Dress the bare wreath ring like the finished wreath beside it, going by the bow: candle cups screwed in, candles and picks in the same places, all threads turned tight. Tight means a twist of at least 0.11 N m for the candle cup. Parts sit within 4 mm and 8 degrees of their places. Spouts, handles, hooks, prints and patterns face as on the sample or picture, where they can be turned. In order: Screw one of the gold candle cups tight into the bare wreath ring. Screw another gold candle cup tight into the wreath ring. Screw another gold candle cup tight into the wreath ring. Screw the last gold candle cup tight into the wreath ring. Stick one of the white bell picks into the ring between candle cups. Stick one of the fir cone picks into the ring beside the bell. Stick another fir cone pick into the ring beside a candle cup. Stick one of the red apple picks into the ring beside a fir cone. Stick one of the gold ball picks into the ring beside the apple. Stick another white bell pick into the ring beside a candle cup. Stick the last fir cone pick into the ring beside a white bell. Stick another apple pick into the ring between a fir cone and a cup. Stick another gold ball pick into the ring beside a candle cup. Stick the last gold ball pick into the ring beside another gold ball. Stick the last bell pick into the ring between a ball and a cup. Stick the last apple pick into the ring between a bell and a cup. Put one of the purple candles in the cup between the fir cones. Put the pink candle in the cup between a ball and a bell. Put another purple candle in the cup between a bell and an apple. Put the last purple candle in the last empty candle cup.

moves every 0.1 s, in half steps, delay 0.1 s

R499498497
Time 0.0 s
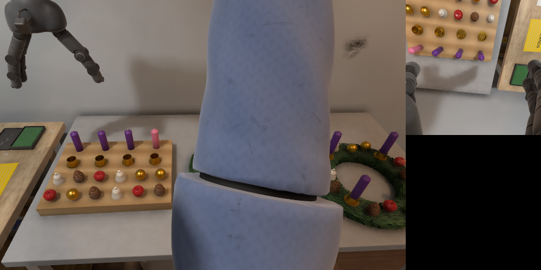C540 R416576392500600500401500488152t500408677i515590678m485590678e520473356

B495498496
B483494486
B470490475
B465488471
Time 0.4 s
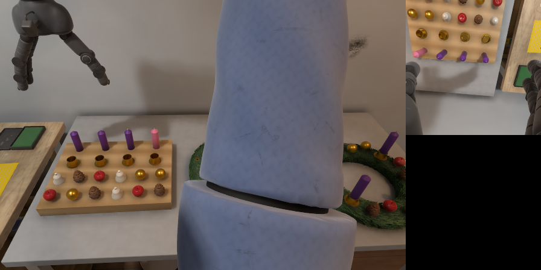C540 R422577390500600500400500491152t500408677i515590678m485590678e524473352

B470489476
B483494486
hold
hold
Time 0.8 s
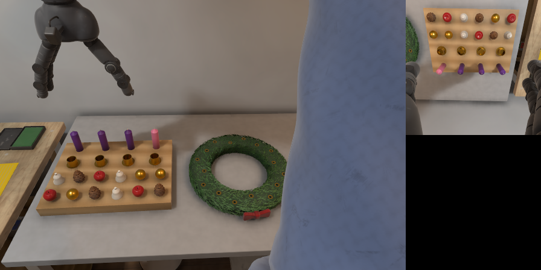C540 R437576379499600501400499497152t500408677i515590678m485590678e536473335

hold
hold
hold
hold
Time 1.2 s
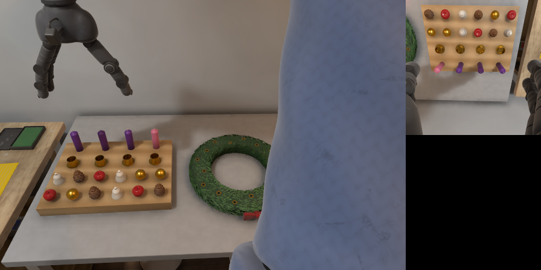C540 R436576380499600500400499497152t500408677i515590678m485590678e537473335

hold
hold
hold
R513498504500486500500t500502500i500498500m500498500
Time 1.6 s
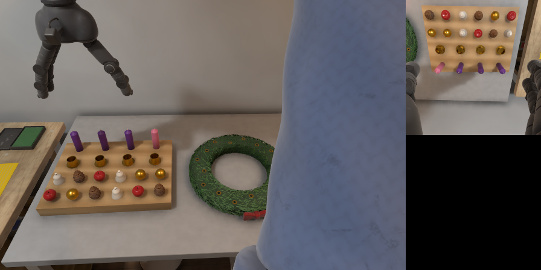C540 R436576381500600500400500497152t500408677i515590678m485590678e537473335

R527498513500470500500t500511500i500489500m500489500
R534502519500458500500t500512500i500488500m500488500
R532510518500448500500t500510499i500490499m500490499e515496492
R526528517500436500500t500508499i500490499m500490499e510498495
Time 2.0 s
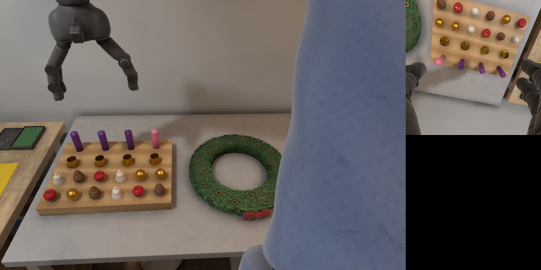C540 R443578385499600500405499467134t500421677i515577678m485577678e541472333

R518542510500428500500t500506500i500489500m500489500e506504502
R511550506502424501500t500506500i500488500m500488500e502508507
R507550504502422501500t500507500i500488500m500488500e500508508
R506550502500422500500t500507500i500488500m500488500e495506509
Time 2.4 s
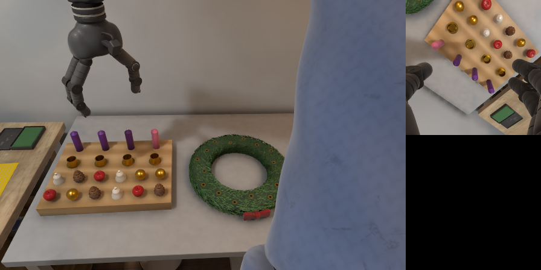C540 R446587387499600500432499426114t500428677i515565678m485565678e541472333

R503548499500422500500t500508500i500488500m500488500e491506510
R501548498502422501500t500508500i500488500m500488500e491506510
R501550498502422501500t500509500i500488500m500488500e489506509
R500550500502422501500t500509500i500488500m500488500e486508510
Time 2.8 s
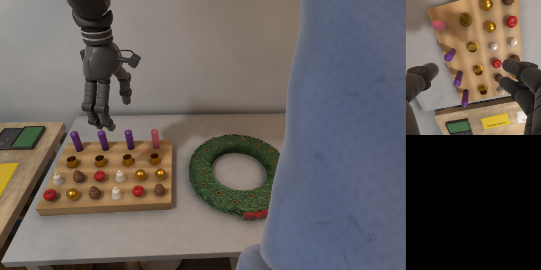C540 R447598387500600499485499401090t500438677i515550678m485550678e539473335

R500552500500424500500t500510500i500488500m500488500e484508512
R501558498500424500500t500509500i500488500m500488500e483510515
R499560497502426501500t500511500i500488500m500488500e482514517
R499554497502440501500t500512500i500489500m500489500e493524523
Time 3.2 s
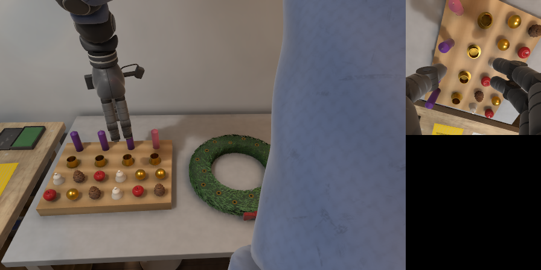C540 R448611388500600500542499409064t500449677i515536678m485536678e535474337

R499542497500458500500t500512500i500495500m500495500e510540535
R501520498500478500500t500512500i500496500m500496500e516532528
R501506498t500512500e510516514
R497496497t500503499i500496499m500496499e503504503
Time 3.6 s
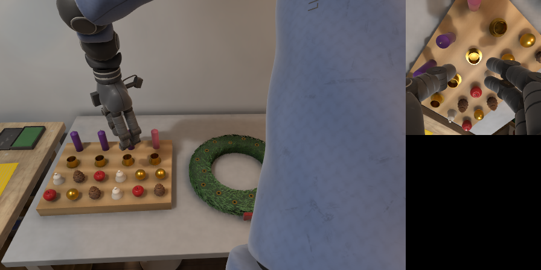C540 R448619388500600500565500424040t500465677i515528678m485528678e535480342

R495496496500500500500t500510497i500491498m500491498e499504502
Rt500503500i500498500m500498500
R498500499t500510498i500495499m500495499
R498514499t500499501i500503501m500503501
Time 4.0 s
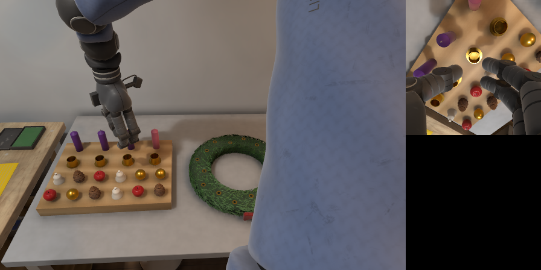C540 R447619388500600500565500424027t500473676i515522677m485522677e535480342

R499528497t500498501i500505501m500505501
R499542497i500505501m500505501
R498548499
R496548499e492528525
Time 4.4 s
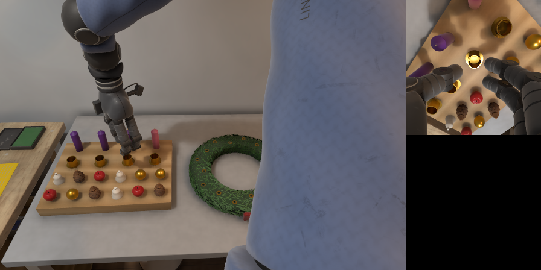C540 R448627388500600500565500424031t500472676i515526678m485526678e534485347

R497544497e493526523
R499536497e496524520
R499528496e499520516
R499518497
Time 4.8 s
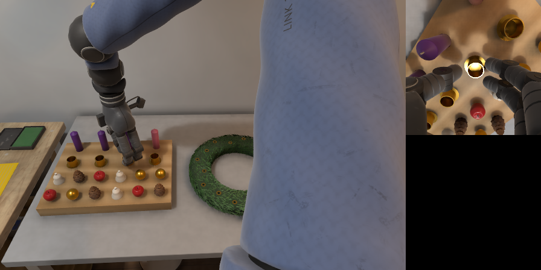C540 R447636388500600500565500424031t500472676i515526678m485526678e533489350

R498508499
hold
R499498497
hold
hold
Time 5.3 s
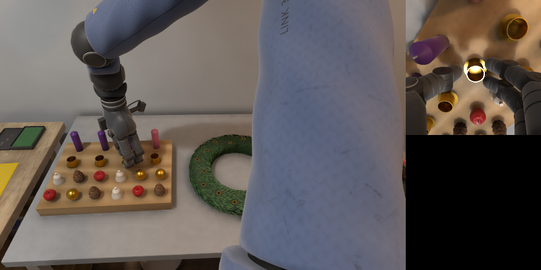C540 R448638388500600500565500424031t500472676i515526678m485526678e532490351

hold
hold
R497496497
R495496494
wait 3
Rt500504500i500495500m500495500
hold
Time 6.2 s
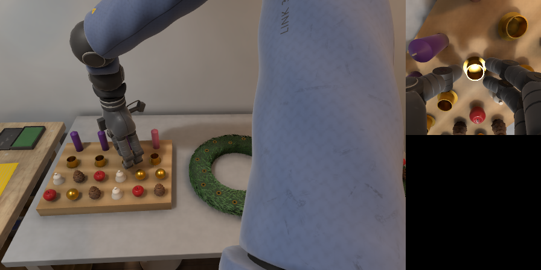C540 R447637387500600500565500424031t500472676i515526678m485526678e532490351

Rt500504500i500495500m500495500
Rt500504500i500495500m500495500
Rt500504500i500495500m500495500
Rt500499500i500501500m500495500
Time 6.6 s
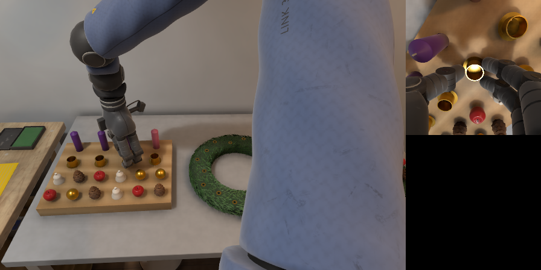C540 R447637388500600500565500424021t500477676i515521678m485520678e532490351

Rt500499500i500501500m500495500
R498498499t500503499i500496499m500499499
Rt500507498i500494498m500497498
Rt500504499i500496499m500498499
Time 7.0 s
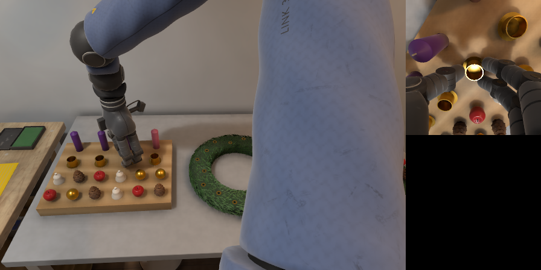C540 R447637388500600500565500424020t500476677i515521678m485517679e532490351

R499494497t500504499i500496499m500497499
R499484497t500504499
R499474497502498501500t500505499i500495499m500496499
R499466497500494500500
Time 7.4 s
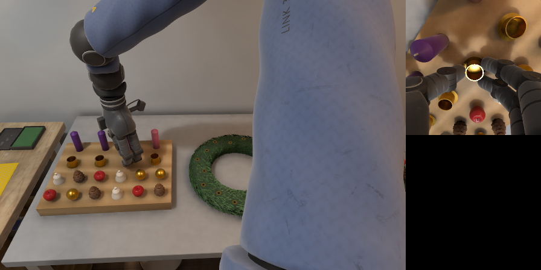C540 R447636388500600500565500424019t500478677i515520678m485518678e533489350

R511460493500484500500
R528452486500472500500e540484479
R551452476500456500500e567488475
R575462467500440500500t500505498i500495498e578486466
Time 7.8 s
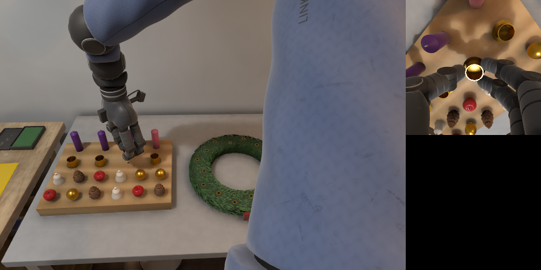C540 R450628386500600500574500432018t500478677i515520679m485517678e538485346

R585474462500428500500t500506498e592500468
R588482461498422499500t500507498i500494498e591502466
R588492461499420497500m500495498
R585494462501418498500
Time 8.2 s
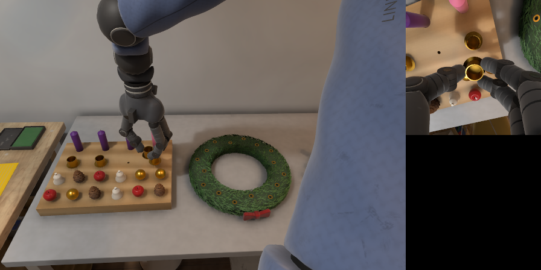C540 R469622379499600500597501478018t500478677i515520678m485517678e558483338

R583496461499418497500
R585498462499418497500e564488449
R588500461498420499500e567490446
R590500459498422499500e572498443
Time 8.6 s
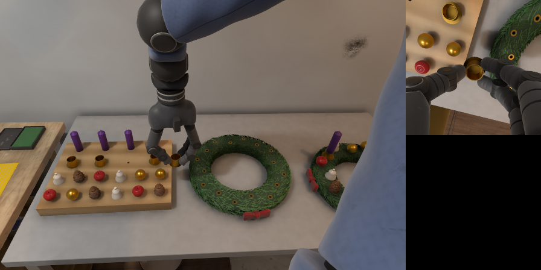C540 R488622371500600501592500538018t500478677i515520678m485517678e573480327

R588502461500426500500e587522450
R580506465501436498500e594544462
R570510470499450497500e582548471
R550514476499464497500e566550485
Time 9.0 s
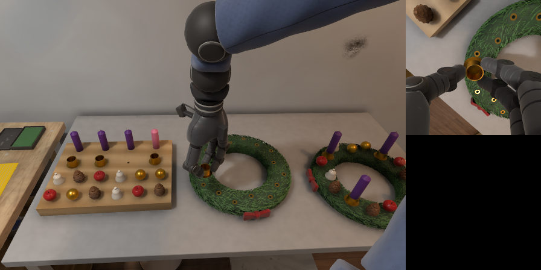C540 R510623363499600501555500583018t500478677i515520678m485517678e596486314

R528512486499478497500e547544498
R511506493t500506498m500497499
Rt500505498i500495498m500498499
R496496499501500498500
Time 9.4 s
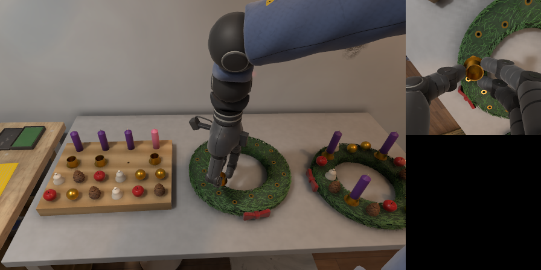C540 R516626360500600500543500590018t500478677i515520678m485517678e602492313

R497496497
R497502497
R497512497e513526512
R497520497e521544521
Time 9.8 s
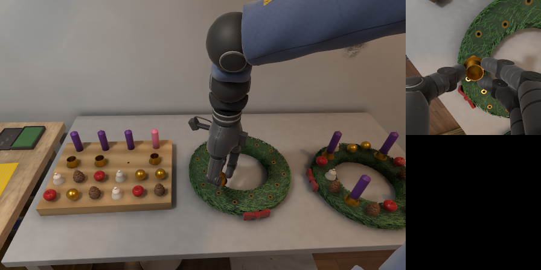C540 R515627360500600500543500590018t500478677i515520678m485518678e602493315

R497526495e526554523
R497524495e524554522
R497520497e521546519
R497516497e519538514
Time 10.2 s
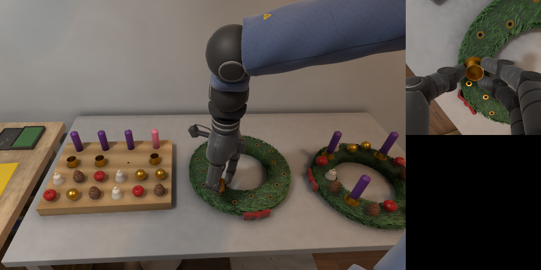C540 R515632360500600500543500590018t500478677i515520678m485518678e606503320

R497512497e516534509
R499510497e517534507
R498506499e517532507
R498506499e513526506
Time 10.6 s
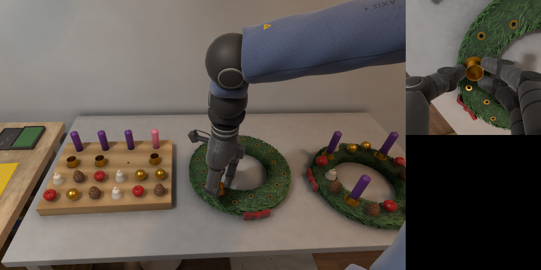C540 R515635360500600500543500590018t500478677i515520678m485518678e608509322

Re510516503
hold
R497496497
Rt500506498
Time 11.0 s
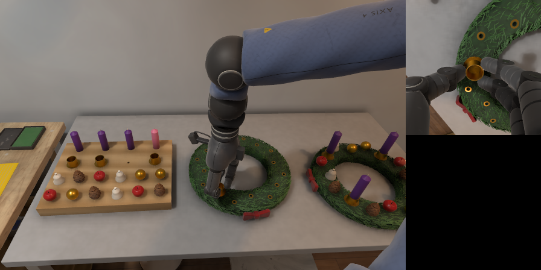C540 R515636360500600500543500590018t500478676i515520678m485518678e608511323

hold
Rt500507497i500493498m500496499
Rt500511496i500490497m500493498
R499498497500504500500t500512496m500492498
R496498499500536500500
R496498499500574500500t500508497i500492497m500495498e506510500
R496498499502592501500
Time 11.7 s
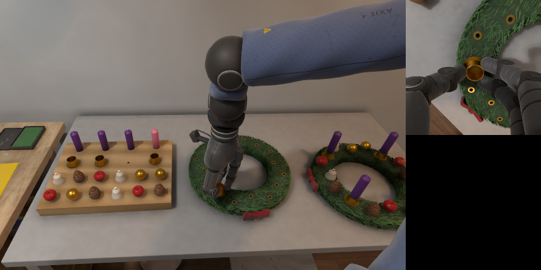C540 R515636360500600500566500575017t500479676i515520678m485517678e609511323

R496498499503596499500t500510496i500491497m500494498e506510500
R496498499500596500500t500512496i500490497m500493498
R496498499500596500500e504508501
R498498499500596500500t500511496
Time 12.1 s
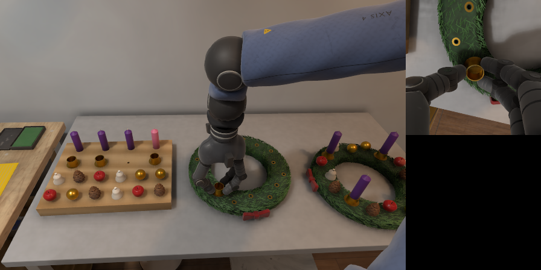C540 R515636360500600500598500521017t500479676i515520678m485517678e609513324

R498498499500596500500e504508499
R498498499500596500500
R498498499501596498500
R498498499501596498500e503510503
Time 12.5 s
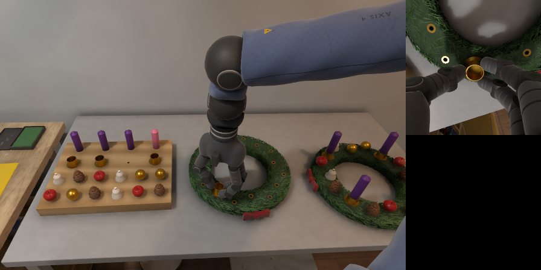C540 R514636360500600500587500451017t500479676i515520678m485517678e609513324

R498498499500596500500
R498498499500596500500e507508498
R498498499500596500500
R498498499501596498500e504508501
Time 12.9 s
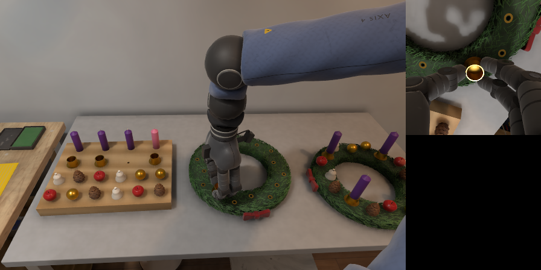C540 R515636361500600500533500405017t500479676i515520678m485517678e610515324

R498498499501596498500
R499498497503596499500e507510498
R501498498502596501500
R501498498500596500500e509510497
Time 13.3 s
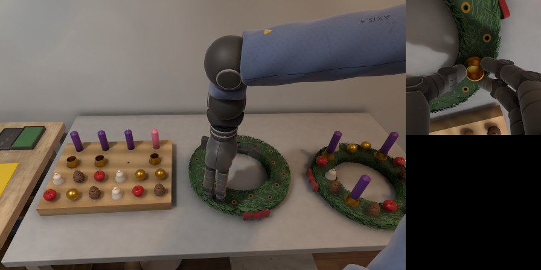C540 R515637361500600501462501408017t500479676i515520678m485517678e610516325

R501498498500596500500
R499498497500596500500e507508498
R499498497500596500500
R499498497501596498500e506510500
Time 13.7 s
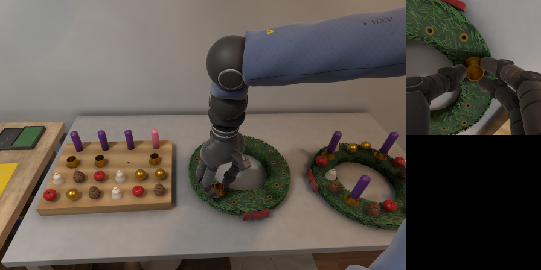C540 R515637361500600500406500465017t500479676i515520678m485517678e611518325

R499498496501594498500
R499498496500596500500e508508496
R499498496500596500500
R499498496500596500500e505510497
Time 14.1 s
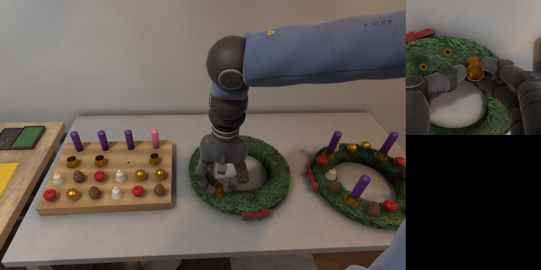C540 R516637361500600500406500535017t500479676i515520678m485517678e612519325

R497498497500596500500
R497498497501596498500e506508500
R497498497501590498500
R497498497500556500500
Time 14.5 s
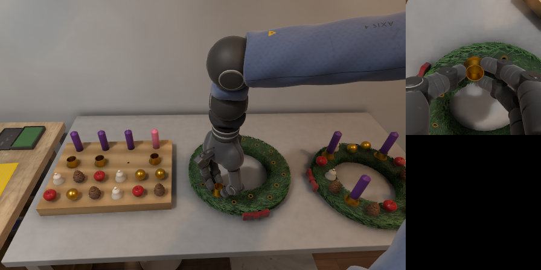C540 R515637360500600500445500583017t500479676i515520678m485517678e612520325

R499498497
R499498497500502500500t500510496i500491497m500494498
Rt500508497i500492497m500496498
Rt500506498i500494498m500497499
Rt500502500i500498500m500499500
R499498497500502500500t500499500i500501500m500501500
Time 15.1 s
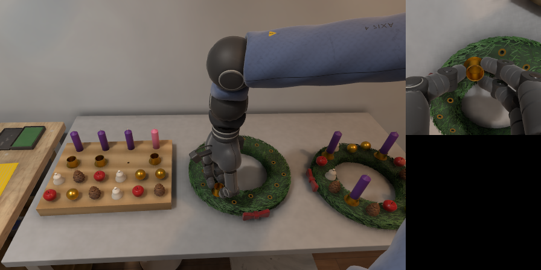C540 R515637360500600500459500591017t500479676i515520678m485518678e613521325

Rt500498500i500502500m500502500
R498500499500494500500t500497500i500503500m500503500
R498498499500460500500e501496496
R498498499500426500500
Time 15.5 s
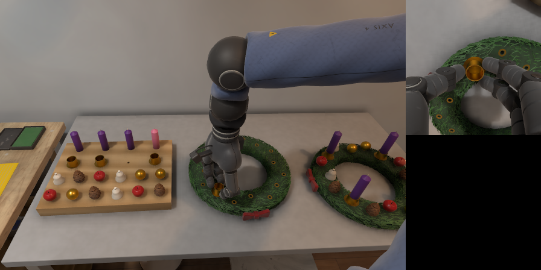C540 R516637360500600500455500589023t500476677i515523679m485520678e613521325

R498496499500410500500t500500499m500503500
R498498499500408500500t500501500e501498498
R498498499500408500500t500501500
R496496499500406500500t500499500
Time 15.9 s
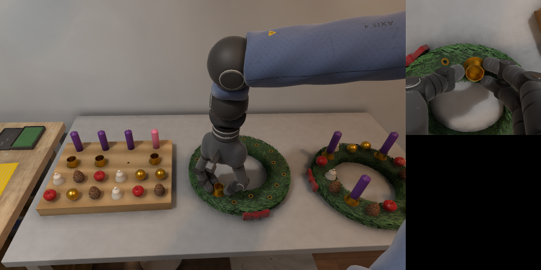C540 R516637361500600500409500542025t500476676i515524679m485523678e612519325

R496496499500406500500t500499500e501498496
R498498499500406500500
R496498499500404500500e501496498
R496498499502404501500
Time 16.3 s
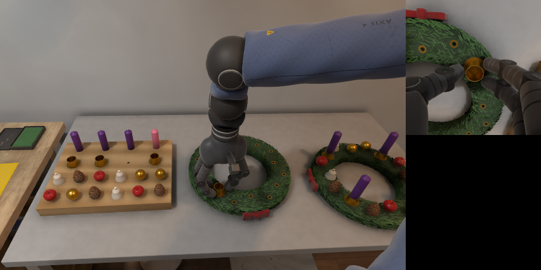C540 R515637361500600500407500464026t500475676i515524679m485523678e611518325

R496496499502404501500e501498496
R496498499500404500500
R496496499500402500500e496498499
R497498497500402500500
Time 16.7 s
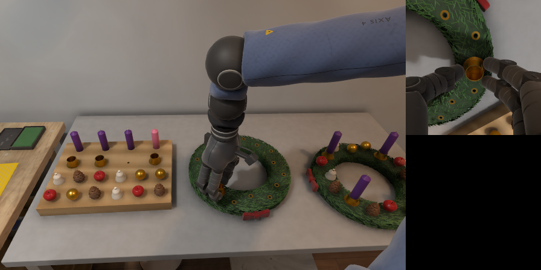C540 R515637361500600500455500411026t500475676i515524679m485523678e610516325

R497496497500404500500e501498498
R497498497500404500500
R497498497500404500500e501496496
R497498497500404500500
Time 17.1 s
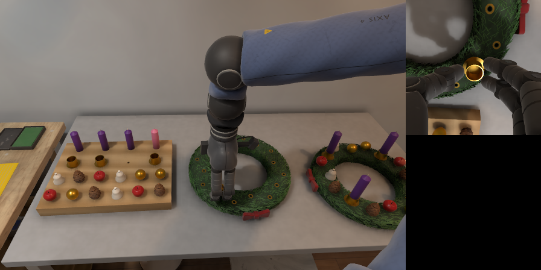C540 R515637361500600500526500403026t500475676i515524679m485523678e610515325

R497496497500402500500e501498496
R497496497500402500500
R497496495500404500500e503498497
R497498495500404500500
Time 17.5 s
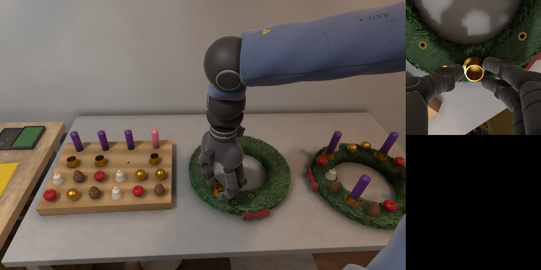C540 R514637360500600500579500439026t500475676i515524679m485523678e609514325

R499498497500404500500e504498495
R499498497500404500500
R499496496500404500500e504498493
R499498496500406500500
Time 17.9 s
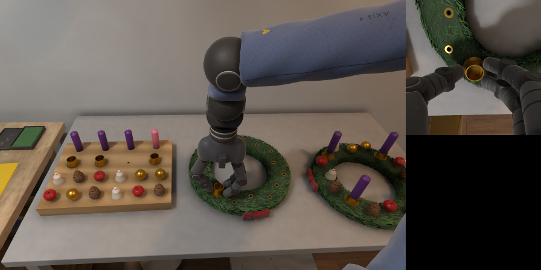C540 R514637360500600500600500507026t500475676i515524679m485523678e609513324

R501498498500406500500e506500494
R501498498500406500500
R499496497500412500500e504498495
R499496497500444500500
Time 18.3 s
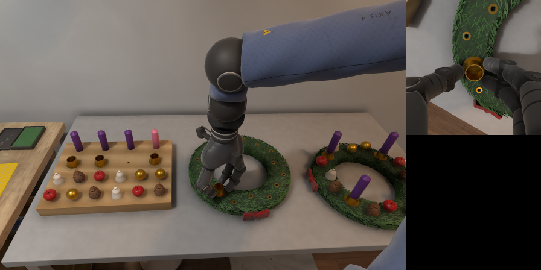C540 R515637360500600501566499575026t500475676i515524679m485523678e609512323

R499496497500478500500
hold
hold
R496498499500502500500t500503500i500495499m500496500
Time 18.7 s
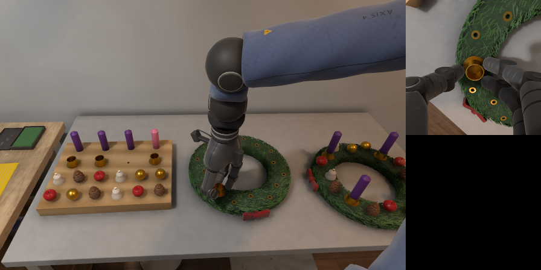C540 R515637360500600501558500581026t500475676i515524679m485523678e609511323

Rt500505500i500494499m500495500
Ri500494500m500495500
Rt500499500i500500499m500494500
Rt500499500m500498500
Rt500506498i500495498m500497498
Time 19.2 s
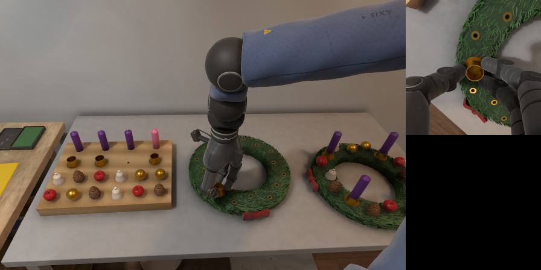C540 R515637360500600500559500581021t500477677i515521678m485518679e609511323

Rt500510497i500492498m500495498
R499496497500506500500
R499496497500538500500t500509497m500495498
R496498499500574500500i500493498e504506501
R496498499500590500500t500509497i500492498m500494498
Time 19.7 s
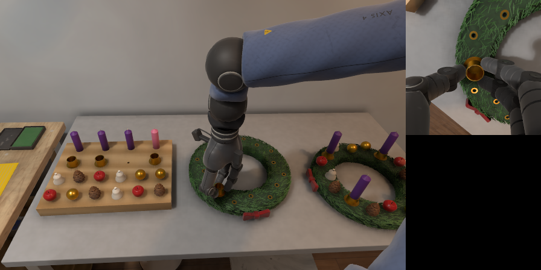C540 R515637360500600500568500573018t500478677i515520678m485518678e609512323

R496496499501592498500t500511496i500491498m500494498
R496496499501594498500t500512495i500490497m500493497e504508501
R496498499500596500500
R498498499500596500500t500512496e507510498
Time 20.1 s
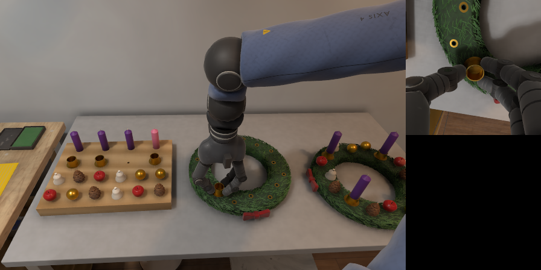C540 R515637360500600500599500513017t500479676i515520678m485517678e609513324

R498496499500596500500
R498496499503598499500e506508500
R498498499501598498500
R497496501500596500500e504508499
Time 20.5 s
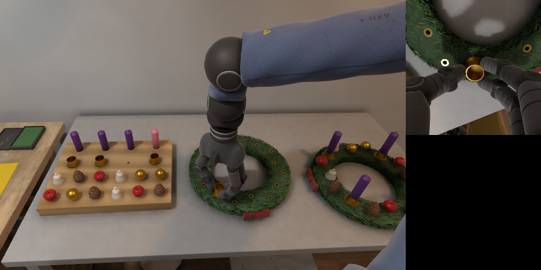C540 R515637360500600501577500436017t500479676i515520678m485517677e609514325

R497496501500596500500
R498498499502598501500e505510497
R499498497502598501500
R499496497500598500500
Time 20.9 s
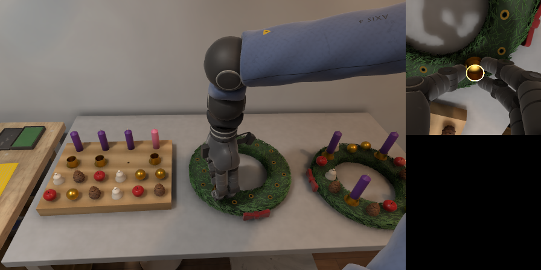C540 R515637361500600500523500403017t500479676i515520678m485517677e610515325

R501498498500596500500e507510498
R500498500500596500500
R499496497500596500500e505508497
R501498498500598500500
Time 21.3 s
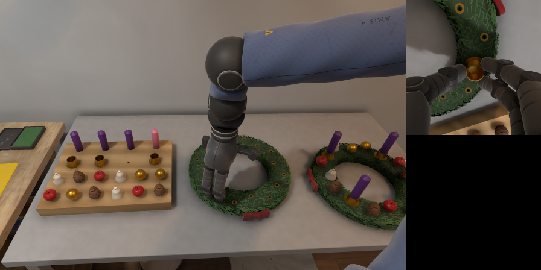C540 R515637361500600500452500412017t500479677i515520678m485517677e611517325

R501498498501598498500e506510500
R499496497501596498500
R499498497500596500500e508508496
R499498496500596500500
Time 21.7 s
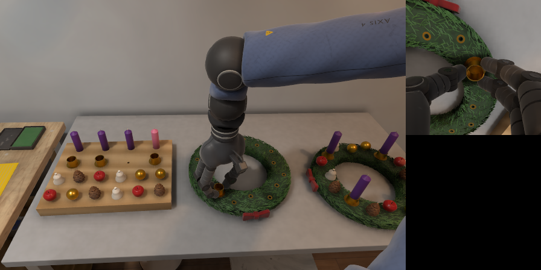C540 R515637361500600500406500467017t500479677i515520678m485517677e611518325

R499496496500594500500
R499498496500594500500e508510496
R499498496501592498500
R497496497501592498500
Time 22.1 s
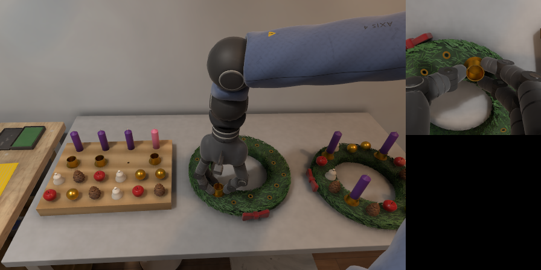C540 R516637361500600500407500537017t500479677i515520678m485517677e612519325

R497498497502594501500e505510497
R499498497502588501500
R499496497500558500500
hold
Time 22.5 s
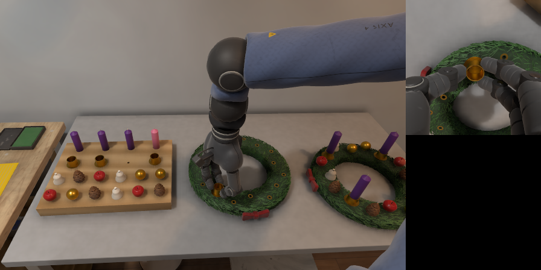C540 R515637360500600501456499590017t500479677i515520678m485517677e613521325

hold
hold
R497496497501500498500t500507497i500494498m500496499
Rt500501500i500499500m500499500
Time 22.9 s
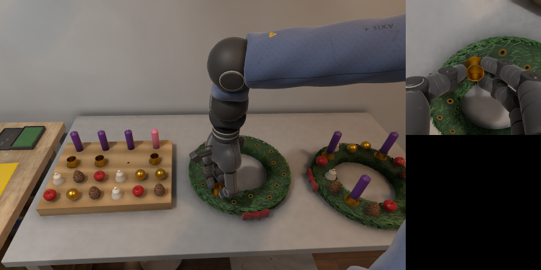C540 R515637360500600500460500592017t500479677i515520678m485517677e613521325

Rt500499500i500501500m500501500
R499498497500494500500t500497500i500503500m500503500
R499498497500462500500i500503500e506500495
R498498499500426500500
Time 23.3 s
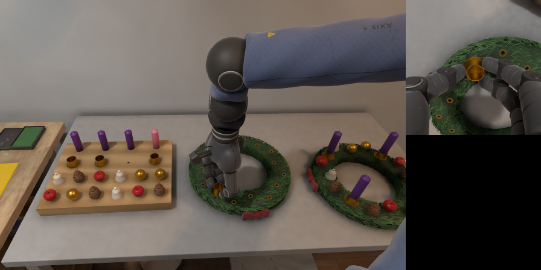C540 R516637360500600500455500589022t500477677i515522678m485520678e612520325

R498498499500410500500m500502500e503500497
R498498499500408500500m500501500
R498496499500406500500e501498496
R498498499500406500500m500501500
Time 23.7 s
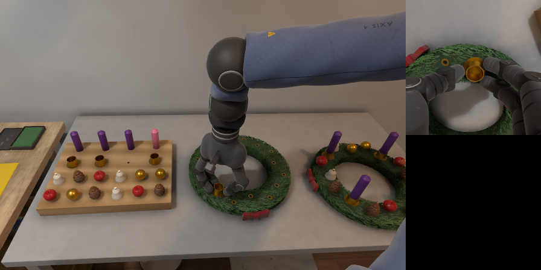C540 R515637360500600500409500542024t500476677i515524678m485522678e612519325

R497496501500408500500e501498496
R497496501500406500500m500501500
R496496499500404500500m500501500e501498498
R497498497500404500500
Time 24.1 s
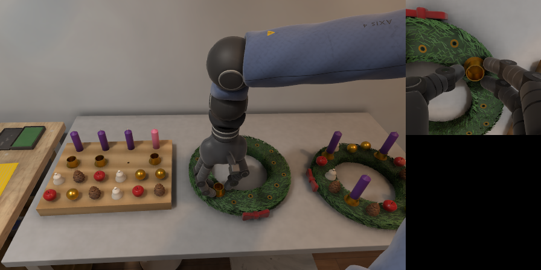C540 R515637361500600500407500464025t500476677i515524678m485523678e611518325

R496498499500404500500m500501500e498498499
R496498499500402500500
R494496498500402500500e499496497
R497498497500404500500
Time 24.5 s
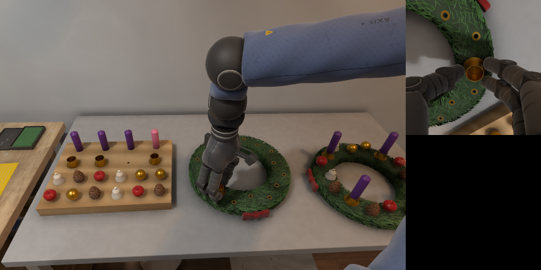C540 R515637361500600500447500415025t500476677i515524678m485523678e611517325

R497498497500404500500e501498498
R497498497500404500500
R495496496500402500500e501498498
R497498497500402500500
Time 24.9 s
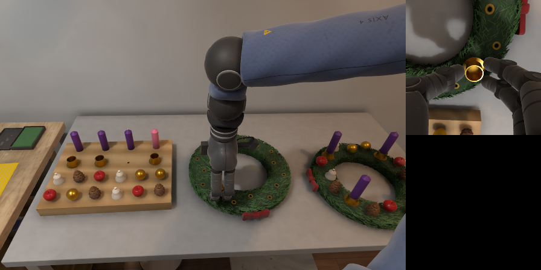C540 R514637361500600500526500403025t500475677i515524678m485523678e610515325

R497498497500404500500e501496496
R497498495500404500500
R497496495500404500500e504498495
R499496496500404500500
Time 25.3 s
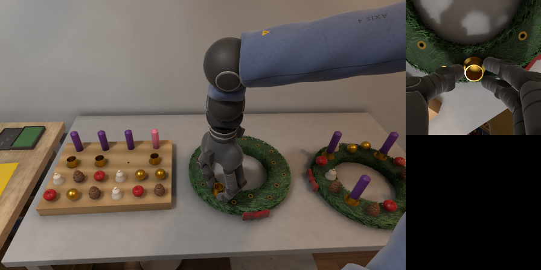C540 R514637360500600500578500438026t500475677i515524678m485523678e609514325

R499496497500402500500e504496495
R499498497500402500500
R499498497500404500500e506500495
R499498496500406500500
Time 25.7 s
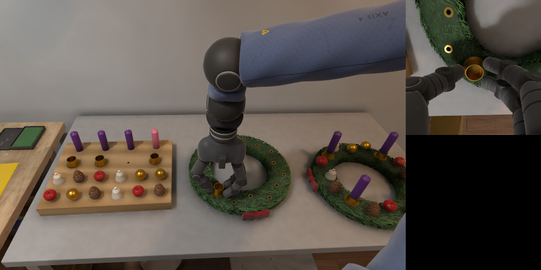C540 R514637360500600500599500515026t500475677i515524678m485523678e609513324

R499496496500408500500e506498494
R501496498500408500500
R501496498500412500500e504500493
R499498497500442500500
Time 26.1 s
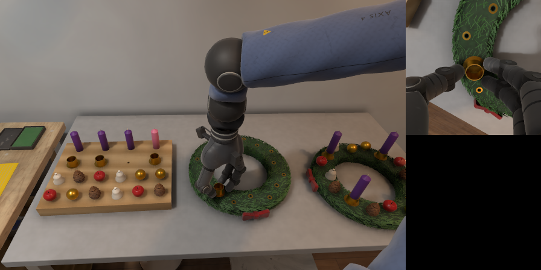C540 R515637360500600501572499569026t500475677i515524678m485523678e609512324

R497498497500478500500
hold
hold
R498496499t500505500i500494500m500495500
hold
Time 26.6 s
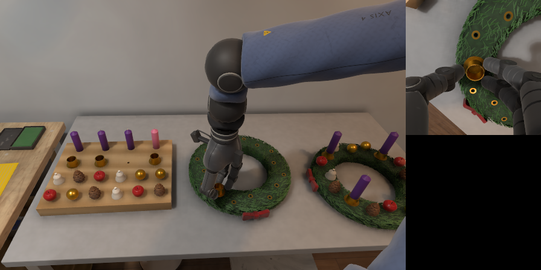C540 R515637360500600501559499581025t500475677i515524678m485523678e609512323

Rt500505500i500494500m500495500
Rt500500499i500499499m500495500
Rm500495500
Rt500504498i500495498m500499499
Rt500510498i500492498m500497499
R497498497500506500500t500512497i500491498m500496498
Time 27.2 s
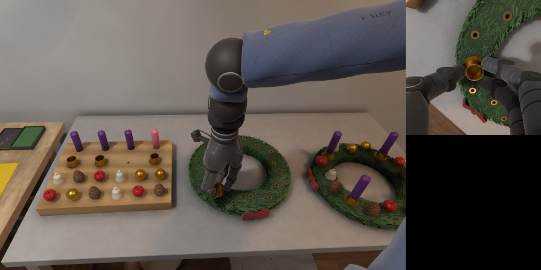C540 R515637360500600501559499581019t500477677i515521678m485517678e609512323

R497498497500538500500m500495498
R496498499500574500500i500490497m500494498e506506500
R498498499500592500500t500510496i500489496
R498498499500596500500t500512495i500488496m500493497e504508499
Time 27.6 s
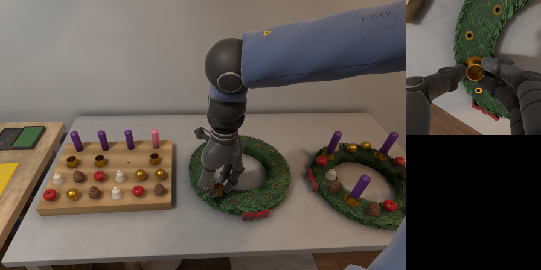C540 R515637360500600500584500554017t500479677i515520679m485517678e609512324

R496498499500596500500t500513495
R496498499501596498500
R498498499501598498500e503510503
R498498499500596500500
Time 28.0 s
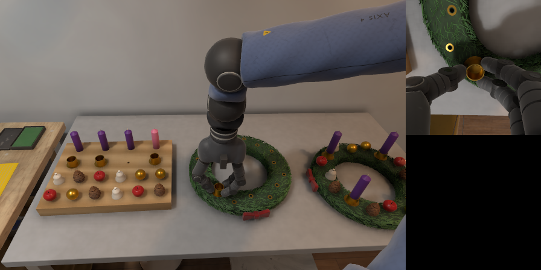C540 R514637360500600500599500484016t500479677i515520679m485516677e609514325

R498496499502596501500e508508496
R498496499500596500500
R498498499500598500500e504510501
R497498501500598500500
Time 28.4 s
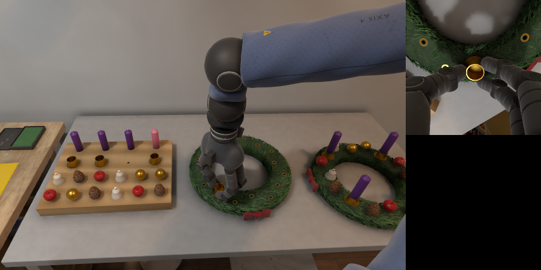C540 R515637360500600500570500428016t500479677i515520679m485516677e610515325

R498498499501596498500e506510500
R498498499501596498500
R499496497500596500500e505508497
R501498498500596500500
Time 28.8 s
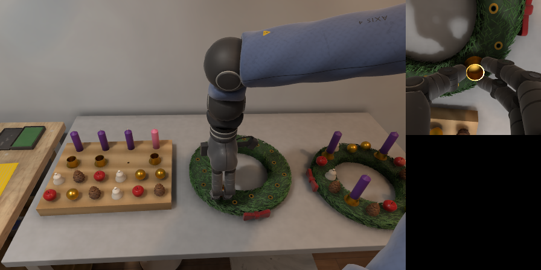C540 R515637361500600500504500400016t500479677i515520679m485516677e610516325

R501498498500598500500e509510497
R499496497500598500500
R499498497503598499500
R501498498501596498500e509508497
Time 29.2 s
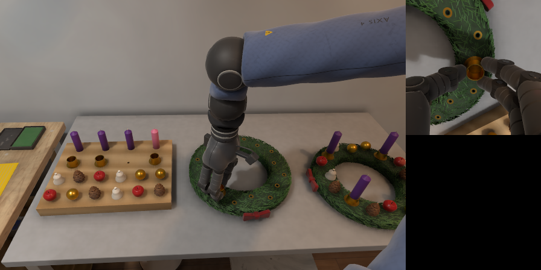C540 R515637361500600500436500423016t500479677i515520679m485516677e611517325

R499496497500596500500
R499498496500598500500e508510496
R499498496500596500500
R499496496501596498500e509506497
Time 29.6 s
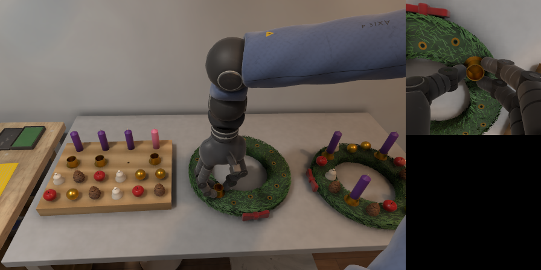C540 R515637361500600500401500486016t500480677i515520679m485516677e611518325

R499498496501596498500
R497498497501594498500e506508500
R497496497502592501500
R499498497502592501500e508510496
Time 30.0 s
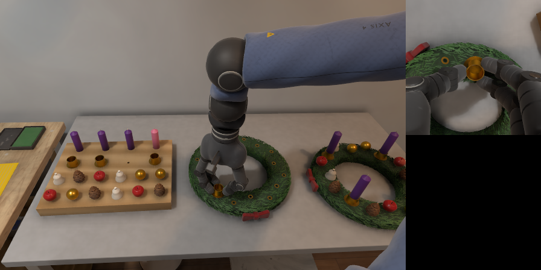C540 R515637360500600500421500562016t500479677i515520679m485516677e612520325

R499498496500584500500
R499496497500552500500
hold
hold
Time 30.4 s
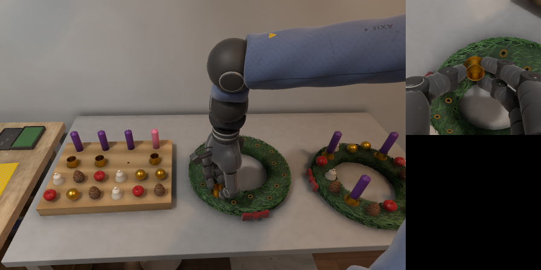C540 R516638360500600500459500591016t500479677i515520679m485516677e613521325

Rt500512496m500494498
Rt500506498i500494498m500497499
Rt500499500i500501500m500501500
Rt500498500i500502500m500502500
R497498497501494498500t500497500i500503500m500503500
R496498499501460498500t500497500i500503500m500503500e498496499
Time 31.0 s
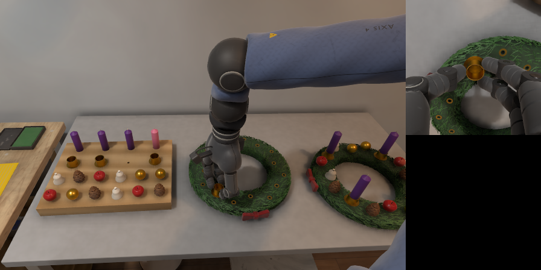C540 R516637360500600500459499591020t500478677i515522679m485518677e613521325

R498498499500424500500t500498500
R498496499500408500500m500502500e504500495
R500498500498404499500i500500499m500502500
R498498499498404499500i500499499m500502500e501498498
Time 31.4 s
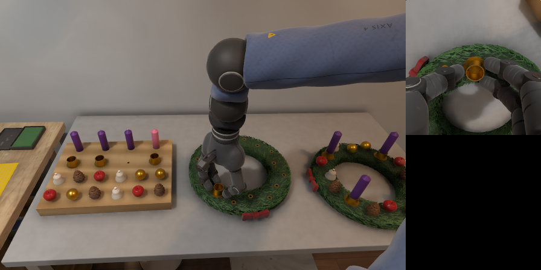C540 R515637360500600501417500556025t500475677i515525679m485521678e612520325

R496498499500404500500
R496496499500404500500e503498497
R498496499500404500500m500501501
R496498499500404500500e501498498
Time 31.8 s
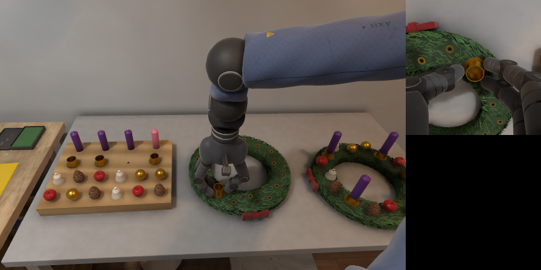C540 R515637361500600500401500486026t500475677i515524678m485523678e611518325

R496498499500404500500
R496496499500406500500e501498498
R496498499500406500500
R496498499500404500500e501498498
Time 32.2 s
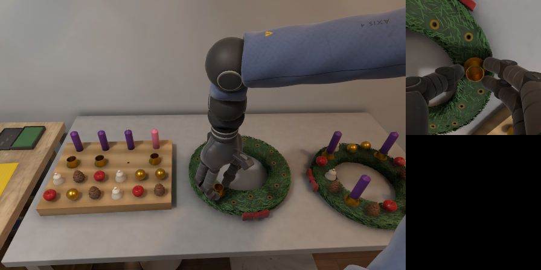C540 R515637361500600500428500430026t500475677i515524678m485524678e611517325

R497498497500404500500
R495496496500404500500e501496496
R495496496500404500500
R497496497500404500500e503498497
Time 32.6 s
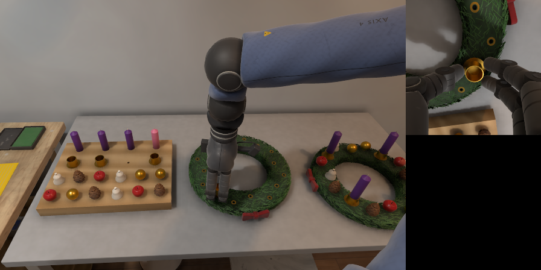C540 R515638361500600500492500400026t500475677i515524678m485524678e610516325

R497498497500404500500
R497498497500404500500e503498497
R497498495500406500500
R499496496500406500500e504498495
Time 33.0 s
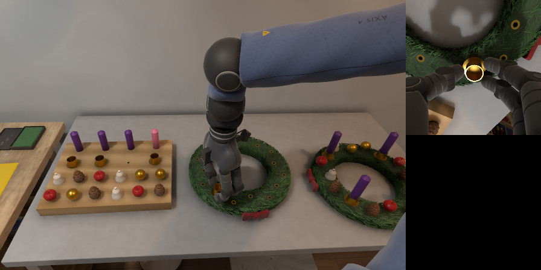C540 R514638361500600500561500420026t500475677i515524678m485524678e609515325

R499496497500404500500
R499498497500408500500e504498495
R499498497500442500500
R499496497500478500500
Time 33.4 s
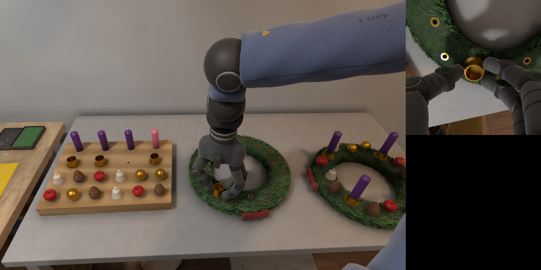C540 R515638360500600500599500485026t500475677i515524678m485524678e609513324

hold
hold
R497498497500502500500t500504500i500497500m500496500
Rt500506500i500495500m500494500
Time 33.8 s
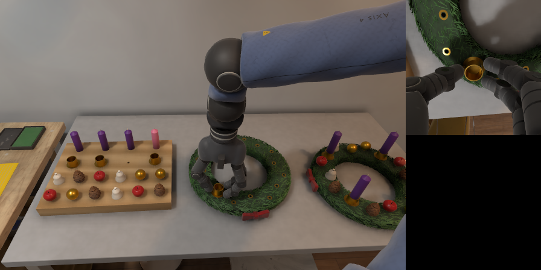C540 R515637360500600500599500489026t500475677i515524678m485523679e609513324

Rt500501500i500495500m500494500
Ri500499500m500494499
Rt500502499m500499499
Rt500512496i500493497m500494497
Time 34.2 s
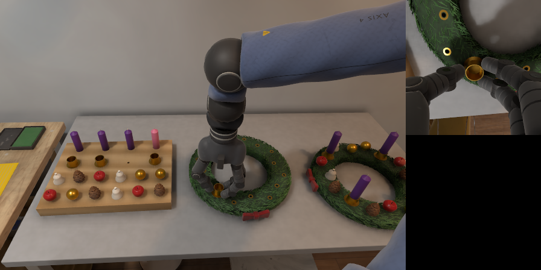C540 R514637360500600500599500488020t500477677i515521678m485518678e609513324

Rt500519493i500487496m500489496
R498498499500506500500t500519492i500486495m500487495
R498498499500540500500t500517493
R498498499500574500500e504508499
R498498499500590500500t500518493i500486495m500487495
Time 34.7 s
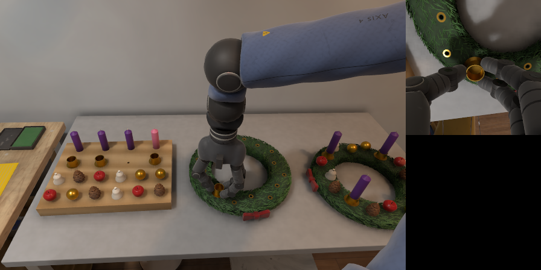C540 R514638360500600500597500476016t500480676i515520678m485517678e609514325

R498498499501594498500t500520491i500484494m500485494e506508500
R498498499501596498500t500523490i500482493m500483493
R498498499503596499500t500524489e506510500
R498498499502594501500i500481493
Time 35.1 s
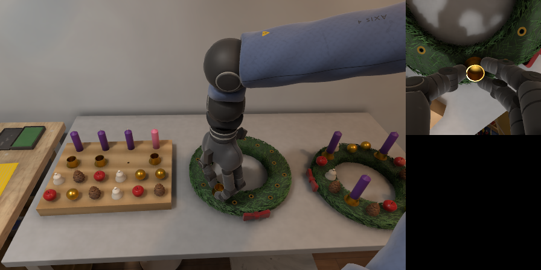C540 R514638361500600500559500419016t500480676i515520678m485517677e609515325

R498498499500594500500m500482493e509510499
R500500500500596500500
R499500497500596500500e507510498
R499500497500594500500
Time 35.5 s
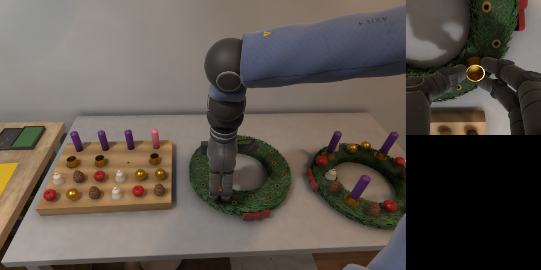C540 R515638361500600500491500400015t500480676i515520678m485517677e610517325

R499500497501594498500e509508499
R501500498501594498500
R499500497501576498500
R499500497502552501500e508508496
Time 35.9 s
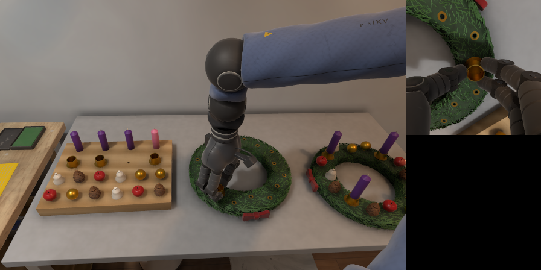C540 R515638361500600500423500436015t500480676i515520678m485516677e611518326

R499500497502540501500
R499500497500536500500
R499500497500536500500
R499500497500536500500
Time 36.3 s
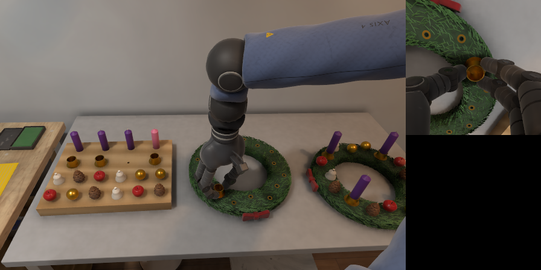C540 R515638361500600500407500462015t500480676i515520678m485516677e612519325

R499500497501536498500e503504499
R498500499501536498500
R498500499500528500500
R499500497500518500500
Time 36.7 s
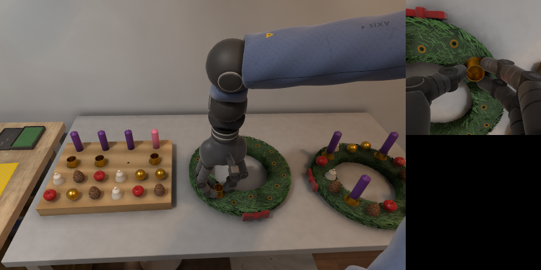C540 R515638361500600500401500488015t500480676i515519678m485516677e612519325

R499498497500492500500
hold
hold
R499498497501500498500
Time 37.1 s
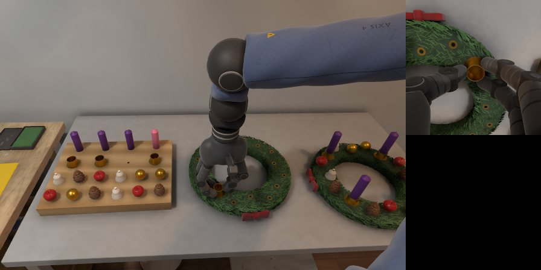C540 R515638361499600500401499487015t500480676i515520678m485516677e612520325

hold
R499498497501504498500t500525489i500479492m500482493
R499498497500510500500t500526488i500479491
R499498497500516500500m500481492
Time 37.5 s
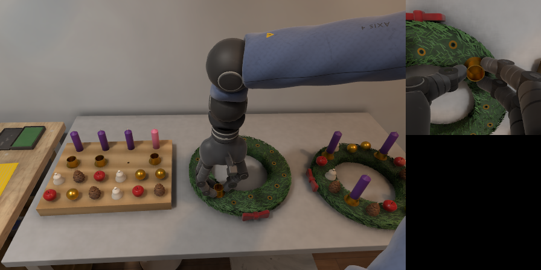C540 R515638361500600500401500488015t500480676i515520678m485516677e612519325

R499500497500520500500t500521491i500482493m500484494
R497500497501518498500i500483493m500485494
Rt500523490i500481493m500483494
Rt500526488i500479492m500481492
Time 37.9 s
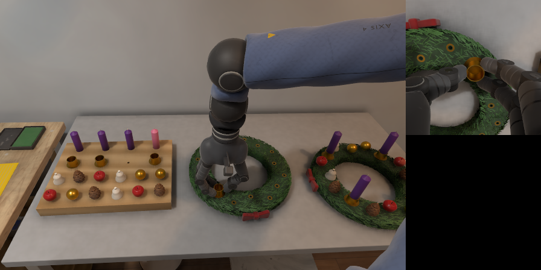C540 R515638361500600500400500502015t500480676i515519677m485517677e612520326

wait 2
Rt500515494i500488496m500489496
R498498499t500501500i500499500m500499500
Rt500499500i500501500m500501500
Rt500498500i500502500m500502500
Rt500497500i500503500m500503500
Rt500495500i500506500m500508500
R499498497t500495500i500506500m500509500
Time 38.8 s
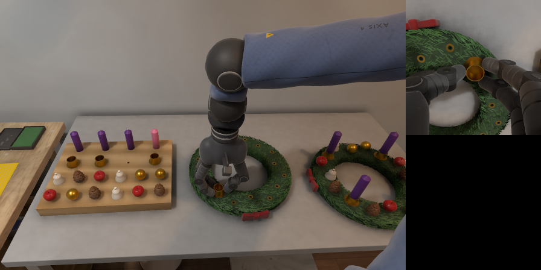C540 R515638361500600500400500502021t500477677i515522678m485519678e612520326

Ri500504500m500506500e504498495
Ri500501500m500502500
Ri500499500
hold
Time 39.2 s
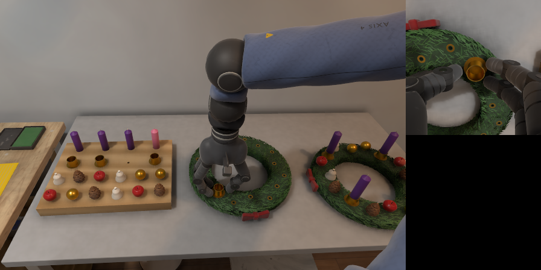C540 R516638361500600500400500502033t500472677i515528678m485527678e611519325

hold
R499496497
hold
R496486499500496500500
R494470500500486500500
R486458506500470500500
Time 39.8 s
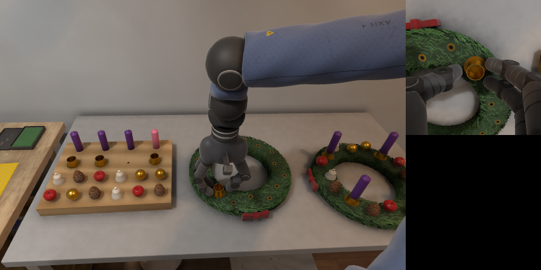C540 R515636361500600500400500499032t500472677i515527678m485527678e611519325

R468454515500444500500e477470507
R453462523500426500500e460466521
R447472529500418500500e453472529
R449482530498416499500e454480532
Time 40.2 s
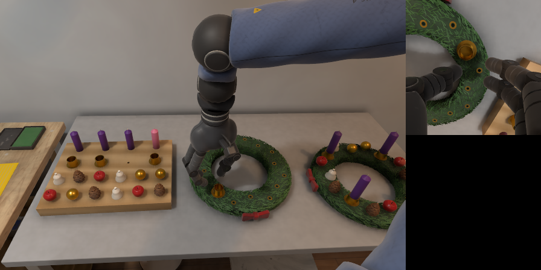C540 R508628365500600500410500456032t500472677i515527678m485527678e606512327

R451488529500414500500e454486532
R450492526500414500500e457488530
R452494527500414500500e455488530
R452496525500416500500e458488527
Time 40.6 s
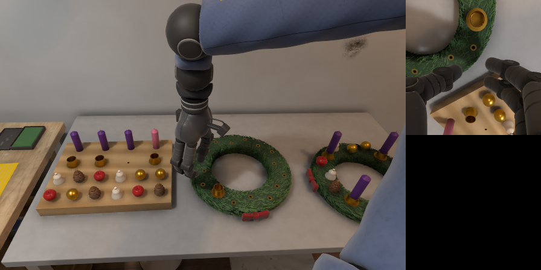C540 R496626372501600499462500407032t500472677i515527678m485527678e591506336

R452498525499416502500e459488525
R452498525499414502500e457490524
R452498525500414500500e455490524
R452500527502416501500e453490523
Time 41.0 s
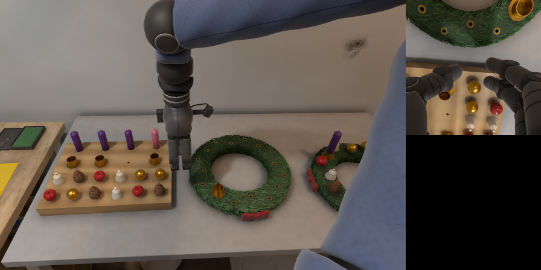C540 R487626377501600499518499402032t500472677i515527678m485527678e583503340

R449500528499416502500e453490523
R447498529499414502500e449490524
R442500532499414502500e442490524
R444504531502424501500
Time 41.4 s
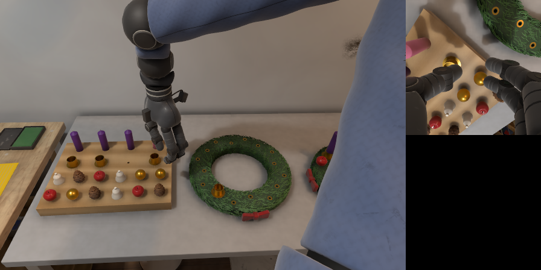C540 R475627385501600499579499438032t500472677i515527678m485527678e567499346

R452508525502438501500
R465506516502458501500
R484502505500482500500
R496498501
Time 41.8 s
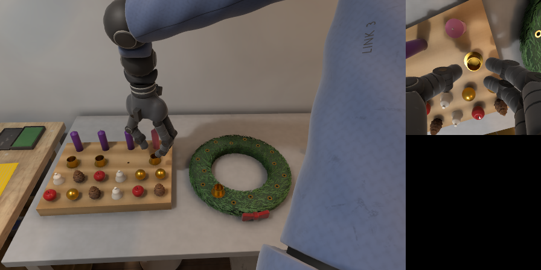C540 R467628389501600500594499467032t500472677i515527678m485527678e559499349

hold
hold
R499506497
R499516497
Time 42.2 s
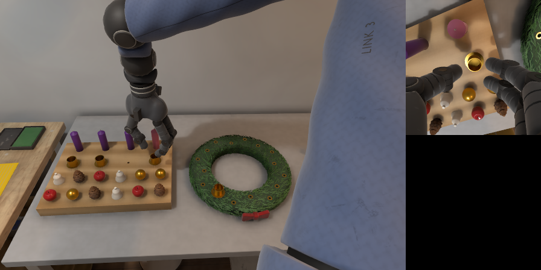C540 R467629389501600500594499467032t500472677i515527678m485527678e559499350

R499524497
R499526497
R499526497
R499522497e501514509
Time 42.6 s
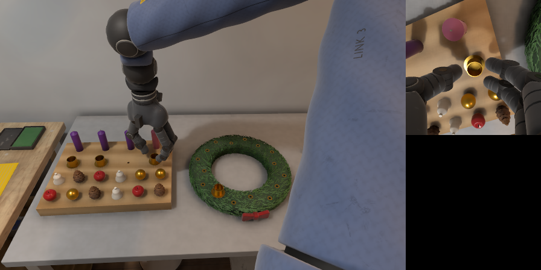C540 R468634389501600500594499467032t500472677i515527678m485527678e559502351

R497514497e500508506
R496508499e503508505
Re503508503
hold
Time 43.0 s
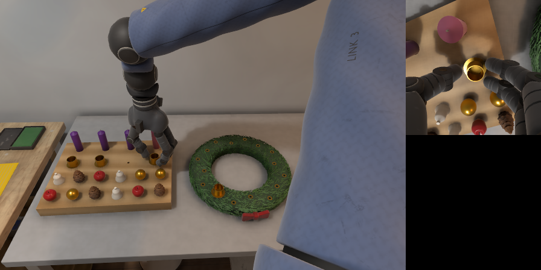C540 R467638389501600500594499466032t500472677i515527678m485527678e558504353

hold
R499498497
R499498497t500505500i500496500m500496500
hold
Rt500505500i500495500m500496500
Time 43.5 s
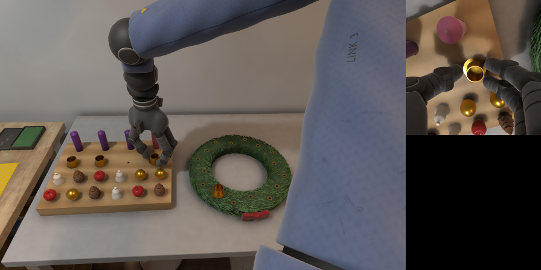C540 R467638389501600500594499466028t500474677i515525678m485525678e558504353

Rt500505500i500495500m500496500
Rt500505500i500495500m500496500
Rt500501500i500495500m500496500
Rt500502499i500499500m500499500
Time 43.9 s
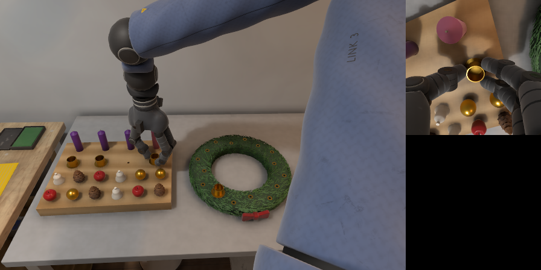C540 R467638389501600500594499466020t500479677i515521678m485521678e558504353

Rt500506498i500497499m500497499
R499496497t500509497i500496498m500496498
R499488497
R499478497t500508497i500494498m500495498
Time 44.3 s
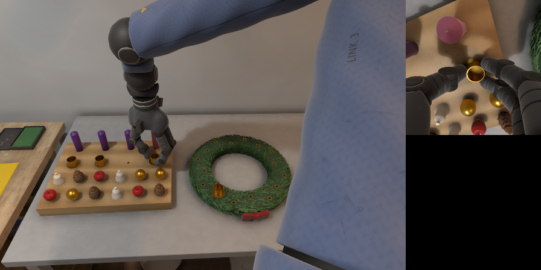C540 R468637389501600500594499466018t500480677i515520678m485521678e558504353

R501468498502496501500
R508460496500494500500
R531452487500488500500e535474469
R559452481500480500500e558470455
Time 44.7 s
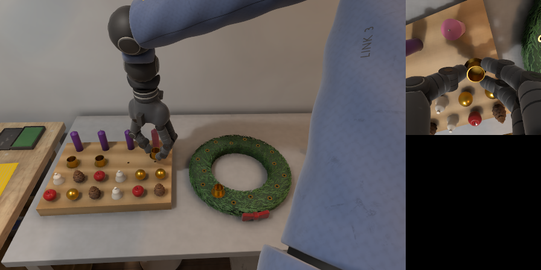C540 R471629388501600501596499471018t500480676i515520678m485521678e563499348

R583460476499472502500e578478445
R597472472498466499500
R599482471498464499500
R594490473500462500500
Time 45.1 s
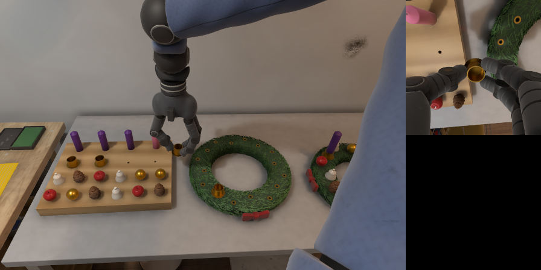C540 R488623384500600501600500492018t500480676i515520678m485521678e576495338

R592494474500462500500e594534454
R591496472499462497500e589540457
R591498472499462497500e579528449
R590496474501462498500e571518441
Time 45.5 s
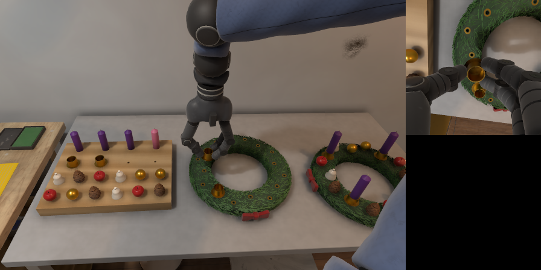C540 R512622378499600501597501524018t500480676i515520678m485521678e601501324

R590496474501464498500e570520438
R593498473499464497500e573526435
R599502472498462499500e570530432
R601502471498464499500e572534426
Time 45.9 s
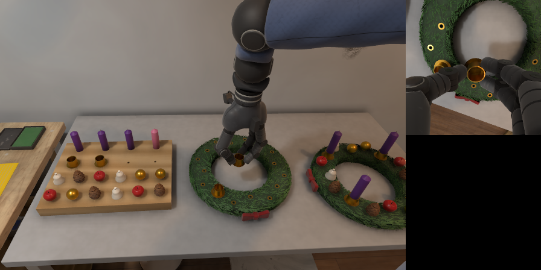C540 R533623373499600501587501550018t500480676i515520678m485521678e617506309

R599504471501468498500e567538427
R593508473501470498500e558542435
R571512480499478497500
R546514487499486497500
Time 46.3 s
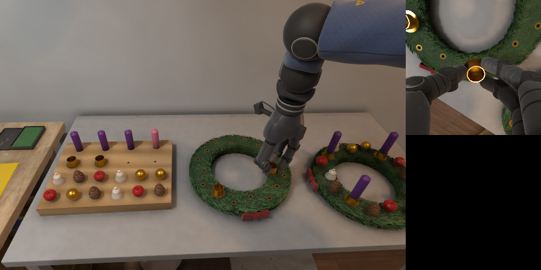C540 R552625368498600501575501567018t500480676i515520678m485521678e628512296

R521508492
hold
hold
hold
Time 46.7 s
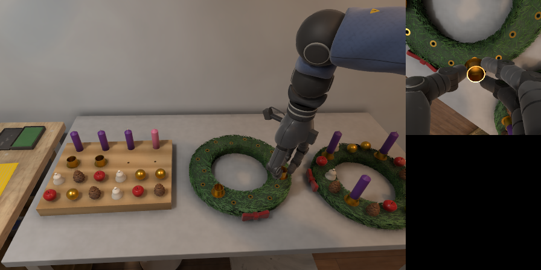C540 R556626367499600500572500570018t500480676i515520678m485521678e632516293

R499508497
R499518497
R498524499
R496522499
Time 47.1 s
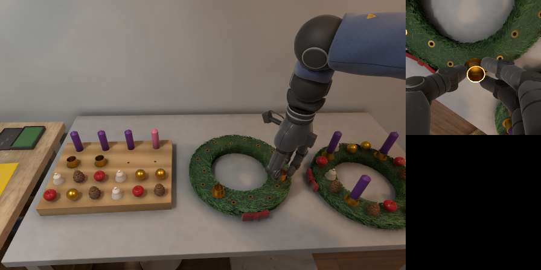C540 R556629367500600500572500569018t500480676i515520678m485521678e632517293

R497520497
R499516497
R499512497e503506499
R499508497
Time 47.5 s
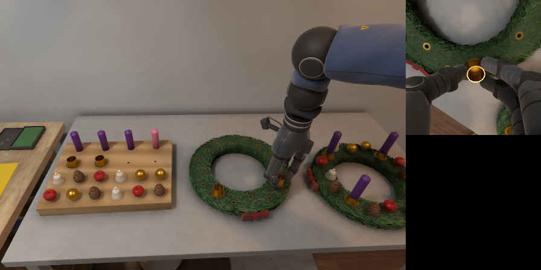C540 R556634367500600500572500569018t500480676i515520678m485521678e632519295

R496506499
R496506499
hold
R499498497
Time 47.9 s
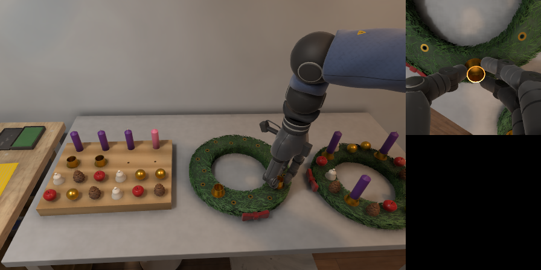C540 R556636367500600500572500569018t500480677i515520678m485521678e632520296

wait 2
R499498497t500510497i500491497m500492498
R499498497500506500500t500512496i500490497m500491497
R498498499500540500500
R497498501500574500500e504510501
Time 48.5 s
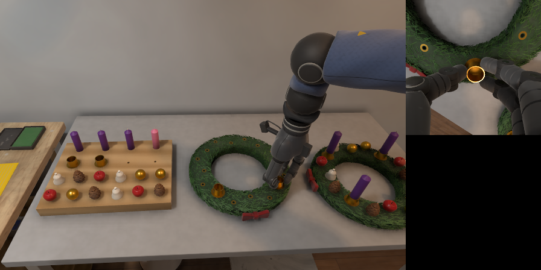C540 R556637367500600500573500568017t500480677i515519678m485521678e632520296

R497498501500590500500
R497498501500594500500e504510501
R497498501500594500500
R497498501500594500500e504510501
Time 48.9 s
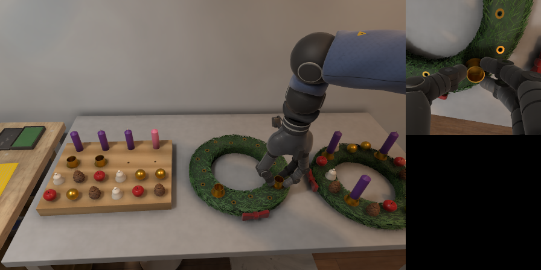C540 R556637367499600500599500513017t500480677i515519678m485520677e632521296

R500498500500594500500
R500498500500594500500e504512499
R500498500500594500500
R500498500501594498500e504510499
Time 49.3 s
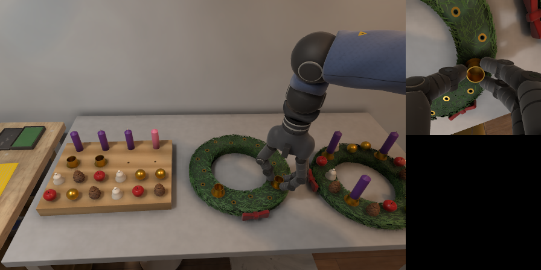C540 R556637368499600500578501438017t500480677i515519678m485520678e633523296

R500498500500594500500
R501498498500594500500e503508499
R501498498500594500500
R501498498500594500500
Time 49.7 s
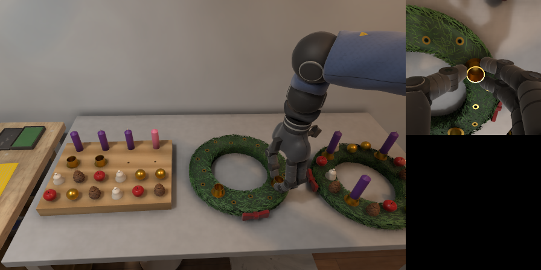C540 R557637368499600500527501404017t500480677i515519678m485520678e633524296

R501498498500594500500e508514496
R501498496500594500500
R499498496500594500500e506510495
R499498496498594499500
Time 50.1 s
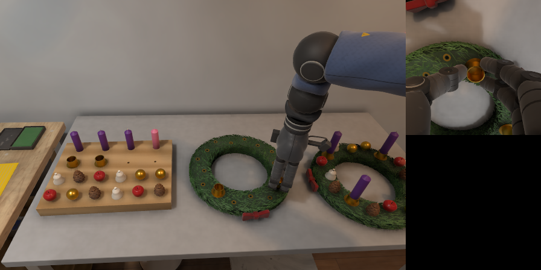C540 R557637368499600501450500414017t500480677i515519678m485520678e635526296

R499498496498594499500
R499498496500594500500e506510495
R497498495501594498500
R497498495501594498500
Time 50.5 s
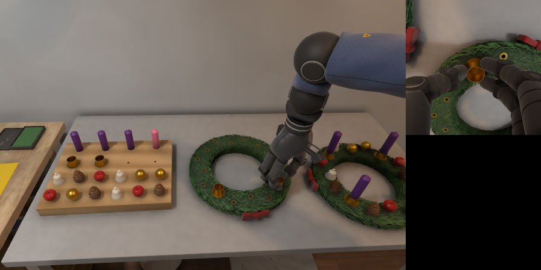C540 R558637368499600500406500467017t500480677i515519678m485521678e635527296

R497498495500594500500e506512495
R497498495500594500500
R497498495500594500500e503508497
R497498495500592500500
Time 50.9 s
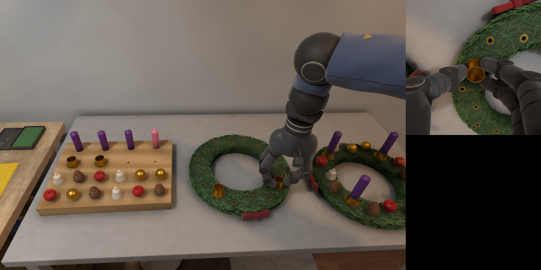C540 R558637367500600500404500528017t500480677i515519678m485520678e635529296

R495498496500594500500e505510497
R495498496500594500500
R495498496500594500500e502508501
R495498496500594500500
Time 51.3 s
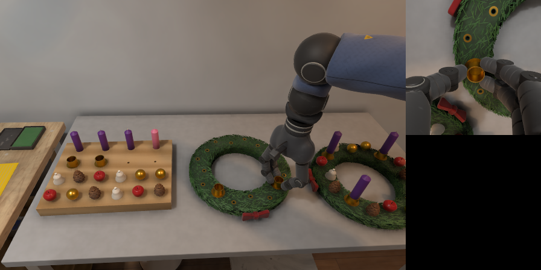C540 R557637367499600500446499584017t500480677i515519678m485521678e636530296

R496498499500582500500
R496498499500546500500e500504500
R498498499500514500500
R499498497500502500500
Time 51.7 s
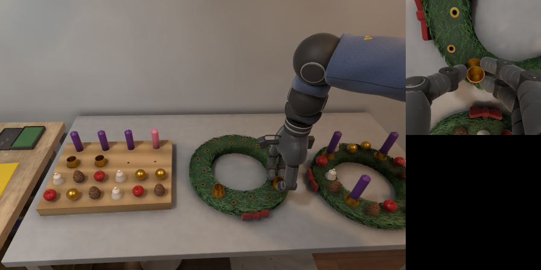C540 R557637366499600500498500600017t500480677i515519678m485520677e636530296

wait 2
Rt500508497i500494498m500494498
Rt500502500i500499500m500499500
Rt500499500i500501500m500501500
R498498499501494498500t500498500i500502500m500502500
R499500497501462498500t500497500i500503500m500503500
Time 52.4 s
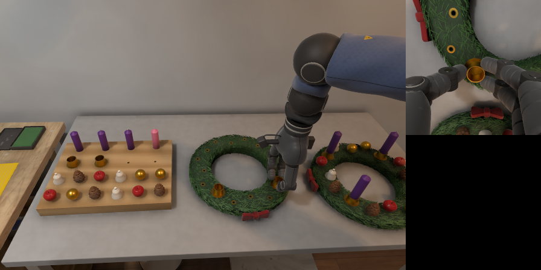C540 R557637366499600500499500600019t500479677i515520678m485522678e636530296

R501498498500426500500e504504495
R501496498500410500500
R500496500500408500500t500499500m500499500e501498496
R500498500500408500500
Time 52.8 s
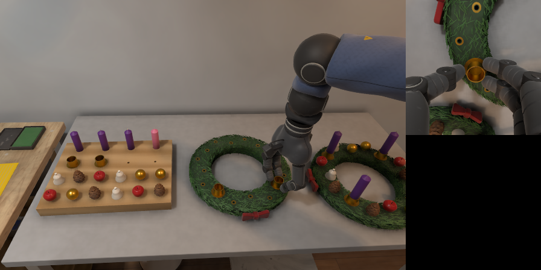C540 R557637366500600500454499589025t500476677i515523678m485524678e636530296

R500496500500406500500t500499499e501500498
R500498500500406500500
R500496500500408500500e501498498
R498498499500408500500
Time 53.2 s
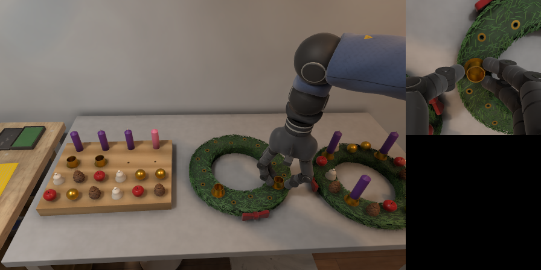C540 R558637367499600500405499530025t500475676i515523678m485523678e635529296

R497496501500408500500e497496501
R497498501500408500500
R497496501502406501500e501500496
R497496501502404501500
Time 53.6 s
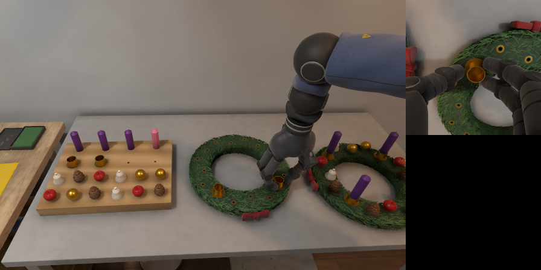C540 R558637368500600500405499470025t500475676i515523678m485523678e635528296

R496496501502404501500e498496499
R496498501500404500500
R496496499501404498500e497496501
R496498499500404500500
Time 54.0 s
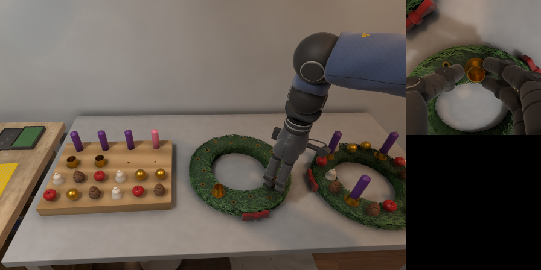C540 R557637368499600500449500414026t500475676i515523678m485523678e634526296

R494496498500402500500e501498498
R494498498502402501500
R494496498502404501500e501496496
R495496496500404500500
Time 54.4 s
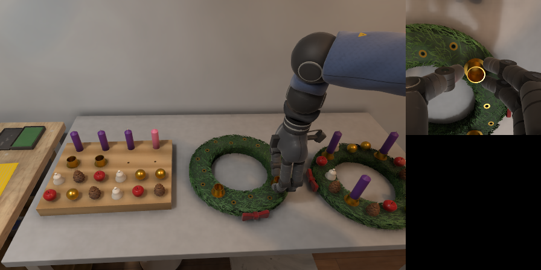C540 R557637368499600500528501404026t500475676i515523678m485523678e633524297

R495496496500404500500e498494499
R497498497500402500500
R497496497500402500500e501498496
R497498495500404500500
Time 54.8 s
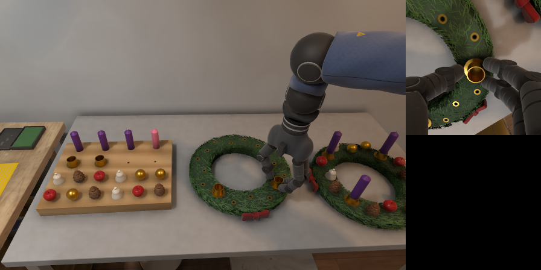C540 R556637368500600500580500440026t500475676i515523678m485523678e633523297

R497498495502404501500e502498494
R497498495502404501500
R497496495500404500500e501498496
R497496495500408500500
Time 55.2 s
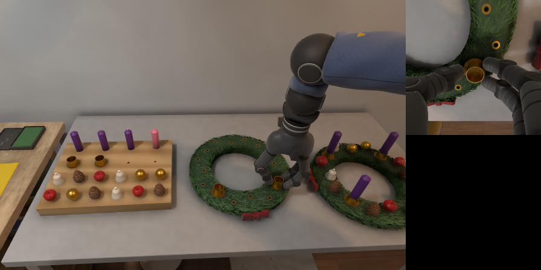C540 R556637367500600501600500509026t500475676i515523678m485523678e632521296

R497496497500440500500
R499496497500478500500
R498496499500496500500
hold
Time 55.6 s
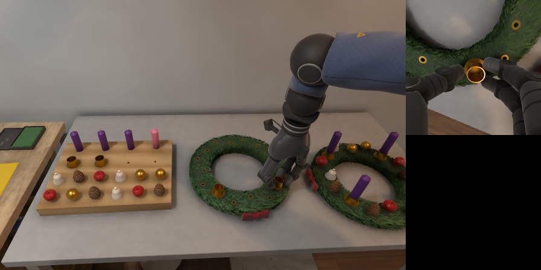C540 R556637367500600500586500551026t500475676i515523678m485523678e632521296

Rt500503500i500496500m500497500
Rt500504500i500495500m500496500
R499498497t500504500i500495500m500495500
Rt500504500i500499500m500501500
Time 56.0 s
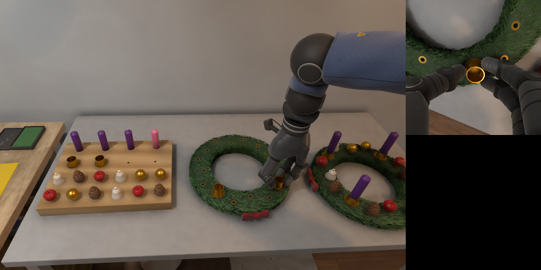C540 R556637367500600500586500551021t500478676i515521678m485522678e632521296

Rt500503499i500497499m500498499
Rt500507497i500493497m500494497
Rt500510496i500490497m500490497
Rt500510496i500491497
R499496497500504500500t500510496i500491497
R496496499500536500500e501500498
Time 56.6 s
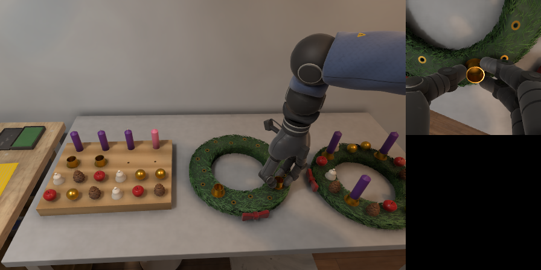C540 R556637367500600500586500550017t500479676i515519678m485520678e632521296

R497496501500574500500
R497496501500594500500e504510501
R497496501500598500500
R497496501501598498500e503510503
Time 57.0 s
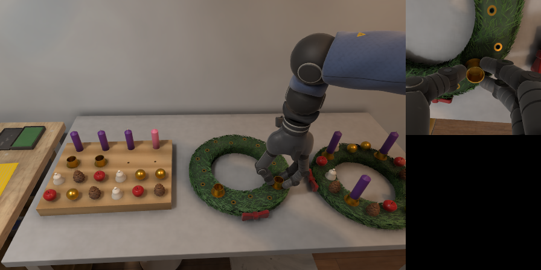C540 R556637368499600500600501498017t500479676i515519678m485520678e632522296

R500498500501596498500
R500496500500596500500e505510497
R501496498500598500500
R501496498500598500500e505510497
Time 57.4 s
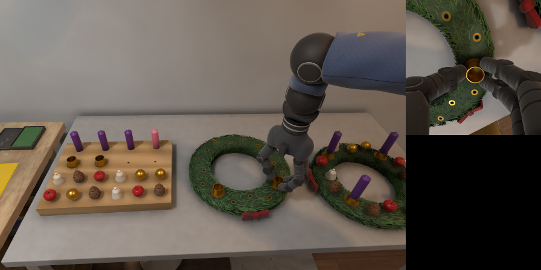C540 R556637368500600500566500425017t500479676i515519678m485520678e633523297

R501496498500596500500
R501496498500596500500e505512497
R501496498500596500500
R501496498501596498500e505510497
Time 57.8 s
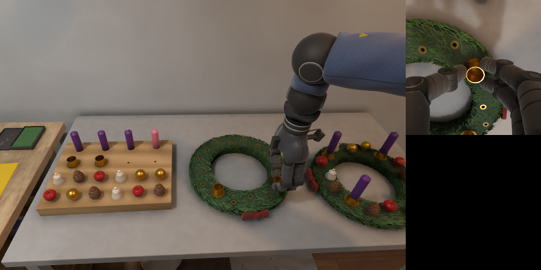C540 R557637368499600500500500400017t500479676i515519678m485520678e634525296

R501496498501598498500
R501496496500598500500e503508497
R501498496500598500500
R499496496500596500500
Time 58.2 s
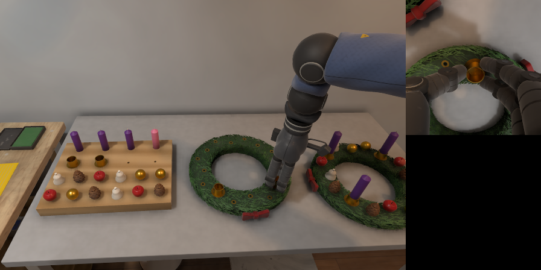C540 R558637368500600501440500420017t500479676i515519678m485520678e634526296

R499496496500596500500e506512495
R499496496500594500500
R497496495500594500500e506508495
R497496495500594500500
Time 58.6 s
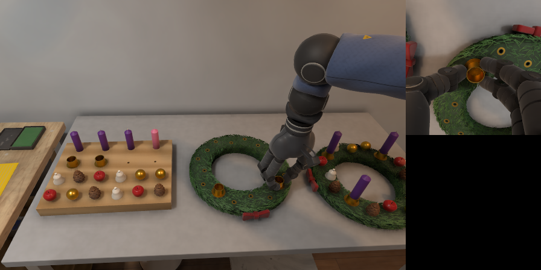C540 R558637367499600501402500480017t500480676i515519678m485520678e635528296

R497496495500592500500
R497498495500592500500e503508499
R497496495498592499500
R495496496498592499500
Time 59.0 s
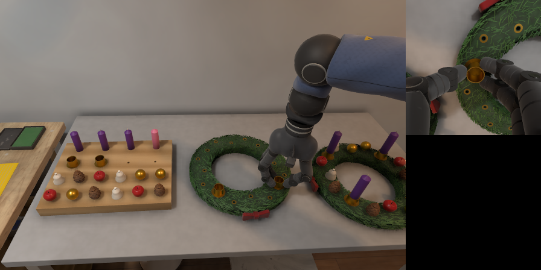C540 R558637367500600500417499555017t500480676i515519678m485520678e636529296

R495498496500594500500e503510499
R495496496500594500500
R495496496500592500500e503506499
R496498499500590500500
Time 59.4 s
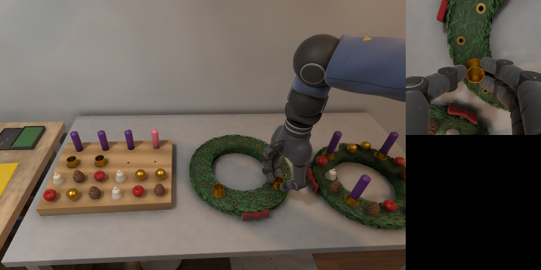C540 R557638366499600500472500596017t500479676i515519678m485520678e636530296

R496496499500562500500
R496496499500524500500
hold
R499496497
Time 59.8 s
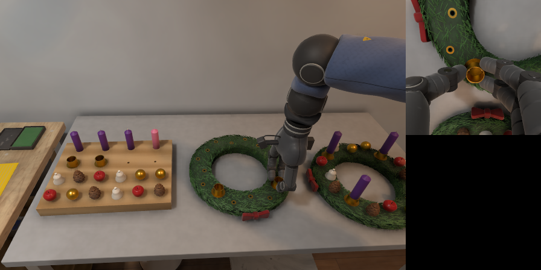C540 R557638366499600500499500600017t500479676i515519678m485520678e636531296

Rt500509497i500493498m500493498
Rt500504499i500497499m500497499
Rt500499500i500501500m500501500
Rt500498500i500502500m500502500
R498498499500498500500t500498500i500502500m500502500
R499498497500470500500e499496497
R499496497501432498500
R501496498501412498500
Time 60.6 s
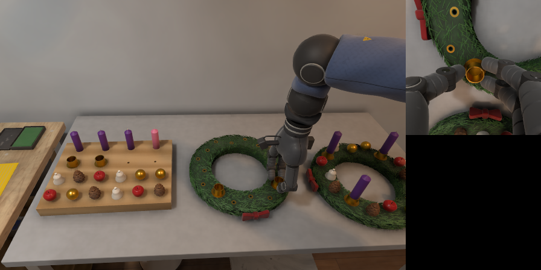C540 R557638366499600500483500599023t500477676i515521678m485523678e636530296

R501496498500408500500e504504495
R502498501500408500500i500502500
R500496500500406500500e501500498
R500496500500406500500
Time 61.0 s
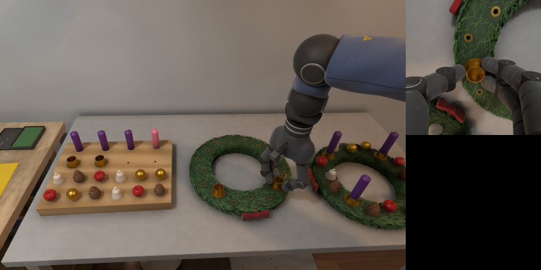C540 R557637367500600500430500571023t500477676i515522678m485523678e636530296

R500496500500408500500t500499500e501498496
R498498499500408500500m500501500
R497498501500408500500e501498498
R497498501500408500500t500499500
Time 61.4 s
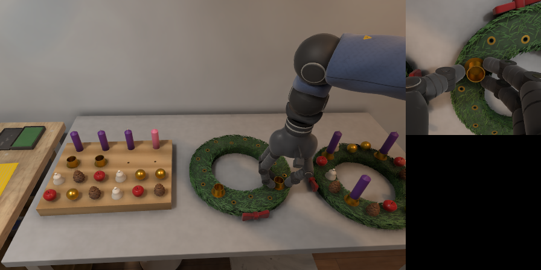C540 R558637367500600500400500509025t500476676i515523678m485523678e635529296

R497496501500406500500e501496498
R496496501502404501500
R496496501502404501500e501496496
R496498499500404500500
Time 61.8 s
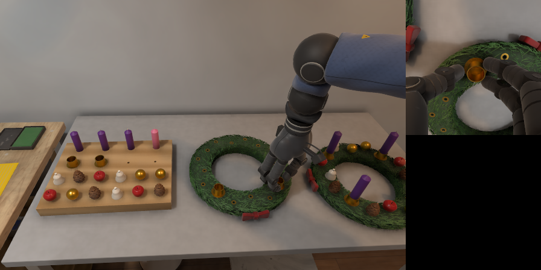C540 R558637368499600500419500442026t500475676i515523678m485524678e635527296

R496496499500402500500
R496498499500404500500e500500500
R496498499500404500500
R494496498502404501500e496492499
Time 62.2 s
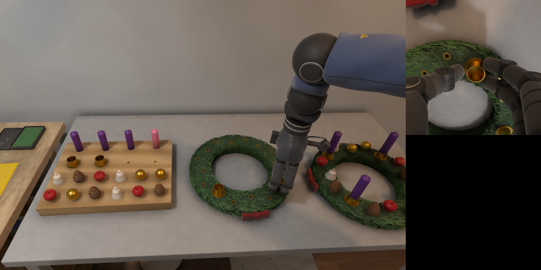C540 R557638368499600500479500402026t500475676i515524678m485524678e634526297

R494496498502402501500
R494496498502402501500
R497498497500404500500e498498499
R497498497500404500500
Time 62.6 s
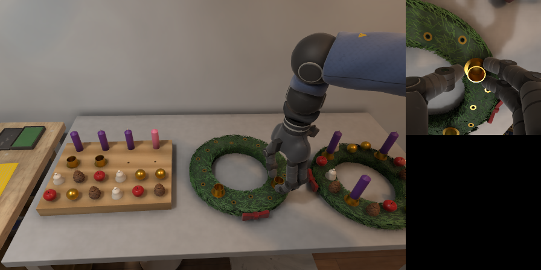C540 R556637368499600500550501413026t500475676i515524678m485524678e633524297

R495496496500404500500e501496498
R495496494500402500500
R497496495502402501500e499496496
R497498495502404501500
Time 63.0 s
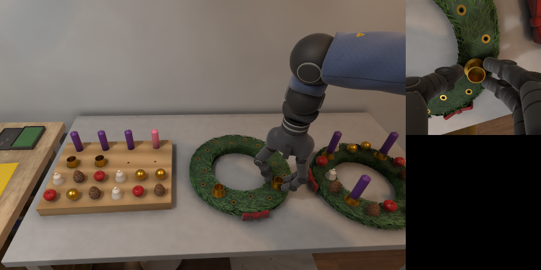C540 R556637368500600500595500468026t500475676i515524678m485524678e632522297

R497496495500404500500
R497496495500404500500e501498496
R499498497500432500500
R499496497500472500500
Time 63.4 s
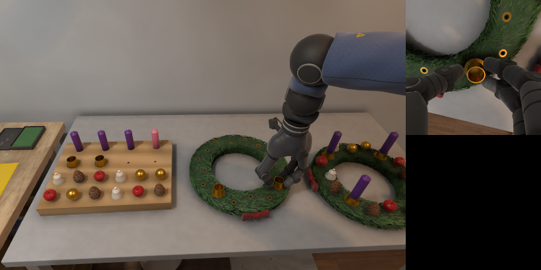C540 R556638367500600500592500540026t500475676i515524678m485524678e632521296

hold
hold
Rt500501500i500498500m500498500
Rt500504500i500494500m500495500
hold
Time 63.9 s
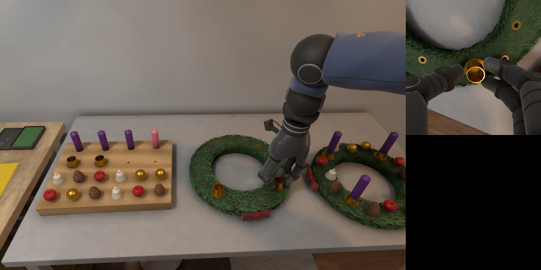C540 R556637367500600500586500551025t500476676i515523678m485523678e632521296

Rt500504500i500494500m500500499
Rt500501499i500498499m500498499
Rt500505498i500495498m500494498
Rt500508497i500493497m500492498
R496498499500506500500
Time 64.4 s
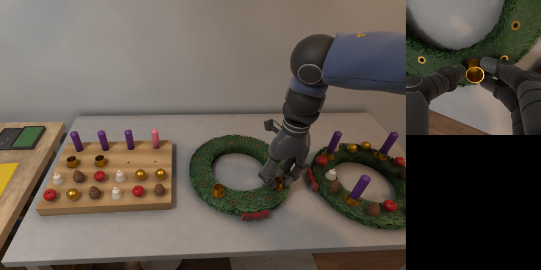C540 R556637367500600500586500551018t500479676i515519678m485520678e632521296

R496496499500540500500
R497496501501576498500e504510501
R497498501501594498500e504508499
R497496501502598501500t500509497i500493498m500493498
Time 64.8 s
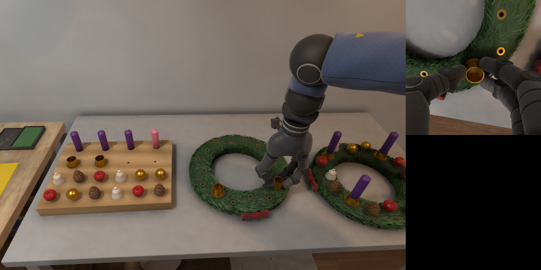C540 R556638367500600500600500505018t500479676i515518678m485520678e632522297

R499496502502598501500t500510496i500492497m500492497e505510497
R500498500500596500500m500491497
R500496500500596500500i500492497
R500496500500596500500e504512499
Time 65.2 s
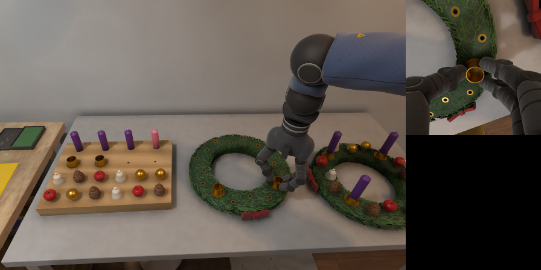C540 R556638368499600500583501445017t500479676i515518678m485520678e633523297

R500496500500598500500
R500496500500598500500e503508499
R501496498500596500500
R501496498501596498500
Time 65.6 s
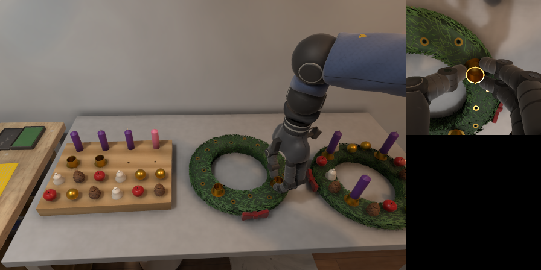C540 R557638368499600501525501403017t500479676i515518678m485520678e633524297

R501498496498598499500e504510499
R501496496500598500500
R501496496500596500500e506510494
R499496496500596500500
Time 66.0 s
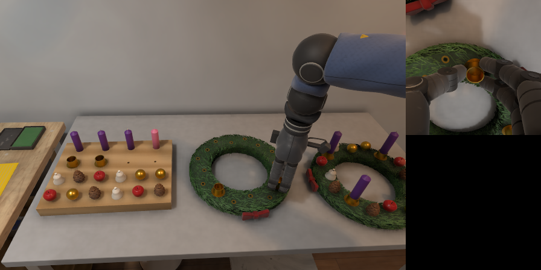C540 R557638368499600501454500411017t500479676i515518678m485520678e634526296

R499496496500598500500
R499496496500596500500e506510495
R499496496498594499500
R497496495498594499500
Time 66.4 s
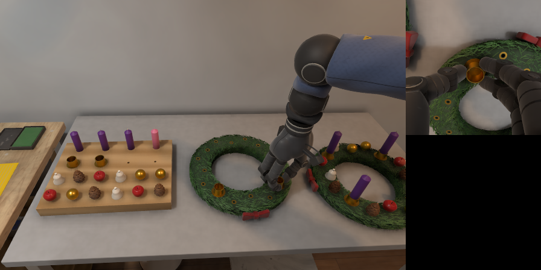C540 R558638368499600501407499465017t500479676i515518678m485520678e635528296

R497496495501594498500e505508497
R497496495501592498500
R497496495500592500500e503508497
R497498497500592500500
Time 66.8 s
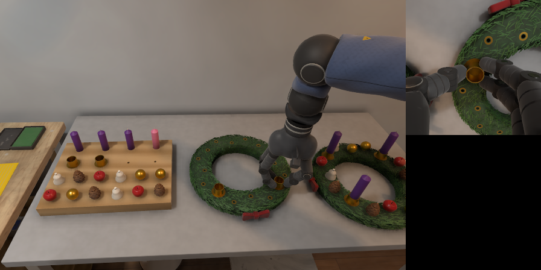C540 R558638367500600500409500542017t500479676i515518678m485520678e636529296

R497496497500592500500e503508499
R495496496500594500500
R495496496500594500500e503508499
R495496496500592500500
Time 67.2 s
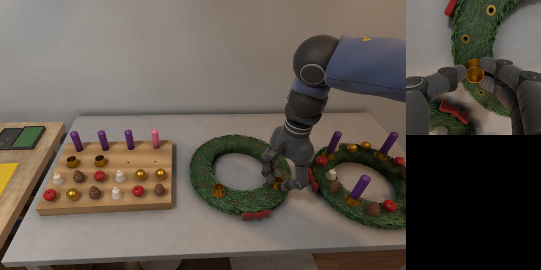C540 R557638367500600500458500591017t500479676i515518678m485520678e636530296

R494496498500588500500e502508501
R496496499500558500500
R499496497500522500500
R499496497t500509497i500493497m500493498
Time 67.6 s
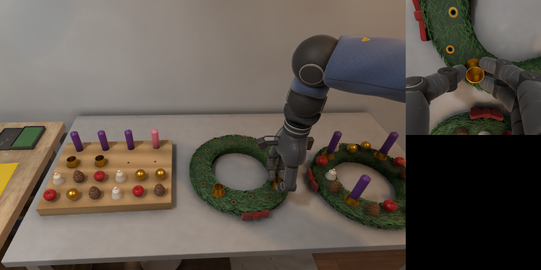C540 R557638367500600500499500600017t500479676i515518678m485520678e636530296

Rt500507498i500495498m500495499
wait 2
Rt500504499i500497499m500497499
Rt500501500i500499500m500499500
Rt500499500i500501500m500501500
R497498497500494500500t500498500i500503500m500503500
R499498497500460500500
R501498498500424500500e504502495
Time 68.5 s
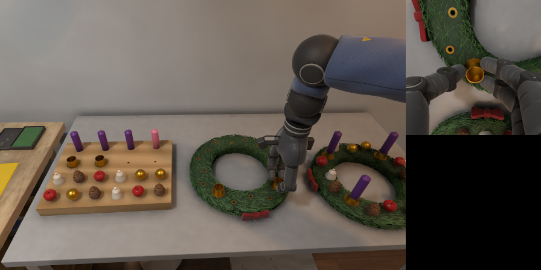C540 R557638366500600500498500600021t500477676i515520678m485522678e636531296

R500496500500408500500
R500496500500406500500e501498496
R501498498500406500500i500502500
R500496500502406501500e502498494
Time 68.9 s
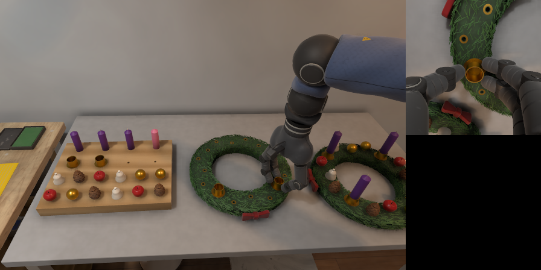C540 R557638367500600500432500574024t500476676i515522678m485523678e636530296

R500496500502404501500
R500496500500404500500t500499500e501498498
R500498500500406500500
R497496501501406498500e500498500
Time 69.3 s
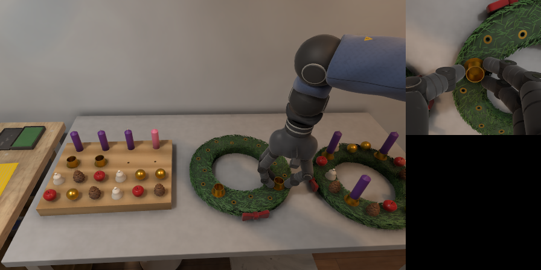C540 R558638367499600500401499511025t500476676i515523678m485523678e636529296

R497498501501406498500
R496498501500406500500e500498500
R496496501500404500500
R496496501500404500500e501494498
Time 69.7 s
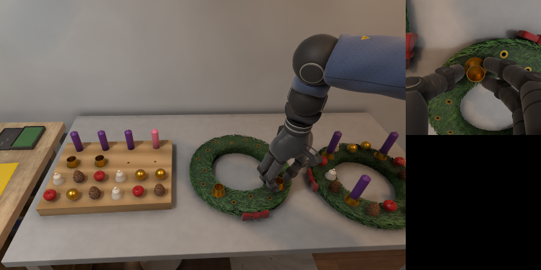C540 R558638368500600500413500451025t500475676i515524678m485523678e635528296

R496496501500406500500
R496496499500406500500e501496498
R496498499500406500500
R496498499502406501500e499498497
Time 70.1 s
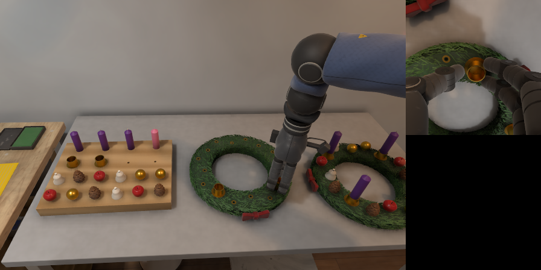C540 R557638368500600500467500406026t500475676i515524678m485523678e634526297

R494498498502404501500
R494496498500404500500e501498498
R495496496500406500500
R495496496500406500500e501496498
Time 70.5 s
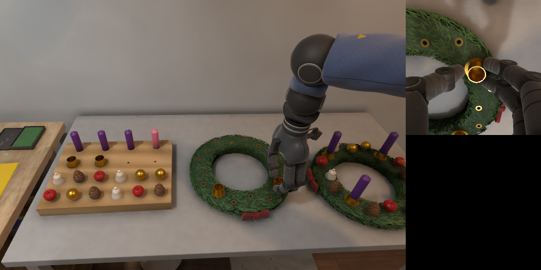C540 R557638368500600500538500407026t500475676i515524678m485523678e633524297

R497496497500412500500
R496496499500446500500
R499498497500480500500
hold
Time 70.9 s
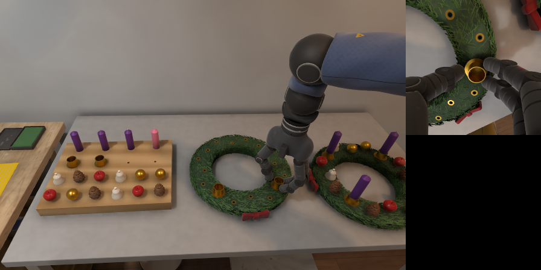C540 R556638368500600500583500445026t500475676i515524678m485524678e633523297

hold
R496496499t500504500i500495500m500496500
R496496499500502500500t500505500m500495500
Rt500505500i500495500m500499500
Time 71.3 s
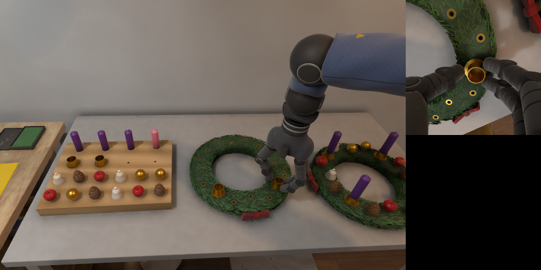C540 R556638368500600500584500445024t500476676i515523678m485523678e633523297

Rt500501500i500499500m500499500
Rt500508497i500493497m500492497
Rt500516493i500486495m500485495
Rt500516493
R499496497502506501500m500486495
R498496499502540501500e504504493
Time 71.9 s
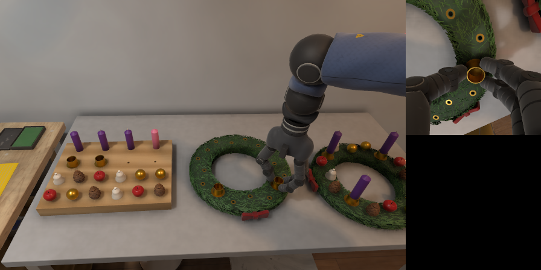C540 R556638368500600500582501443017t500480676i515519678m485521678e633524297

R500496500500576500500t500516494
R500498500500594500500t500517493i500487495m500485495e502510501
R501498498500598500500t500520491i500484494m500483494
R501498498500596500500t500522490i500482493m500481493
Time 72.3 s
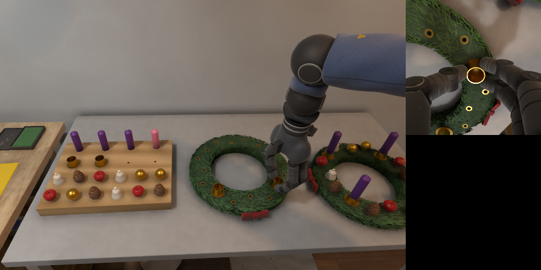C540 R557638368499600500540501408016t500481676i515519678m485521678e633524297

R501498498500596500500e505512497
R501498498501598498500i500483493
R501498498501598498500e504510499
R501498496500596500500
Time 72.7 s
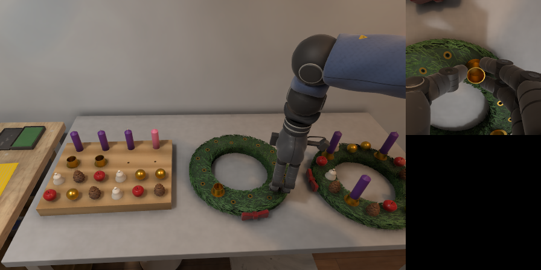C540 R557638368500600500469500405016t500481676i515518678m485520678e634526297

R499500496500596500500e506512495
R499500496500598500500
R499500496500596500500e506510495
R499500496500584500500
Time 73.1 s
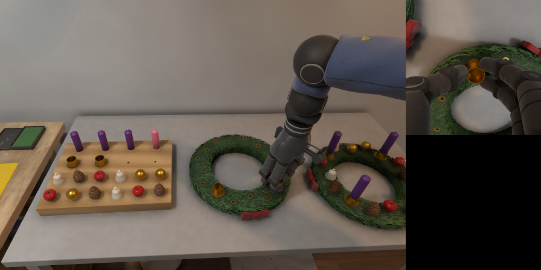C540 R558638368499600500409499458016t500481676i515518678m485520678e635528296

R499500497501562498500
R499500497501544498500
R499500497500538500500
R499500497500536500500e503504497
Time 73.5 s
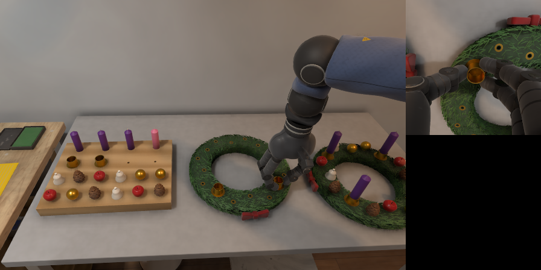C540 R558638367500600501400500493016t500481676i515518678m485520678e635529296

R499500497498536499500
R497500497498536499500
R497500497500536500500
R499500497501536498500
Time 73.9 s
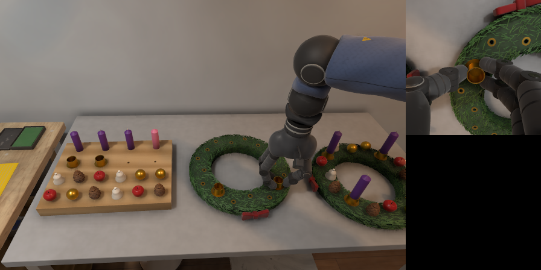C540 R558638367499600500403499523016t500481676i515518677m485520678e636530296

R499500496501538498500e501500498
R498496499500496500500
R498498499
hold
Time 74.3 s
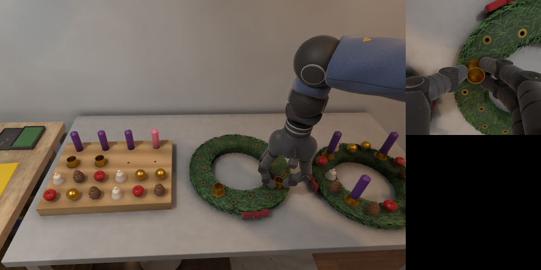C540 R558638367499600500404499529016t500481676i515518677m485520678e636529296

hold
hold
R497498497500506500500
R497498497500516500500t500524489i500482493m500479492
R497498497500520500500
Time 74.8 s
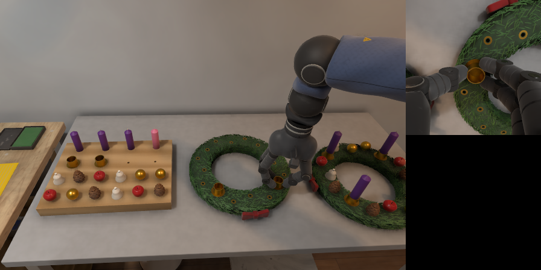C540 R558638367499600500405499531016t500481676i515518677m485520678e636529296

R497498497500518500500
R499498497500512500500
hold
hold
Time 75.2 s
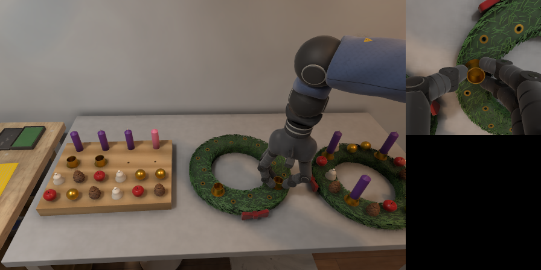C540 R557638367499600501409499542015t500481676i515517677m485520678e636530295

Rt500519492i500487495m500483494
Rt500506498i500495499m500494499
Rt500499500i500501500m500501500
Rt500498500i500502500m500502500
Rt500497500i500503500m500503500
Rt500496500i500504500m500504500
Rt500495500i500507500m500505500
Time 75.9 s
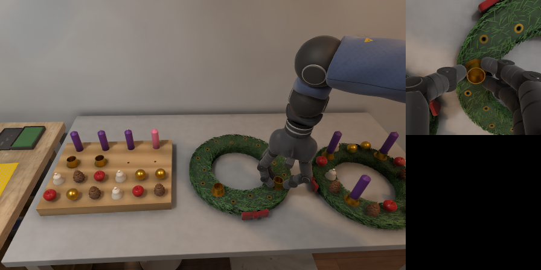C540 R558638367499600500409499542022t500478676i515521678m485524678e636530295

Rt500496500i500507500m500503500
Rt500497500m500501500
Ri500501500
hold
hold
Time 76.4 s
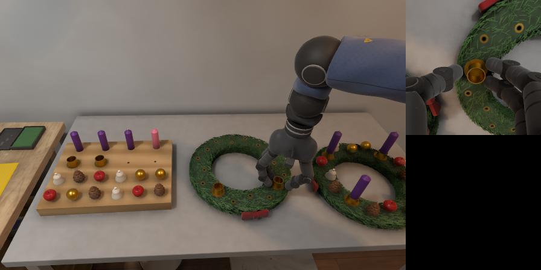C540 R558638367499600500409499542032t500472676i515527678m485527678e636530296

hold
R497494497
R497490497
R496476499501498498500m500499500
R492462500501496498500
R468454502500490500500
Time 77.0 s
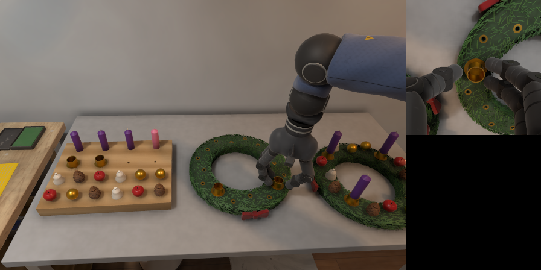C540 R557636367499600501409499542032t500472676i515527678m485527678e636529295

R443456507498484499500
R417470511498480499500e453456555
R399486514500476500500e444456566
R393494514500472500500e437462573
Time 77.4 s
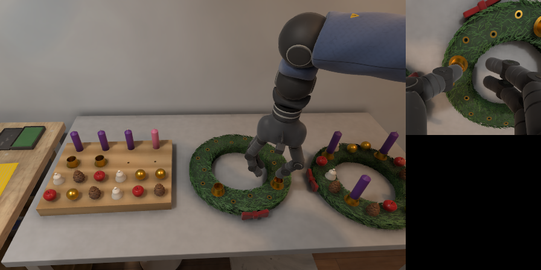C540 R543628369500600500404500530032t500472676i515527678m485526678e625518307

R391498514499468502500e435470574
R391498514499466502500e433474571
R393498514501466503500e430478568
R393498514501466503500e426480567
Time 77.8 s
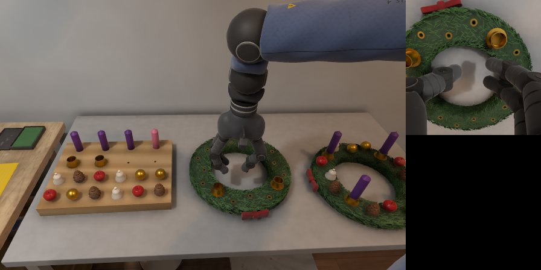C540 R523628372500600500400500509032t500472676i515527678m485526678e612512319

R391498514499464502500e423482566
R390498516499464502500e417484564
R390498516501464503500e416488560
R393496514502462501500e416488555
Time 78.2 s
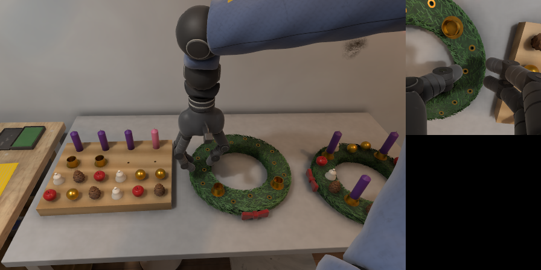C540 R499628375500600499402500482032t500472676i515527678m485526678e593506334

R393496513502462501500e412490552
R393498514499464502500e411492550
R393498514499466502500e410494545
R391498514501466503500e408496540
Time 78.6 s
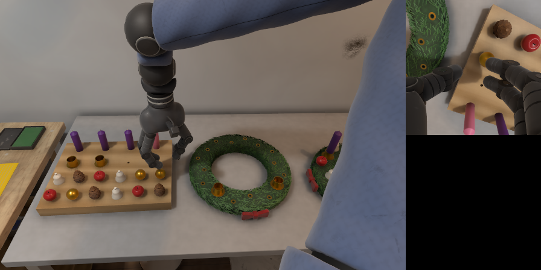C540 R476628378501600499410500456032t500472676i515527678m485526678e572503346

R391498514502468501500e406498538
R393498514502470501500e405500535
R393498514501470503500e405500529
R395498513499474502500
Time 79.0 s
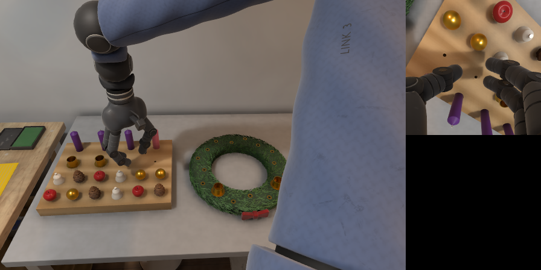C540 R452628382501600500424500435032t500472676i515527678m485526678e549501354

R402498513500478500500
R421498511502484501500
R444498505501490503500
R472496502501494503500e478502504
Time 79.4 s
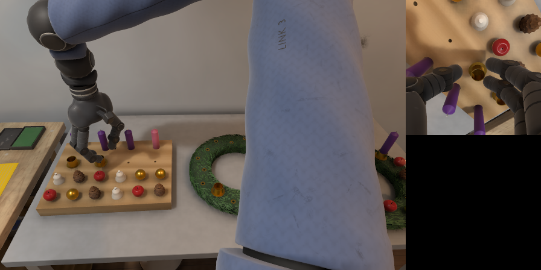C540 R432628385501600499436500423032t500472676i515527678m485526678e530501358

hold
hold
hold
R498508499
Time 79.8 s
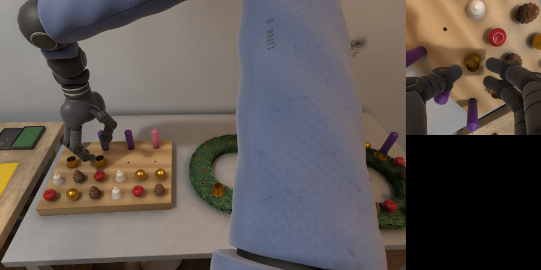C540 R428628385500600500438500421032t500472676i515527678m485526678e527501358

R497518501
R497526501
R499528502
R500526500
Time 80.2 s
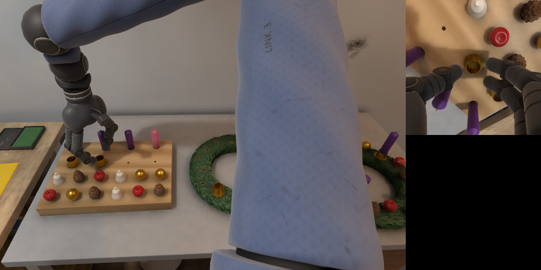C540 R428632386500600500438500422032t500472676i515527678m485526678e526504361

R498522499
R497516497
R499510497
R499504497
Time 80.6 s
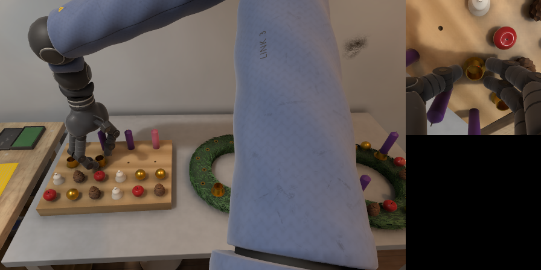C540 R428637386500600500438500422032t500472676i515527678m485526678e526507362

hold
hold
Rt500503501i500497501m500495500
Rt500504501i500496501
Rt500504500i500495500m500494500
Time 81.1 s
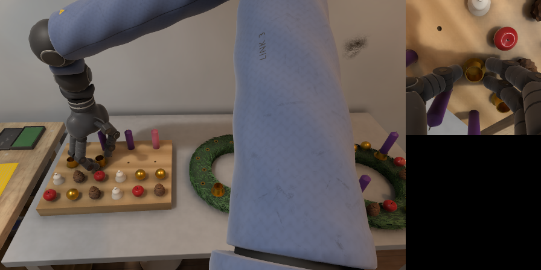C540 R428638386500600500438500422029t500474677i515526678m485524678e526507362

Rt500506500i500494500m500494500
Rt500506500i500494500m500494500
Rt500501500i500494500m500499500
Rt500503499i500498499m500497499
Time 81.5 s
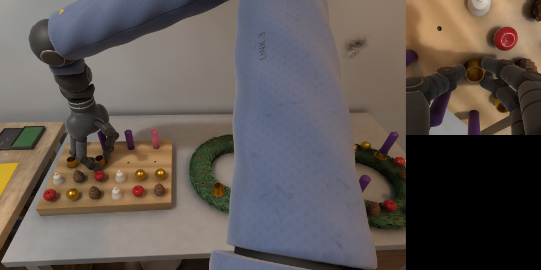C540 R428638386500600500438500422019t500478678i515520679m485520679e526507362

Rt500506498i500497498m500495498
Rt500507497i500497498
R498490499
R499478497t500506498e498486493
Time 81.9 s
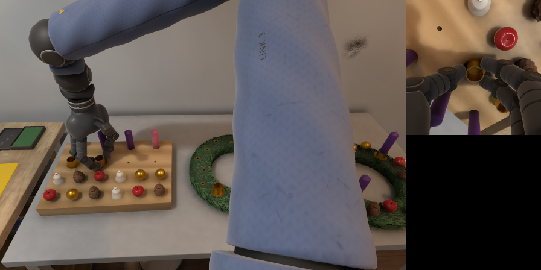C540 R428638386500600500438500422018t500478677i515520678m485519679e526507362

R501468498500494500500m500495498
R504460499500482500500
R526454504500460500500
R548452507501440498500
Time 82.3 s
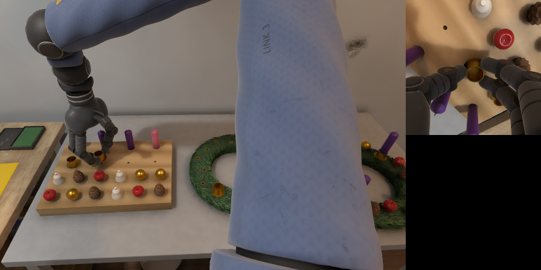C540 R430631386500600500446500416018t500479677i515520678m485519678e529501358

R566460510500426500500i500495498m500494498e543454463
R570472511498418499500t500507497
R570482511498416499500t500508497m500493498
R565488512500414500500e541472471
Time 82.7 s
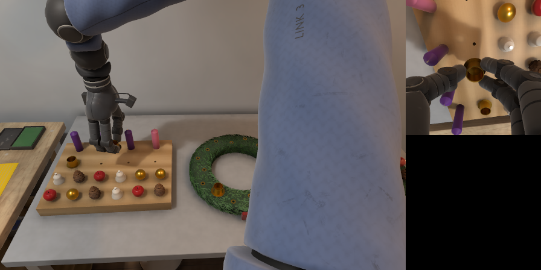C540 R444623389500600500500500400018t500479677i515520678m485519678e539492351

R565490512500414500500t500507498e535472469
R564492510500414500500e532474470
R562494509500414500500
R560496510501416498500
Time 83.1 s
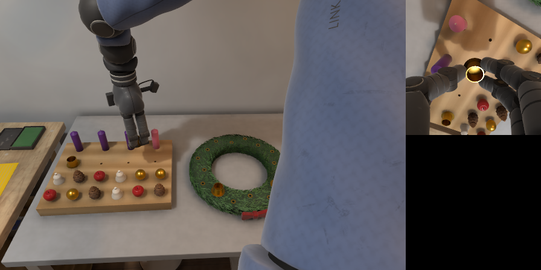C540 R457622392500600500554500416018t500479677i515520678m485519678e545486345

R560498510501416498500
R560496510500414500500e523478474
R560496508500414500500e521478473
R562496509500416500500e521480473
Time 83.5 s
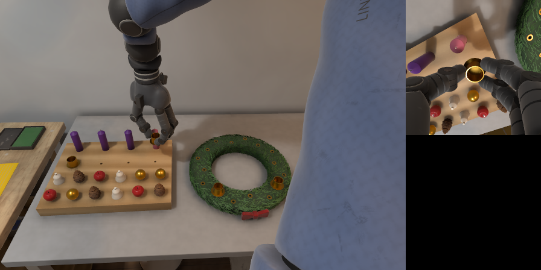C540 R471622395500600500594500465018t500479677i515520678m485519678e551482339

R563498512500416500500e518484476
R565498512500414500500e518484476
R568500511500414500500e517486478
R570500511500416500500e519488479
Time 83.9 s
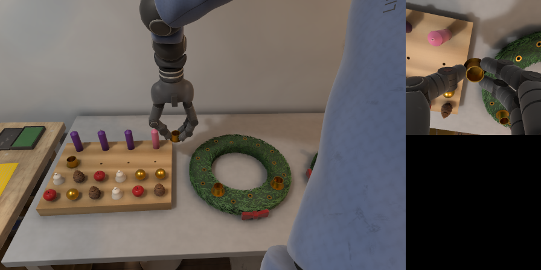C540 R485622398500600500596500528018t500479677i515520678m485519678e556477333

R572502512501420498500e535506488
R574504513501424498500e556524497
R564512510500438500500e556532503
R546516506500456500500e542530507
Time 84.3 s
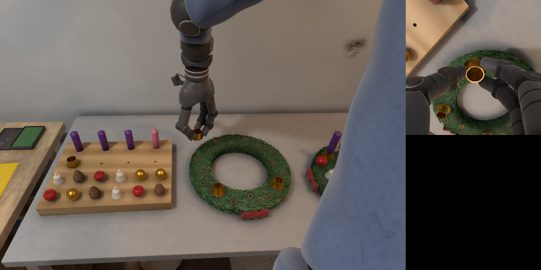C540 R503624401500600500558500582018t500479677i515520678m485519678e567479329

R524510503501474498500e523522507
hold
hold
hold
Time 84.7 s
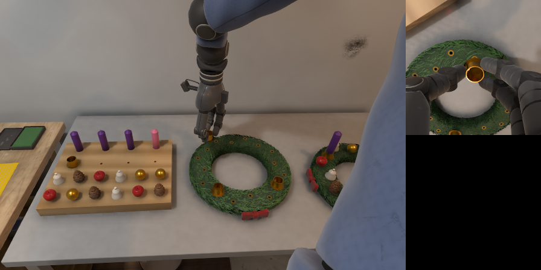C540 R508626403500600500544500590018t500479677i515520678m485519678e570481329

R499510497e508518513
R501520498e519532521
R500526500e526544525
R498526499e530550526
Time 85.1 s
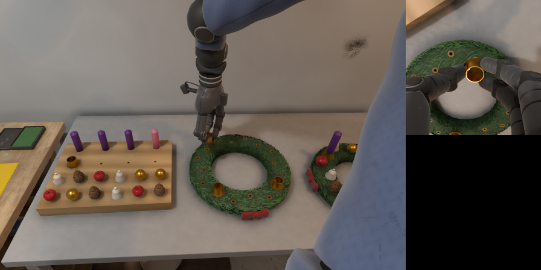C540 R508629403500600500544500590018t500479677i515520678m485519678e573486332

R497524497e526546523
R497518497e522538517
R497512497e519532514
R499510497e517530514
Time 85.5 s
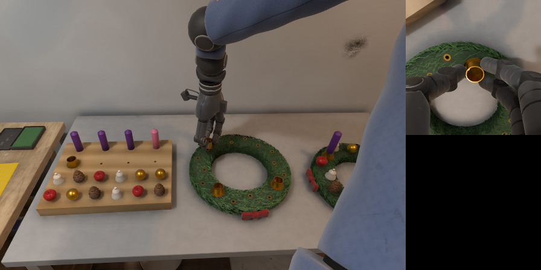C540 R508634403500600500544500590018t500479677i515520678m485519678e577492335

R496508499e517530514
R499508497e515528511
Re510518507
hold
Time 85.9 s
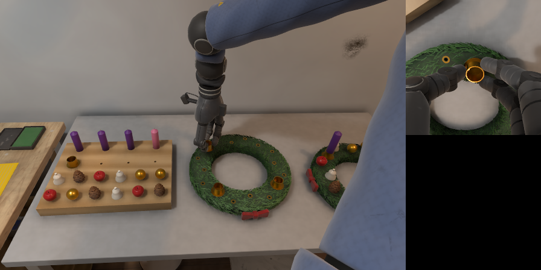C540 R508637403500600500544500590018t500479677i515519678m485519678e580498338

hold
hold
R499498497t500511496i500493498m500491497e509516505
R499500497500506500500t500512496i500492498m500490497e515524507
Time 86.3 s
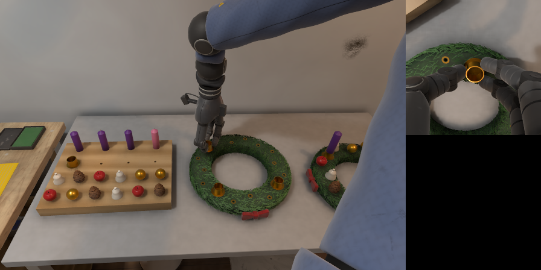C540 R508637403500600500544500590018t500479677i515519678m485519678e581498338

R496500499500540500500t500512495m500490496
R496500499500576500500
R496500499500592500500
R498500499500596500500e514528509
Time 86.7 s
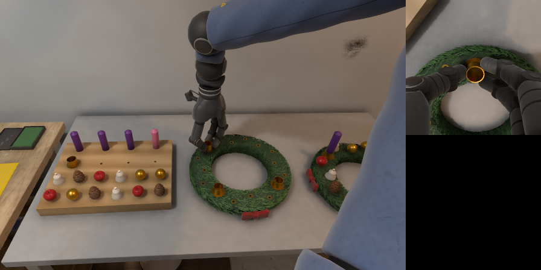C540 R508637403500600500580500560017t500479676i515519678m485519678e585504339

R498498499500598500500
R498498499501598498500
R497500501501596498500e512528510
R498500499500596500500
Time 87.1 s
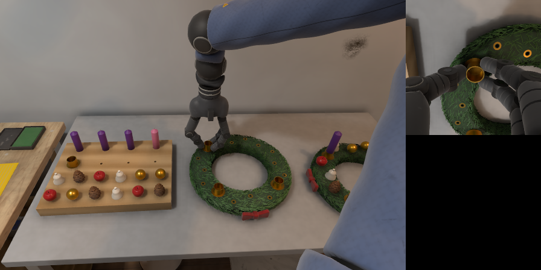C540 R508637403500600500600500492017t500479676i515519678m485519678e587509341

R498498499502596501500e513526506
R500498500501596498500
R498500499500596500500
R498500499500596500500e511524506
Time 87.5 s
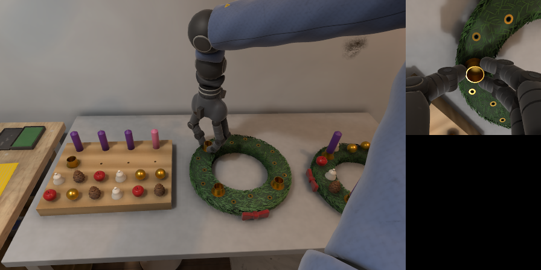C540 R508637403500600500575500434017t500479676i515519678m485519678e589513341

R501498498500596500500
R499498497501596498500
R499498497503596499500e511524504
R499498497503596499500
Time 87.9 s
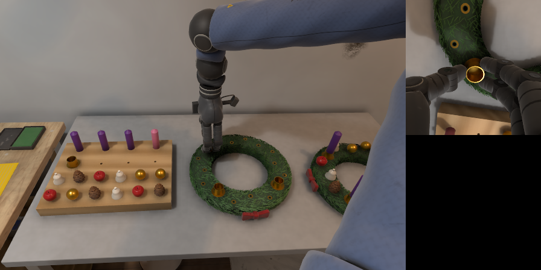C540 R508637404500600500513500401017t500479676i515519678m485519678e592517342

R499498497500596500500e509522505
R499498497500596500500
R499500497500596500500e510520503
R499500496500596500500
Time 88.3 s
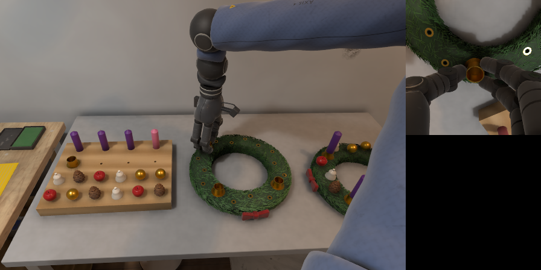C540 R509637403500600500444500417017t500479676i515519678m485519678e593521343

R499498496501596498500
R499498497501596498500e507520504
R497498497502596501500
R497498497502596501500e508518500
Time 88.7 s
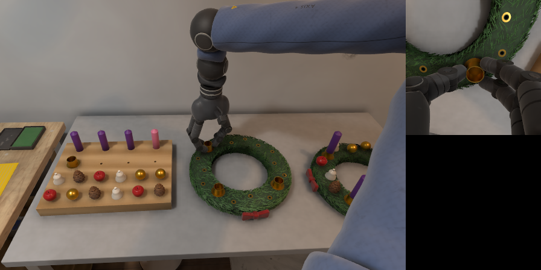C540 R509637403500600500401500485017t500479676i515519678m485519678e596526343

R497498495501596498500
R497498497501596498500
R497500497500594500500e505518504
R497498497500590500500
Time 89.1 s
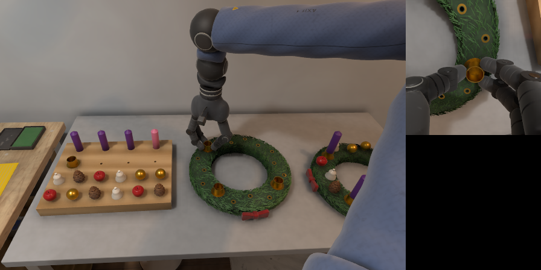C540 R509637403500600500411500546017t500479676i515519678m485518678e596529344

R497498497500590500500e497500501
R497500497500592500500
R497498497501588498500e501510503
R498498499501556498500
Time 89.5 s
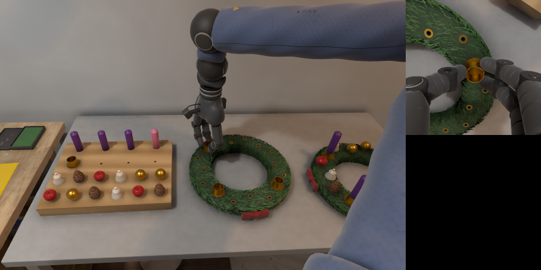C540 R508637402500600500460500592017t500479676i515519678m485519678e597529344

hold
R499498497500502500500
hold
Rt500507497i500495498m500494498
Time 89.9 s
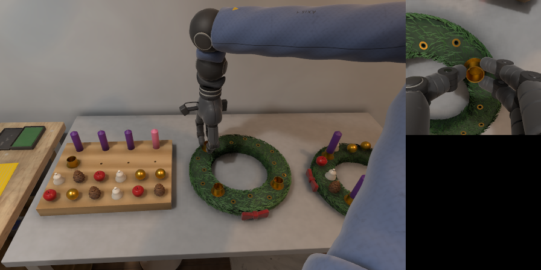C540 R508637402500600500476500597017t500479676i515519678m485519678e597530344

Rt500502499i500498499m500498499e498494499
Rt500499500i500501500m500501500e496488499
Rt500498500i500502500m500502500e494484498
R499498497500494500500t500498500i500502500m500502500e495482496
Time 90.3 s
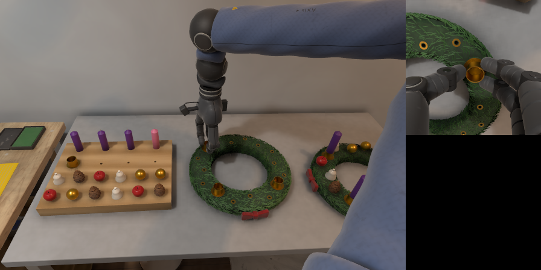C540 R508637402500600500476500597020t500478676i515520678m485520678e596528344

R499498497500460500500e495484496
R499498497500422500500i500501500m500501500
R498498499500406500500e497488497
R498496499500404500500
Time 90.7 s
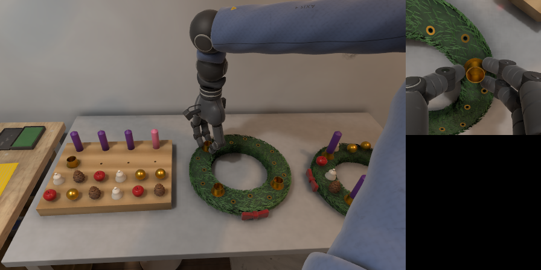C540 R509638403500600500434500575023t500476676i515522678m485522678e594523343

R500496500500402500500e494486498
R500496500500402500500
R498496499500404500500e495484496
R498498499500404500500i500501500m500501500
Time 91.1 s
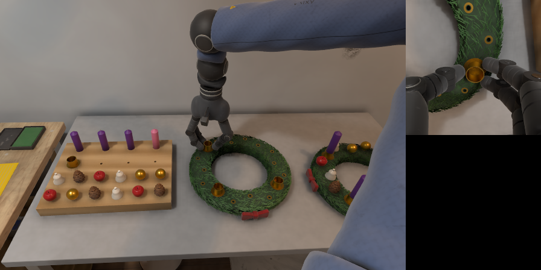C540 R509637403500600500402500520023t500476676i515522678m485522678e594520342

R498496499500404500500e490484499
R498496499498408499500
R496496499500410500500t500499500m500501500
R498498499500408500500
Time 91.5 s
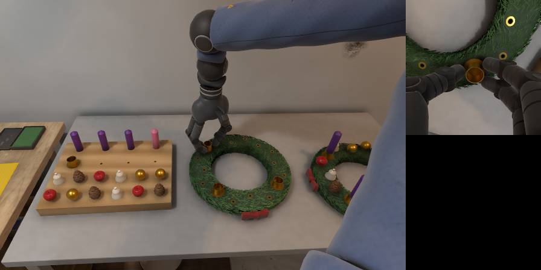C540 R509637403500600500413500451024t500476676i515523678m485523678e591516342

R498498499500404500500
R496496501500404500500
R496496499500404500500
R496498499500402500500e492486498
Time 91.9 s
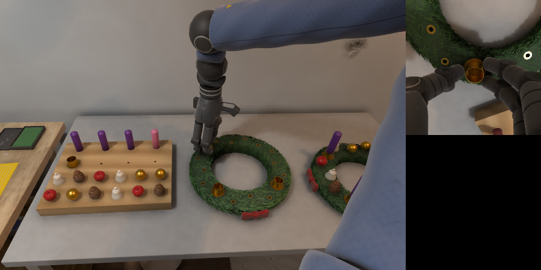C540 R509637404500600500466500406025t500475676i515523678m485523678e590514342

R496498499500402500500
R497496497500404500500e488482498
R497496497500404500500
R497498497500404500500e488482498
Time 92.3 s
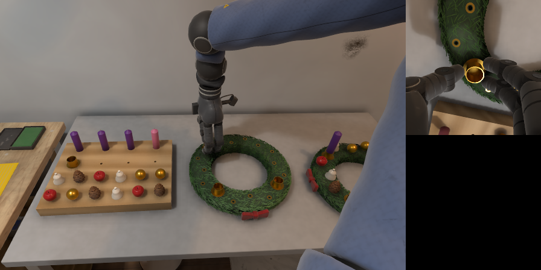C540 R508637403501600500546500411025t500475676i515523678m485523678e587509341

R496498499499404502500
R497496497500402500500e487480496
R497496497500402500500
R497496495500404500500e485478495
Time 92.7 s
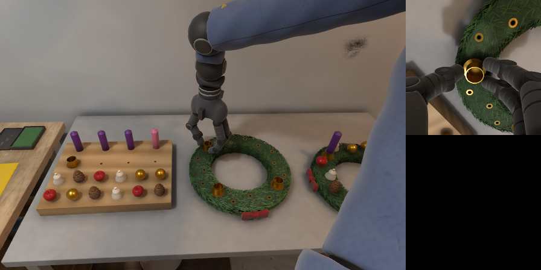C540 R508638403500600500594500465025t500475676i515523678m485523678e584504340

R499496497500404500500
R499496496500404500500
R499496496500404500500e482480496
R497498497500404500500
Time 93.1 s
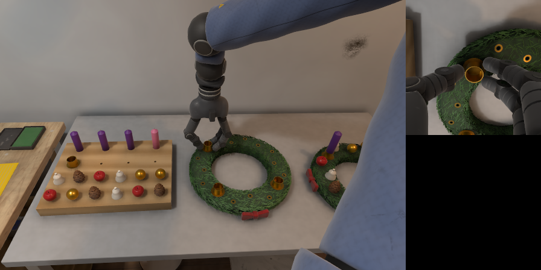C540 R508637403500600500596500528025t500475676i515523678m485523678e581500338

R499498496500416500500
R499496497500452500500
R499496497500484500500
hold
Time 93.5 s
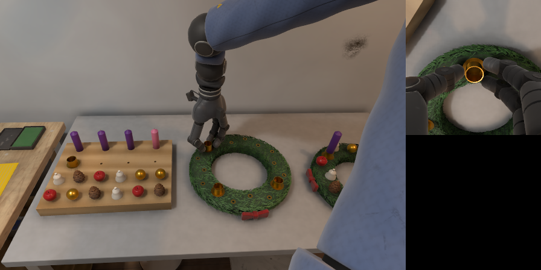C540 R508637403500600501571499570025t500475676i515523678m485523678e578495337

hold
Rt500504500i500495500m500496500
Re510518507
Rt500504500i500495500m500496500e517526507
Rt500499500i500499500m500499500e517526507
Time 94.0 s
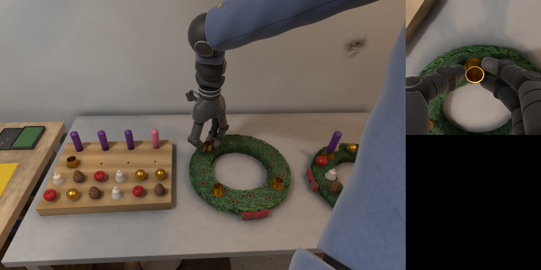C540 R508637403500600501571499570021t500477676i515520678m485521678e579496338

Rt500504499i500497499m500497499e517526507
Rt500509497i500493498m500494498
Rt500510496i500493497e508516507
R499498497500506500500t500510496i500493497m500494498
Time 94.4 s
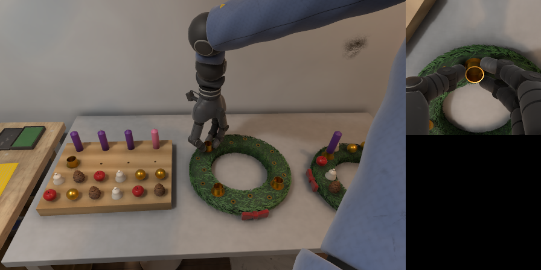C540 R508637403500600501572500570019t500478676i515519678m485519678e582500338

R498498499500540500500t500510497i500492498m500493498
R498498499500578500500t500510497i500492498
R498498499500594500500m500492498e514528509
R498498499500596500500t500511496i500491497
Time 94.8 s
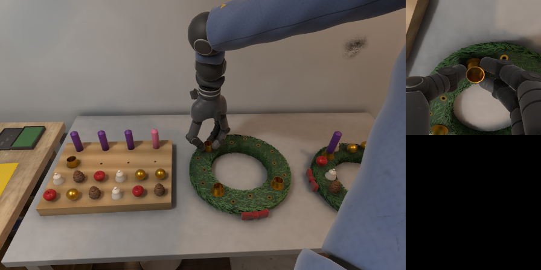C540 R508637403500600500593500537017t500479676i515519678m485519678e585505340

R498498499500596500500
R498498499500598500500e512528508
R498498499501598498500
R498498499501596498500
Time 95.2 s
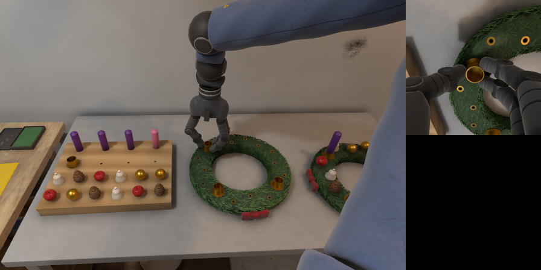C540 R508637403500600500597500475017t500479676i515518678m485519678e587509341

R500498500500596500500e513524504
R501498498500598500500
R499498497501598498500
R499498497501596498500e511524506
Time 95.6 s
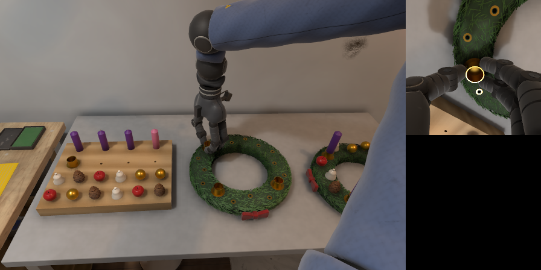C540 R508637404500600500555500416017t500479676i515518678m485519678e590514342

R501498498502596501500
R501498498502598501500e511522504
R501498498500598500500
R499498497501596498500
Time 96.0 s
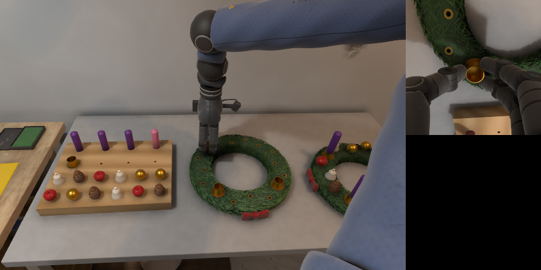C540 R509637404500600500485500401017t500479676i515519678m485519678e592518342

R499498497501596498500e507522504
R499498496500596500500
R499498496500598500500e508520502
R497498497501598498500
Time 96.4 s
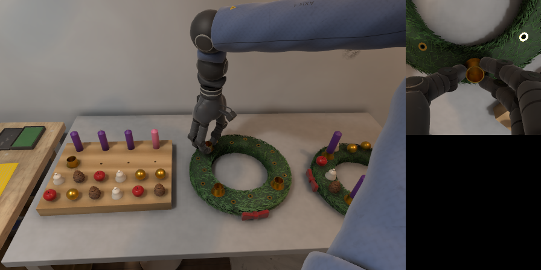C540 R509638403500600500417500444017t500479676i515519678m485519678e595523343

R497498497501596498500
R497498495500596500500e507520504
R497498495500596500500
R497498497501598498500
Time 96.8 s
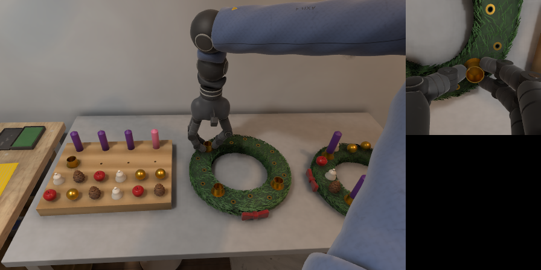C540 R509638403500600500400500504017t500479676i515519678m485519678e596526343

R497498497501598498500e505518504
R497498497500596500500
R497498497500594500500e506516502
R497498497500592500500e501510503
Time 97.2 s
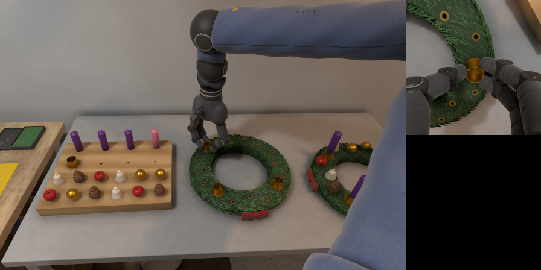C540 R509638403500600500429500570017t500479676i515518678m485519678e597529344

R497498497501578498500e494484498
R496498499501544498500
R496498499500514500500
R499498497e503498497
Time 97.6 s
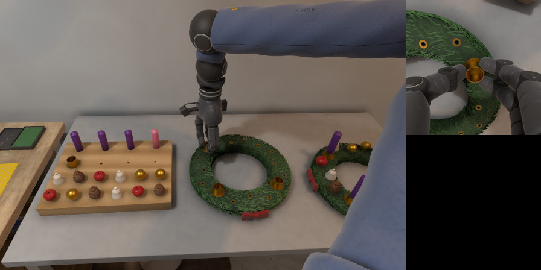C540 R508638402501600500475500597017t500479676i515518678m485519678e596528344

Re501498498
hold
hold
Rt500506498i500496499m500496499e497496501
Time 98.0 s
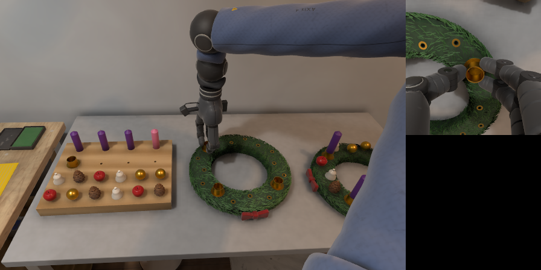C540 R508638403500600500475500597017t500479676i515518678m485519678e596527344

Rt500501500i500499500m500499500e494486498
Rt500498500i500501500m500502500e492484498
R499498497500494500500t500497500i500503500m500503500e495484496
R499498497500460500500m500503500e494486498
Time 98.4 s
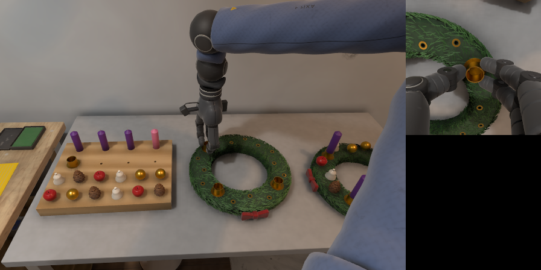C540 R508638402500600500475500597020t500477677i515520678m485520678e594523343

R498498499500422500500i500502500
R500498500500406500500i500501500e494486498
R501496498500404500500i500502500m500501500
R499496497500402500500e492484498
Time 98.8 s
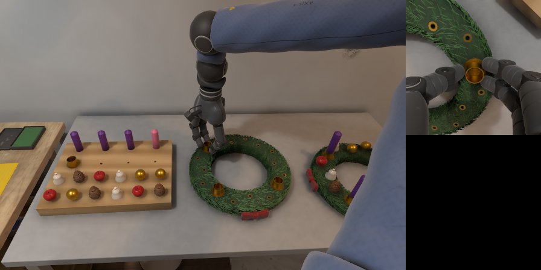C540 R509638403500600500433500575024t500476677i515522678m485522678e593520342

R500498500500402500500
R497496501500404500500
R498496499500408500500
R498496499500410500500
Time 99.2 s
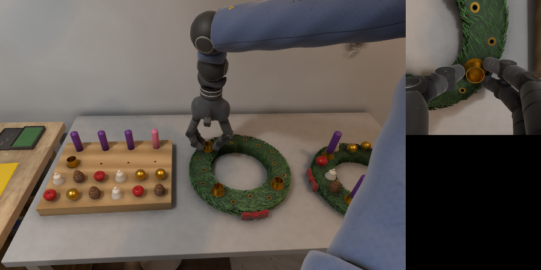C540 R509638403500600500400500502025t500476677i515523678m485523678e591516342

R498496499500408500500
R498496499500406500500
R498498499500404500500t500499500e488484498
R496498501500404500500
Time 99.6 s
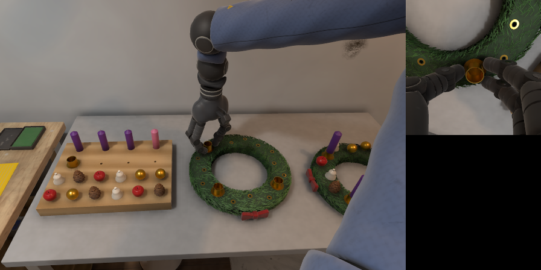C540 R509638403500600500417500444025t500476677i515523678m485523678e591514341

R496496499500404500500e485482500
R496496499500402500500
R497498497500402500500e488482498
R496498499500404500500
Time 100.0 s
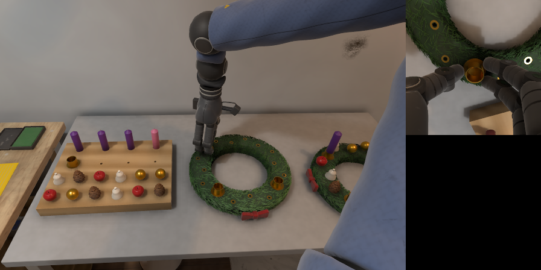C540 R509638404500600500476500403026t500475677i515524678m485523678e587509341

R498496499500404500500e486480498
R496496499500404500500
R497496497500404500500e484480497
R495496496499404502500
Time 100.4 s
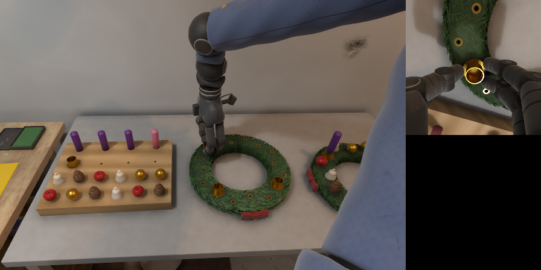C540 R508638404501600500554500416026t500475677i515524678m485523678e583503340

R497496497500404500500e484480497
R497498497500402500500
R497496497500402500500e482478496
R499498496500404500500
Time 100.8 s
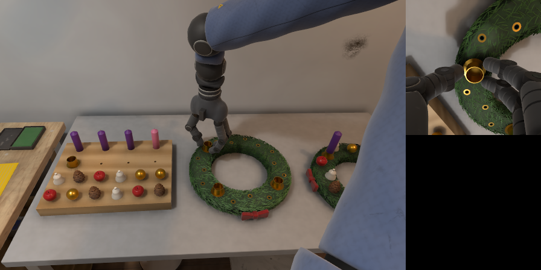C540 R508638403500600500597500474026t500475677i515524678m485523678e579497338

R499496496500404500500e481478494
R499496496500404500500
R497496495499404502500e478478495
R497498497499414502500
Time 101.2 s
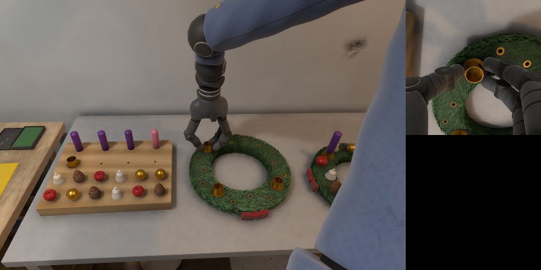C540 R508638403501600500593499537026t500475677i515524678m485523678e576493337

R499498497500452500500
R501498498500486500500
hold
R499496497
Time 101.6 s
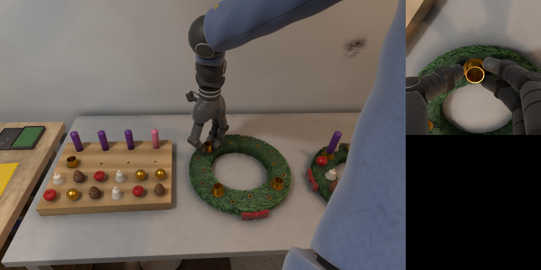C540 R508638403500600500571500570026t500475677i515524678m485523678e573490336

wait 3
R497496497
hold
hold
Rt500502500i500498500m500498500e506512506
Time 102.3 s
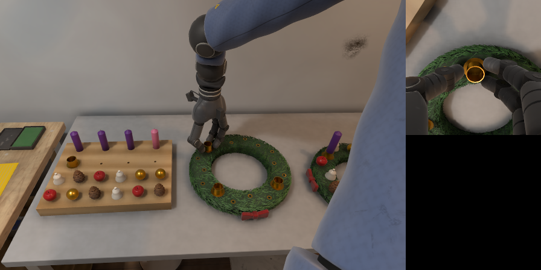C540 R508638403500600500571500570026t500475677i515524678m485523678e573490336

Rt500505500i500495500m500495500e512520508
Rm500495500e516524509
Rt500505500i500495500m500495500e516526509
Rt500502499i500498499m500498499e516526509
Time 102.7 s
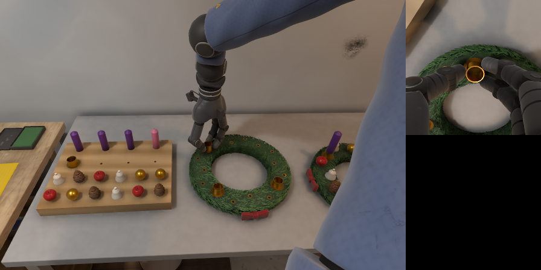C540 R508637403500600500572500570020t500478677i515521678m485520678e575492336

Rt500507497i500495498m500495498e518528510
Rt500511495i500492496m500492496
R496498499501506498500t500512496i500492497m500491497
R496498499501540498500i500492497
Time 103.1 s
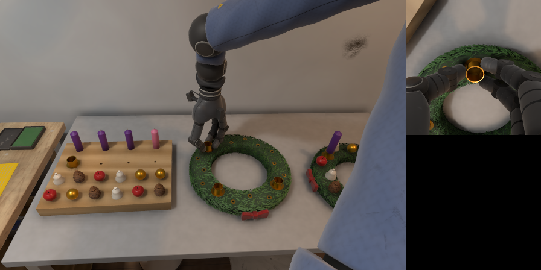C540 R508638403500600500572500570018t500479676i515520678m485519678e578496337

R496496499500576500500t500511496
R500496500500592500500
R500498500500596500500i500491497
R498498499501598498500e517528507
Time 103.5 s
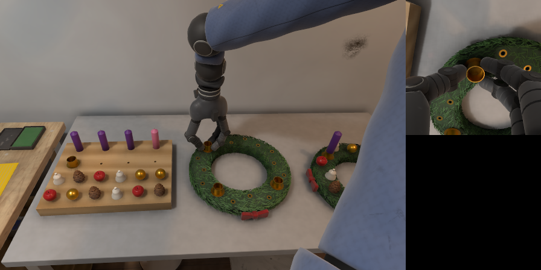C540 R508638403500600500595500530017t500479676i515520678m485519678e581500339

R498496499501596498500
R496496499503596499500e515526507
R498498499502596501500
R500498500500596500500e515526507
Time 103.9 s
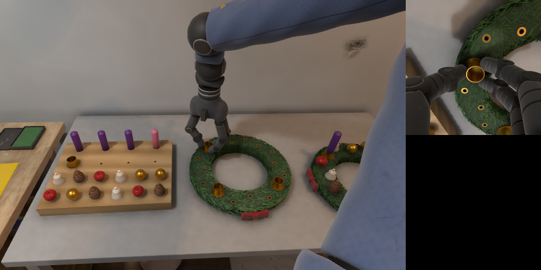C540 R508638403500600500591500459017t500480676i515520678m485519678e585505340

R500496500500596500500
R500496500501596498500
R501498498501596498500e513524506
R499498497500596500500
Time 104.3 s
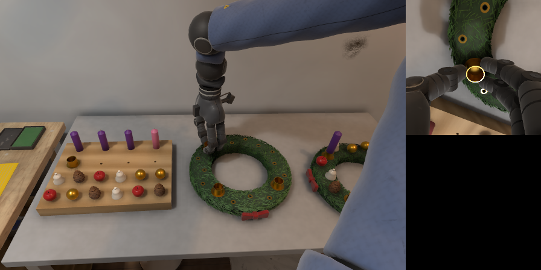C540 R508638404500600500541500409017t500480676i515519678m485519678e588511341

R499496496500596500500e513524506
R499498496501596498500
R499498497501598498500e509522505
R499496497500596500500
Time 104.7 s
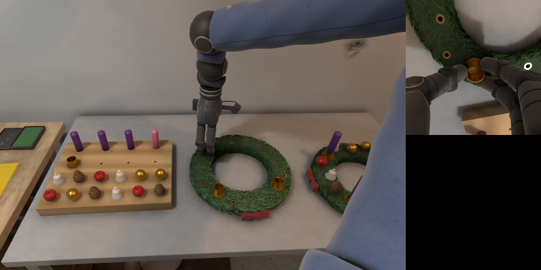C540 R508638403500600500469500405017t500479676i515519678m485519678e590515342

R499496497500596500500
R499498497501596498500e509520505
R499496496501596498500
R497496495500596500500e510520503
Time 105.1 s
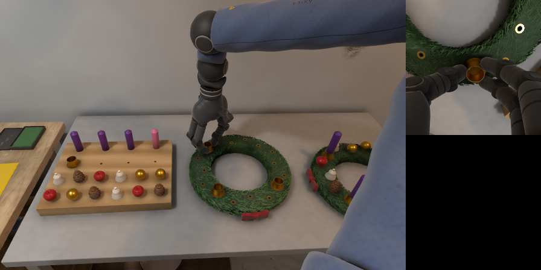C540 R509638403500600500414500449017t500480676i515519678m485519678e593519342

R497498497500596500500
R497498497501596498500e506522506
R497496497501598498500
R497498497500598500500e508520502
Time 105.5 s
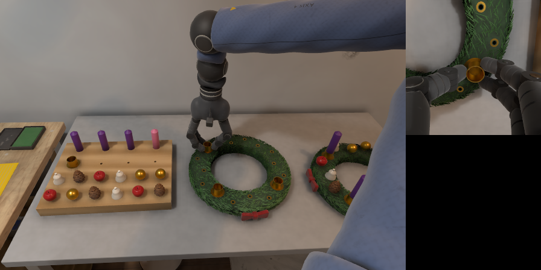C540 R509638403500600500402500519017t500479676i515519678m485519678e594523343

R497498495500596500500
R497496497501596498500
R497498497501596498500e505518506
R497498497500578500500
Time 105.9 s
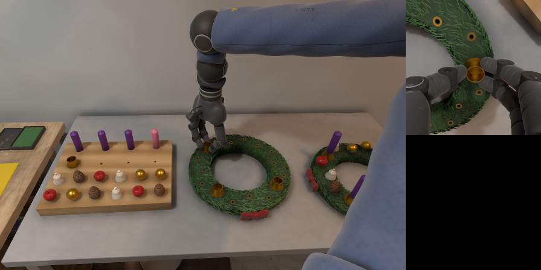C540 R508638402500600500440500580017t500479676i515519678m485519678e595527344

R497496497500540500500
hold
hold
Rt500509497i500493498m500493498e499492497
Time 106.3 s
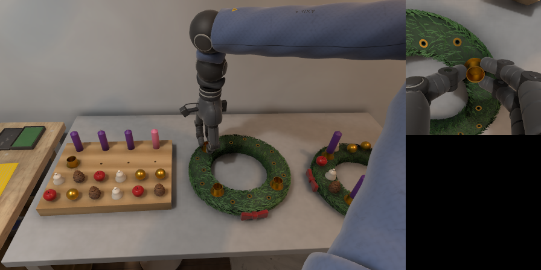C540 R508638402500600500472500596017t500480676i515519678m485519678e596529344

Rt500503499i500497499m500497499e495482496
Rt500499500i500501500m500501500e495482496
R499498497500494500500t500498500i500502500m500502500e495484496
R499498497500460500500t500498500i500503500m500503500e495484496
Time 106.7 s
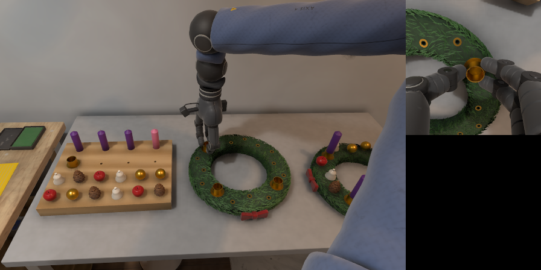C540 R508638402500600500471500596020t500478677i515521678m485520678e594524343

R501498498500422500500i500502500m500502500
R500496500500406500500e497488497
R498496499500402500500m500501500
R498498499500402500500i500499500e494484498
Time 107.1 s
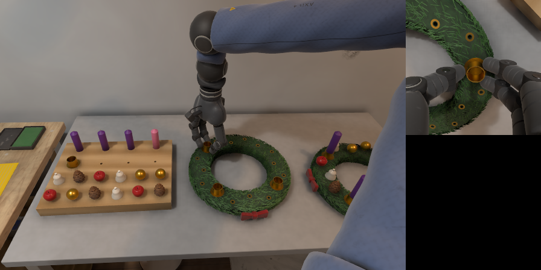C540 R509638403500600500431500572023t500476677i515523678m485522678e594521343

R498498499500402500500t500499500i500499500m500501500
R500496500500404500500i500500499m500501500e492484498
R500496500500408500500i500501500
R498496499500410500500e500502500
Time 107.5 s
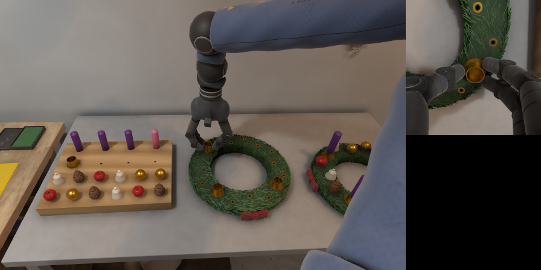C540 R509638403500600500400500507024t500476677i515522678m485523678e592517342

R496498499500408500500
R498498499500404500500e494492500
R498496499500404500500
R496496499500404500500e488482498
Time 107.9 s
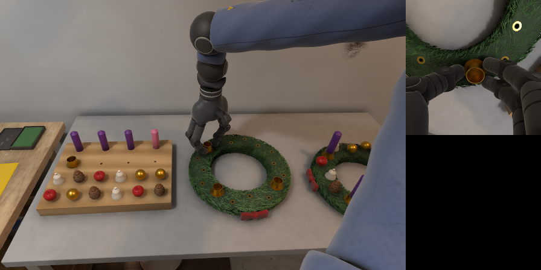C540 R509638403500600500419500441025t500476677i515523678m485523678e591515342

R496498499500402500500
R496496499500402500500e488482498
R496496499500404500500
R496496499500404500500e485482500
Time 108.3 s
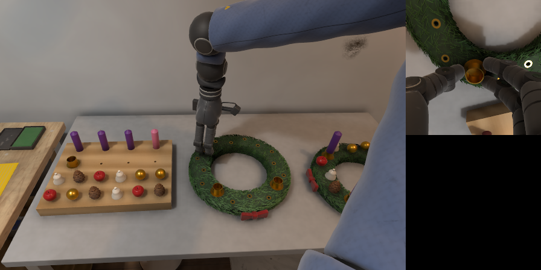C540 R508638403500600500480500402025t500476677i515523678m485523678e588511341

R496498499500402500500
R496496499500402500500e486480498
R497496497500402500500
R497496495500402500500e484480497
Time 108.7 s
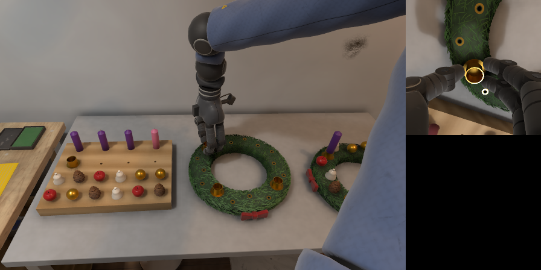C540 R508638404500600500551500414025t500476677i515523678m485523678e585506340

R497496497500406500500
R499496497500436500500
hold
R499498497500496500500
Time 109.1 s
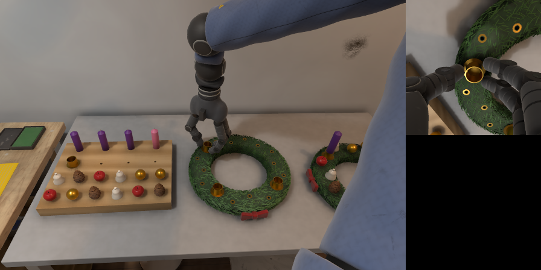C540 R508638403500600500592500461025t500475677i515523678m485523678e582501339

hold
Rt500503500i500498500m500498500
Rt500505500i500496500m500495500
Rt500500499i500496500e509516505
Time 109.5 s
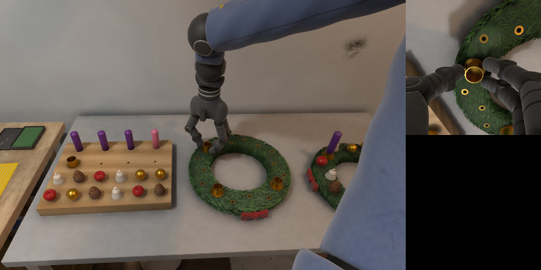C540 R508638403500600500593500463023t500476677i515522678m485522678e582501339

Rt500499500i500496500m500495500e515524507
Ri500496500m500500499e517526507
Rt500502500i500499500m500498500e515526507
Rt500512496i500494497m500492497e515526507
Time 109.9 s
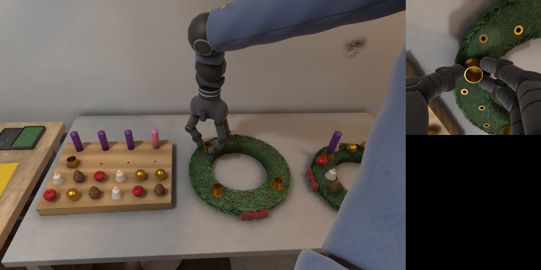C540 R508638403500600500593500463021t500476677i515519678m485520678e585506340

Rt500518493i500489495m500486495e513526506
R496498499500502500500i500489496e513526506
R498496499500534500500t500516494i500488496m500486495
R498498499500572500500
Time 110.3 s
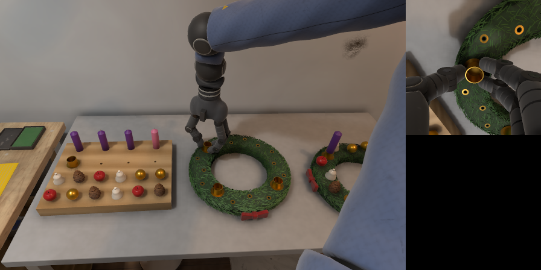C540 R508638403500600500591500460017t500478676i515518677m485518678e587509341

R501498498500594500500t500517494i500488496
R501498498501598498500t500519492i500486495m500484494e513524506
R501498498501598498500t500522490i500484494m500482493
R499498497500598500500t500523490e511524506
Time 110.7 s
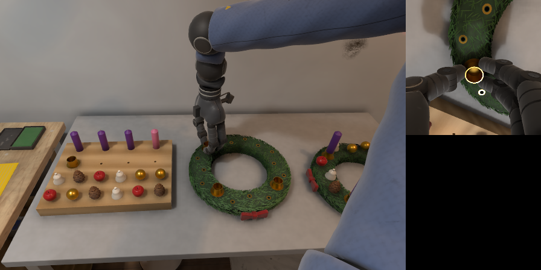C540 R508638404500600500545500411016t500478676i515517677m485518678e590514342

R499498497502594501500e508514500
R499500497501590498500m500481493e501506503
R499500497501590498500
R499500497500594500500e510520503
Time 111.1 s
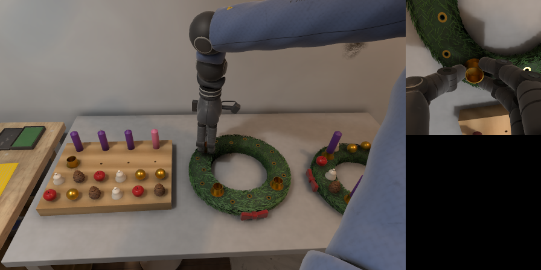C540 R508638403500600500476500403016t500479676i515517677m485518678e591517342

R501500496502596501500
R499500496501594498500
R499500496501582498500e506520506
R499500497500560500500
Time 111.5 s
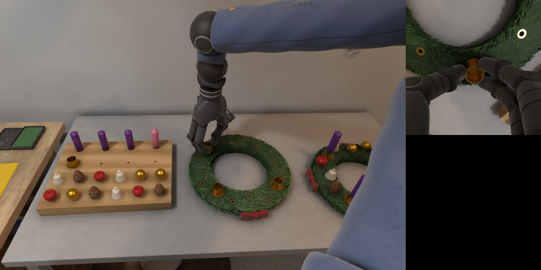C540 R509638403500600500419500442016t500479676i515517677m485517678e593521343

R499500497500544500500
R499500497501538498500
R499500497501536498500e499506502
R499500497500536500500e498498499
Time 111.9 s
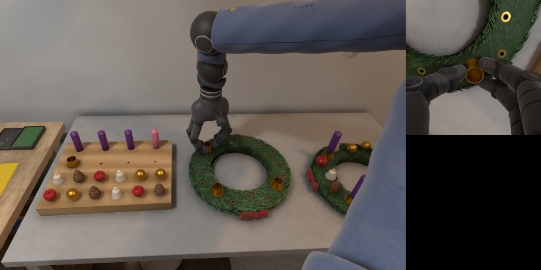C540 R509638403500600500404500472016t500479676i515517677m485518678e594523343

R499500497500536500500e492486498
R499500497501536498500e490482499
R499500497501532498500
R499498497500494500500
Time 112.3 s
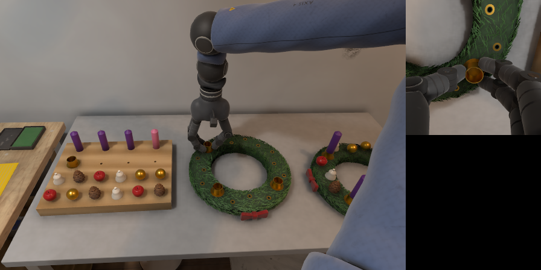C540 R509638403500600500400500499016t500479676i515516677m485518678e593520342

hold
hold
hold
hold
R499498497500506500500t500524489i500483493m500481492
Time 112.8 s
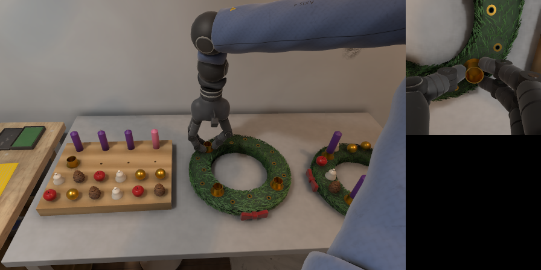C540 R509638403499600500400499494016t500479676i515517677m485517678e593520342

R499498497500514500500t500525489i500482493m500480492
R499498497501518498500t500523490i500484494m500481493
R497498497501516498500t500524489i500483493m500480492
R496498499500510500500t500525489
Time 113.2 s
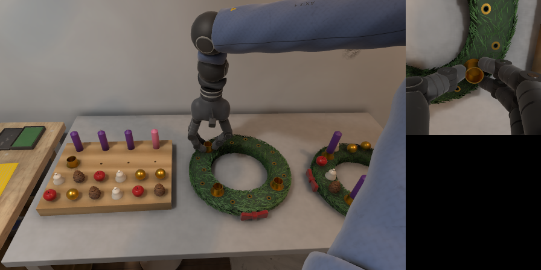C540 R509638403500600500400500504016t500479676i515516677m485518678e594521342

Rt500525488m500479491
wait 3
Rt500519492i500487495m500484494
Rt500507498i500496499m500494499
Rt500499500i500501500m500501500
Rt500498500i500502500m500502500
Rt500498500i500503500m500503500
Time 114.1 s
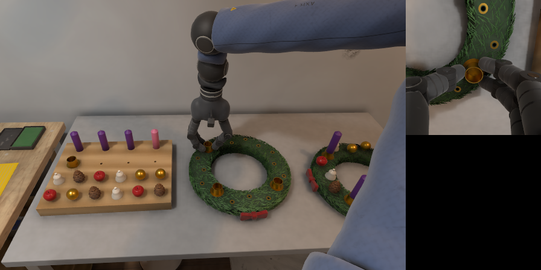C540 R509638403499600500400499506020t500476676i515518677m485519678e594521342

Rt500497500i500504500m500504500
R499498497t500495500i500508500m500508500
Rt500496500m500506500
Rt500499500m500503500
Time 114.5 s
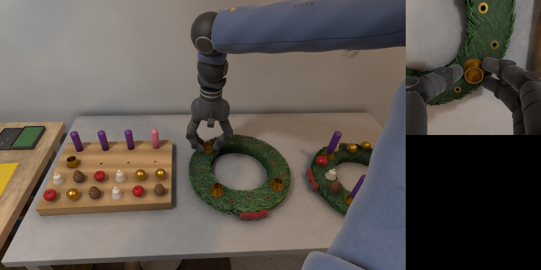C540 R509638403499600500400499507029t500472676i515523677m485525678e594521342

hold
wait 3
R499496497
R497492497
R497476497500496500500
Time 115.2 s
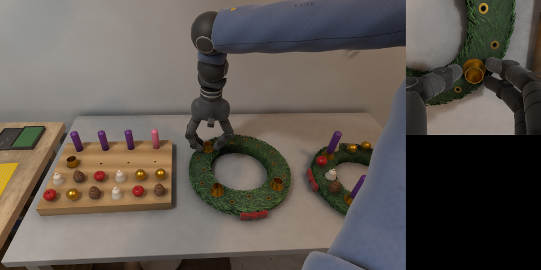C540 R509638403499600500400499507032t500472676i515526678m485526678e594521342

R490458497500490500500
R471444493500478500500
R447438489501462498500e453440502
R421444485499450497500e427422506
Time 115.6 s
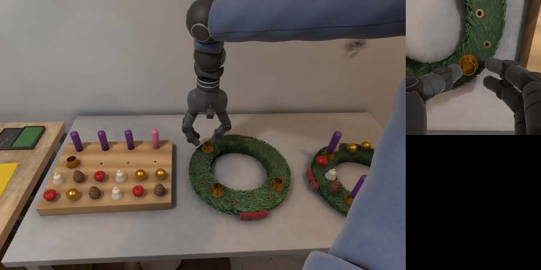C540 R505629402499600500400499494032t500472676i515526678m485526678e592517341

R403456482498442499500e422438515
R397472482500436500500e426464523
R397480482500430500500e425474527
R395488480499426502500e420478527
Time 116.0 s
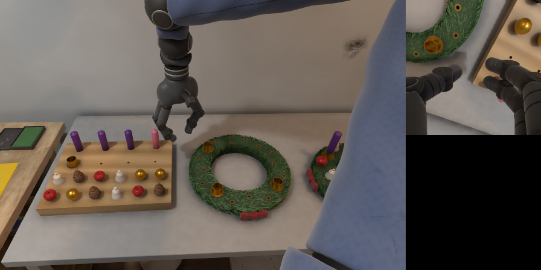C540 R484621398500600500413501450032t500472676i515526678m485526678e576503344

R393490479499426502500e425492531
R393494479499424502500
R393498479499422502500
R393498481500422500500
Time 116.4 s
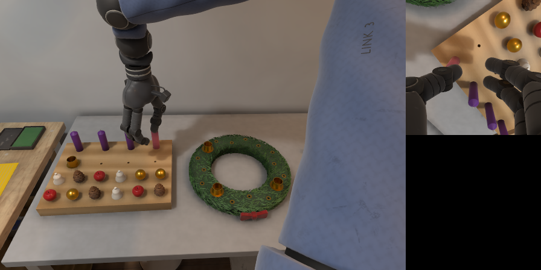C540 R458620394500600500461500408032t500472676i515526678m485526678e553498351

R391500480500422500500e404484518
R391500478499426502500e406484512
R393502479499428502500e407488510
R395504480499430502500e407494510
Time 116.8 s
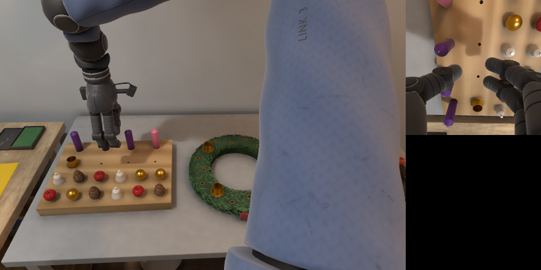C540 R438620390501600499510499401032t500472676i515526678m485526678e536495353

R395508480499434502500e405498508
R399514481501442503500e408502507
R407520481501452503500e414508506
R431526487501464503500
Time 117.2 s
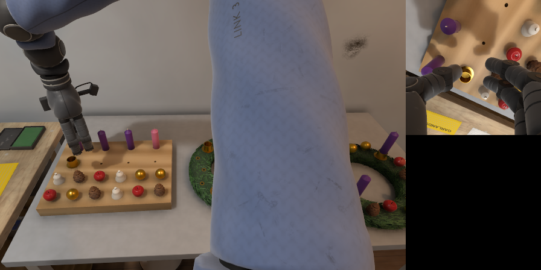C540 R413624385501600500558499418032t500472676i515526678m485526678e510493354

R457528491499476502500
R482516496
R494504498502498501500
R499498496502500501500
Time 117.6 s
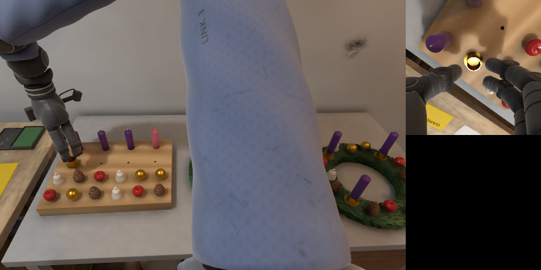C540 R408628384501600499566499425032t500472676i515526678m485526678e504495355

hold
hold
R498498499
R499500502
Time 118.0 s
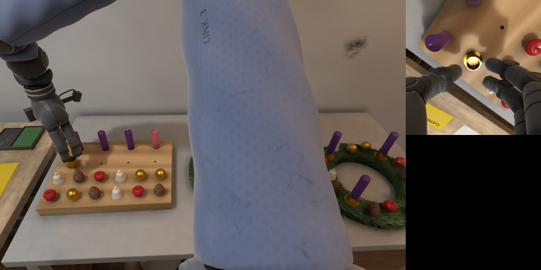C540 R408628384500600500567500425032t500472676i515526678m485526678e504495355

hold
hold
hold
R499506497
R498516499
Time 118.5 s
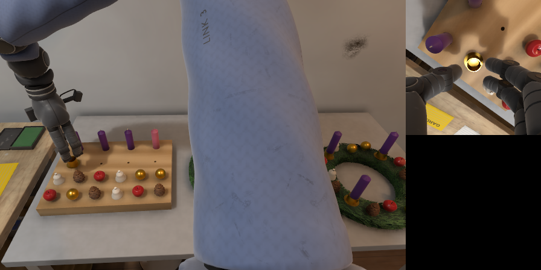C540 R408628384500600500566500425032t500472676i515526678m485526678e504496355

R496524499
R496528499
R499526497
R499520497
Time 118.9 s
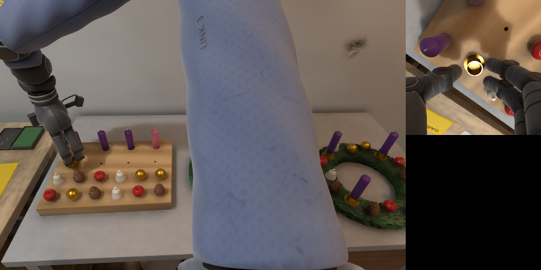C540 R408633385500600500566500425032t500472676i515526678m485526678e503499357

R499514497
R497510497
hold
R498500499
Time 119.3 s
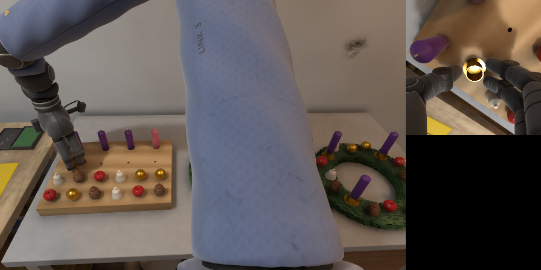C540 R408637385500600500566500425032t500472676i515526678m485526678e503501359

hold
R499498497
hold
hold
hold
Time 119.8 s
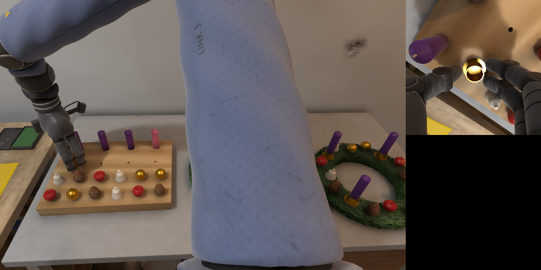C540 R408638385500600500566500425032t500472676i515526678m485526678e503501359

R497498495
hold
R499498497
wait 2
Rt500505500i500496500m500495500
hold
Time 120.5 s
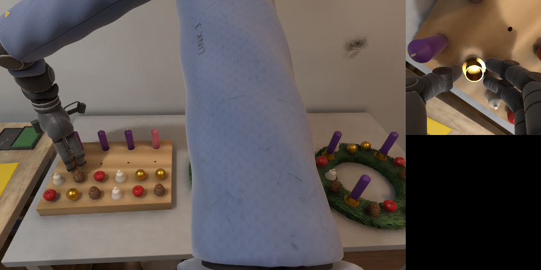C540 R408638384500600500566500425032t500472676i515526678m485526678e503501359

Rt500505500m500495500
Rt500505500i500496500m500495500
Rt500505500m500495500
Rt500499500i500496501m500495500
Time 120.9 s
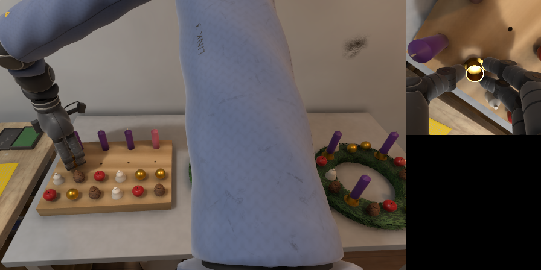C540 R408638384500600500566500425021t500477677i515522678m485521678e503501359

Ri500496501m500500499
Rt500504499i500500499m500498499
Rt500509498i500499499m500497499
hold
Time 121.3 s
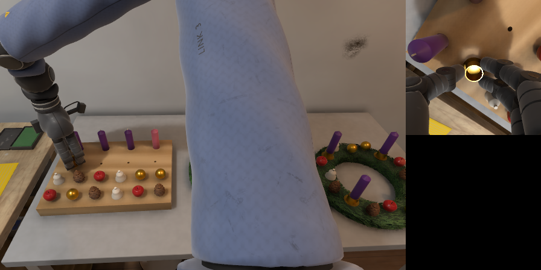C540 R408638384500600500566500425020t500477677i515519678m485519678e503501359

R499494497t500506498m500496499
R499486497i500497498m500495498
R499474497500498500500
R501466498e502480486
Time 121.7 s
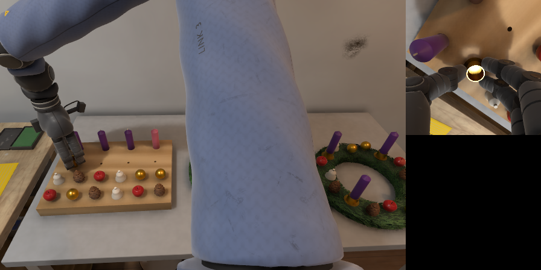C540 R408636385500600500566500425018t500479677i515521678m485520678e503501358

R516460501500494500500
R542456505500486500500t500506498i500496499
R570460510500480500500m500494499
R590470514500476500500
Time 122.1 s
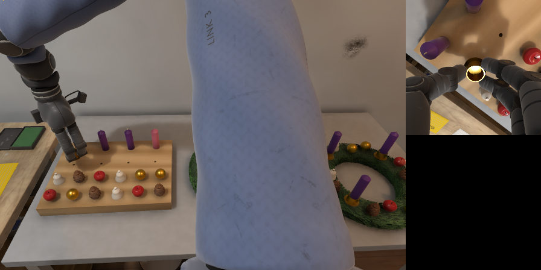C540 R412629385500600500571500429018t500479677i515521677m485520678e508494355

R598482516498472499500t500507498m500494498e575476482
R600488515498470499500e574476479
R598492514501468498500
R600494515501466498500
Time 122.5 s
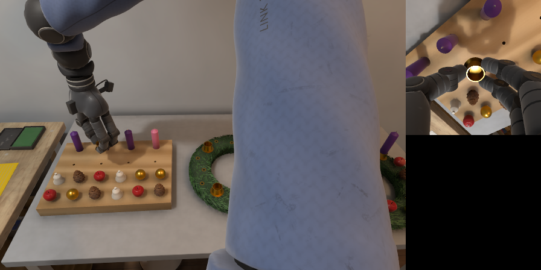C540 R433624389500600500584500445018t500480677i515521677m485519678e525488350

R598496514500466500500
R598498514500464500500e580506485
R596498514501464498500e583518490
R593498512501464498500e588530494
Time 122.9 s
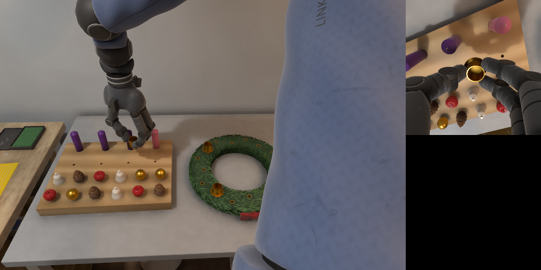C540 R455624393499600500595501469018t500480677i515521677m485520678e543486346

R593496512499464497500e586532494
R592496514499464497500e587536492
R590498514500466500500e584534487
R591498512500466500500e585538485
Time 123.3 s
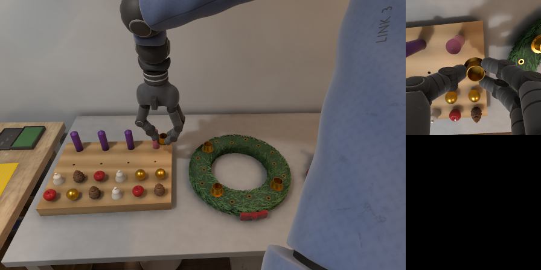C540 R476624397500600500600500496018t500480677i515521677m485520678e563493343

R591498512501464498500e580540485
R593498512501464498500
R594498513501464498500e567528475
R596496514501464498500e571536474
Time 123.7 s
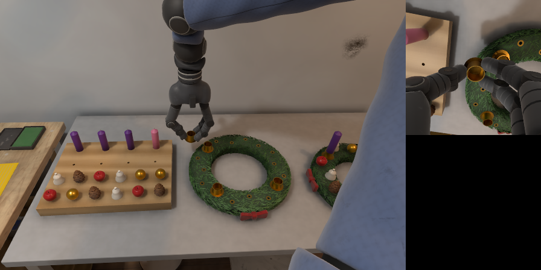C540 R500624400499600500597501526018t500480677i515521677m485520678e585501337

R600498515501464498500
R601498517501466498500
R600498515501468498500
R598498514500470500500e542508465
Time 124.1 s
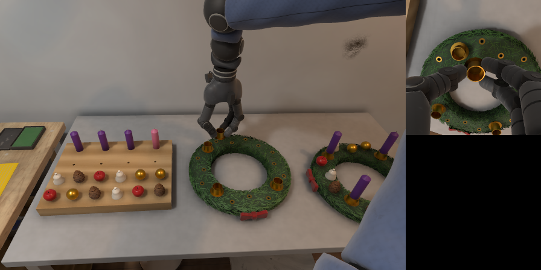C540 R522624404499600500586500550018t500480677i515521677m485520678e598505329

R598500514499472497500
R594500513501474498500
R581502511501480498500
R561504507501486498500e517504485
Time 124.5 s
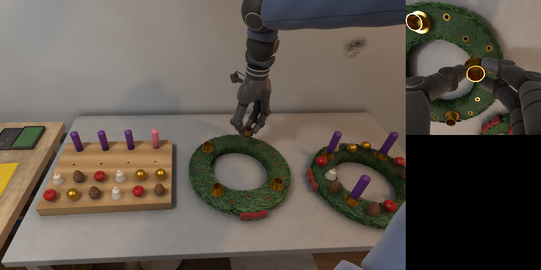C540 R544625408499600500574501567018t500480677i515521677m485520678e606507322

R536502505501492498500e504496493
hold
hold
hold
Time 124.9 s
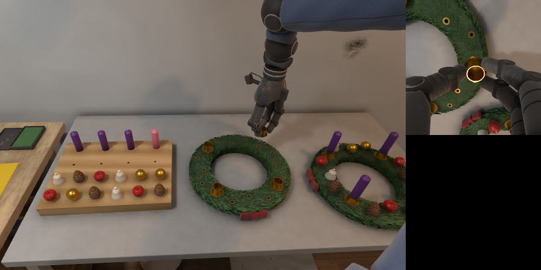C540 R550626409500600500571500571018t500480677i515521677m485520678e607506321

R499498497
R499504497
R497514495
R496522492
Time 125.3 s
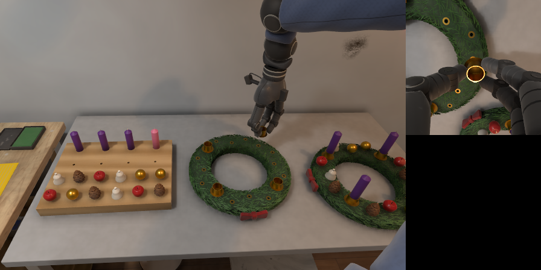C540 R551626409500600500571500571018t500480677i515521677m485520678e607506321

R496526492e518542510
R497524495e522548511
R499520496
R499514497
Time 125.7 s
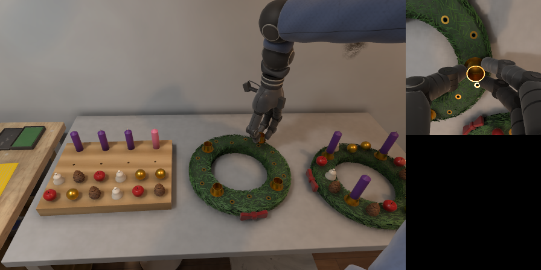C540 R550632408500600500571500571018t500480677i515521677m485520678e610512323

R497510497
R496508499
R498508499
hold
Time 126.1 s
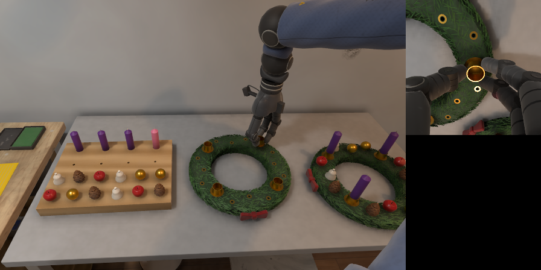C540 R550636408500600500571500571018t500480677i515521677m485520678e610514324

R499500497
hold
hold
Rt500508497i500495499m500493498
R499500497500506500500t500511496i500492498m500491497
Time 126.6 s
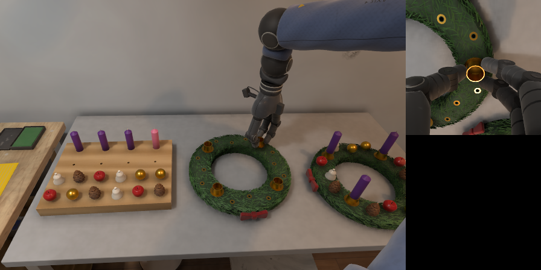C540 R550637408500600500571500571018t500479677i515520677m485519678e610515324

R498500499500540500500
R498500499500576500500t500512496m500490497
R498500499500594500500e506522506
R498498499500598500500
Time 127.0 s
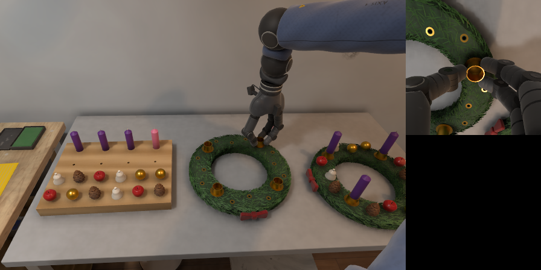C540 R550637409500600500592500539017t500480677i515520677m485518678e611517324

R496498501501598498500
R497500501501598498500
R497498501500596500500e507520504
R500500500500596500500
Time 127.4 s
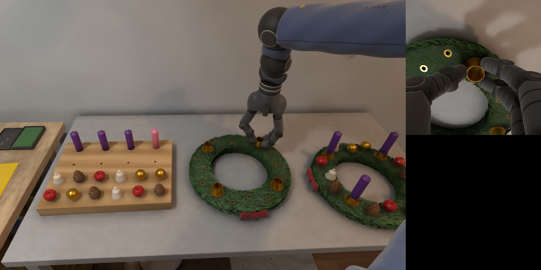C540 R550637409500600500595500468017t500480677i515520677m485519678e613521325

R500500500500596500500
R500498500501596498500e505520506
R500500500501598498500
R500500500500596500500e506516502
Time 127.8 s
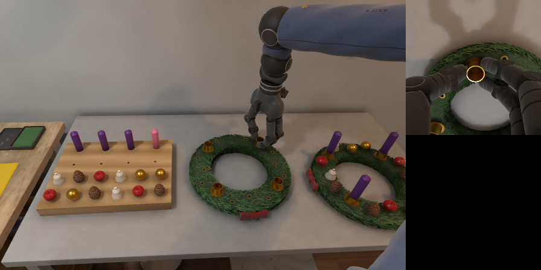C540 R550637410500600500549500413017t500480677i515520678m485519678e614525326

R501498498500596500500
R501500498501596498500
R501500498501596498500
R501498498500596500500e506518502
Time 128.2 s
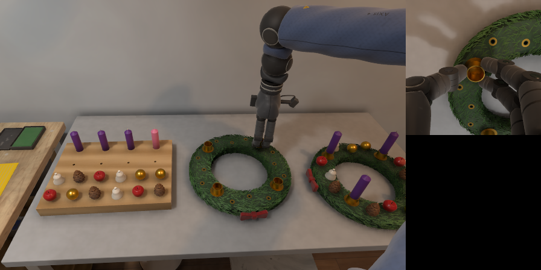C540 R551637410500600500470500405017t500480677i515520678m485519678e616529326

R501498498500598500500
R499500496501598498500
R499500496501596498500e506516502
R499500496500596500500
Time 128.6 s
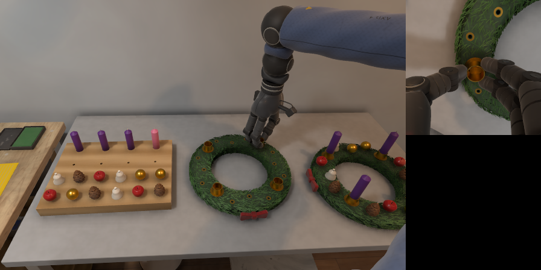C540 R551637409500600500414500449017t500480677i515520678m485519678e617532326

R499500496500596500500e506516500
R499498496501596498500
R497500495501592498500
R497500495500590500500e498494499
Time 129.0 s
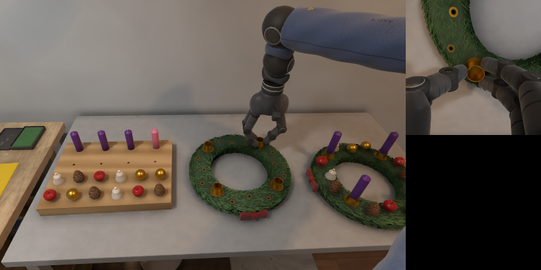C540 R552637409500600500400500510017t500480677i515520678m485519678e618534326

R497498497500590500500e494480498
R495498496501594498500
R497498497500596500500e504512501
R497500497500596500500
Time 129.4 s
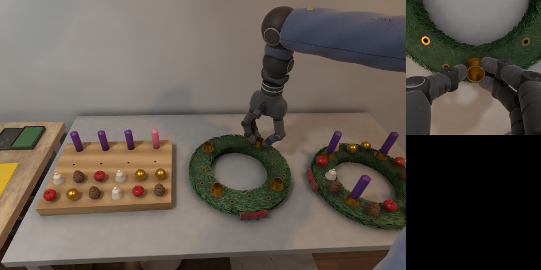C540 R551637409500600500430500571017t500480677i515520678m485519678e618533325

R497500497500596500500
R495500496500592500500e502508501
R495498496501586498500e491482501
R497498497501560498500
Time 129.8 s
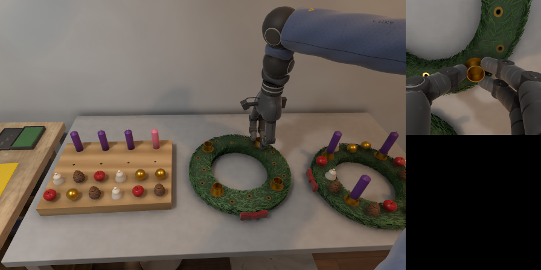C540 R551637408500600500493500600017t500480677i515520678m485519678e618535325

R497500497500524500500
R499498497e500500500
hold
hold
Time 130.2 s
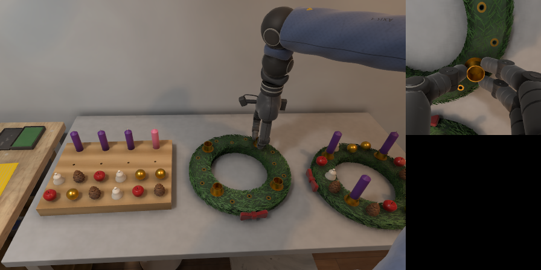C540 R551637408500600500511500599017t500480677i515520678m485519678e617532325

Rt500508497i500494498m500493498e497496501
Rt500503499i500497499m500497499e496490501
Rt500499500i500501500m500501500e494486500
R499500497500492500500t500498500i500502500m500502500e494486500
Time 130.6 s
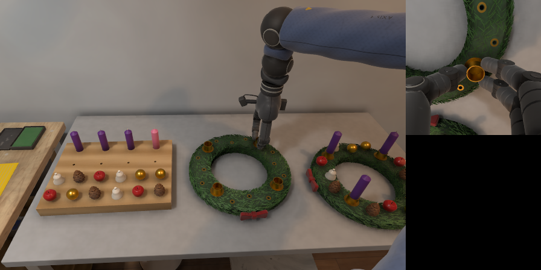C540 R551637408500600500511500599018t500479677i515521678m485520678e616529325

R499498497500458500500t500497500i500503500m500503500e496488499
R501498498500422500500i500503500m500503500
R500496500500406500500t500498500e494486500
R500496500500404500500
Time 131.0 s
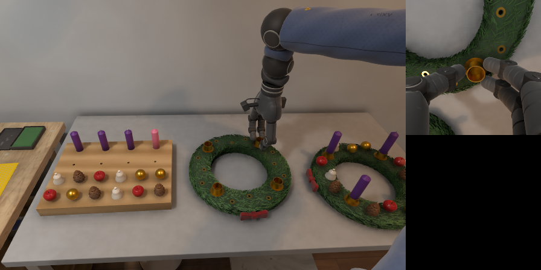C540 R551637408500600500472500596024t500476677i515524678m485523678e616527325

R498494499500404500500t500499500i500499500
R500498500500404500500e494488500
R500498500500404500500
R498496499500408500500
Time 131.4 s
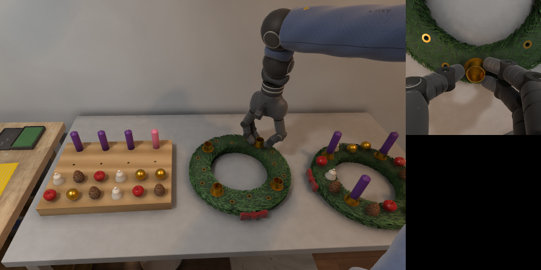C540 R552637409500600500415500553025t500475677i515523678m485523678e614523324

R498496499500410500500
R497496501500408500500
R497496501500404500500
R497496501500404500500e492490504
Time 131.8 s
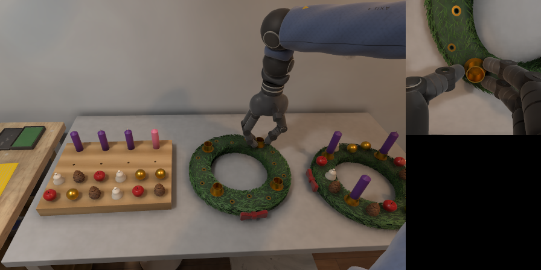C540 R551637409500600500403500477025t500475677i515523678m485523678e613521324

R496496501500404500500
R496496501500404500500e489484503
R496498499500404500500
R496496499500402500500e489484501
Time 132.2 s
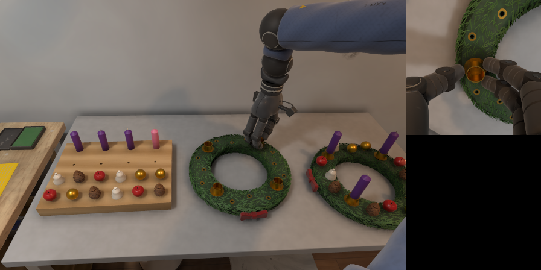C540 R551637410500600500443500418025t500475677i515523678m485523678e610517325

R496496499500402500500
R494496498500404500500e487482502
R495498496499404502500
R495496496500404500500e487480500
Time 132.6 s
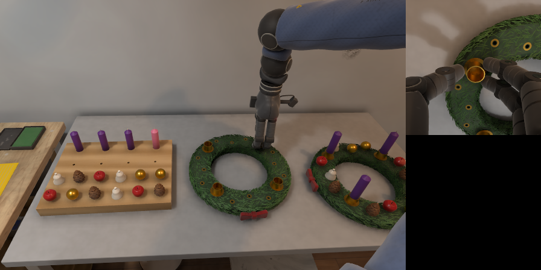C540 R550637410500600500503500400025t500475677i515523678m485523678e608513325

R495496496500404500500
R497496495500402500500e487480502
R497496497499402502500
R497496495500404500500e485480500
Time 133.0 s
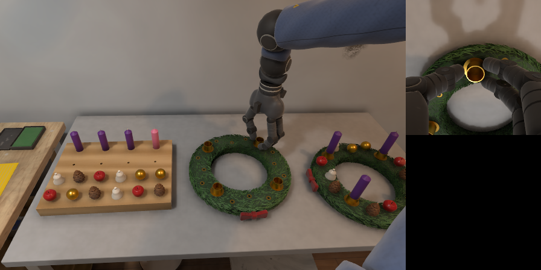C540 R550637409500600500576500435025t500475677i515523678m485523678e604507324

R497498495502404501500
R497496495499404502500
R499496496500404500500
R499496497500406500500e497498501
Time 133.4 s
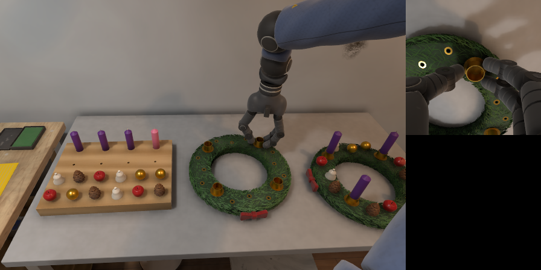C540 R550637409500600500600500493025t500475677i515523678m485523678e602503324

R499496496500416500500
R499498496500450500500e506508502
hold
hold
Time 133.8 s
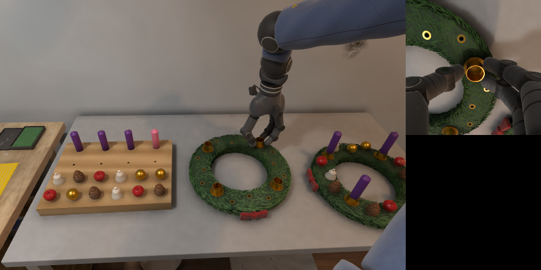C540 R550637408500600500591500540025t500475677i515523678m485523678e602502323

R496496499500500500500t500502500m500499500
Rt500506500i500496501m500495500e505512504
Re511520504
Rt500506500i500495500m500499500e516524503
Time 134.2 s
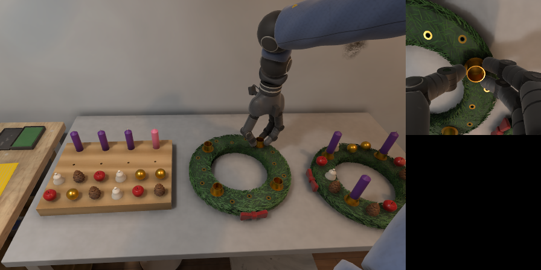C540 R550637409500600500591500541020t500479677i515522679m485521679e603504323

Rt500504499i500498499m500497499
Rt500508496i500495497m500494497
R499498497t500512494i500491496m500491496
Rm500491497e495498503
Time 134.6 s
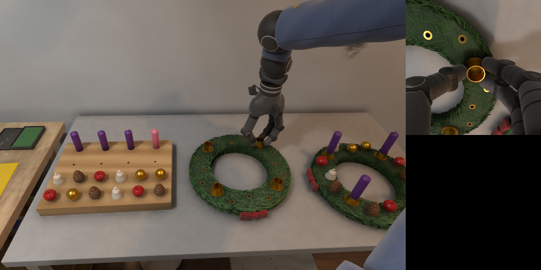C540 R550637408500600500591500541018t500480677i515521678m485520678e604506324

R499496497500508500500t500512495
R498496499500540500500t500512496
R497496501500576500500
R497496501500592500500e513526506
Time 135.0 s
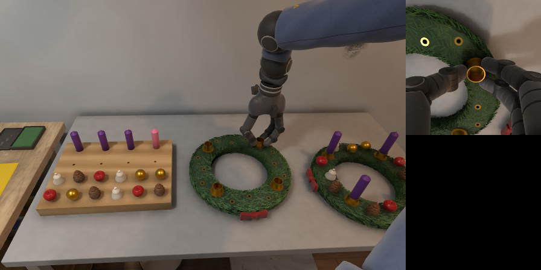C540 R550637409500600500598500521017t500480676i515521678m485520678e604506324

R497496501501596498500
R498496499501596498500
R498496499501596498500e513526506
R500496500500596500500
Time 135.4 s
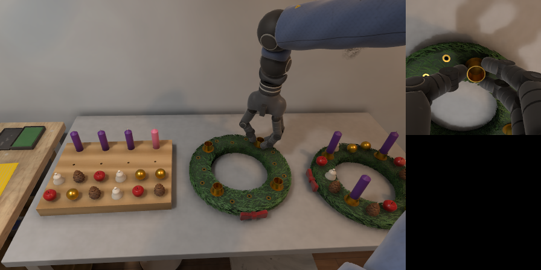C540 R550637409500600500587500451017t500481676i515521678m485520678e607511324

R498496499500596500500e511524504
R500496500501596498500
R500496500501596498500
R501498498500596500500e511524504
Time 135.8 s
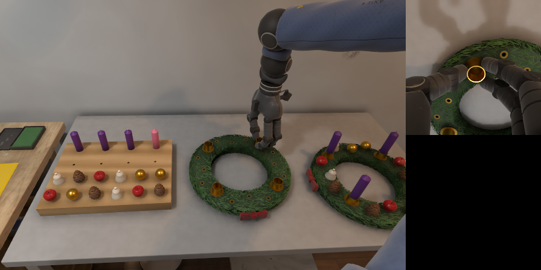C540 R550637410500600500524500403017t500481676i515521678m485520678e610517325

R501496498500596500500
R501496498501596498500
R501496498501596498500e510522503
R499496497500596500500
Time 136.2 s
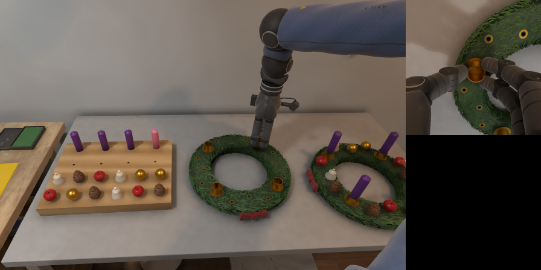C540 R551637410500600500461500408017t500481676i515521678m485520678e612520325

R499496496500596500500e508520502
R499496496501596498500
R499496496501596498500e508520502
R499496496500596500500
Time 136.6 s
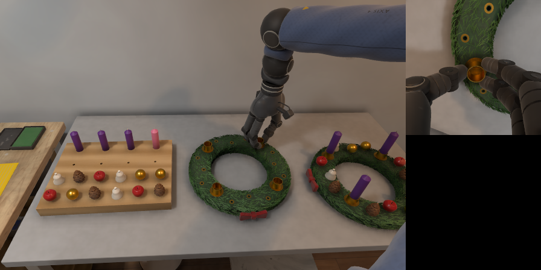C540 R551637409500600500410500456017t500481677i515521678m485520678e614524325

R499498496500596500500e508518500
R499496496500596500500
R497496495501596498500
R497496495500596500500e503516503
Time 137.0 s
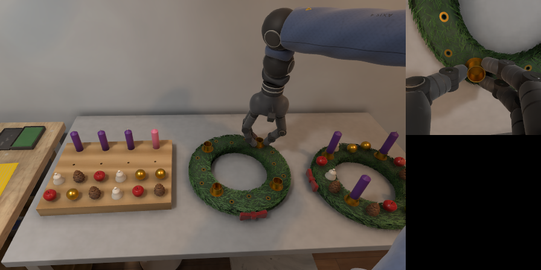C540 R552637409500600500407500536017t500481677i515521678m485520678e616529325

R497496497500596500500
R497496497500596500500
R495496496500596500500e503516505
R495498496500598500500
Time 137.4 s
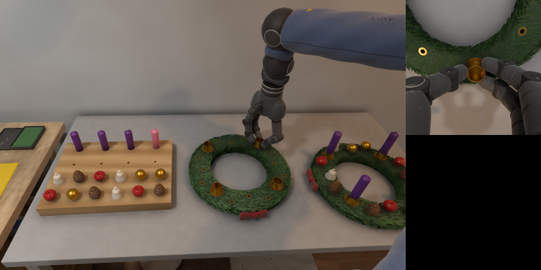C540 R551638408500600500446500584017t500481677i515521678m485520678e617531325

R495496496500596500500e503514503
R497496497500578500500
R499496497501540498500
R499496497
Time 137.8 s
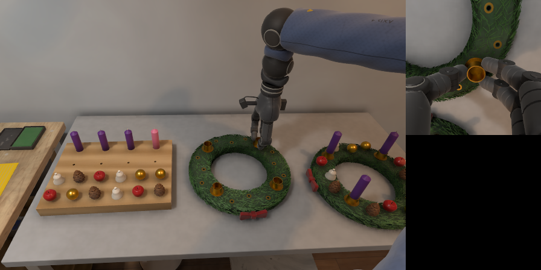C540 R551638408500600500505500600017t500481677i515521678m485520678e618533325

R497496497500500500500
hold
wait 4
Rt500506498i500495499m500495499e495494503
Rt500501500i500499500m500499500
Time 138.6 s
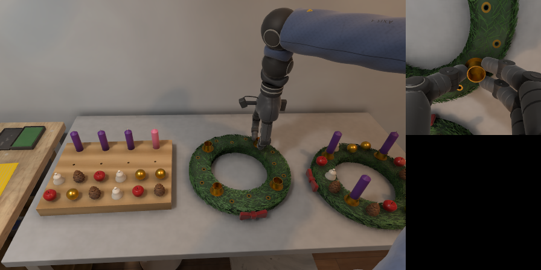C540 R551638408500600500506500600017t500481677i515521678m485520678e618532325

Rt500499500i500501500m500501500e494484500
R499496497500494500500t500497500i500503500m500502500
R499496497500460500500m500503500e494486500
R500496500500424500500
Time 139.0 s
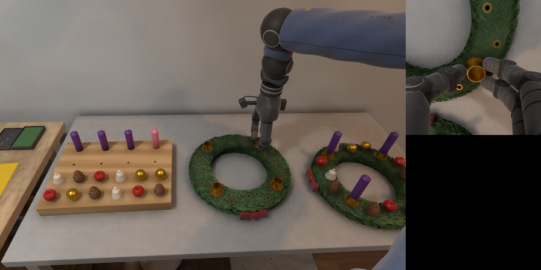C540 R551637408500600500501500600022t500478677i515524678m485522678e617529325

R500496500500406500500e494488500
R500498500500404500500t500498500i500499500m500500499
R500496500500402500500e493488502
R500496500500402500500m500499500
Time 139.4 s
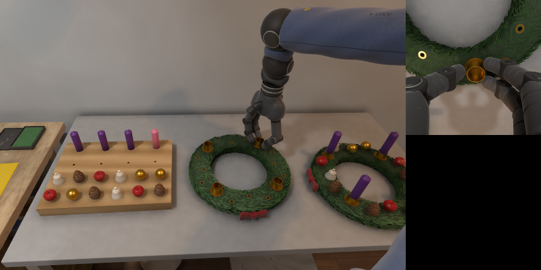C540 R551637408500600500436500577025t500476677i515524678m485523678e615526325

R498496499500404500500m500500501e494486500
R500498500500404500500
R497494501500404500500
R497496501500408500500
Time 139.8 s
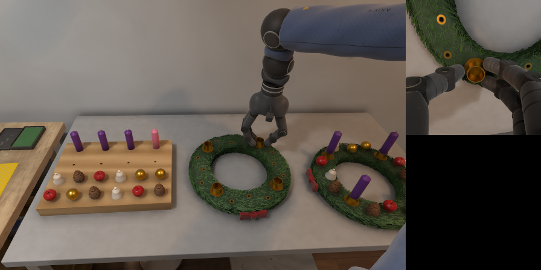C540 R552637409500600500401500515025t500475677i515523678m485523678e614523324

R497496501500410500500
R496498499500408500500
R496498499500406500500e490490505
R496496499500404500500
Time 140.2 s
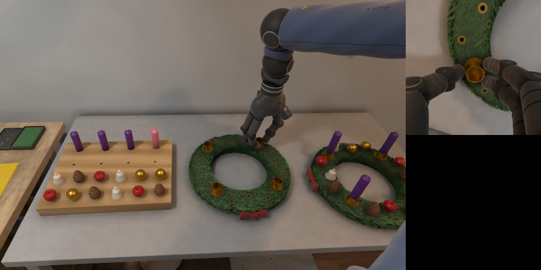C540 R551638409500600500420500440025t500475677i515523678m485523678e612520325

R496494501500402500500e489484503
R496496499500402500500
R494496498500404500500e489484503
R494498498500404500500
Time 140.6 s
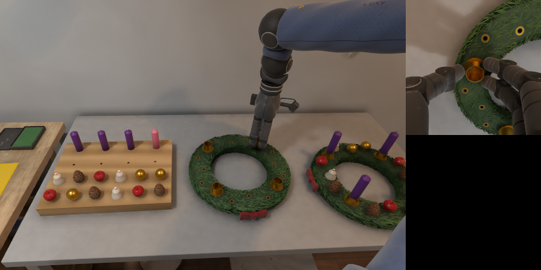C540 R551637410500600500480500402025t500475677i515523678m485523678e610516325

R496496499500404500500e489482501
R497498497499404502500
R495496496499402502500e488480498
R495496494500402500500
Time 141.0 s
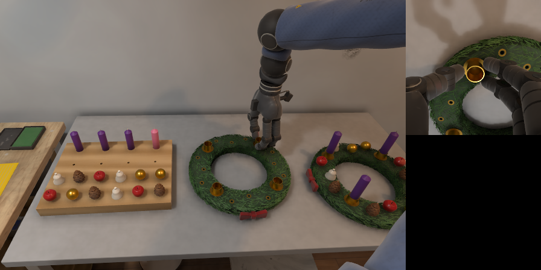C540 R550638410500600500551500414025t500475677i515523678m485523678e607511325

R497496495502404501500
R497496497502404501500e488480498
R499496496500404500500
R497496495500404500500
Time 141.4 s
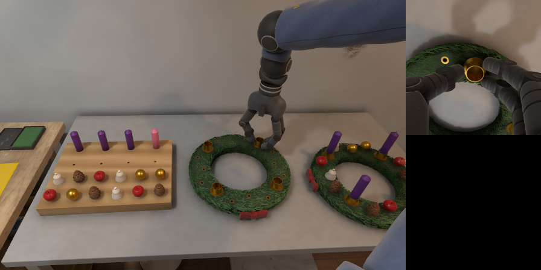C540 R550637409500600500592500462025t500475677i515523678m485523678e605507324

R497496495500404500500
R499496496500406500500
R499496496500416500500e495496503
R499498496500450500500
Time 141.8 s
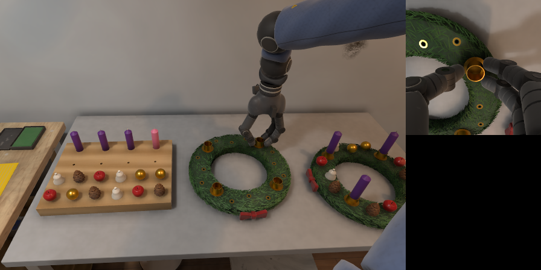C540 R550637409500600500595500531025t500475677i515523678m485523678e602503324

R499498497500482500500
hold
hold
R496496499500502500500t500506500i500495500m500494500e510516503
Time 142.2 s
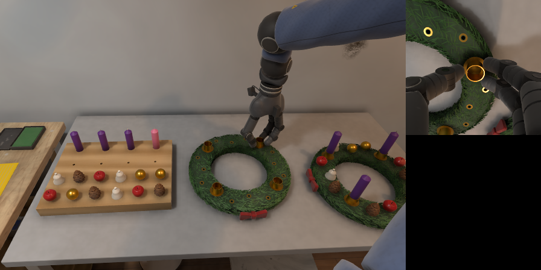C540 R550637408500600500589500545025t500475677i515523678m485523678e602502323

Re513524504
Rt500506500i500499500m500494500e515524505
Rt500503499i500497499m500497499
Rt500507497i500494498m500494498
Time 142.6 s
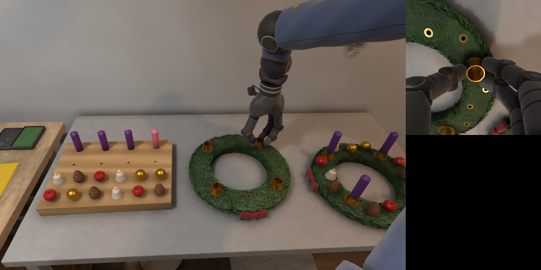C540 R550637409500600500590500544019t500479678i515522679m485520679e604505324

Rt500511495i500490497m500491496
R499496497t500509496i500492497m500493497e496498501
R499496497500506500500t500508497
R497496497500540500500i500493498
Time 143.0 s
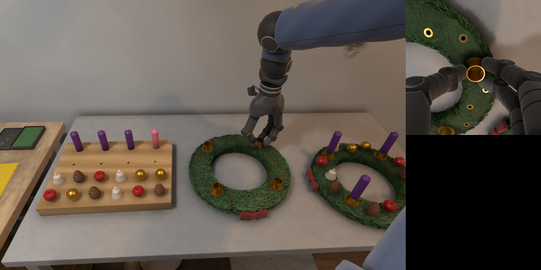C540 R550637409500600500590500544018t500480677i515521678m485519678e604505324

R496496499500578500500
R497496501500594500500t500509497e515526507
R497496501501596498500t500510496i500492497m500492497
R497496501501598498500t500512496i500491497
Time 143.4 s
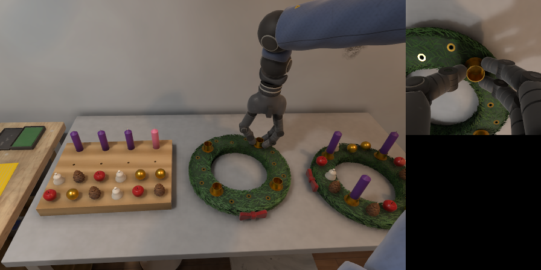C540 R550637409500600500599500489018t500480677i515521678m485519678e606508324

R500496500500598500500t500512495m500491497e513528504
R500496500500598500500
R498496499501596498500
R500496500501596498500e509524505
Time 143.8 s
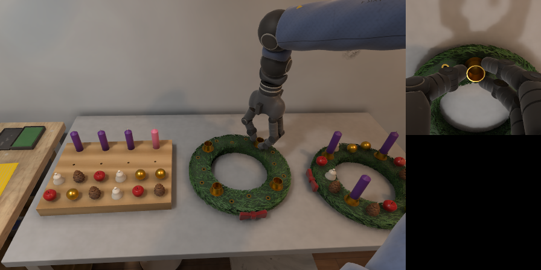C540 R550638409500600500566500425017t500480676i515521678m485519678e609513325

R500496500500598500500
R501496498500598500500e512522502
R501496498501596498500
R501496498501596498500
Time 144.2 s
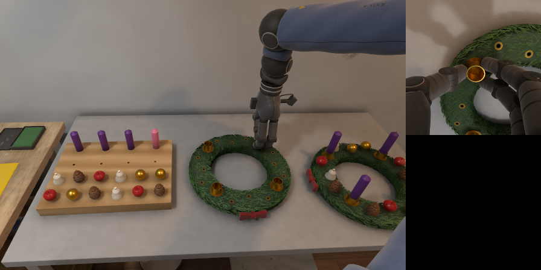C540 R551638410500600500499500400017t500480676i515521678m485519678e611518325

R501496498500596500500e510524503
R501496498500598500500
R499496496501598498500e508520502
R499496496501596498500
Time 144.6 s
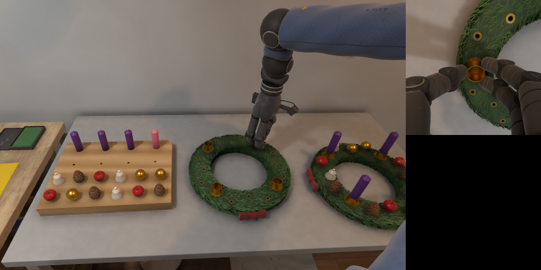C540 R551638410500600500426500433017t500480676i515521678m485519678e614523325

R499496496500596500500e508520502
R499496496500598500500
R499496496501598498500e508518500
R497496495501596498500
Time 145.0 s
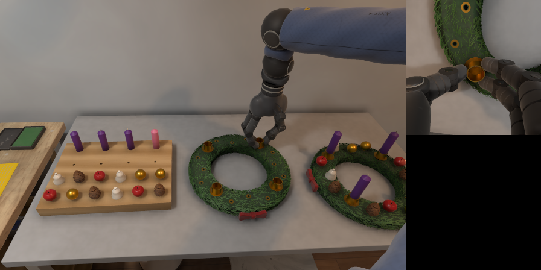C540 R551638409500600500400500491017t500480676i515521678m485519678e615526325

R497496495500596500500e506518502
R497496495500598500500
R497496497500598500500e506516502
R495496496500596500500
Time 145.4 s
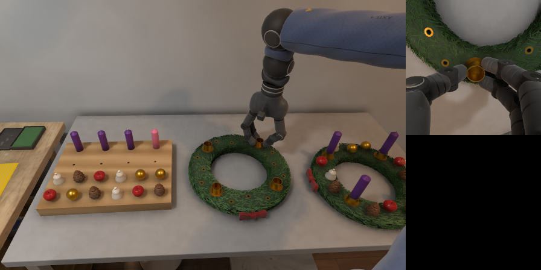C540 R551638409500600500425500567017t500480676i515521678m485519678e617530325

R495496496501596498500
R497496495501598498500e503516503
R497496497500598500500
R497496497500578500500
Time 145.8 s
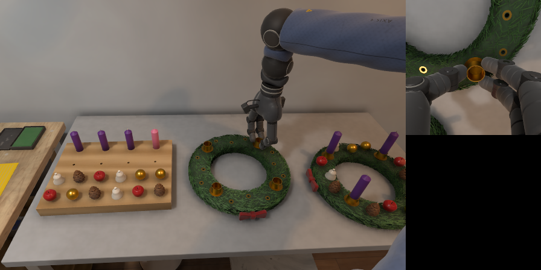C540 R551638408500600500489500599017t500480676i515521678m485519678e618533325

R497496497500540500500
Re497498503
hold
hold
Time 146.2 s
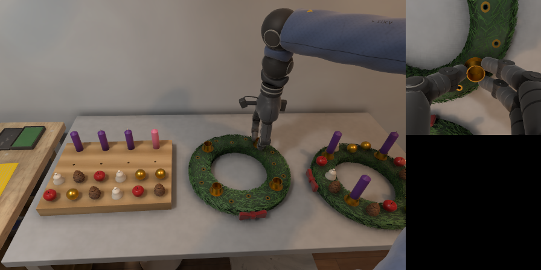C540 R551638408500600500507500600017t500480676i515521678m485519678e618533325

R498496499500500500500t500506498i500495498m500495498
Rt500501500i500499500m500499500e496490501
Rt500499500i500501500m500501500e492480500
R499496497500494500500t500498500i500503500m500503500
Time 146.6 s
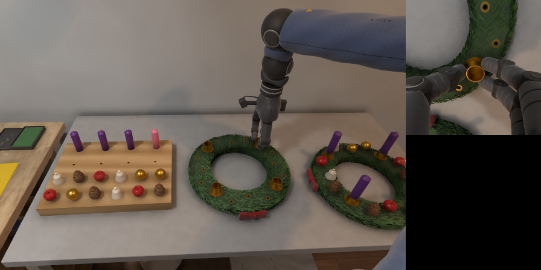C540 R551638408500600500507500600019t500479677i515521678m485519678e617532325

R499496497500460500500t500498500i500503500m500503500e496488499
R501496498500422500500
R501496498500406500500e493488502
R501498498500404500500t500499500i500499500m500501500
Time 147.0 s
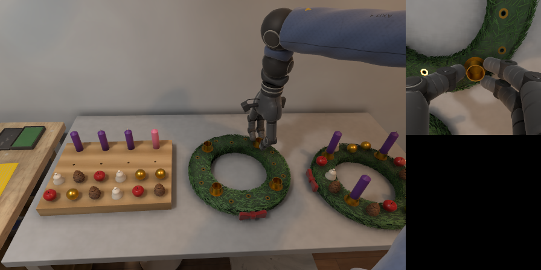C540 R551638408500600500468500595024t500477677i515524678m485522678e616528325

R500496500500404500500i500499500m500501500e494488500
R500496500500402500500
R497496501500402500500e493486502
R497498501500404500500t500499500
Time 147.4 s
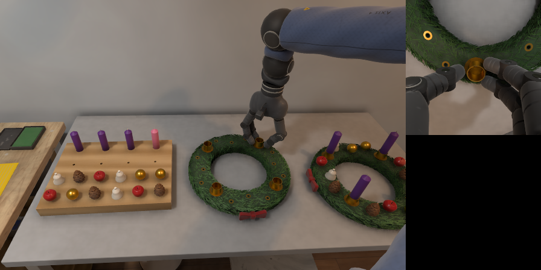C540 R551638409500600500409500541025t500476677i515524678m485523678e614524325

R497496501500406500500
R498496499500408500500
R498496499500410500500
R496496501500408500500
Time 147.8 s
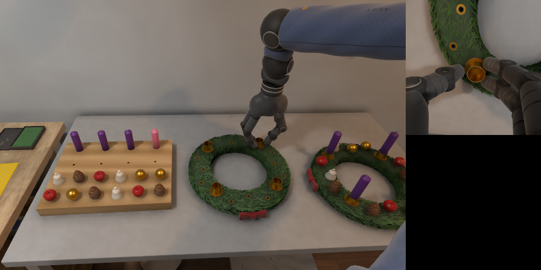C540 R551638409500600500402500481026t500475677i515524678m485523678e613522325

R496496501500406500500e493490502
R496498499500404500500
R496496499500402500500e489484501
R496496499499402502500
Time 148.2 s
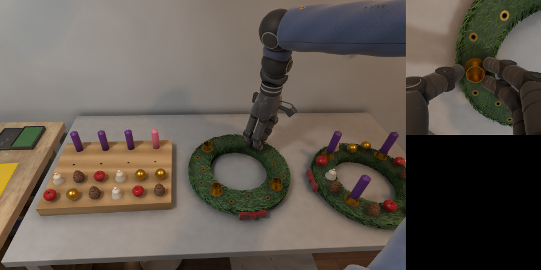C540 R551638410500600500438500421026t500475677i515524678m485523678e612520325

R496496499500404500500e489484503
R496498499502404501500
R494496498500404500500e489482501
R495498496500404500500
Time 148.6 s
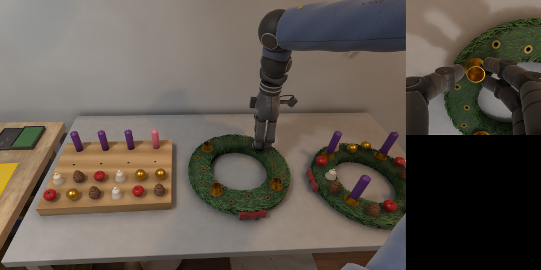C540 R550638410500600500516500401026t500475677i515524678m485523678e609514325

R495496496500402500500e487480500
R497496495500406500500
R497494497500436500500
hold
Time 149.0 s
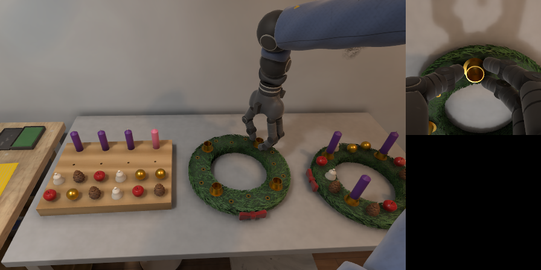C540 R550638409500600500572500430026t500475677i515523678m485523678e606510325

R499496497500496500500
R499498497
Rt500503500i500497500m500497500
Rt500506500i500494500m500494500
Rt500506500e508516502
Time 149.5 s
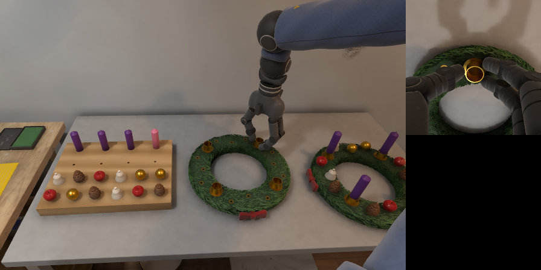C540 R550638409500600500573500432023t500477677i515522678m485522678e606510325

Rt500501500i500494500m500494500
Rt500508497i500494498m500494498e514524502
Rt500517493i500488495m500488495e515528505
Rt500526488i500482492m500482492e513528504
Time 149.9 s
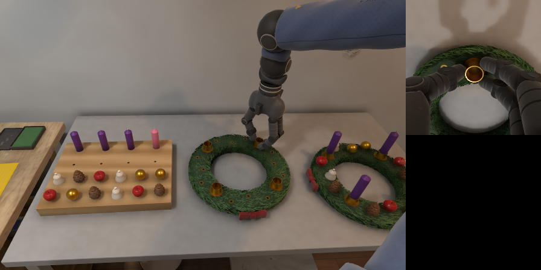C540 R550638409500600500573500431018t500478677i515519679m485518679e608512325

hold
R497496497500502500500t500525488i500482492m500481492e511524504
R498496499500532500500t500525489e513528504
R500496500500572500500
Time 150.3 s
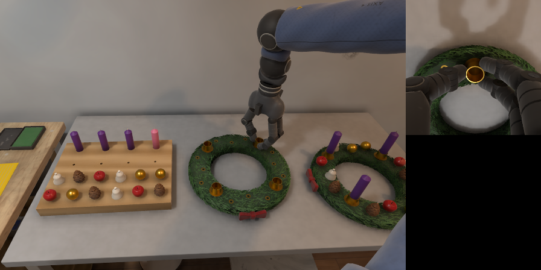C540 R550638409500600500570500429015t500480676i515518678m485518678e610517325

R500496500500594500500
R500496500500598500500e510522503
R500496500501594498500
R501498498501590498500e501508503
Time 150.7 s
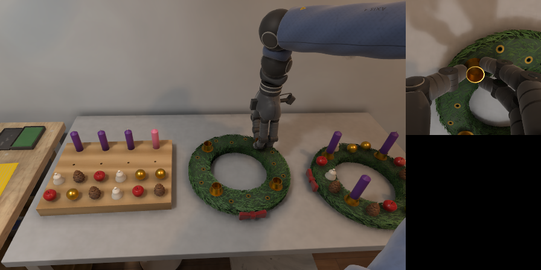C540 R550638410500600500510500400015t500480676i515518678m485518678e613522325

R501498498501592498500e503504499
R501498498501594498500
R501498496500596500500e510520501
R501498496500598500500
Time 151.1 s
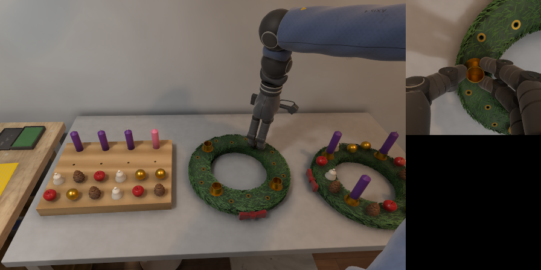C540 R551638410500600500443500418015t500480676i515518678m485518678e613523326

R499500496501598498500
R499500496501598498500e508520500
R499500496501582498500
R499500497500556500500
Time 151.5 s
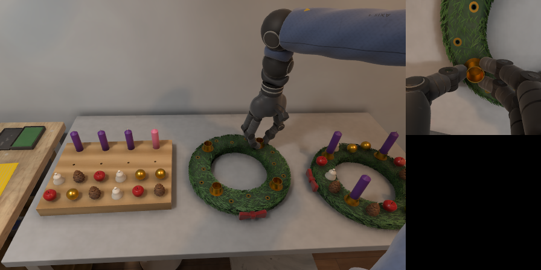C540 R551638409500600500403500476015t500480676i515518678m485518678e615527325

R499500497500540500500
R499498497500538500500
R499498497501536498500e499504504
R499498497501536498500e495494503
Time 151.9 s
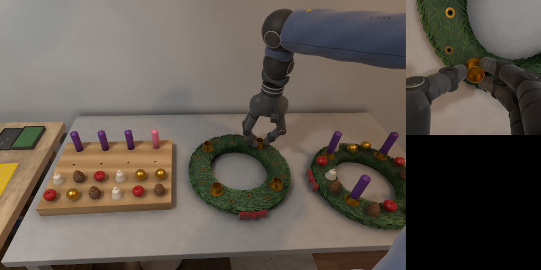C540 R551638409499600500400499509015t500480676i515518678m485518678e617529325

R497500497500536500500e491482501
R497498497500536500500
R499498497500536500500e497498501
R499498497500500500500
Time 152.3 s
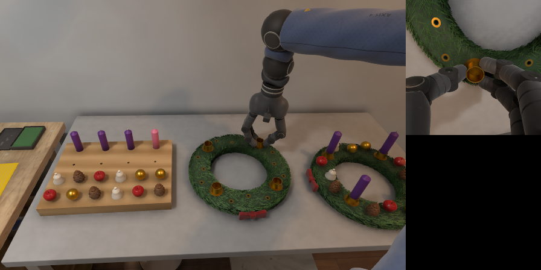C540 R551638409500600500406500535015t500480676i515518678m485518678e616527325

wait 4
Rt500523490i500482494m500482493
Rt500511496i500491497m500491497
R498496499t500499500i500500499m500500501
Rt500498500i500501500m500502500
Rt500498500i500502500m500503500
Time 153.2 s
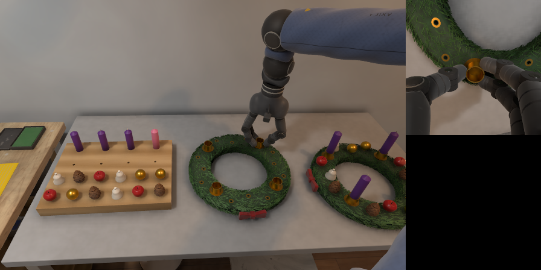C540 R551638409500600500405500533017t500479677i515519678m485518678e615526325

Rt500497500i500503500m500504500
Rt500494500i500507500m500508500
Ri500508500
R497496497i500505500
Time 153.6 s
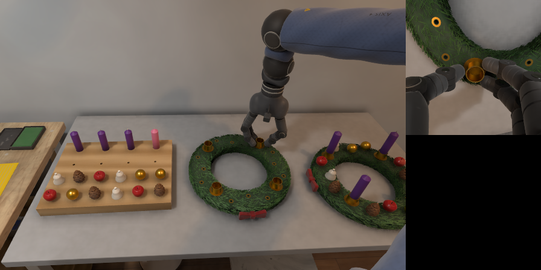C540 R552638409500600500405500532029t500473677i515525678m485525678e615526325

Ri500501500m500501500
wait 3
R499496497
R499494497
R497484497
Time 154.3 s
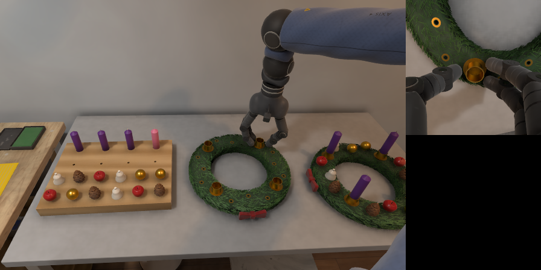C540 R551638409500600500405500532033t500471677i515527678m485527678e615526324

R492468498
R473458492500502500500
R448454484e480476510
R423460478501504498500e464452514
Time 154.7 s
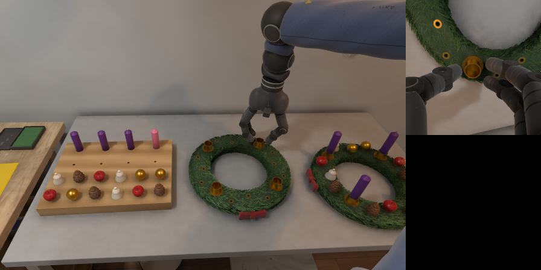C540 R549633408499600500405499533033t500471677i515527678m485527678e615524324

R405472474501504498500e455454524
R398482470498504499500e457474530
R398488470499506502500e461488532
R398494470499506502500e458492535
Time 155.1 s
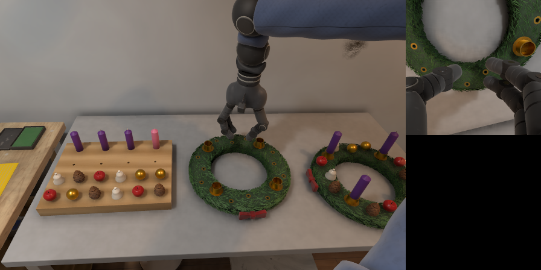C540 R528626402501600501407500536033t500471677i515527678m485527678e603513330

R396496469499506502500e452494539
R396496471500506500500e449496541
R396496471500506500500e447496542
R396498469499506502500e443496541
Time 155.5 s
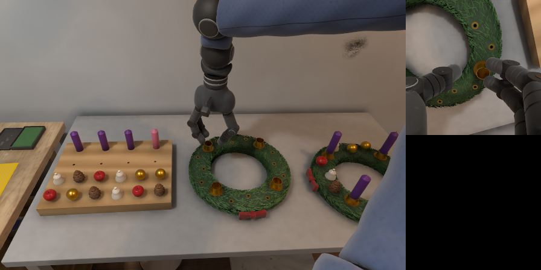C540 R508626397501600501408500540033t500471677i515527678m485527678e594511337

R396498469499508502500e441496540
R396498469499508502500e437498539
R396498469499506502500e435498538
R396498469499506502500e431500539
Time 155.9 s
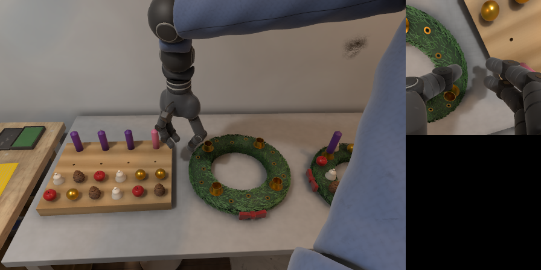C540 R486626390501600500411500545033t500471677i515527678m485527678e580509346

R396498469500508500500e427500538
R396498471500508500500e423502537
R396498471499506502500e425502533
R396498469499506502500e421502530
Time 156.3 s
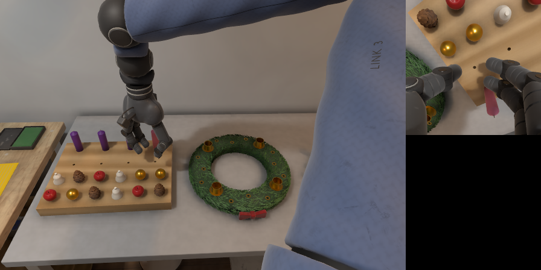C540 R464626384501600500413501550033t500471677i515527678m485527678e562508354

R396498469500506500500e418502529
R396498469500506500500e416506528
R396500471501506503500e417508524
R396502471501506503500e414508521
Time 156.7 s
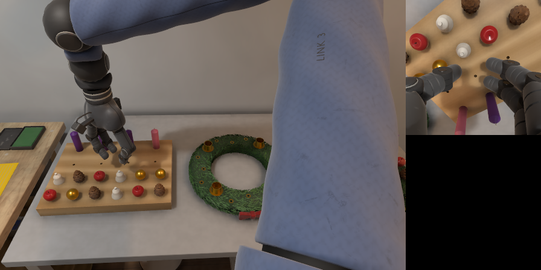C540 R441626377501600500416501554033t500471677i515527678m485527678e542507360

R396500469500506500500e410508518
R398500470500504500500e412508514
R402502471499504502500e415512511
R417504476e431512507
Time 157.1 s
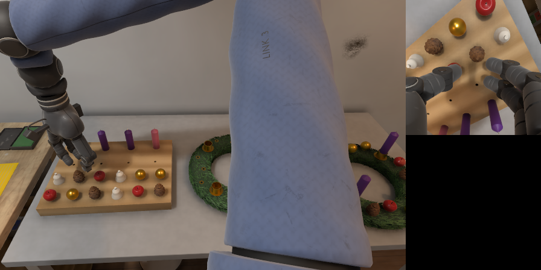C540 R416627370501600500418501558033t500471677i515527678m485527678e517508363

R439506481502502501500
R466504489
R485500495
R496498499499500502500
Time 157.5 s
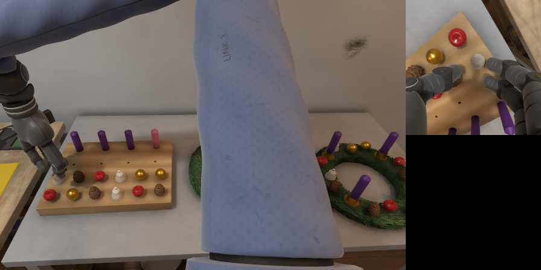C540 R405628367501600500419501559033t500471677i515527678m485527678e508509363

hold
hold
R499498497
hold
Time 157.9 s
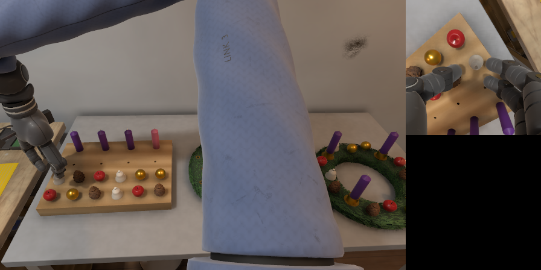C540 R405628367500600500419500559033t500471677i515527678m485527678e509510364

R501500498
hold
hold
Rt500502500m500499500
R496506499t500503499i500499499m500498499
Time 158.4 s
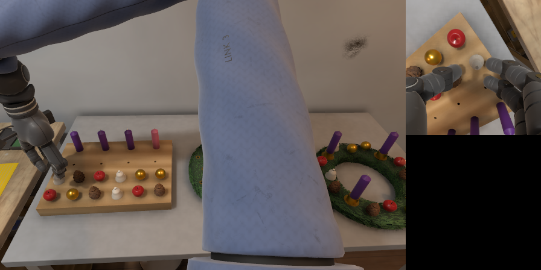C540 R405629367500600500419500559033t500471677i515527678m485527678e509510364

R496516499t500510497i500493498m500492498
R497524501t500502500i500499500m500499500
R497526501t500509498i500494499m500494499
R498524499t500498501i500500501m500501501
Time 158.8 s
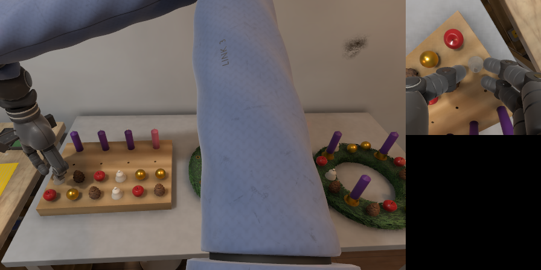C540 R405633368500600500419500559023t500477676i515524677m485523677e508512365

R496520499t500504499i500497500m500496499
R497516497t500495501i500501501m500502501
R499510497
Rt500496501
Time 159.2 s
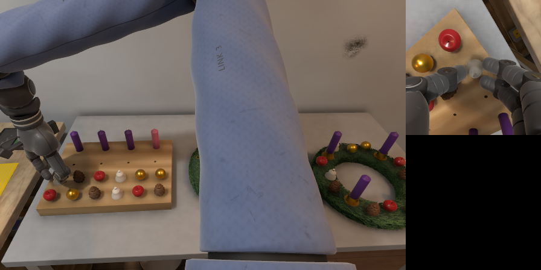C540 R405637368500600500419500559021t500478676i515522678m485521677e508515366

hold
hold
Rt500504500i500496500m500495500
hold
Rt500504500i500496500m500495500
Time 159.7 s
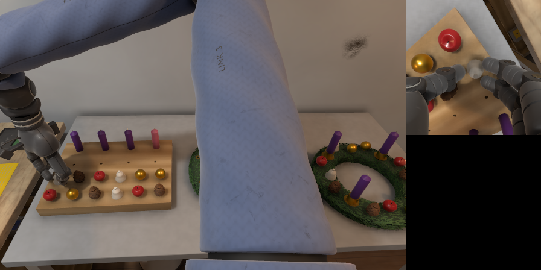C540 R405637368500600500419500559021t500478676i515521678m485521678e508516366

Rt500504500i500496500m500495500
Rt500504500i500496500m500495500
Rt500504500i500496500m500495500
Rt500504500i500496500m500495500
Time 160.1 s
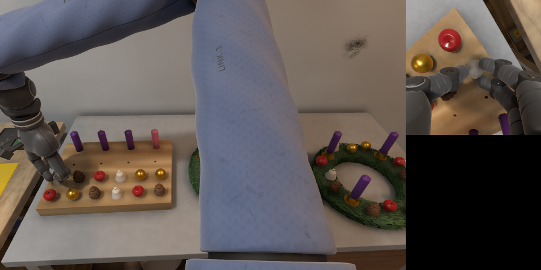C540 R405637368500600500419500559010t500483676i515516678m485514678e508516366

Rt500499500i500499500m500499500
Rt500502499i500498499m500498499
Rt500505498i500497498m500496498
R499494497
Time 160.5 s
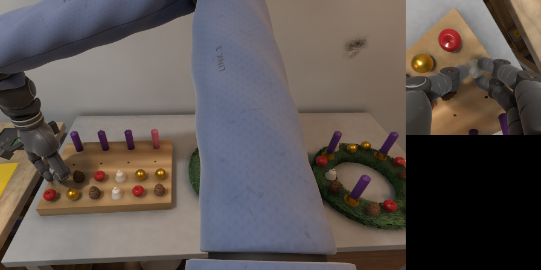C540 R405637368500600500419500559009t500482676i515515678m485513678e508516366

R497486497i500497499
R497474497t500505498e498484493
R499464497e503476490
R505452497e512472487
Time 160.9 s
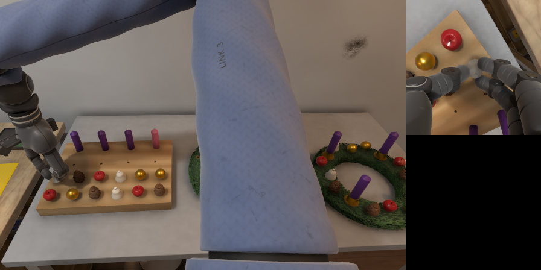C540 R405634368500600500419500559008t500484676i515515678m485513678e508514366

R516436497
R537432495t500503499
R565438493500498500500t500504499e568460477
R588454492i500496499e582438461
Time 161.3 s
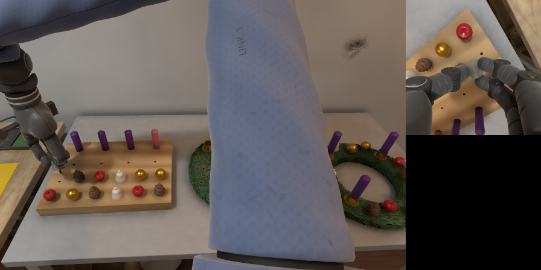C540 R413619367500600501419500558008t500484676i515515678m485513678e519504361

R600468489498498499500e590446459
R602480488498496499500e597476472
R604492491e601496477
R605498491499498497500e601502477
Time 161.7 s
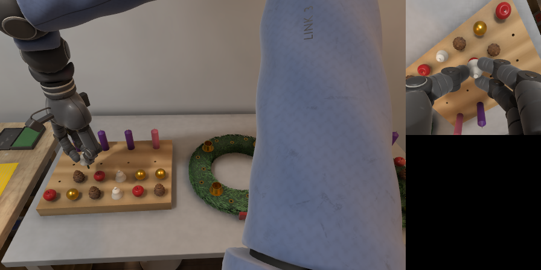C540 R436615365499600500417499556008t500484676i515515678m485513678e540496353

R604498489499496497500e601504473
R603496486e600504469
R603496486501498498500e601506465
R604498489501496498500e600510462
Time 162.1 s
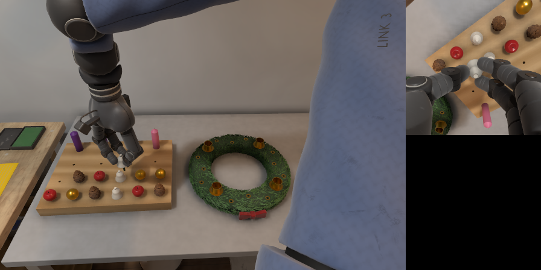C540 R457615364500600500416499555008t500484676i515515678m485513678e557496348

R604498489e599512458
R604498489499498497500e599514452
R604500489499496497500e596518448
R604500489e595522446
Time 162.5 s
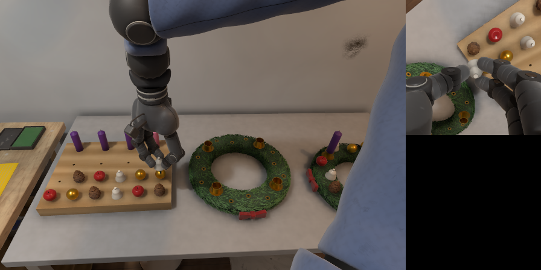C540 R480615362499600500415499553008t500484676i515515678m485513678e580498338

R604500489501498498500e594524442
R604502489501498498500e585508430
R602504488499496497500e577496422
R602504490e576512425
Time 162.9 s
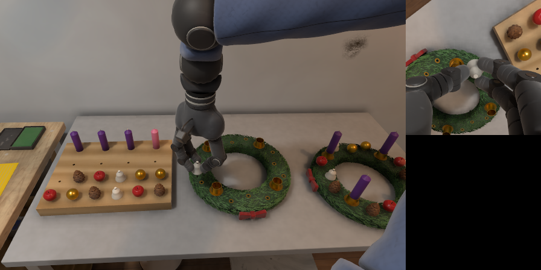C540 R504616360499600500414499551008t500484676i515515678m485513678e600502325

R602508490501498498500e580534431
R600514489501498498500e579544435
R598520489e571550441
R578526491499498497500e556548455
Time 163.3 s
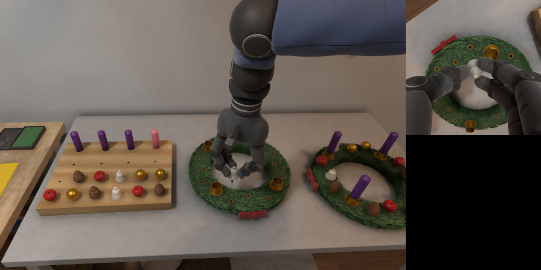C540 R529620358499600500413499549008t500484676i515515678m485513678e621510306

R550532495e535536475
R522526496
R505510497
hold
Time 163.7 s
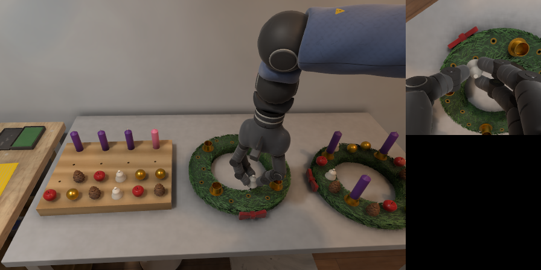C540 R537625358500600500412500548008t500484676i515515678m485513678e626515302

hold
hold
R498506499
R496514499
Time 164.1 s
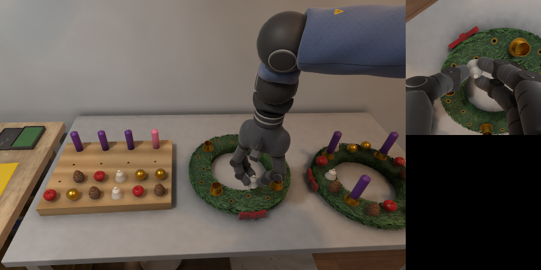C540 R537626358500600500413500548008t500484676i515515678m485513678e626515303

R494520498
R496520499
R496518499
R498512499
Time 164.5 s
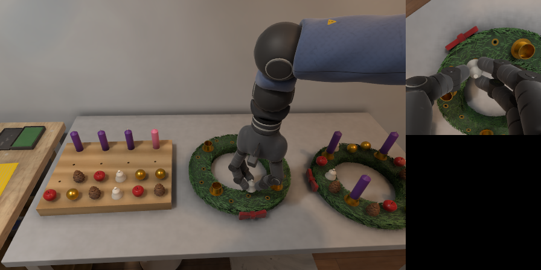C540 R536631358500600500413500549008t500484676i515515678m485513678e625517305

R499506497
R499502497
hold
hold
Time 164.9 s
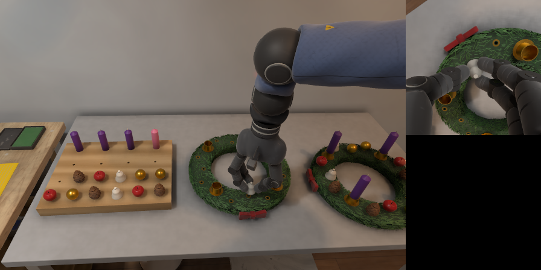C540 R536632358500600500413500548008t500484676i515515678m485513678e626518305

R498500499t500507497i500495498m500495498
R499502497t500514494i500489496m500490496
R499506497t500521490i500483493m500484493
R499512496t500521490m500483493
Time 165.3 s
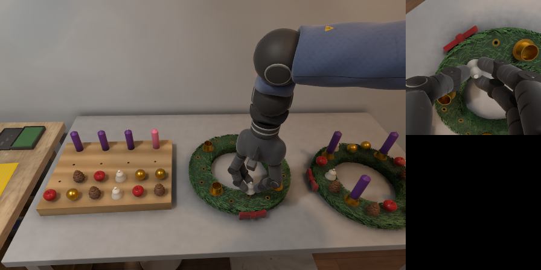C540 R536632358500600500413500548006t500485676i515515678m485513678e626518306

R499516496i500482492
R499520496m500482492
R499520496e503510503
R499522496e503510503
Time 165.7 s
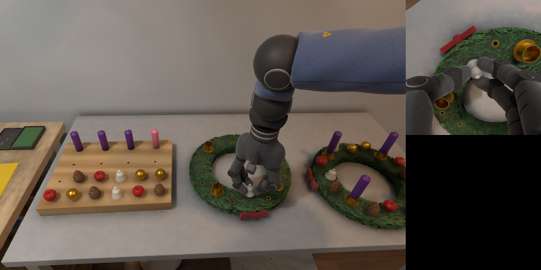C540 R536635358500600500413500548004t500486675i515515677m485512678e626520306

R499526496e505512504
R499522497
hold
hold
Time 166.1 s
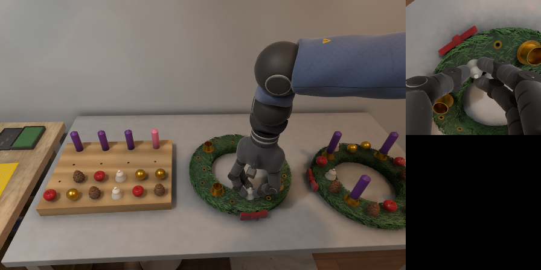C540 R537638358499600501412499548005t500485675i515514677m485512677e626520306

R499504497t500511496i500491497m500491497
R499500497t500501500i500499500m500499500
R499498497t500498500i500501500m500501500
R497494497t500497500i500503500m500503500
R497480497500496500500t500496500i500504500m500504500
R492464498500490500500t500492500i500509500m500511500
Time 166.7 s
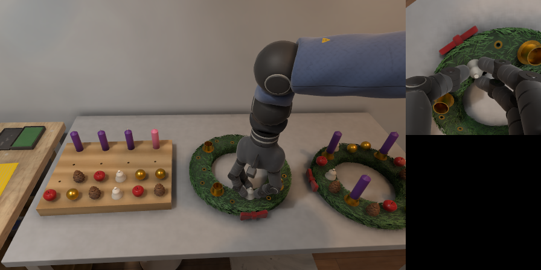C540 R537637358500600500413500548009t500483676i515516678m485513678e626520307

R475450499500476500500t500491500i500510500m500513500
R451448501500460500500t500493500m500509500e470460516
R428456502501446498500e451452535
R411466503500434500500e438456550
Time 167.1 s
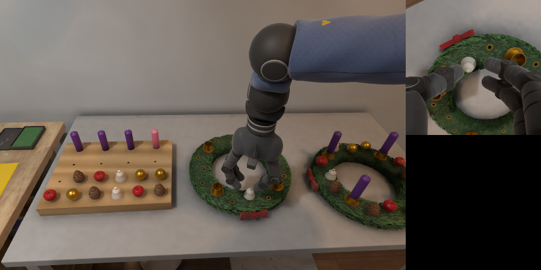C540 R530627358500600500404500527030t500473676i515526678m485526678e619511310

R405480503498426499500t500499500m500501500e433462559
R405490503499422502500e431468558
R405496502499422502500e432474556
R405496502499422502500e430478556
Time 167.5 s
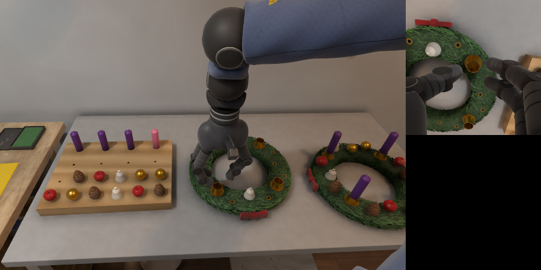C540 R509624359501600500404501471032t500472676i515527678m485527678e602502323

R403500503499422502500e426482554
R401502502501424503500e422484553
R405506502499432502500e425488552
R413506502499444502500e429494547
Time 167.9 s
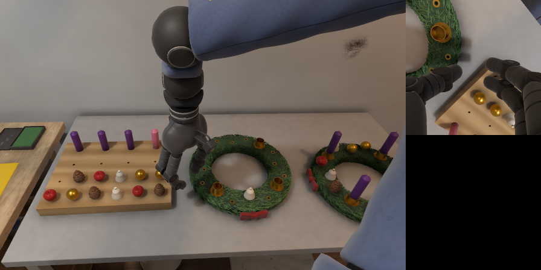C540 R488625360501600500436501423033t500472676i515527678m485527678e582496335

R435512500501460503500e449504534
R458516499501474503500
R480510498
hold
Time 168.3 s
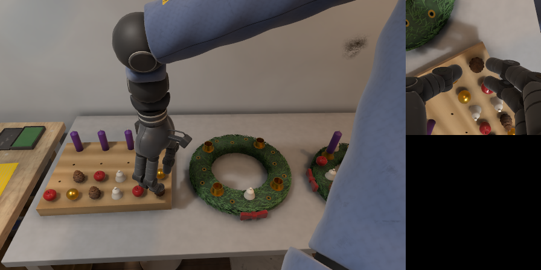C540 R476627360501600500458500409033t500472676i515527678m485527678e574496341

R498498499500500500500
hold
hold
R497508497
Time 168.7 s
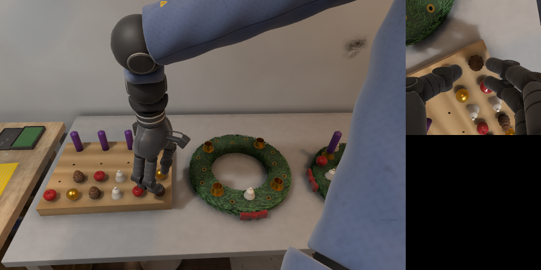C540 R476628360500600500459500409033t500472676i515527678m485527678e573497341

R497518495
R497526495
R497530495
R497528497
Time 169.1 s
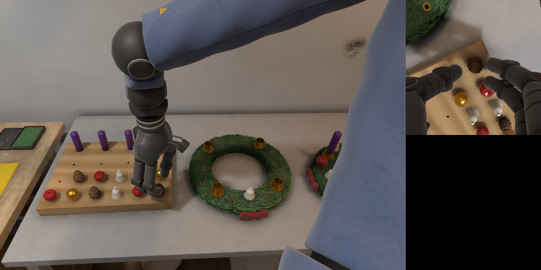C540 R476632360500600500459500409033t500472676i515527678m485527678e572499343

R497524497e499514510
R499518497
R499510497
hold
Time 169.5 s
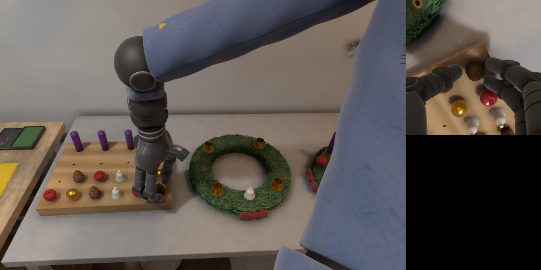C540 R475638360500600500459500409033t500472676i515527678m485527678e571502346

hold
R499498497
hold
Rt500503500i500497500m500496500
Ri500496500
Rt500504500i500496500m500496500
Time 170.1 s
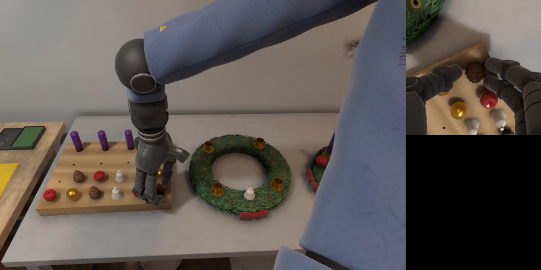C540 R475638360500600500459500409030t500473676i515526678m485525678e571503346

Rt500504500i500496500m500496500
Ri500496500m500496500
Rt500504500i500496500m500496500
Ri500496500m500496500
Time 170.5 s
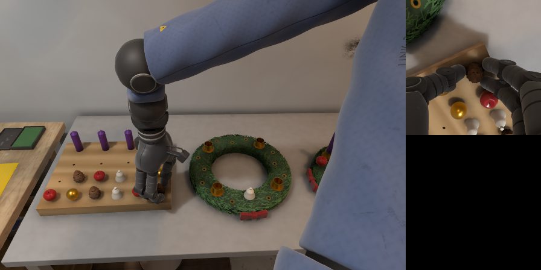C540 R475638360500600500459500409021t500477676i515521678m485521678e571503346

Rt500499500i500501500m500495500
Rt500501499i500499499m500499499
Rt500505499i500497499m500498499
R498496499
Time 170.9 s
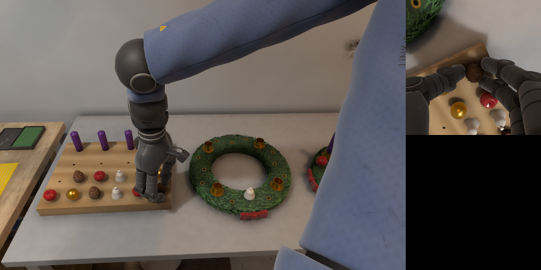C540 R475638360500600500459500409019t500478676i515520678m485519678e571503346

R499488497t500504499
R499480497t500504498i500496499m500497499
R497470497m500496499
R499460497
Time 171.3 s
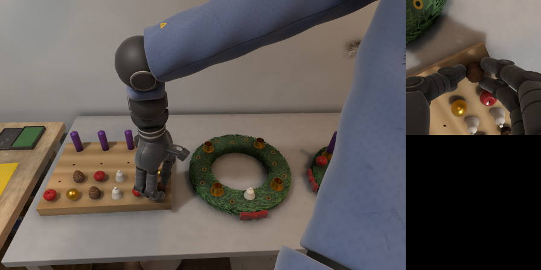C540 R476636360500600500459500409018t500479676i515520678m485519678e572502345

R509446499500494500500t500505499
R521438498500488500500e534468458
R550444495500484500500i500496499e555474446
R575456494500480500500e578490439
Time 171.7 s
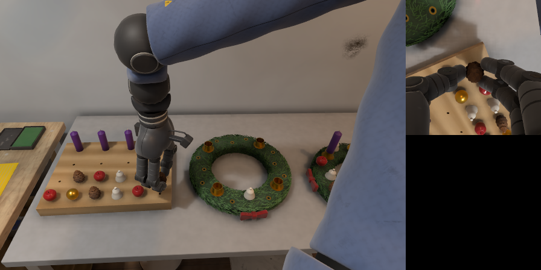C540 R478626360500600500463500407017t500479676i515520678m485519678e576496339

R594476494500476500500e591508437
R602490495501474498500t500506498i500495499m500495499e591518437
R603496493499470497500e589524436
R603498493499470497500t500507498e586528435
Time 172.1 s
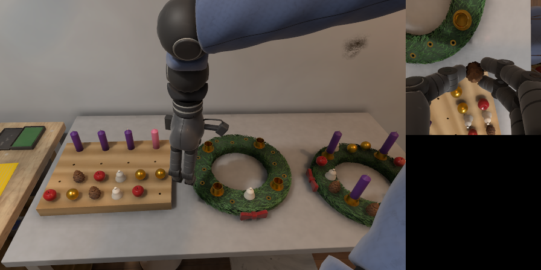C540 R498620359499600501480500402017t500479676i515519678m485518678e595496325

R603498493501470498500i500495498e584532432
R603498493501470498500e580536431
R602502495501470498500e576540432
R602504495501472498500e570544432
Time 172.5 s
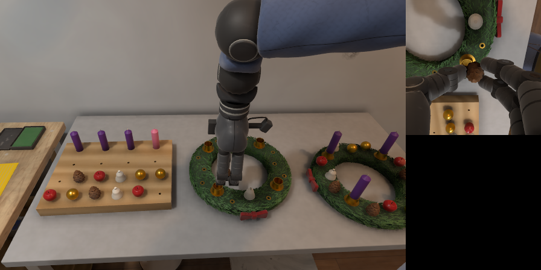C540 R524620358499600500506500400017t500479676i515519678m485518678e618505306

R600508494499476497500e567548435
R592514495499480497500e558550443
R566522496501484496500e542542461
R541522496501490496500
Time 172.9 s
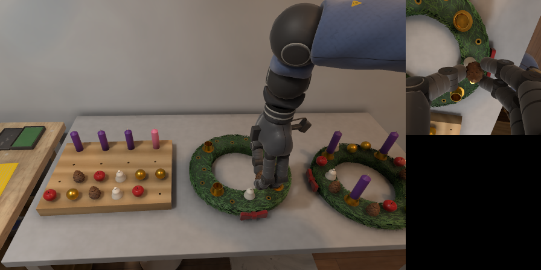C540 R543622357498600500521500402017t500479676i515519678m485518678e629513295

R517514499
hold
R499498497501500498500
R499496497
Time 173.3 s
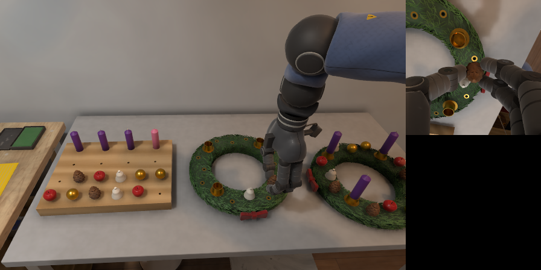C540 R548626357500600500526500403017t500479676i515519678m485518678e632516293

R499498497
R498506499502500501500
R498514499
R499518497503500499500
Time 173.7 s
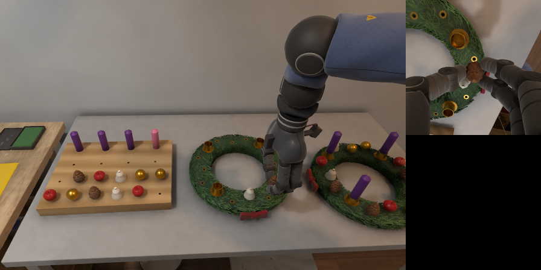C540 R549627357500600501526501403017t500479676i515519678m485518678e632518293

R499518497
R499516497502500501500
R499512497
R497508497
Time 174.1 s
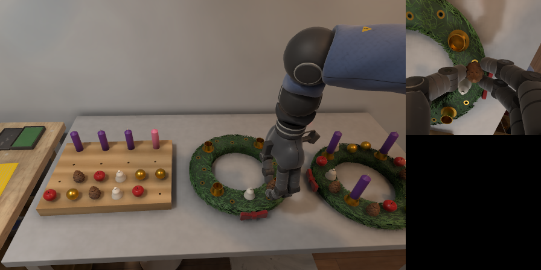C540 R549631357500600502526502403017t500479676i515519678m485518678e633520294

R496502499
hold
hold
R499498497
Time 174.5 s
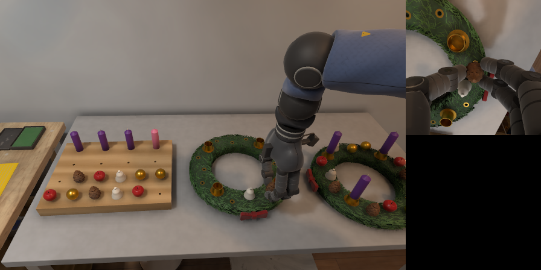C540 R549633358500600502526502403017t500479676i515519678m485518678e633520294

hold
Rt500509496i500493498m500493497
R496498499t500516493i500488496m500488495
R496502499t500522490i500483494m500483493
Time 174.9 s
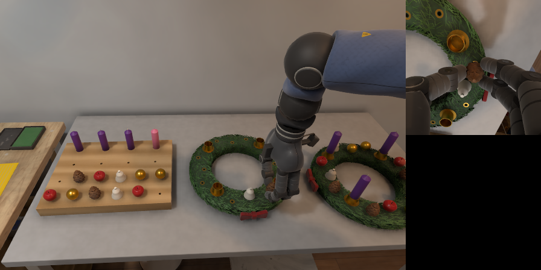C540 R549633357500600502526502403016t500480676i515519678m485518678e633521294

R499506497i500483493e503504499
R499510497
R499514497
R499518497i500483494
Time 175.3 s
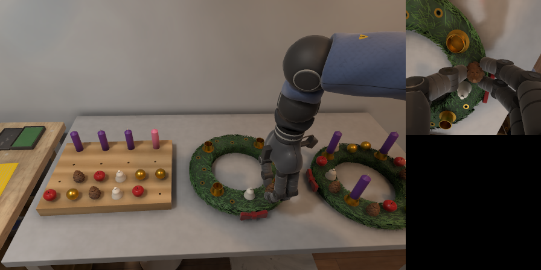C540 R549634358500600502526502403014t500481676i515518677m485517677e633520294

R499520497
R499518497
R499514497
R499512497
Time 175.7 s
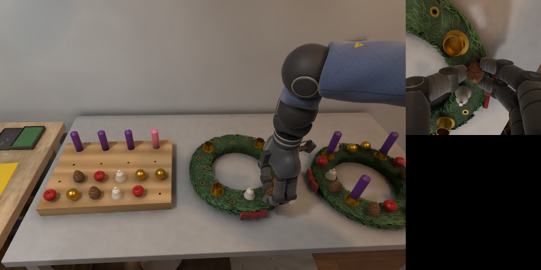C540 R549638357500600502526502403014t500481676i515518678m485517677e633522296

hold
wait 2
R497508495
hold
hold
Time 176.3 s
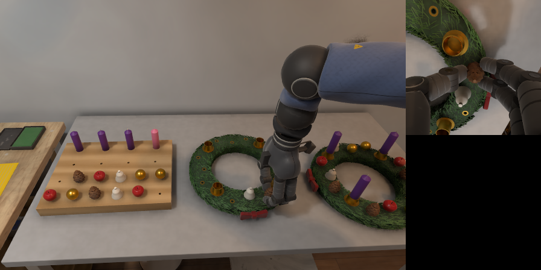C540 R549639358500600502526502403014t500481675i515518677m485517677e633523296

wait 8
R499504496t500516494i500487496m500488496
R499498496t500505498i500495499m500496499
R499496497t500499500i500501500m500501500
R497494497t500498500i500502500m500502500
R495478496t500497500i500503500m500503500e500492492
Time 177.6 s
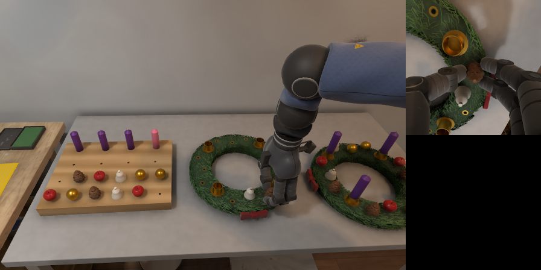C540 R549638358500600502526502403018t500479676i515520678m485519678e633523296

R490460497500498500500t500497500i500504500m500504500e497482489
R469444499500496500500t500495500i500506500m500507500e485468502
R444442497498494499500t500495500e470458522
R420454500498492499500e453450542
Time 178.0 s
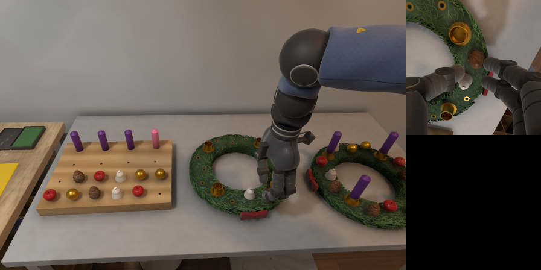C540 R544629357499600502528502404028t500474676i515525678m485524678e631518295

R401470500500492500500e442452557
R393482500500490500500t500499501e435456566
R392490497500488500500e431462566
R392496497499488502500e428470568
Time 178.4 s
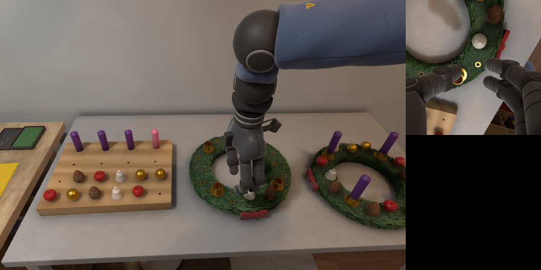C540 R524624357501600501535501406033t500472677i515527678m485527678e617505308

R392496497499488502500e426474567
R392498497499488502500e423478566
R391498499499488502500e419482563
R391498499499486502500e416484560
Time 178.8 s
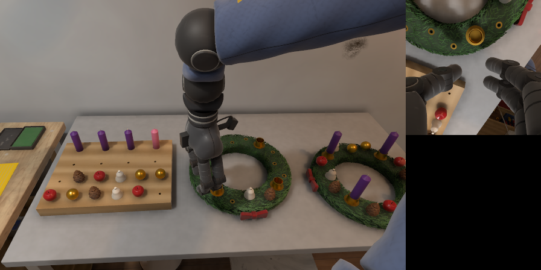C540 R500624357501600501543500410033t500471677i515527678m485527678e598497323

R391498499499486502500e415486557
R392498497499488502500e414490555
R389498499499488502500e412492552
R391498499501488503500e410494547
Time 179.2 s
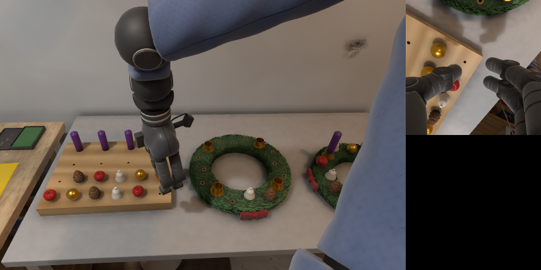C540 R477624356501600500552500414033t500471677i515527678m485527678e576492336

R391498499501488503500e409496543
R392500497499488502500e408498538
R394502498499490502500e405504535
R396504499499492502500e408506532
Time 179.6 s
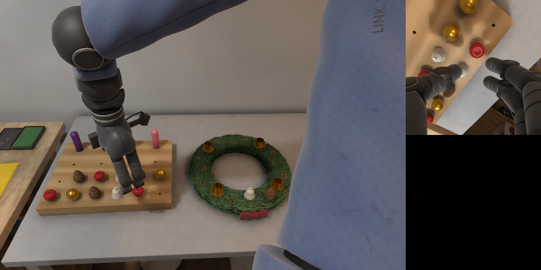C540 R450624356501600500560500420033t500471677i515527678m485527678e548490347

R402508498501492503500
R425514497502494501500
R453518498500496500500
R477510499
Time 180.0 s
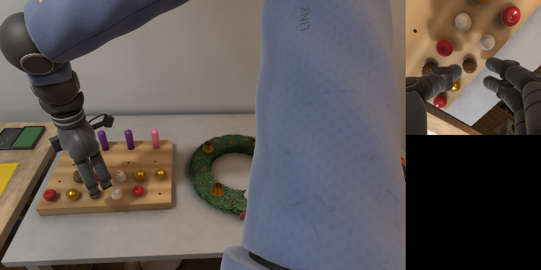C540 R434627356501600500563499423033t500471677i515527678m485527678e531491352

R494502498
hold
hold
R496508499
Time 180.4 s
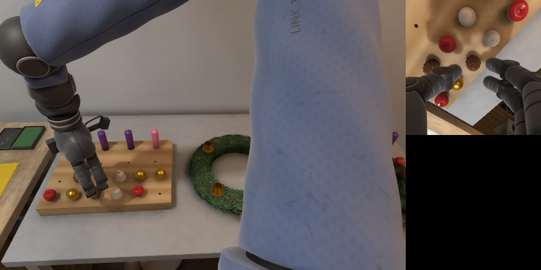C540 R433628356500600500564500423033t500471677i515527678m485527678e531492352

R496518499
R496528499
R496530499
R496528499e492518512
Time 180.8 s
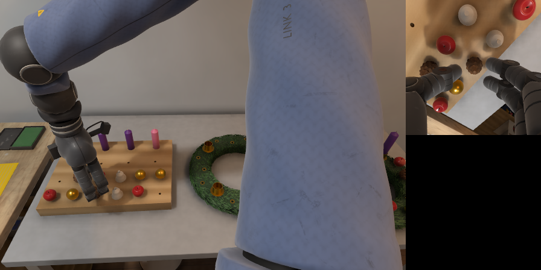C540 R433633356500600500564500423033t500471677i515527678m485527678e530495354

R498524499e495514509
R499518497
R499512497
hold
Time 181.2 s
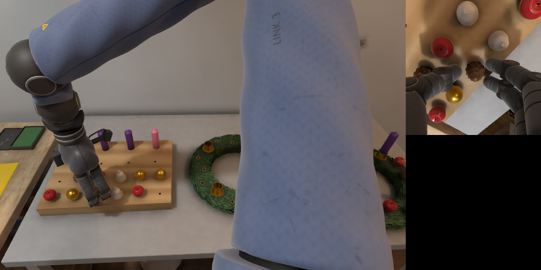C540 R433638356500600500564500423033t500471677i515527678m485527678e528498356

hold
hold
R497498497
hold
hold
R497498497
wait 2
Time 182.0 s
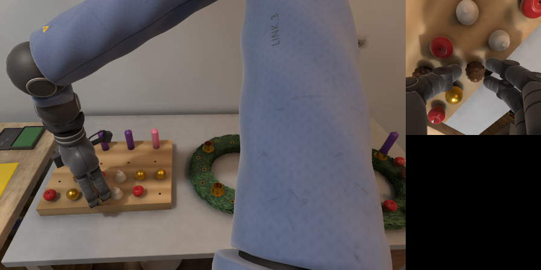C540 R433638356500600500564500423033t500471677i515527678m485527678e528498357

R498498499
Rt500505500i500496500m500496500
Rt500506500i500495500
Rt500506500i500495500m500495500
Rt500506500i500495500m500495500
Rt500506500i500495500m500495500
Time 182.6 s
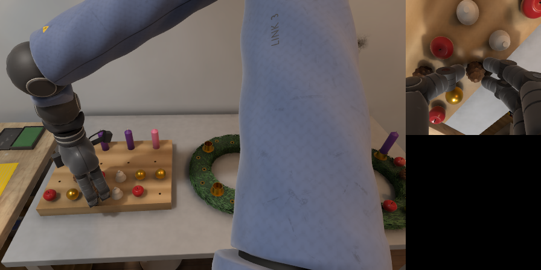C540 R433638356500600500564500423023t500477677i515523678m485523678e527498357

Rt500501500i500499500m500495500
Rt500503498i500498499m500499499
Rt500507497i500495498m500497498
Rm500498499
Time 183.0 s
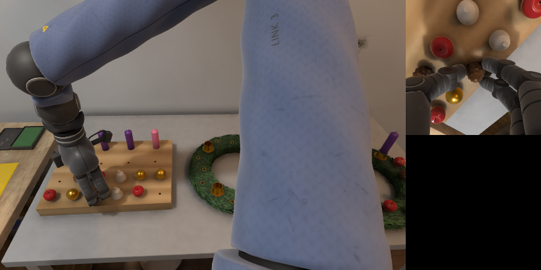C540 R433638356500600500564500423019t500479677i515521678m485520678e527498357

R499490497t500506498
R497478497m500497499
R497468497
R501460498
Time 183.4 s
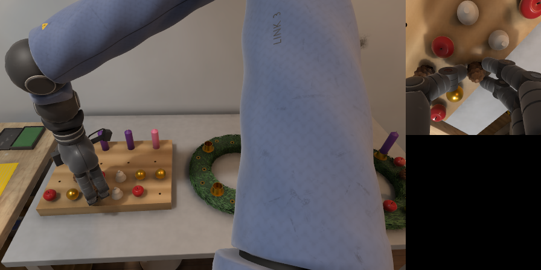C540 R432635356500600500564500423019t500480677i515521678m485521678e528496355

R508444500
R520434502500498500500e537462468
R547442504e559466466
R573460508500498500500t500506498i500494498m500496499e579480468
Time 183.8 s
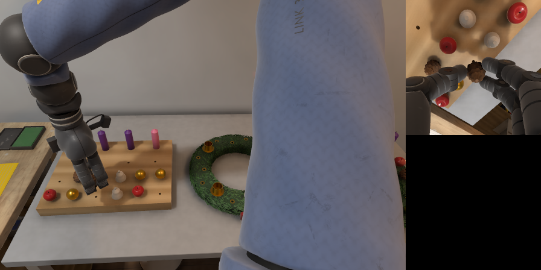C540 R435625357500600500564500423019t500480677i515521678m485520678e533491351

R590480514500498500500e593496471
R600492515e597504472
R603498513499498497500e597508472
R603498513499496497500t500507498e594508467
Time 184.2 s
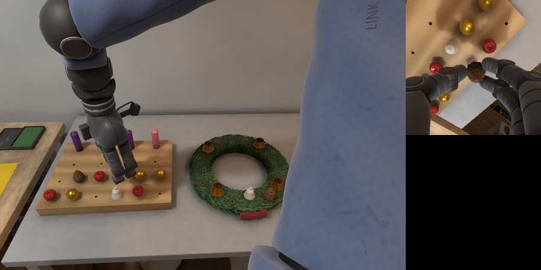C540 R457620360499600500565501424018t500480677i515521678m485520678e558488342

R603498513501496498500e594512462
R603496512501496498500e595514459
R603496512e592516455
R602498515501498498500e586516454
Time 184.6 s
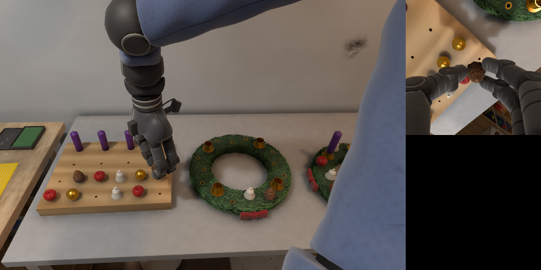C540 R480620364499600500568500426018t500480677i515521678m485520678e579491333

R604498516501496498500e585518451
R603498513501496498500e583522451
R603496513501496498500e579524447
R603498513e573524448
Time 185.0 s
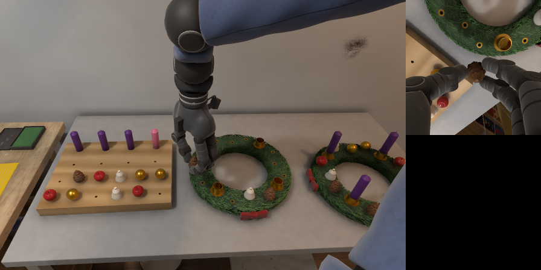C540 R503620367499600500569501428018t500480677i515521678m485520678e598496321

R605496514501498498500e569526446
R605496514501496498500e567528446
R603498513e560530448
R602498515501498498500e556532448
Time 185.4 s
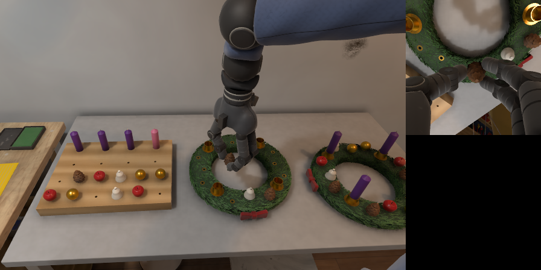C540 R524620371499600500571501430018t500480677i515521678m485520678e610500312

R602498515501498496500e553532452
R603502513501496496500e550534455
R600506515e545534458
R592512514501498498500e539534464
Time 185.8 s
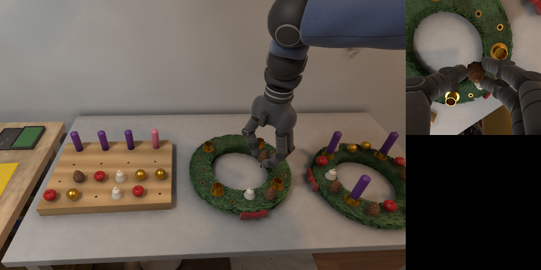C540 R547621374499600500573501431018t500480677i515521678m485520678e622507301

R568520509
R540522506
R516514503
hold
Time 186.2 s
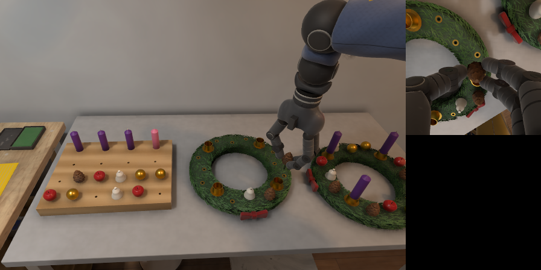C540 R562625377499600500573501432018t500480677i515521678m485520678e629513295

R499496497
hold
hold
hold
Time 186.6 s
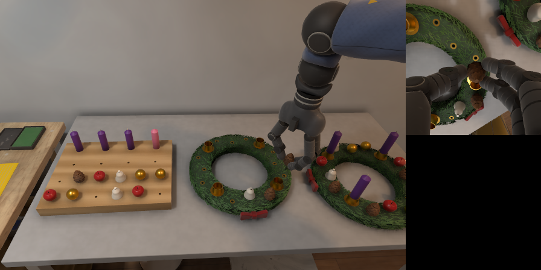C540 R563626377500600500573500432018t500480677i515521678m485520678e629513295

hold
R498496499
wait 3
R499506497
R499514497
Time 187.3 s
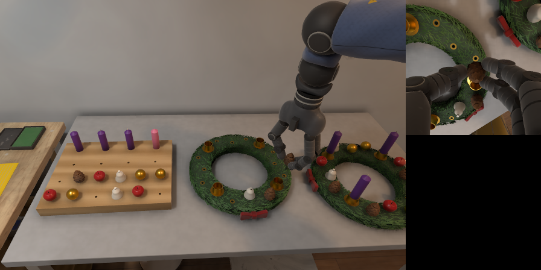C540 R563626377500600500573500432018t500480677i515521678m485520678e629513295

R501520498
R501520498
R498516499
R496512499e507522504
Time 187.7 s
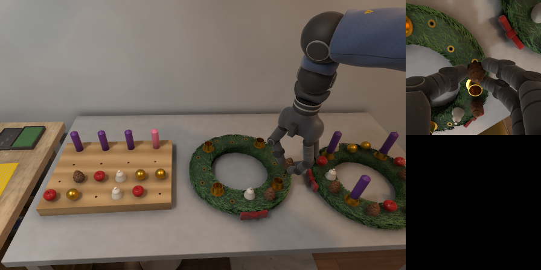C540 R564631377500600500573500432018t500480677i515521678m485520678e630516297

R497506497e512528502
R499502497e512528502
Re508518502
hold
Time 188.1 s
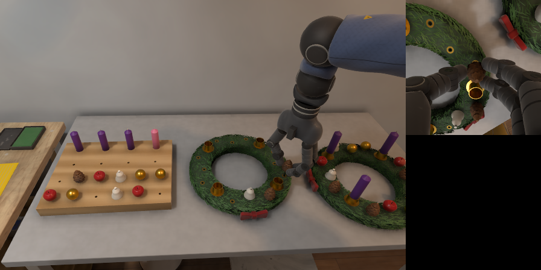C540 R564633377500600500573500432018t500480677i515521678m485520678e631520297

hold
hold
R499500497t500508497i500492497m500494498
R499502497t500516494i500486495m500488496
R496506499t500522490i500481493m500483494
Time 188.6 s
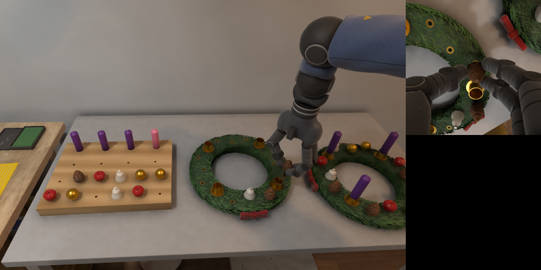C540 R564633377500600500573500432018t500480677i515521678m485520678e631520297

R496510499t500522490m500484494
R496516499t500522490i500480493m500484494
R496518499
R496520499
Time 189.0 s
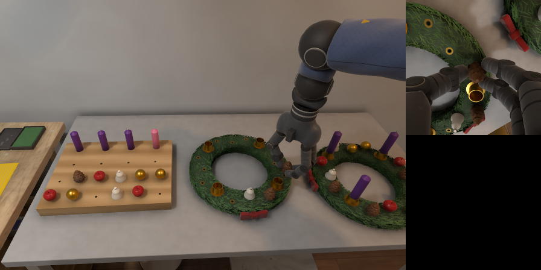C540 R563635378500600500573500432016t500482676i515521678m485519677e631521298

R496520499
R496516499
R496514499
hold
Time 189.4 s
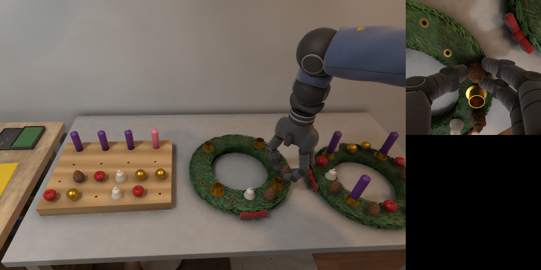C540 R563638378500600500573500432016t500482676i515521678m485519677e631523299

hold
R499502497t500516494i500485495m500488496
R499498497t500505498i500495499m500496499
R498496499t500499500i500501500m500501500
R496492499t500498500i500502500m500502500
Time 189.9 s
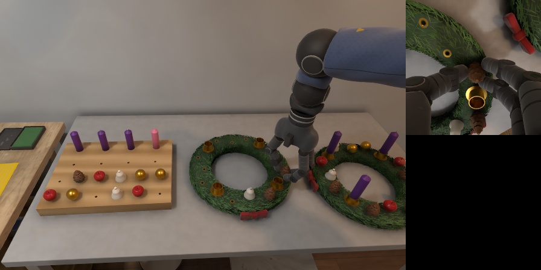C540 R563639378500600500573500432016t500481676i515521678m485519677e631523299

R497478497t500497500i500503500m500503500e500492492
R495460496t500497500i500503500m500504500
R481440494500498500500t500493500i500505500m500506500
R465430491i500503500m500504500
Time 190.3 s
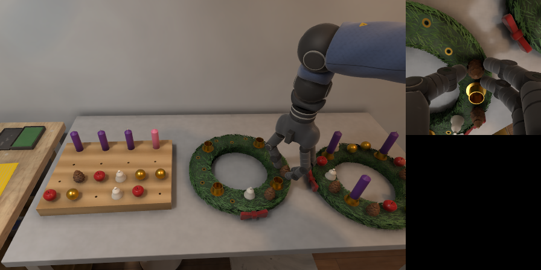C540 R563633378500600500573500432025t500477676i515525678m485523678e631519298

R440436490500496500500i500501500e473460512
R419452485e462456526
R405468483498496499500
R401480481500494500500
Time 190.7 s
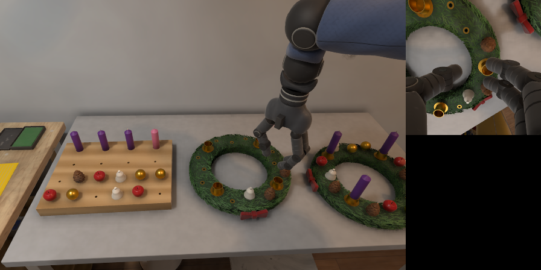C540 R551622375500600501575500434032t500472677i515527678m485526678e626512300

R399492481500494500500e456476547
R399498481499496502500e451476548
R397498480499496502500e449478549
R399498481499494502500e448480551
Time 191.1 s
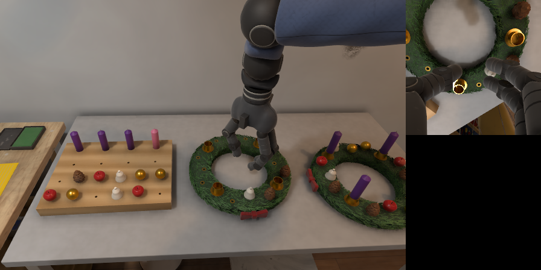C540 R530620371501600500577500437033t500472677i515527678m485526678e614504311

R399498481499494502500e444482552
R397498480499494502500e440484550
R399500481499494502500e438486550
R399500481e436486549
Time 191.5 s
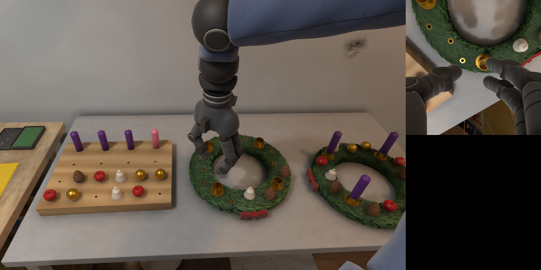C540 R505620367501600500580499440033t500472677i515527678m485526678e595497325

R399500481499496502500e432488550
R397504480499494502500e427492551
R399506483501494503500e426494548
R400508483501496503500e424498547
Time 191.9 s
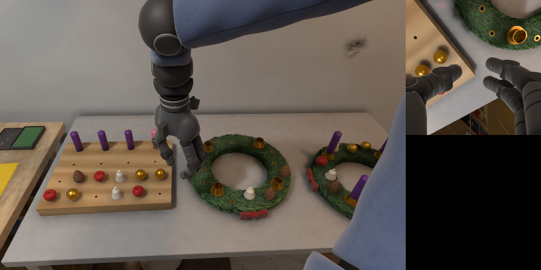C540 R486621363501600500582499443033t500472677i515527678m485526678e582494333

R405514481499496502500e424504547
R413520483e429510545
R437524488499498502500e449516536
R461524492
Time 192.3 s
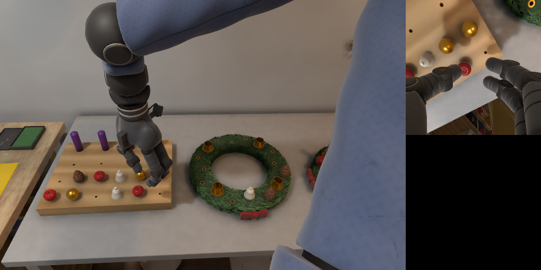C540 R466624359501600500584499445033t500472677i515527678m485526678e563493343

R483516495
hold
hold
hold
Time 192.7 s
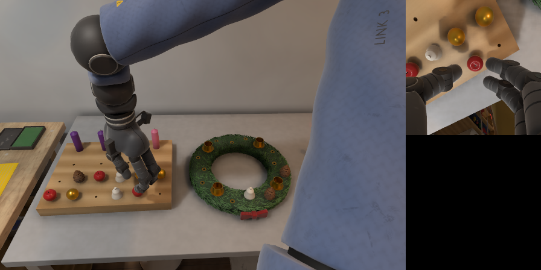C540 R461628359500600500584500446033t500472677i515527678m485526678e558495347

R498506499
R499516497
R499526497
R497530497
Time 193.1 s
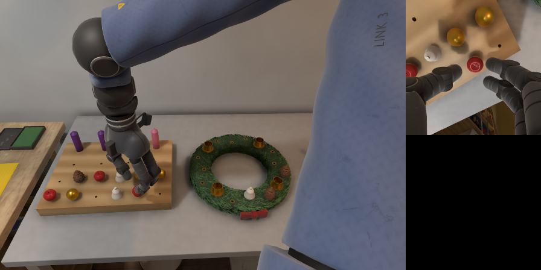C540 R461630359500600500584500446033t500472677i515527678m485526678e558497349

R497528497
R499522497
R499514497
R499510497
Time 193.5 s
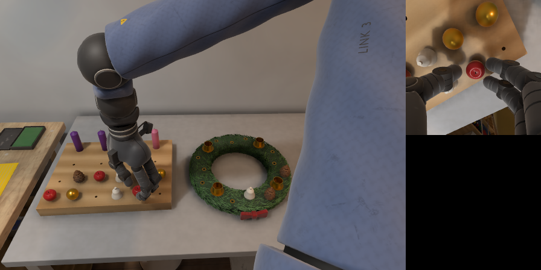C540 R461636359500600500584500446033t500472677i515527678m485526678e557500351

Re497502501
hold
hold
hold
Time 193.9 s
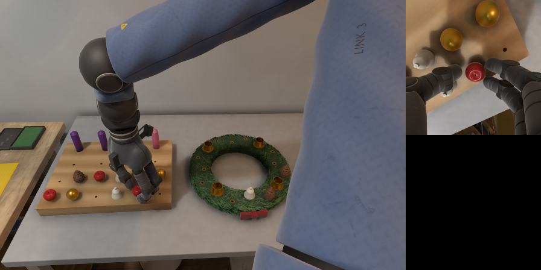C540 R461637358500600500584500446033t500472677i515527678m485526678e557500352

Rt500504500i500495500m500497500
Rt500505500i500494500m500496500
Rt500505500i500494500
Rt500505500i500494499m500496500
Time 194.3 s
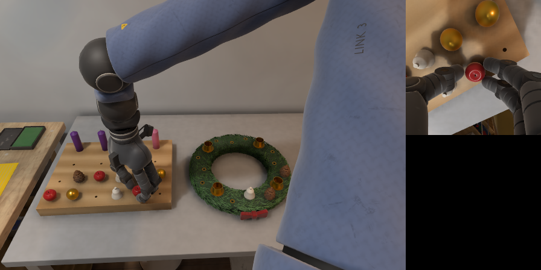C540 R461638358500600500584500446024t500476676i515522678m485523678e557501352

Rt500505500i500494499m500496500
Rt500499500i500499500
Rt500502499i500499500m500499500
Rt500506498i500496499m500498499
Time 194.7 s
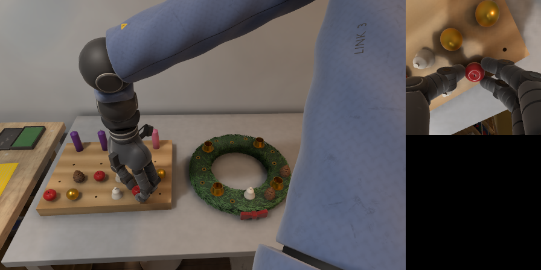C540 R461637358500600500584500446022t500476677i515520678m485521678e557500352

Rt500506498i500497499m500499499
R497490497t500504499
R497480497
R499470497m500498500
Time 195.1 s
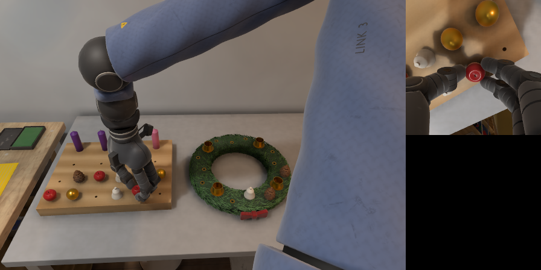C540 R461636358500600500584500446020t500478677i515520678m485522678e557500351

R501462498t500504499
R504448501500496500500
R513440504500492500500i500496499m500497499e528468465
R537450510500490500500
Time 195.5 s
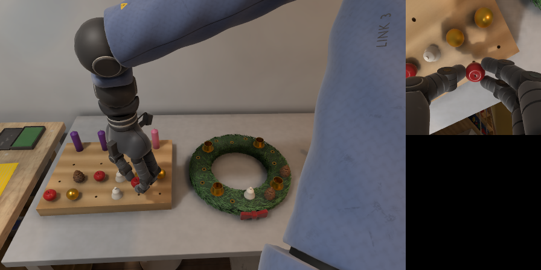C540 R462627359500600500585500448020t500478677i515520678m485522678e559496348

R560464515500488500500
R581480523500484500500
R592492527501482498500e577508461
R594498528501480498500t500505498e576510459
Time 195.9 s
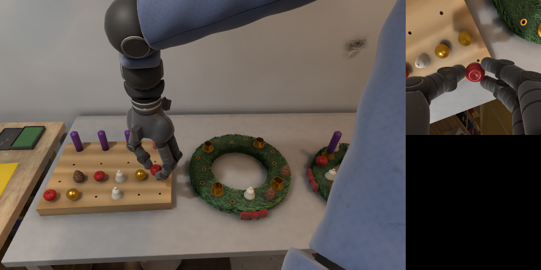C540 R476621363499600500590501457020t500478677i515520678m485521678e573493339

R594498528501478498500m500497499e575514456
R595498526501476498500e572518458
R595496526501476498500i500495498e570518457
R597498526501476498500e566518456
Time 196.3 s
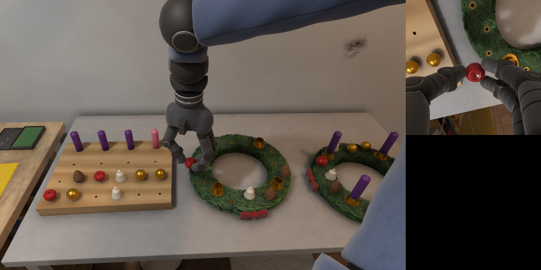C540 R498621370499600500596501473020t500478676i515520678m485522678e589496329

R597498526501478498500e562520457
R596496528501478498500e557520457
R594496528501476498500e552520460
R594498528501476498500e548520461
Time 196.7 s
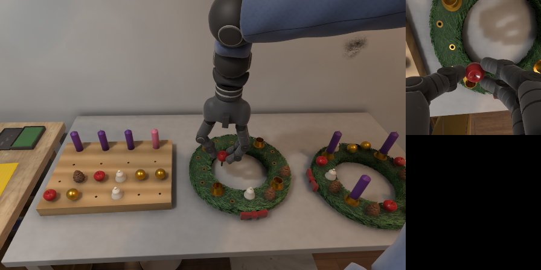C540 R522621378499600500600501492020t500478676i515520678m485521678e607501317

R594498528501478498500e546520460
R596498528501480498500e541522463
R596498528501482498500e538522466
R590502526501482498500e534520471
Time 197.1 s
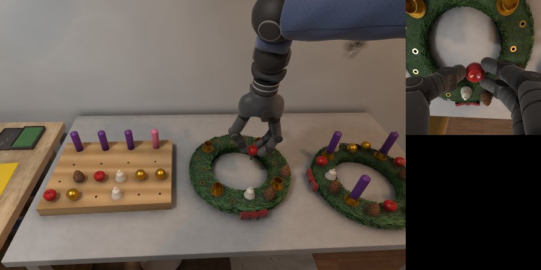C540 R544621384499600500600501508020t500478676i515520678m485521678e616505308

R583506524501484496500e528518477
R564512518501490496500
R538516512501494498500
R517510505
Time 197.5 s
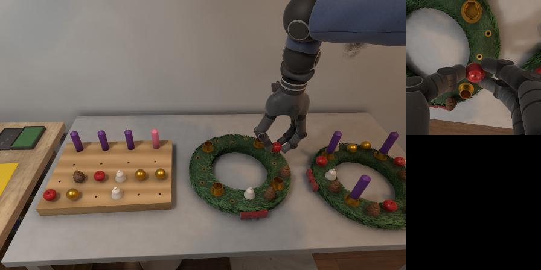C540 R558625389499600499599501517020t500478676i515520678m485521678e621509305

hold
hold
hold
R496506499
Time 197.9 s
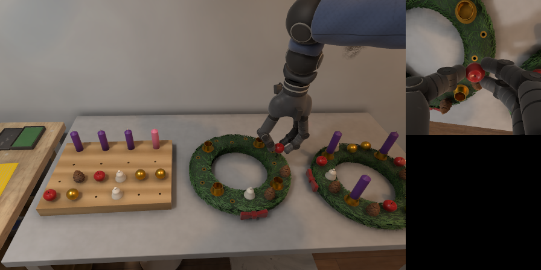C540 R559625389500600500599500517020t500478676i515520678m485521678e621509305

R498516499e510526507
R498520499e516538509
R498520499e517536507
R499516497
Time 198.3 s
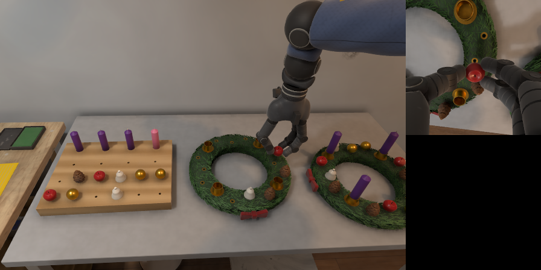C540 R559629389500600500599500517020t500478676i515520678m485521678e623513306

R497512497
R497506497
R499502497
R499500497
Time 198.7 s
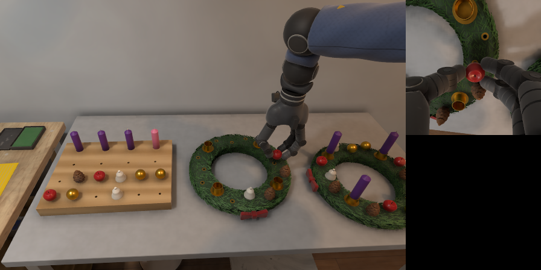C540 R559632389500600500599500517020t500478676i515520678m485521678e623516307

hold
hold
R498498499t500507498i500495499m500495499
R498502499t500514495i500489497m500489497
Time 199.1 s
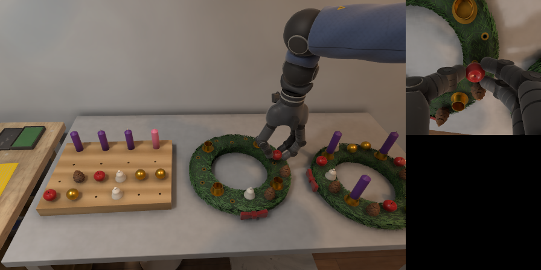C540 R559632389500600500599500517020t500478676i515520678m485521678e624516307

R496506499t500522491i500483494m500483494
R497510497t500523490i500482493m500482493
R497514497
R496518499t500521491i500484494m500483494
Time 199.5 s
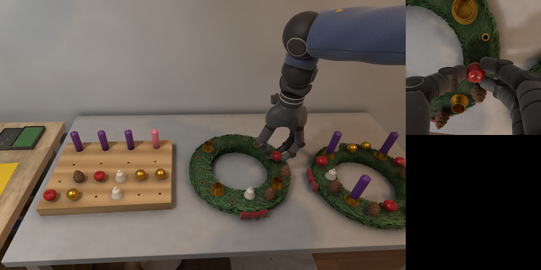C540 R559634389500600500599500517017t500480676i515518678m485520677e623517308

R496520499t500520491m500484494
R499518497i500485494
R499516497
R497514497t500520492
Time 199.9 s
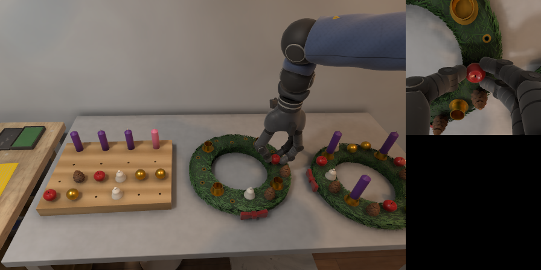C540 R559638389500600500599500517017t500480676i515518678m485520677e624519309

hold
Rt500521491i500483494m500483494
hold
Rm500482494
Rt500516493i500487495m500486495
R499502497t500506498i500495499m500495499
R499498497t500499500i500501500m500501500
R497496497t500498500i500502500m500502500
R497492497t500497500i500503500m500503500
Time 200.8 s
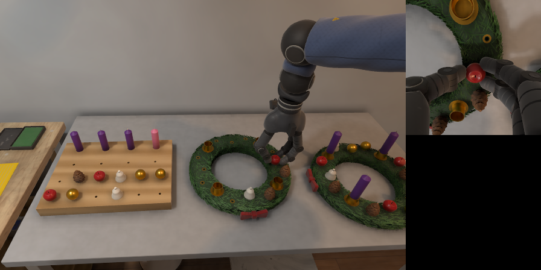C540 R559638389500600500599500517019t500479676i515519678m485521677e624519309

R496478499t500496500i500504500m500504500
R490462497502502501500t500495500i500507500m500505500e496484492
R473452493502508501500m500503500
R451450489500512500500i500503500
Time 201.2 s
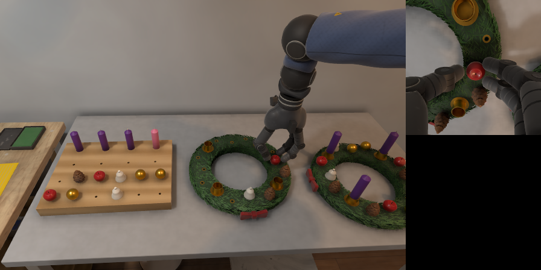C540 R558634389500600500599500516028t500474676i515524678m485526678e623517308

R426462487499518497500
R409476484498522499500e461476538
R399488483500524500500e460480542
R399492481500524500500e459486544
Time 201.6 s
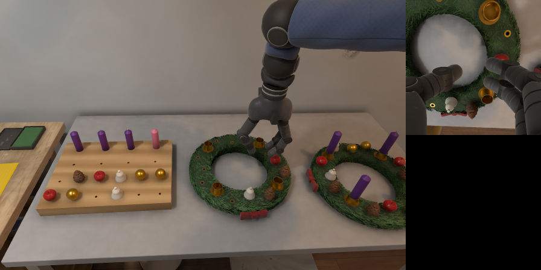C540 R543626387500600500600500504032t500472676i515527678m485527678e617511313

R400496479500526500500e456490545
R399498481499528502500e454490546
R399498481499528502500e452492546
R401498481499528502500e448492546
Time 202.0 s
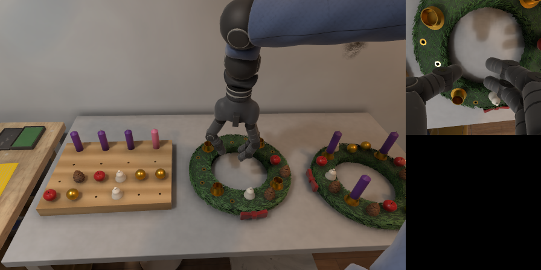C540 R519626382501600500598499481032t500472676i515527678m485527678e602505325

R399498483499528502500e445494548
R399498483502526501500e441494548
R399500481502526501500e439496548
R401500481499524502500e437498545
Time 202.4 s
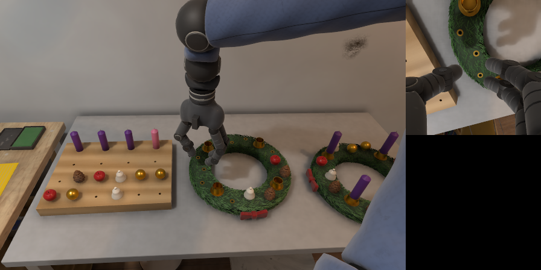C540 R497626378501600501592499461032t500472676i515527678m485527678e587503336

R405500483499520502500e436500545
R411502482499518502500e439502541
R429504486499514502500
R451506489499508502500
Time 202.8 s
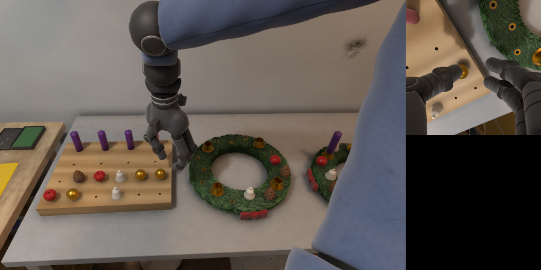C540 R480626375501600500586499449032t500472676i515527678m485527678e576502343

R477504495
R492500498
R499498497502500501500
hold
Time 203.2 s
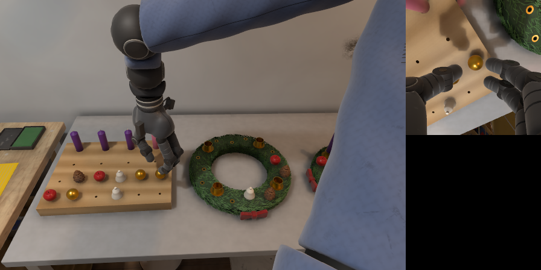C540 R473628374500600500584500446032t500472676i515527678m485527678e571502346

hold
R496506499
R499518497
R501526498
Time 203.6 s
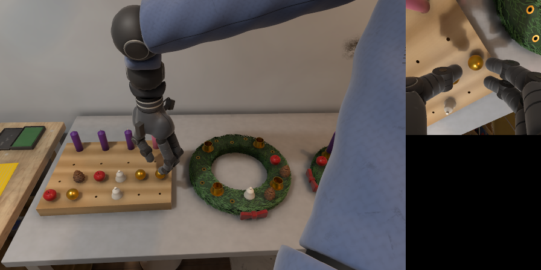C540 R473629374500600500584500446032t500472676i515527678m485527678e571504347

R501530498
R499528497
R499522497
R499516497e498510506
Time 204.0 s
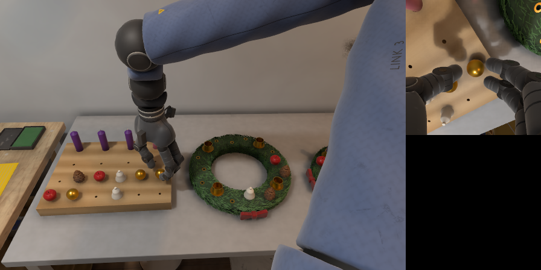C540 R473635374500600500584500446032t500472676i515527678m485527678e571507349

R499512497
hold
hold
hold
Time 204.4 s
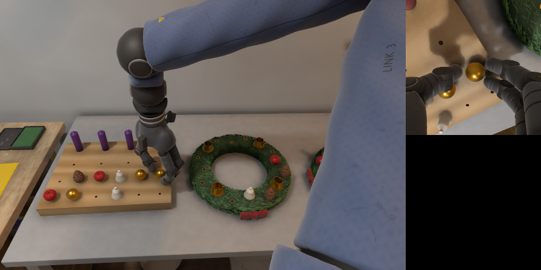C540 R474638374500600500584500446032t500472676i515527678m485527678e570508350

Rt500504500i500495500m500493500
Rm500491500
Ri500495500m500496500
Rt500504500i500495500m500496500
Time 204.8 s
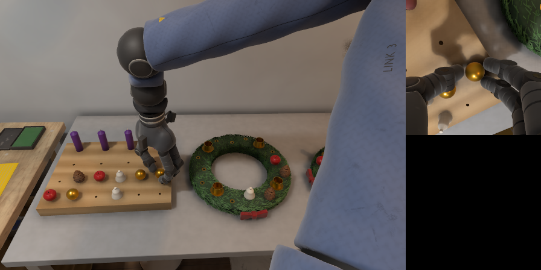C540 R474638374500600500584500446024t500475676i515523678m485521678e570508350

hold
Rt500501500i500499500m500499500
Rt500503499i500497499m500498499
Rt500506498i500495498m500496499
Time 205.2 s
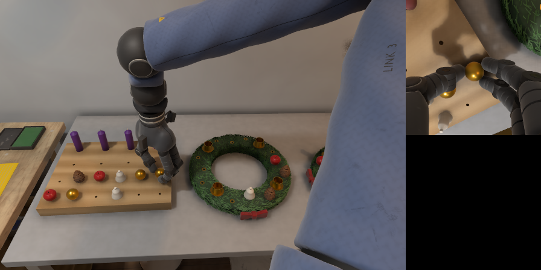C540 R474638374500600500584500446022t500476677i515521678m485520678e570508350

R498494499m500497499
R499486497t500507498i500494498m500496499
R497476497m500496499
R497468497
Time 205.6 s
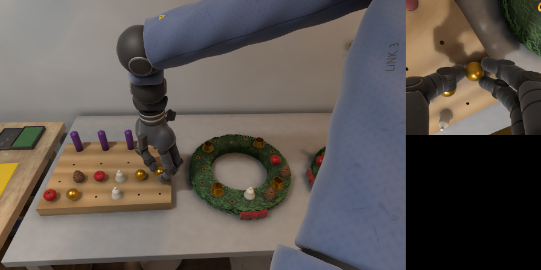C540 R474636374500600500584500446019t500478676i515520678m485519678e570507350

R503458499
R510448503498496499500
R527450508498490499500e527476469
R550466514500486500500e543484463
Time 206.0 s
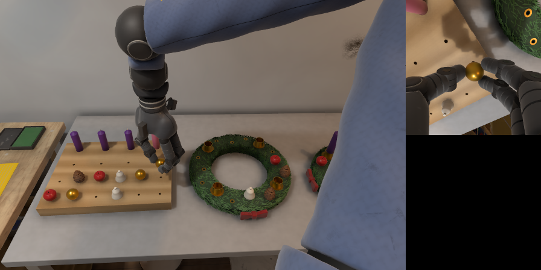C540 R476626375500600500586500449019t500478676i515520678m485519678e574502344

R573480521500482500500
R588492526500478500500
R594496528501476498500
R594498528501474498500e561510460
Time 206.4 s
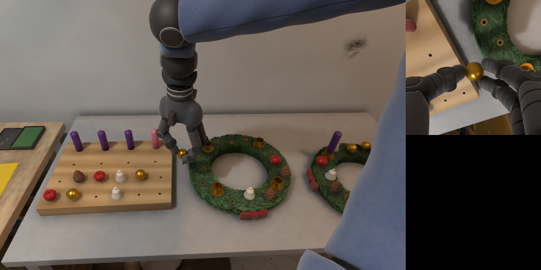C540 R495624381499600500593500463019t500478676i515520678m485519678e588503336

R592498529501472498500e557508459
R592496529501470498500e554512462
R594496528501470498500e552514462
R594498528501472498500e549514463
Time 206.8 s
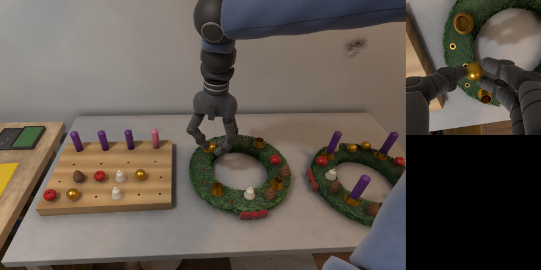C540 R513624387499600500598500482019t500478676i515520678m485519678e598504329

R594498528501472498500e545514464
R594496528501472498500e540512466
R594496528501472498500e537514468
R594496528501474498500e534512471
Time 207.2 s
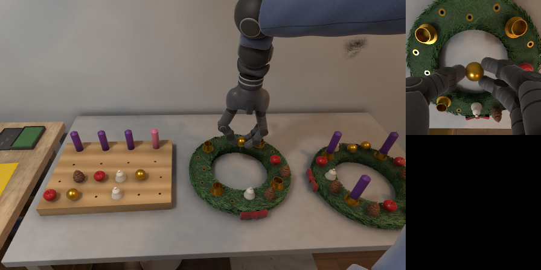C540 R534624394499600500600501503019t500478676i515520678m485519678e608507321

R590498526501476498500e531514474
R586498527501480498500e526512479
R571502522501484498500e519512485
R550506516501490498500e513512492
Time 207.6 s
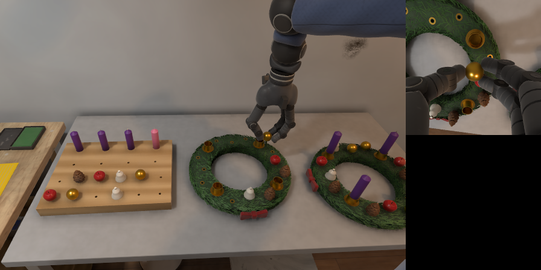C540 R554624400499600499598501520019t500478676i515520678m485519678e615509314

R527508507501494498500e509512497
R510502501e504508501
Re501504503
hold
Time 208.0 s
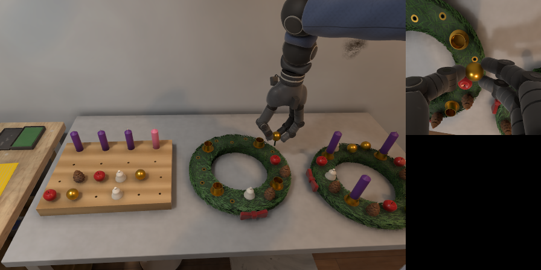C540 R560626402500600500597500524019t500478676i515520678m485519678e617511313

hold
R497506497
R495516496
R495522496
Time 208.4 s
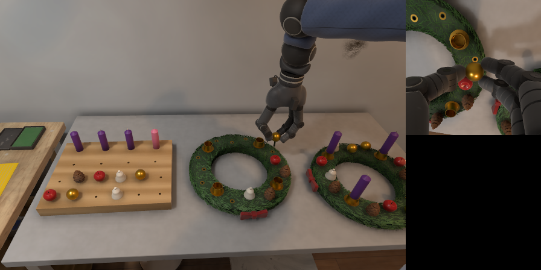C540 R560627402500600500597500524019t500478676i515520678m485519678e617511313

R495522496
R497518497502500501500
R499512497
R499506497
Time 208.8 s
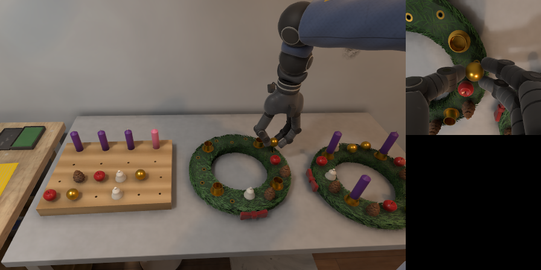C540 R559632402500600500597500524019t500478676i515520678m485519678e617513314

R497502497
hold
R499498497t500505498i500496499
Rt500504499m500498500
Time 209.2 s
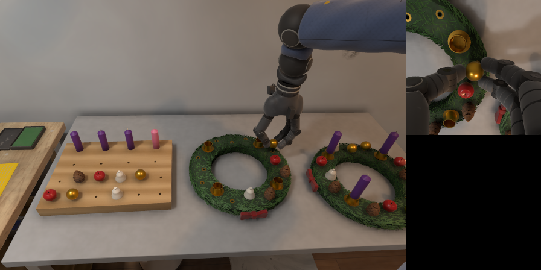C540 R559633402500600500597500524018t500478676i515520678m485518677e618514315

Rm500499500
Rt500505498i500495499m500497499
R499500497t500511496i500491497m500493497
R499502497t500515494i500487496m500490496
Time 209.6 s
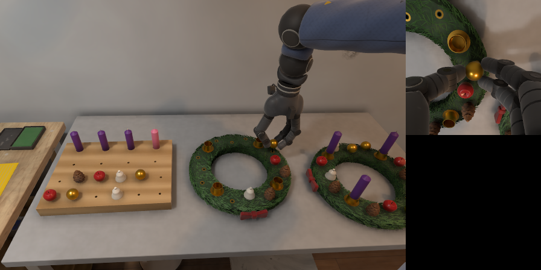C540 R559633402500600500597500524018t500479676i515520678m485518678e618514315

R499506497t500515494
R499510497t500516494i500485495m500490497e504520508
R501514498t500518492i500484494m500489496e510530507
R501518496t500520491i500482493m500488495e513534506
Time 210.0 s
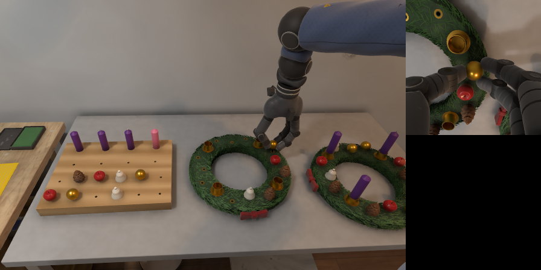C540 R559635401500600500597500524015t500480675i515519678m485516677e618516315

R501518498t500520491m500487495
R501518498
R498516499i500481493
R496512499
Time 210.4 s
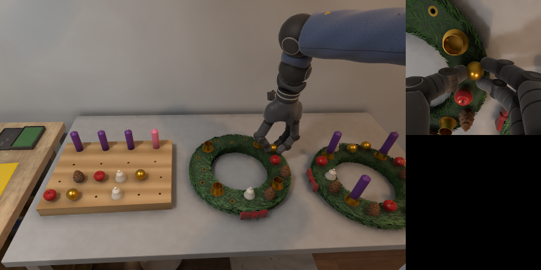C540 R560638401500600500597500524013t500481675i515519678m485515677e620520316

R499508497
Rm500485494
R499502497
hold
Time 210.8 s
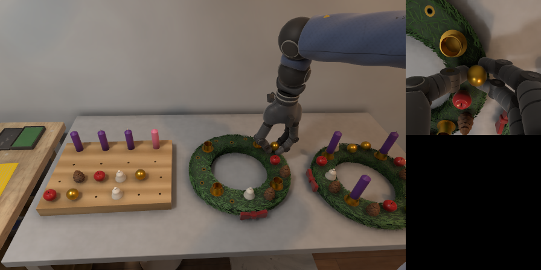C540 R560640401500600501597500523002t500487673i515515676m485510675e620521316

Rt500508498i500492498m500495499
Rt500501501i500499501m500500501
R499496497t500500502i500500501m500500501
R499498497t500498502i500501501m500501501
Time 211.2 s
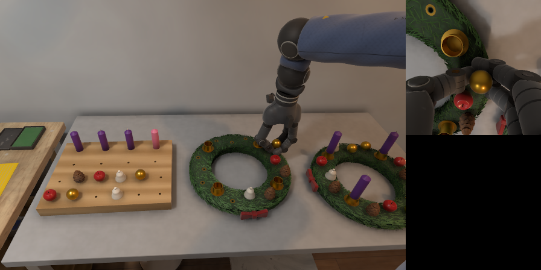C540 R560640401500600500597500524000t500493672i515507675m485506674e620521316

R499500497t500497503i500502502m500502502
Rt500496502i500503502m500503502
R498502499t500495503m500503502
Ri500503502m500503502
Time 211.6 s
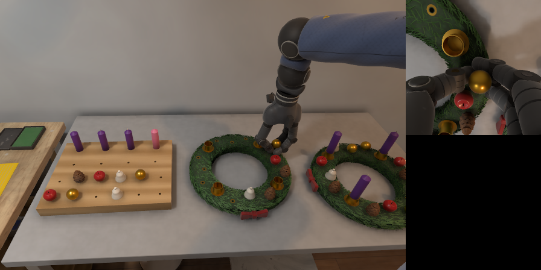C540 R560640401500600500597500524000t500492673i515507675m485507675e620521316

Rt500495503i500504502
Rm500504502
hold
R499502497t500493503i500505502m500505502
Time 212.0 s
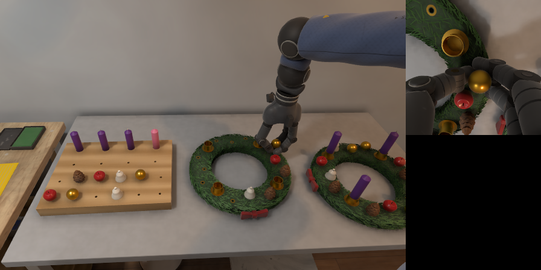C540 R560640402500600500597500524000t500491674i515508676m485507676e620521316

R499498497t500489503i500510502m500510502
R500494500t500485503i500514502m500515502
R499492502t500487502i500513501m500513501
R499490502t500489501i500509501m500509501
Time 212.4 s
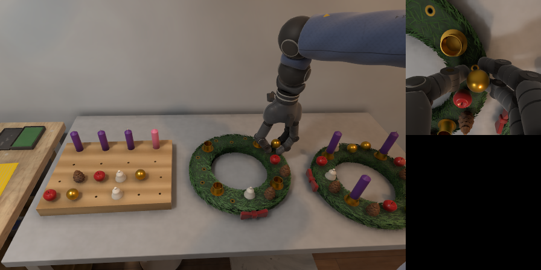C540 R560639402500600500597500524015t500480676i515518678m485518678e620521316

R499486502t500494500i500504500m500504500
R498484499t500499500i500501500m500501500
R498482499
R498482499t500502500
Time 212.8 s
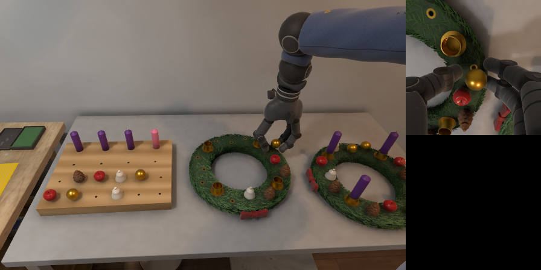C540 R560637402500600500597500524028t500473677i515524678m485524678e620520316

R498482499
R497484497
R497486497
R499488497
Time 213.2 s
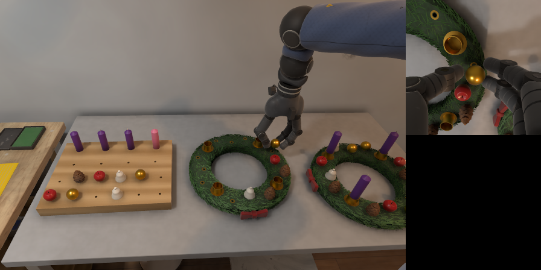C540 R560634403500600500597500524027t500475677i515524678m485524678e619519315

R499490497
hold
hold
Rt500502500i500498500m500498500
Rt500505500i500495500m500495500
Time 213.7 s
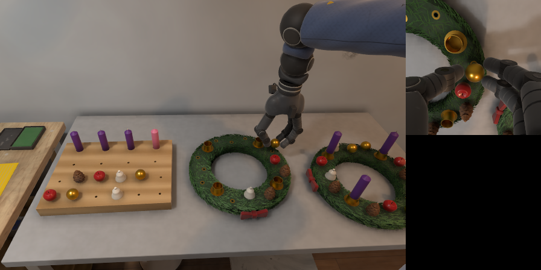C540 R560633402500600500597500524026t500475677i515524678m485524678e619518315

Rt500505500m500495500
Rt500501500i500499500m500499500
Rt500503498i500499499m500498498
Rt500506497i500497498m500495498
Rt500507497i500496498
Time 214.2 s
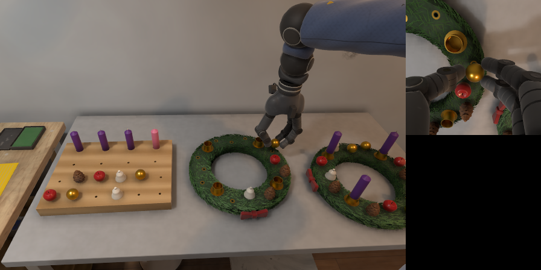C540 R560633402500600500597500524022t500477677i515521678m485522678e619518315

Rt500506498i500496499m500494499
hold
hold
R498498499m500494498
R496500499t500511496i500492497m500490496
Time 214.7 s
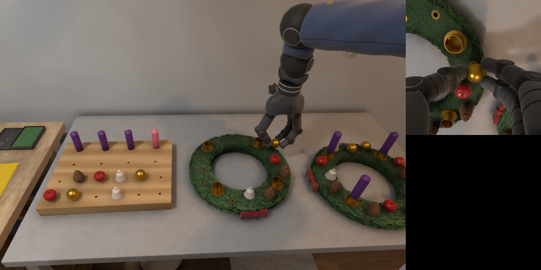C540 R560633402500600500597500524019t500479676i515520677m485521678e619518315

R497506497t500519492i500486495m500484494
R497512497t500522490i500484494m500482493
R496516499
R496518499t500521491m500482493
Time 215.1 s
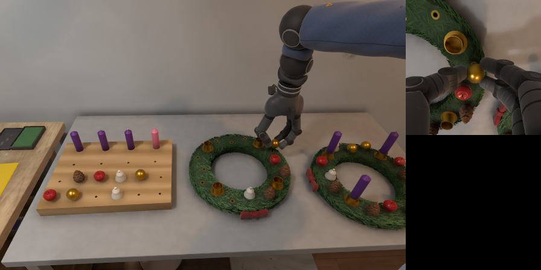C540 R560634403500600500597500524016t500480675i515518677m485520677e619519315

R496518499
R499518497
R499516497
R497514497e498506506
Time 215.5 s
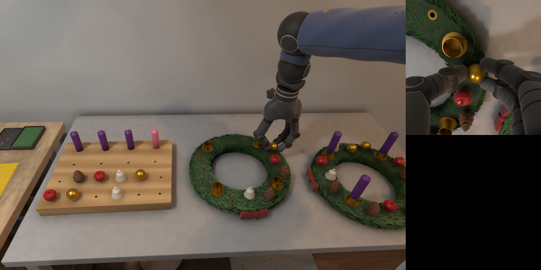C540 R560638403500600500597500524015t500481675i515518677m485520677e619520317

hold
hold
R499508497
hold
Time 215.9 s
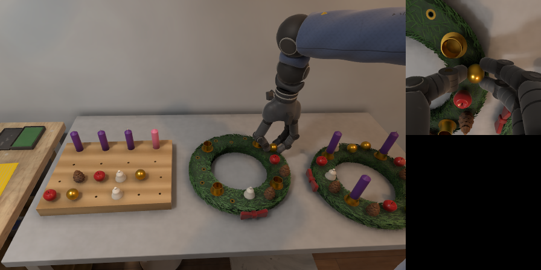C540 R560639403500600500597500524015t500481675i515518676m485520677e619520317

Rt500515494i500489496m500487496
R499502497t500505498i500496499m500495499
R499498497t500499500i500501500m500501500
R499496497t500498500i500502500m500502500
R499492496t500498500i500503500m500503500
R497478495500502500500t500497500i500504500m500504500
R491460495500504500500
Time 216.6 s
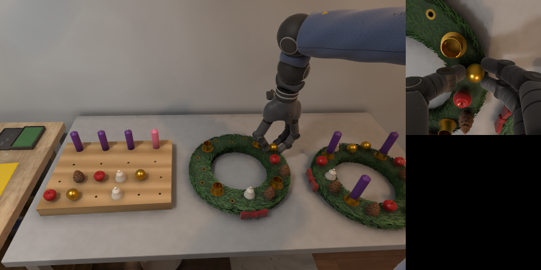C540 R560638403500600500597500524021t500477676i515520677m485522677e619520317

R474448490500508500500t500498500i500503500
R454444481501512498500t500497501i500503501
R429454471501516498500t500497501i500503501m500501501e481474509
R410466465500520500500m500502501e474476517
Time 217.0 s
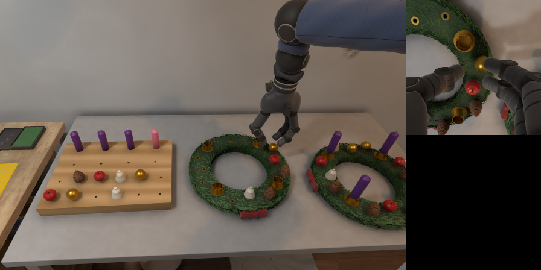C540 R553627400500600501599500516028t500474676i515525677m485525677e616514316

R405480462498524499500e471484525
R403490461497524501500t500499500e472492529
R403496461499526502500t500499500i500501500e469494532
R403496461499528502500e466494533
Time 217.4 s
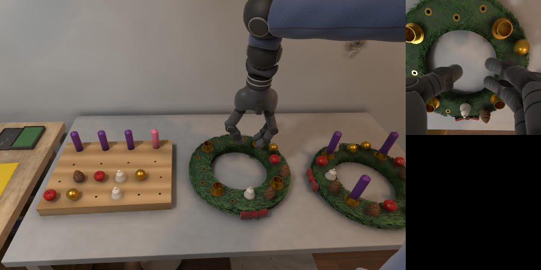C540 R535624393501600500600499501031t500473676i515526678m485527678e611511320

R401496461499528502500e464494535
R403498461499528502500e459494537
R403498461500528500500e456494539
R403498463500528500500e451494541
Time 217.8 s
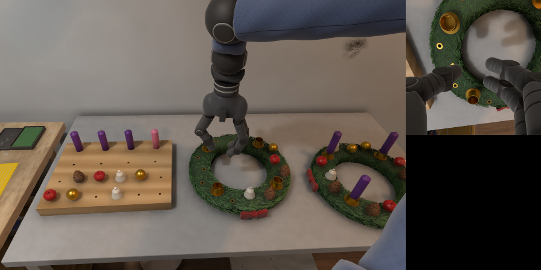C540 R514624384501600500598500480032t500472676i515527678m485527678e602508328

R403498461499528502500e449494541
R403498461499528502500e448494540
R403498461499530502500e443496541
R401498461499528502500e439498541
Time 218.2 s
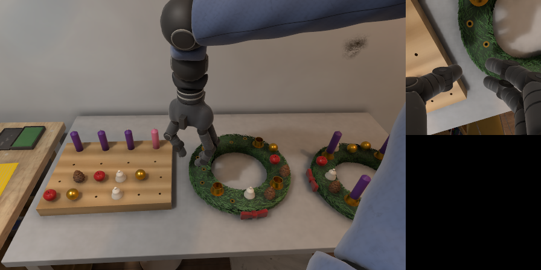C540 R494624376501600501591499459032t500472676i515527678m485527678e589505337

R401500461499526502500e435498540
R403502461499526502500e431498539
R405502462500524500500
R405502462500522500500
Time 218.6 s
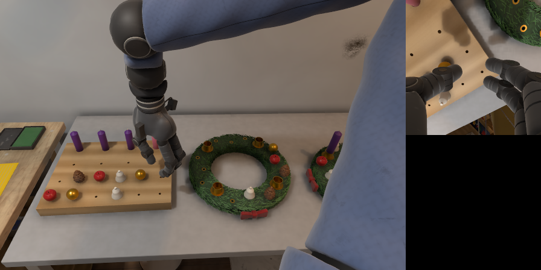C540 R470624367501600500580500439032t500472676i515527678m485527678e567502348

R407506462499520502500
R412508466499518502500e432504531
R433510473499514502500
R455512482500508500500
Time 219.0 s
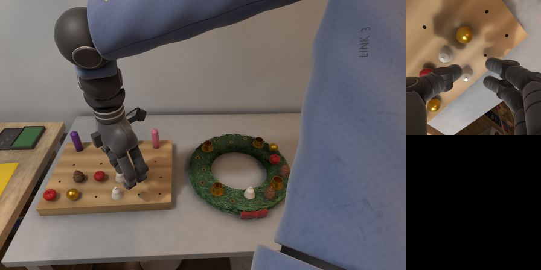C540 R451626359501600500570500429032t500472676i515527678m485527678e551502355

R478508489
hold
hold
hold
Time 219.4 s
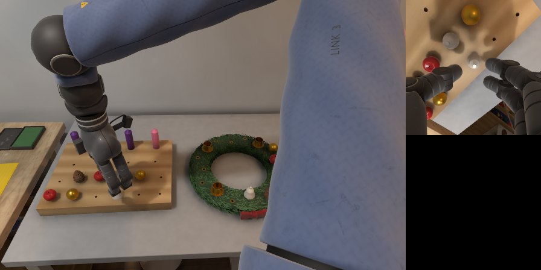C540 R447628357501600500568499427032t500472676i515527678m485527678e548503356

R498506499t500504500i500497500m500496500
R496516501t500503499i500498500m500498499
R496524499t500510497i500493498m500492498
R498528499t500502500i500499500m500498500
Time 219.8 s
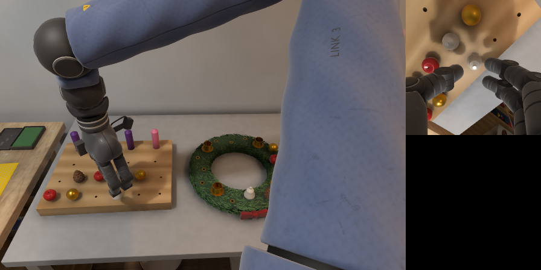C540 R447630357500600500568500427028t500474676i515525678m485525678e547504357

R499528497t500508498i500494499m500493499
R499522497t500497502i500501501m500502501
R499514497i500501501
R497510497t500495502
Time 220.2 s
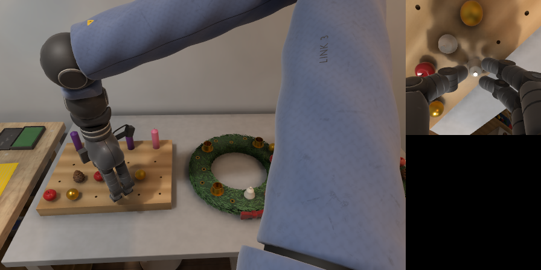C540 R447636358501600500568500427017t500481675i515521677m485520677e547509359

hold
hold
hold
Rt500505500i500496500m500496500
hold
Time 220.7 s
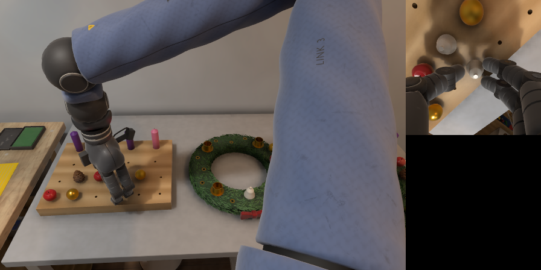C540 R447637357500600500568500427024t500476677i515522678m485523678e546510360

R498498499t500505500i500495500m500495500
Rt500505500i500495500m500496500
Rt500505500i500495500m500496500
Rt500505500i500495500m500495500
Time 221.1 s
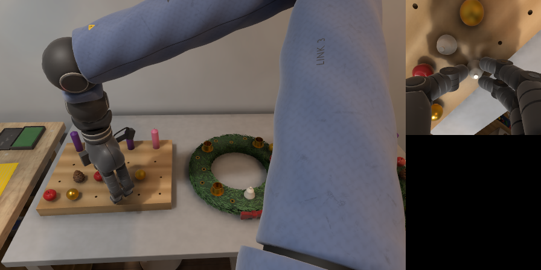C540 R447637358500600500568500427013t500482677i515517678m485518678e546510360

Rt500501500i500495500m500499500
Rt500503498i500499499m500499499
Rt500506497i500497498m500496498
Ri500498498
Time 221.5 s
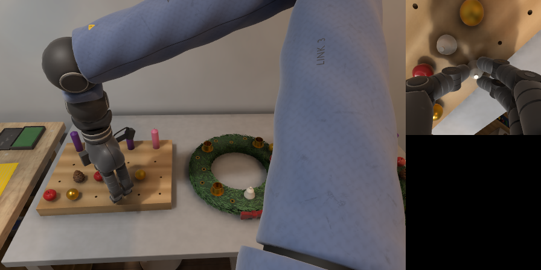C540 R447637358500600500568500427009t500484677i515514678m485516678e546510360

R499494497i500497499
R499486497
R499476497e509484490
R497468497i500496499e508480488
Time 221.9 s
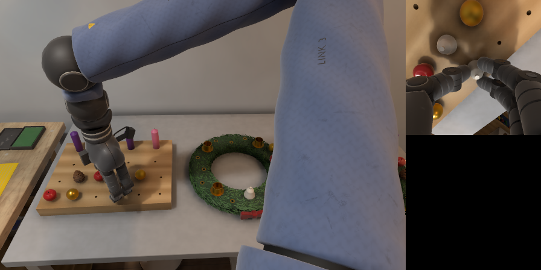C540 R447636358500600500568500427008t500485676i515515678m485516678e547509359

R500454500500504500500e516476482
R507438504500508500500e525470474
R523432514500514500500e541470469
R544436526500520500500e559476466
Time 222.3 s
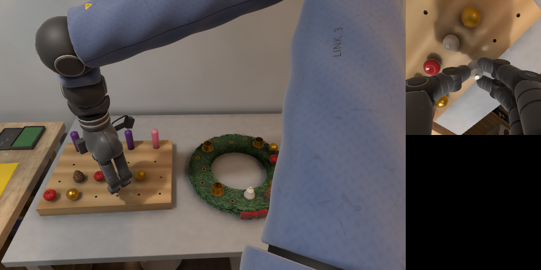C540 R448625358500600500565500424007t500485676i515514678m485516678e552501353

R563450539500524500500e569488467
R575466547500526500500e575500469
R582482551501528498500e570504470
R584490554501532498500e557484459
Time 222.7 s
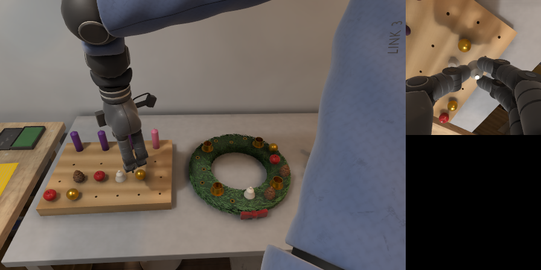C540 R461616366499600500553500415007t500485676i515514678m485516678e564499348

R582494553501534498500e552484460
R582496551501534498500e556504469
R584498552501534498500e558518476
R586498552501534498500e555520478
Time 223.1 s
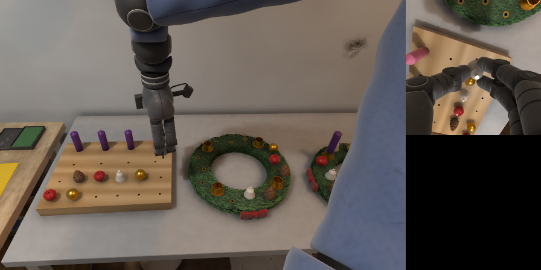C540 R479615379500600500530500405007t500485676i515514678m485516678e577498340

R584498552503534499500e550520480
R582498551503534499500e546520481
R581498551501534498500
R582500551501534498500
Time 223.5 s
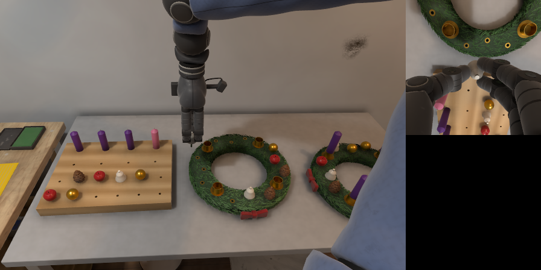C540 R498615391499600500504500400007t500485676i515514678m485516678e588502335

R584500554501534498500
R584502554503532499500e529520488
R582506551503530499500e526518489
R582510551501528496500e523522495
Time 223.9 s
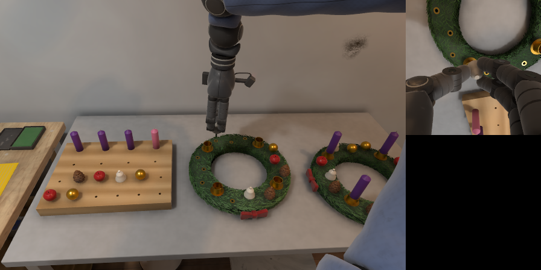C540 R517616403499600499479499402007t500485676i515514678m485516678e597506332

R579514550501526496500e519526500
R575522547501524498500e518526502
R559526538503520499500
R537530522503514499500
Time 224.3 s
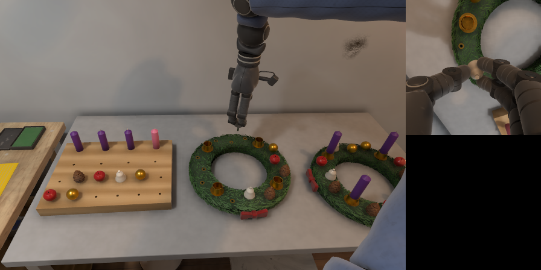C540 R535620414499600499460499408007t500485676i515514678m485516678e601511331

R516524509
R504510501
hold
hold
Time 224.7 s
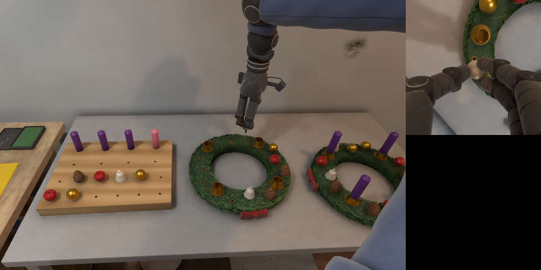C540 R541625418500600500454500411007t500485676i515514678m485516678e603515331

hold
R498506499
R498514499498502499500
R498520499497502501500
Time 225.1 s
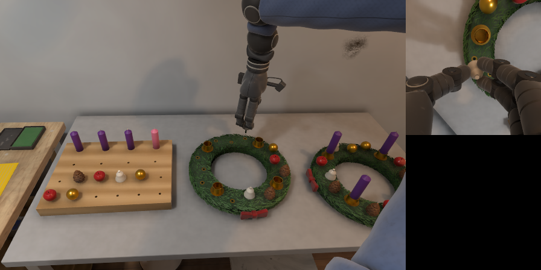C540 R541626418500600500454500411007t500485676i515514678m485516678e603515331

R498520499
R501516498
R499510497
R496506499
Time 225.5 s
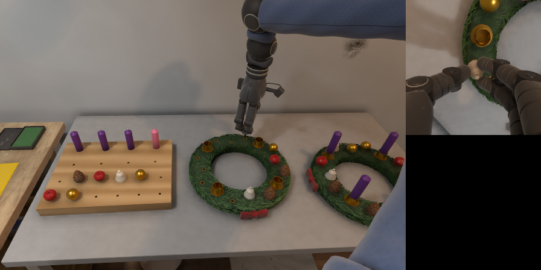C540 R541631418499600499453499411007t500485676i515514678m485516678e603518333

R496504499
hold
hold
hold
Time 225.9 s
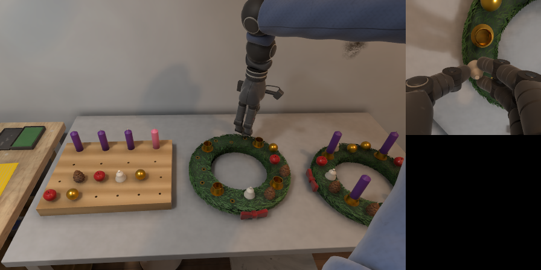C540 R541632418499600499454499411007t500485676i515514678m485516678e603518333

R499498497t500509497i500492497m500491497
R499500497t500517493i500486494m500485494
R498506499t500521490i500483492m500482492
R498512499
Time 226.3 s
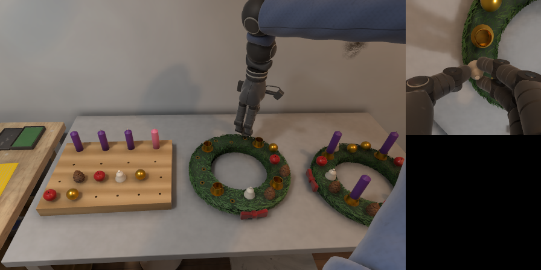C540 R541632418499600499454499411005t500487676i515514678m485515678e603519333

R500516500i500483492m500482492
R500518500e498508506
R499520502
R499518502
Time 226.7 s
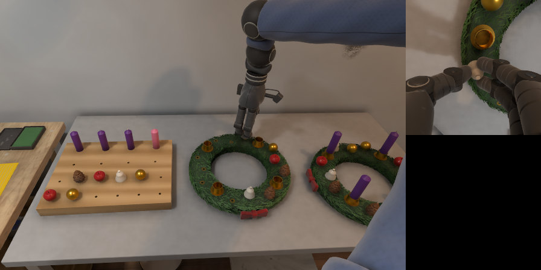C540 R541636419499600499454498411005t500487676i515514677m485515678e603520334

R500518500
R500516500
hold
Rt500521489i500483493m500483493
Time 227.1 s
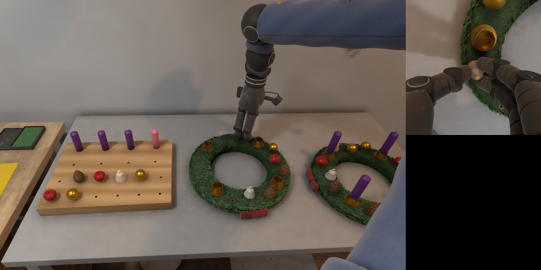C540 R541638419499600498454498411005t500487676i515514677m485515677e603521335

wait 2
R499504497t500511495i500491497m500491497
R499500497t500499500i500499500m500499500
R499498497t500498500i500502500m500501500
R499494497t500498500i500503500m500503500
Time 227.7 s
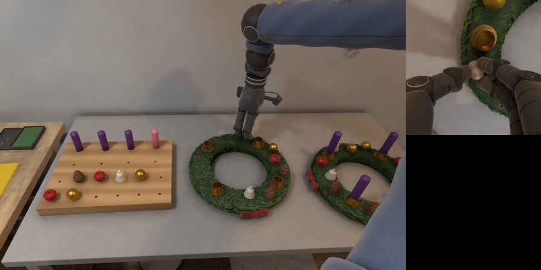C540 R541638419499600498454498411006t500486676i515514677m485516678e603521335

R497478497t500497500i500504500m500504500
R489460494t500491500i500509500m500509500
R463450484501502498500t500488500i500511500m500510500
R435454473501506498500i500508500m500506500e479476506
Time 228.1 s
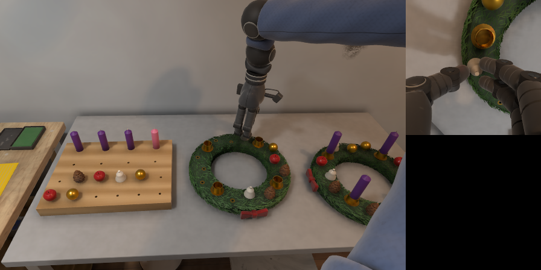C540 R540632418499600499453499412020t500479676i515521677m485523678e602518334

R414466467500506500500e473480512
R403478461500508500500e469486519
R399488460500508500500t500499501i500500501e465492525
R399492460500508500500e462496528
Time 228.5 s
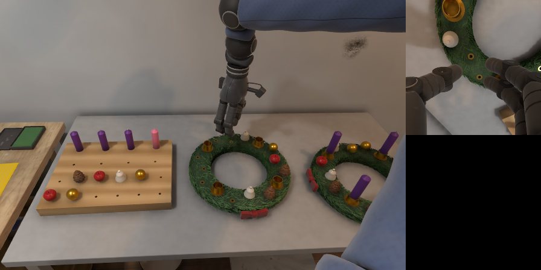C540 R523626412500600500449500414032t500472676i515527677m485527678e597514336

R397494459499510502500e459498531
R396496459499510502500e456498532
R396498459500510500500e451498535
R397498459500510500500e447500536
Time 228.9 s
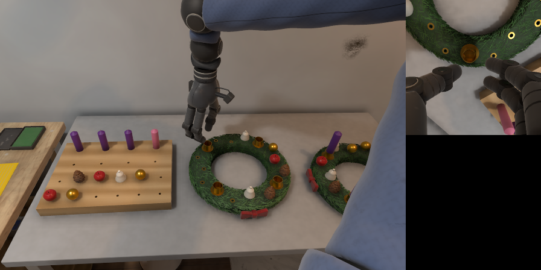C540 R502626403500600500443500418033t500471677i515527678m485527678e587511342

R398498457497510501500e446500533
R398498457499510502500e442500532
R397498459499510502500e439502533
R397498459499512502500e435502534
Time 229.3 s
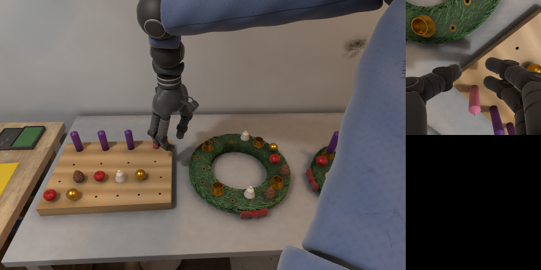C540 R477626393500600500436500423033t500471677i515527678m485527678e570510351

R397498459500512500500e431502533
R398498457500510500500e427502532
R398498457500508500500e424502528
R396496459499508502500e422504528
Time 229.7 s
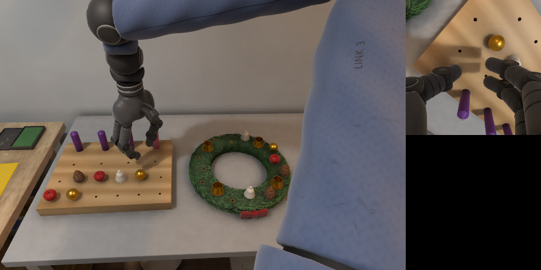C540 R458626385500600500431500428033t500471677i515527678m485527678e557509356

R397498459499510502500e421506525
R399500460500508500500e419504523
R401502461500508500500e416508522
R406502464e421510517
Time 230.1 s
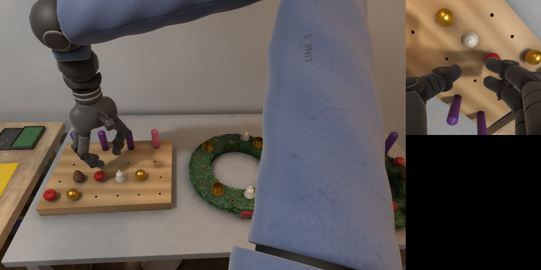C540 R435626376500600500426500433033t500471677i515527678m485527678e538508361

R426506470500504500500e437510514
R448508477e457512510
R474504488501502503500e484508505
hold
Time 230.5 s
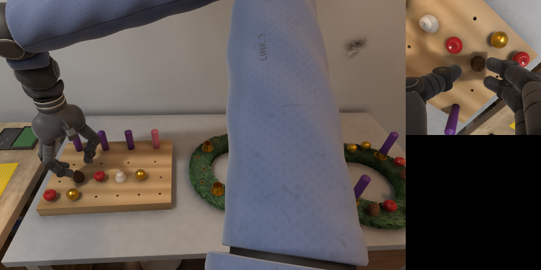C540 R419627370501600500424501435033t500471677i515527678m485527678e523510364

hold
hold
R496508499
R496518499
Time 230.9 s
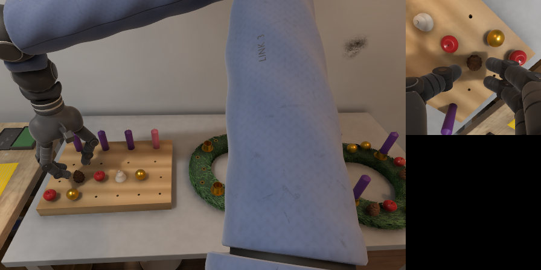C540 R419628370500600500423500436033t500471677i515527678m485527678e522510364

R499528497
R501530498
R501528498
R499524497
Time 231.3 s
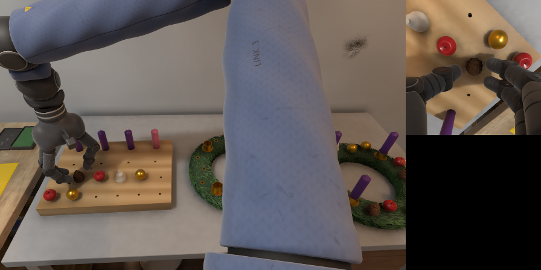C540 R419634370500600500423500436033t500471677i515527678m485527678e522514366

R497518497
R497512497
hold
hold
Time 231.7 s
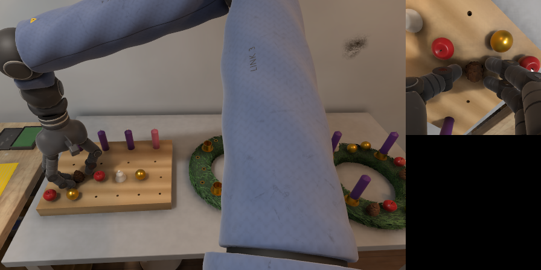C540 R419638369500600500423500436033t500471677i515527678m485527678e521517367

hold
Rt500506500i500494500m500496501
hold
Rt500506500i500494500m500495500
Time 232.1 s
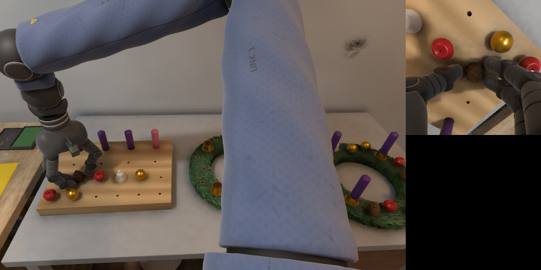C540 R419638369500600500423500436028t500474677i515524679m485525678e521517367

Rt500506500i500494500m500494500
Rt500503500i500494500m500494500
Rt500500499i500499499m500498499
Rt500505498i500497498m500498499
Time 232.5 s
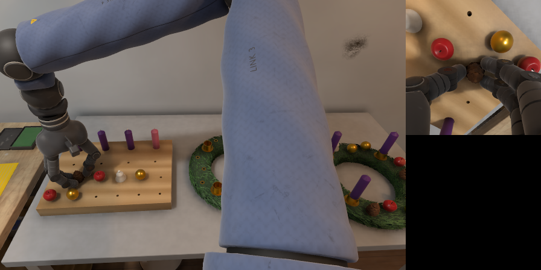C540 R419638369500600500423500436020t500478678i515520679m485520679e521517367

Rt500509497i500495498m500497498
Rt500510497i500494498m500496498
Rt500508497i500493498m500495498
R499494497
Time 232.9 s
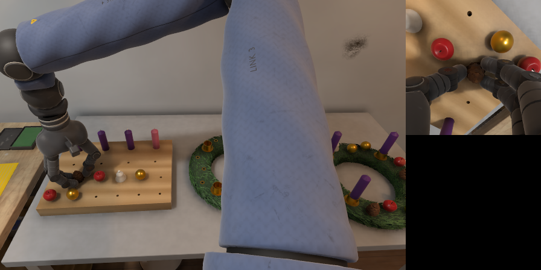C540 R419638370500600500423500436018t500479677i515520678m485520678e521517367

R499484497
R498474499
R498466499
R502456501e506474487
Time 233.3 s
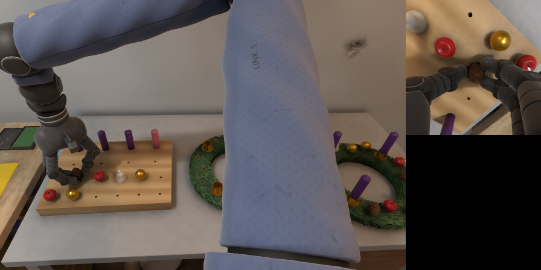C540 R419634370500600500423500436018t500479676i515520678m485520678e522514366

R510444503500498500500e514456477
R531444510500496500500e527432462
R557456520498494499500e547444464
R577472528498492499500e569474475
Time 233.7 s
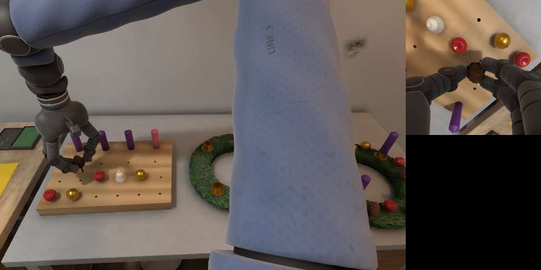C540 R424624372500600501425500434018t500479676i515520678m485520678e526505361

R590490535500490500500e581496483
R595498536501490498500e583502484
R596498534501490498500e581502482
R594498534501488498500e580504479
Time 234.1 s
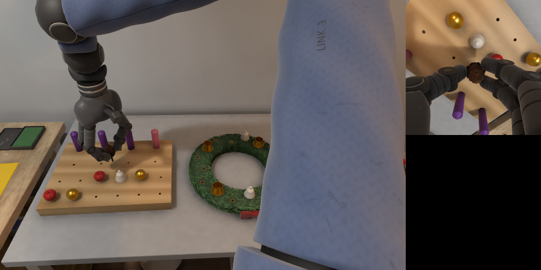C540 R444622380500600500430500429018t500479676i515520678m485520678e543501356

R594496534501488498500e576504478
R595498536501488498500e575504475
R595498536500488500500e571506474
R595498536500488500500e567506473
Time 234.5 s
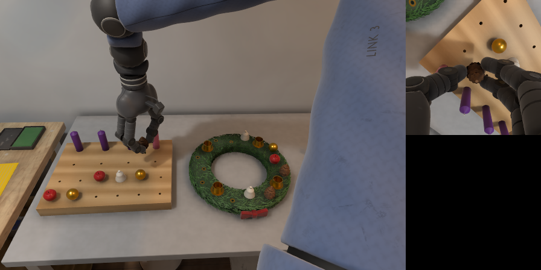C540 R465622388500600500437500422018t500479676i515520678m485520678e560501351

R595498536501488498500e563506472
R594496534501488498500e559508472
R594496536501488498500e559510472
R594496536501488498500e555508473
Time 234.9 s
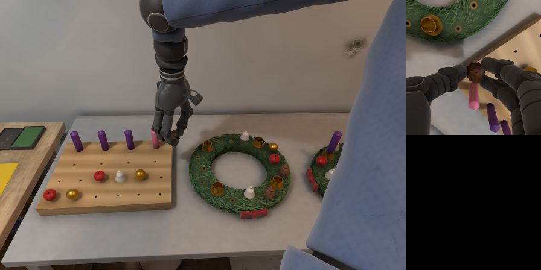C540 R486622397499600500444499417018t500479676i515520678m485520678e575502344

R596498534501490498500e551510472
R595498536501490498500e548510473
R594500534501490498500e547516477
R592500535503490499500e548526481
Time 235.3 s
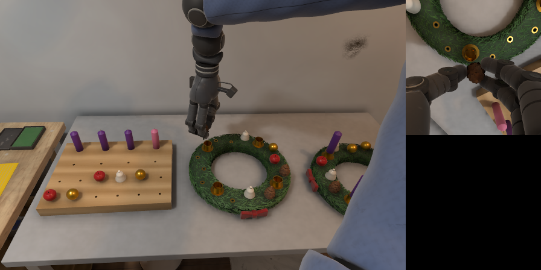C540 R510622406499600499452499412018t500479676i515520678m485520678e589505337

R590506535503492499500
R575510528501494498500
R553514519501496498500
R527512508
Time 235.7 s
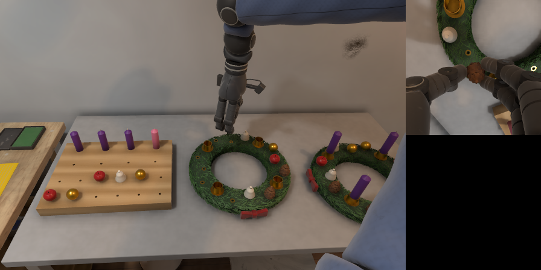C540 R526624412499600499457499410018t500479676i515520678m485520678e596509334

R510506503
hold
hold
hold
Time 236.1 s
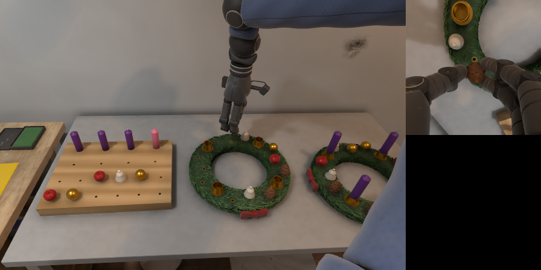C540 R529626414500600500457500410018t500479676i515520678m485520678e597510333

R497504497
R497514497
R499520497
R499520497
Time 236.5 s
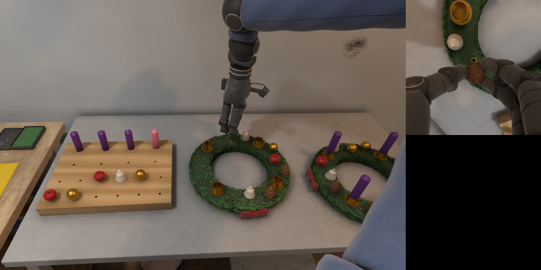C540 R529629413500600500457500410018t500479676i515520678m485520678e598512334

R499516497
R499512497
R496506499e496504505
R496502499
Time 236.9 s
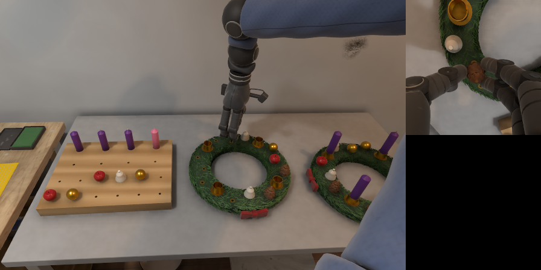C540 R529632413500600500457500410018t500479676i515520678m485520678e598514335

hold
R499498497
hold
hold
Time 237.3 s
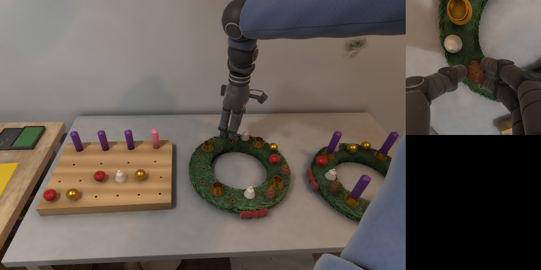C540 R529633413500600500457500410018t500479676i515520678m485520678e597513335

R497498497t500509497i500490497m500493498
R498500499t500516494i500485494m500488496
R498506499t500522490i500480492m500483494
R498512499t500523490
R498516499
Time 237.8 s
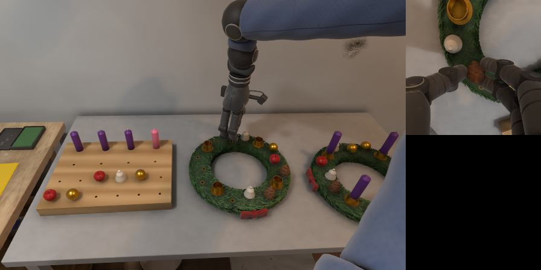C540 R529634414500600500457500410016t500480676i515519678m485519677e597514336

R500518500
R500518500
R498518499
R498516499500500500500
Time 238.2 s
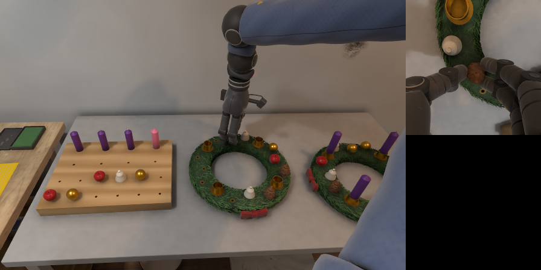C540 R529637414500600500457500410016t500481676i515519678m485519677e598516337

R498514499
hold
R499508497
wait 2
R499502497t500511496i500490497m500492498
R499498497t500499500i500499500m500499500
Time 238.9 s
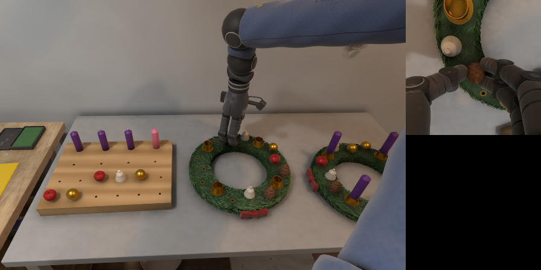C540 R529639414500600499457499410016t500481676i515519678m485519677e597517337

R499496497t500499500i500501500m500501500
R499492497t500498500i500502500m500503500
R497476497t500497500i500503500m500504500
R491458495t500494500i500506500m500506500e494480494
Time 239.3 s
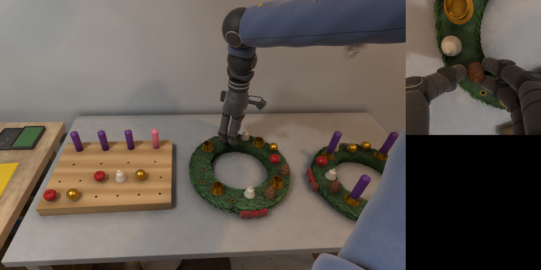C540 R529638414500600499457499410022t500477677i515522678m485522678e598517337

R474450488500504500500e487474496
R454452479500508500500
R430468470501510498500i500501500
R410486459501510498500
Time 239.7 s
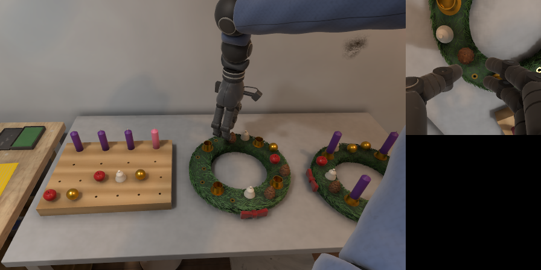C540 R519628410500600500452500412032t500472677i515527678m485527678e594511336

R401496456500512500500e460494527
R399496456499514502500e457494529
R399496454499514502500e454498532
R399498454500514500500e452502533
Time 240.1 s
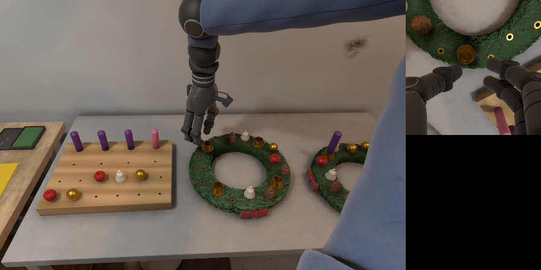C540 R498628400500600500444501417032t500472677i515527678m485527678e584508342

R399500454500516500500e447502534
R399498456497516501500e446502533
R399496456499516502500e444500533
R399498454499516502500e439502533
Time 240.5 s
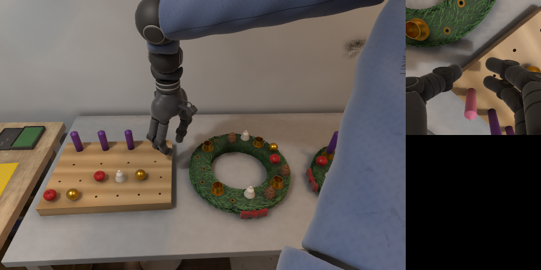C540 R479628392500600500435500424032t500472677i515527678m485527678e574507348

R401498454499516502500e435502532
R401498456500514500500e432504531
R399498456500514500500e428504530
R399498454499514502500e424504528
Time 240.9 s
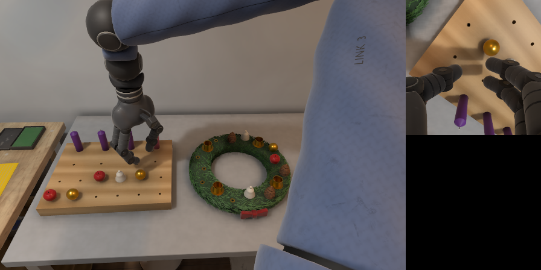C540 R458628382501600500427501432032t500472677i515527678m485527678e559506354

R403498455499512502500e427504525
R408498459499510502500e428506521
R427498466500506500500
R446496477500504500500
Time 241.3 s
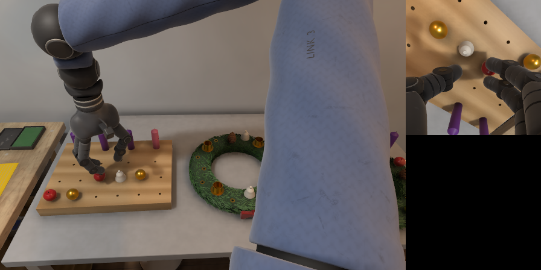C540 R436628372501600500421501439032t500472677i515527678m485527678e538506360

R473498487
hold
hold
R499506497
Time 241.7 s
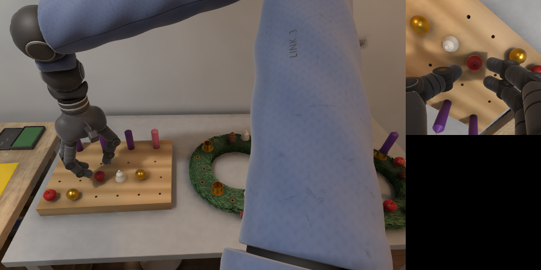C540 R433628371501600500420500439032t500472677i515527678m485527678e535506360

R499518497
R499526497
R501530498
R501528498
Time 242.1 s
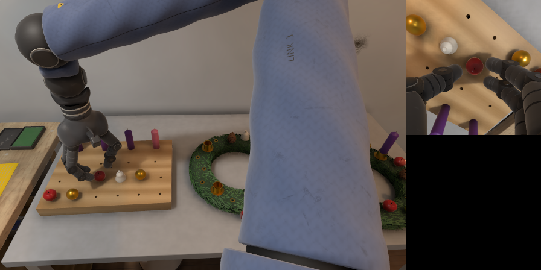C540 R433632371500600500420500439032t500472677i515527678m485527678e534509362

R499522497
R497516497
R497510497
R499504497
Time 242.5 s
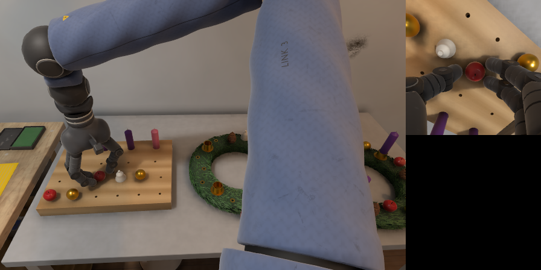C540 R433637371500600500420500439032t500472677i515527678m485527678e534513364

hold
hold
hold
Rt500505500i500494500m500495500
hold
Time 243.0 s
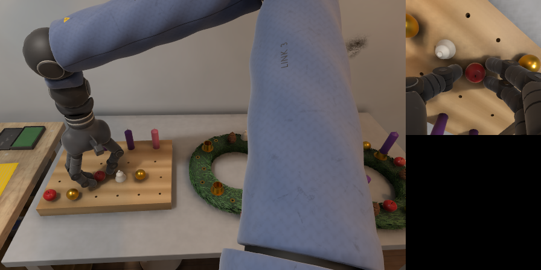C540 R433638371500600500420500439032t500472677i515527678m485527678e534513364

Rt500505500i500494500m500495500
Rt500505500i500494500m500495500
Rt500499500i500494500m500499500
Rt500501499i500498499
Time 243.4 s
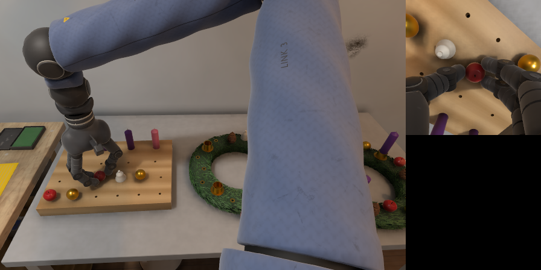C540 R433638371500600500420500439021t500477677i515520679m485522678e534513364

Rt500505498i500498498m500497498
Ri500499499m500497499
R498494499e503494499
R498486499t500504499i500498499
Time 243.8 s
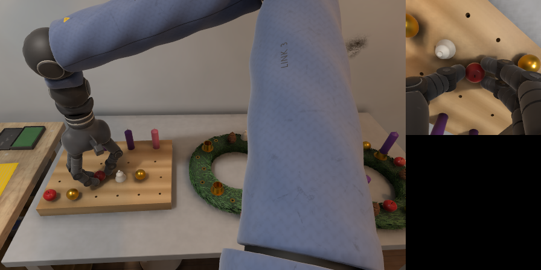C540 R433638371500600500420500439021t500477676i515520678m485522678e534513364

R497474497i500497499
R497466497
R504454501500504500500
R513444506500510500500
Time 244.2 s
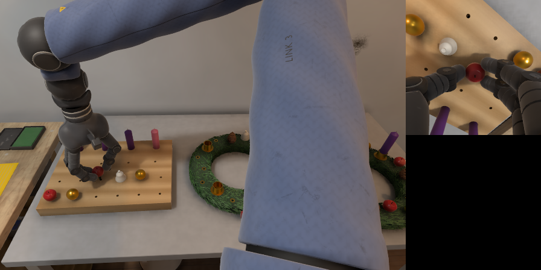C540 R433630371500600500420500440021t500478676i515520678m485522678e535508362

R533442515500518500500e539474477
R559450527500526500500e560482475
R575464536500532500500e571488474
R582482540500536500500t500504499m500496499e563474465
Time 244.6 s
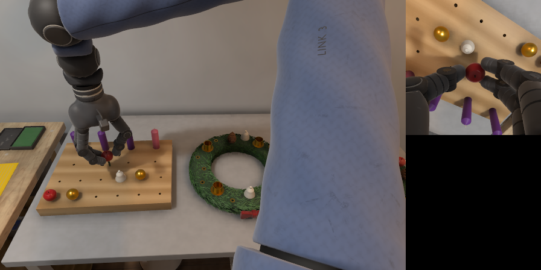C540 R445620377500600500410500456021t500478676i515520678m485522678e548503356

R580492540501536498500e556476467
R577494537501536498500t500505499i500496499e557498478
R573496535500536500500e559514485
R572498537500536500500e557516486
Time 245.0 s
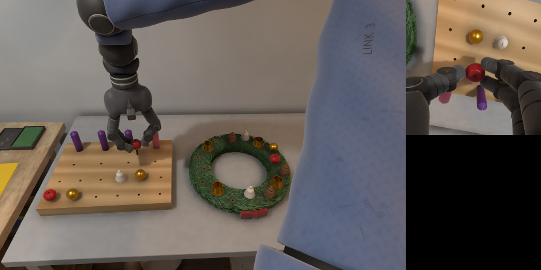C540 R462619386499600500402499482020t500478677i515520678m485522678e561501350

R573498535501536498500t500505498
R569498532501536498500
R568498532501534498500
R571498535501534498500e545516485
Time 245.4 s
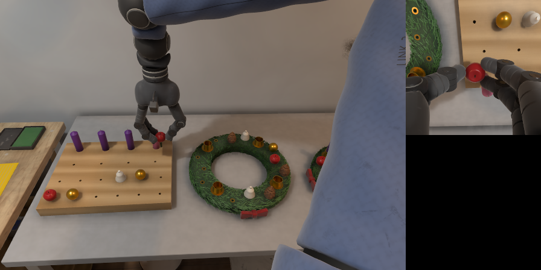C540 R476619393499600500400499506020t500478677i515520678m485522678e570504348

R573498535501536498500e543514482
R573500535501536498500e541510482
R576502539503536499500e531490474
R582502540503536499500e529490474
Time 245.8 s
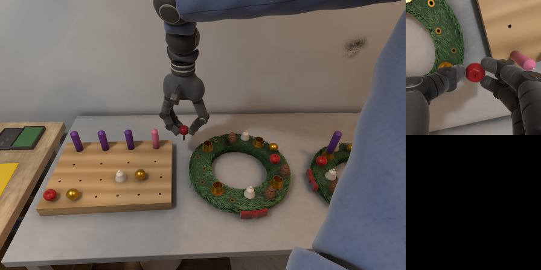C540 R493620401500600499405500532020t500478676i515520678m485522678e580506344

R582504540501534498500e535510482
R582510538501532498500e537524489
R571518535501526498500e531526495
R547520523500518500500e523524499
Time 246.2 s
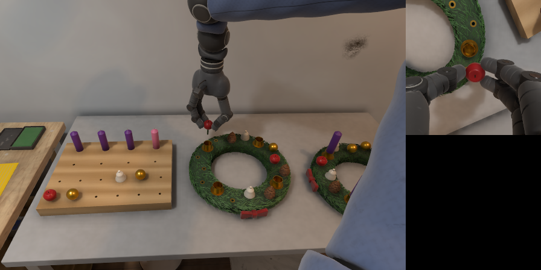C540 R513623412500600500418500557020t500478676i515520678m485522678e589508339

R524516512501508498500
R508506502503504499500
hold
hold
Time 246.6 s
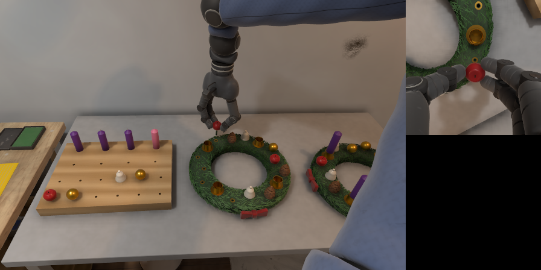C540 R516626414500600500420500560020t500478676i515520678m485522678e590510339

hold
R498506499
R499514502
R500520500
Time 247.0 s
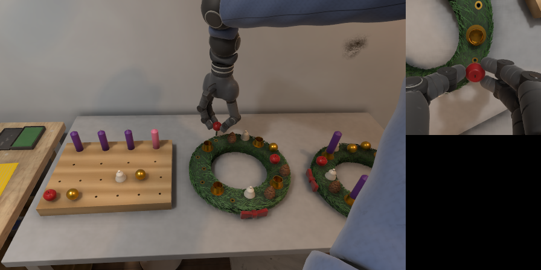C540 R516627414500600500420500560020t500478676i515520678m485522678e591510339

R498520499
R499516497
R499510497
R497506497
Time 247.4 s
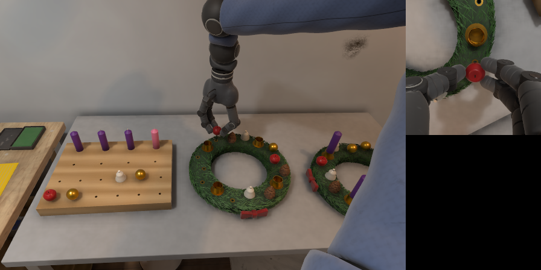C540 R516631414500600500420500560020t500478676i515520678m485522678e591513340

R496502499
hold
R499498497
hold
hold
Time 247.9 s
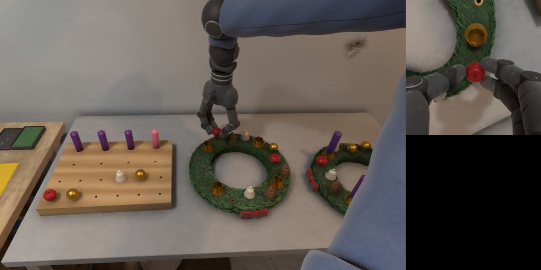C540 R516632414500600500420500560020t500478676i515520678m485522678e591514341

R499498497t500507497i500495498m500494498
R497502497t500514494i500489496m500489496
R497506497t500522491i500483494m500482494
R498510499t500523490i500482493m500481493
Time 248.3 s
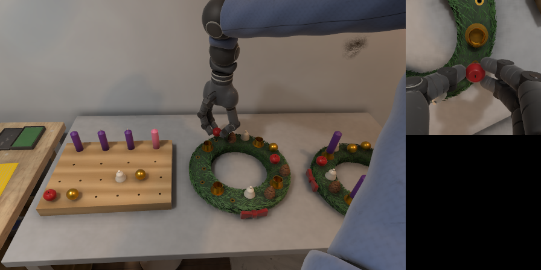C540 R516633414500600500420500560018t500479676i515519678m485521678e591514341

R498516499e496508507
R499518497
R499518497
R501520498
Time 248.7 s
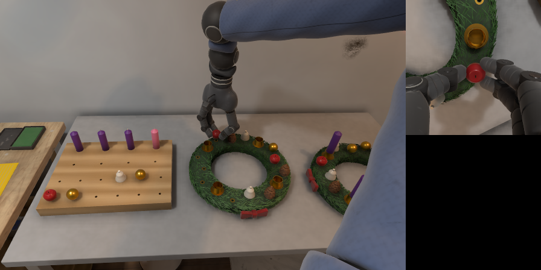C540 R516635414500600500420500560017t500480675i515519677m485520677e591515341

R501518498
R499514497
R499508497
hold
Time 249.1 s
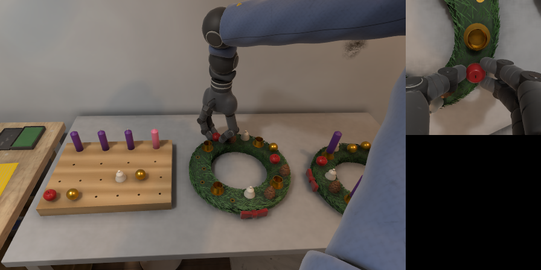C540 R516638414500600500420500560017t500480675i515518677m485520677e591517342

hold
R499502497t500511496i500491497m500491497
R499498497t500500501i500499500m500499500
R499496497t500499500i500501500m500501500
R499492497t500498500i500502500m500502500
R497478495t500497499i500503500m500503500
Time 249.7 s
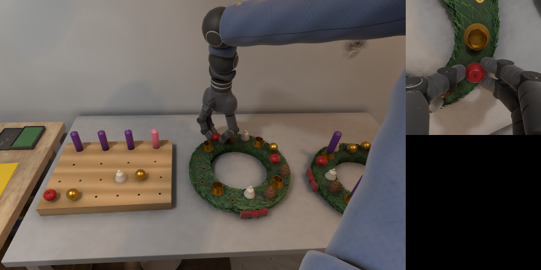C540 R516638414500600500420500560021t500477676i515520678m485522678e591517342

R490464491t500497500i500503500m500503500
R471458478501504498500t500498500i500503500m500503500
R449460463501510498500t500498500i500504500e483478501
R428470448500512500500t500498500e477482507
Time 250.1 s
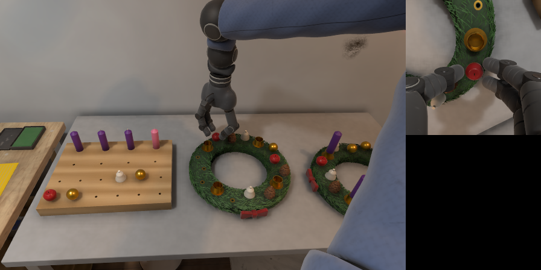C540 R514632412500600500421500561027t500475676i515523678m485525678e591514341

R418480441500514500500t500498501m500501500e476488511
R415490438498516499500t500498501e469494518
R415494438497518501500i500501500e466498521
R413496437499518502500e466500523
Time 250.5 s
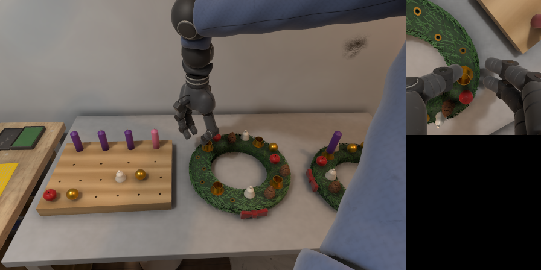C540 R497628400501600501428500569031t500472677i515526678m485527678e584510343

R413496437500518500500e463500524
R413498437500518500500e456500526
R415498438499518502500e454500525
R418498441497514501500e452500525
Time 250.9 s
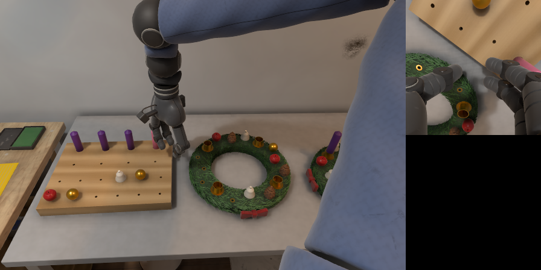C540 R479628386501600501438500579032t500472677i515527678m485527678e575508348

R423498444497512501500e453502523
R439498454499510502500e463502518
R456496467499506502500
R478498483
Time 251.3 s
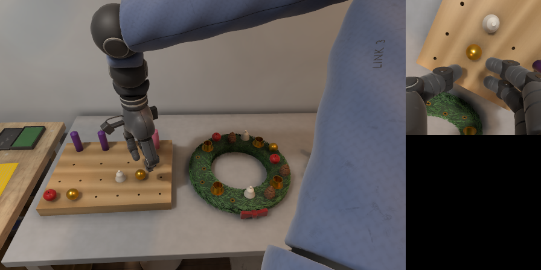C540 R463628374500600500447500585032t500472677i515527678m485527678e564507352

hold
R498498499500500500500
hold
R497498497
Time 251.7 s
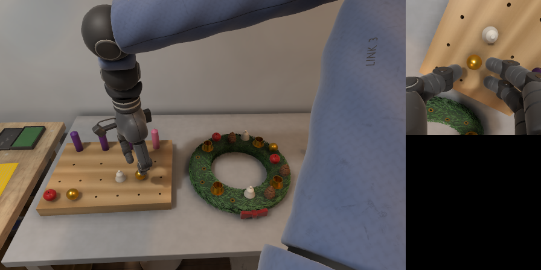C540 R461628372500600500447500585032t500472677i515527678m485527678e561507353

R497506497
R499518496
R499526496
R497530495
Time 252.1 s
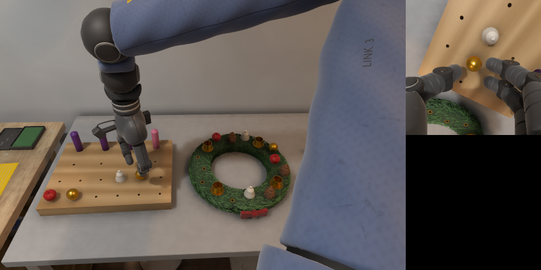C540 R460630372500600500447500585032t500472677i515527678m485527678e561508354

R497528497
R497524497
R499516497
R499510497
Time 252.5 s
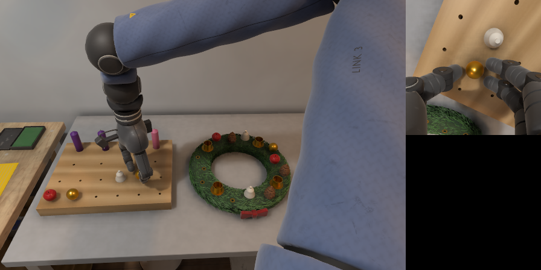C540 R460636372500600500447500585032t500472677i515527678m485527678e561512357

hold
hold
hold
Rt500505500i500495500m500495500
hold
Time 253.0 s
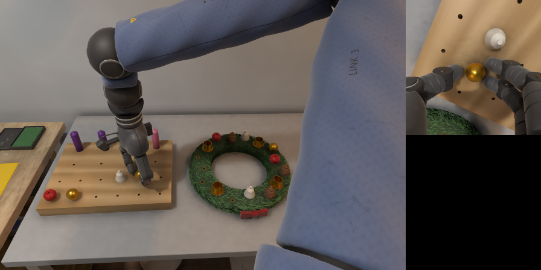C540 R460638372500600500447500585032t500472677i515527678m485527678e561513357

Rt500505500i500495500m500495500
Rt500505500i500495500m500495500
Rt500502500i500499500m500499500
Rt500504498i500498499m500497499
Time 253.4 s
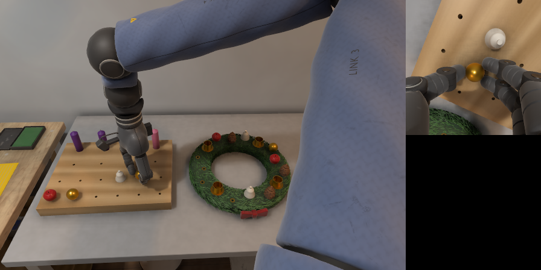C540 R460638372500600500447500585021t500477677i515521678m485522678e561513357

R498494499t500505498e501496496
R498486499t500506498i500496499m500495499e502490494
R497476497
R497468497i500496499m500495498
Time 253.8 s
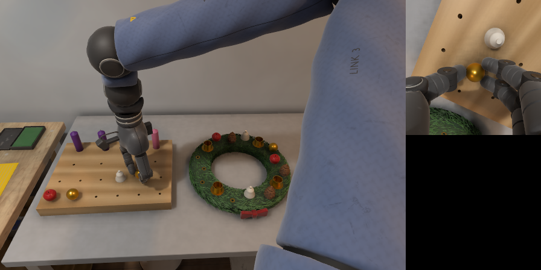C540 R460636372500600500447500585020t500479676i515521678m485521678e561511356

R503458499500498500500i500496499
R510444503500494500500m500495498
R524442512500490500500e528470471
R545454523500488500500t500506498e542478467
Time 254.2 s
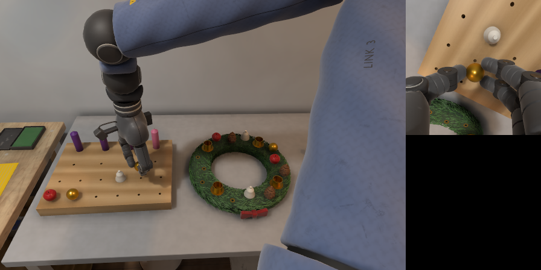C540 R462626373500600500445500583019t500479676i515520678m485521678e565505351

R565472533500484500500i500496499e554492467
R581488542498480499500e562504469
R586496546501478498500t500507498i500495499m500494499e562510471
R587500544501476498500e559512472
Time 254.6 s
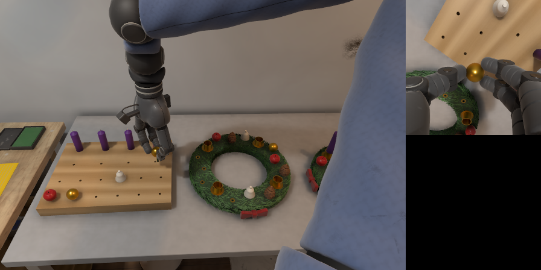C540 R475621380499600500436500577019t500479676i515520678m485521678e574504346

R584502541501478498500e555512473
R582504540501480498500m500494498e550514476
R569510534501484498500e541516482
R547516523501490498500e526516491
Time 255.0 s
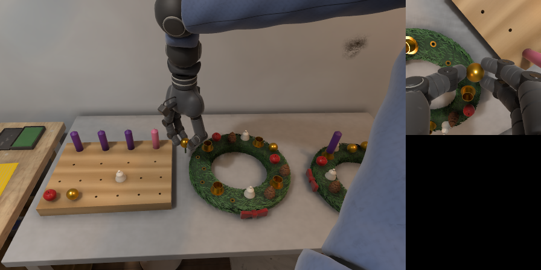C540 R494622390500600500424500565019t500479677i515520678m485521678e586507340

R524514512e513512498
R507506504503498499500
hold
hold
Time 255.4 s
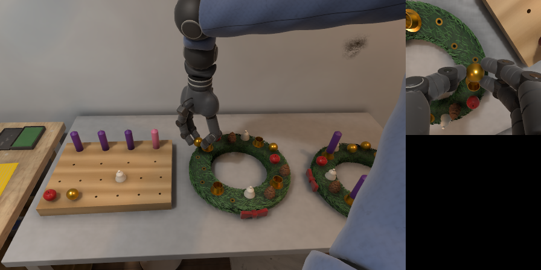C540 R501626394500600500421500561019t500479677i515520678m485521678e590509338

hold
hold
R496506499
R496514499
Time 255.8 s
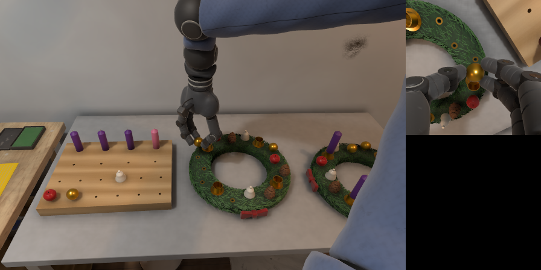C540 R501626394500600500421500561019t500479677i515520678m485521678e590509338

R496520499
R496522499
R496518499
R498512499
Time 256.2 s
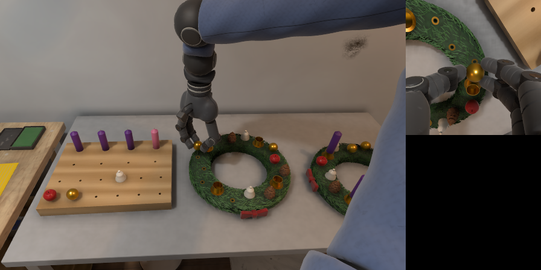C540 R501631394500600500421500561019t500479677i515520678m485521678e589512341

R499506497
R499504497
hold
hold
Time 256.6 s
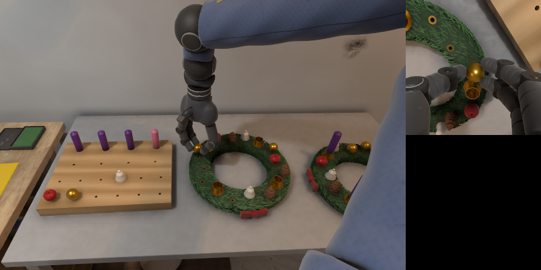C540 R501633394500600500421500561019t500479677i515520678m485521678e590513341

hold
R497500497t500511496i500492497m500491497
R499502497t500517493i500487495m500486495
R499508497t500518493i500487495m500485495
R499512497t500518492i500486495m500485494
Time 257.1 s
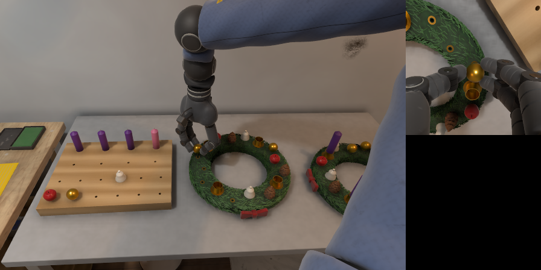C540 R501633394500600500421500561017t500480676i515519678m485520678e590513341

R499516497t500518492m500484494e498508506
R499518497m500485494
R499518497t500518492i500486495m500484494
R499518497t500519492
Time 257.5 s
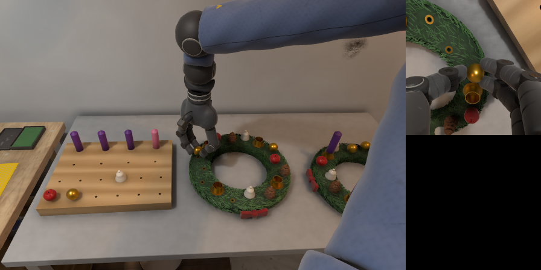C540 R501636394500600500421500561016t500481676i515518677m485519677e589514342

R499516497
R499512497
R499508497
hold
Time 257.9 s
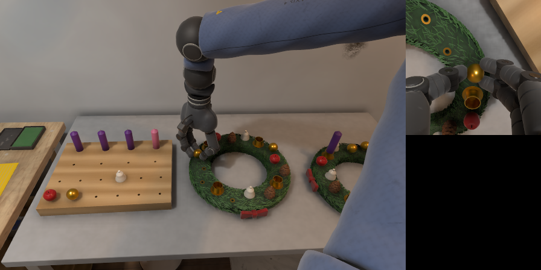C540 R501638394500600500421500561015t500481676i515518677m485519677e590516343

hold
R499502497t500510497i500493498m500492498
R499498497t500500501i500499500m500499500
R499496497t500499500i500501500m500501500
R499494497t500498500i500503500m500503500
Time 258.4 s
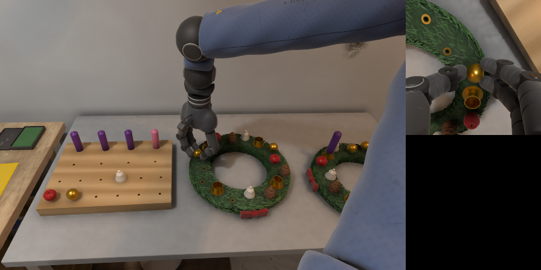C540 R501638394500600500421500561019t500479677i515519678m485521678e590515343

R495480496t500497499i500504500m500503500
R490466493500502500500t500495500i500505500m500505500
R468460482500504500500t500495500i500505500e484478499
R444464472500508500500e468476509
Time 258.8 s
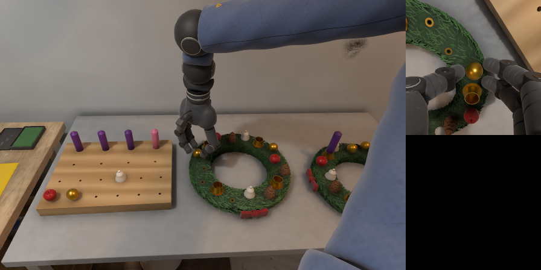C540 R500634393500600500421500562027t500475676i515524678m485525678e590514342

R423470465500510500500t500498500e456482520
R410478459500512500500e450488526
R408488454500512500500e442492530
R408492454500514500500e440494531
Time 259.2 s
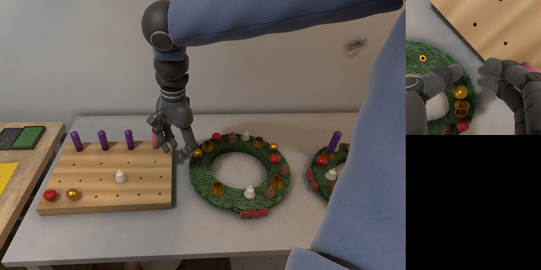C540 R483628385500600501426500568032t500472676i515526678m485527678e580509345

R408494454500514500500e437496533
R408496454499514502500e433500531
R406496453499516502500e432502531
R406496453499516502500e430502528
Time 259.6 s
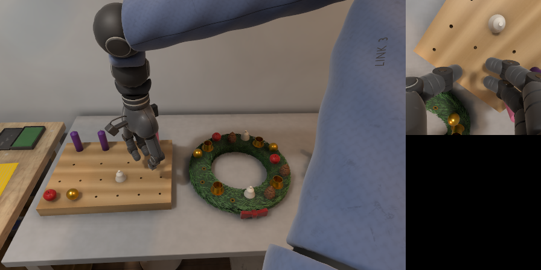C540 R460628374500600501436500576032t500472676i515527678m485527678e560506353

R407498456500516500500e426500527
R405498455500514500500e425502527
R406498453499514502500e421508525
R408500454499514502500e422506522
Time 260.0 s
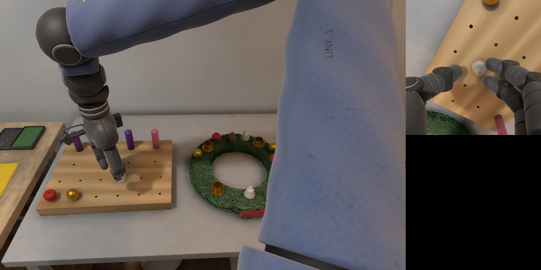C540 R442627365501600501443500582032t500472676i515527678m485527678e546505357

R411498455499512502500e421504517
R416498459500508500500e424504514
R436498469500506500500
R455500477499504502500e472552529
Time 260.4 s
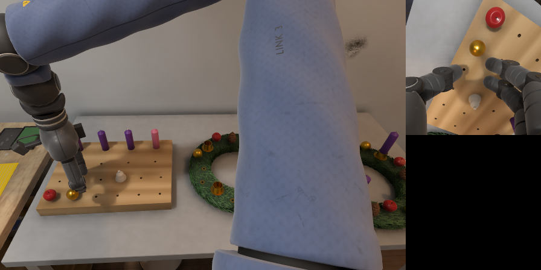C540 R424628356501600500450500587032t500472676i515527678m485527678e528505361

R473498485499502502500e496576539
Re503550524
hold
hold
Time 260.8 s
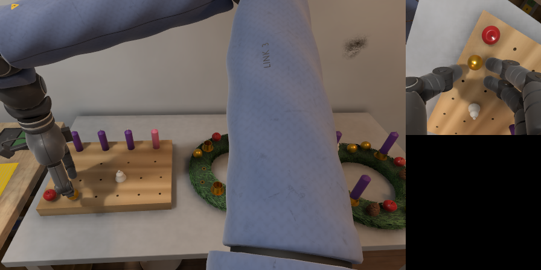C540 R420628354500600500452500588032t500472676i515527678m485527678e524515366

hold
hold
hold
hold
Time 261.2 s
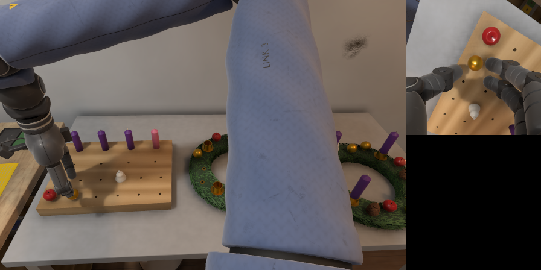C540 R420628354500600500452500588032t500472676i515527678m485527678e524515366

hold
R499508497
R499520497
R496528499
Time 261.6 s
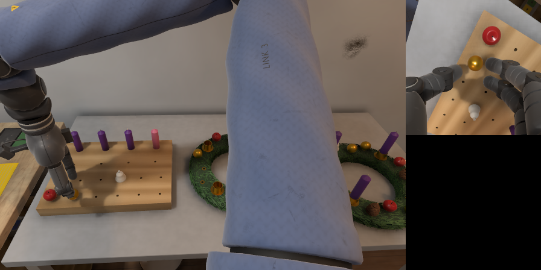C540 R420629354500600500452500588032t500472676i515527678m485527678e524515366

R496530499e500536515
R498528499e502538515
R500524500e503530511
R499518497
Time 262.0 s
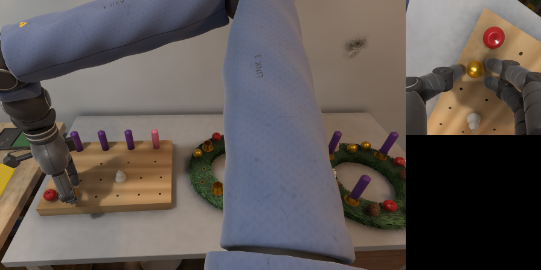C540 R420636354500600500452500588032t500472676i515527678m485527678e523523369

R497512495
R499504497
hold
R498498499
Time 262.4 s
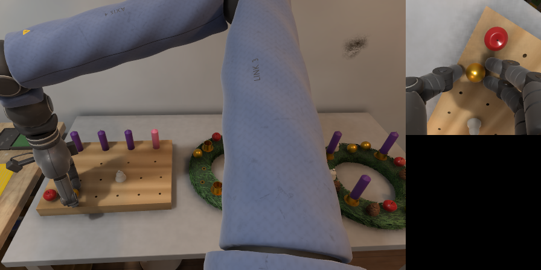C540 R420638354500600500452500588032t500472676i515527678m485527678e522524370

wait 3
Rt500504500i500496500m500495500
hold
Rt500504500i500496500m500495500
Rt500504500i500496500m500495500
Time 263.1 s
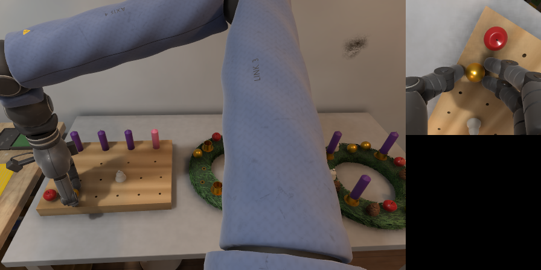C540 R420638354500600500452500588026t500475676i515524678m485523678e522524370

Rt500504500i500496500
Rt500500501i500501500m500499500
Rt500503499i500499500m500498499
Rt500506498i500497499m500496498
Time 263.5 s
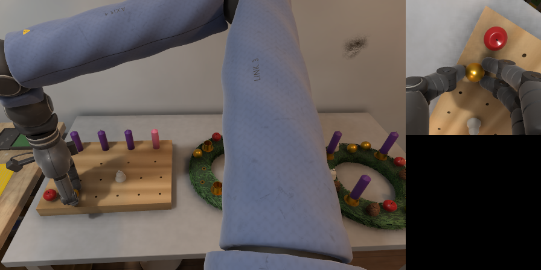C540 R420638354500600500452500588022t500477677i515522678m485521678e522524370

R499494497t500507497i500496499m500495498
R499484497t500507498i500495499m500494499
R499474497m500494499
R499466497e506474489
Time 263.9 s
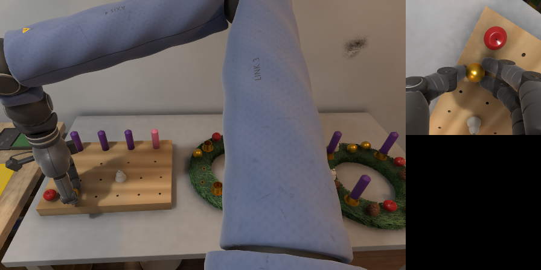C540 R420637354500600500452500588020t500478676i515521678m485520678e523523369

R503452499500496500500m500494498e510440476
R513436504500488500500e516402455
R535432509500480500500e540404447
R562442515500474500500e570440457
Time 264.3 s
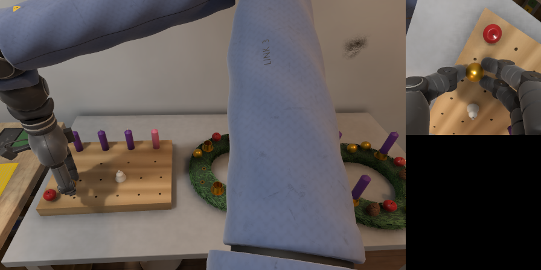C540 R421627355500600500448500586019t500478677i515520678m485520678e525510364

R585460525498470499500e592472468
R595480532498466499500e596488474
R593492529498464499500e592496474
R590496526501464498500e586500475
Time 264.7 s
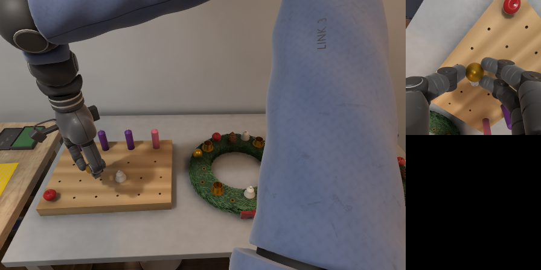C540 R438618360500600500430500572019t500478677i515520678m485520678e543500355

R586496525501464498500e581504475
R585496525501462498500e578504472
R584498526501462498500e574504471
R584500526501464498500e573504468
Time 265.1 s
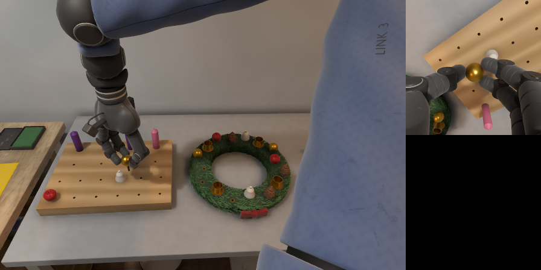C540 R458618367500600500413500549019t500478677i515520678m485520678e561500349

R584500526500464500500e573508467
R588500526500464500500e572510464
R592502527501464498500
R594504528501462498500
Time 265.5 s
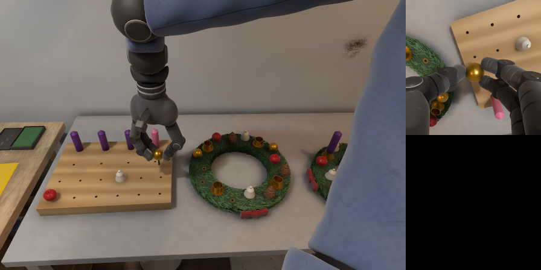C540 R478618373499600500403499524019t500478677i515520678m485520678e578501342

R594510528501464498500e566520464
R592516527501470498500e561520465
R575522522501476498500e550522476
R550528516501482498500e533522489
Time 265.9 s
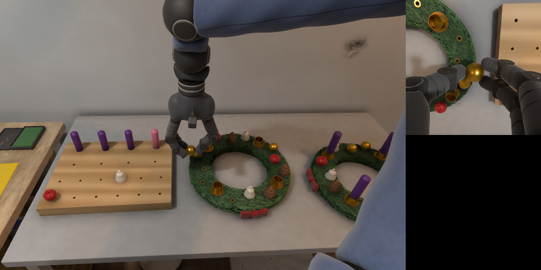C540 R499621380499600500400499498019t500478677i515520678m485520678e593505334

R525524508501490498500
hold
R499498497
hold
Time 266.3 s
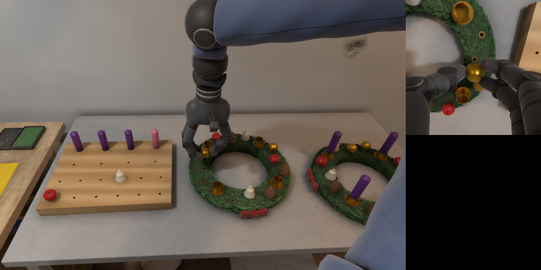C540 R506626383500600499401500489019t500478677i515520678m485520678e597508332

hold
hold
R498506499
R498516499
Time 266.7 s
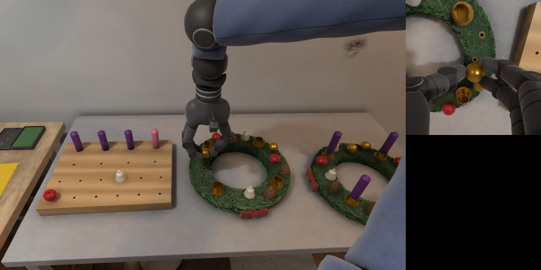C540 R506626382500600500401500489019t500478677i515520678m485520678e597508332

R498522499
R499522497
R497518497
R497512497
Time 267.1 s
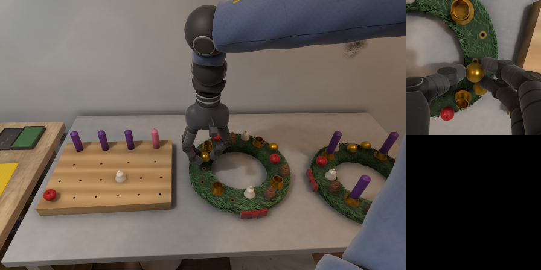C540 R506631383500600500401500489019t500478677i515520678m485520678e597511334

R499506497
R499502497
hold
hold
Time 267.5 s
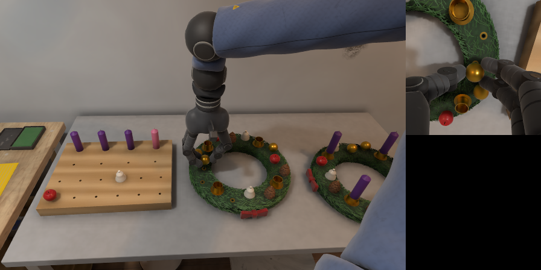C540 R506633383500600500401500489019t500478677i515520678m485520678e597512335

R496500499t500512495i500492497m500491497
R496504499t500519492i500487495m500486495
R499508497t500521491i500485495m500484494
R499512497t500521490i500484494m500482493
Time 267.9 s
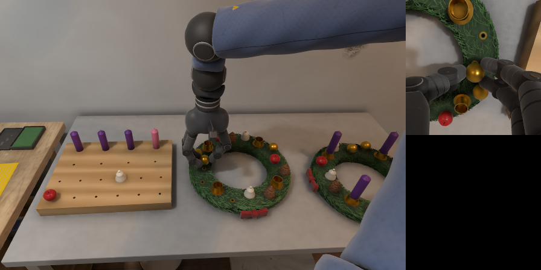C540 R506633383500600500401500489017t500479676i515520677m485519678e597513335

R497516497t500521490
R497518497
R497518497e501508504
R499518497
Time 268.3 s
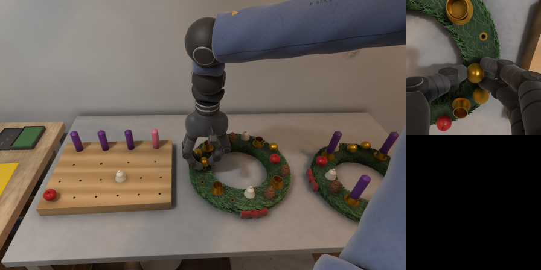C540 R506636383500600500401500489015t500481675i515519677m485519677e597514336

R499516497
R499514497
R499510497
hold
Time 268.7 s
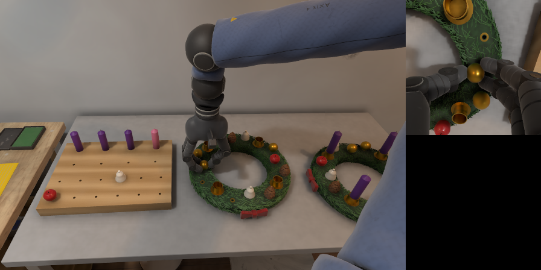C540 R506639383500600500401500489015t500481675i515519677m485519677e597515337

hold
R497502497t500510496i500492497m500491497
R497498497t500499500i500499500m500499500
R499496497t500499500i500501500m500501500
R499492497t500498500i500503500m500503500
R497478497t500498500i500504500m500504500
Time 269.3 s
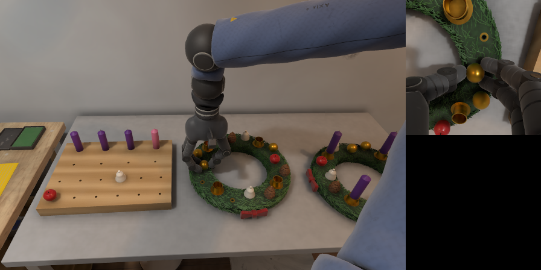C540 R506639383500600500401500489019t500479675i515520677m485520678e597515337

R492462498t500497500i500503500
R480450496500498500500i500503500m500504500
R463446492t500497501i500503500e477468499
R439458487501498498500t500497501m500503500e458468514
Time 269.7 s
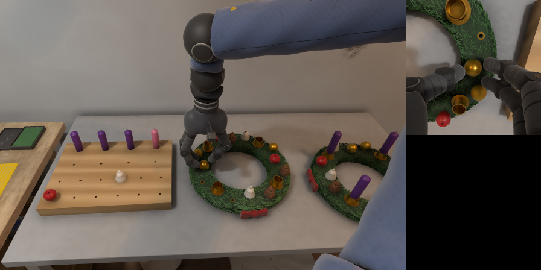C540 R504632382500600500401500489026t500476675i515524677m485524678e596512336

R417472484501496498500t500497501i500502501e442476530
R405488483500496500500e435486538
R402496484499496502500e432492542
R403498482499494502500e430496541
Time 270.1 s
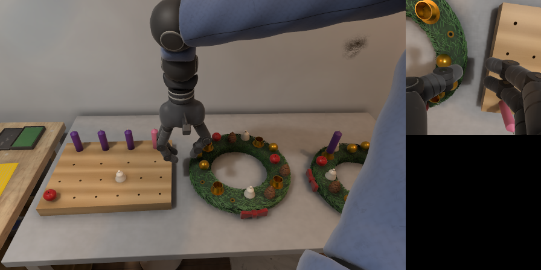C540 R488626379501600500401501486032t500473676i515527678m485527678e583505341

R404496480500494500500t500499500e427496538
R402498479500496500500e423498537
R403500482499496502500e424500535
R407502483e429502532
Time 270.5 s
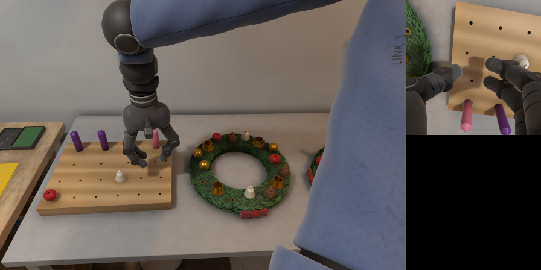C540 R467626375501600500402501483033t500472676i515527678m485527678e566503349

R417504484502498501500
R435504488502498501500
R455506490499498502500
R477504493499498502500
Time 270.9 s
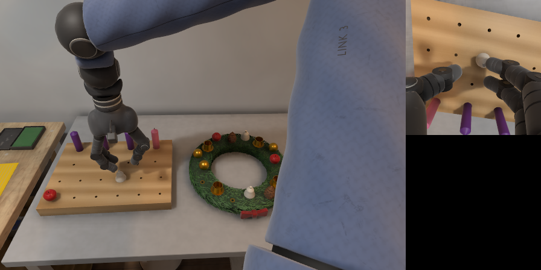C540 R448627372501600500402501481033t500472676i515527678m485527678e548503356

hold
hold
hold
hold
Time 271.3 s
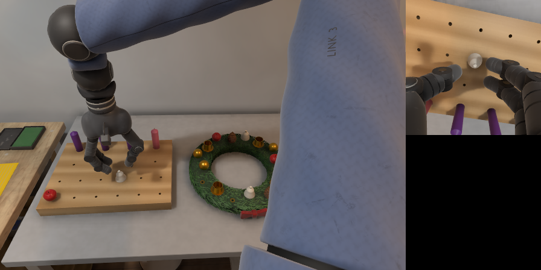C540 R447628372500600500402500480033t500472676i515527678m485527678e548504356

R496498499
R497498497
hold
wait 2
R499506497i500499500
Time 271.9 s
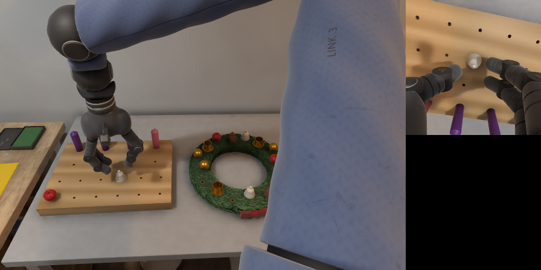C540 R447628372500600500402500480033t500472676i515527678m485527678e548504356

R499516497t500506498i500494498m500495499
R499524497t500503500i500496500m500497500
R499528497t500505499i500496499m500496499e497516510
R499528497t500512496i500490497m500490497
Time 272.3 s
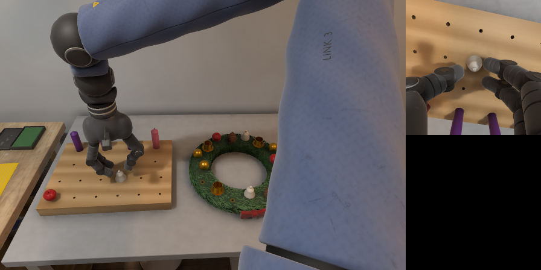C540 R447633372500600500402500480025t500475676i515523678m485524677e547507358

R499522497t500501500i500498500m500499500
R501516498t500506499i500495499m500495499
R499510497t500494503i500505502m500504502
Rt500495502
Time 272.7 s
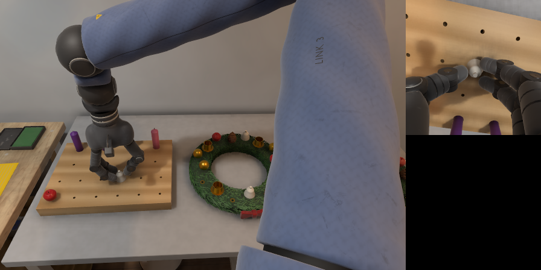C540 R447637372500600500402500480015t500481675i515518677m485519677e547509359

hold
hold
R499498497
Rt500504500i500496500m500496500
Ri500495500
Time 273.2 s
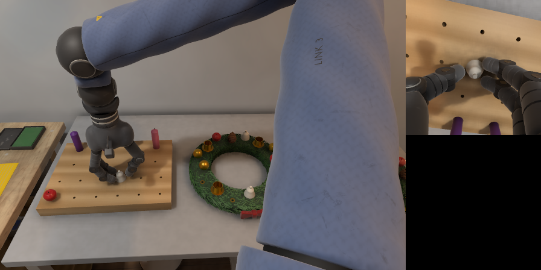C540 R447637371500600500402500480023t500476676i515522678m485522678e546509360

Rt500504500m500495500
Rt500504500i500495500m500495500
Rt500504500i500495500m500495500
Rt500504500i500495500m500495500
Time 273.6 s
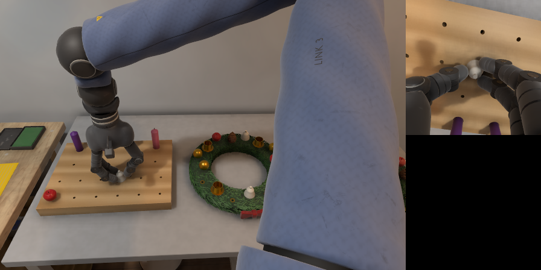C540 R447637371500600500402500480012t500482676i515516678m485516678e547509360

Rt500499500i500495500m500495500
Rt500501499i500499499m500499499
Rt500505498i500498498m500498498
Rt500507498
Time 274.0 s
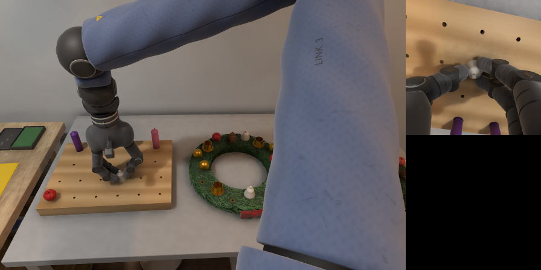C540 R447637371500600500402500480009t500482676i515513678m485514678e547509360

R499496497i500498499m500497499
R499488497i500497499
R498480499t500504499
R498472499
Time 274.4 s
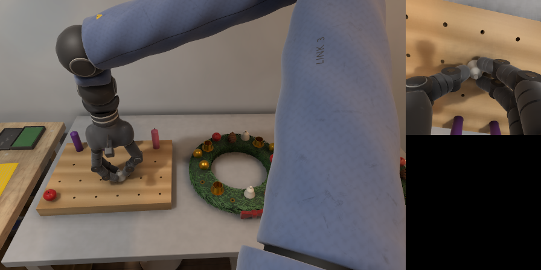C540 R447636371500600500402500480008t500484676i515514677m485515678e547509359

R499462497
R505446497e513470479
R516436497e524462472
R541440496500498500500e548470467
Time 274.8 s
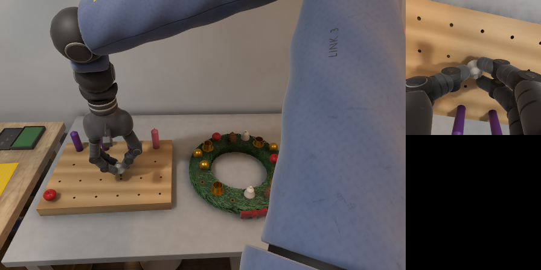C540 R448627372500600500402500480008t500484676i515514677m485515678e549504356

R566456496500496500500e570482463
R587474496e586494460
R598490495498496499500e590504461
R600496494499496497500e592510460
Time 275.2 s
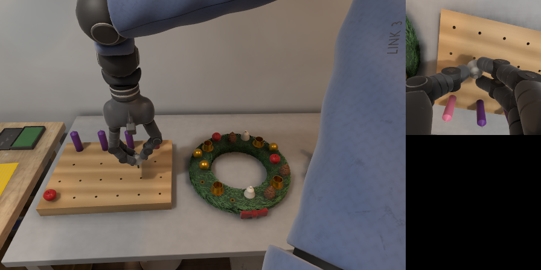C540 R467619371499600500403499477008t500484676i515514677m485515678e568499346

R599498493501496498500e591514457
R599500493501496498500e590516453
R600502494499496497500e586518452
R597508493e584522453
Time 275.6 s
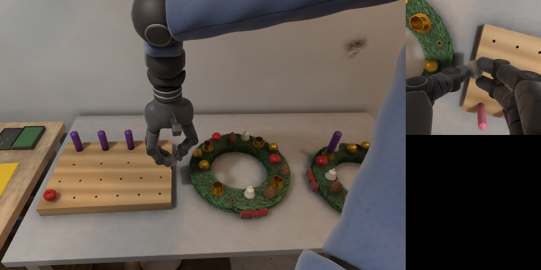C540 R487619370499600500403499475008t500484676i515514677m485515678e583501338

R588516494501498498500e574526458
R562522496501498498500e553526473
R537524497501498498500e531524489
R513514498
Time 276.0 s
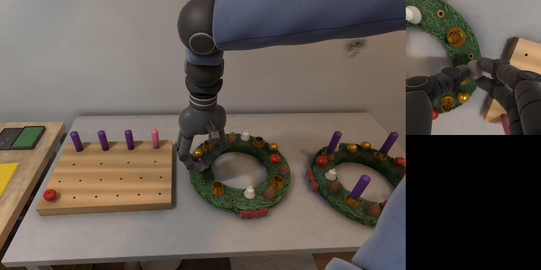C540 R504624370499600500404499473008t500484676i515514677m485515678e599506329

hold
R499498497
hold
hold
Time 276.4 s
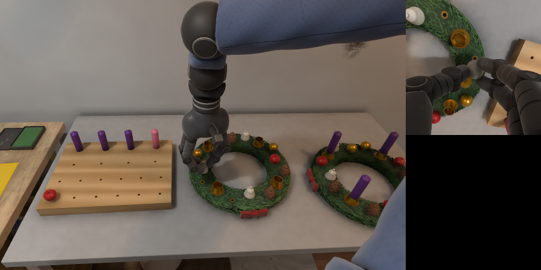C540 R505625370500600500404500473008t500484676i515514677m485515678e600507329

hold
R496506499
R496514499
R497520497
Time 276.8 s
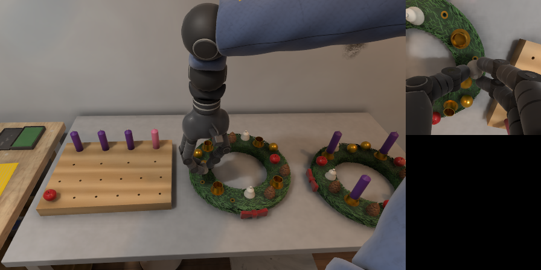C540 R505626370500600500404500473008t500484676i515514677m485515678e600508329

R499520497
R499516497
R498512499
R497508497
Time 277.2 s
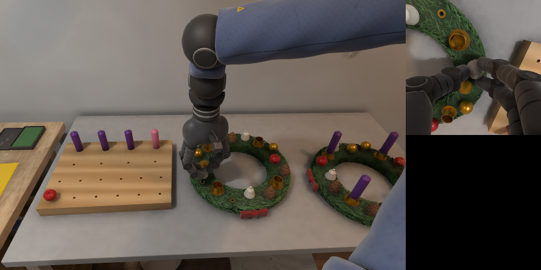C540 R505631370500600500404500473008t500484676i515514677m485515678e600511332

R497504497
hold
hold
hold
R498498499t500510496i500493498m500491497
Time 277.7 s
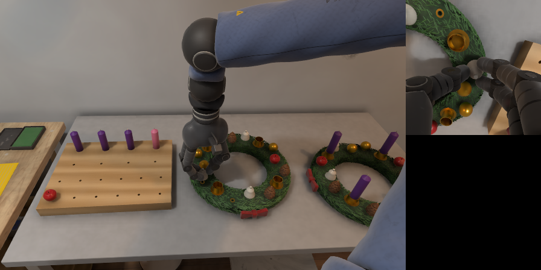C540 R505632370500600500404500473008t500484676i515514677m485515678e600511332

R498502499t500517492i500487496m500485494
R499506497t500521489i500484494m500482492
R499512497
R501516498i500483493m500482492e501508503
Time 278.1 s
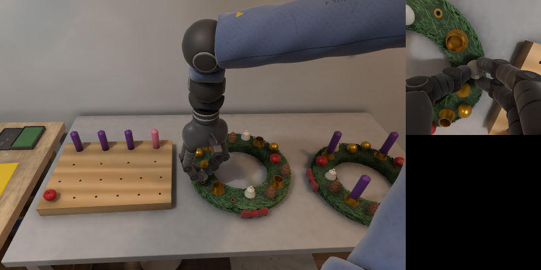C540 R505633370500600500404500473005t500486675i515513678m485514678e600512332

R501518498t500519491
R501518498
R501522498
R501526498
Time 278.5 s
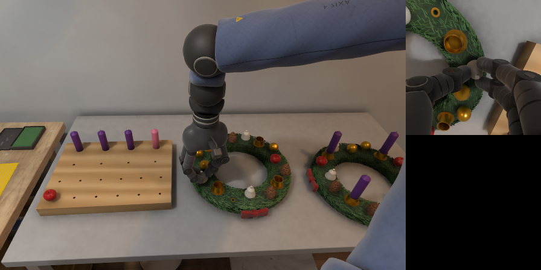C540 R505635370499600500404500473005t500486675i515513678m485514677e600513333

R501522498
R499516497
Rm500483493
hold
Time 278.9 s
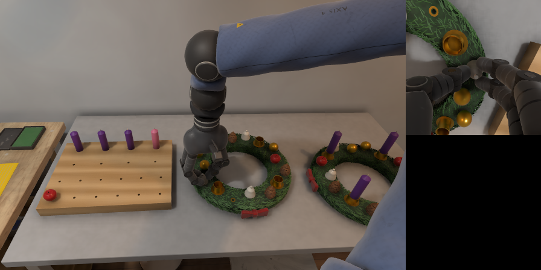C540 R505638370499600500404499473005t500485675i515513677m485513677e600515333

hold
R499504497t500511496i500491497m500491497
R499500497t500499500i500499500m500499500
R499498497t500498500i500501500m500501500
R499494497t500497500i500503500m500503500
R497478497t500497500i500504500m500504500
R491462495t500492500i500510500m500509500
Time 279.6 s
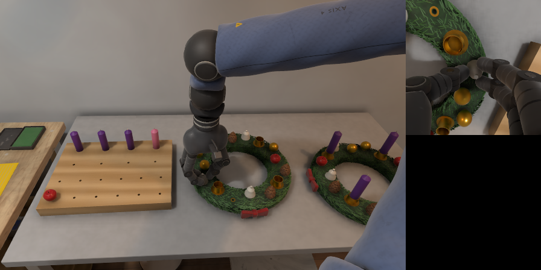C540 R505637370500600500404500473009t500483676i515514678m485515678e600514334

R473448492500498500500t500491500i500511500m500511500e485468493
R451444491500496500500
R422454488500496500500t500496500
R406472487500496500500e429474538
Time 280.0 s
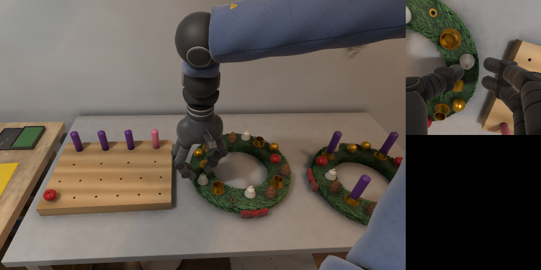C540 R500628369500600500404500471029t500474676i515525678m485525678e596508333

R398484485498496499500e419476544
R397492482500494500500e417484545
R397496482500494500500e417492545
R397498482499494502500e417494543
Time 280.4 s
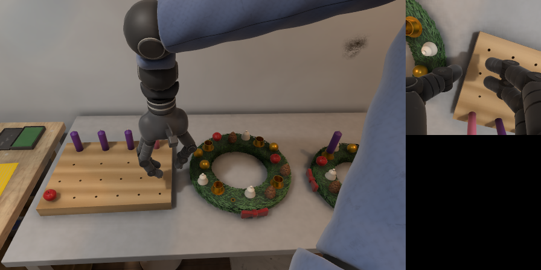C540 R479624366501600500405501468032t500472676i515526678m485527678e578501342

R397498482499494502500e416498541
R397498482499494502500e413498536
R397500482500494500500e410498532
R396498484501494503500e411500529
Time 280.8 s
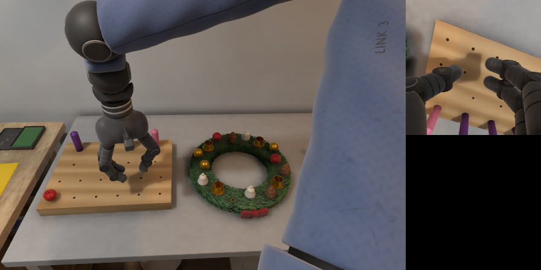C540 R453624361501600500407501463032t500472676i515526678m485527678e551499352

R397498482501494503500e410502526
R397500482499494502500e409504524
R397502482500494500500e405506521
R397502482502494501500e407508517
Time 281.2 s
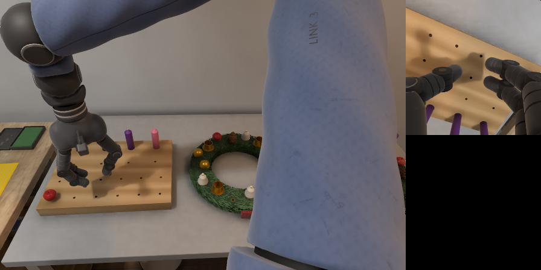C540 R434624358501600500409500459032t500472676i515526678m485527678e535498356

R400506483e410510514
R409510484499496502500e417512511
R428512488
R451514491
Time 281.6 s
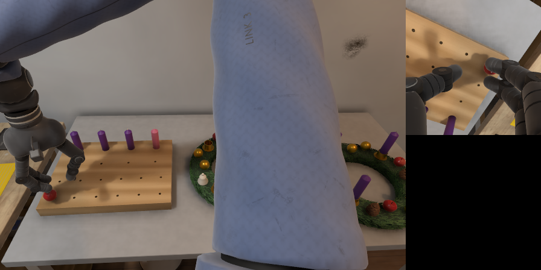C540 R410626354501600500410501456032t500472676i515527678m485527678e510500358

R477508495
hold
R499498497
hold
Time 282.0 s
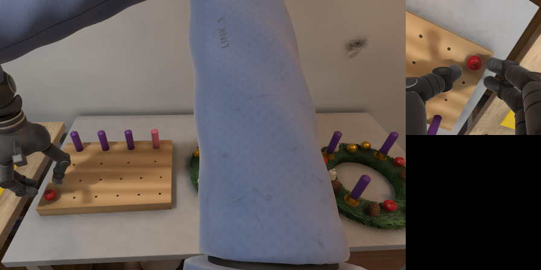C540 R406628354500600500410500456032t500472676i515527678m485527678e508501359

R499500497
R499508497
R499518497
R499526497
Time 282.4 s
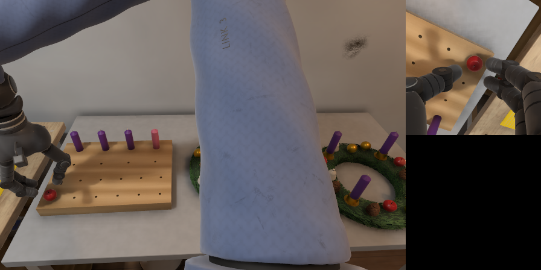C540 R406628354500600500410500456032t500472676i515527678m485527678e507502359

R498530499
R496528499
R499524497
R499518497
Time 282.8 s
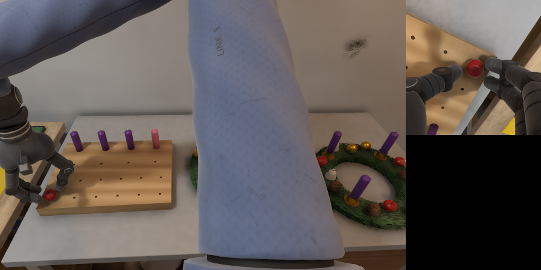C540 R406635354500600500410500456032t500472676i515527678m485527678e506506362

R499512497
hold
hold
hold
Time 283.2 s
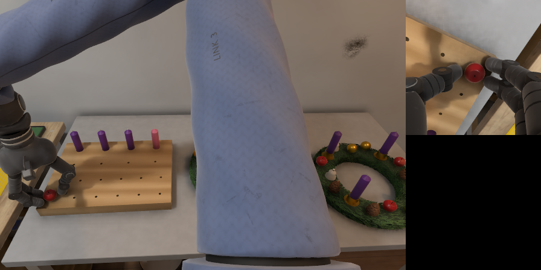C540 R406638354500600500410500456032t500472676i515527678m485527678e506508363

Rt500504500i500495500m500496500
hold
Rm500496500
Rt500503500i500495500m500496500
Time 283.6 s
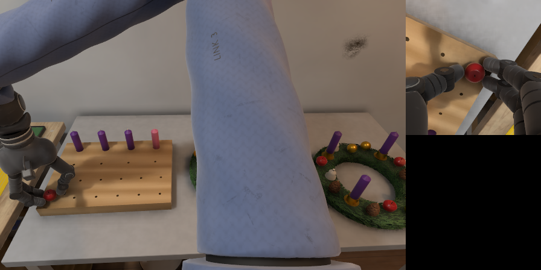C540 R406638354500600500410500456025t500475676i515523678m485524678e506508363

Rt500503500m500496500
Rt500503500i500495500m500496500
Rt500498500i500501500m500499500
Rt500502499i500498499
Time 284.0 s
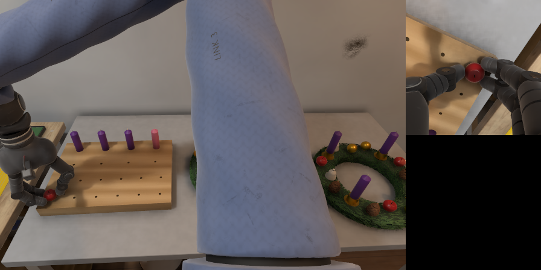C540 R406638354500600500410500456021t500477676i515520678m485521678e506508363

Rt500505498i500497498m500498499
Rt500505499i500497499
R499494497
R499486497e500488494
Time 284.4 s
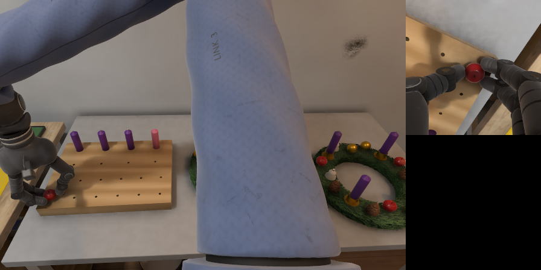C540 R406638354500600500410500456020t500477676i515520678m485521678e506508363

R498474499i500497499
R497466497m500497499
R503456499500498500500
R513444500500494500500
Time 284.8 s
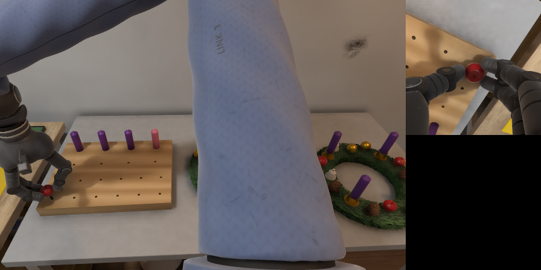C540 R406632354500600500410500456020t500477676i515520678m485521678e506504361

R534444498500492500500t500504499
R560458496500490500500e565470481
R583474497501488498500e581476482
R597488499501486498500e595490486
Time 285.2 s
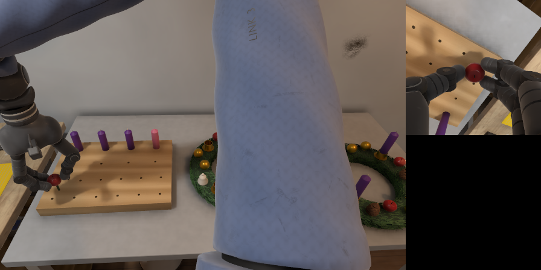C540 R419622354500600501414500449020t500477676i515520678m485521678e521496356

R602496501498484499500e601496486
R603500499498484499500e602498482
R604498497501484498500e599500479
R602498496501482498500e600502475
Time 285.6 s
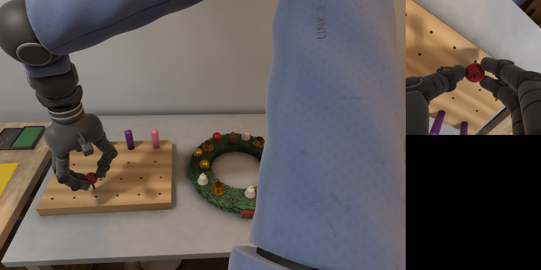C540 R439622354499600500420499440020t500477676i515520678m485521678e538495353

R601498498499482497500e599504471
R603498499499482497500e601506465
R603498499501480498500e603508459
R602498496501480498500e602510457
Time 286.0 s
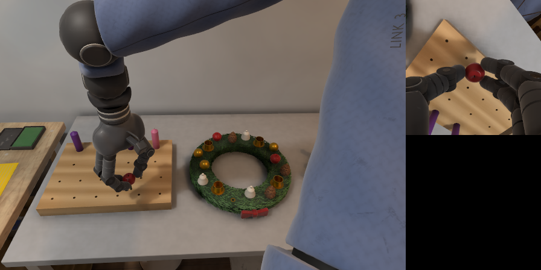C540 R462621355499600500429500429020t500477676i515520678m485521678e561496347

R601496498499482497500e600514454
R603496499499482497500e598516449
R601498498501482498500e598518443
R601498498501482498500e595522440
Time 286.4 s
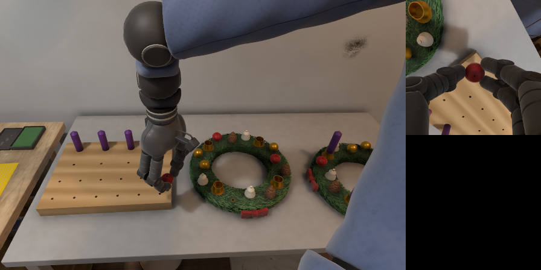C540 R485621355499600500440500420020t500477676i515520678m485521678e583498336

R603498499501484498500e593526437
R601498498501484498500e589530436
R599502498499486497500e585534437
R597506499499488497500e579538437
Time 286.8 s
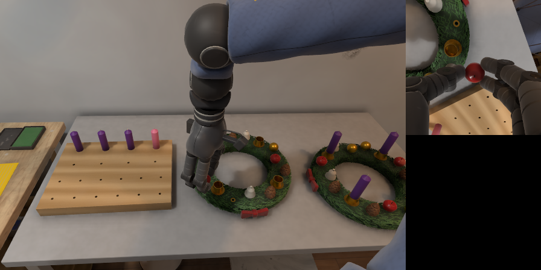C540 R508622355499600500451500413020t500477676i515520678m485521678e604504322

R582510499501490498500e566536445
R558516497501494498500
R530512499501496496500
R508504500
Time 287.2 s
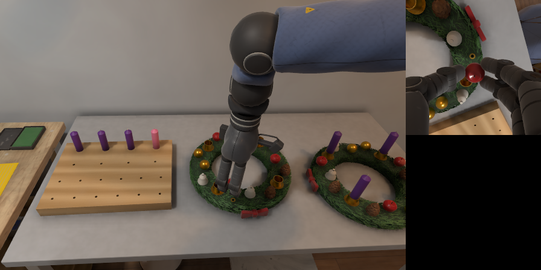C540 R525625355499600500457500410020t500477676i515520678m485521678e619512310

R498498499501500498500
hold
hold
R498506499
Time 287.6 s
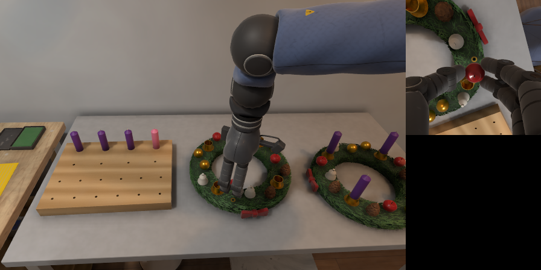C540 R525625355500600500457500410020t500477676i515520678m485521678e619512310

R498516499
R498520499
R498520499
R499518497
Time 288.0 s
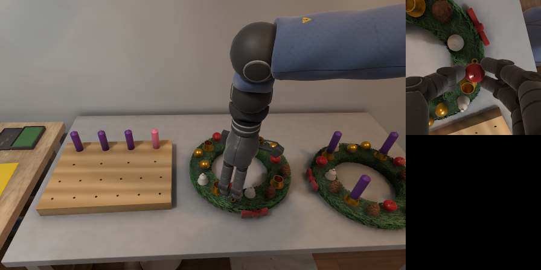C540 R525630356500600500457500410020t500477676i515520678m485521678e619514312

R497512497
R497508497
R499504497
hold
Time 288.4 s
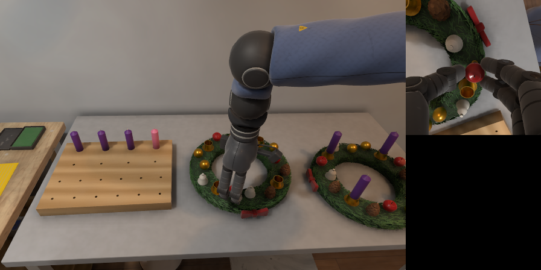C540 R525632355500600500457500410020t500477676i515520678m485521678e619515313

hold
hold
R496500499t500510496i500493498m500493498
R496502499t500518493i500487496m500487496
R499506497t500523490i500483494m500482493
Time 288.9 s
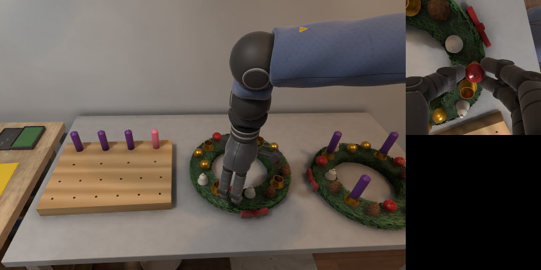C540 R525633356500600500457500410019t500478676i515519678m485521678e619516313

R499510497i500483494
R499514497m500482493e501508503
R499518497
R499520497
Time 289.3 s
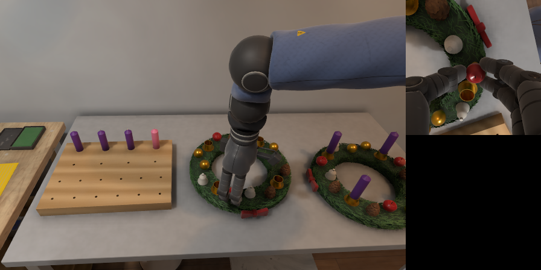C540 R525635356500600500457500410017t500480675i515518677m485520677e619516314

R499518497
R497516497
R497514497
hold
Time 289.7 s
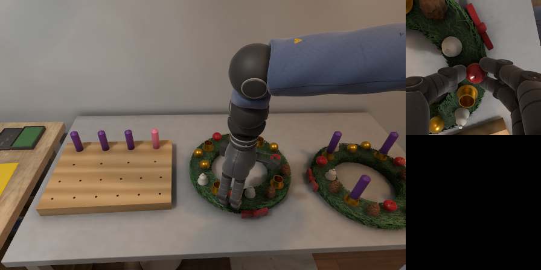C540 R525638356500600500457500410016t500480675i515518677m485520677e619518316

hold
R499502497t500511496i500492497m500491497
R499498497t500499500i500499500m500499500
R499496497t500499500i500501500m500501500
R496492499t500498500i500502500m500502500
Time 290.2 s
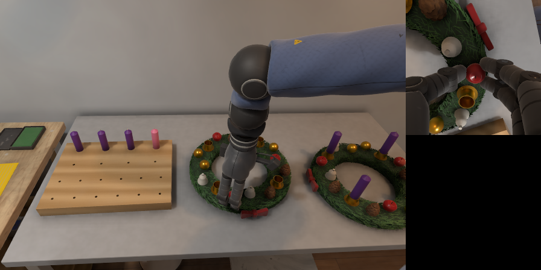C540 R525638355500600500457500410018t500479675i515518678m485521677e619518315

R496476499
R491458501e498480487
R475444513e482466498
R454438525t500499500i500503500m500501500e463458518
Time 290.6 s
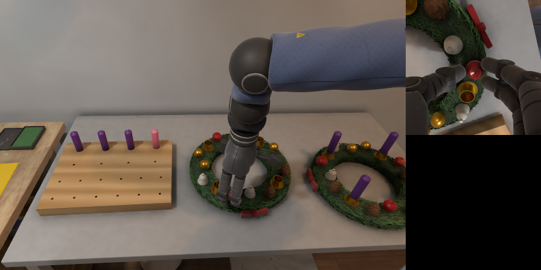C540 R525634356500600500457500410022t500477675i515520678m485523677e619516314

R433446540t500498500i500504500e446460539
R419460550500502500500t500498501e431464554
R412474554t500498501e424472560
R409480555m500501501e422480561
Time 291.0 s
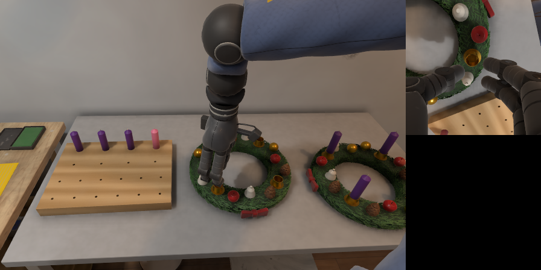C540 R511623364500600500457500410025t500475676i515524678m485523677e606506322

R412488554e422488561
R409492555e421492559
R409496555502502501500e419496558
R409498555e417500556
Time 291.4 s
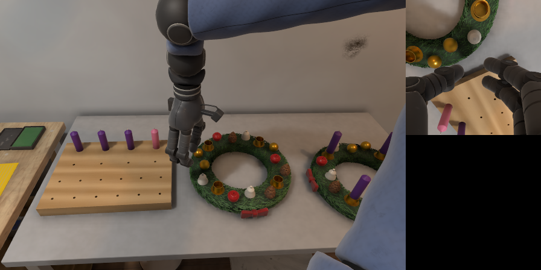C540 R492620376500600499456500410027t500474676i515524678m485525678e587501336

R409498555e419502552
R409498555e416504547
R409498555e415506544
R409498555502502501500e413508542
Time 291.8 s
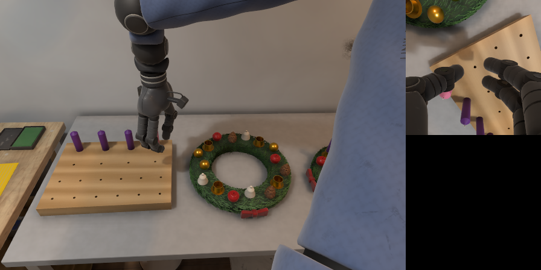C540 R472620389501600500456500410027t500474676i515524678m485525678e566500347

R412496554e417510539
R417498549e420512534
R433498540e436510524
R452498527e457508516
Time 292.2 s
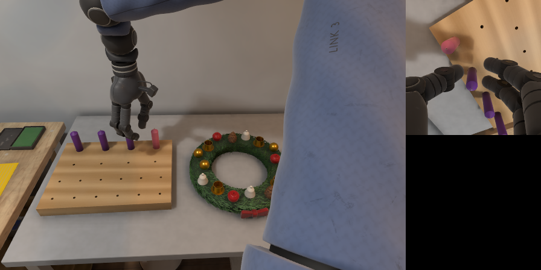C540 R453620401501600499455500411027t500474676i515524678m485525678e546501355

R477496512
R493498502
R499498497
hold
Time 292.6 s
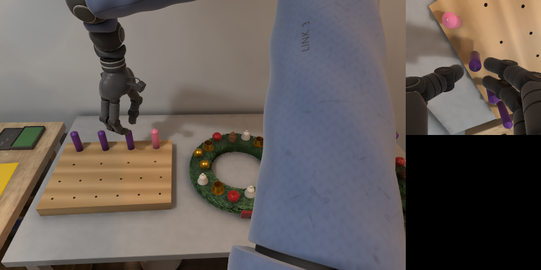C540 R447620405500600500455500411027t500474676i515524678m485525678e540502357

R499500497
R499508497
R499520497
R501530496
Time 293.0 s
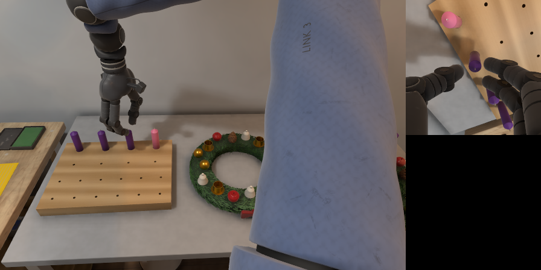C540 R447621405500600500455500411027t500474676i515524678m485525678e540502357

R501534496
R501534496
R499532497
R499526497
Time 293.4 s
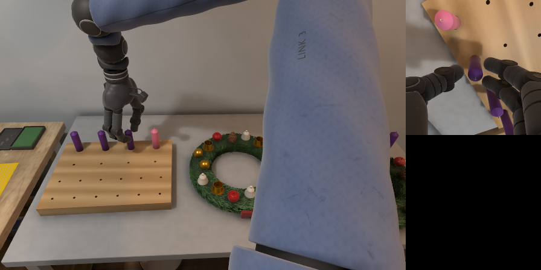C540 R447629404500600500455500411027t500474676i515524678m485525678e541507360

R497518497
R497512497
R499506497e499504502
hold
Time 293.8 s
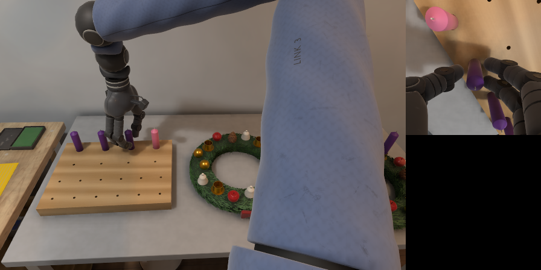C540 R447634404500600500455500411027t500474676i515524678m485525678e541510361

R499498497
hold
hold
Rt500504500i500496500m500494499
hold
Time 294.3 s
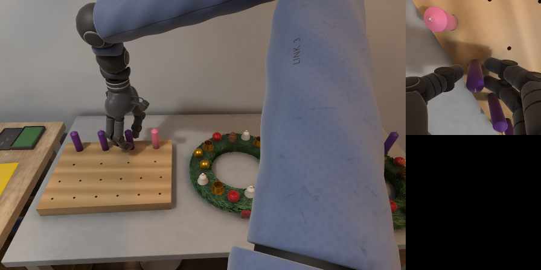C540 R447634404500600500455500411027t500474676i515524678m485525678e540509361

Rt500504500i500496500m500495500
Rt500504500i500496500m500496500
Rt500504500i500496500m500496500
Rt500504500i500496500m500495500
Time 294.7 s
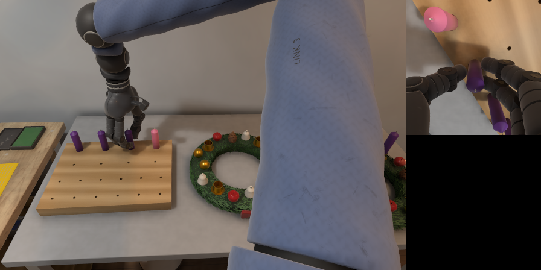C540 R447634404500600500455500411017t500479676i515520678m485518678e540509361

Rt500501500i500496500m500495500
Rt500499500i500496500m500501500
Ri500499500
Rt500504499m500497499
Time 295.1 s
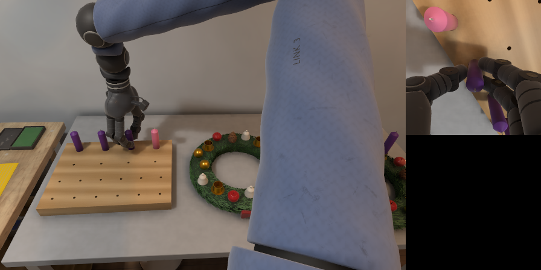C540 R447634404500600500455500411013t500480677i515516678m485516679e540509361

Rt500506498i500499499m500495499
Rt500504499i500499499m500496499
R498494499i500498499
R498484499t500504499m500496499
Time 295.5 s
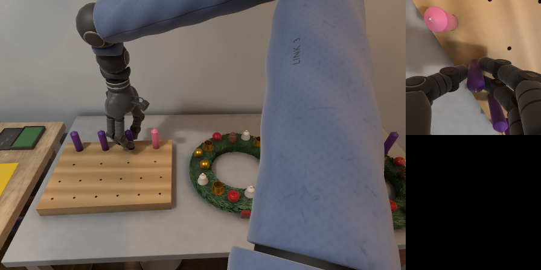C540 R447634404500600500455500411012t500482676i515516678m485516678e540509361

R497474497
R497466497
R501450496
R508432496
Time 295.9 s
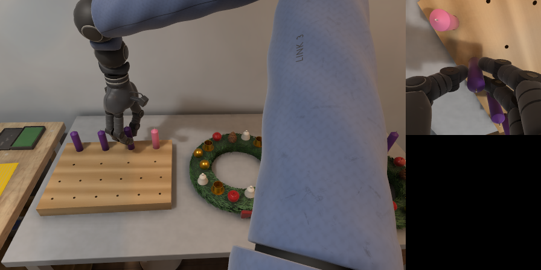C540 R447630404500600500455500411011t500482677i515516678m485516678e541507360

R524424489e526460470
R548428481e545460464
R571442474e567470460
R587460469498498499500i500497499e582482461
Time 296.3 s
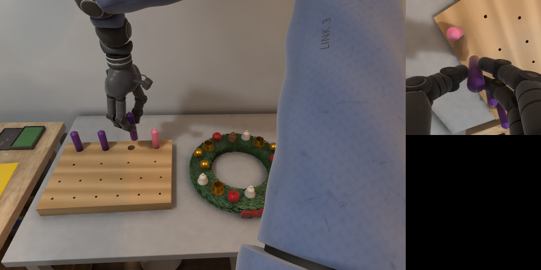C540 R455613402500600501455501411011t500482677i515516678m485516678e552497351

R594476467t500505498m500495498e586492460
R594488467e586498460
R595494465i500496499m500494498e587502458
R595496465498498499500t500505498e587506456
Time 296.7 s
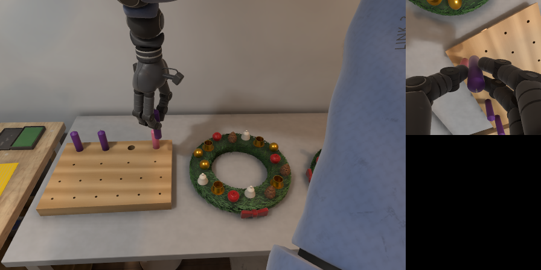C540 R474609396500600500456500410011t500482676i515516678m485516678e567495344

R597498466e586510452
R597498466501498498500e585512449
R597498464i500498499m500495498e582514446
R597496466i500497499e581516444
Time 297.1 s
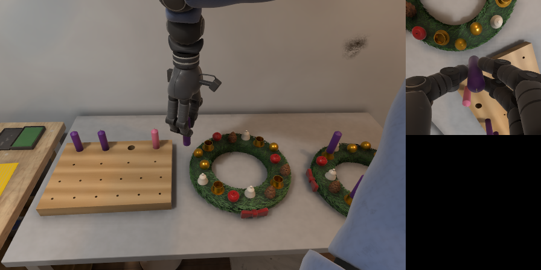C540 R498609388500600501457501410011t500482676i515515678m485515678e591497329

R595498465498498499500e579520443
R597498466e577522441
R597500466e574526437
R595502465499498497500e572530437
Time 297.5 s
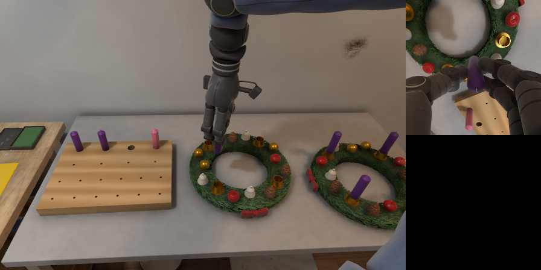C540 R518610382499600500458500409011t500482676i515515678m485515678e605501319

R596504463e570534436
R594504467e571538434
R594510467e567542435
R590516468e560542437
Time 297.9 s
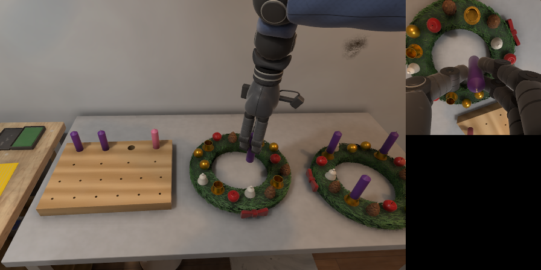C540 R539611375499600500459500409011t500482676i515515678m485515678e621508305

R573520475
R550524482501498498500
R524520491
R506508495t500504499
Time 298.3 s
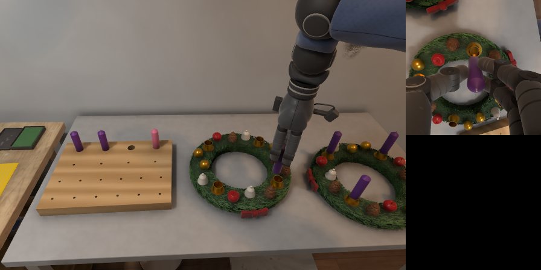C540 R556617369499600500459500409011t500482676i515515678m485515678e632518293

Rt500503499i500498499m500496498
hold
R499496497m500496499
hold
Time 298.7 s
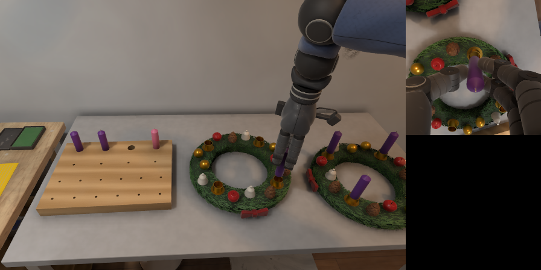C540 R557617369500600500459500409011t500482677i515515678m485515678e632518293

hold
R499496497
hold
hold
R499506497
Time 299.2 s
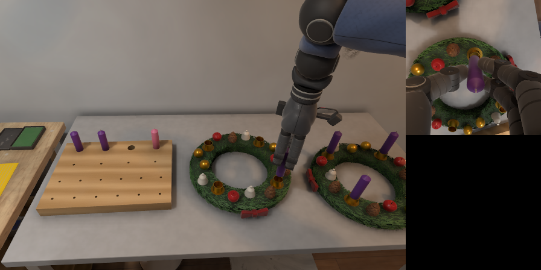C540 R557617369500600500459500409011t500482677i515515678m485515678e632518293

R499514497
R497516497
R497516497
R497512497
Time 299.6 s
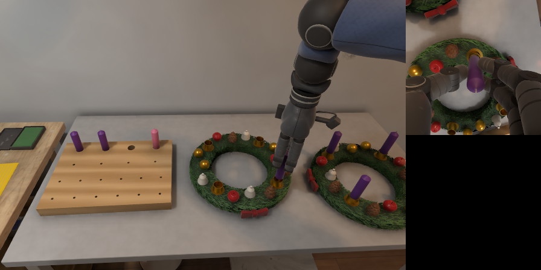C540 R557620369500600500459500409011t500482677i515515678m485515678e632519294

R499506497
hold
hold
hold
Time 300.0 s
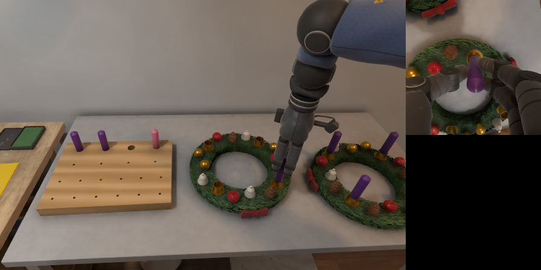C540 R557622369500600500459500409011t500482677i515515678m485515678e633520294

R496500499t500506498i500497499m500494498
R498502499t500511496i500493498m500490496
R498506499t500518492i500488495m500485493
R499512497t500522490i500484494m500482492
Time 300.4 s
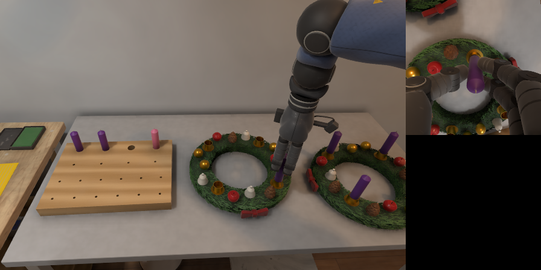C540 R557623369500600500459500409009t500483676i515515677m485515678e633520294

R499516497t500523489i500483493m500480491e501506503
R501518498t500524489i500483493m500479491
R500520500
R501524498
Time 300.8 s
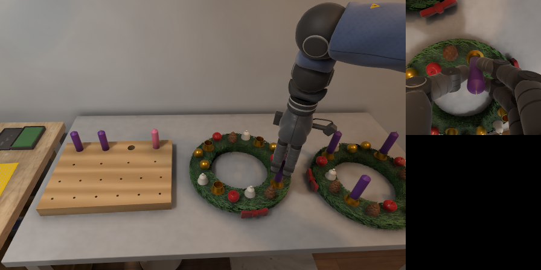C540 R557625369500600500459500409007t500484676i515513677m485514677e633520295

R499522497
R499518497
R499512497
hold
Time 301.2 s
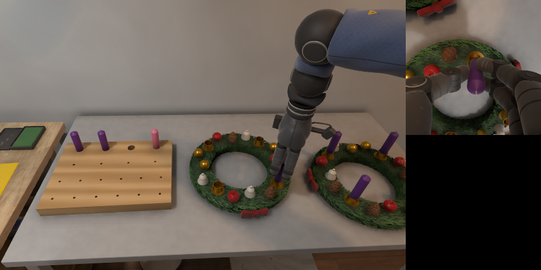C540 R557627370500600500459500409007t500484675i515513677m485514677e633522295

hold
R499506497t500512495i500491497m500490497
R499500497t500499500i500499500m500499500
R499496497t500499500i500501500m500501500
R499492497t500498500i500503500m500502500
R497478497t500497500i500504500m500503500
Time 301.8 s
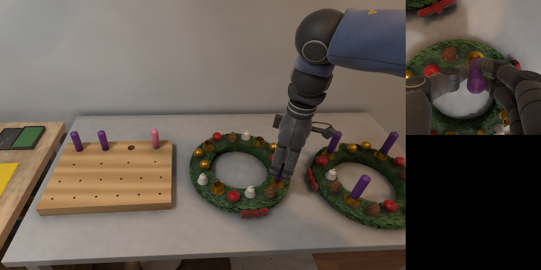C540 R557627370500600500459500409010t500482676i515515677m485516678e633522295

R496458499t500493500i500507500m500507500
R494432500t500493500i500508500m500508499e493474489
R489416501t500496500i500506500m500505500e483454488
R475412507e467428492
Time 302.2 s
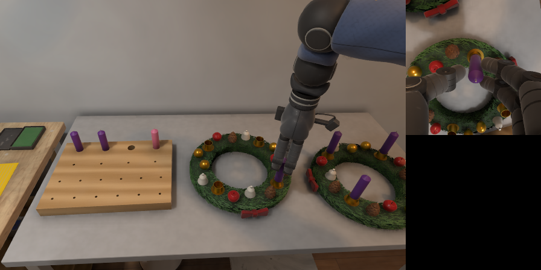C540 R557619370500600500459500409023t500476676i515522677m485522678e632518294

R462420513i500501501e459428504
R447446521t500499501e459448525
R435474526e457468543
R423492532e448472557
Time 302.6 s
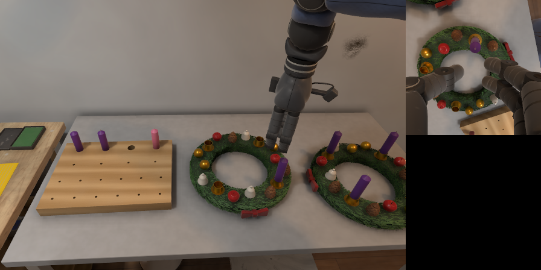C540 R548603373500600500459500409028t500474677i515525678m485524678e621502298

R409496536e442474564
R403496536e437476568
R403496536e437480566
R404496537e436484564
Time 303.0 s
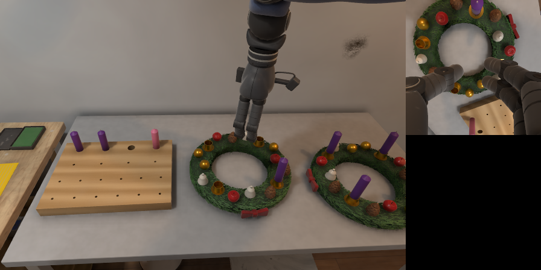C540 R531602380501600500459500409028t500474677i515525678m485524678e610496309

R404498537e434490563
R404498539e430492562
R404498537e429494559
R403498536e428496557
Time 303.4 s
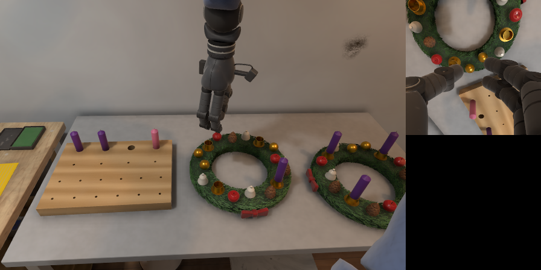C540 R507602390501600500459500409028t500474677i515525678m485524678e589491326

R403498536e426498556
R404500537e424500554
R404504537e422504553
R407518536e424514554
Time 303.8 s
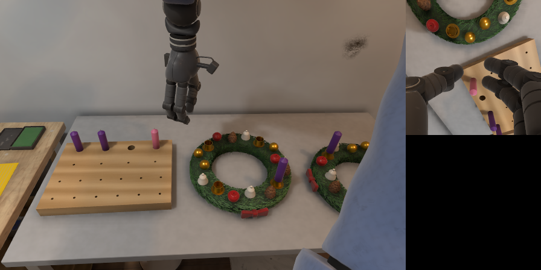C540 R486603398500600500459500409028t500474677i515525678m485524678e570490337

R414532534e429522553
R433552527
R450564518e469554551
R472560508e491556543
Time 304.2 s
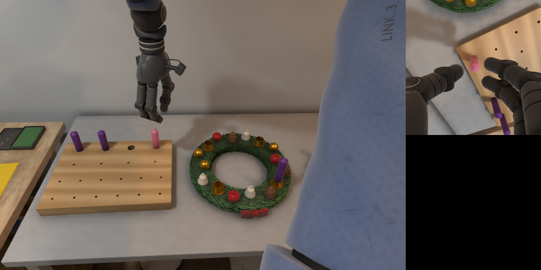C540 R471610405500600499459500409028t500474677i515525678m485524678e558493346

R489546501
R497522497
hold
hold
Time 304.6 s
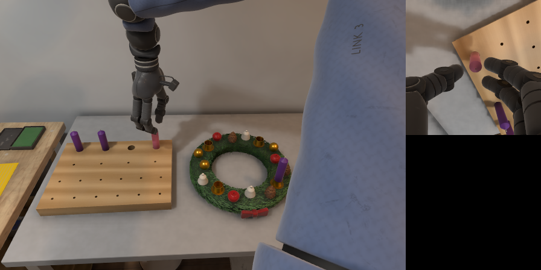C540 R467620406500600500459500409028t500474677i515525678m485524678e557501352

hold
R498510499
R499524497
R499532497
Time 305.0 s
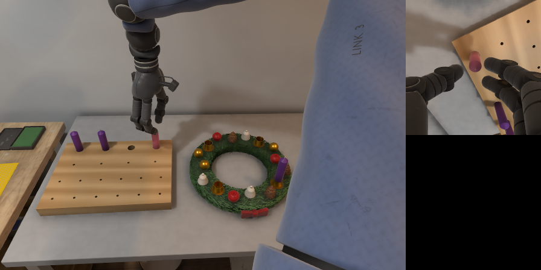C540 R467621406500600500459500409028t500474677i515525678m485524678e557501352

R499534497
R499534496
R499534496
R499526497e497516510
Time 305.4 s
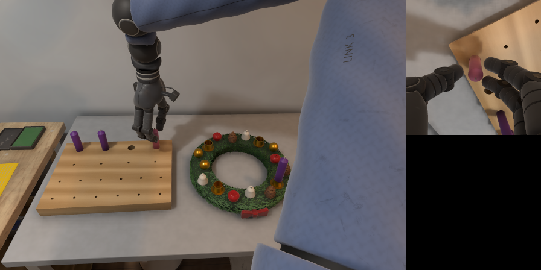C540 R467630406500600500459500409028t500474677i515525678m485524678e557507355

R497520497
R497510497
R499506497
hold
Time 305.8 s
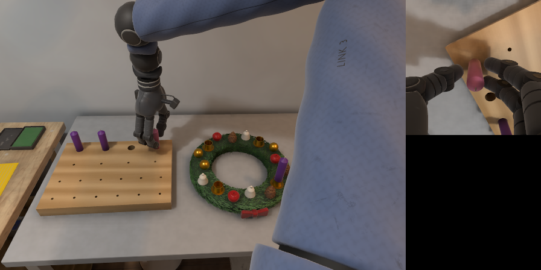C540 R467634406500600500459500409028t500474677i515525678m485524678e557509356

hold
hold
Rt500506500i500494500m500496500
hold
Rt500506500i500494500m500495501
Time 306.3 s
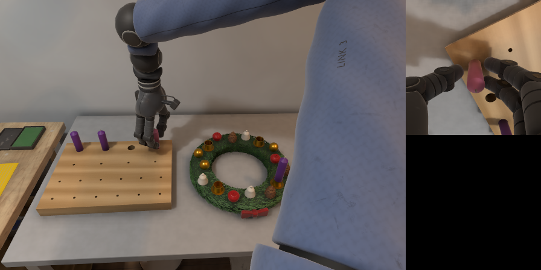C540 R467634406500600500459500409026t500475677i515524678m485524678e557509356

Rt500506500i500494500m500495501
Rt500506500i500494500m500495500
Rt500506500i500494500m500493500
Rt500502499i500498499m500498499
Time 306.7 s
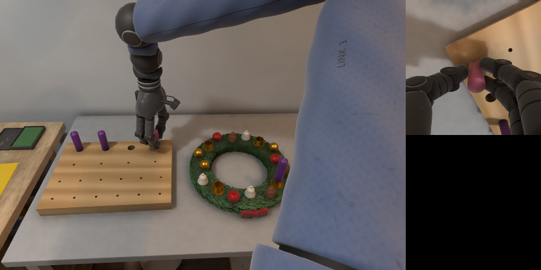C540 R467634406500600500459500409012t500482677i515517679m485518679e557509356

Rt500505498i500496498m500496498
Rt500507496i500494497m500495497
hold
R499492497t500507497
R499484497
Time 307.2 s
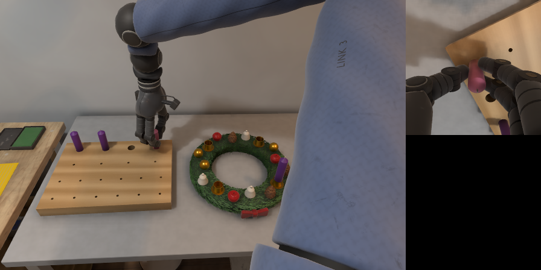C540 R467634406500600500459500409010t500483677i515516678m485516678e557509356

R499472497
R497464497
R501450498
R506432500e505466478
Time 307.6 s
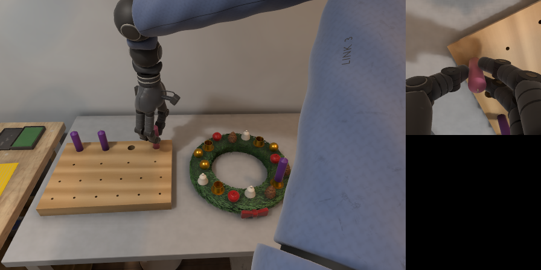C540 R467629406500600500459500409010t500483676i515516678m485516678e558505354

R525432500e515464471
R546448500
R571470501
R591488504
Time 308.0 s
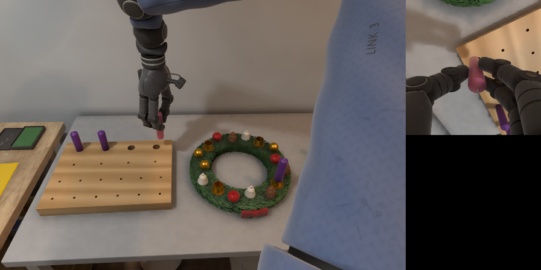C540 R473617406500600500459500409010t500483676i515516678m485516678e562499348

R601498505e568506469
R606498504e566504464
R604494503e566508464
R604496501e564512464
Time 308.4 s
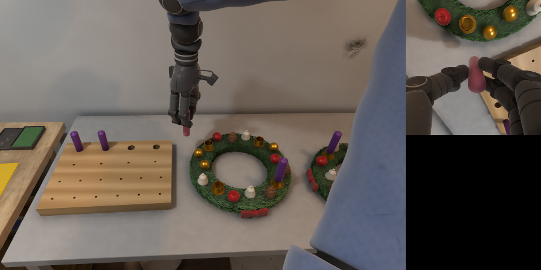C540 R498616408499600500459500409010t500483676i515516678m485516678e581500339

R606498504e561512465
R606498504e558512464
R604496503
R604496503
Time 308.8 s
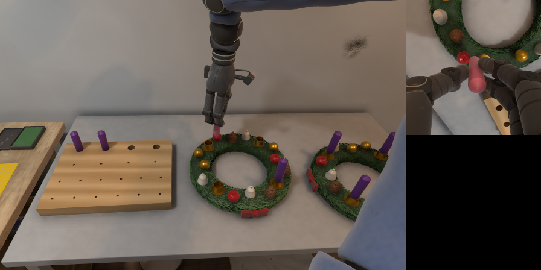C540 R518616409499600500460500409010t500483676i515516678m485516678e592501332

R604496503e549514465
R600500502e542512467
R584504501e533514475
R563508501
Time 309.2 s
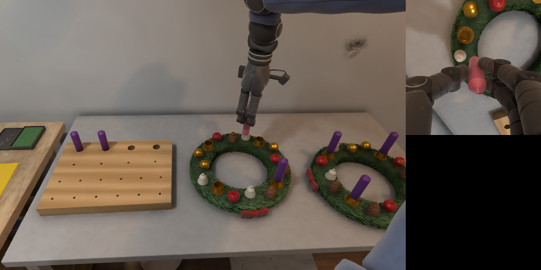C540 R542616411499600500460500409010t500483676i515516678m485516678e604504323

R535506501
R513500500
hold
hold
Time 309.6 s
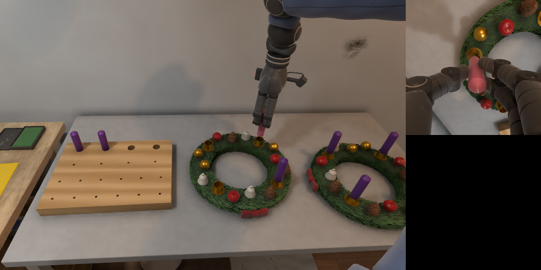C540 R551618411500600500459500409010t500483676i515516678m485516678e608506320

hold
hold
R499506497
R501514498
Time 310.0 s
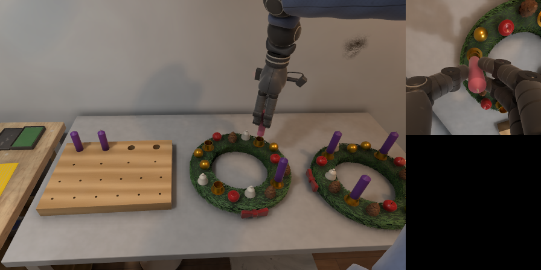C540 R551618411500600500459500409010t500483676i515516678m485516678e608506320

R501516498
R499514497
R497510495
R497506497
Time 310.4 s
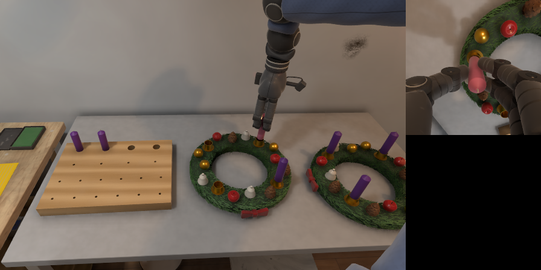C540 R552622411500600500459500409010t500483676i515516678m485516678e608508321

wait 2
R499498497
hold
Rt500509497i500492497m500494498
R499500497t500517493i500486494m500488496
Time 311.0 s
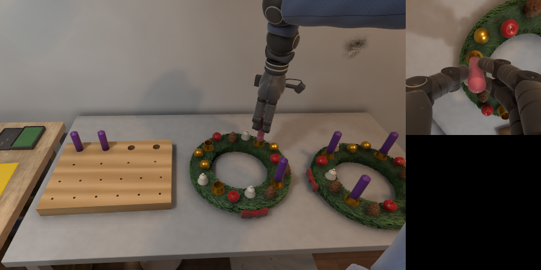C540 R552623411500600500459500409010t500483676i515516678m485516678e609509321

R498502499t500525488i500479491m500481493
R498506499t500526487i500479490m500480492
R498512499
R498516499i500480491
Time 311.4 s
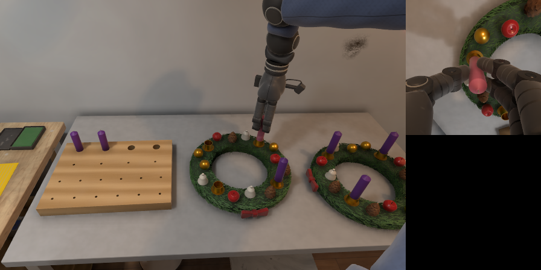C540 R552623411500600500459500409007t500485676i515514677m485516678e609509322

R498518499
R498522499
R498522499
R498520499
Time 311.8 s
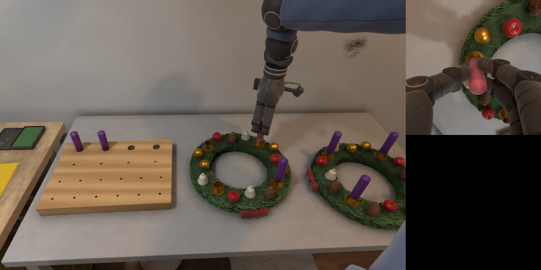C540 R551626412500600500459500409007t500485676i515514677m485516678e609511323

R498518499
hold
hold
R501508498t500513494i500490496m500489496e499500502
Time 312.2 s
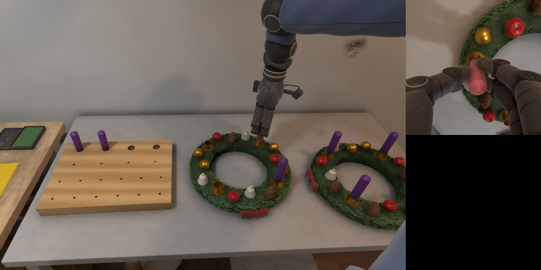C540 R551628412500600500459500409007t500486676i515514677m485516678e609512323

R499502497t500499500i500499500m500499500e497498501
R499498497t500498500i500501500m500501500
R499494497t500498500i500502500m500502500
R499478497t500497500i500504500m500504500
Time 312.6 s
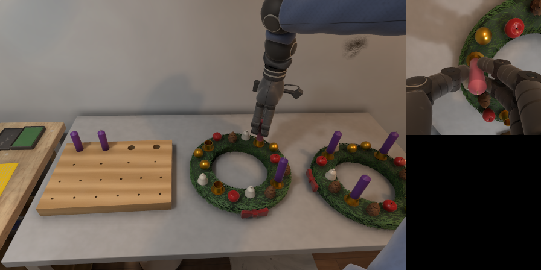C540 R551627412500600500460500409010t500483676i515515677m485517678e608511323

R497458497t500492500i500508500m500507500
R490430497i500509500m500507499
R484414497i500506501m500504500e482462490
R470410497m500501500
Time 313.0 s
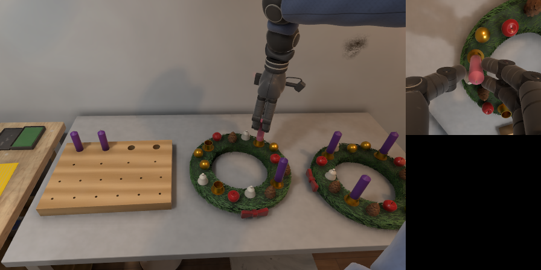C540 R551619412500600500459500409024t500477676i515522677m485524678e608507321

R453420496t500499500
R435446494i500499500
R418472493i500499500e458480527
R406490493e453486536
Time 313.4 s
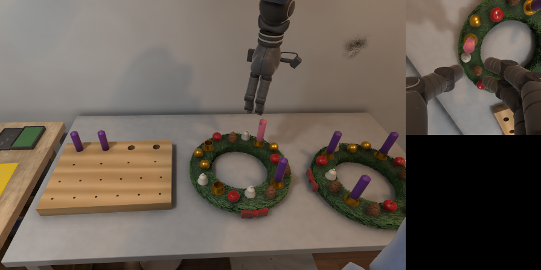C540 R542603411500600501459501409028t500475676i515525678m485525678e602499321

R396496492500502500500e452492539
R394498490e449494541
R394496490e450496539
R394496490e448496540
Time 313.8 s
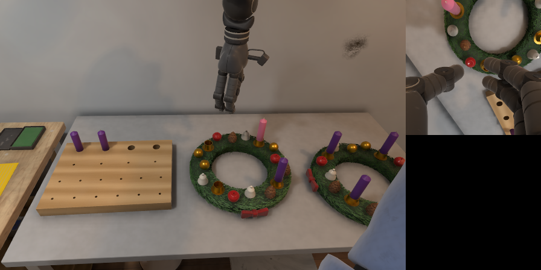C540 R520603410501600500459501409028t500475676i515524678m485525678e590495328

R394498492499502502500e443498541
R396498492e441498540
R396498492e440500538
R396496492e438500537
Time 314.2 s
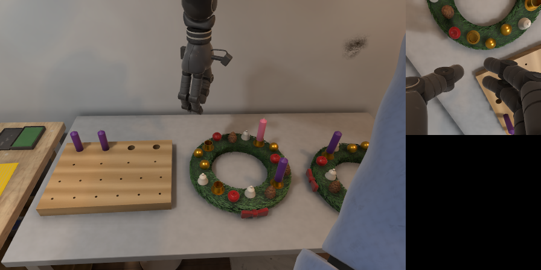C540 R498602408501600500458500409028t500475676i515524678m485525678e577493336

R396498490e436502536
R394496490e432502535
R394498492500502500500e428504534
R396498492e427504533
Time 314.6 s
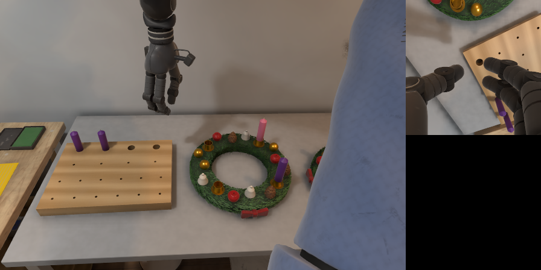C540 R475602406500600500458500409028t500475676i515524678m485525678e562492343

R396498492e428504530
R396502492e426508529
R396510490e424512528
R398520491501502503500e423518530
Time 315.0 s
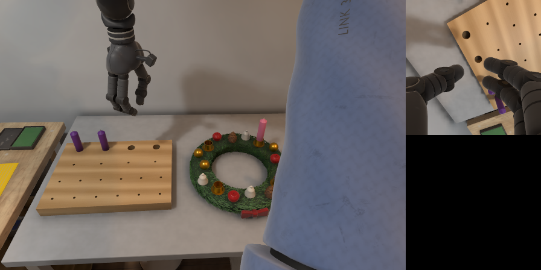C540 R452603404501600500457500410028t500475676i515524678m485525678e544492350

R404530491
R418548493
R439562493
R466558496
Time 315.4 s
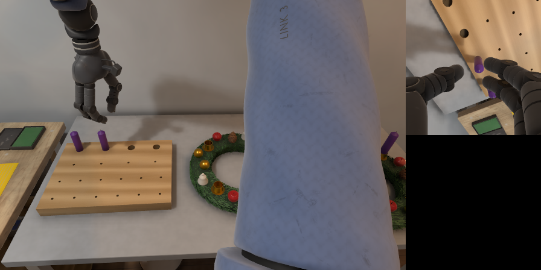C540 R432610403500600500456500410028t500475676i515524678m485525678e528496356

R486546498
R495524496
hold
hold
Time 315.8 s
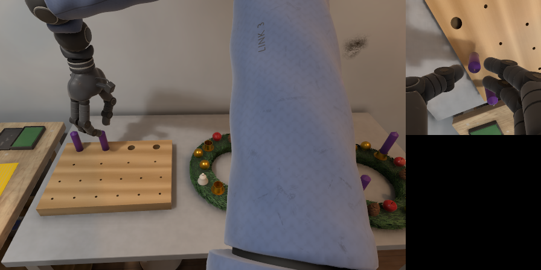C540 R427620403500600500456500410028t500475676i515524678m485525678e524503360

hold
R498510499
R500522500
R500532500e493518510
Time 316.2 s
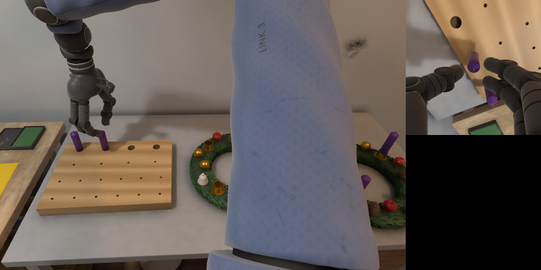C540 R427621402500600500456500410028t500475676i515524678m485525678e524503360

R498534499
R496534499
R499532497
R499526497
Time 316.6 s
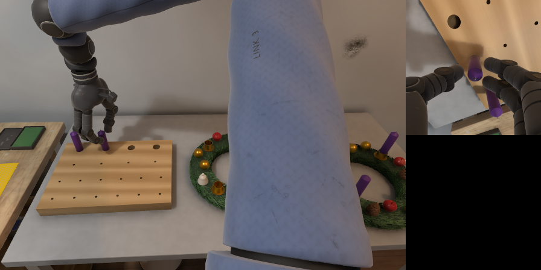C540 R427629403500600500456500410028t500475676i515524678m485525678e523507362

R499518497
R499512497
R499506497
hold
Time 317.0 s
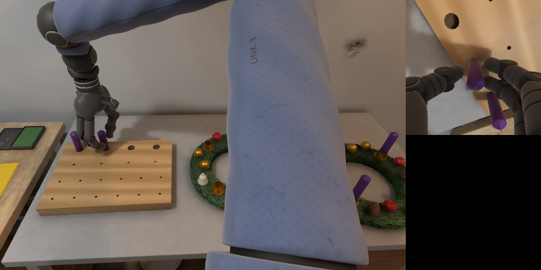C540 R427634403500600500456500410028t500475676i515524678m485525678e523510364

hold
R499498497t500503501i500495500m500496501
Rt500504501
Rt500504500i500494500m500495500
Rt500506500i500494500m500494500
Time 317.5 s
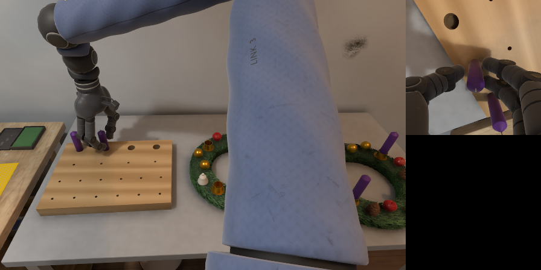C540 R427634403500600500456500410022t500477677i515521678m485523679e523511364

Rt500506500i500494500m500494500
Rt500505500i500494500m500494500
Rt500500499i500499500m500494500
Rt500503499i500497499m500498499
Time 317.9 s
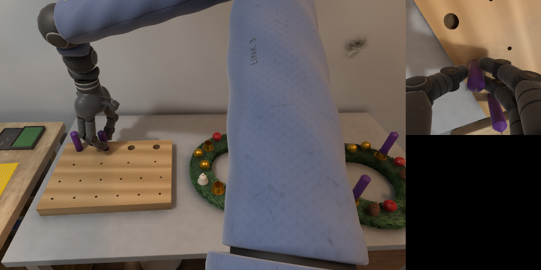C540 R427634403500600500456500410012t500482677i515516679m485517679e523511364

Rt500507498i500495498m500497498
Rt500507498i500496498
R499496497
R499488497t500505498
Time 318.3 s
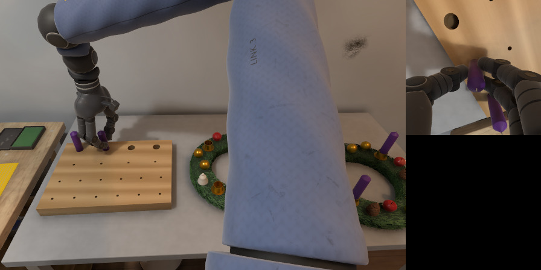C540 R427634403500600500456500410011t500482677i515516679m485516678e523511364

R499478497
R499468497
R499458497
R504442495e501468484
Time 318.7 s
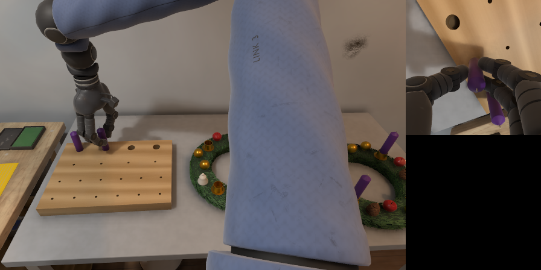C540 R428629403500600500456500410011t500483677i515516678m485516678e524507362

R513430492e510458476
R533438481
R556460469
R579480462
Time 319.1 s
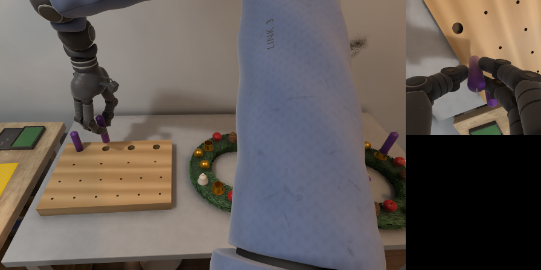C540 R433617400499600501456500410011t500483677i515516678m485516678e533499357

R592494455i500495498m500496498
R597498453t500506498i500494498e593494473
R595498452499500497500m500495499
R593496452
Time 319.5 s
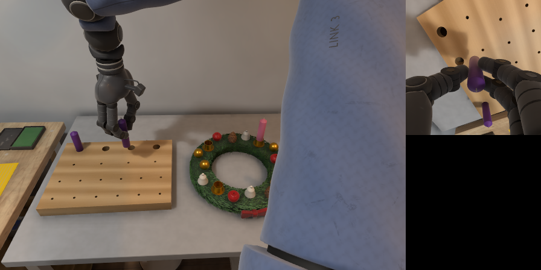C540 R451616392499600501456500410010t500483677i515516678m485516678e549498352

R595498452
R597498453e595504457
R597498453e593504452
R595496452e592506449
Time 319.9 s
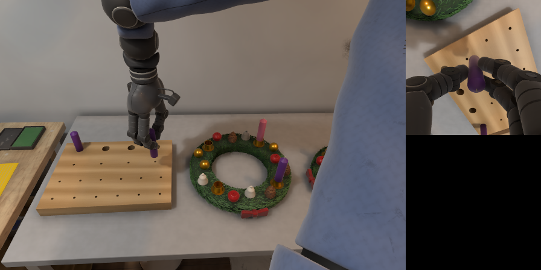C540 R472616383500600501456500410010t500483677i515516678m485516679e570498344

R595498452e592512447
R594498454e591514443
R594498454e591518438
R592498454e587522437
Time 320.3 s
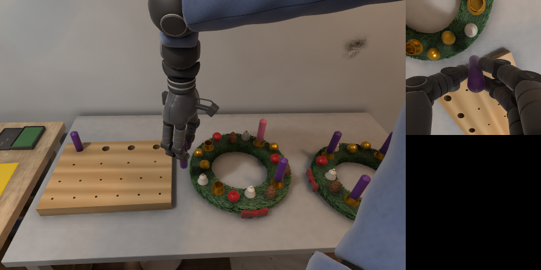C540 R494616373499600501456500410010t500483677i515516678m485516679e591500332

R587500458e582524438
R567506467e561522452
R545508476e541520469
R521504488e521514486
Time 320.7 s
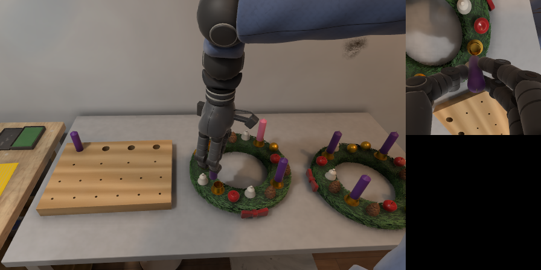C540 R513617364499600501456500410010t500483677i515516678m485516679e608504319

Rt500505498i500496498m500497498e508506496
hold
Ri500496499
R499498497
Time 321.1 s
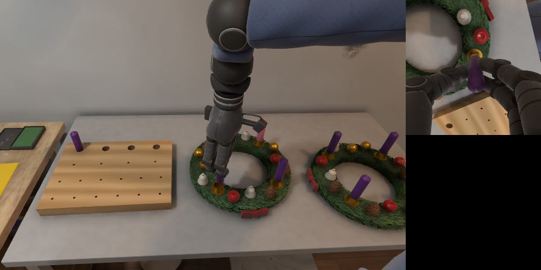C540 R516618363500600500456500410011t500483677i515516678m485516678e610505317

R496506499
R494512500
R494514500
R496514499
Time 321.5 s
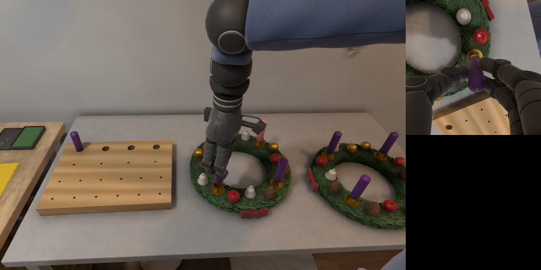C540 R515619363500600500456500410011t500483677i515516679m485516678e610506318

R497510497
R499504497
R499500497
hold
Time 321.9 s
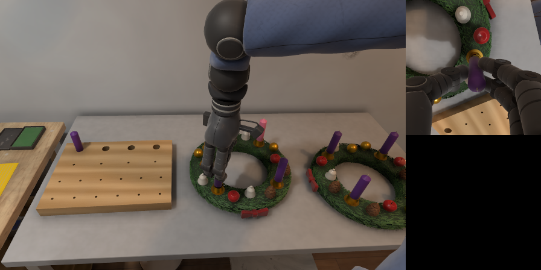C540 R515622363500600500456500410011t500483677i515516679m485516678e609507319

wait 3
R497498497t500509497i500491497m500493498
R499502497t500515494i500487495m500488496
R498506499t500519491i500484493m500485494
R498510499
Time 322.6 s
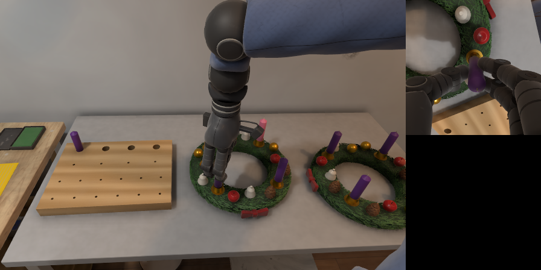C540 R515623363500600500456500410009t500483676i515515678m485515678e609508319

R499516497t500520490i500482492m500484493
R501518498t500522489i500481492m500482493
R500520500t500525488i500479491m500480492e505512504
R500522500e503512505
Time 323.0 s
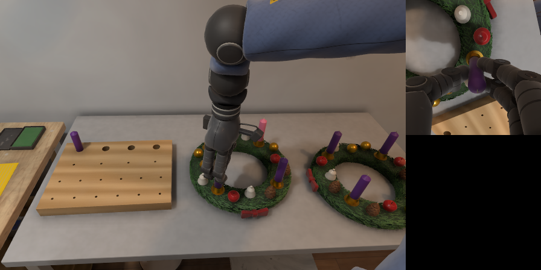C540 R515625363500600500456500410007t500485676i515514678m485515677e610509320

R498522499t500524488e506514506
R499520497e505514506
hold
hold
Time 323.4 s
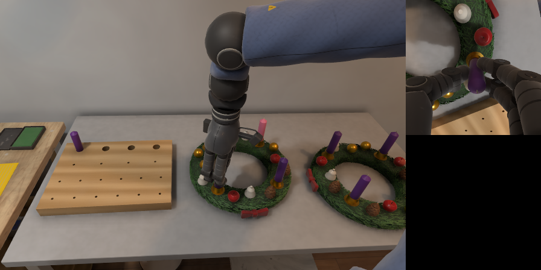C540 R515627364500600500456500410007t500485675i515514677m485515677e609510321

hold
R499504497t500513494i500490496m500490496
R499498497t500499500i500499500m500499500
R499494497t500499500i500501500m500501500
R499490497t500498500i500502500m500502500
R499476497t500497500i500503500m500503500
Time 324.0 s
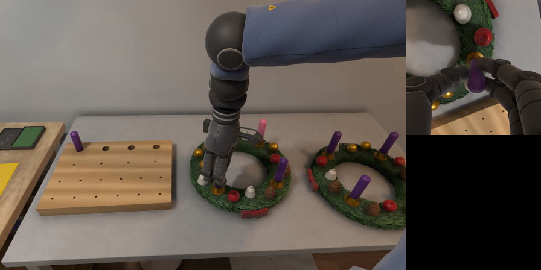C540 R515627364500600500456500410011t500483676i515516678m485516678e609510321

R496456499t500493500i500508500m500507500
R491434501t500493500i500508499m500507499e498470479
R484418503i500506500m500505500e490460478
R468418509i500502500e473448487
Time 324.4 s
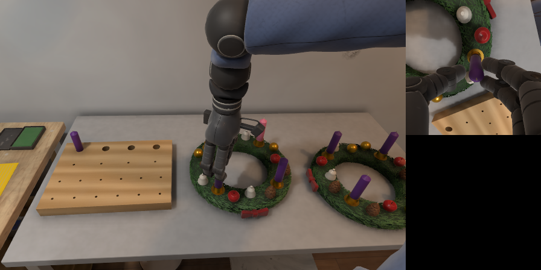C540 R515616364500600500456500410026t500475676i515524678m485524677e608503317

R452432514t500499501e452432493
R432458523e436442518
R418480529e430466541
R408494532e428484555
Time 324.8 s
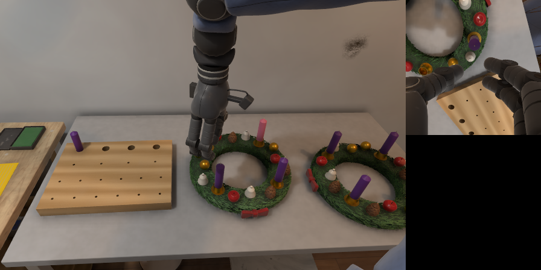C540 R503604368500600500456500410028t500474677i515525678m485525678e594490321

R406498533e426488556
R404498531e424492556
R402498530e421494553
R400498531501498503500e419498550
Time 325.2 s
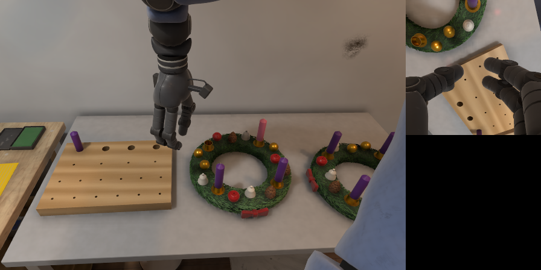C540 R485604374501600500456500410028t500474677i515525678m485525678e580488330

R399498533e419500546
R402498532
R404498533
R404496533
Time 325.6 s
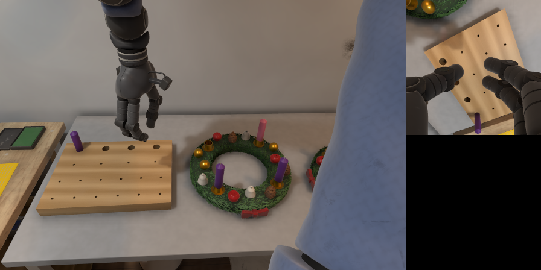C540 R461604382500600500457500410028t500474677i515525678m485525678e555487342

R402498532e409504534
R400498531e405504529
R400498531e407508527
R401502534
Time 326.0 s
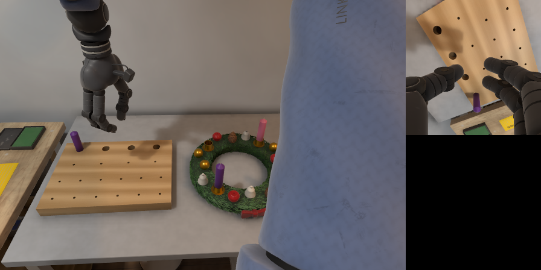C540 R442604389500600499457500410028t500474677i515525678m485525678e539487347

R404504533
R406514531
R409526530e407528523
R421544525
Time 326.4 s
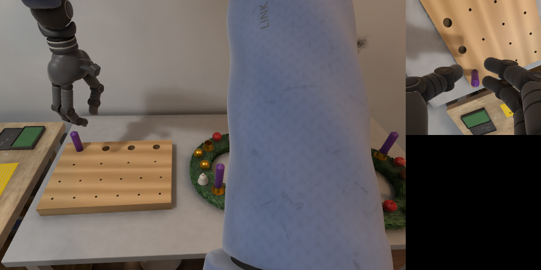C540 R419607397500600499457499410028t500474677i515525678m485525678e513492353

R439554521
R465556512502500501500e469554532
R486544504e491546529
R497524497
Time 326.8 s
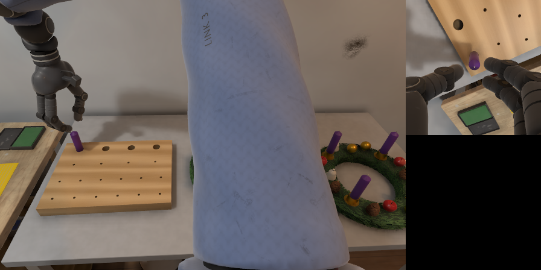C540 R407617401500600499457500410028t500474677i515525678m485525678e504499357

R499506496
hold
hold
R498508499
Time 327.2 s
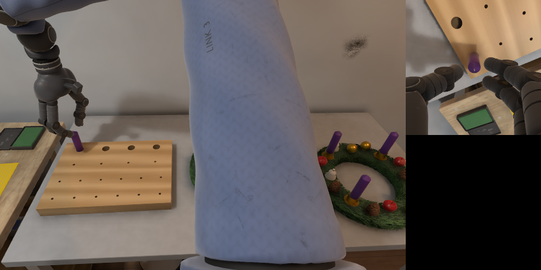C540 R407620401500600500457500410028t500474677i515525678m485525678e505502359

R498520499
R500530500
R500536500
R499536497
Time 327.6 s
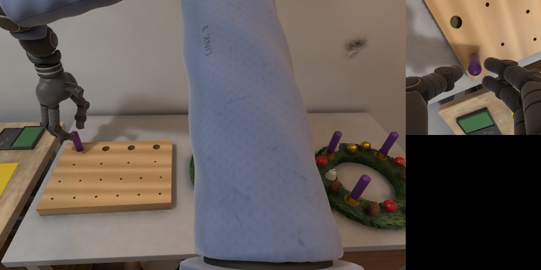C540 R407625401500600500457500410028t500474677i515525678m485525678e504506361

R497532497
R497526497
R499520497
R499512497
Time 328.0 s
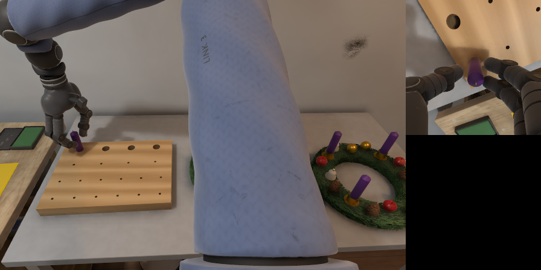C540 R407633401500600500457500410028t500474677i515525678m485525678e504509363

R498506499
hold
hold
hold
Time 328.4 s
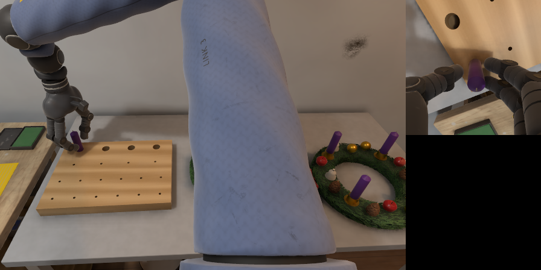C540 R407634402500600500457500410028t500474677i515525678m485525678e504510364

R499498497t500506500i500496500m500496500
hold
Rt500506499i500496500m500495500
Rt500506500i500496500m500495500
Rt500505500i500496500m500495500
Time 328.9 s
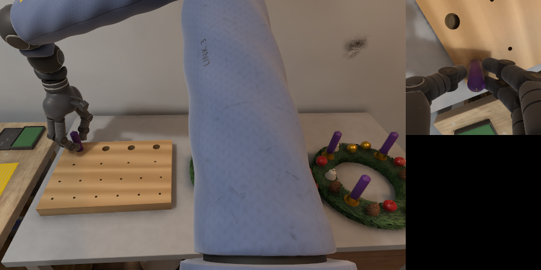C540 R407634402500600500457500410016t500481677i515520678m485520678e504510364

Rt500505500i500496500m500495500
Rt500500499i500495500m500499500
Rt500503499i500499500m500499500
Rt500506498i500498499m500497499
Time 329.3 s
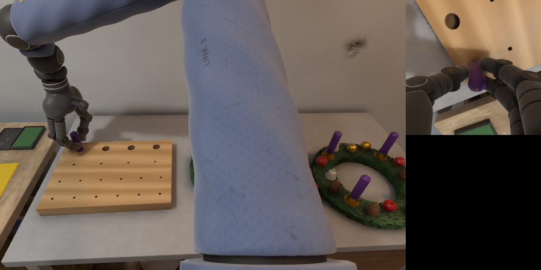C540 R407634402500600500457500410012t500482677i515517678m485518678e504510364

Rt500507498
R499494497t500504499
R499486497i500497499
R499474497
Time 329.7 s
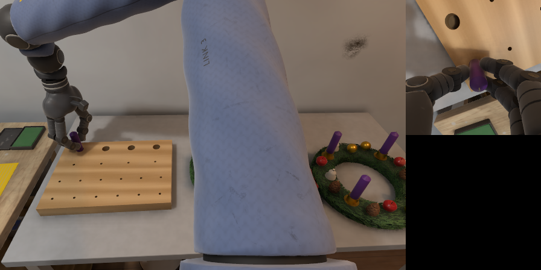C540 R407634401500600500457500410011t500484677i515518678m485518678e504510364

R497466497t500504498e495480490
R499452497m500496498
R505438497
R521436500i500496498
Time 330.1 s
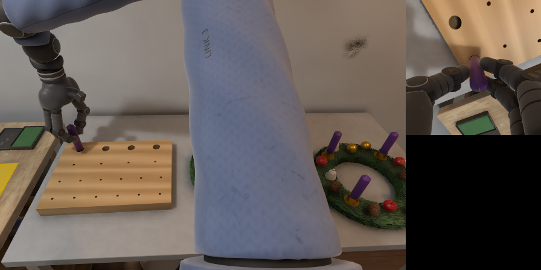C540 R408625401500600500457500410011t500484676i515518678m485517678e505505361

R542446501
R565464500500498500500
R586482500t500505498i500497499e573484489
R598494502e581490488
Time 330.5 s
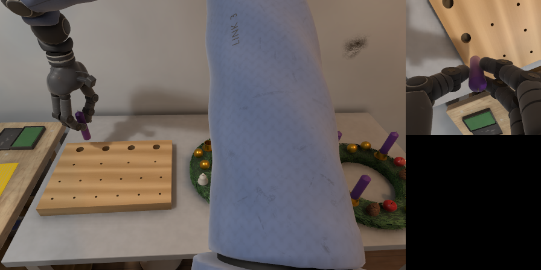C540 R419615402500600500457500409011t500484676i515518678m485517678e514499358

R600496502e583494489
R601498500499498497500i500496499e581498488
R601498500e582498486
R599498500m500496499e581500482
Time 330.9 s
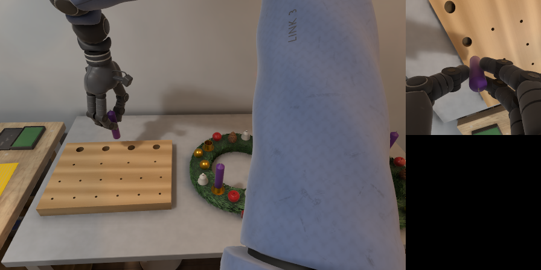C540 R441615403500600500458500409011t500484676i515518678m485517678e533496355

R600496502500498500500e582500480
R600498502e581502477
R601498500e577504476
R601498500e574504473
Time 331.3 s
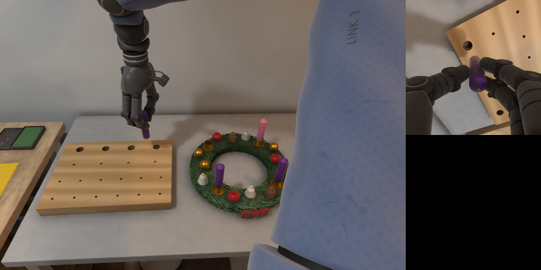C540 R467616404499600500459500409011t500484676i515518678m485517678e557496348

R599496500499498497500e570502470
R598496502e568504469
R598498502e571508468
R598498502e569508467
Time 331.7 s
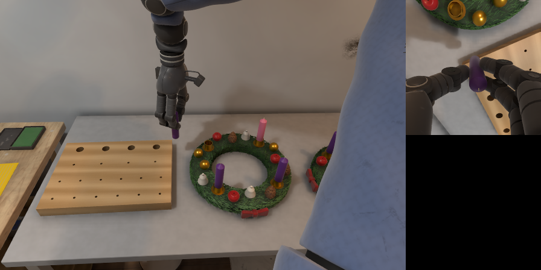C540 R486615405500600500460500408011t500484676i515518678m485517678e569496343

R594500500501498498500e565510468
R580504500e552512474
R559508500e537512482
R534504500e519508491
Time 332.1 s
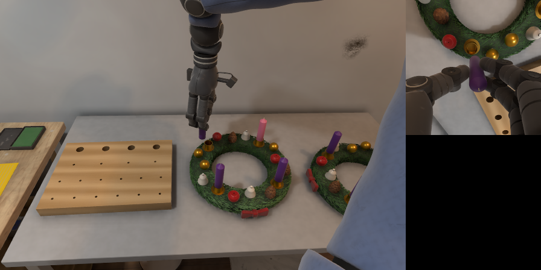C540 R506617406500600500461500408011t500484676i515518678m485517678e583498336

R511500499
R499498497
hold
hold
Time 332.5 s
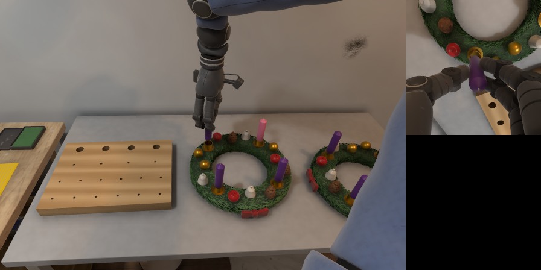C540 R509617406500600500461500408011t500484676i515518678m485517678e586498334

R499504496
R501512496
R501518496
R499516497
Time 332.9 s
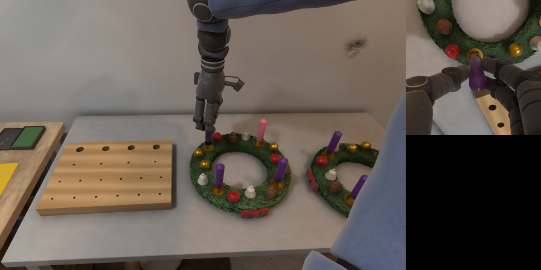C540 R509620405500600500461500408011t500484676i515518678m485517678e586499335

R499512497
R499506497
hold
hold
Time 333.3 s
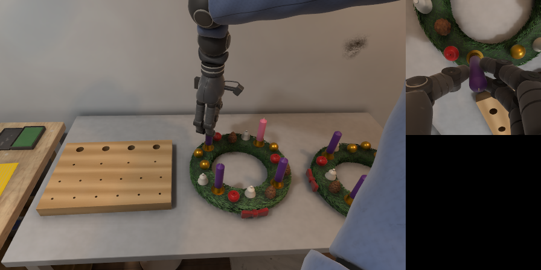C540 R509622405500600500461500408011t500484676i515518678m485517678e586501336

R497500497t500507498i500494498m500494498
R498502499t500515494i500488495m500487495
R498506499t500524489i500481492m500481492
R498512499t500524488i500480492m500480492
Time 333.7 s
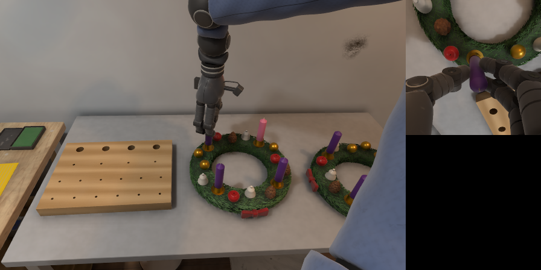C540 R509623406500600500461500408008t500486676i515517677m485516677e586501336

R498516499i500480492m500480491
R500518500
R500522500
R498522499
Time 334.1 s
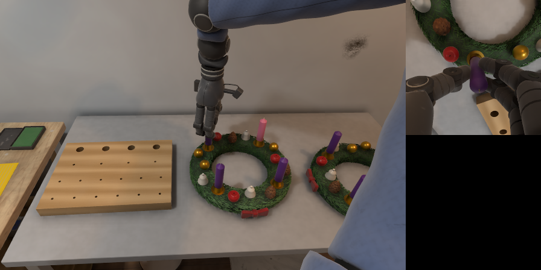C540 R509625406500600500461500408007t500486676i515517677m485516677e586503337

R498520499
R498518499e510524509
R499514497t500524487i500481492m500481492
hold
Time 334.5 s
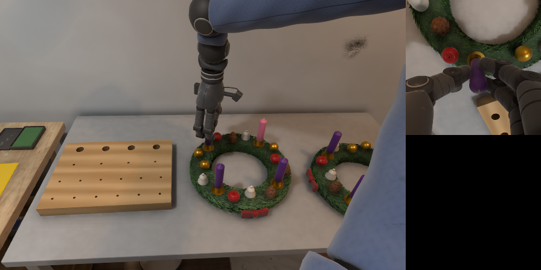C540 R509627406500600500461500408007t500487675i515516677m485516677e587505338

hold
R499506497t500512495i500490497m500490497
R499500497t500500501i500500501m500499500
R499498497t500499500i500501500m500501500
R499492497t500498500i500502500m500502500
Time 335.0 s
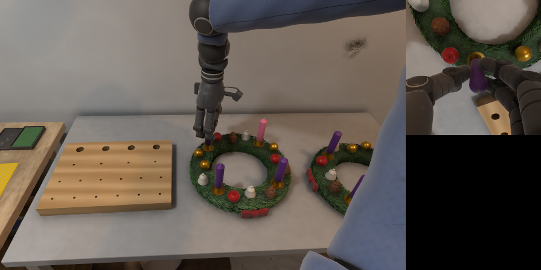C540 R509627406500600500461500408010t500485676i515518678m485518677e587505338

R499478497t500497499i500503499m500503499
R497460497t500490500i500508500m500508500
R495434494t500481500i500519500m500518500
R496418492t500478501i500521501m500522501e497464476
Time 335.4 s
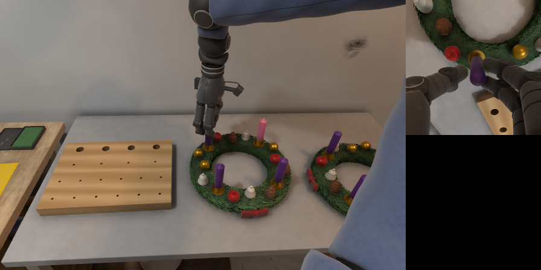C540 R509621406500600500461500408023t500478676i515524677m485524677e587503337

R493412487i500513500m500514500e496458474
R490418480i500505500m500506500e498464474
R489444469t500497500e502478480
R485470462e505488483
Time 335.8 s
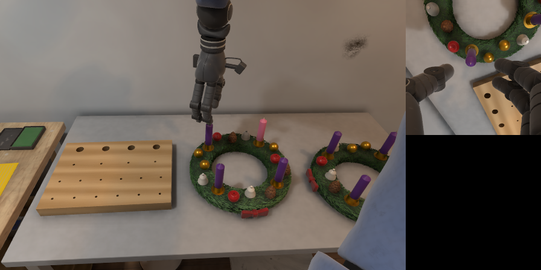C540 R508604403500600501461501408059t500459677i515540678m485541678e587495330

R484488457e508494488
R485494460
R489498474
hold
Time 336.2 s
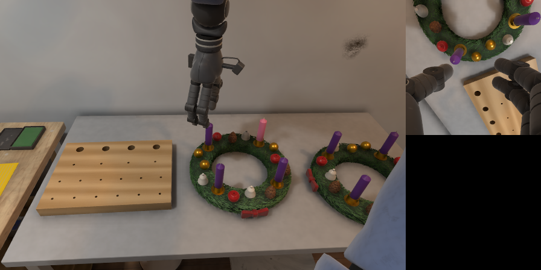C540 R506602394500600501461501408059t500458677i515540678m485541678e589492327

R496498499
hold
hold
hold
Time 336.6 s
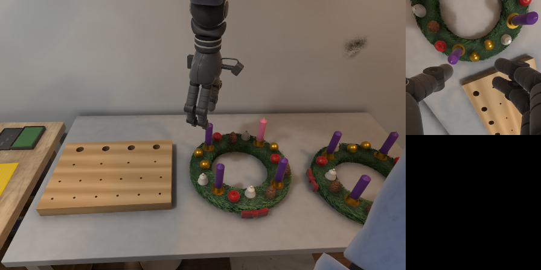C540 R505602394500600500461500408059t500458677i515540678m485541678e589492327

R497496497
hold
R497498497
hold
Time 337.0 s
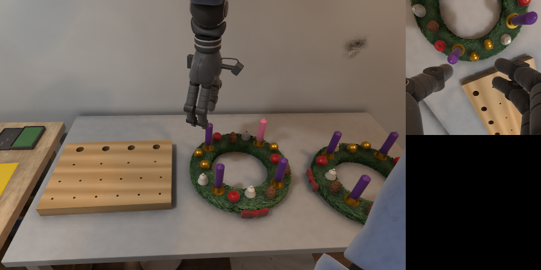C540 R505602394500600500461500408059t500458677i515540678m485541678e589492327

hold
hold
hold
hold
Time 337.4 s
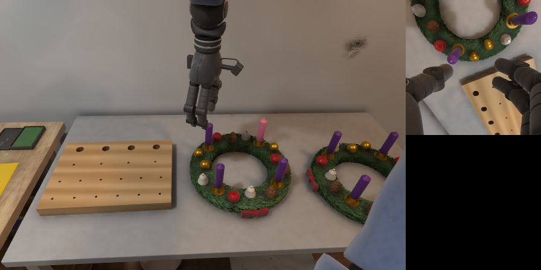C540 R505602394500600500461500408059t500458677i515540678m485541678e589492327

done
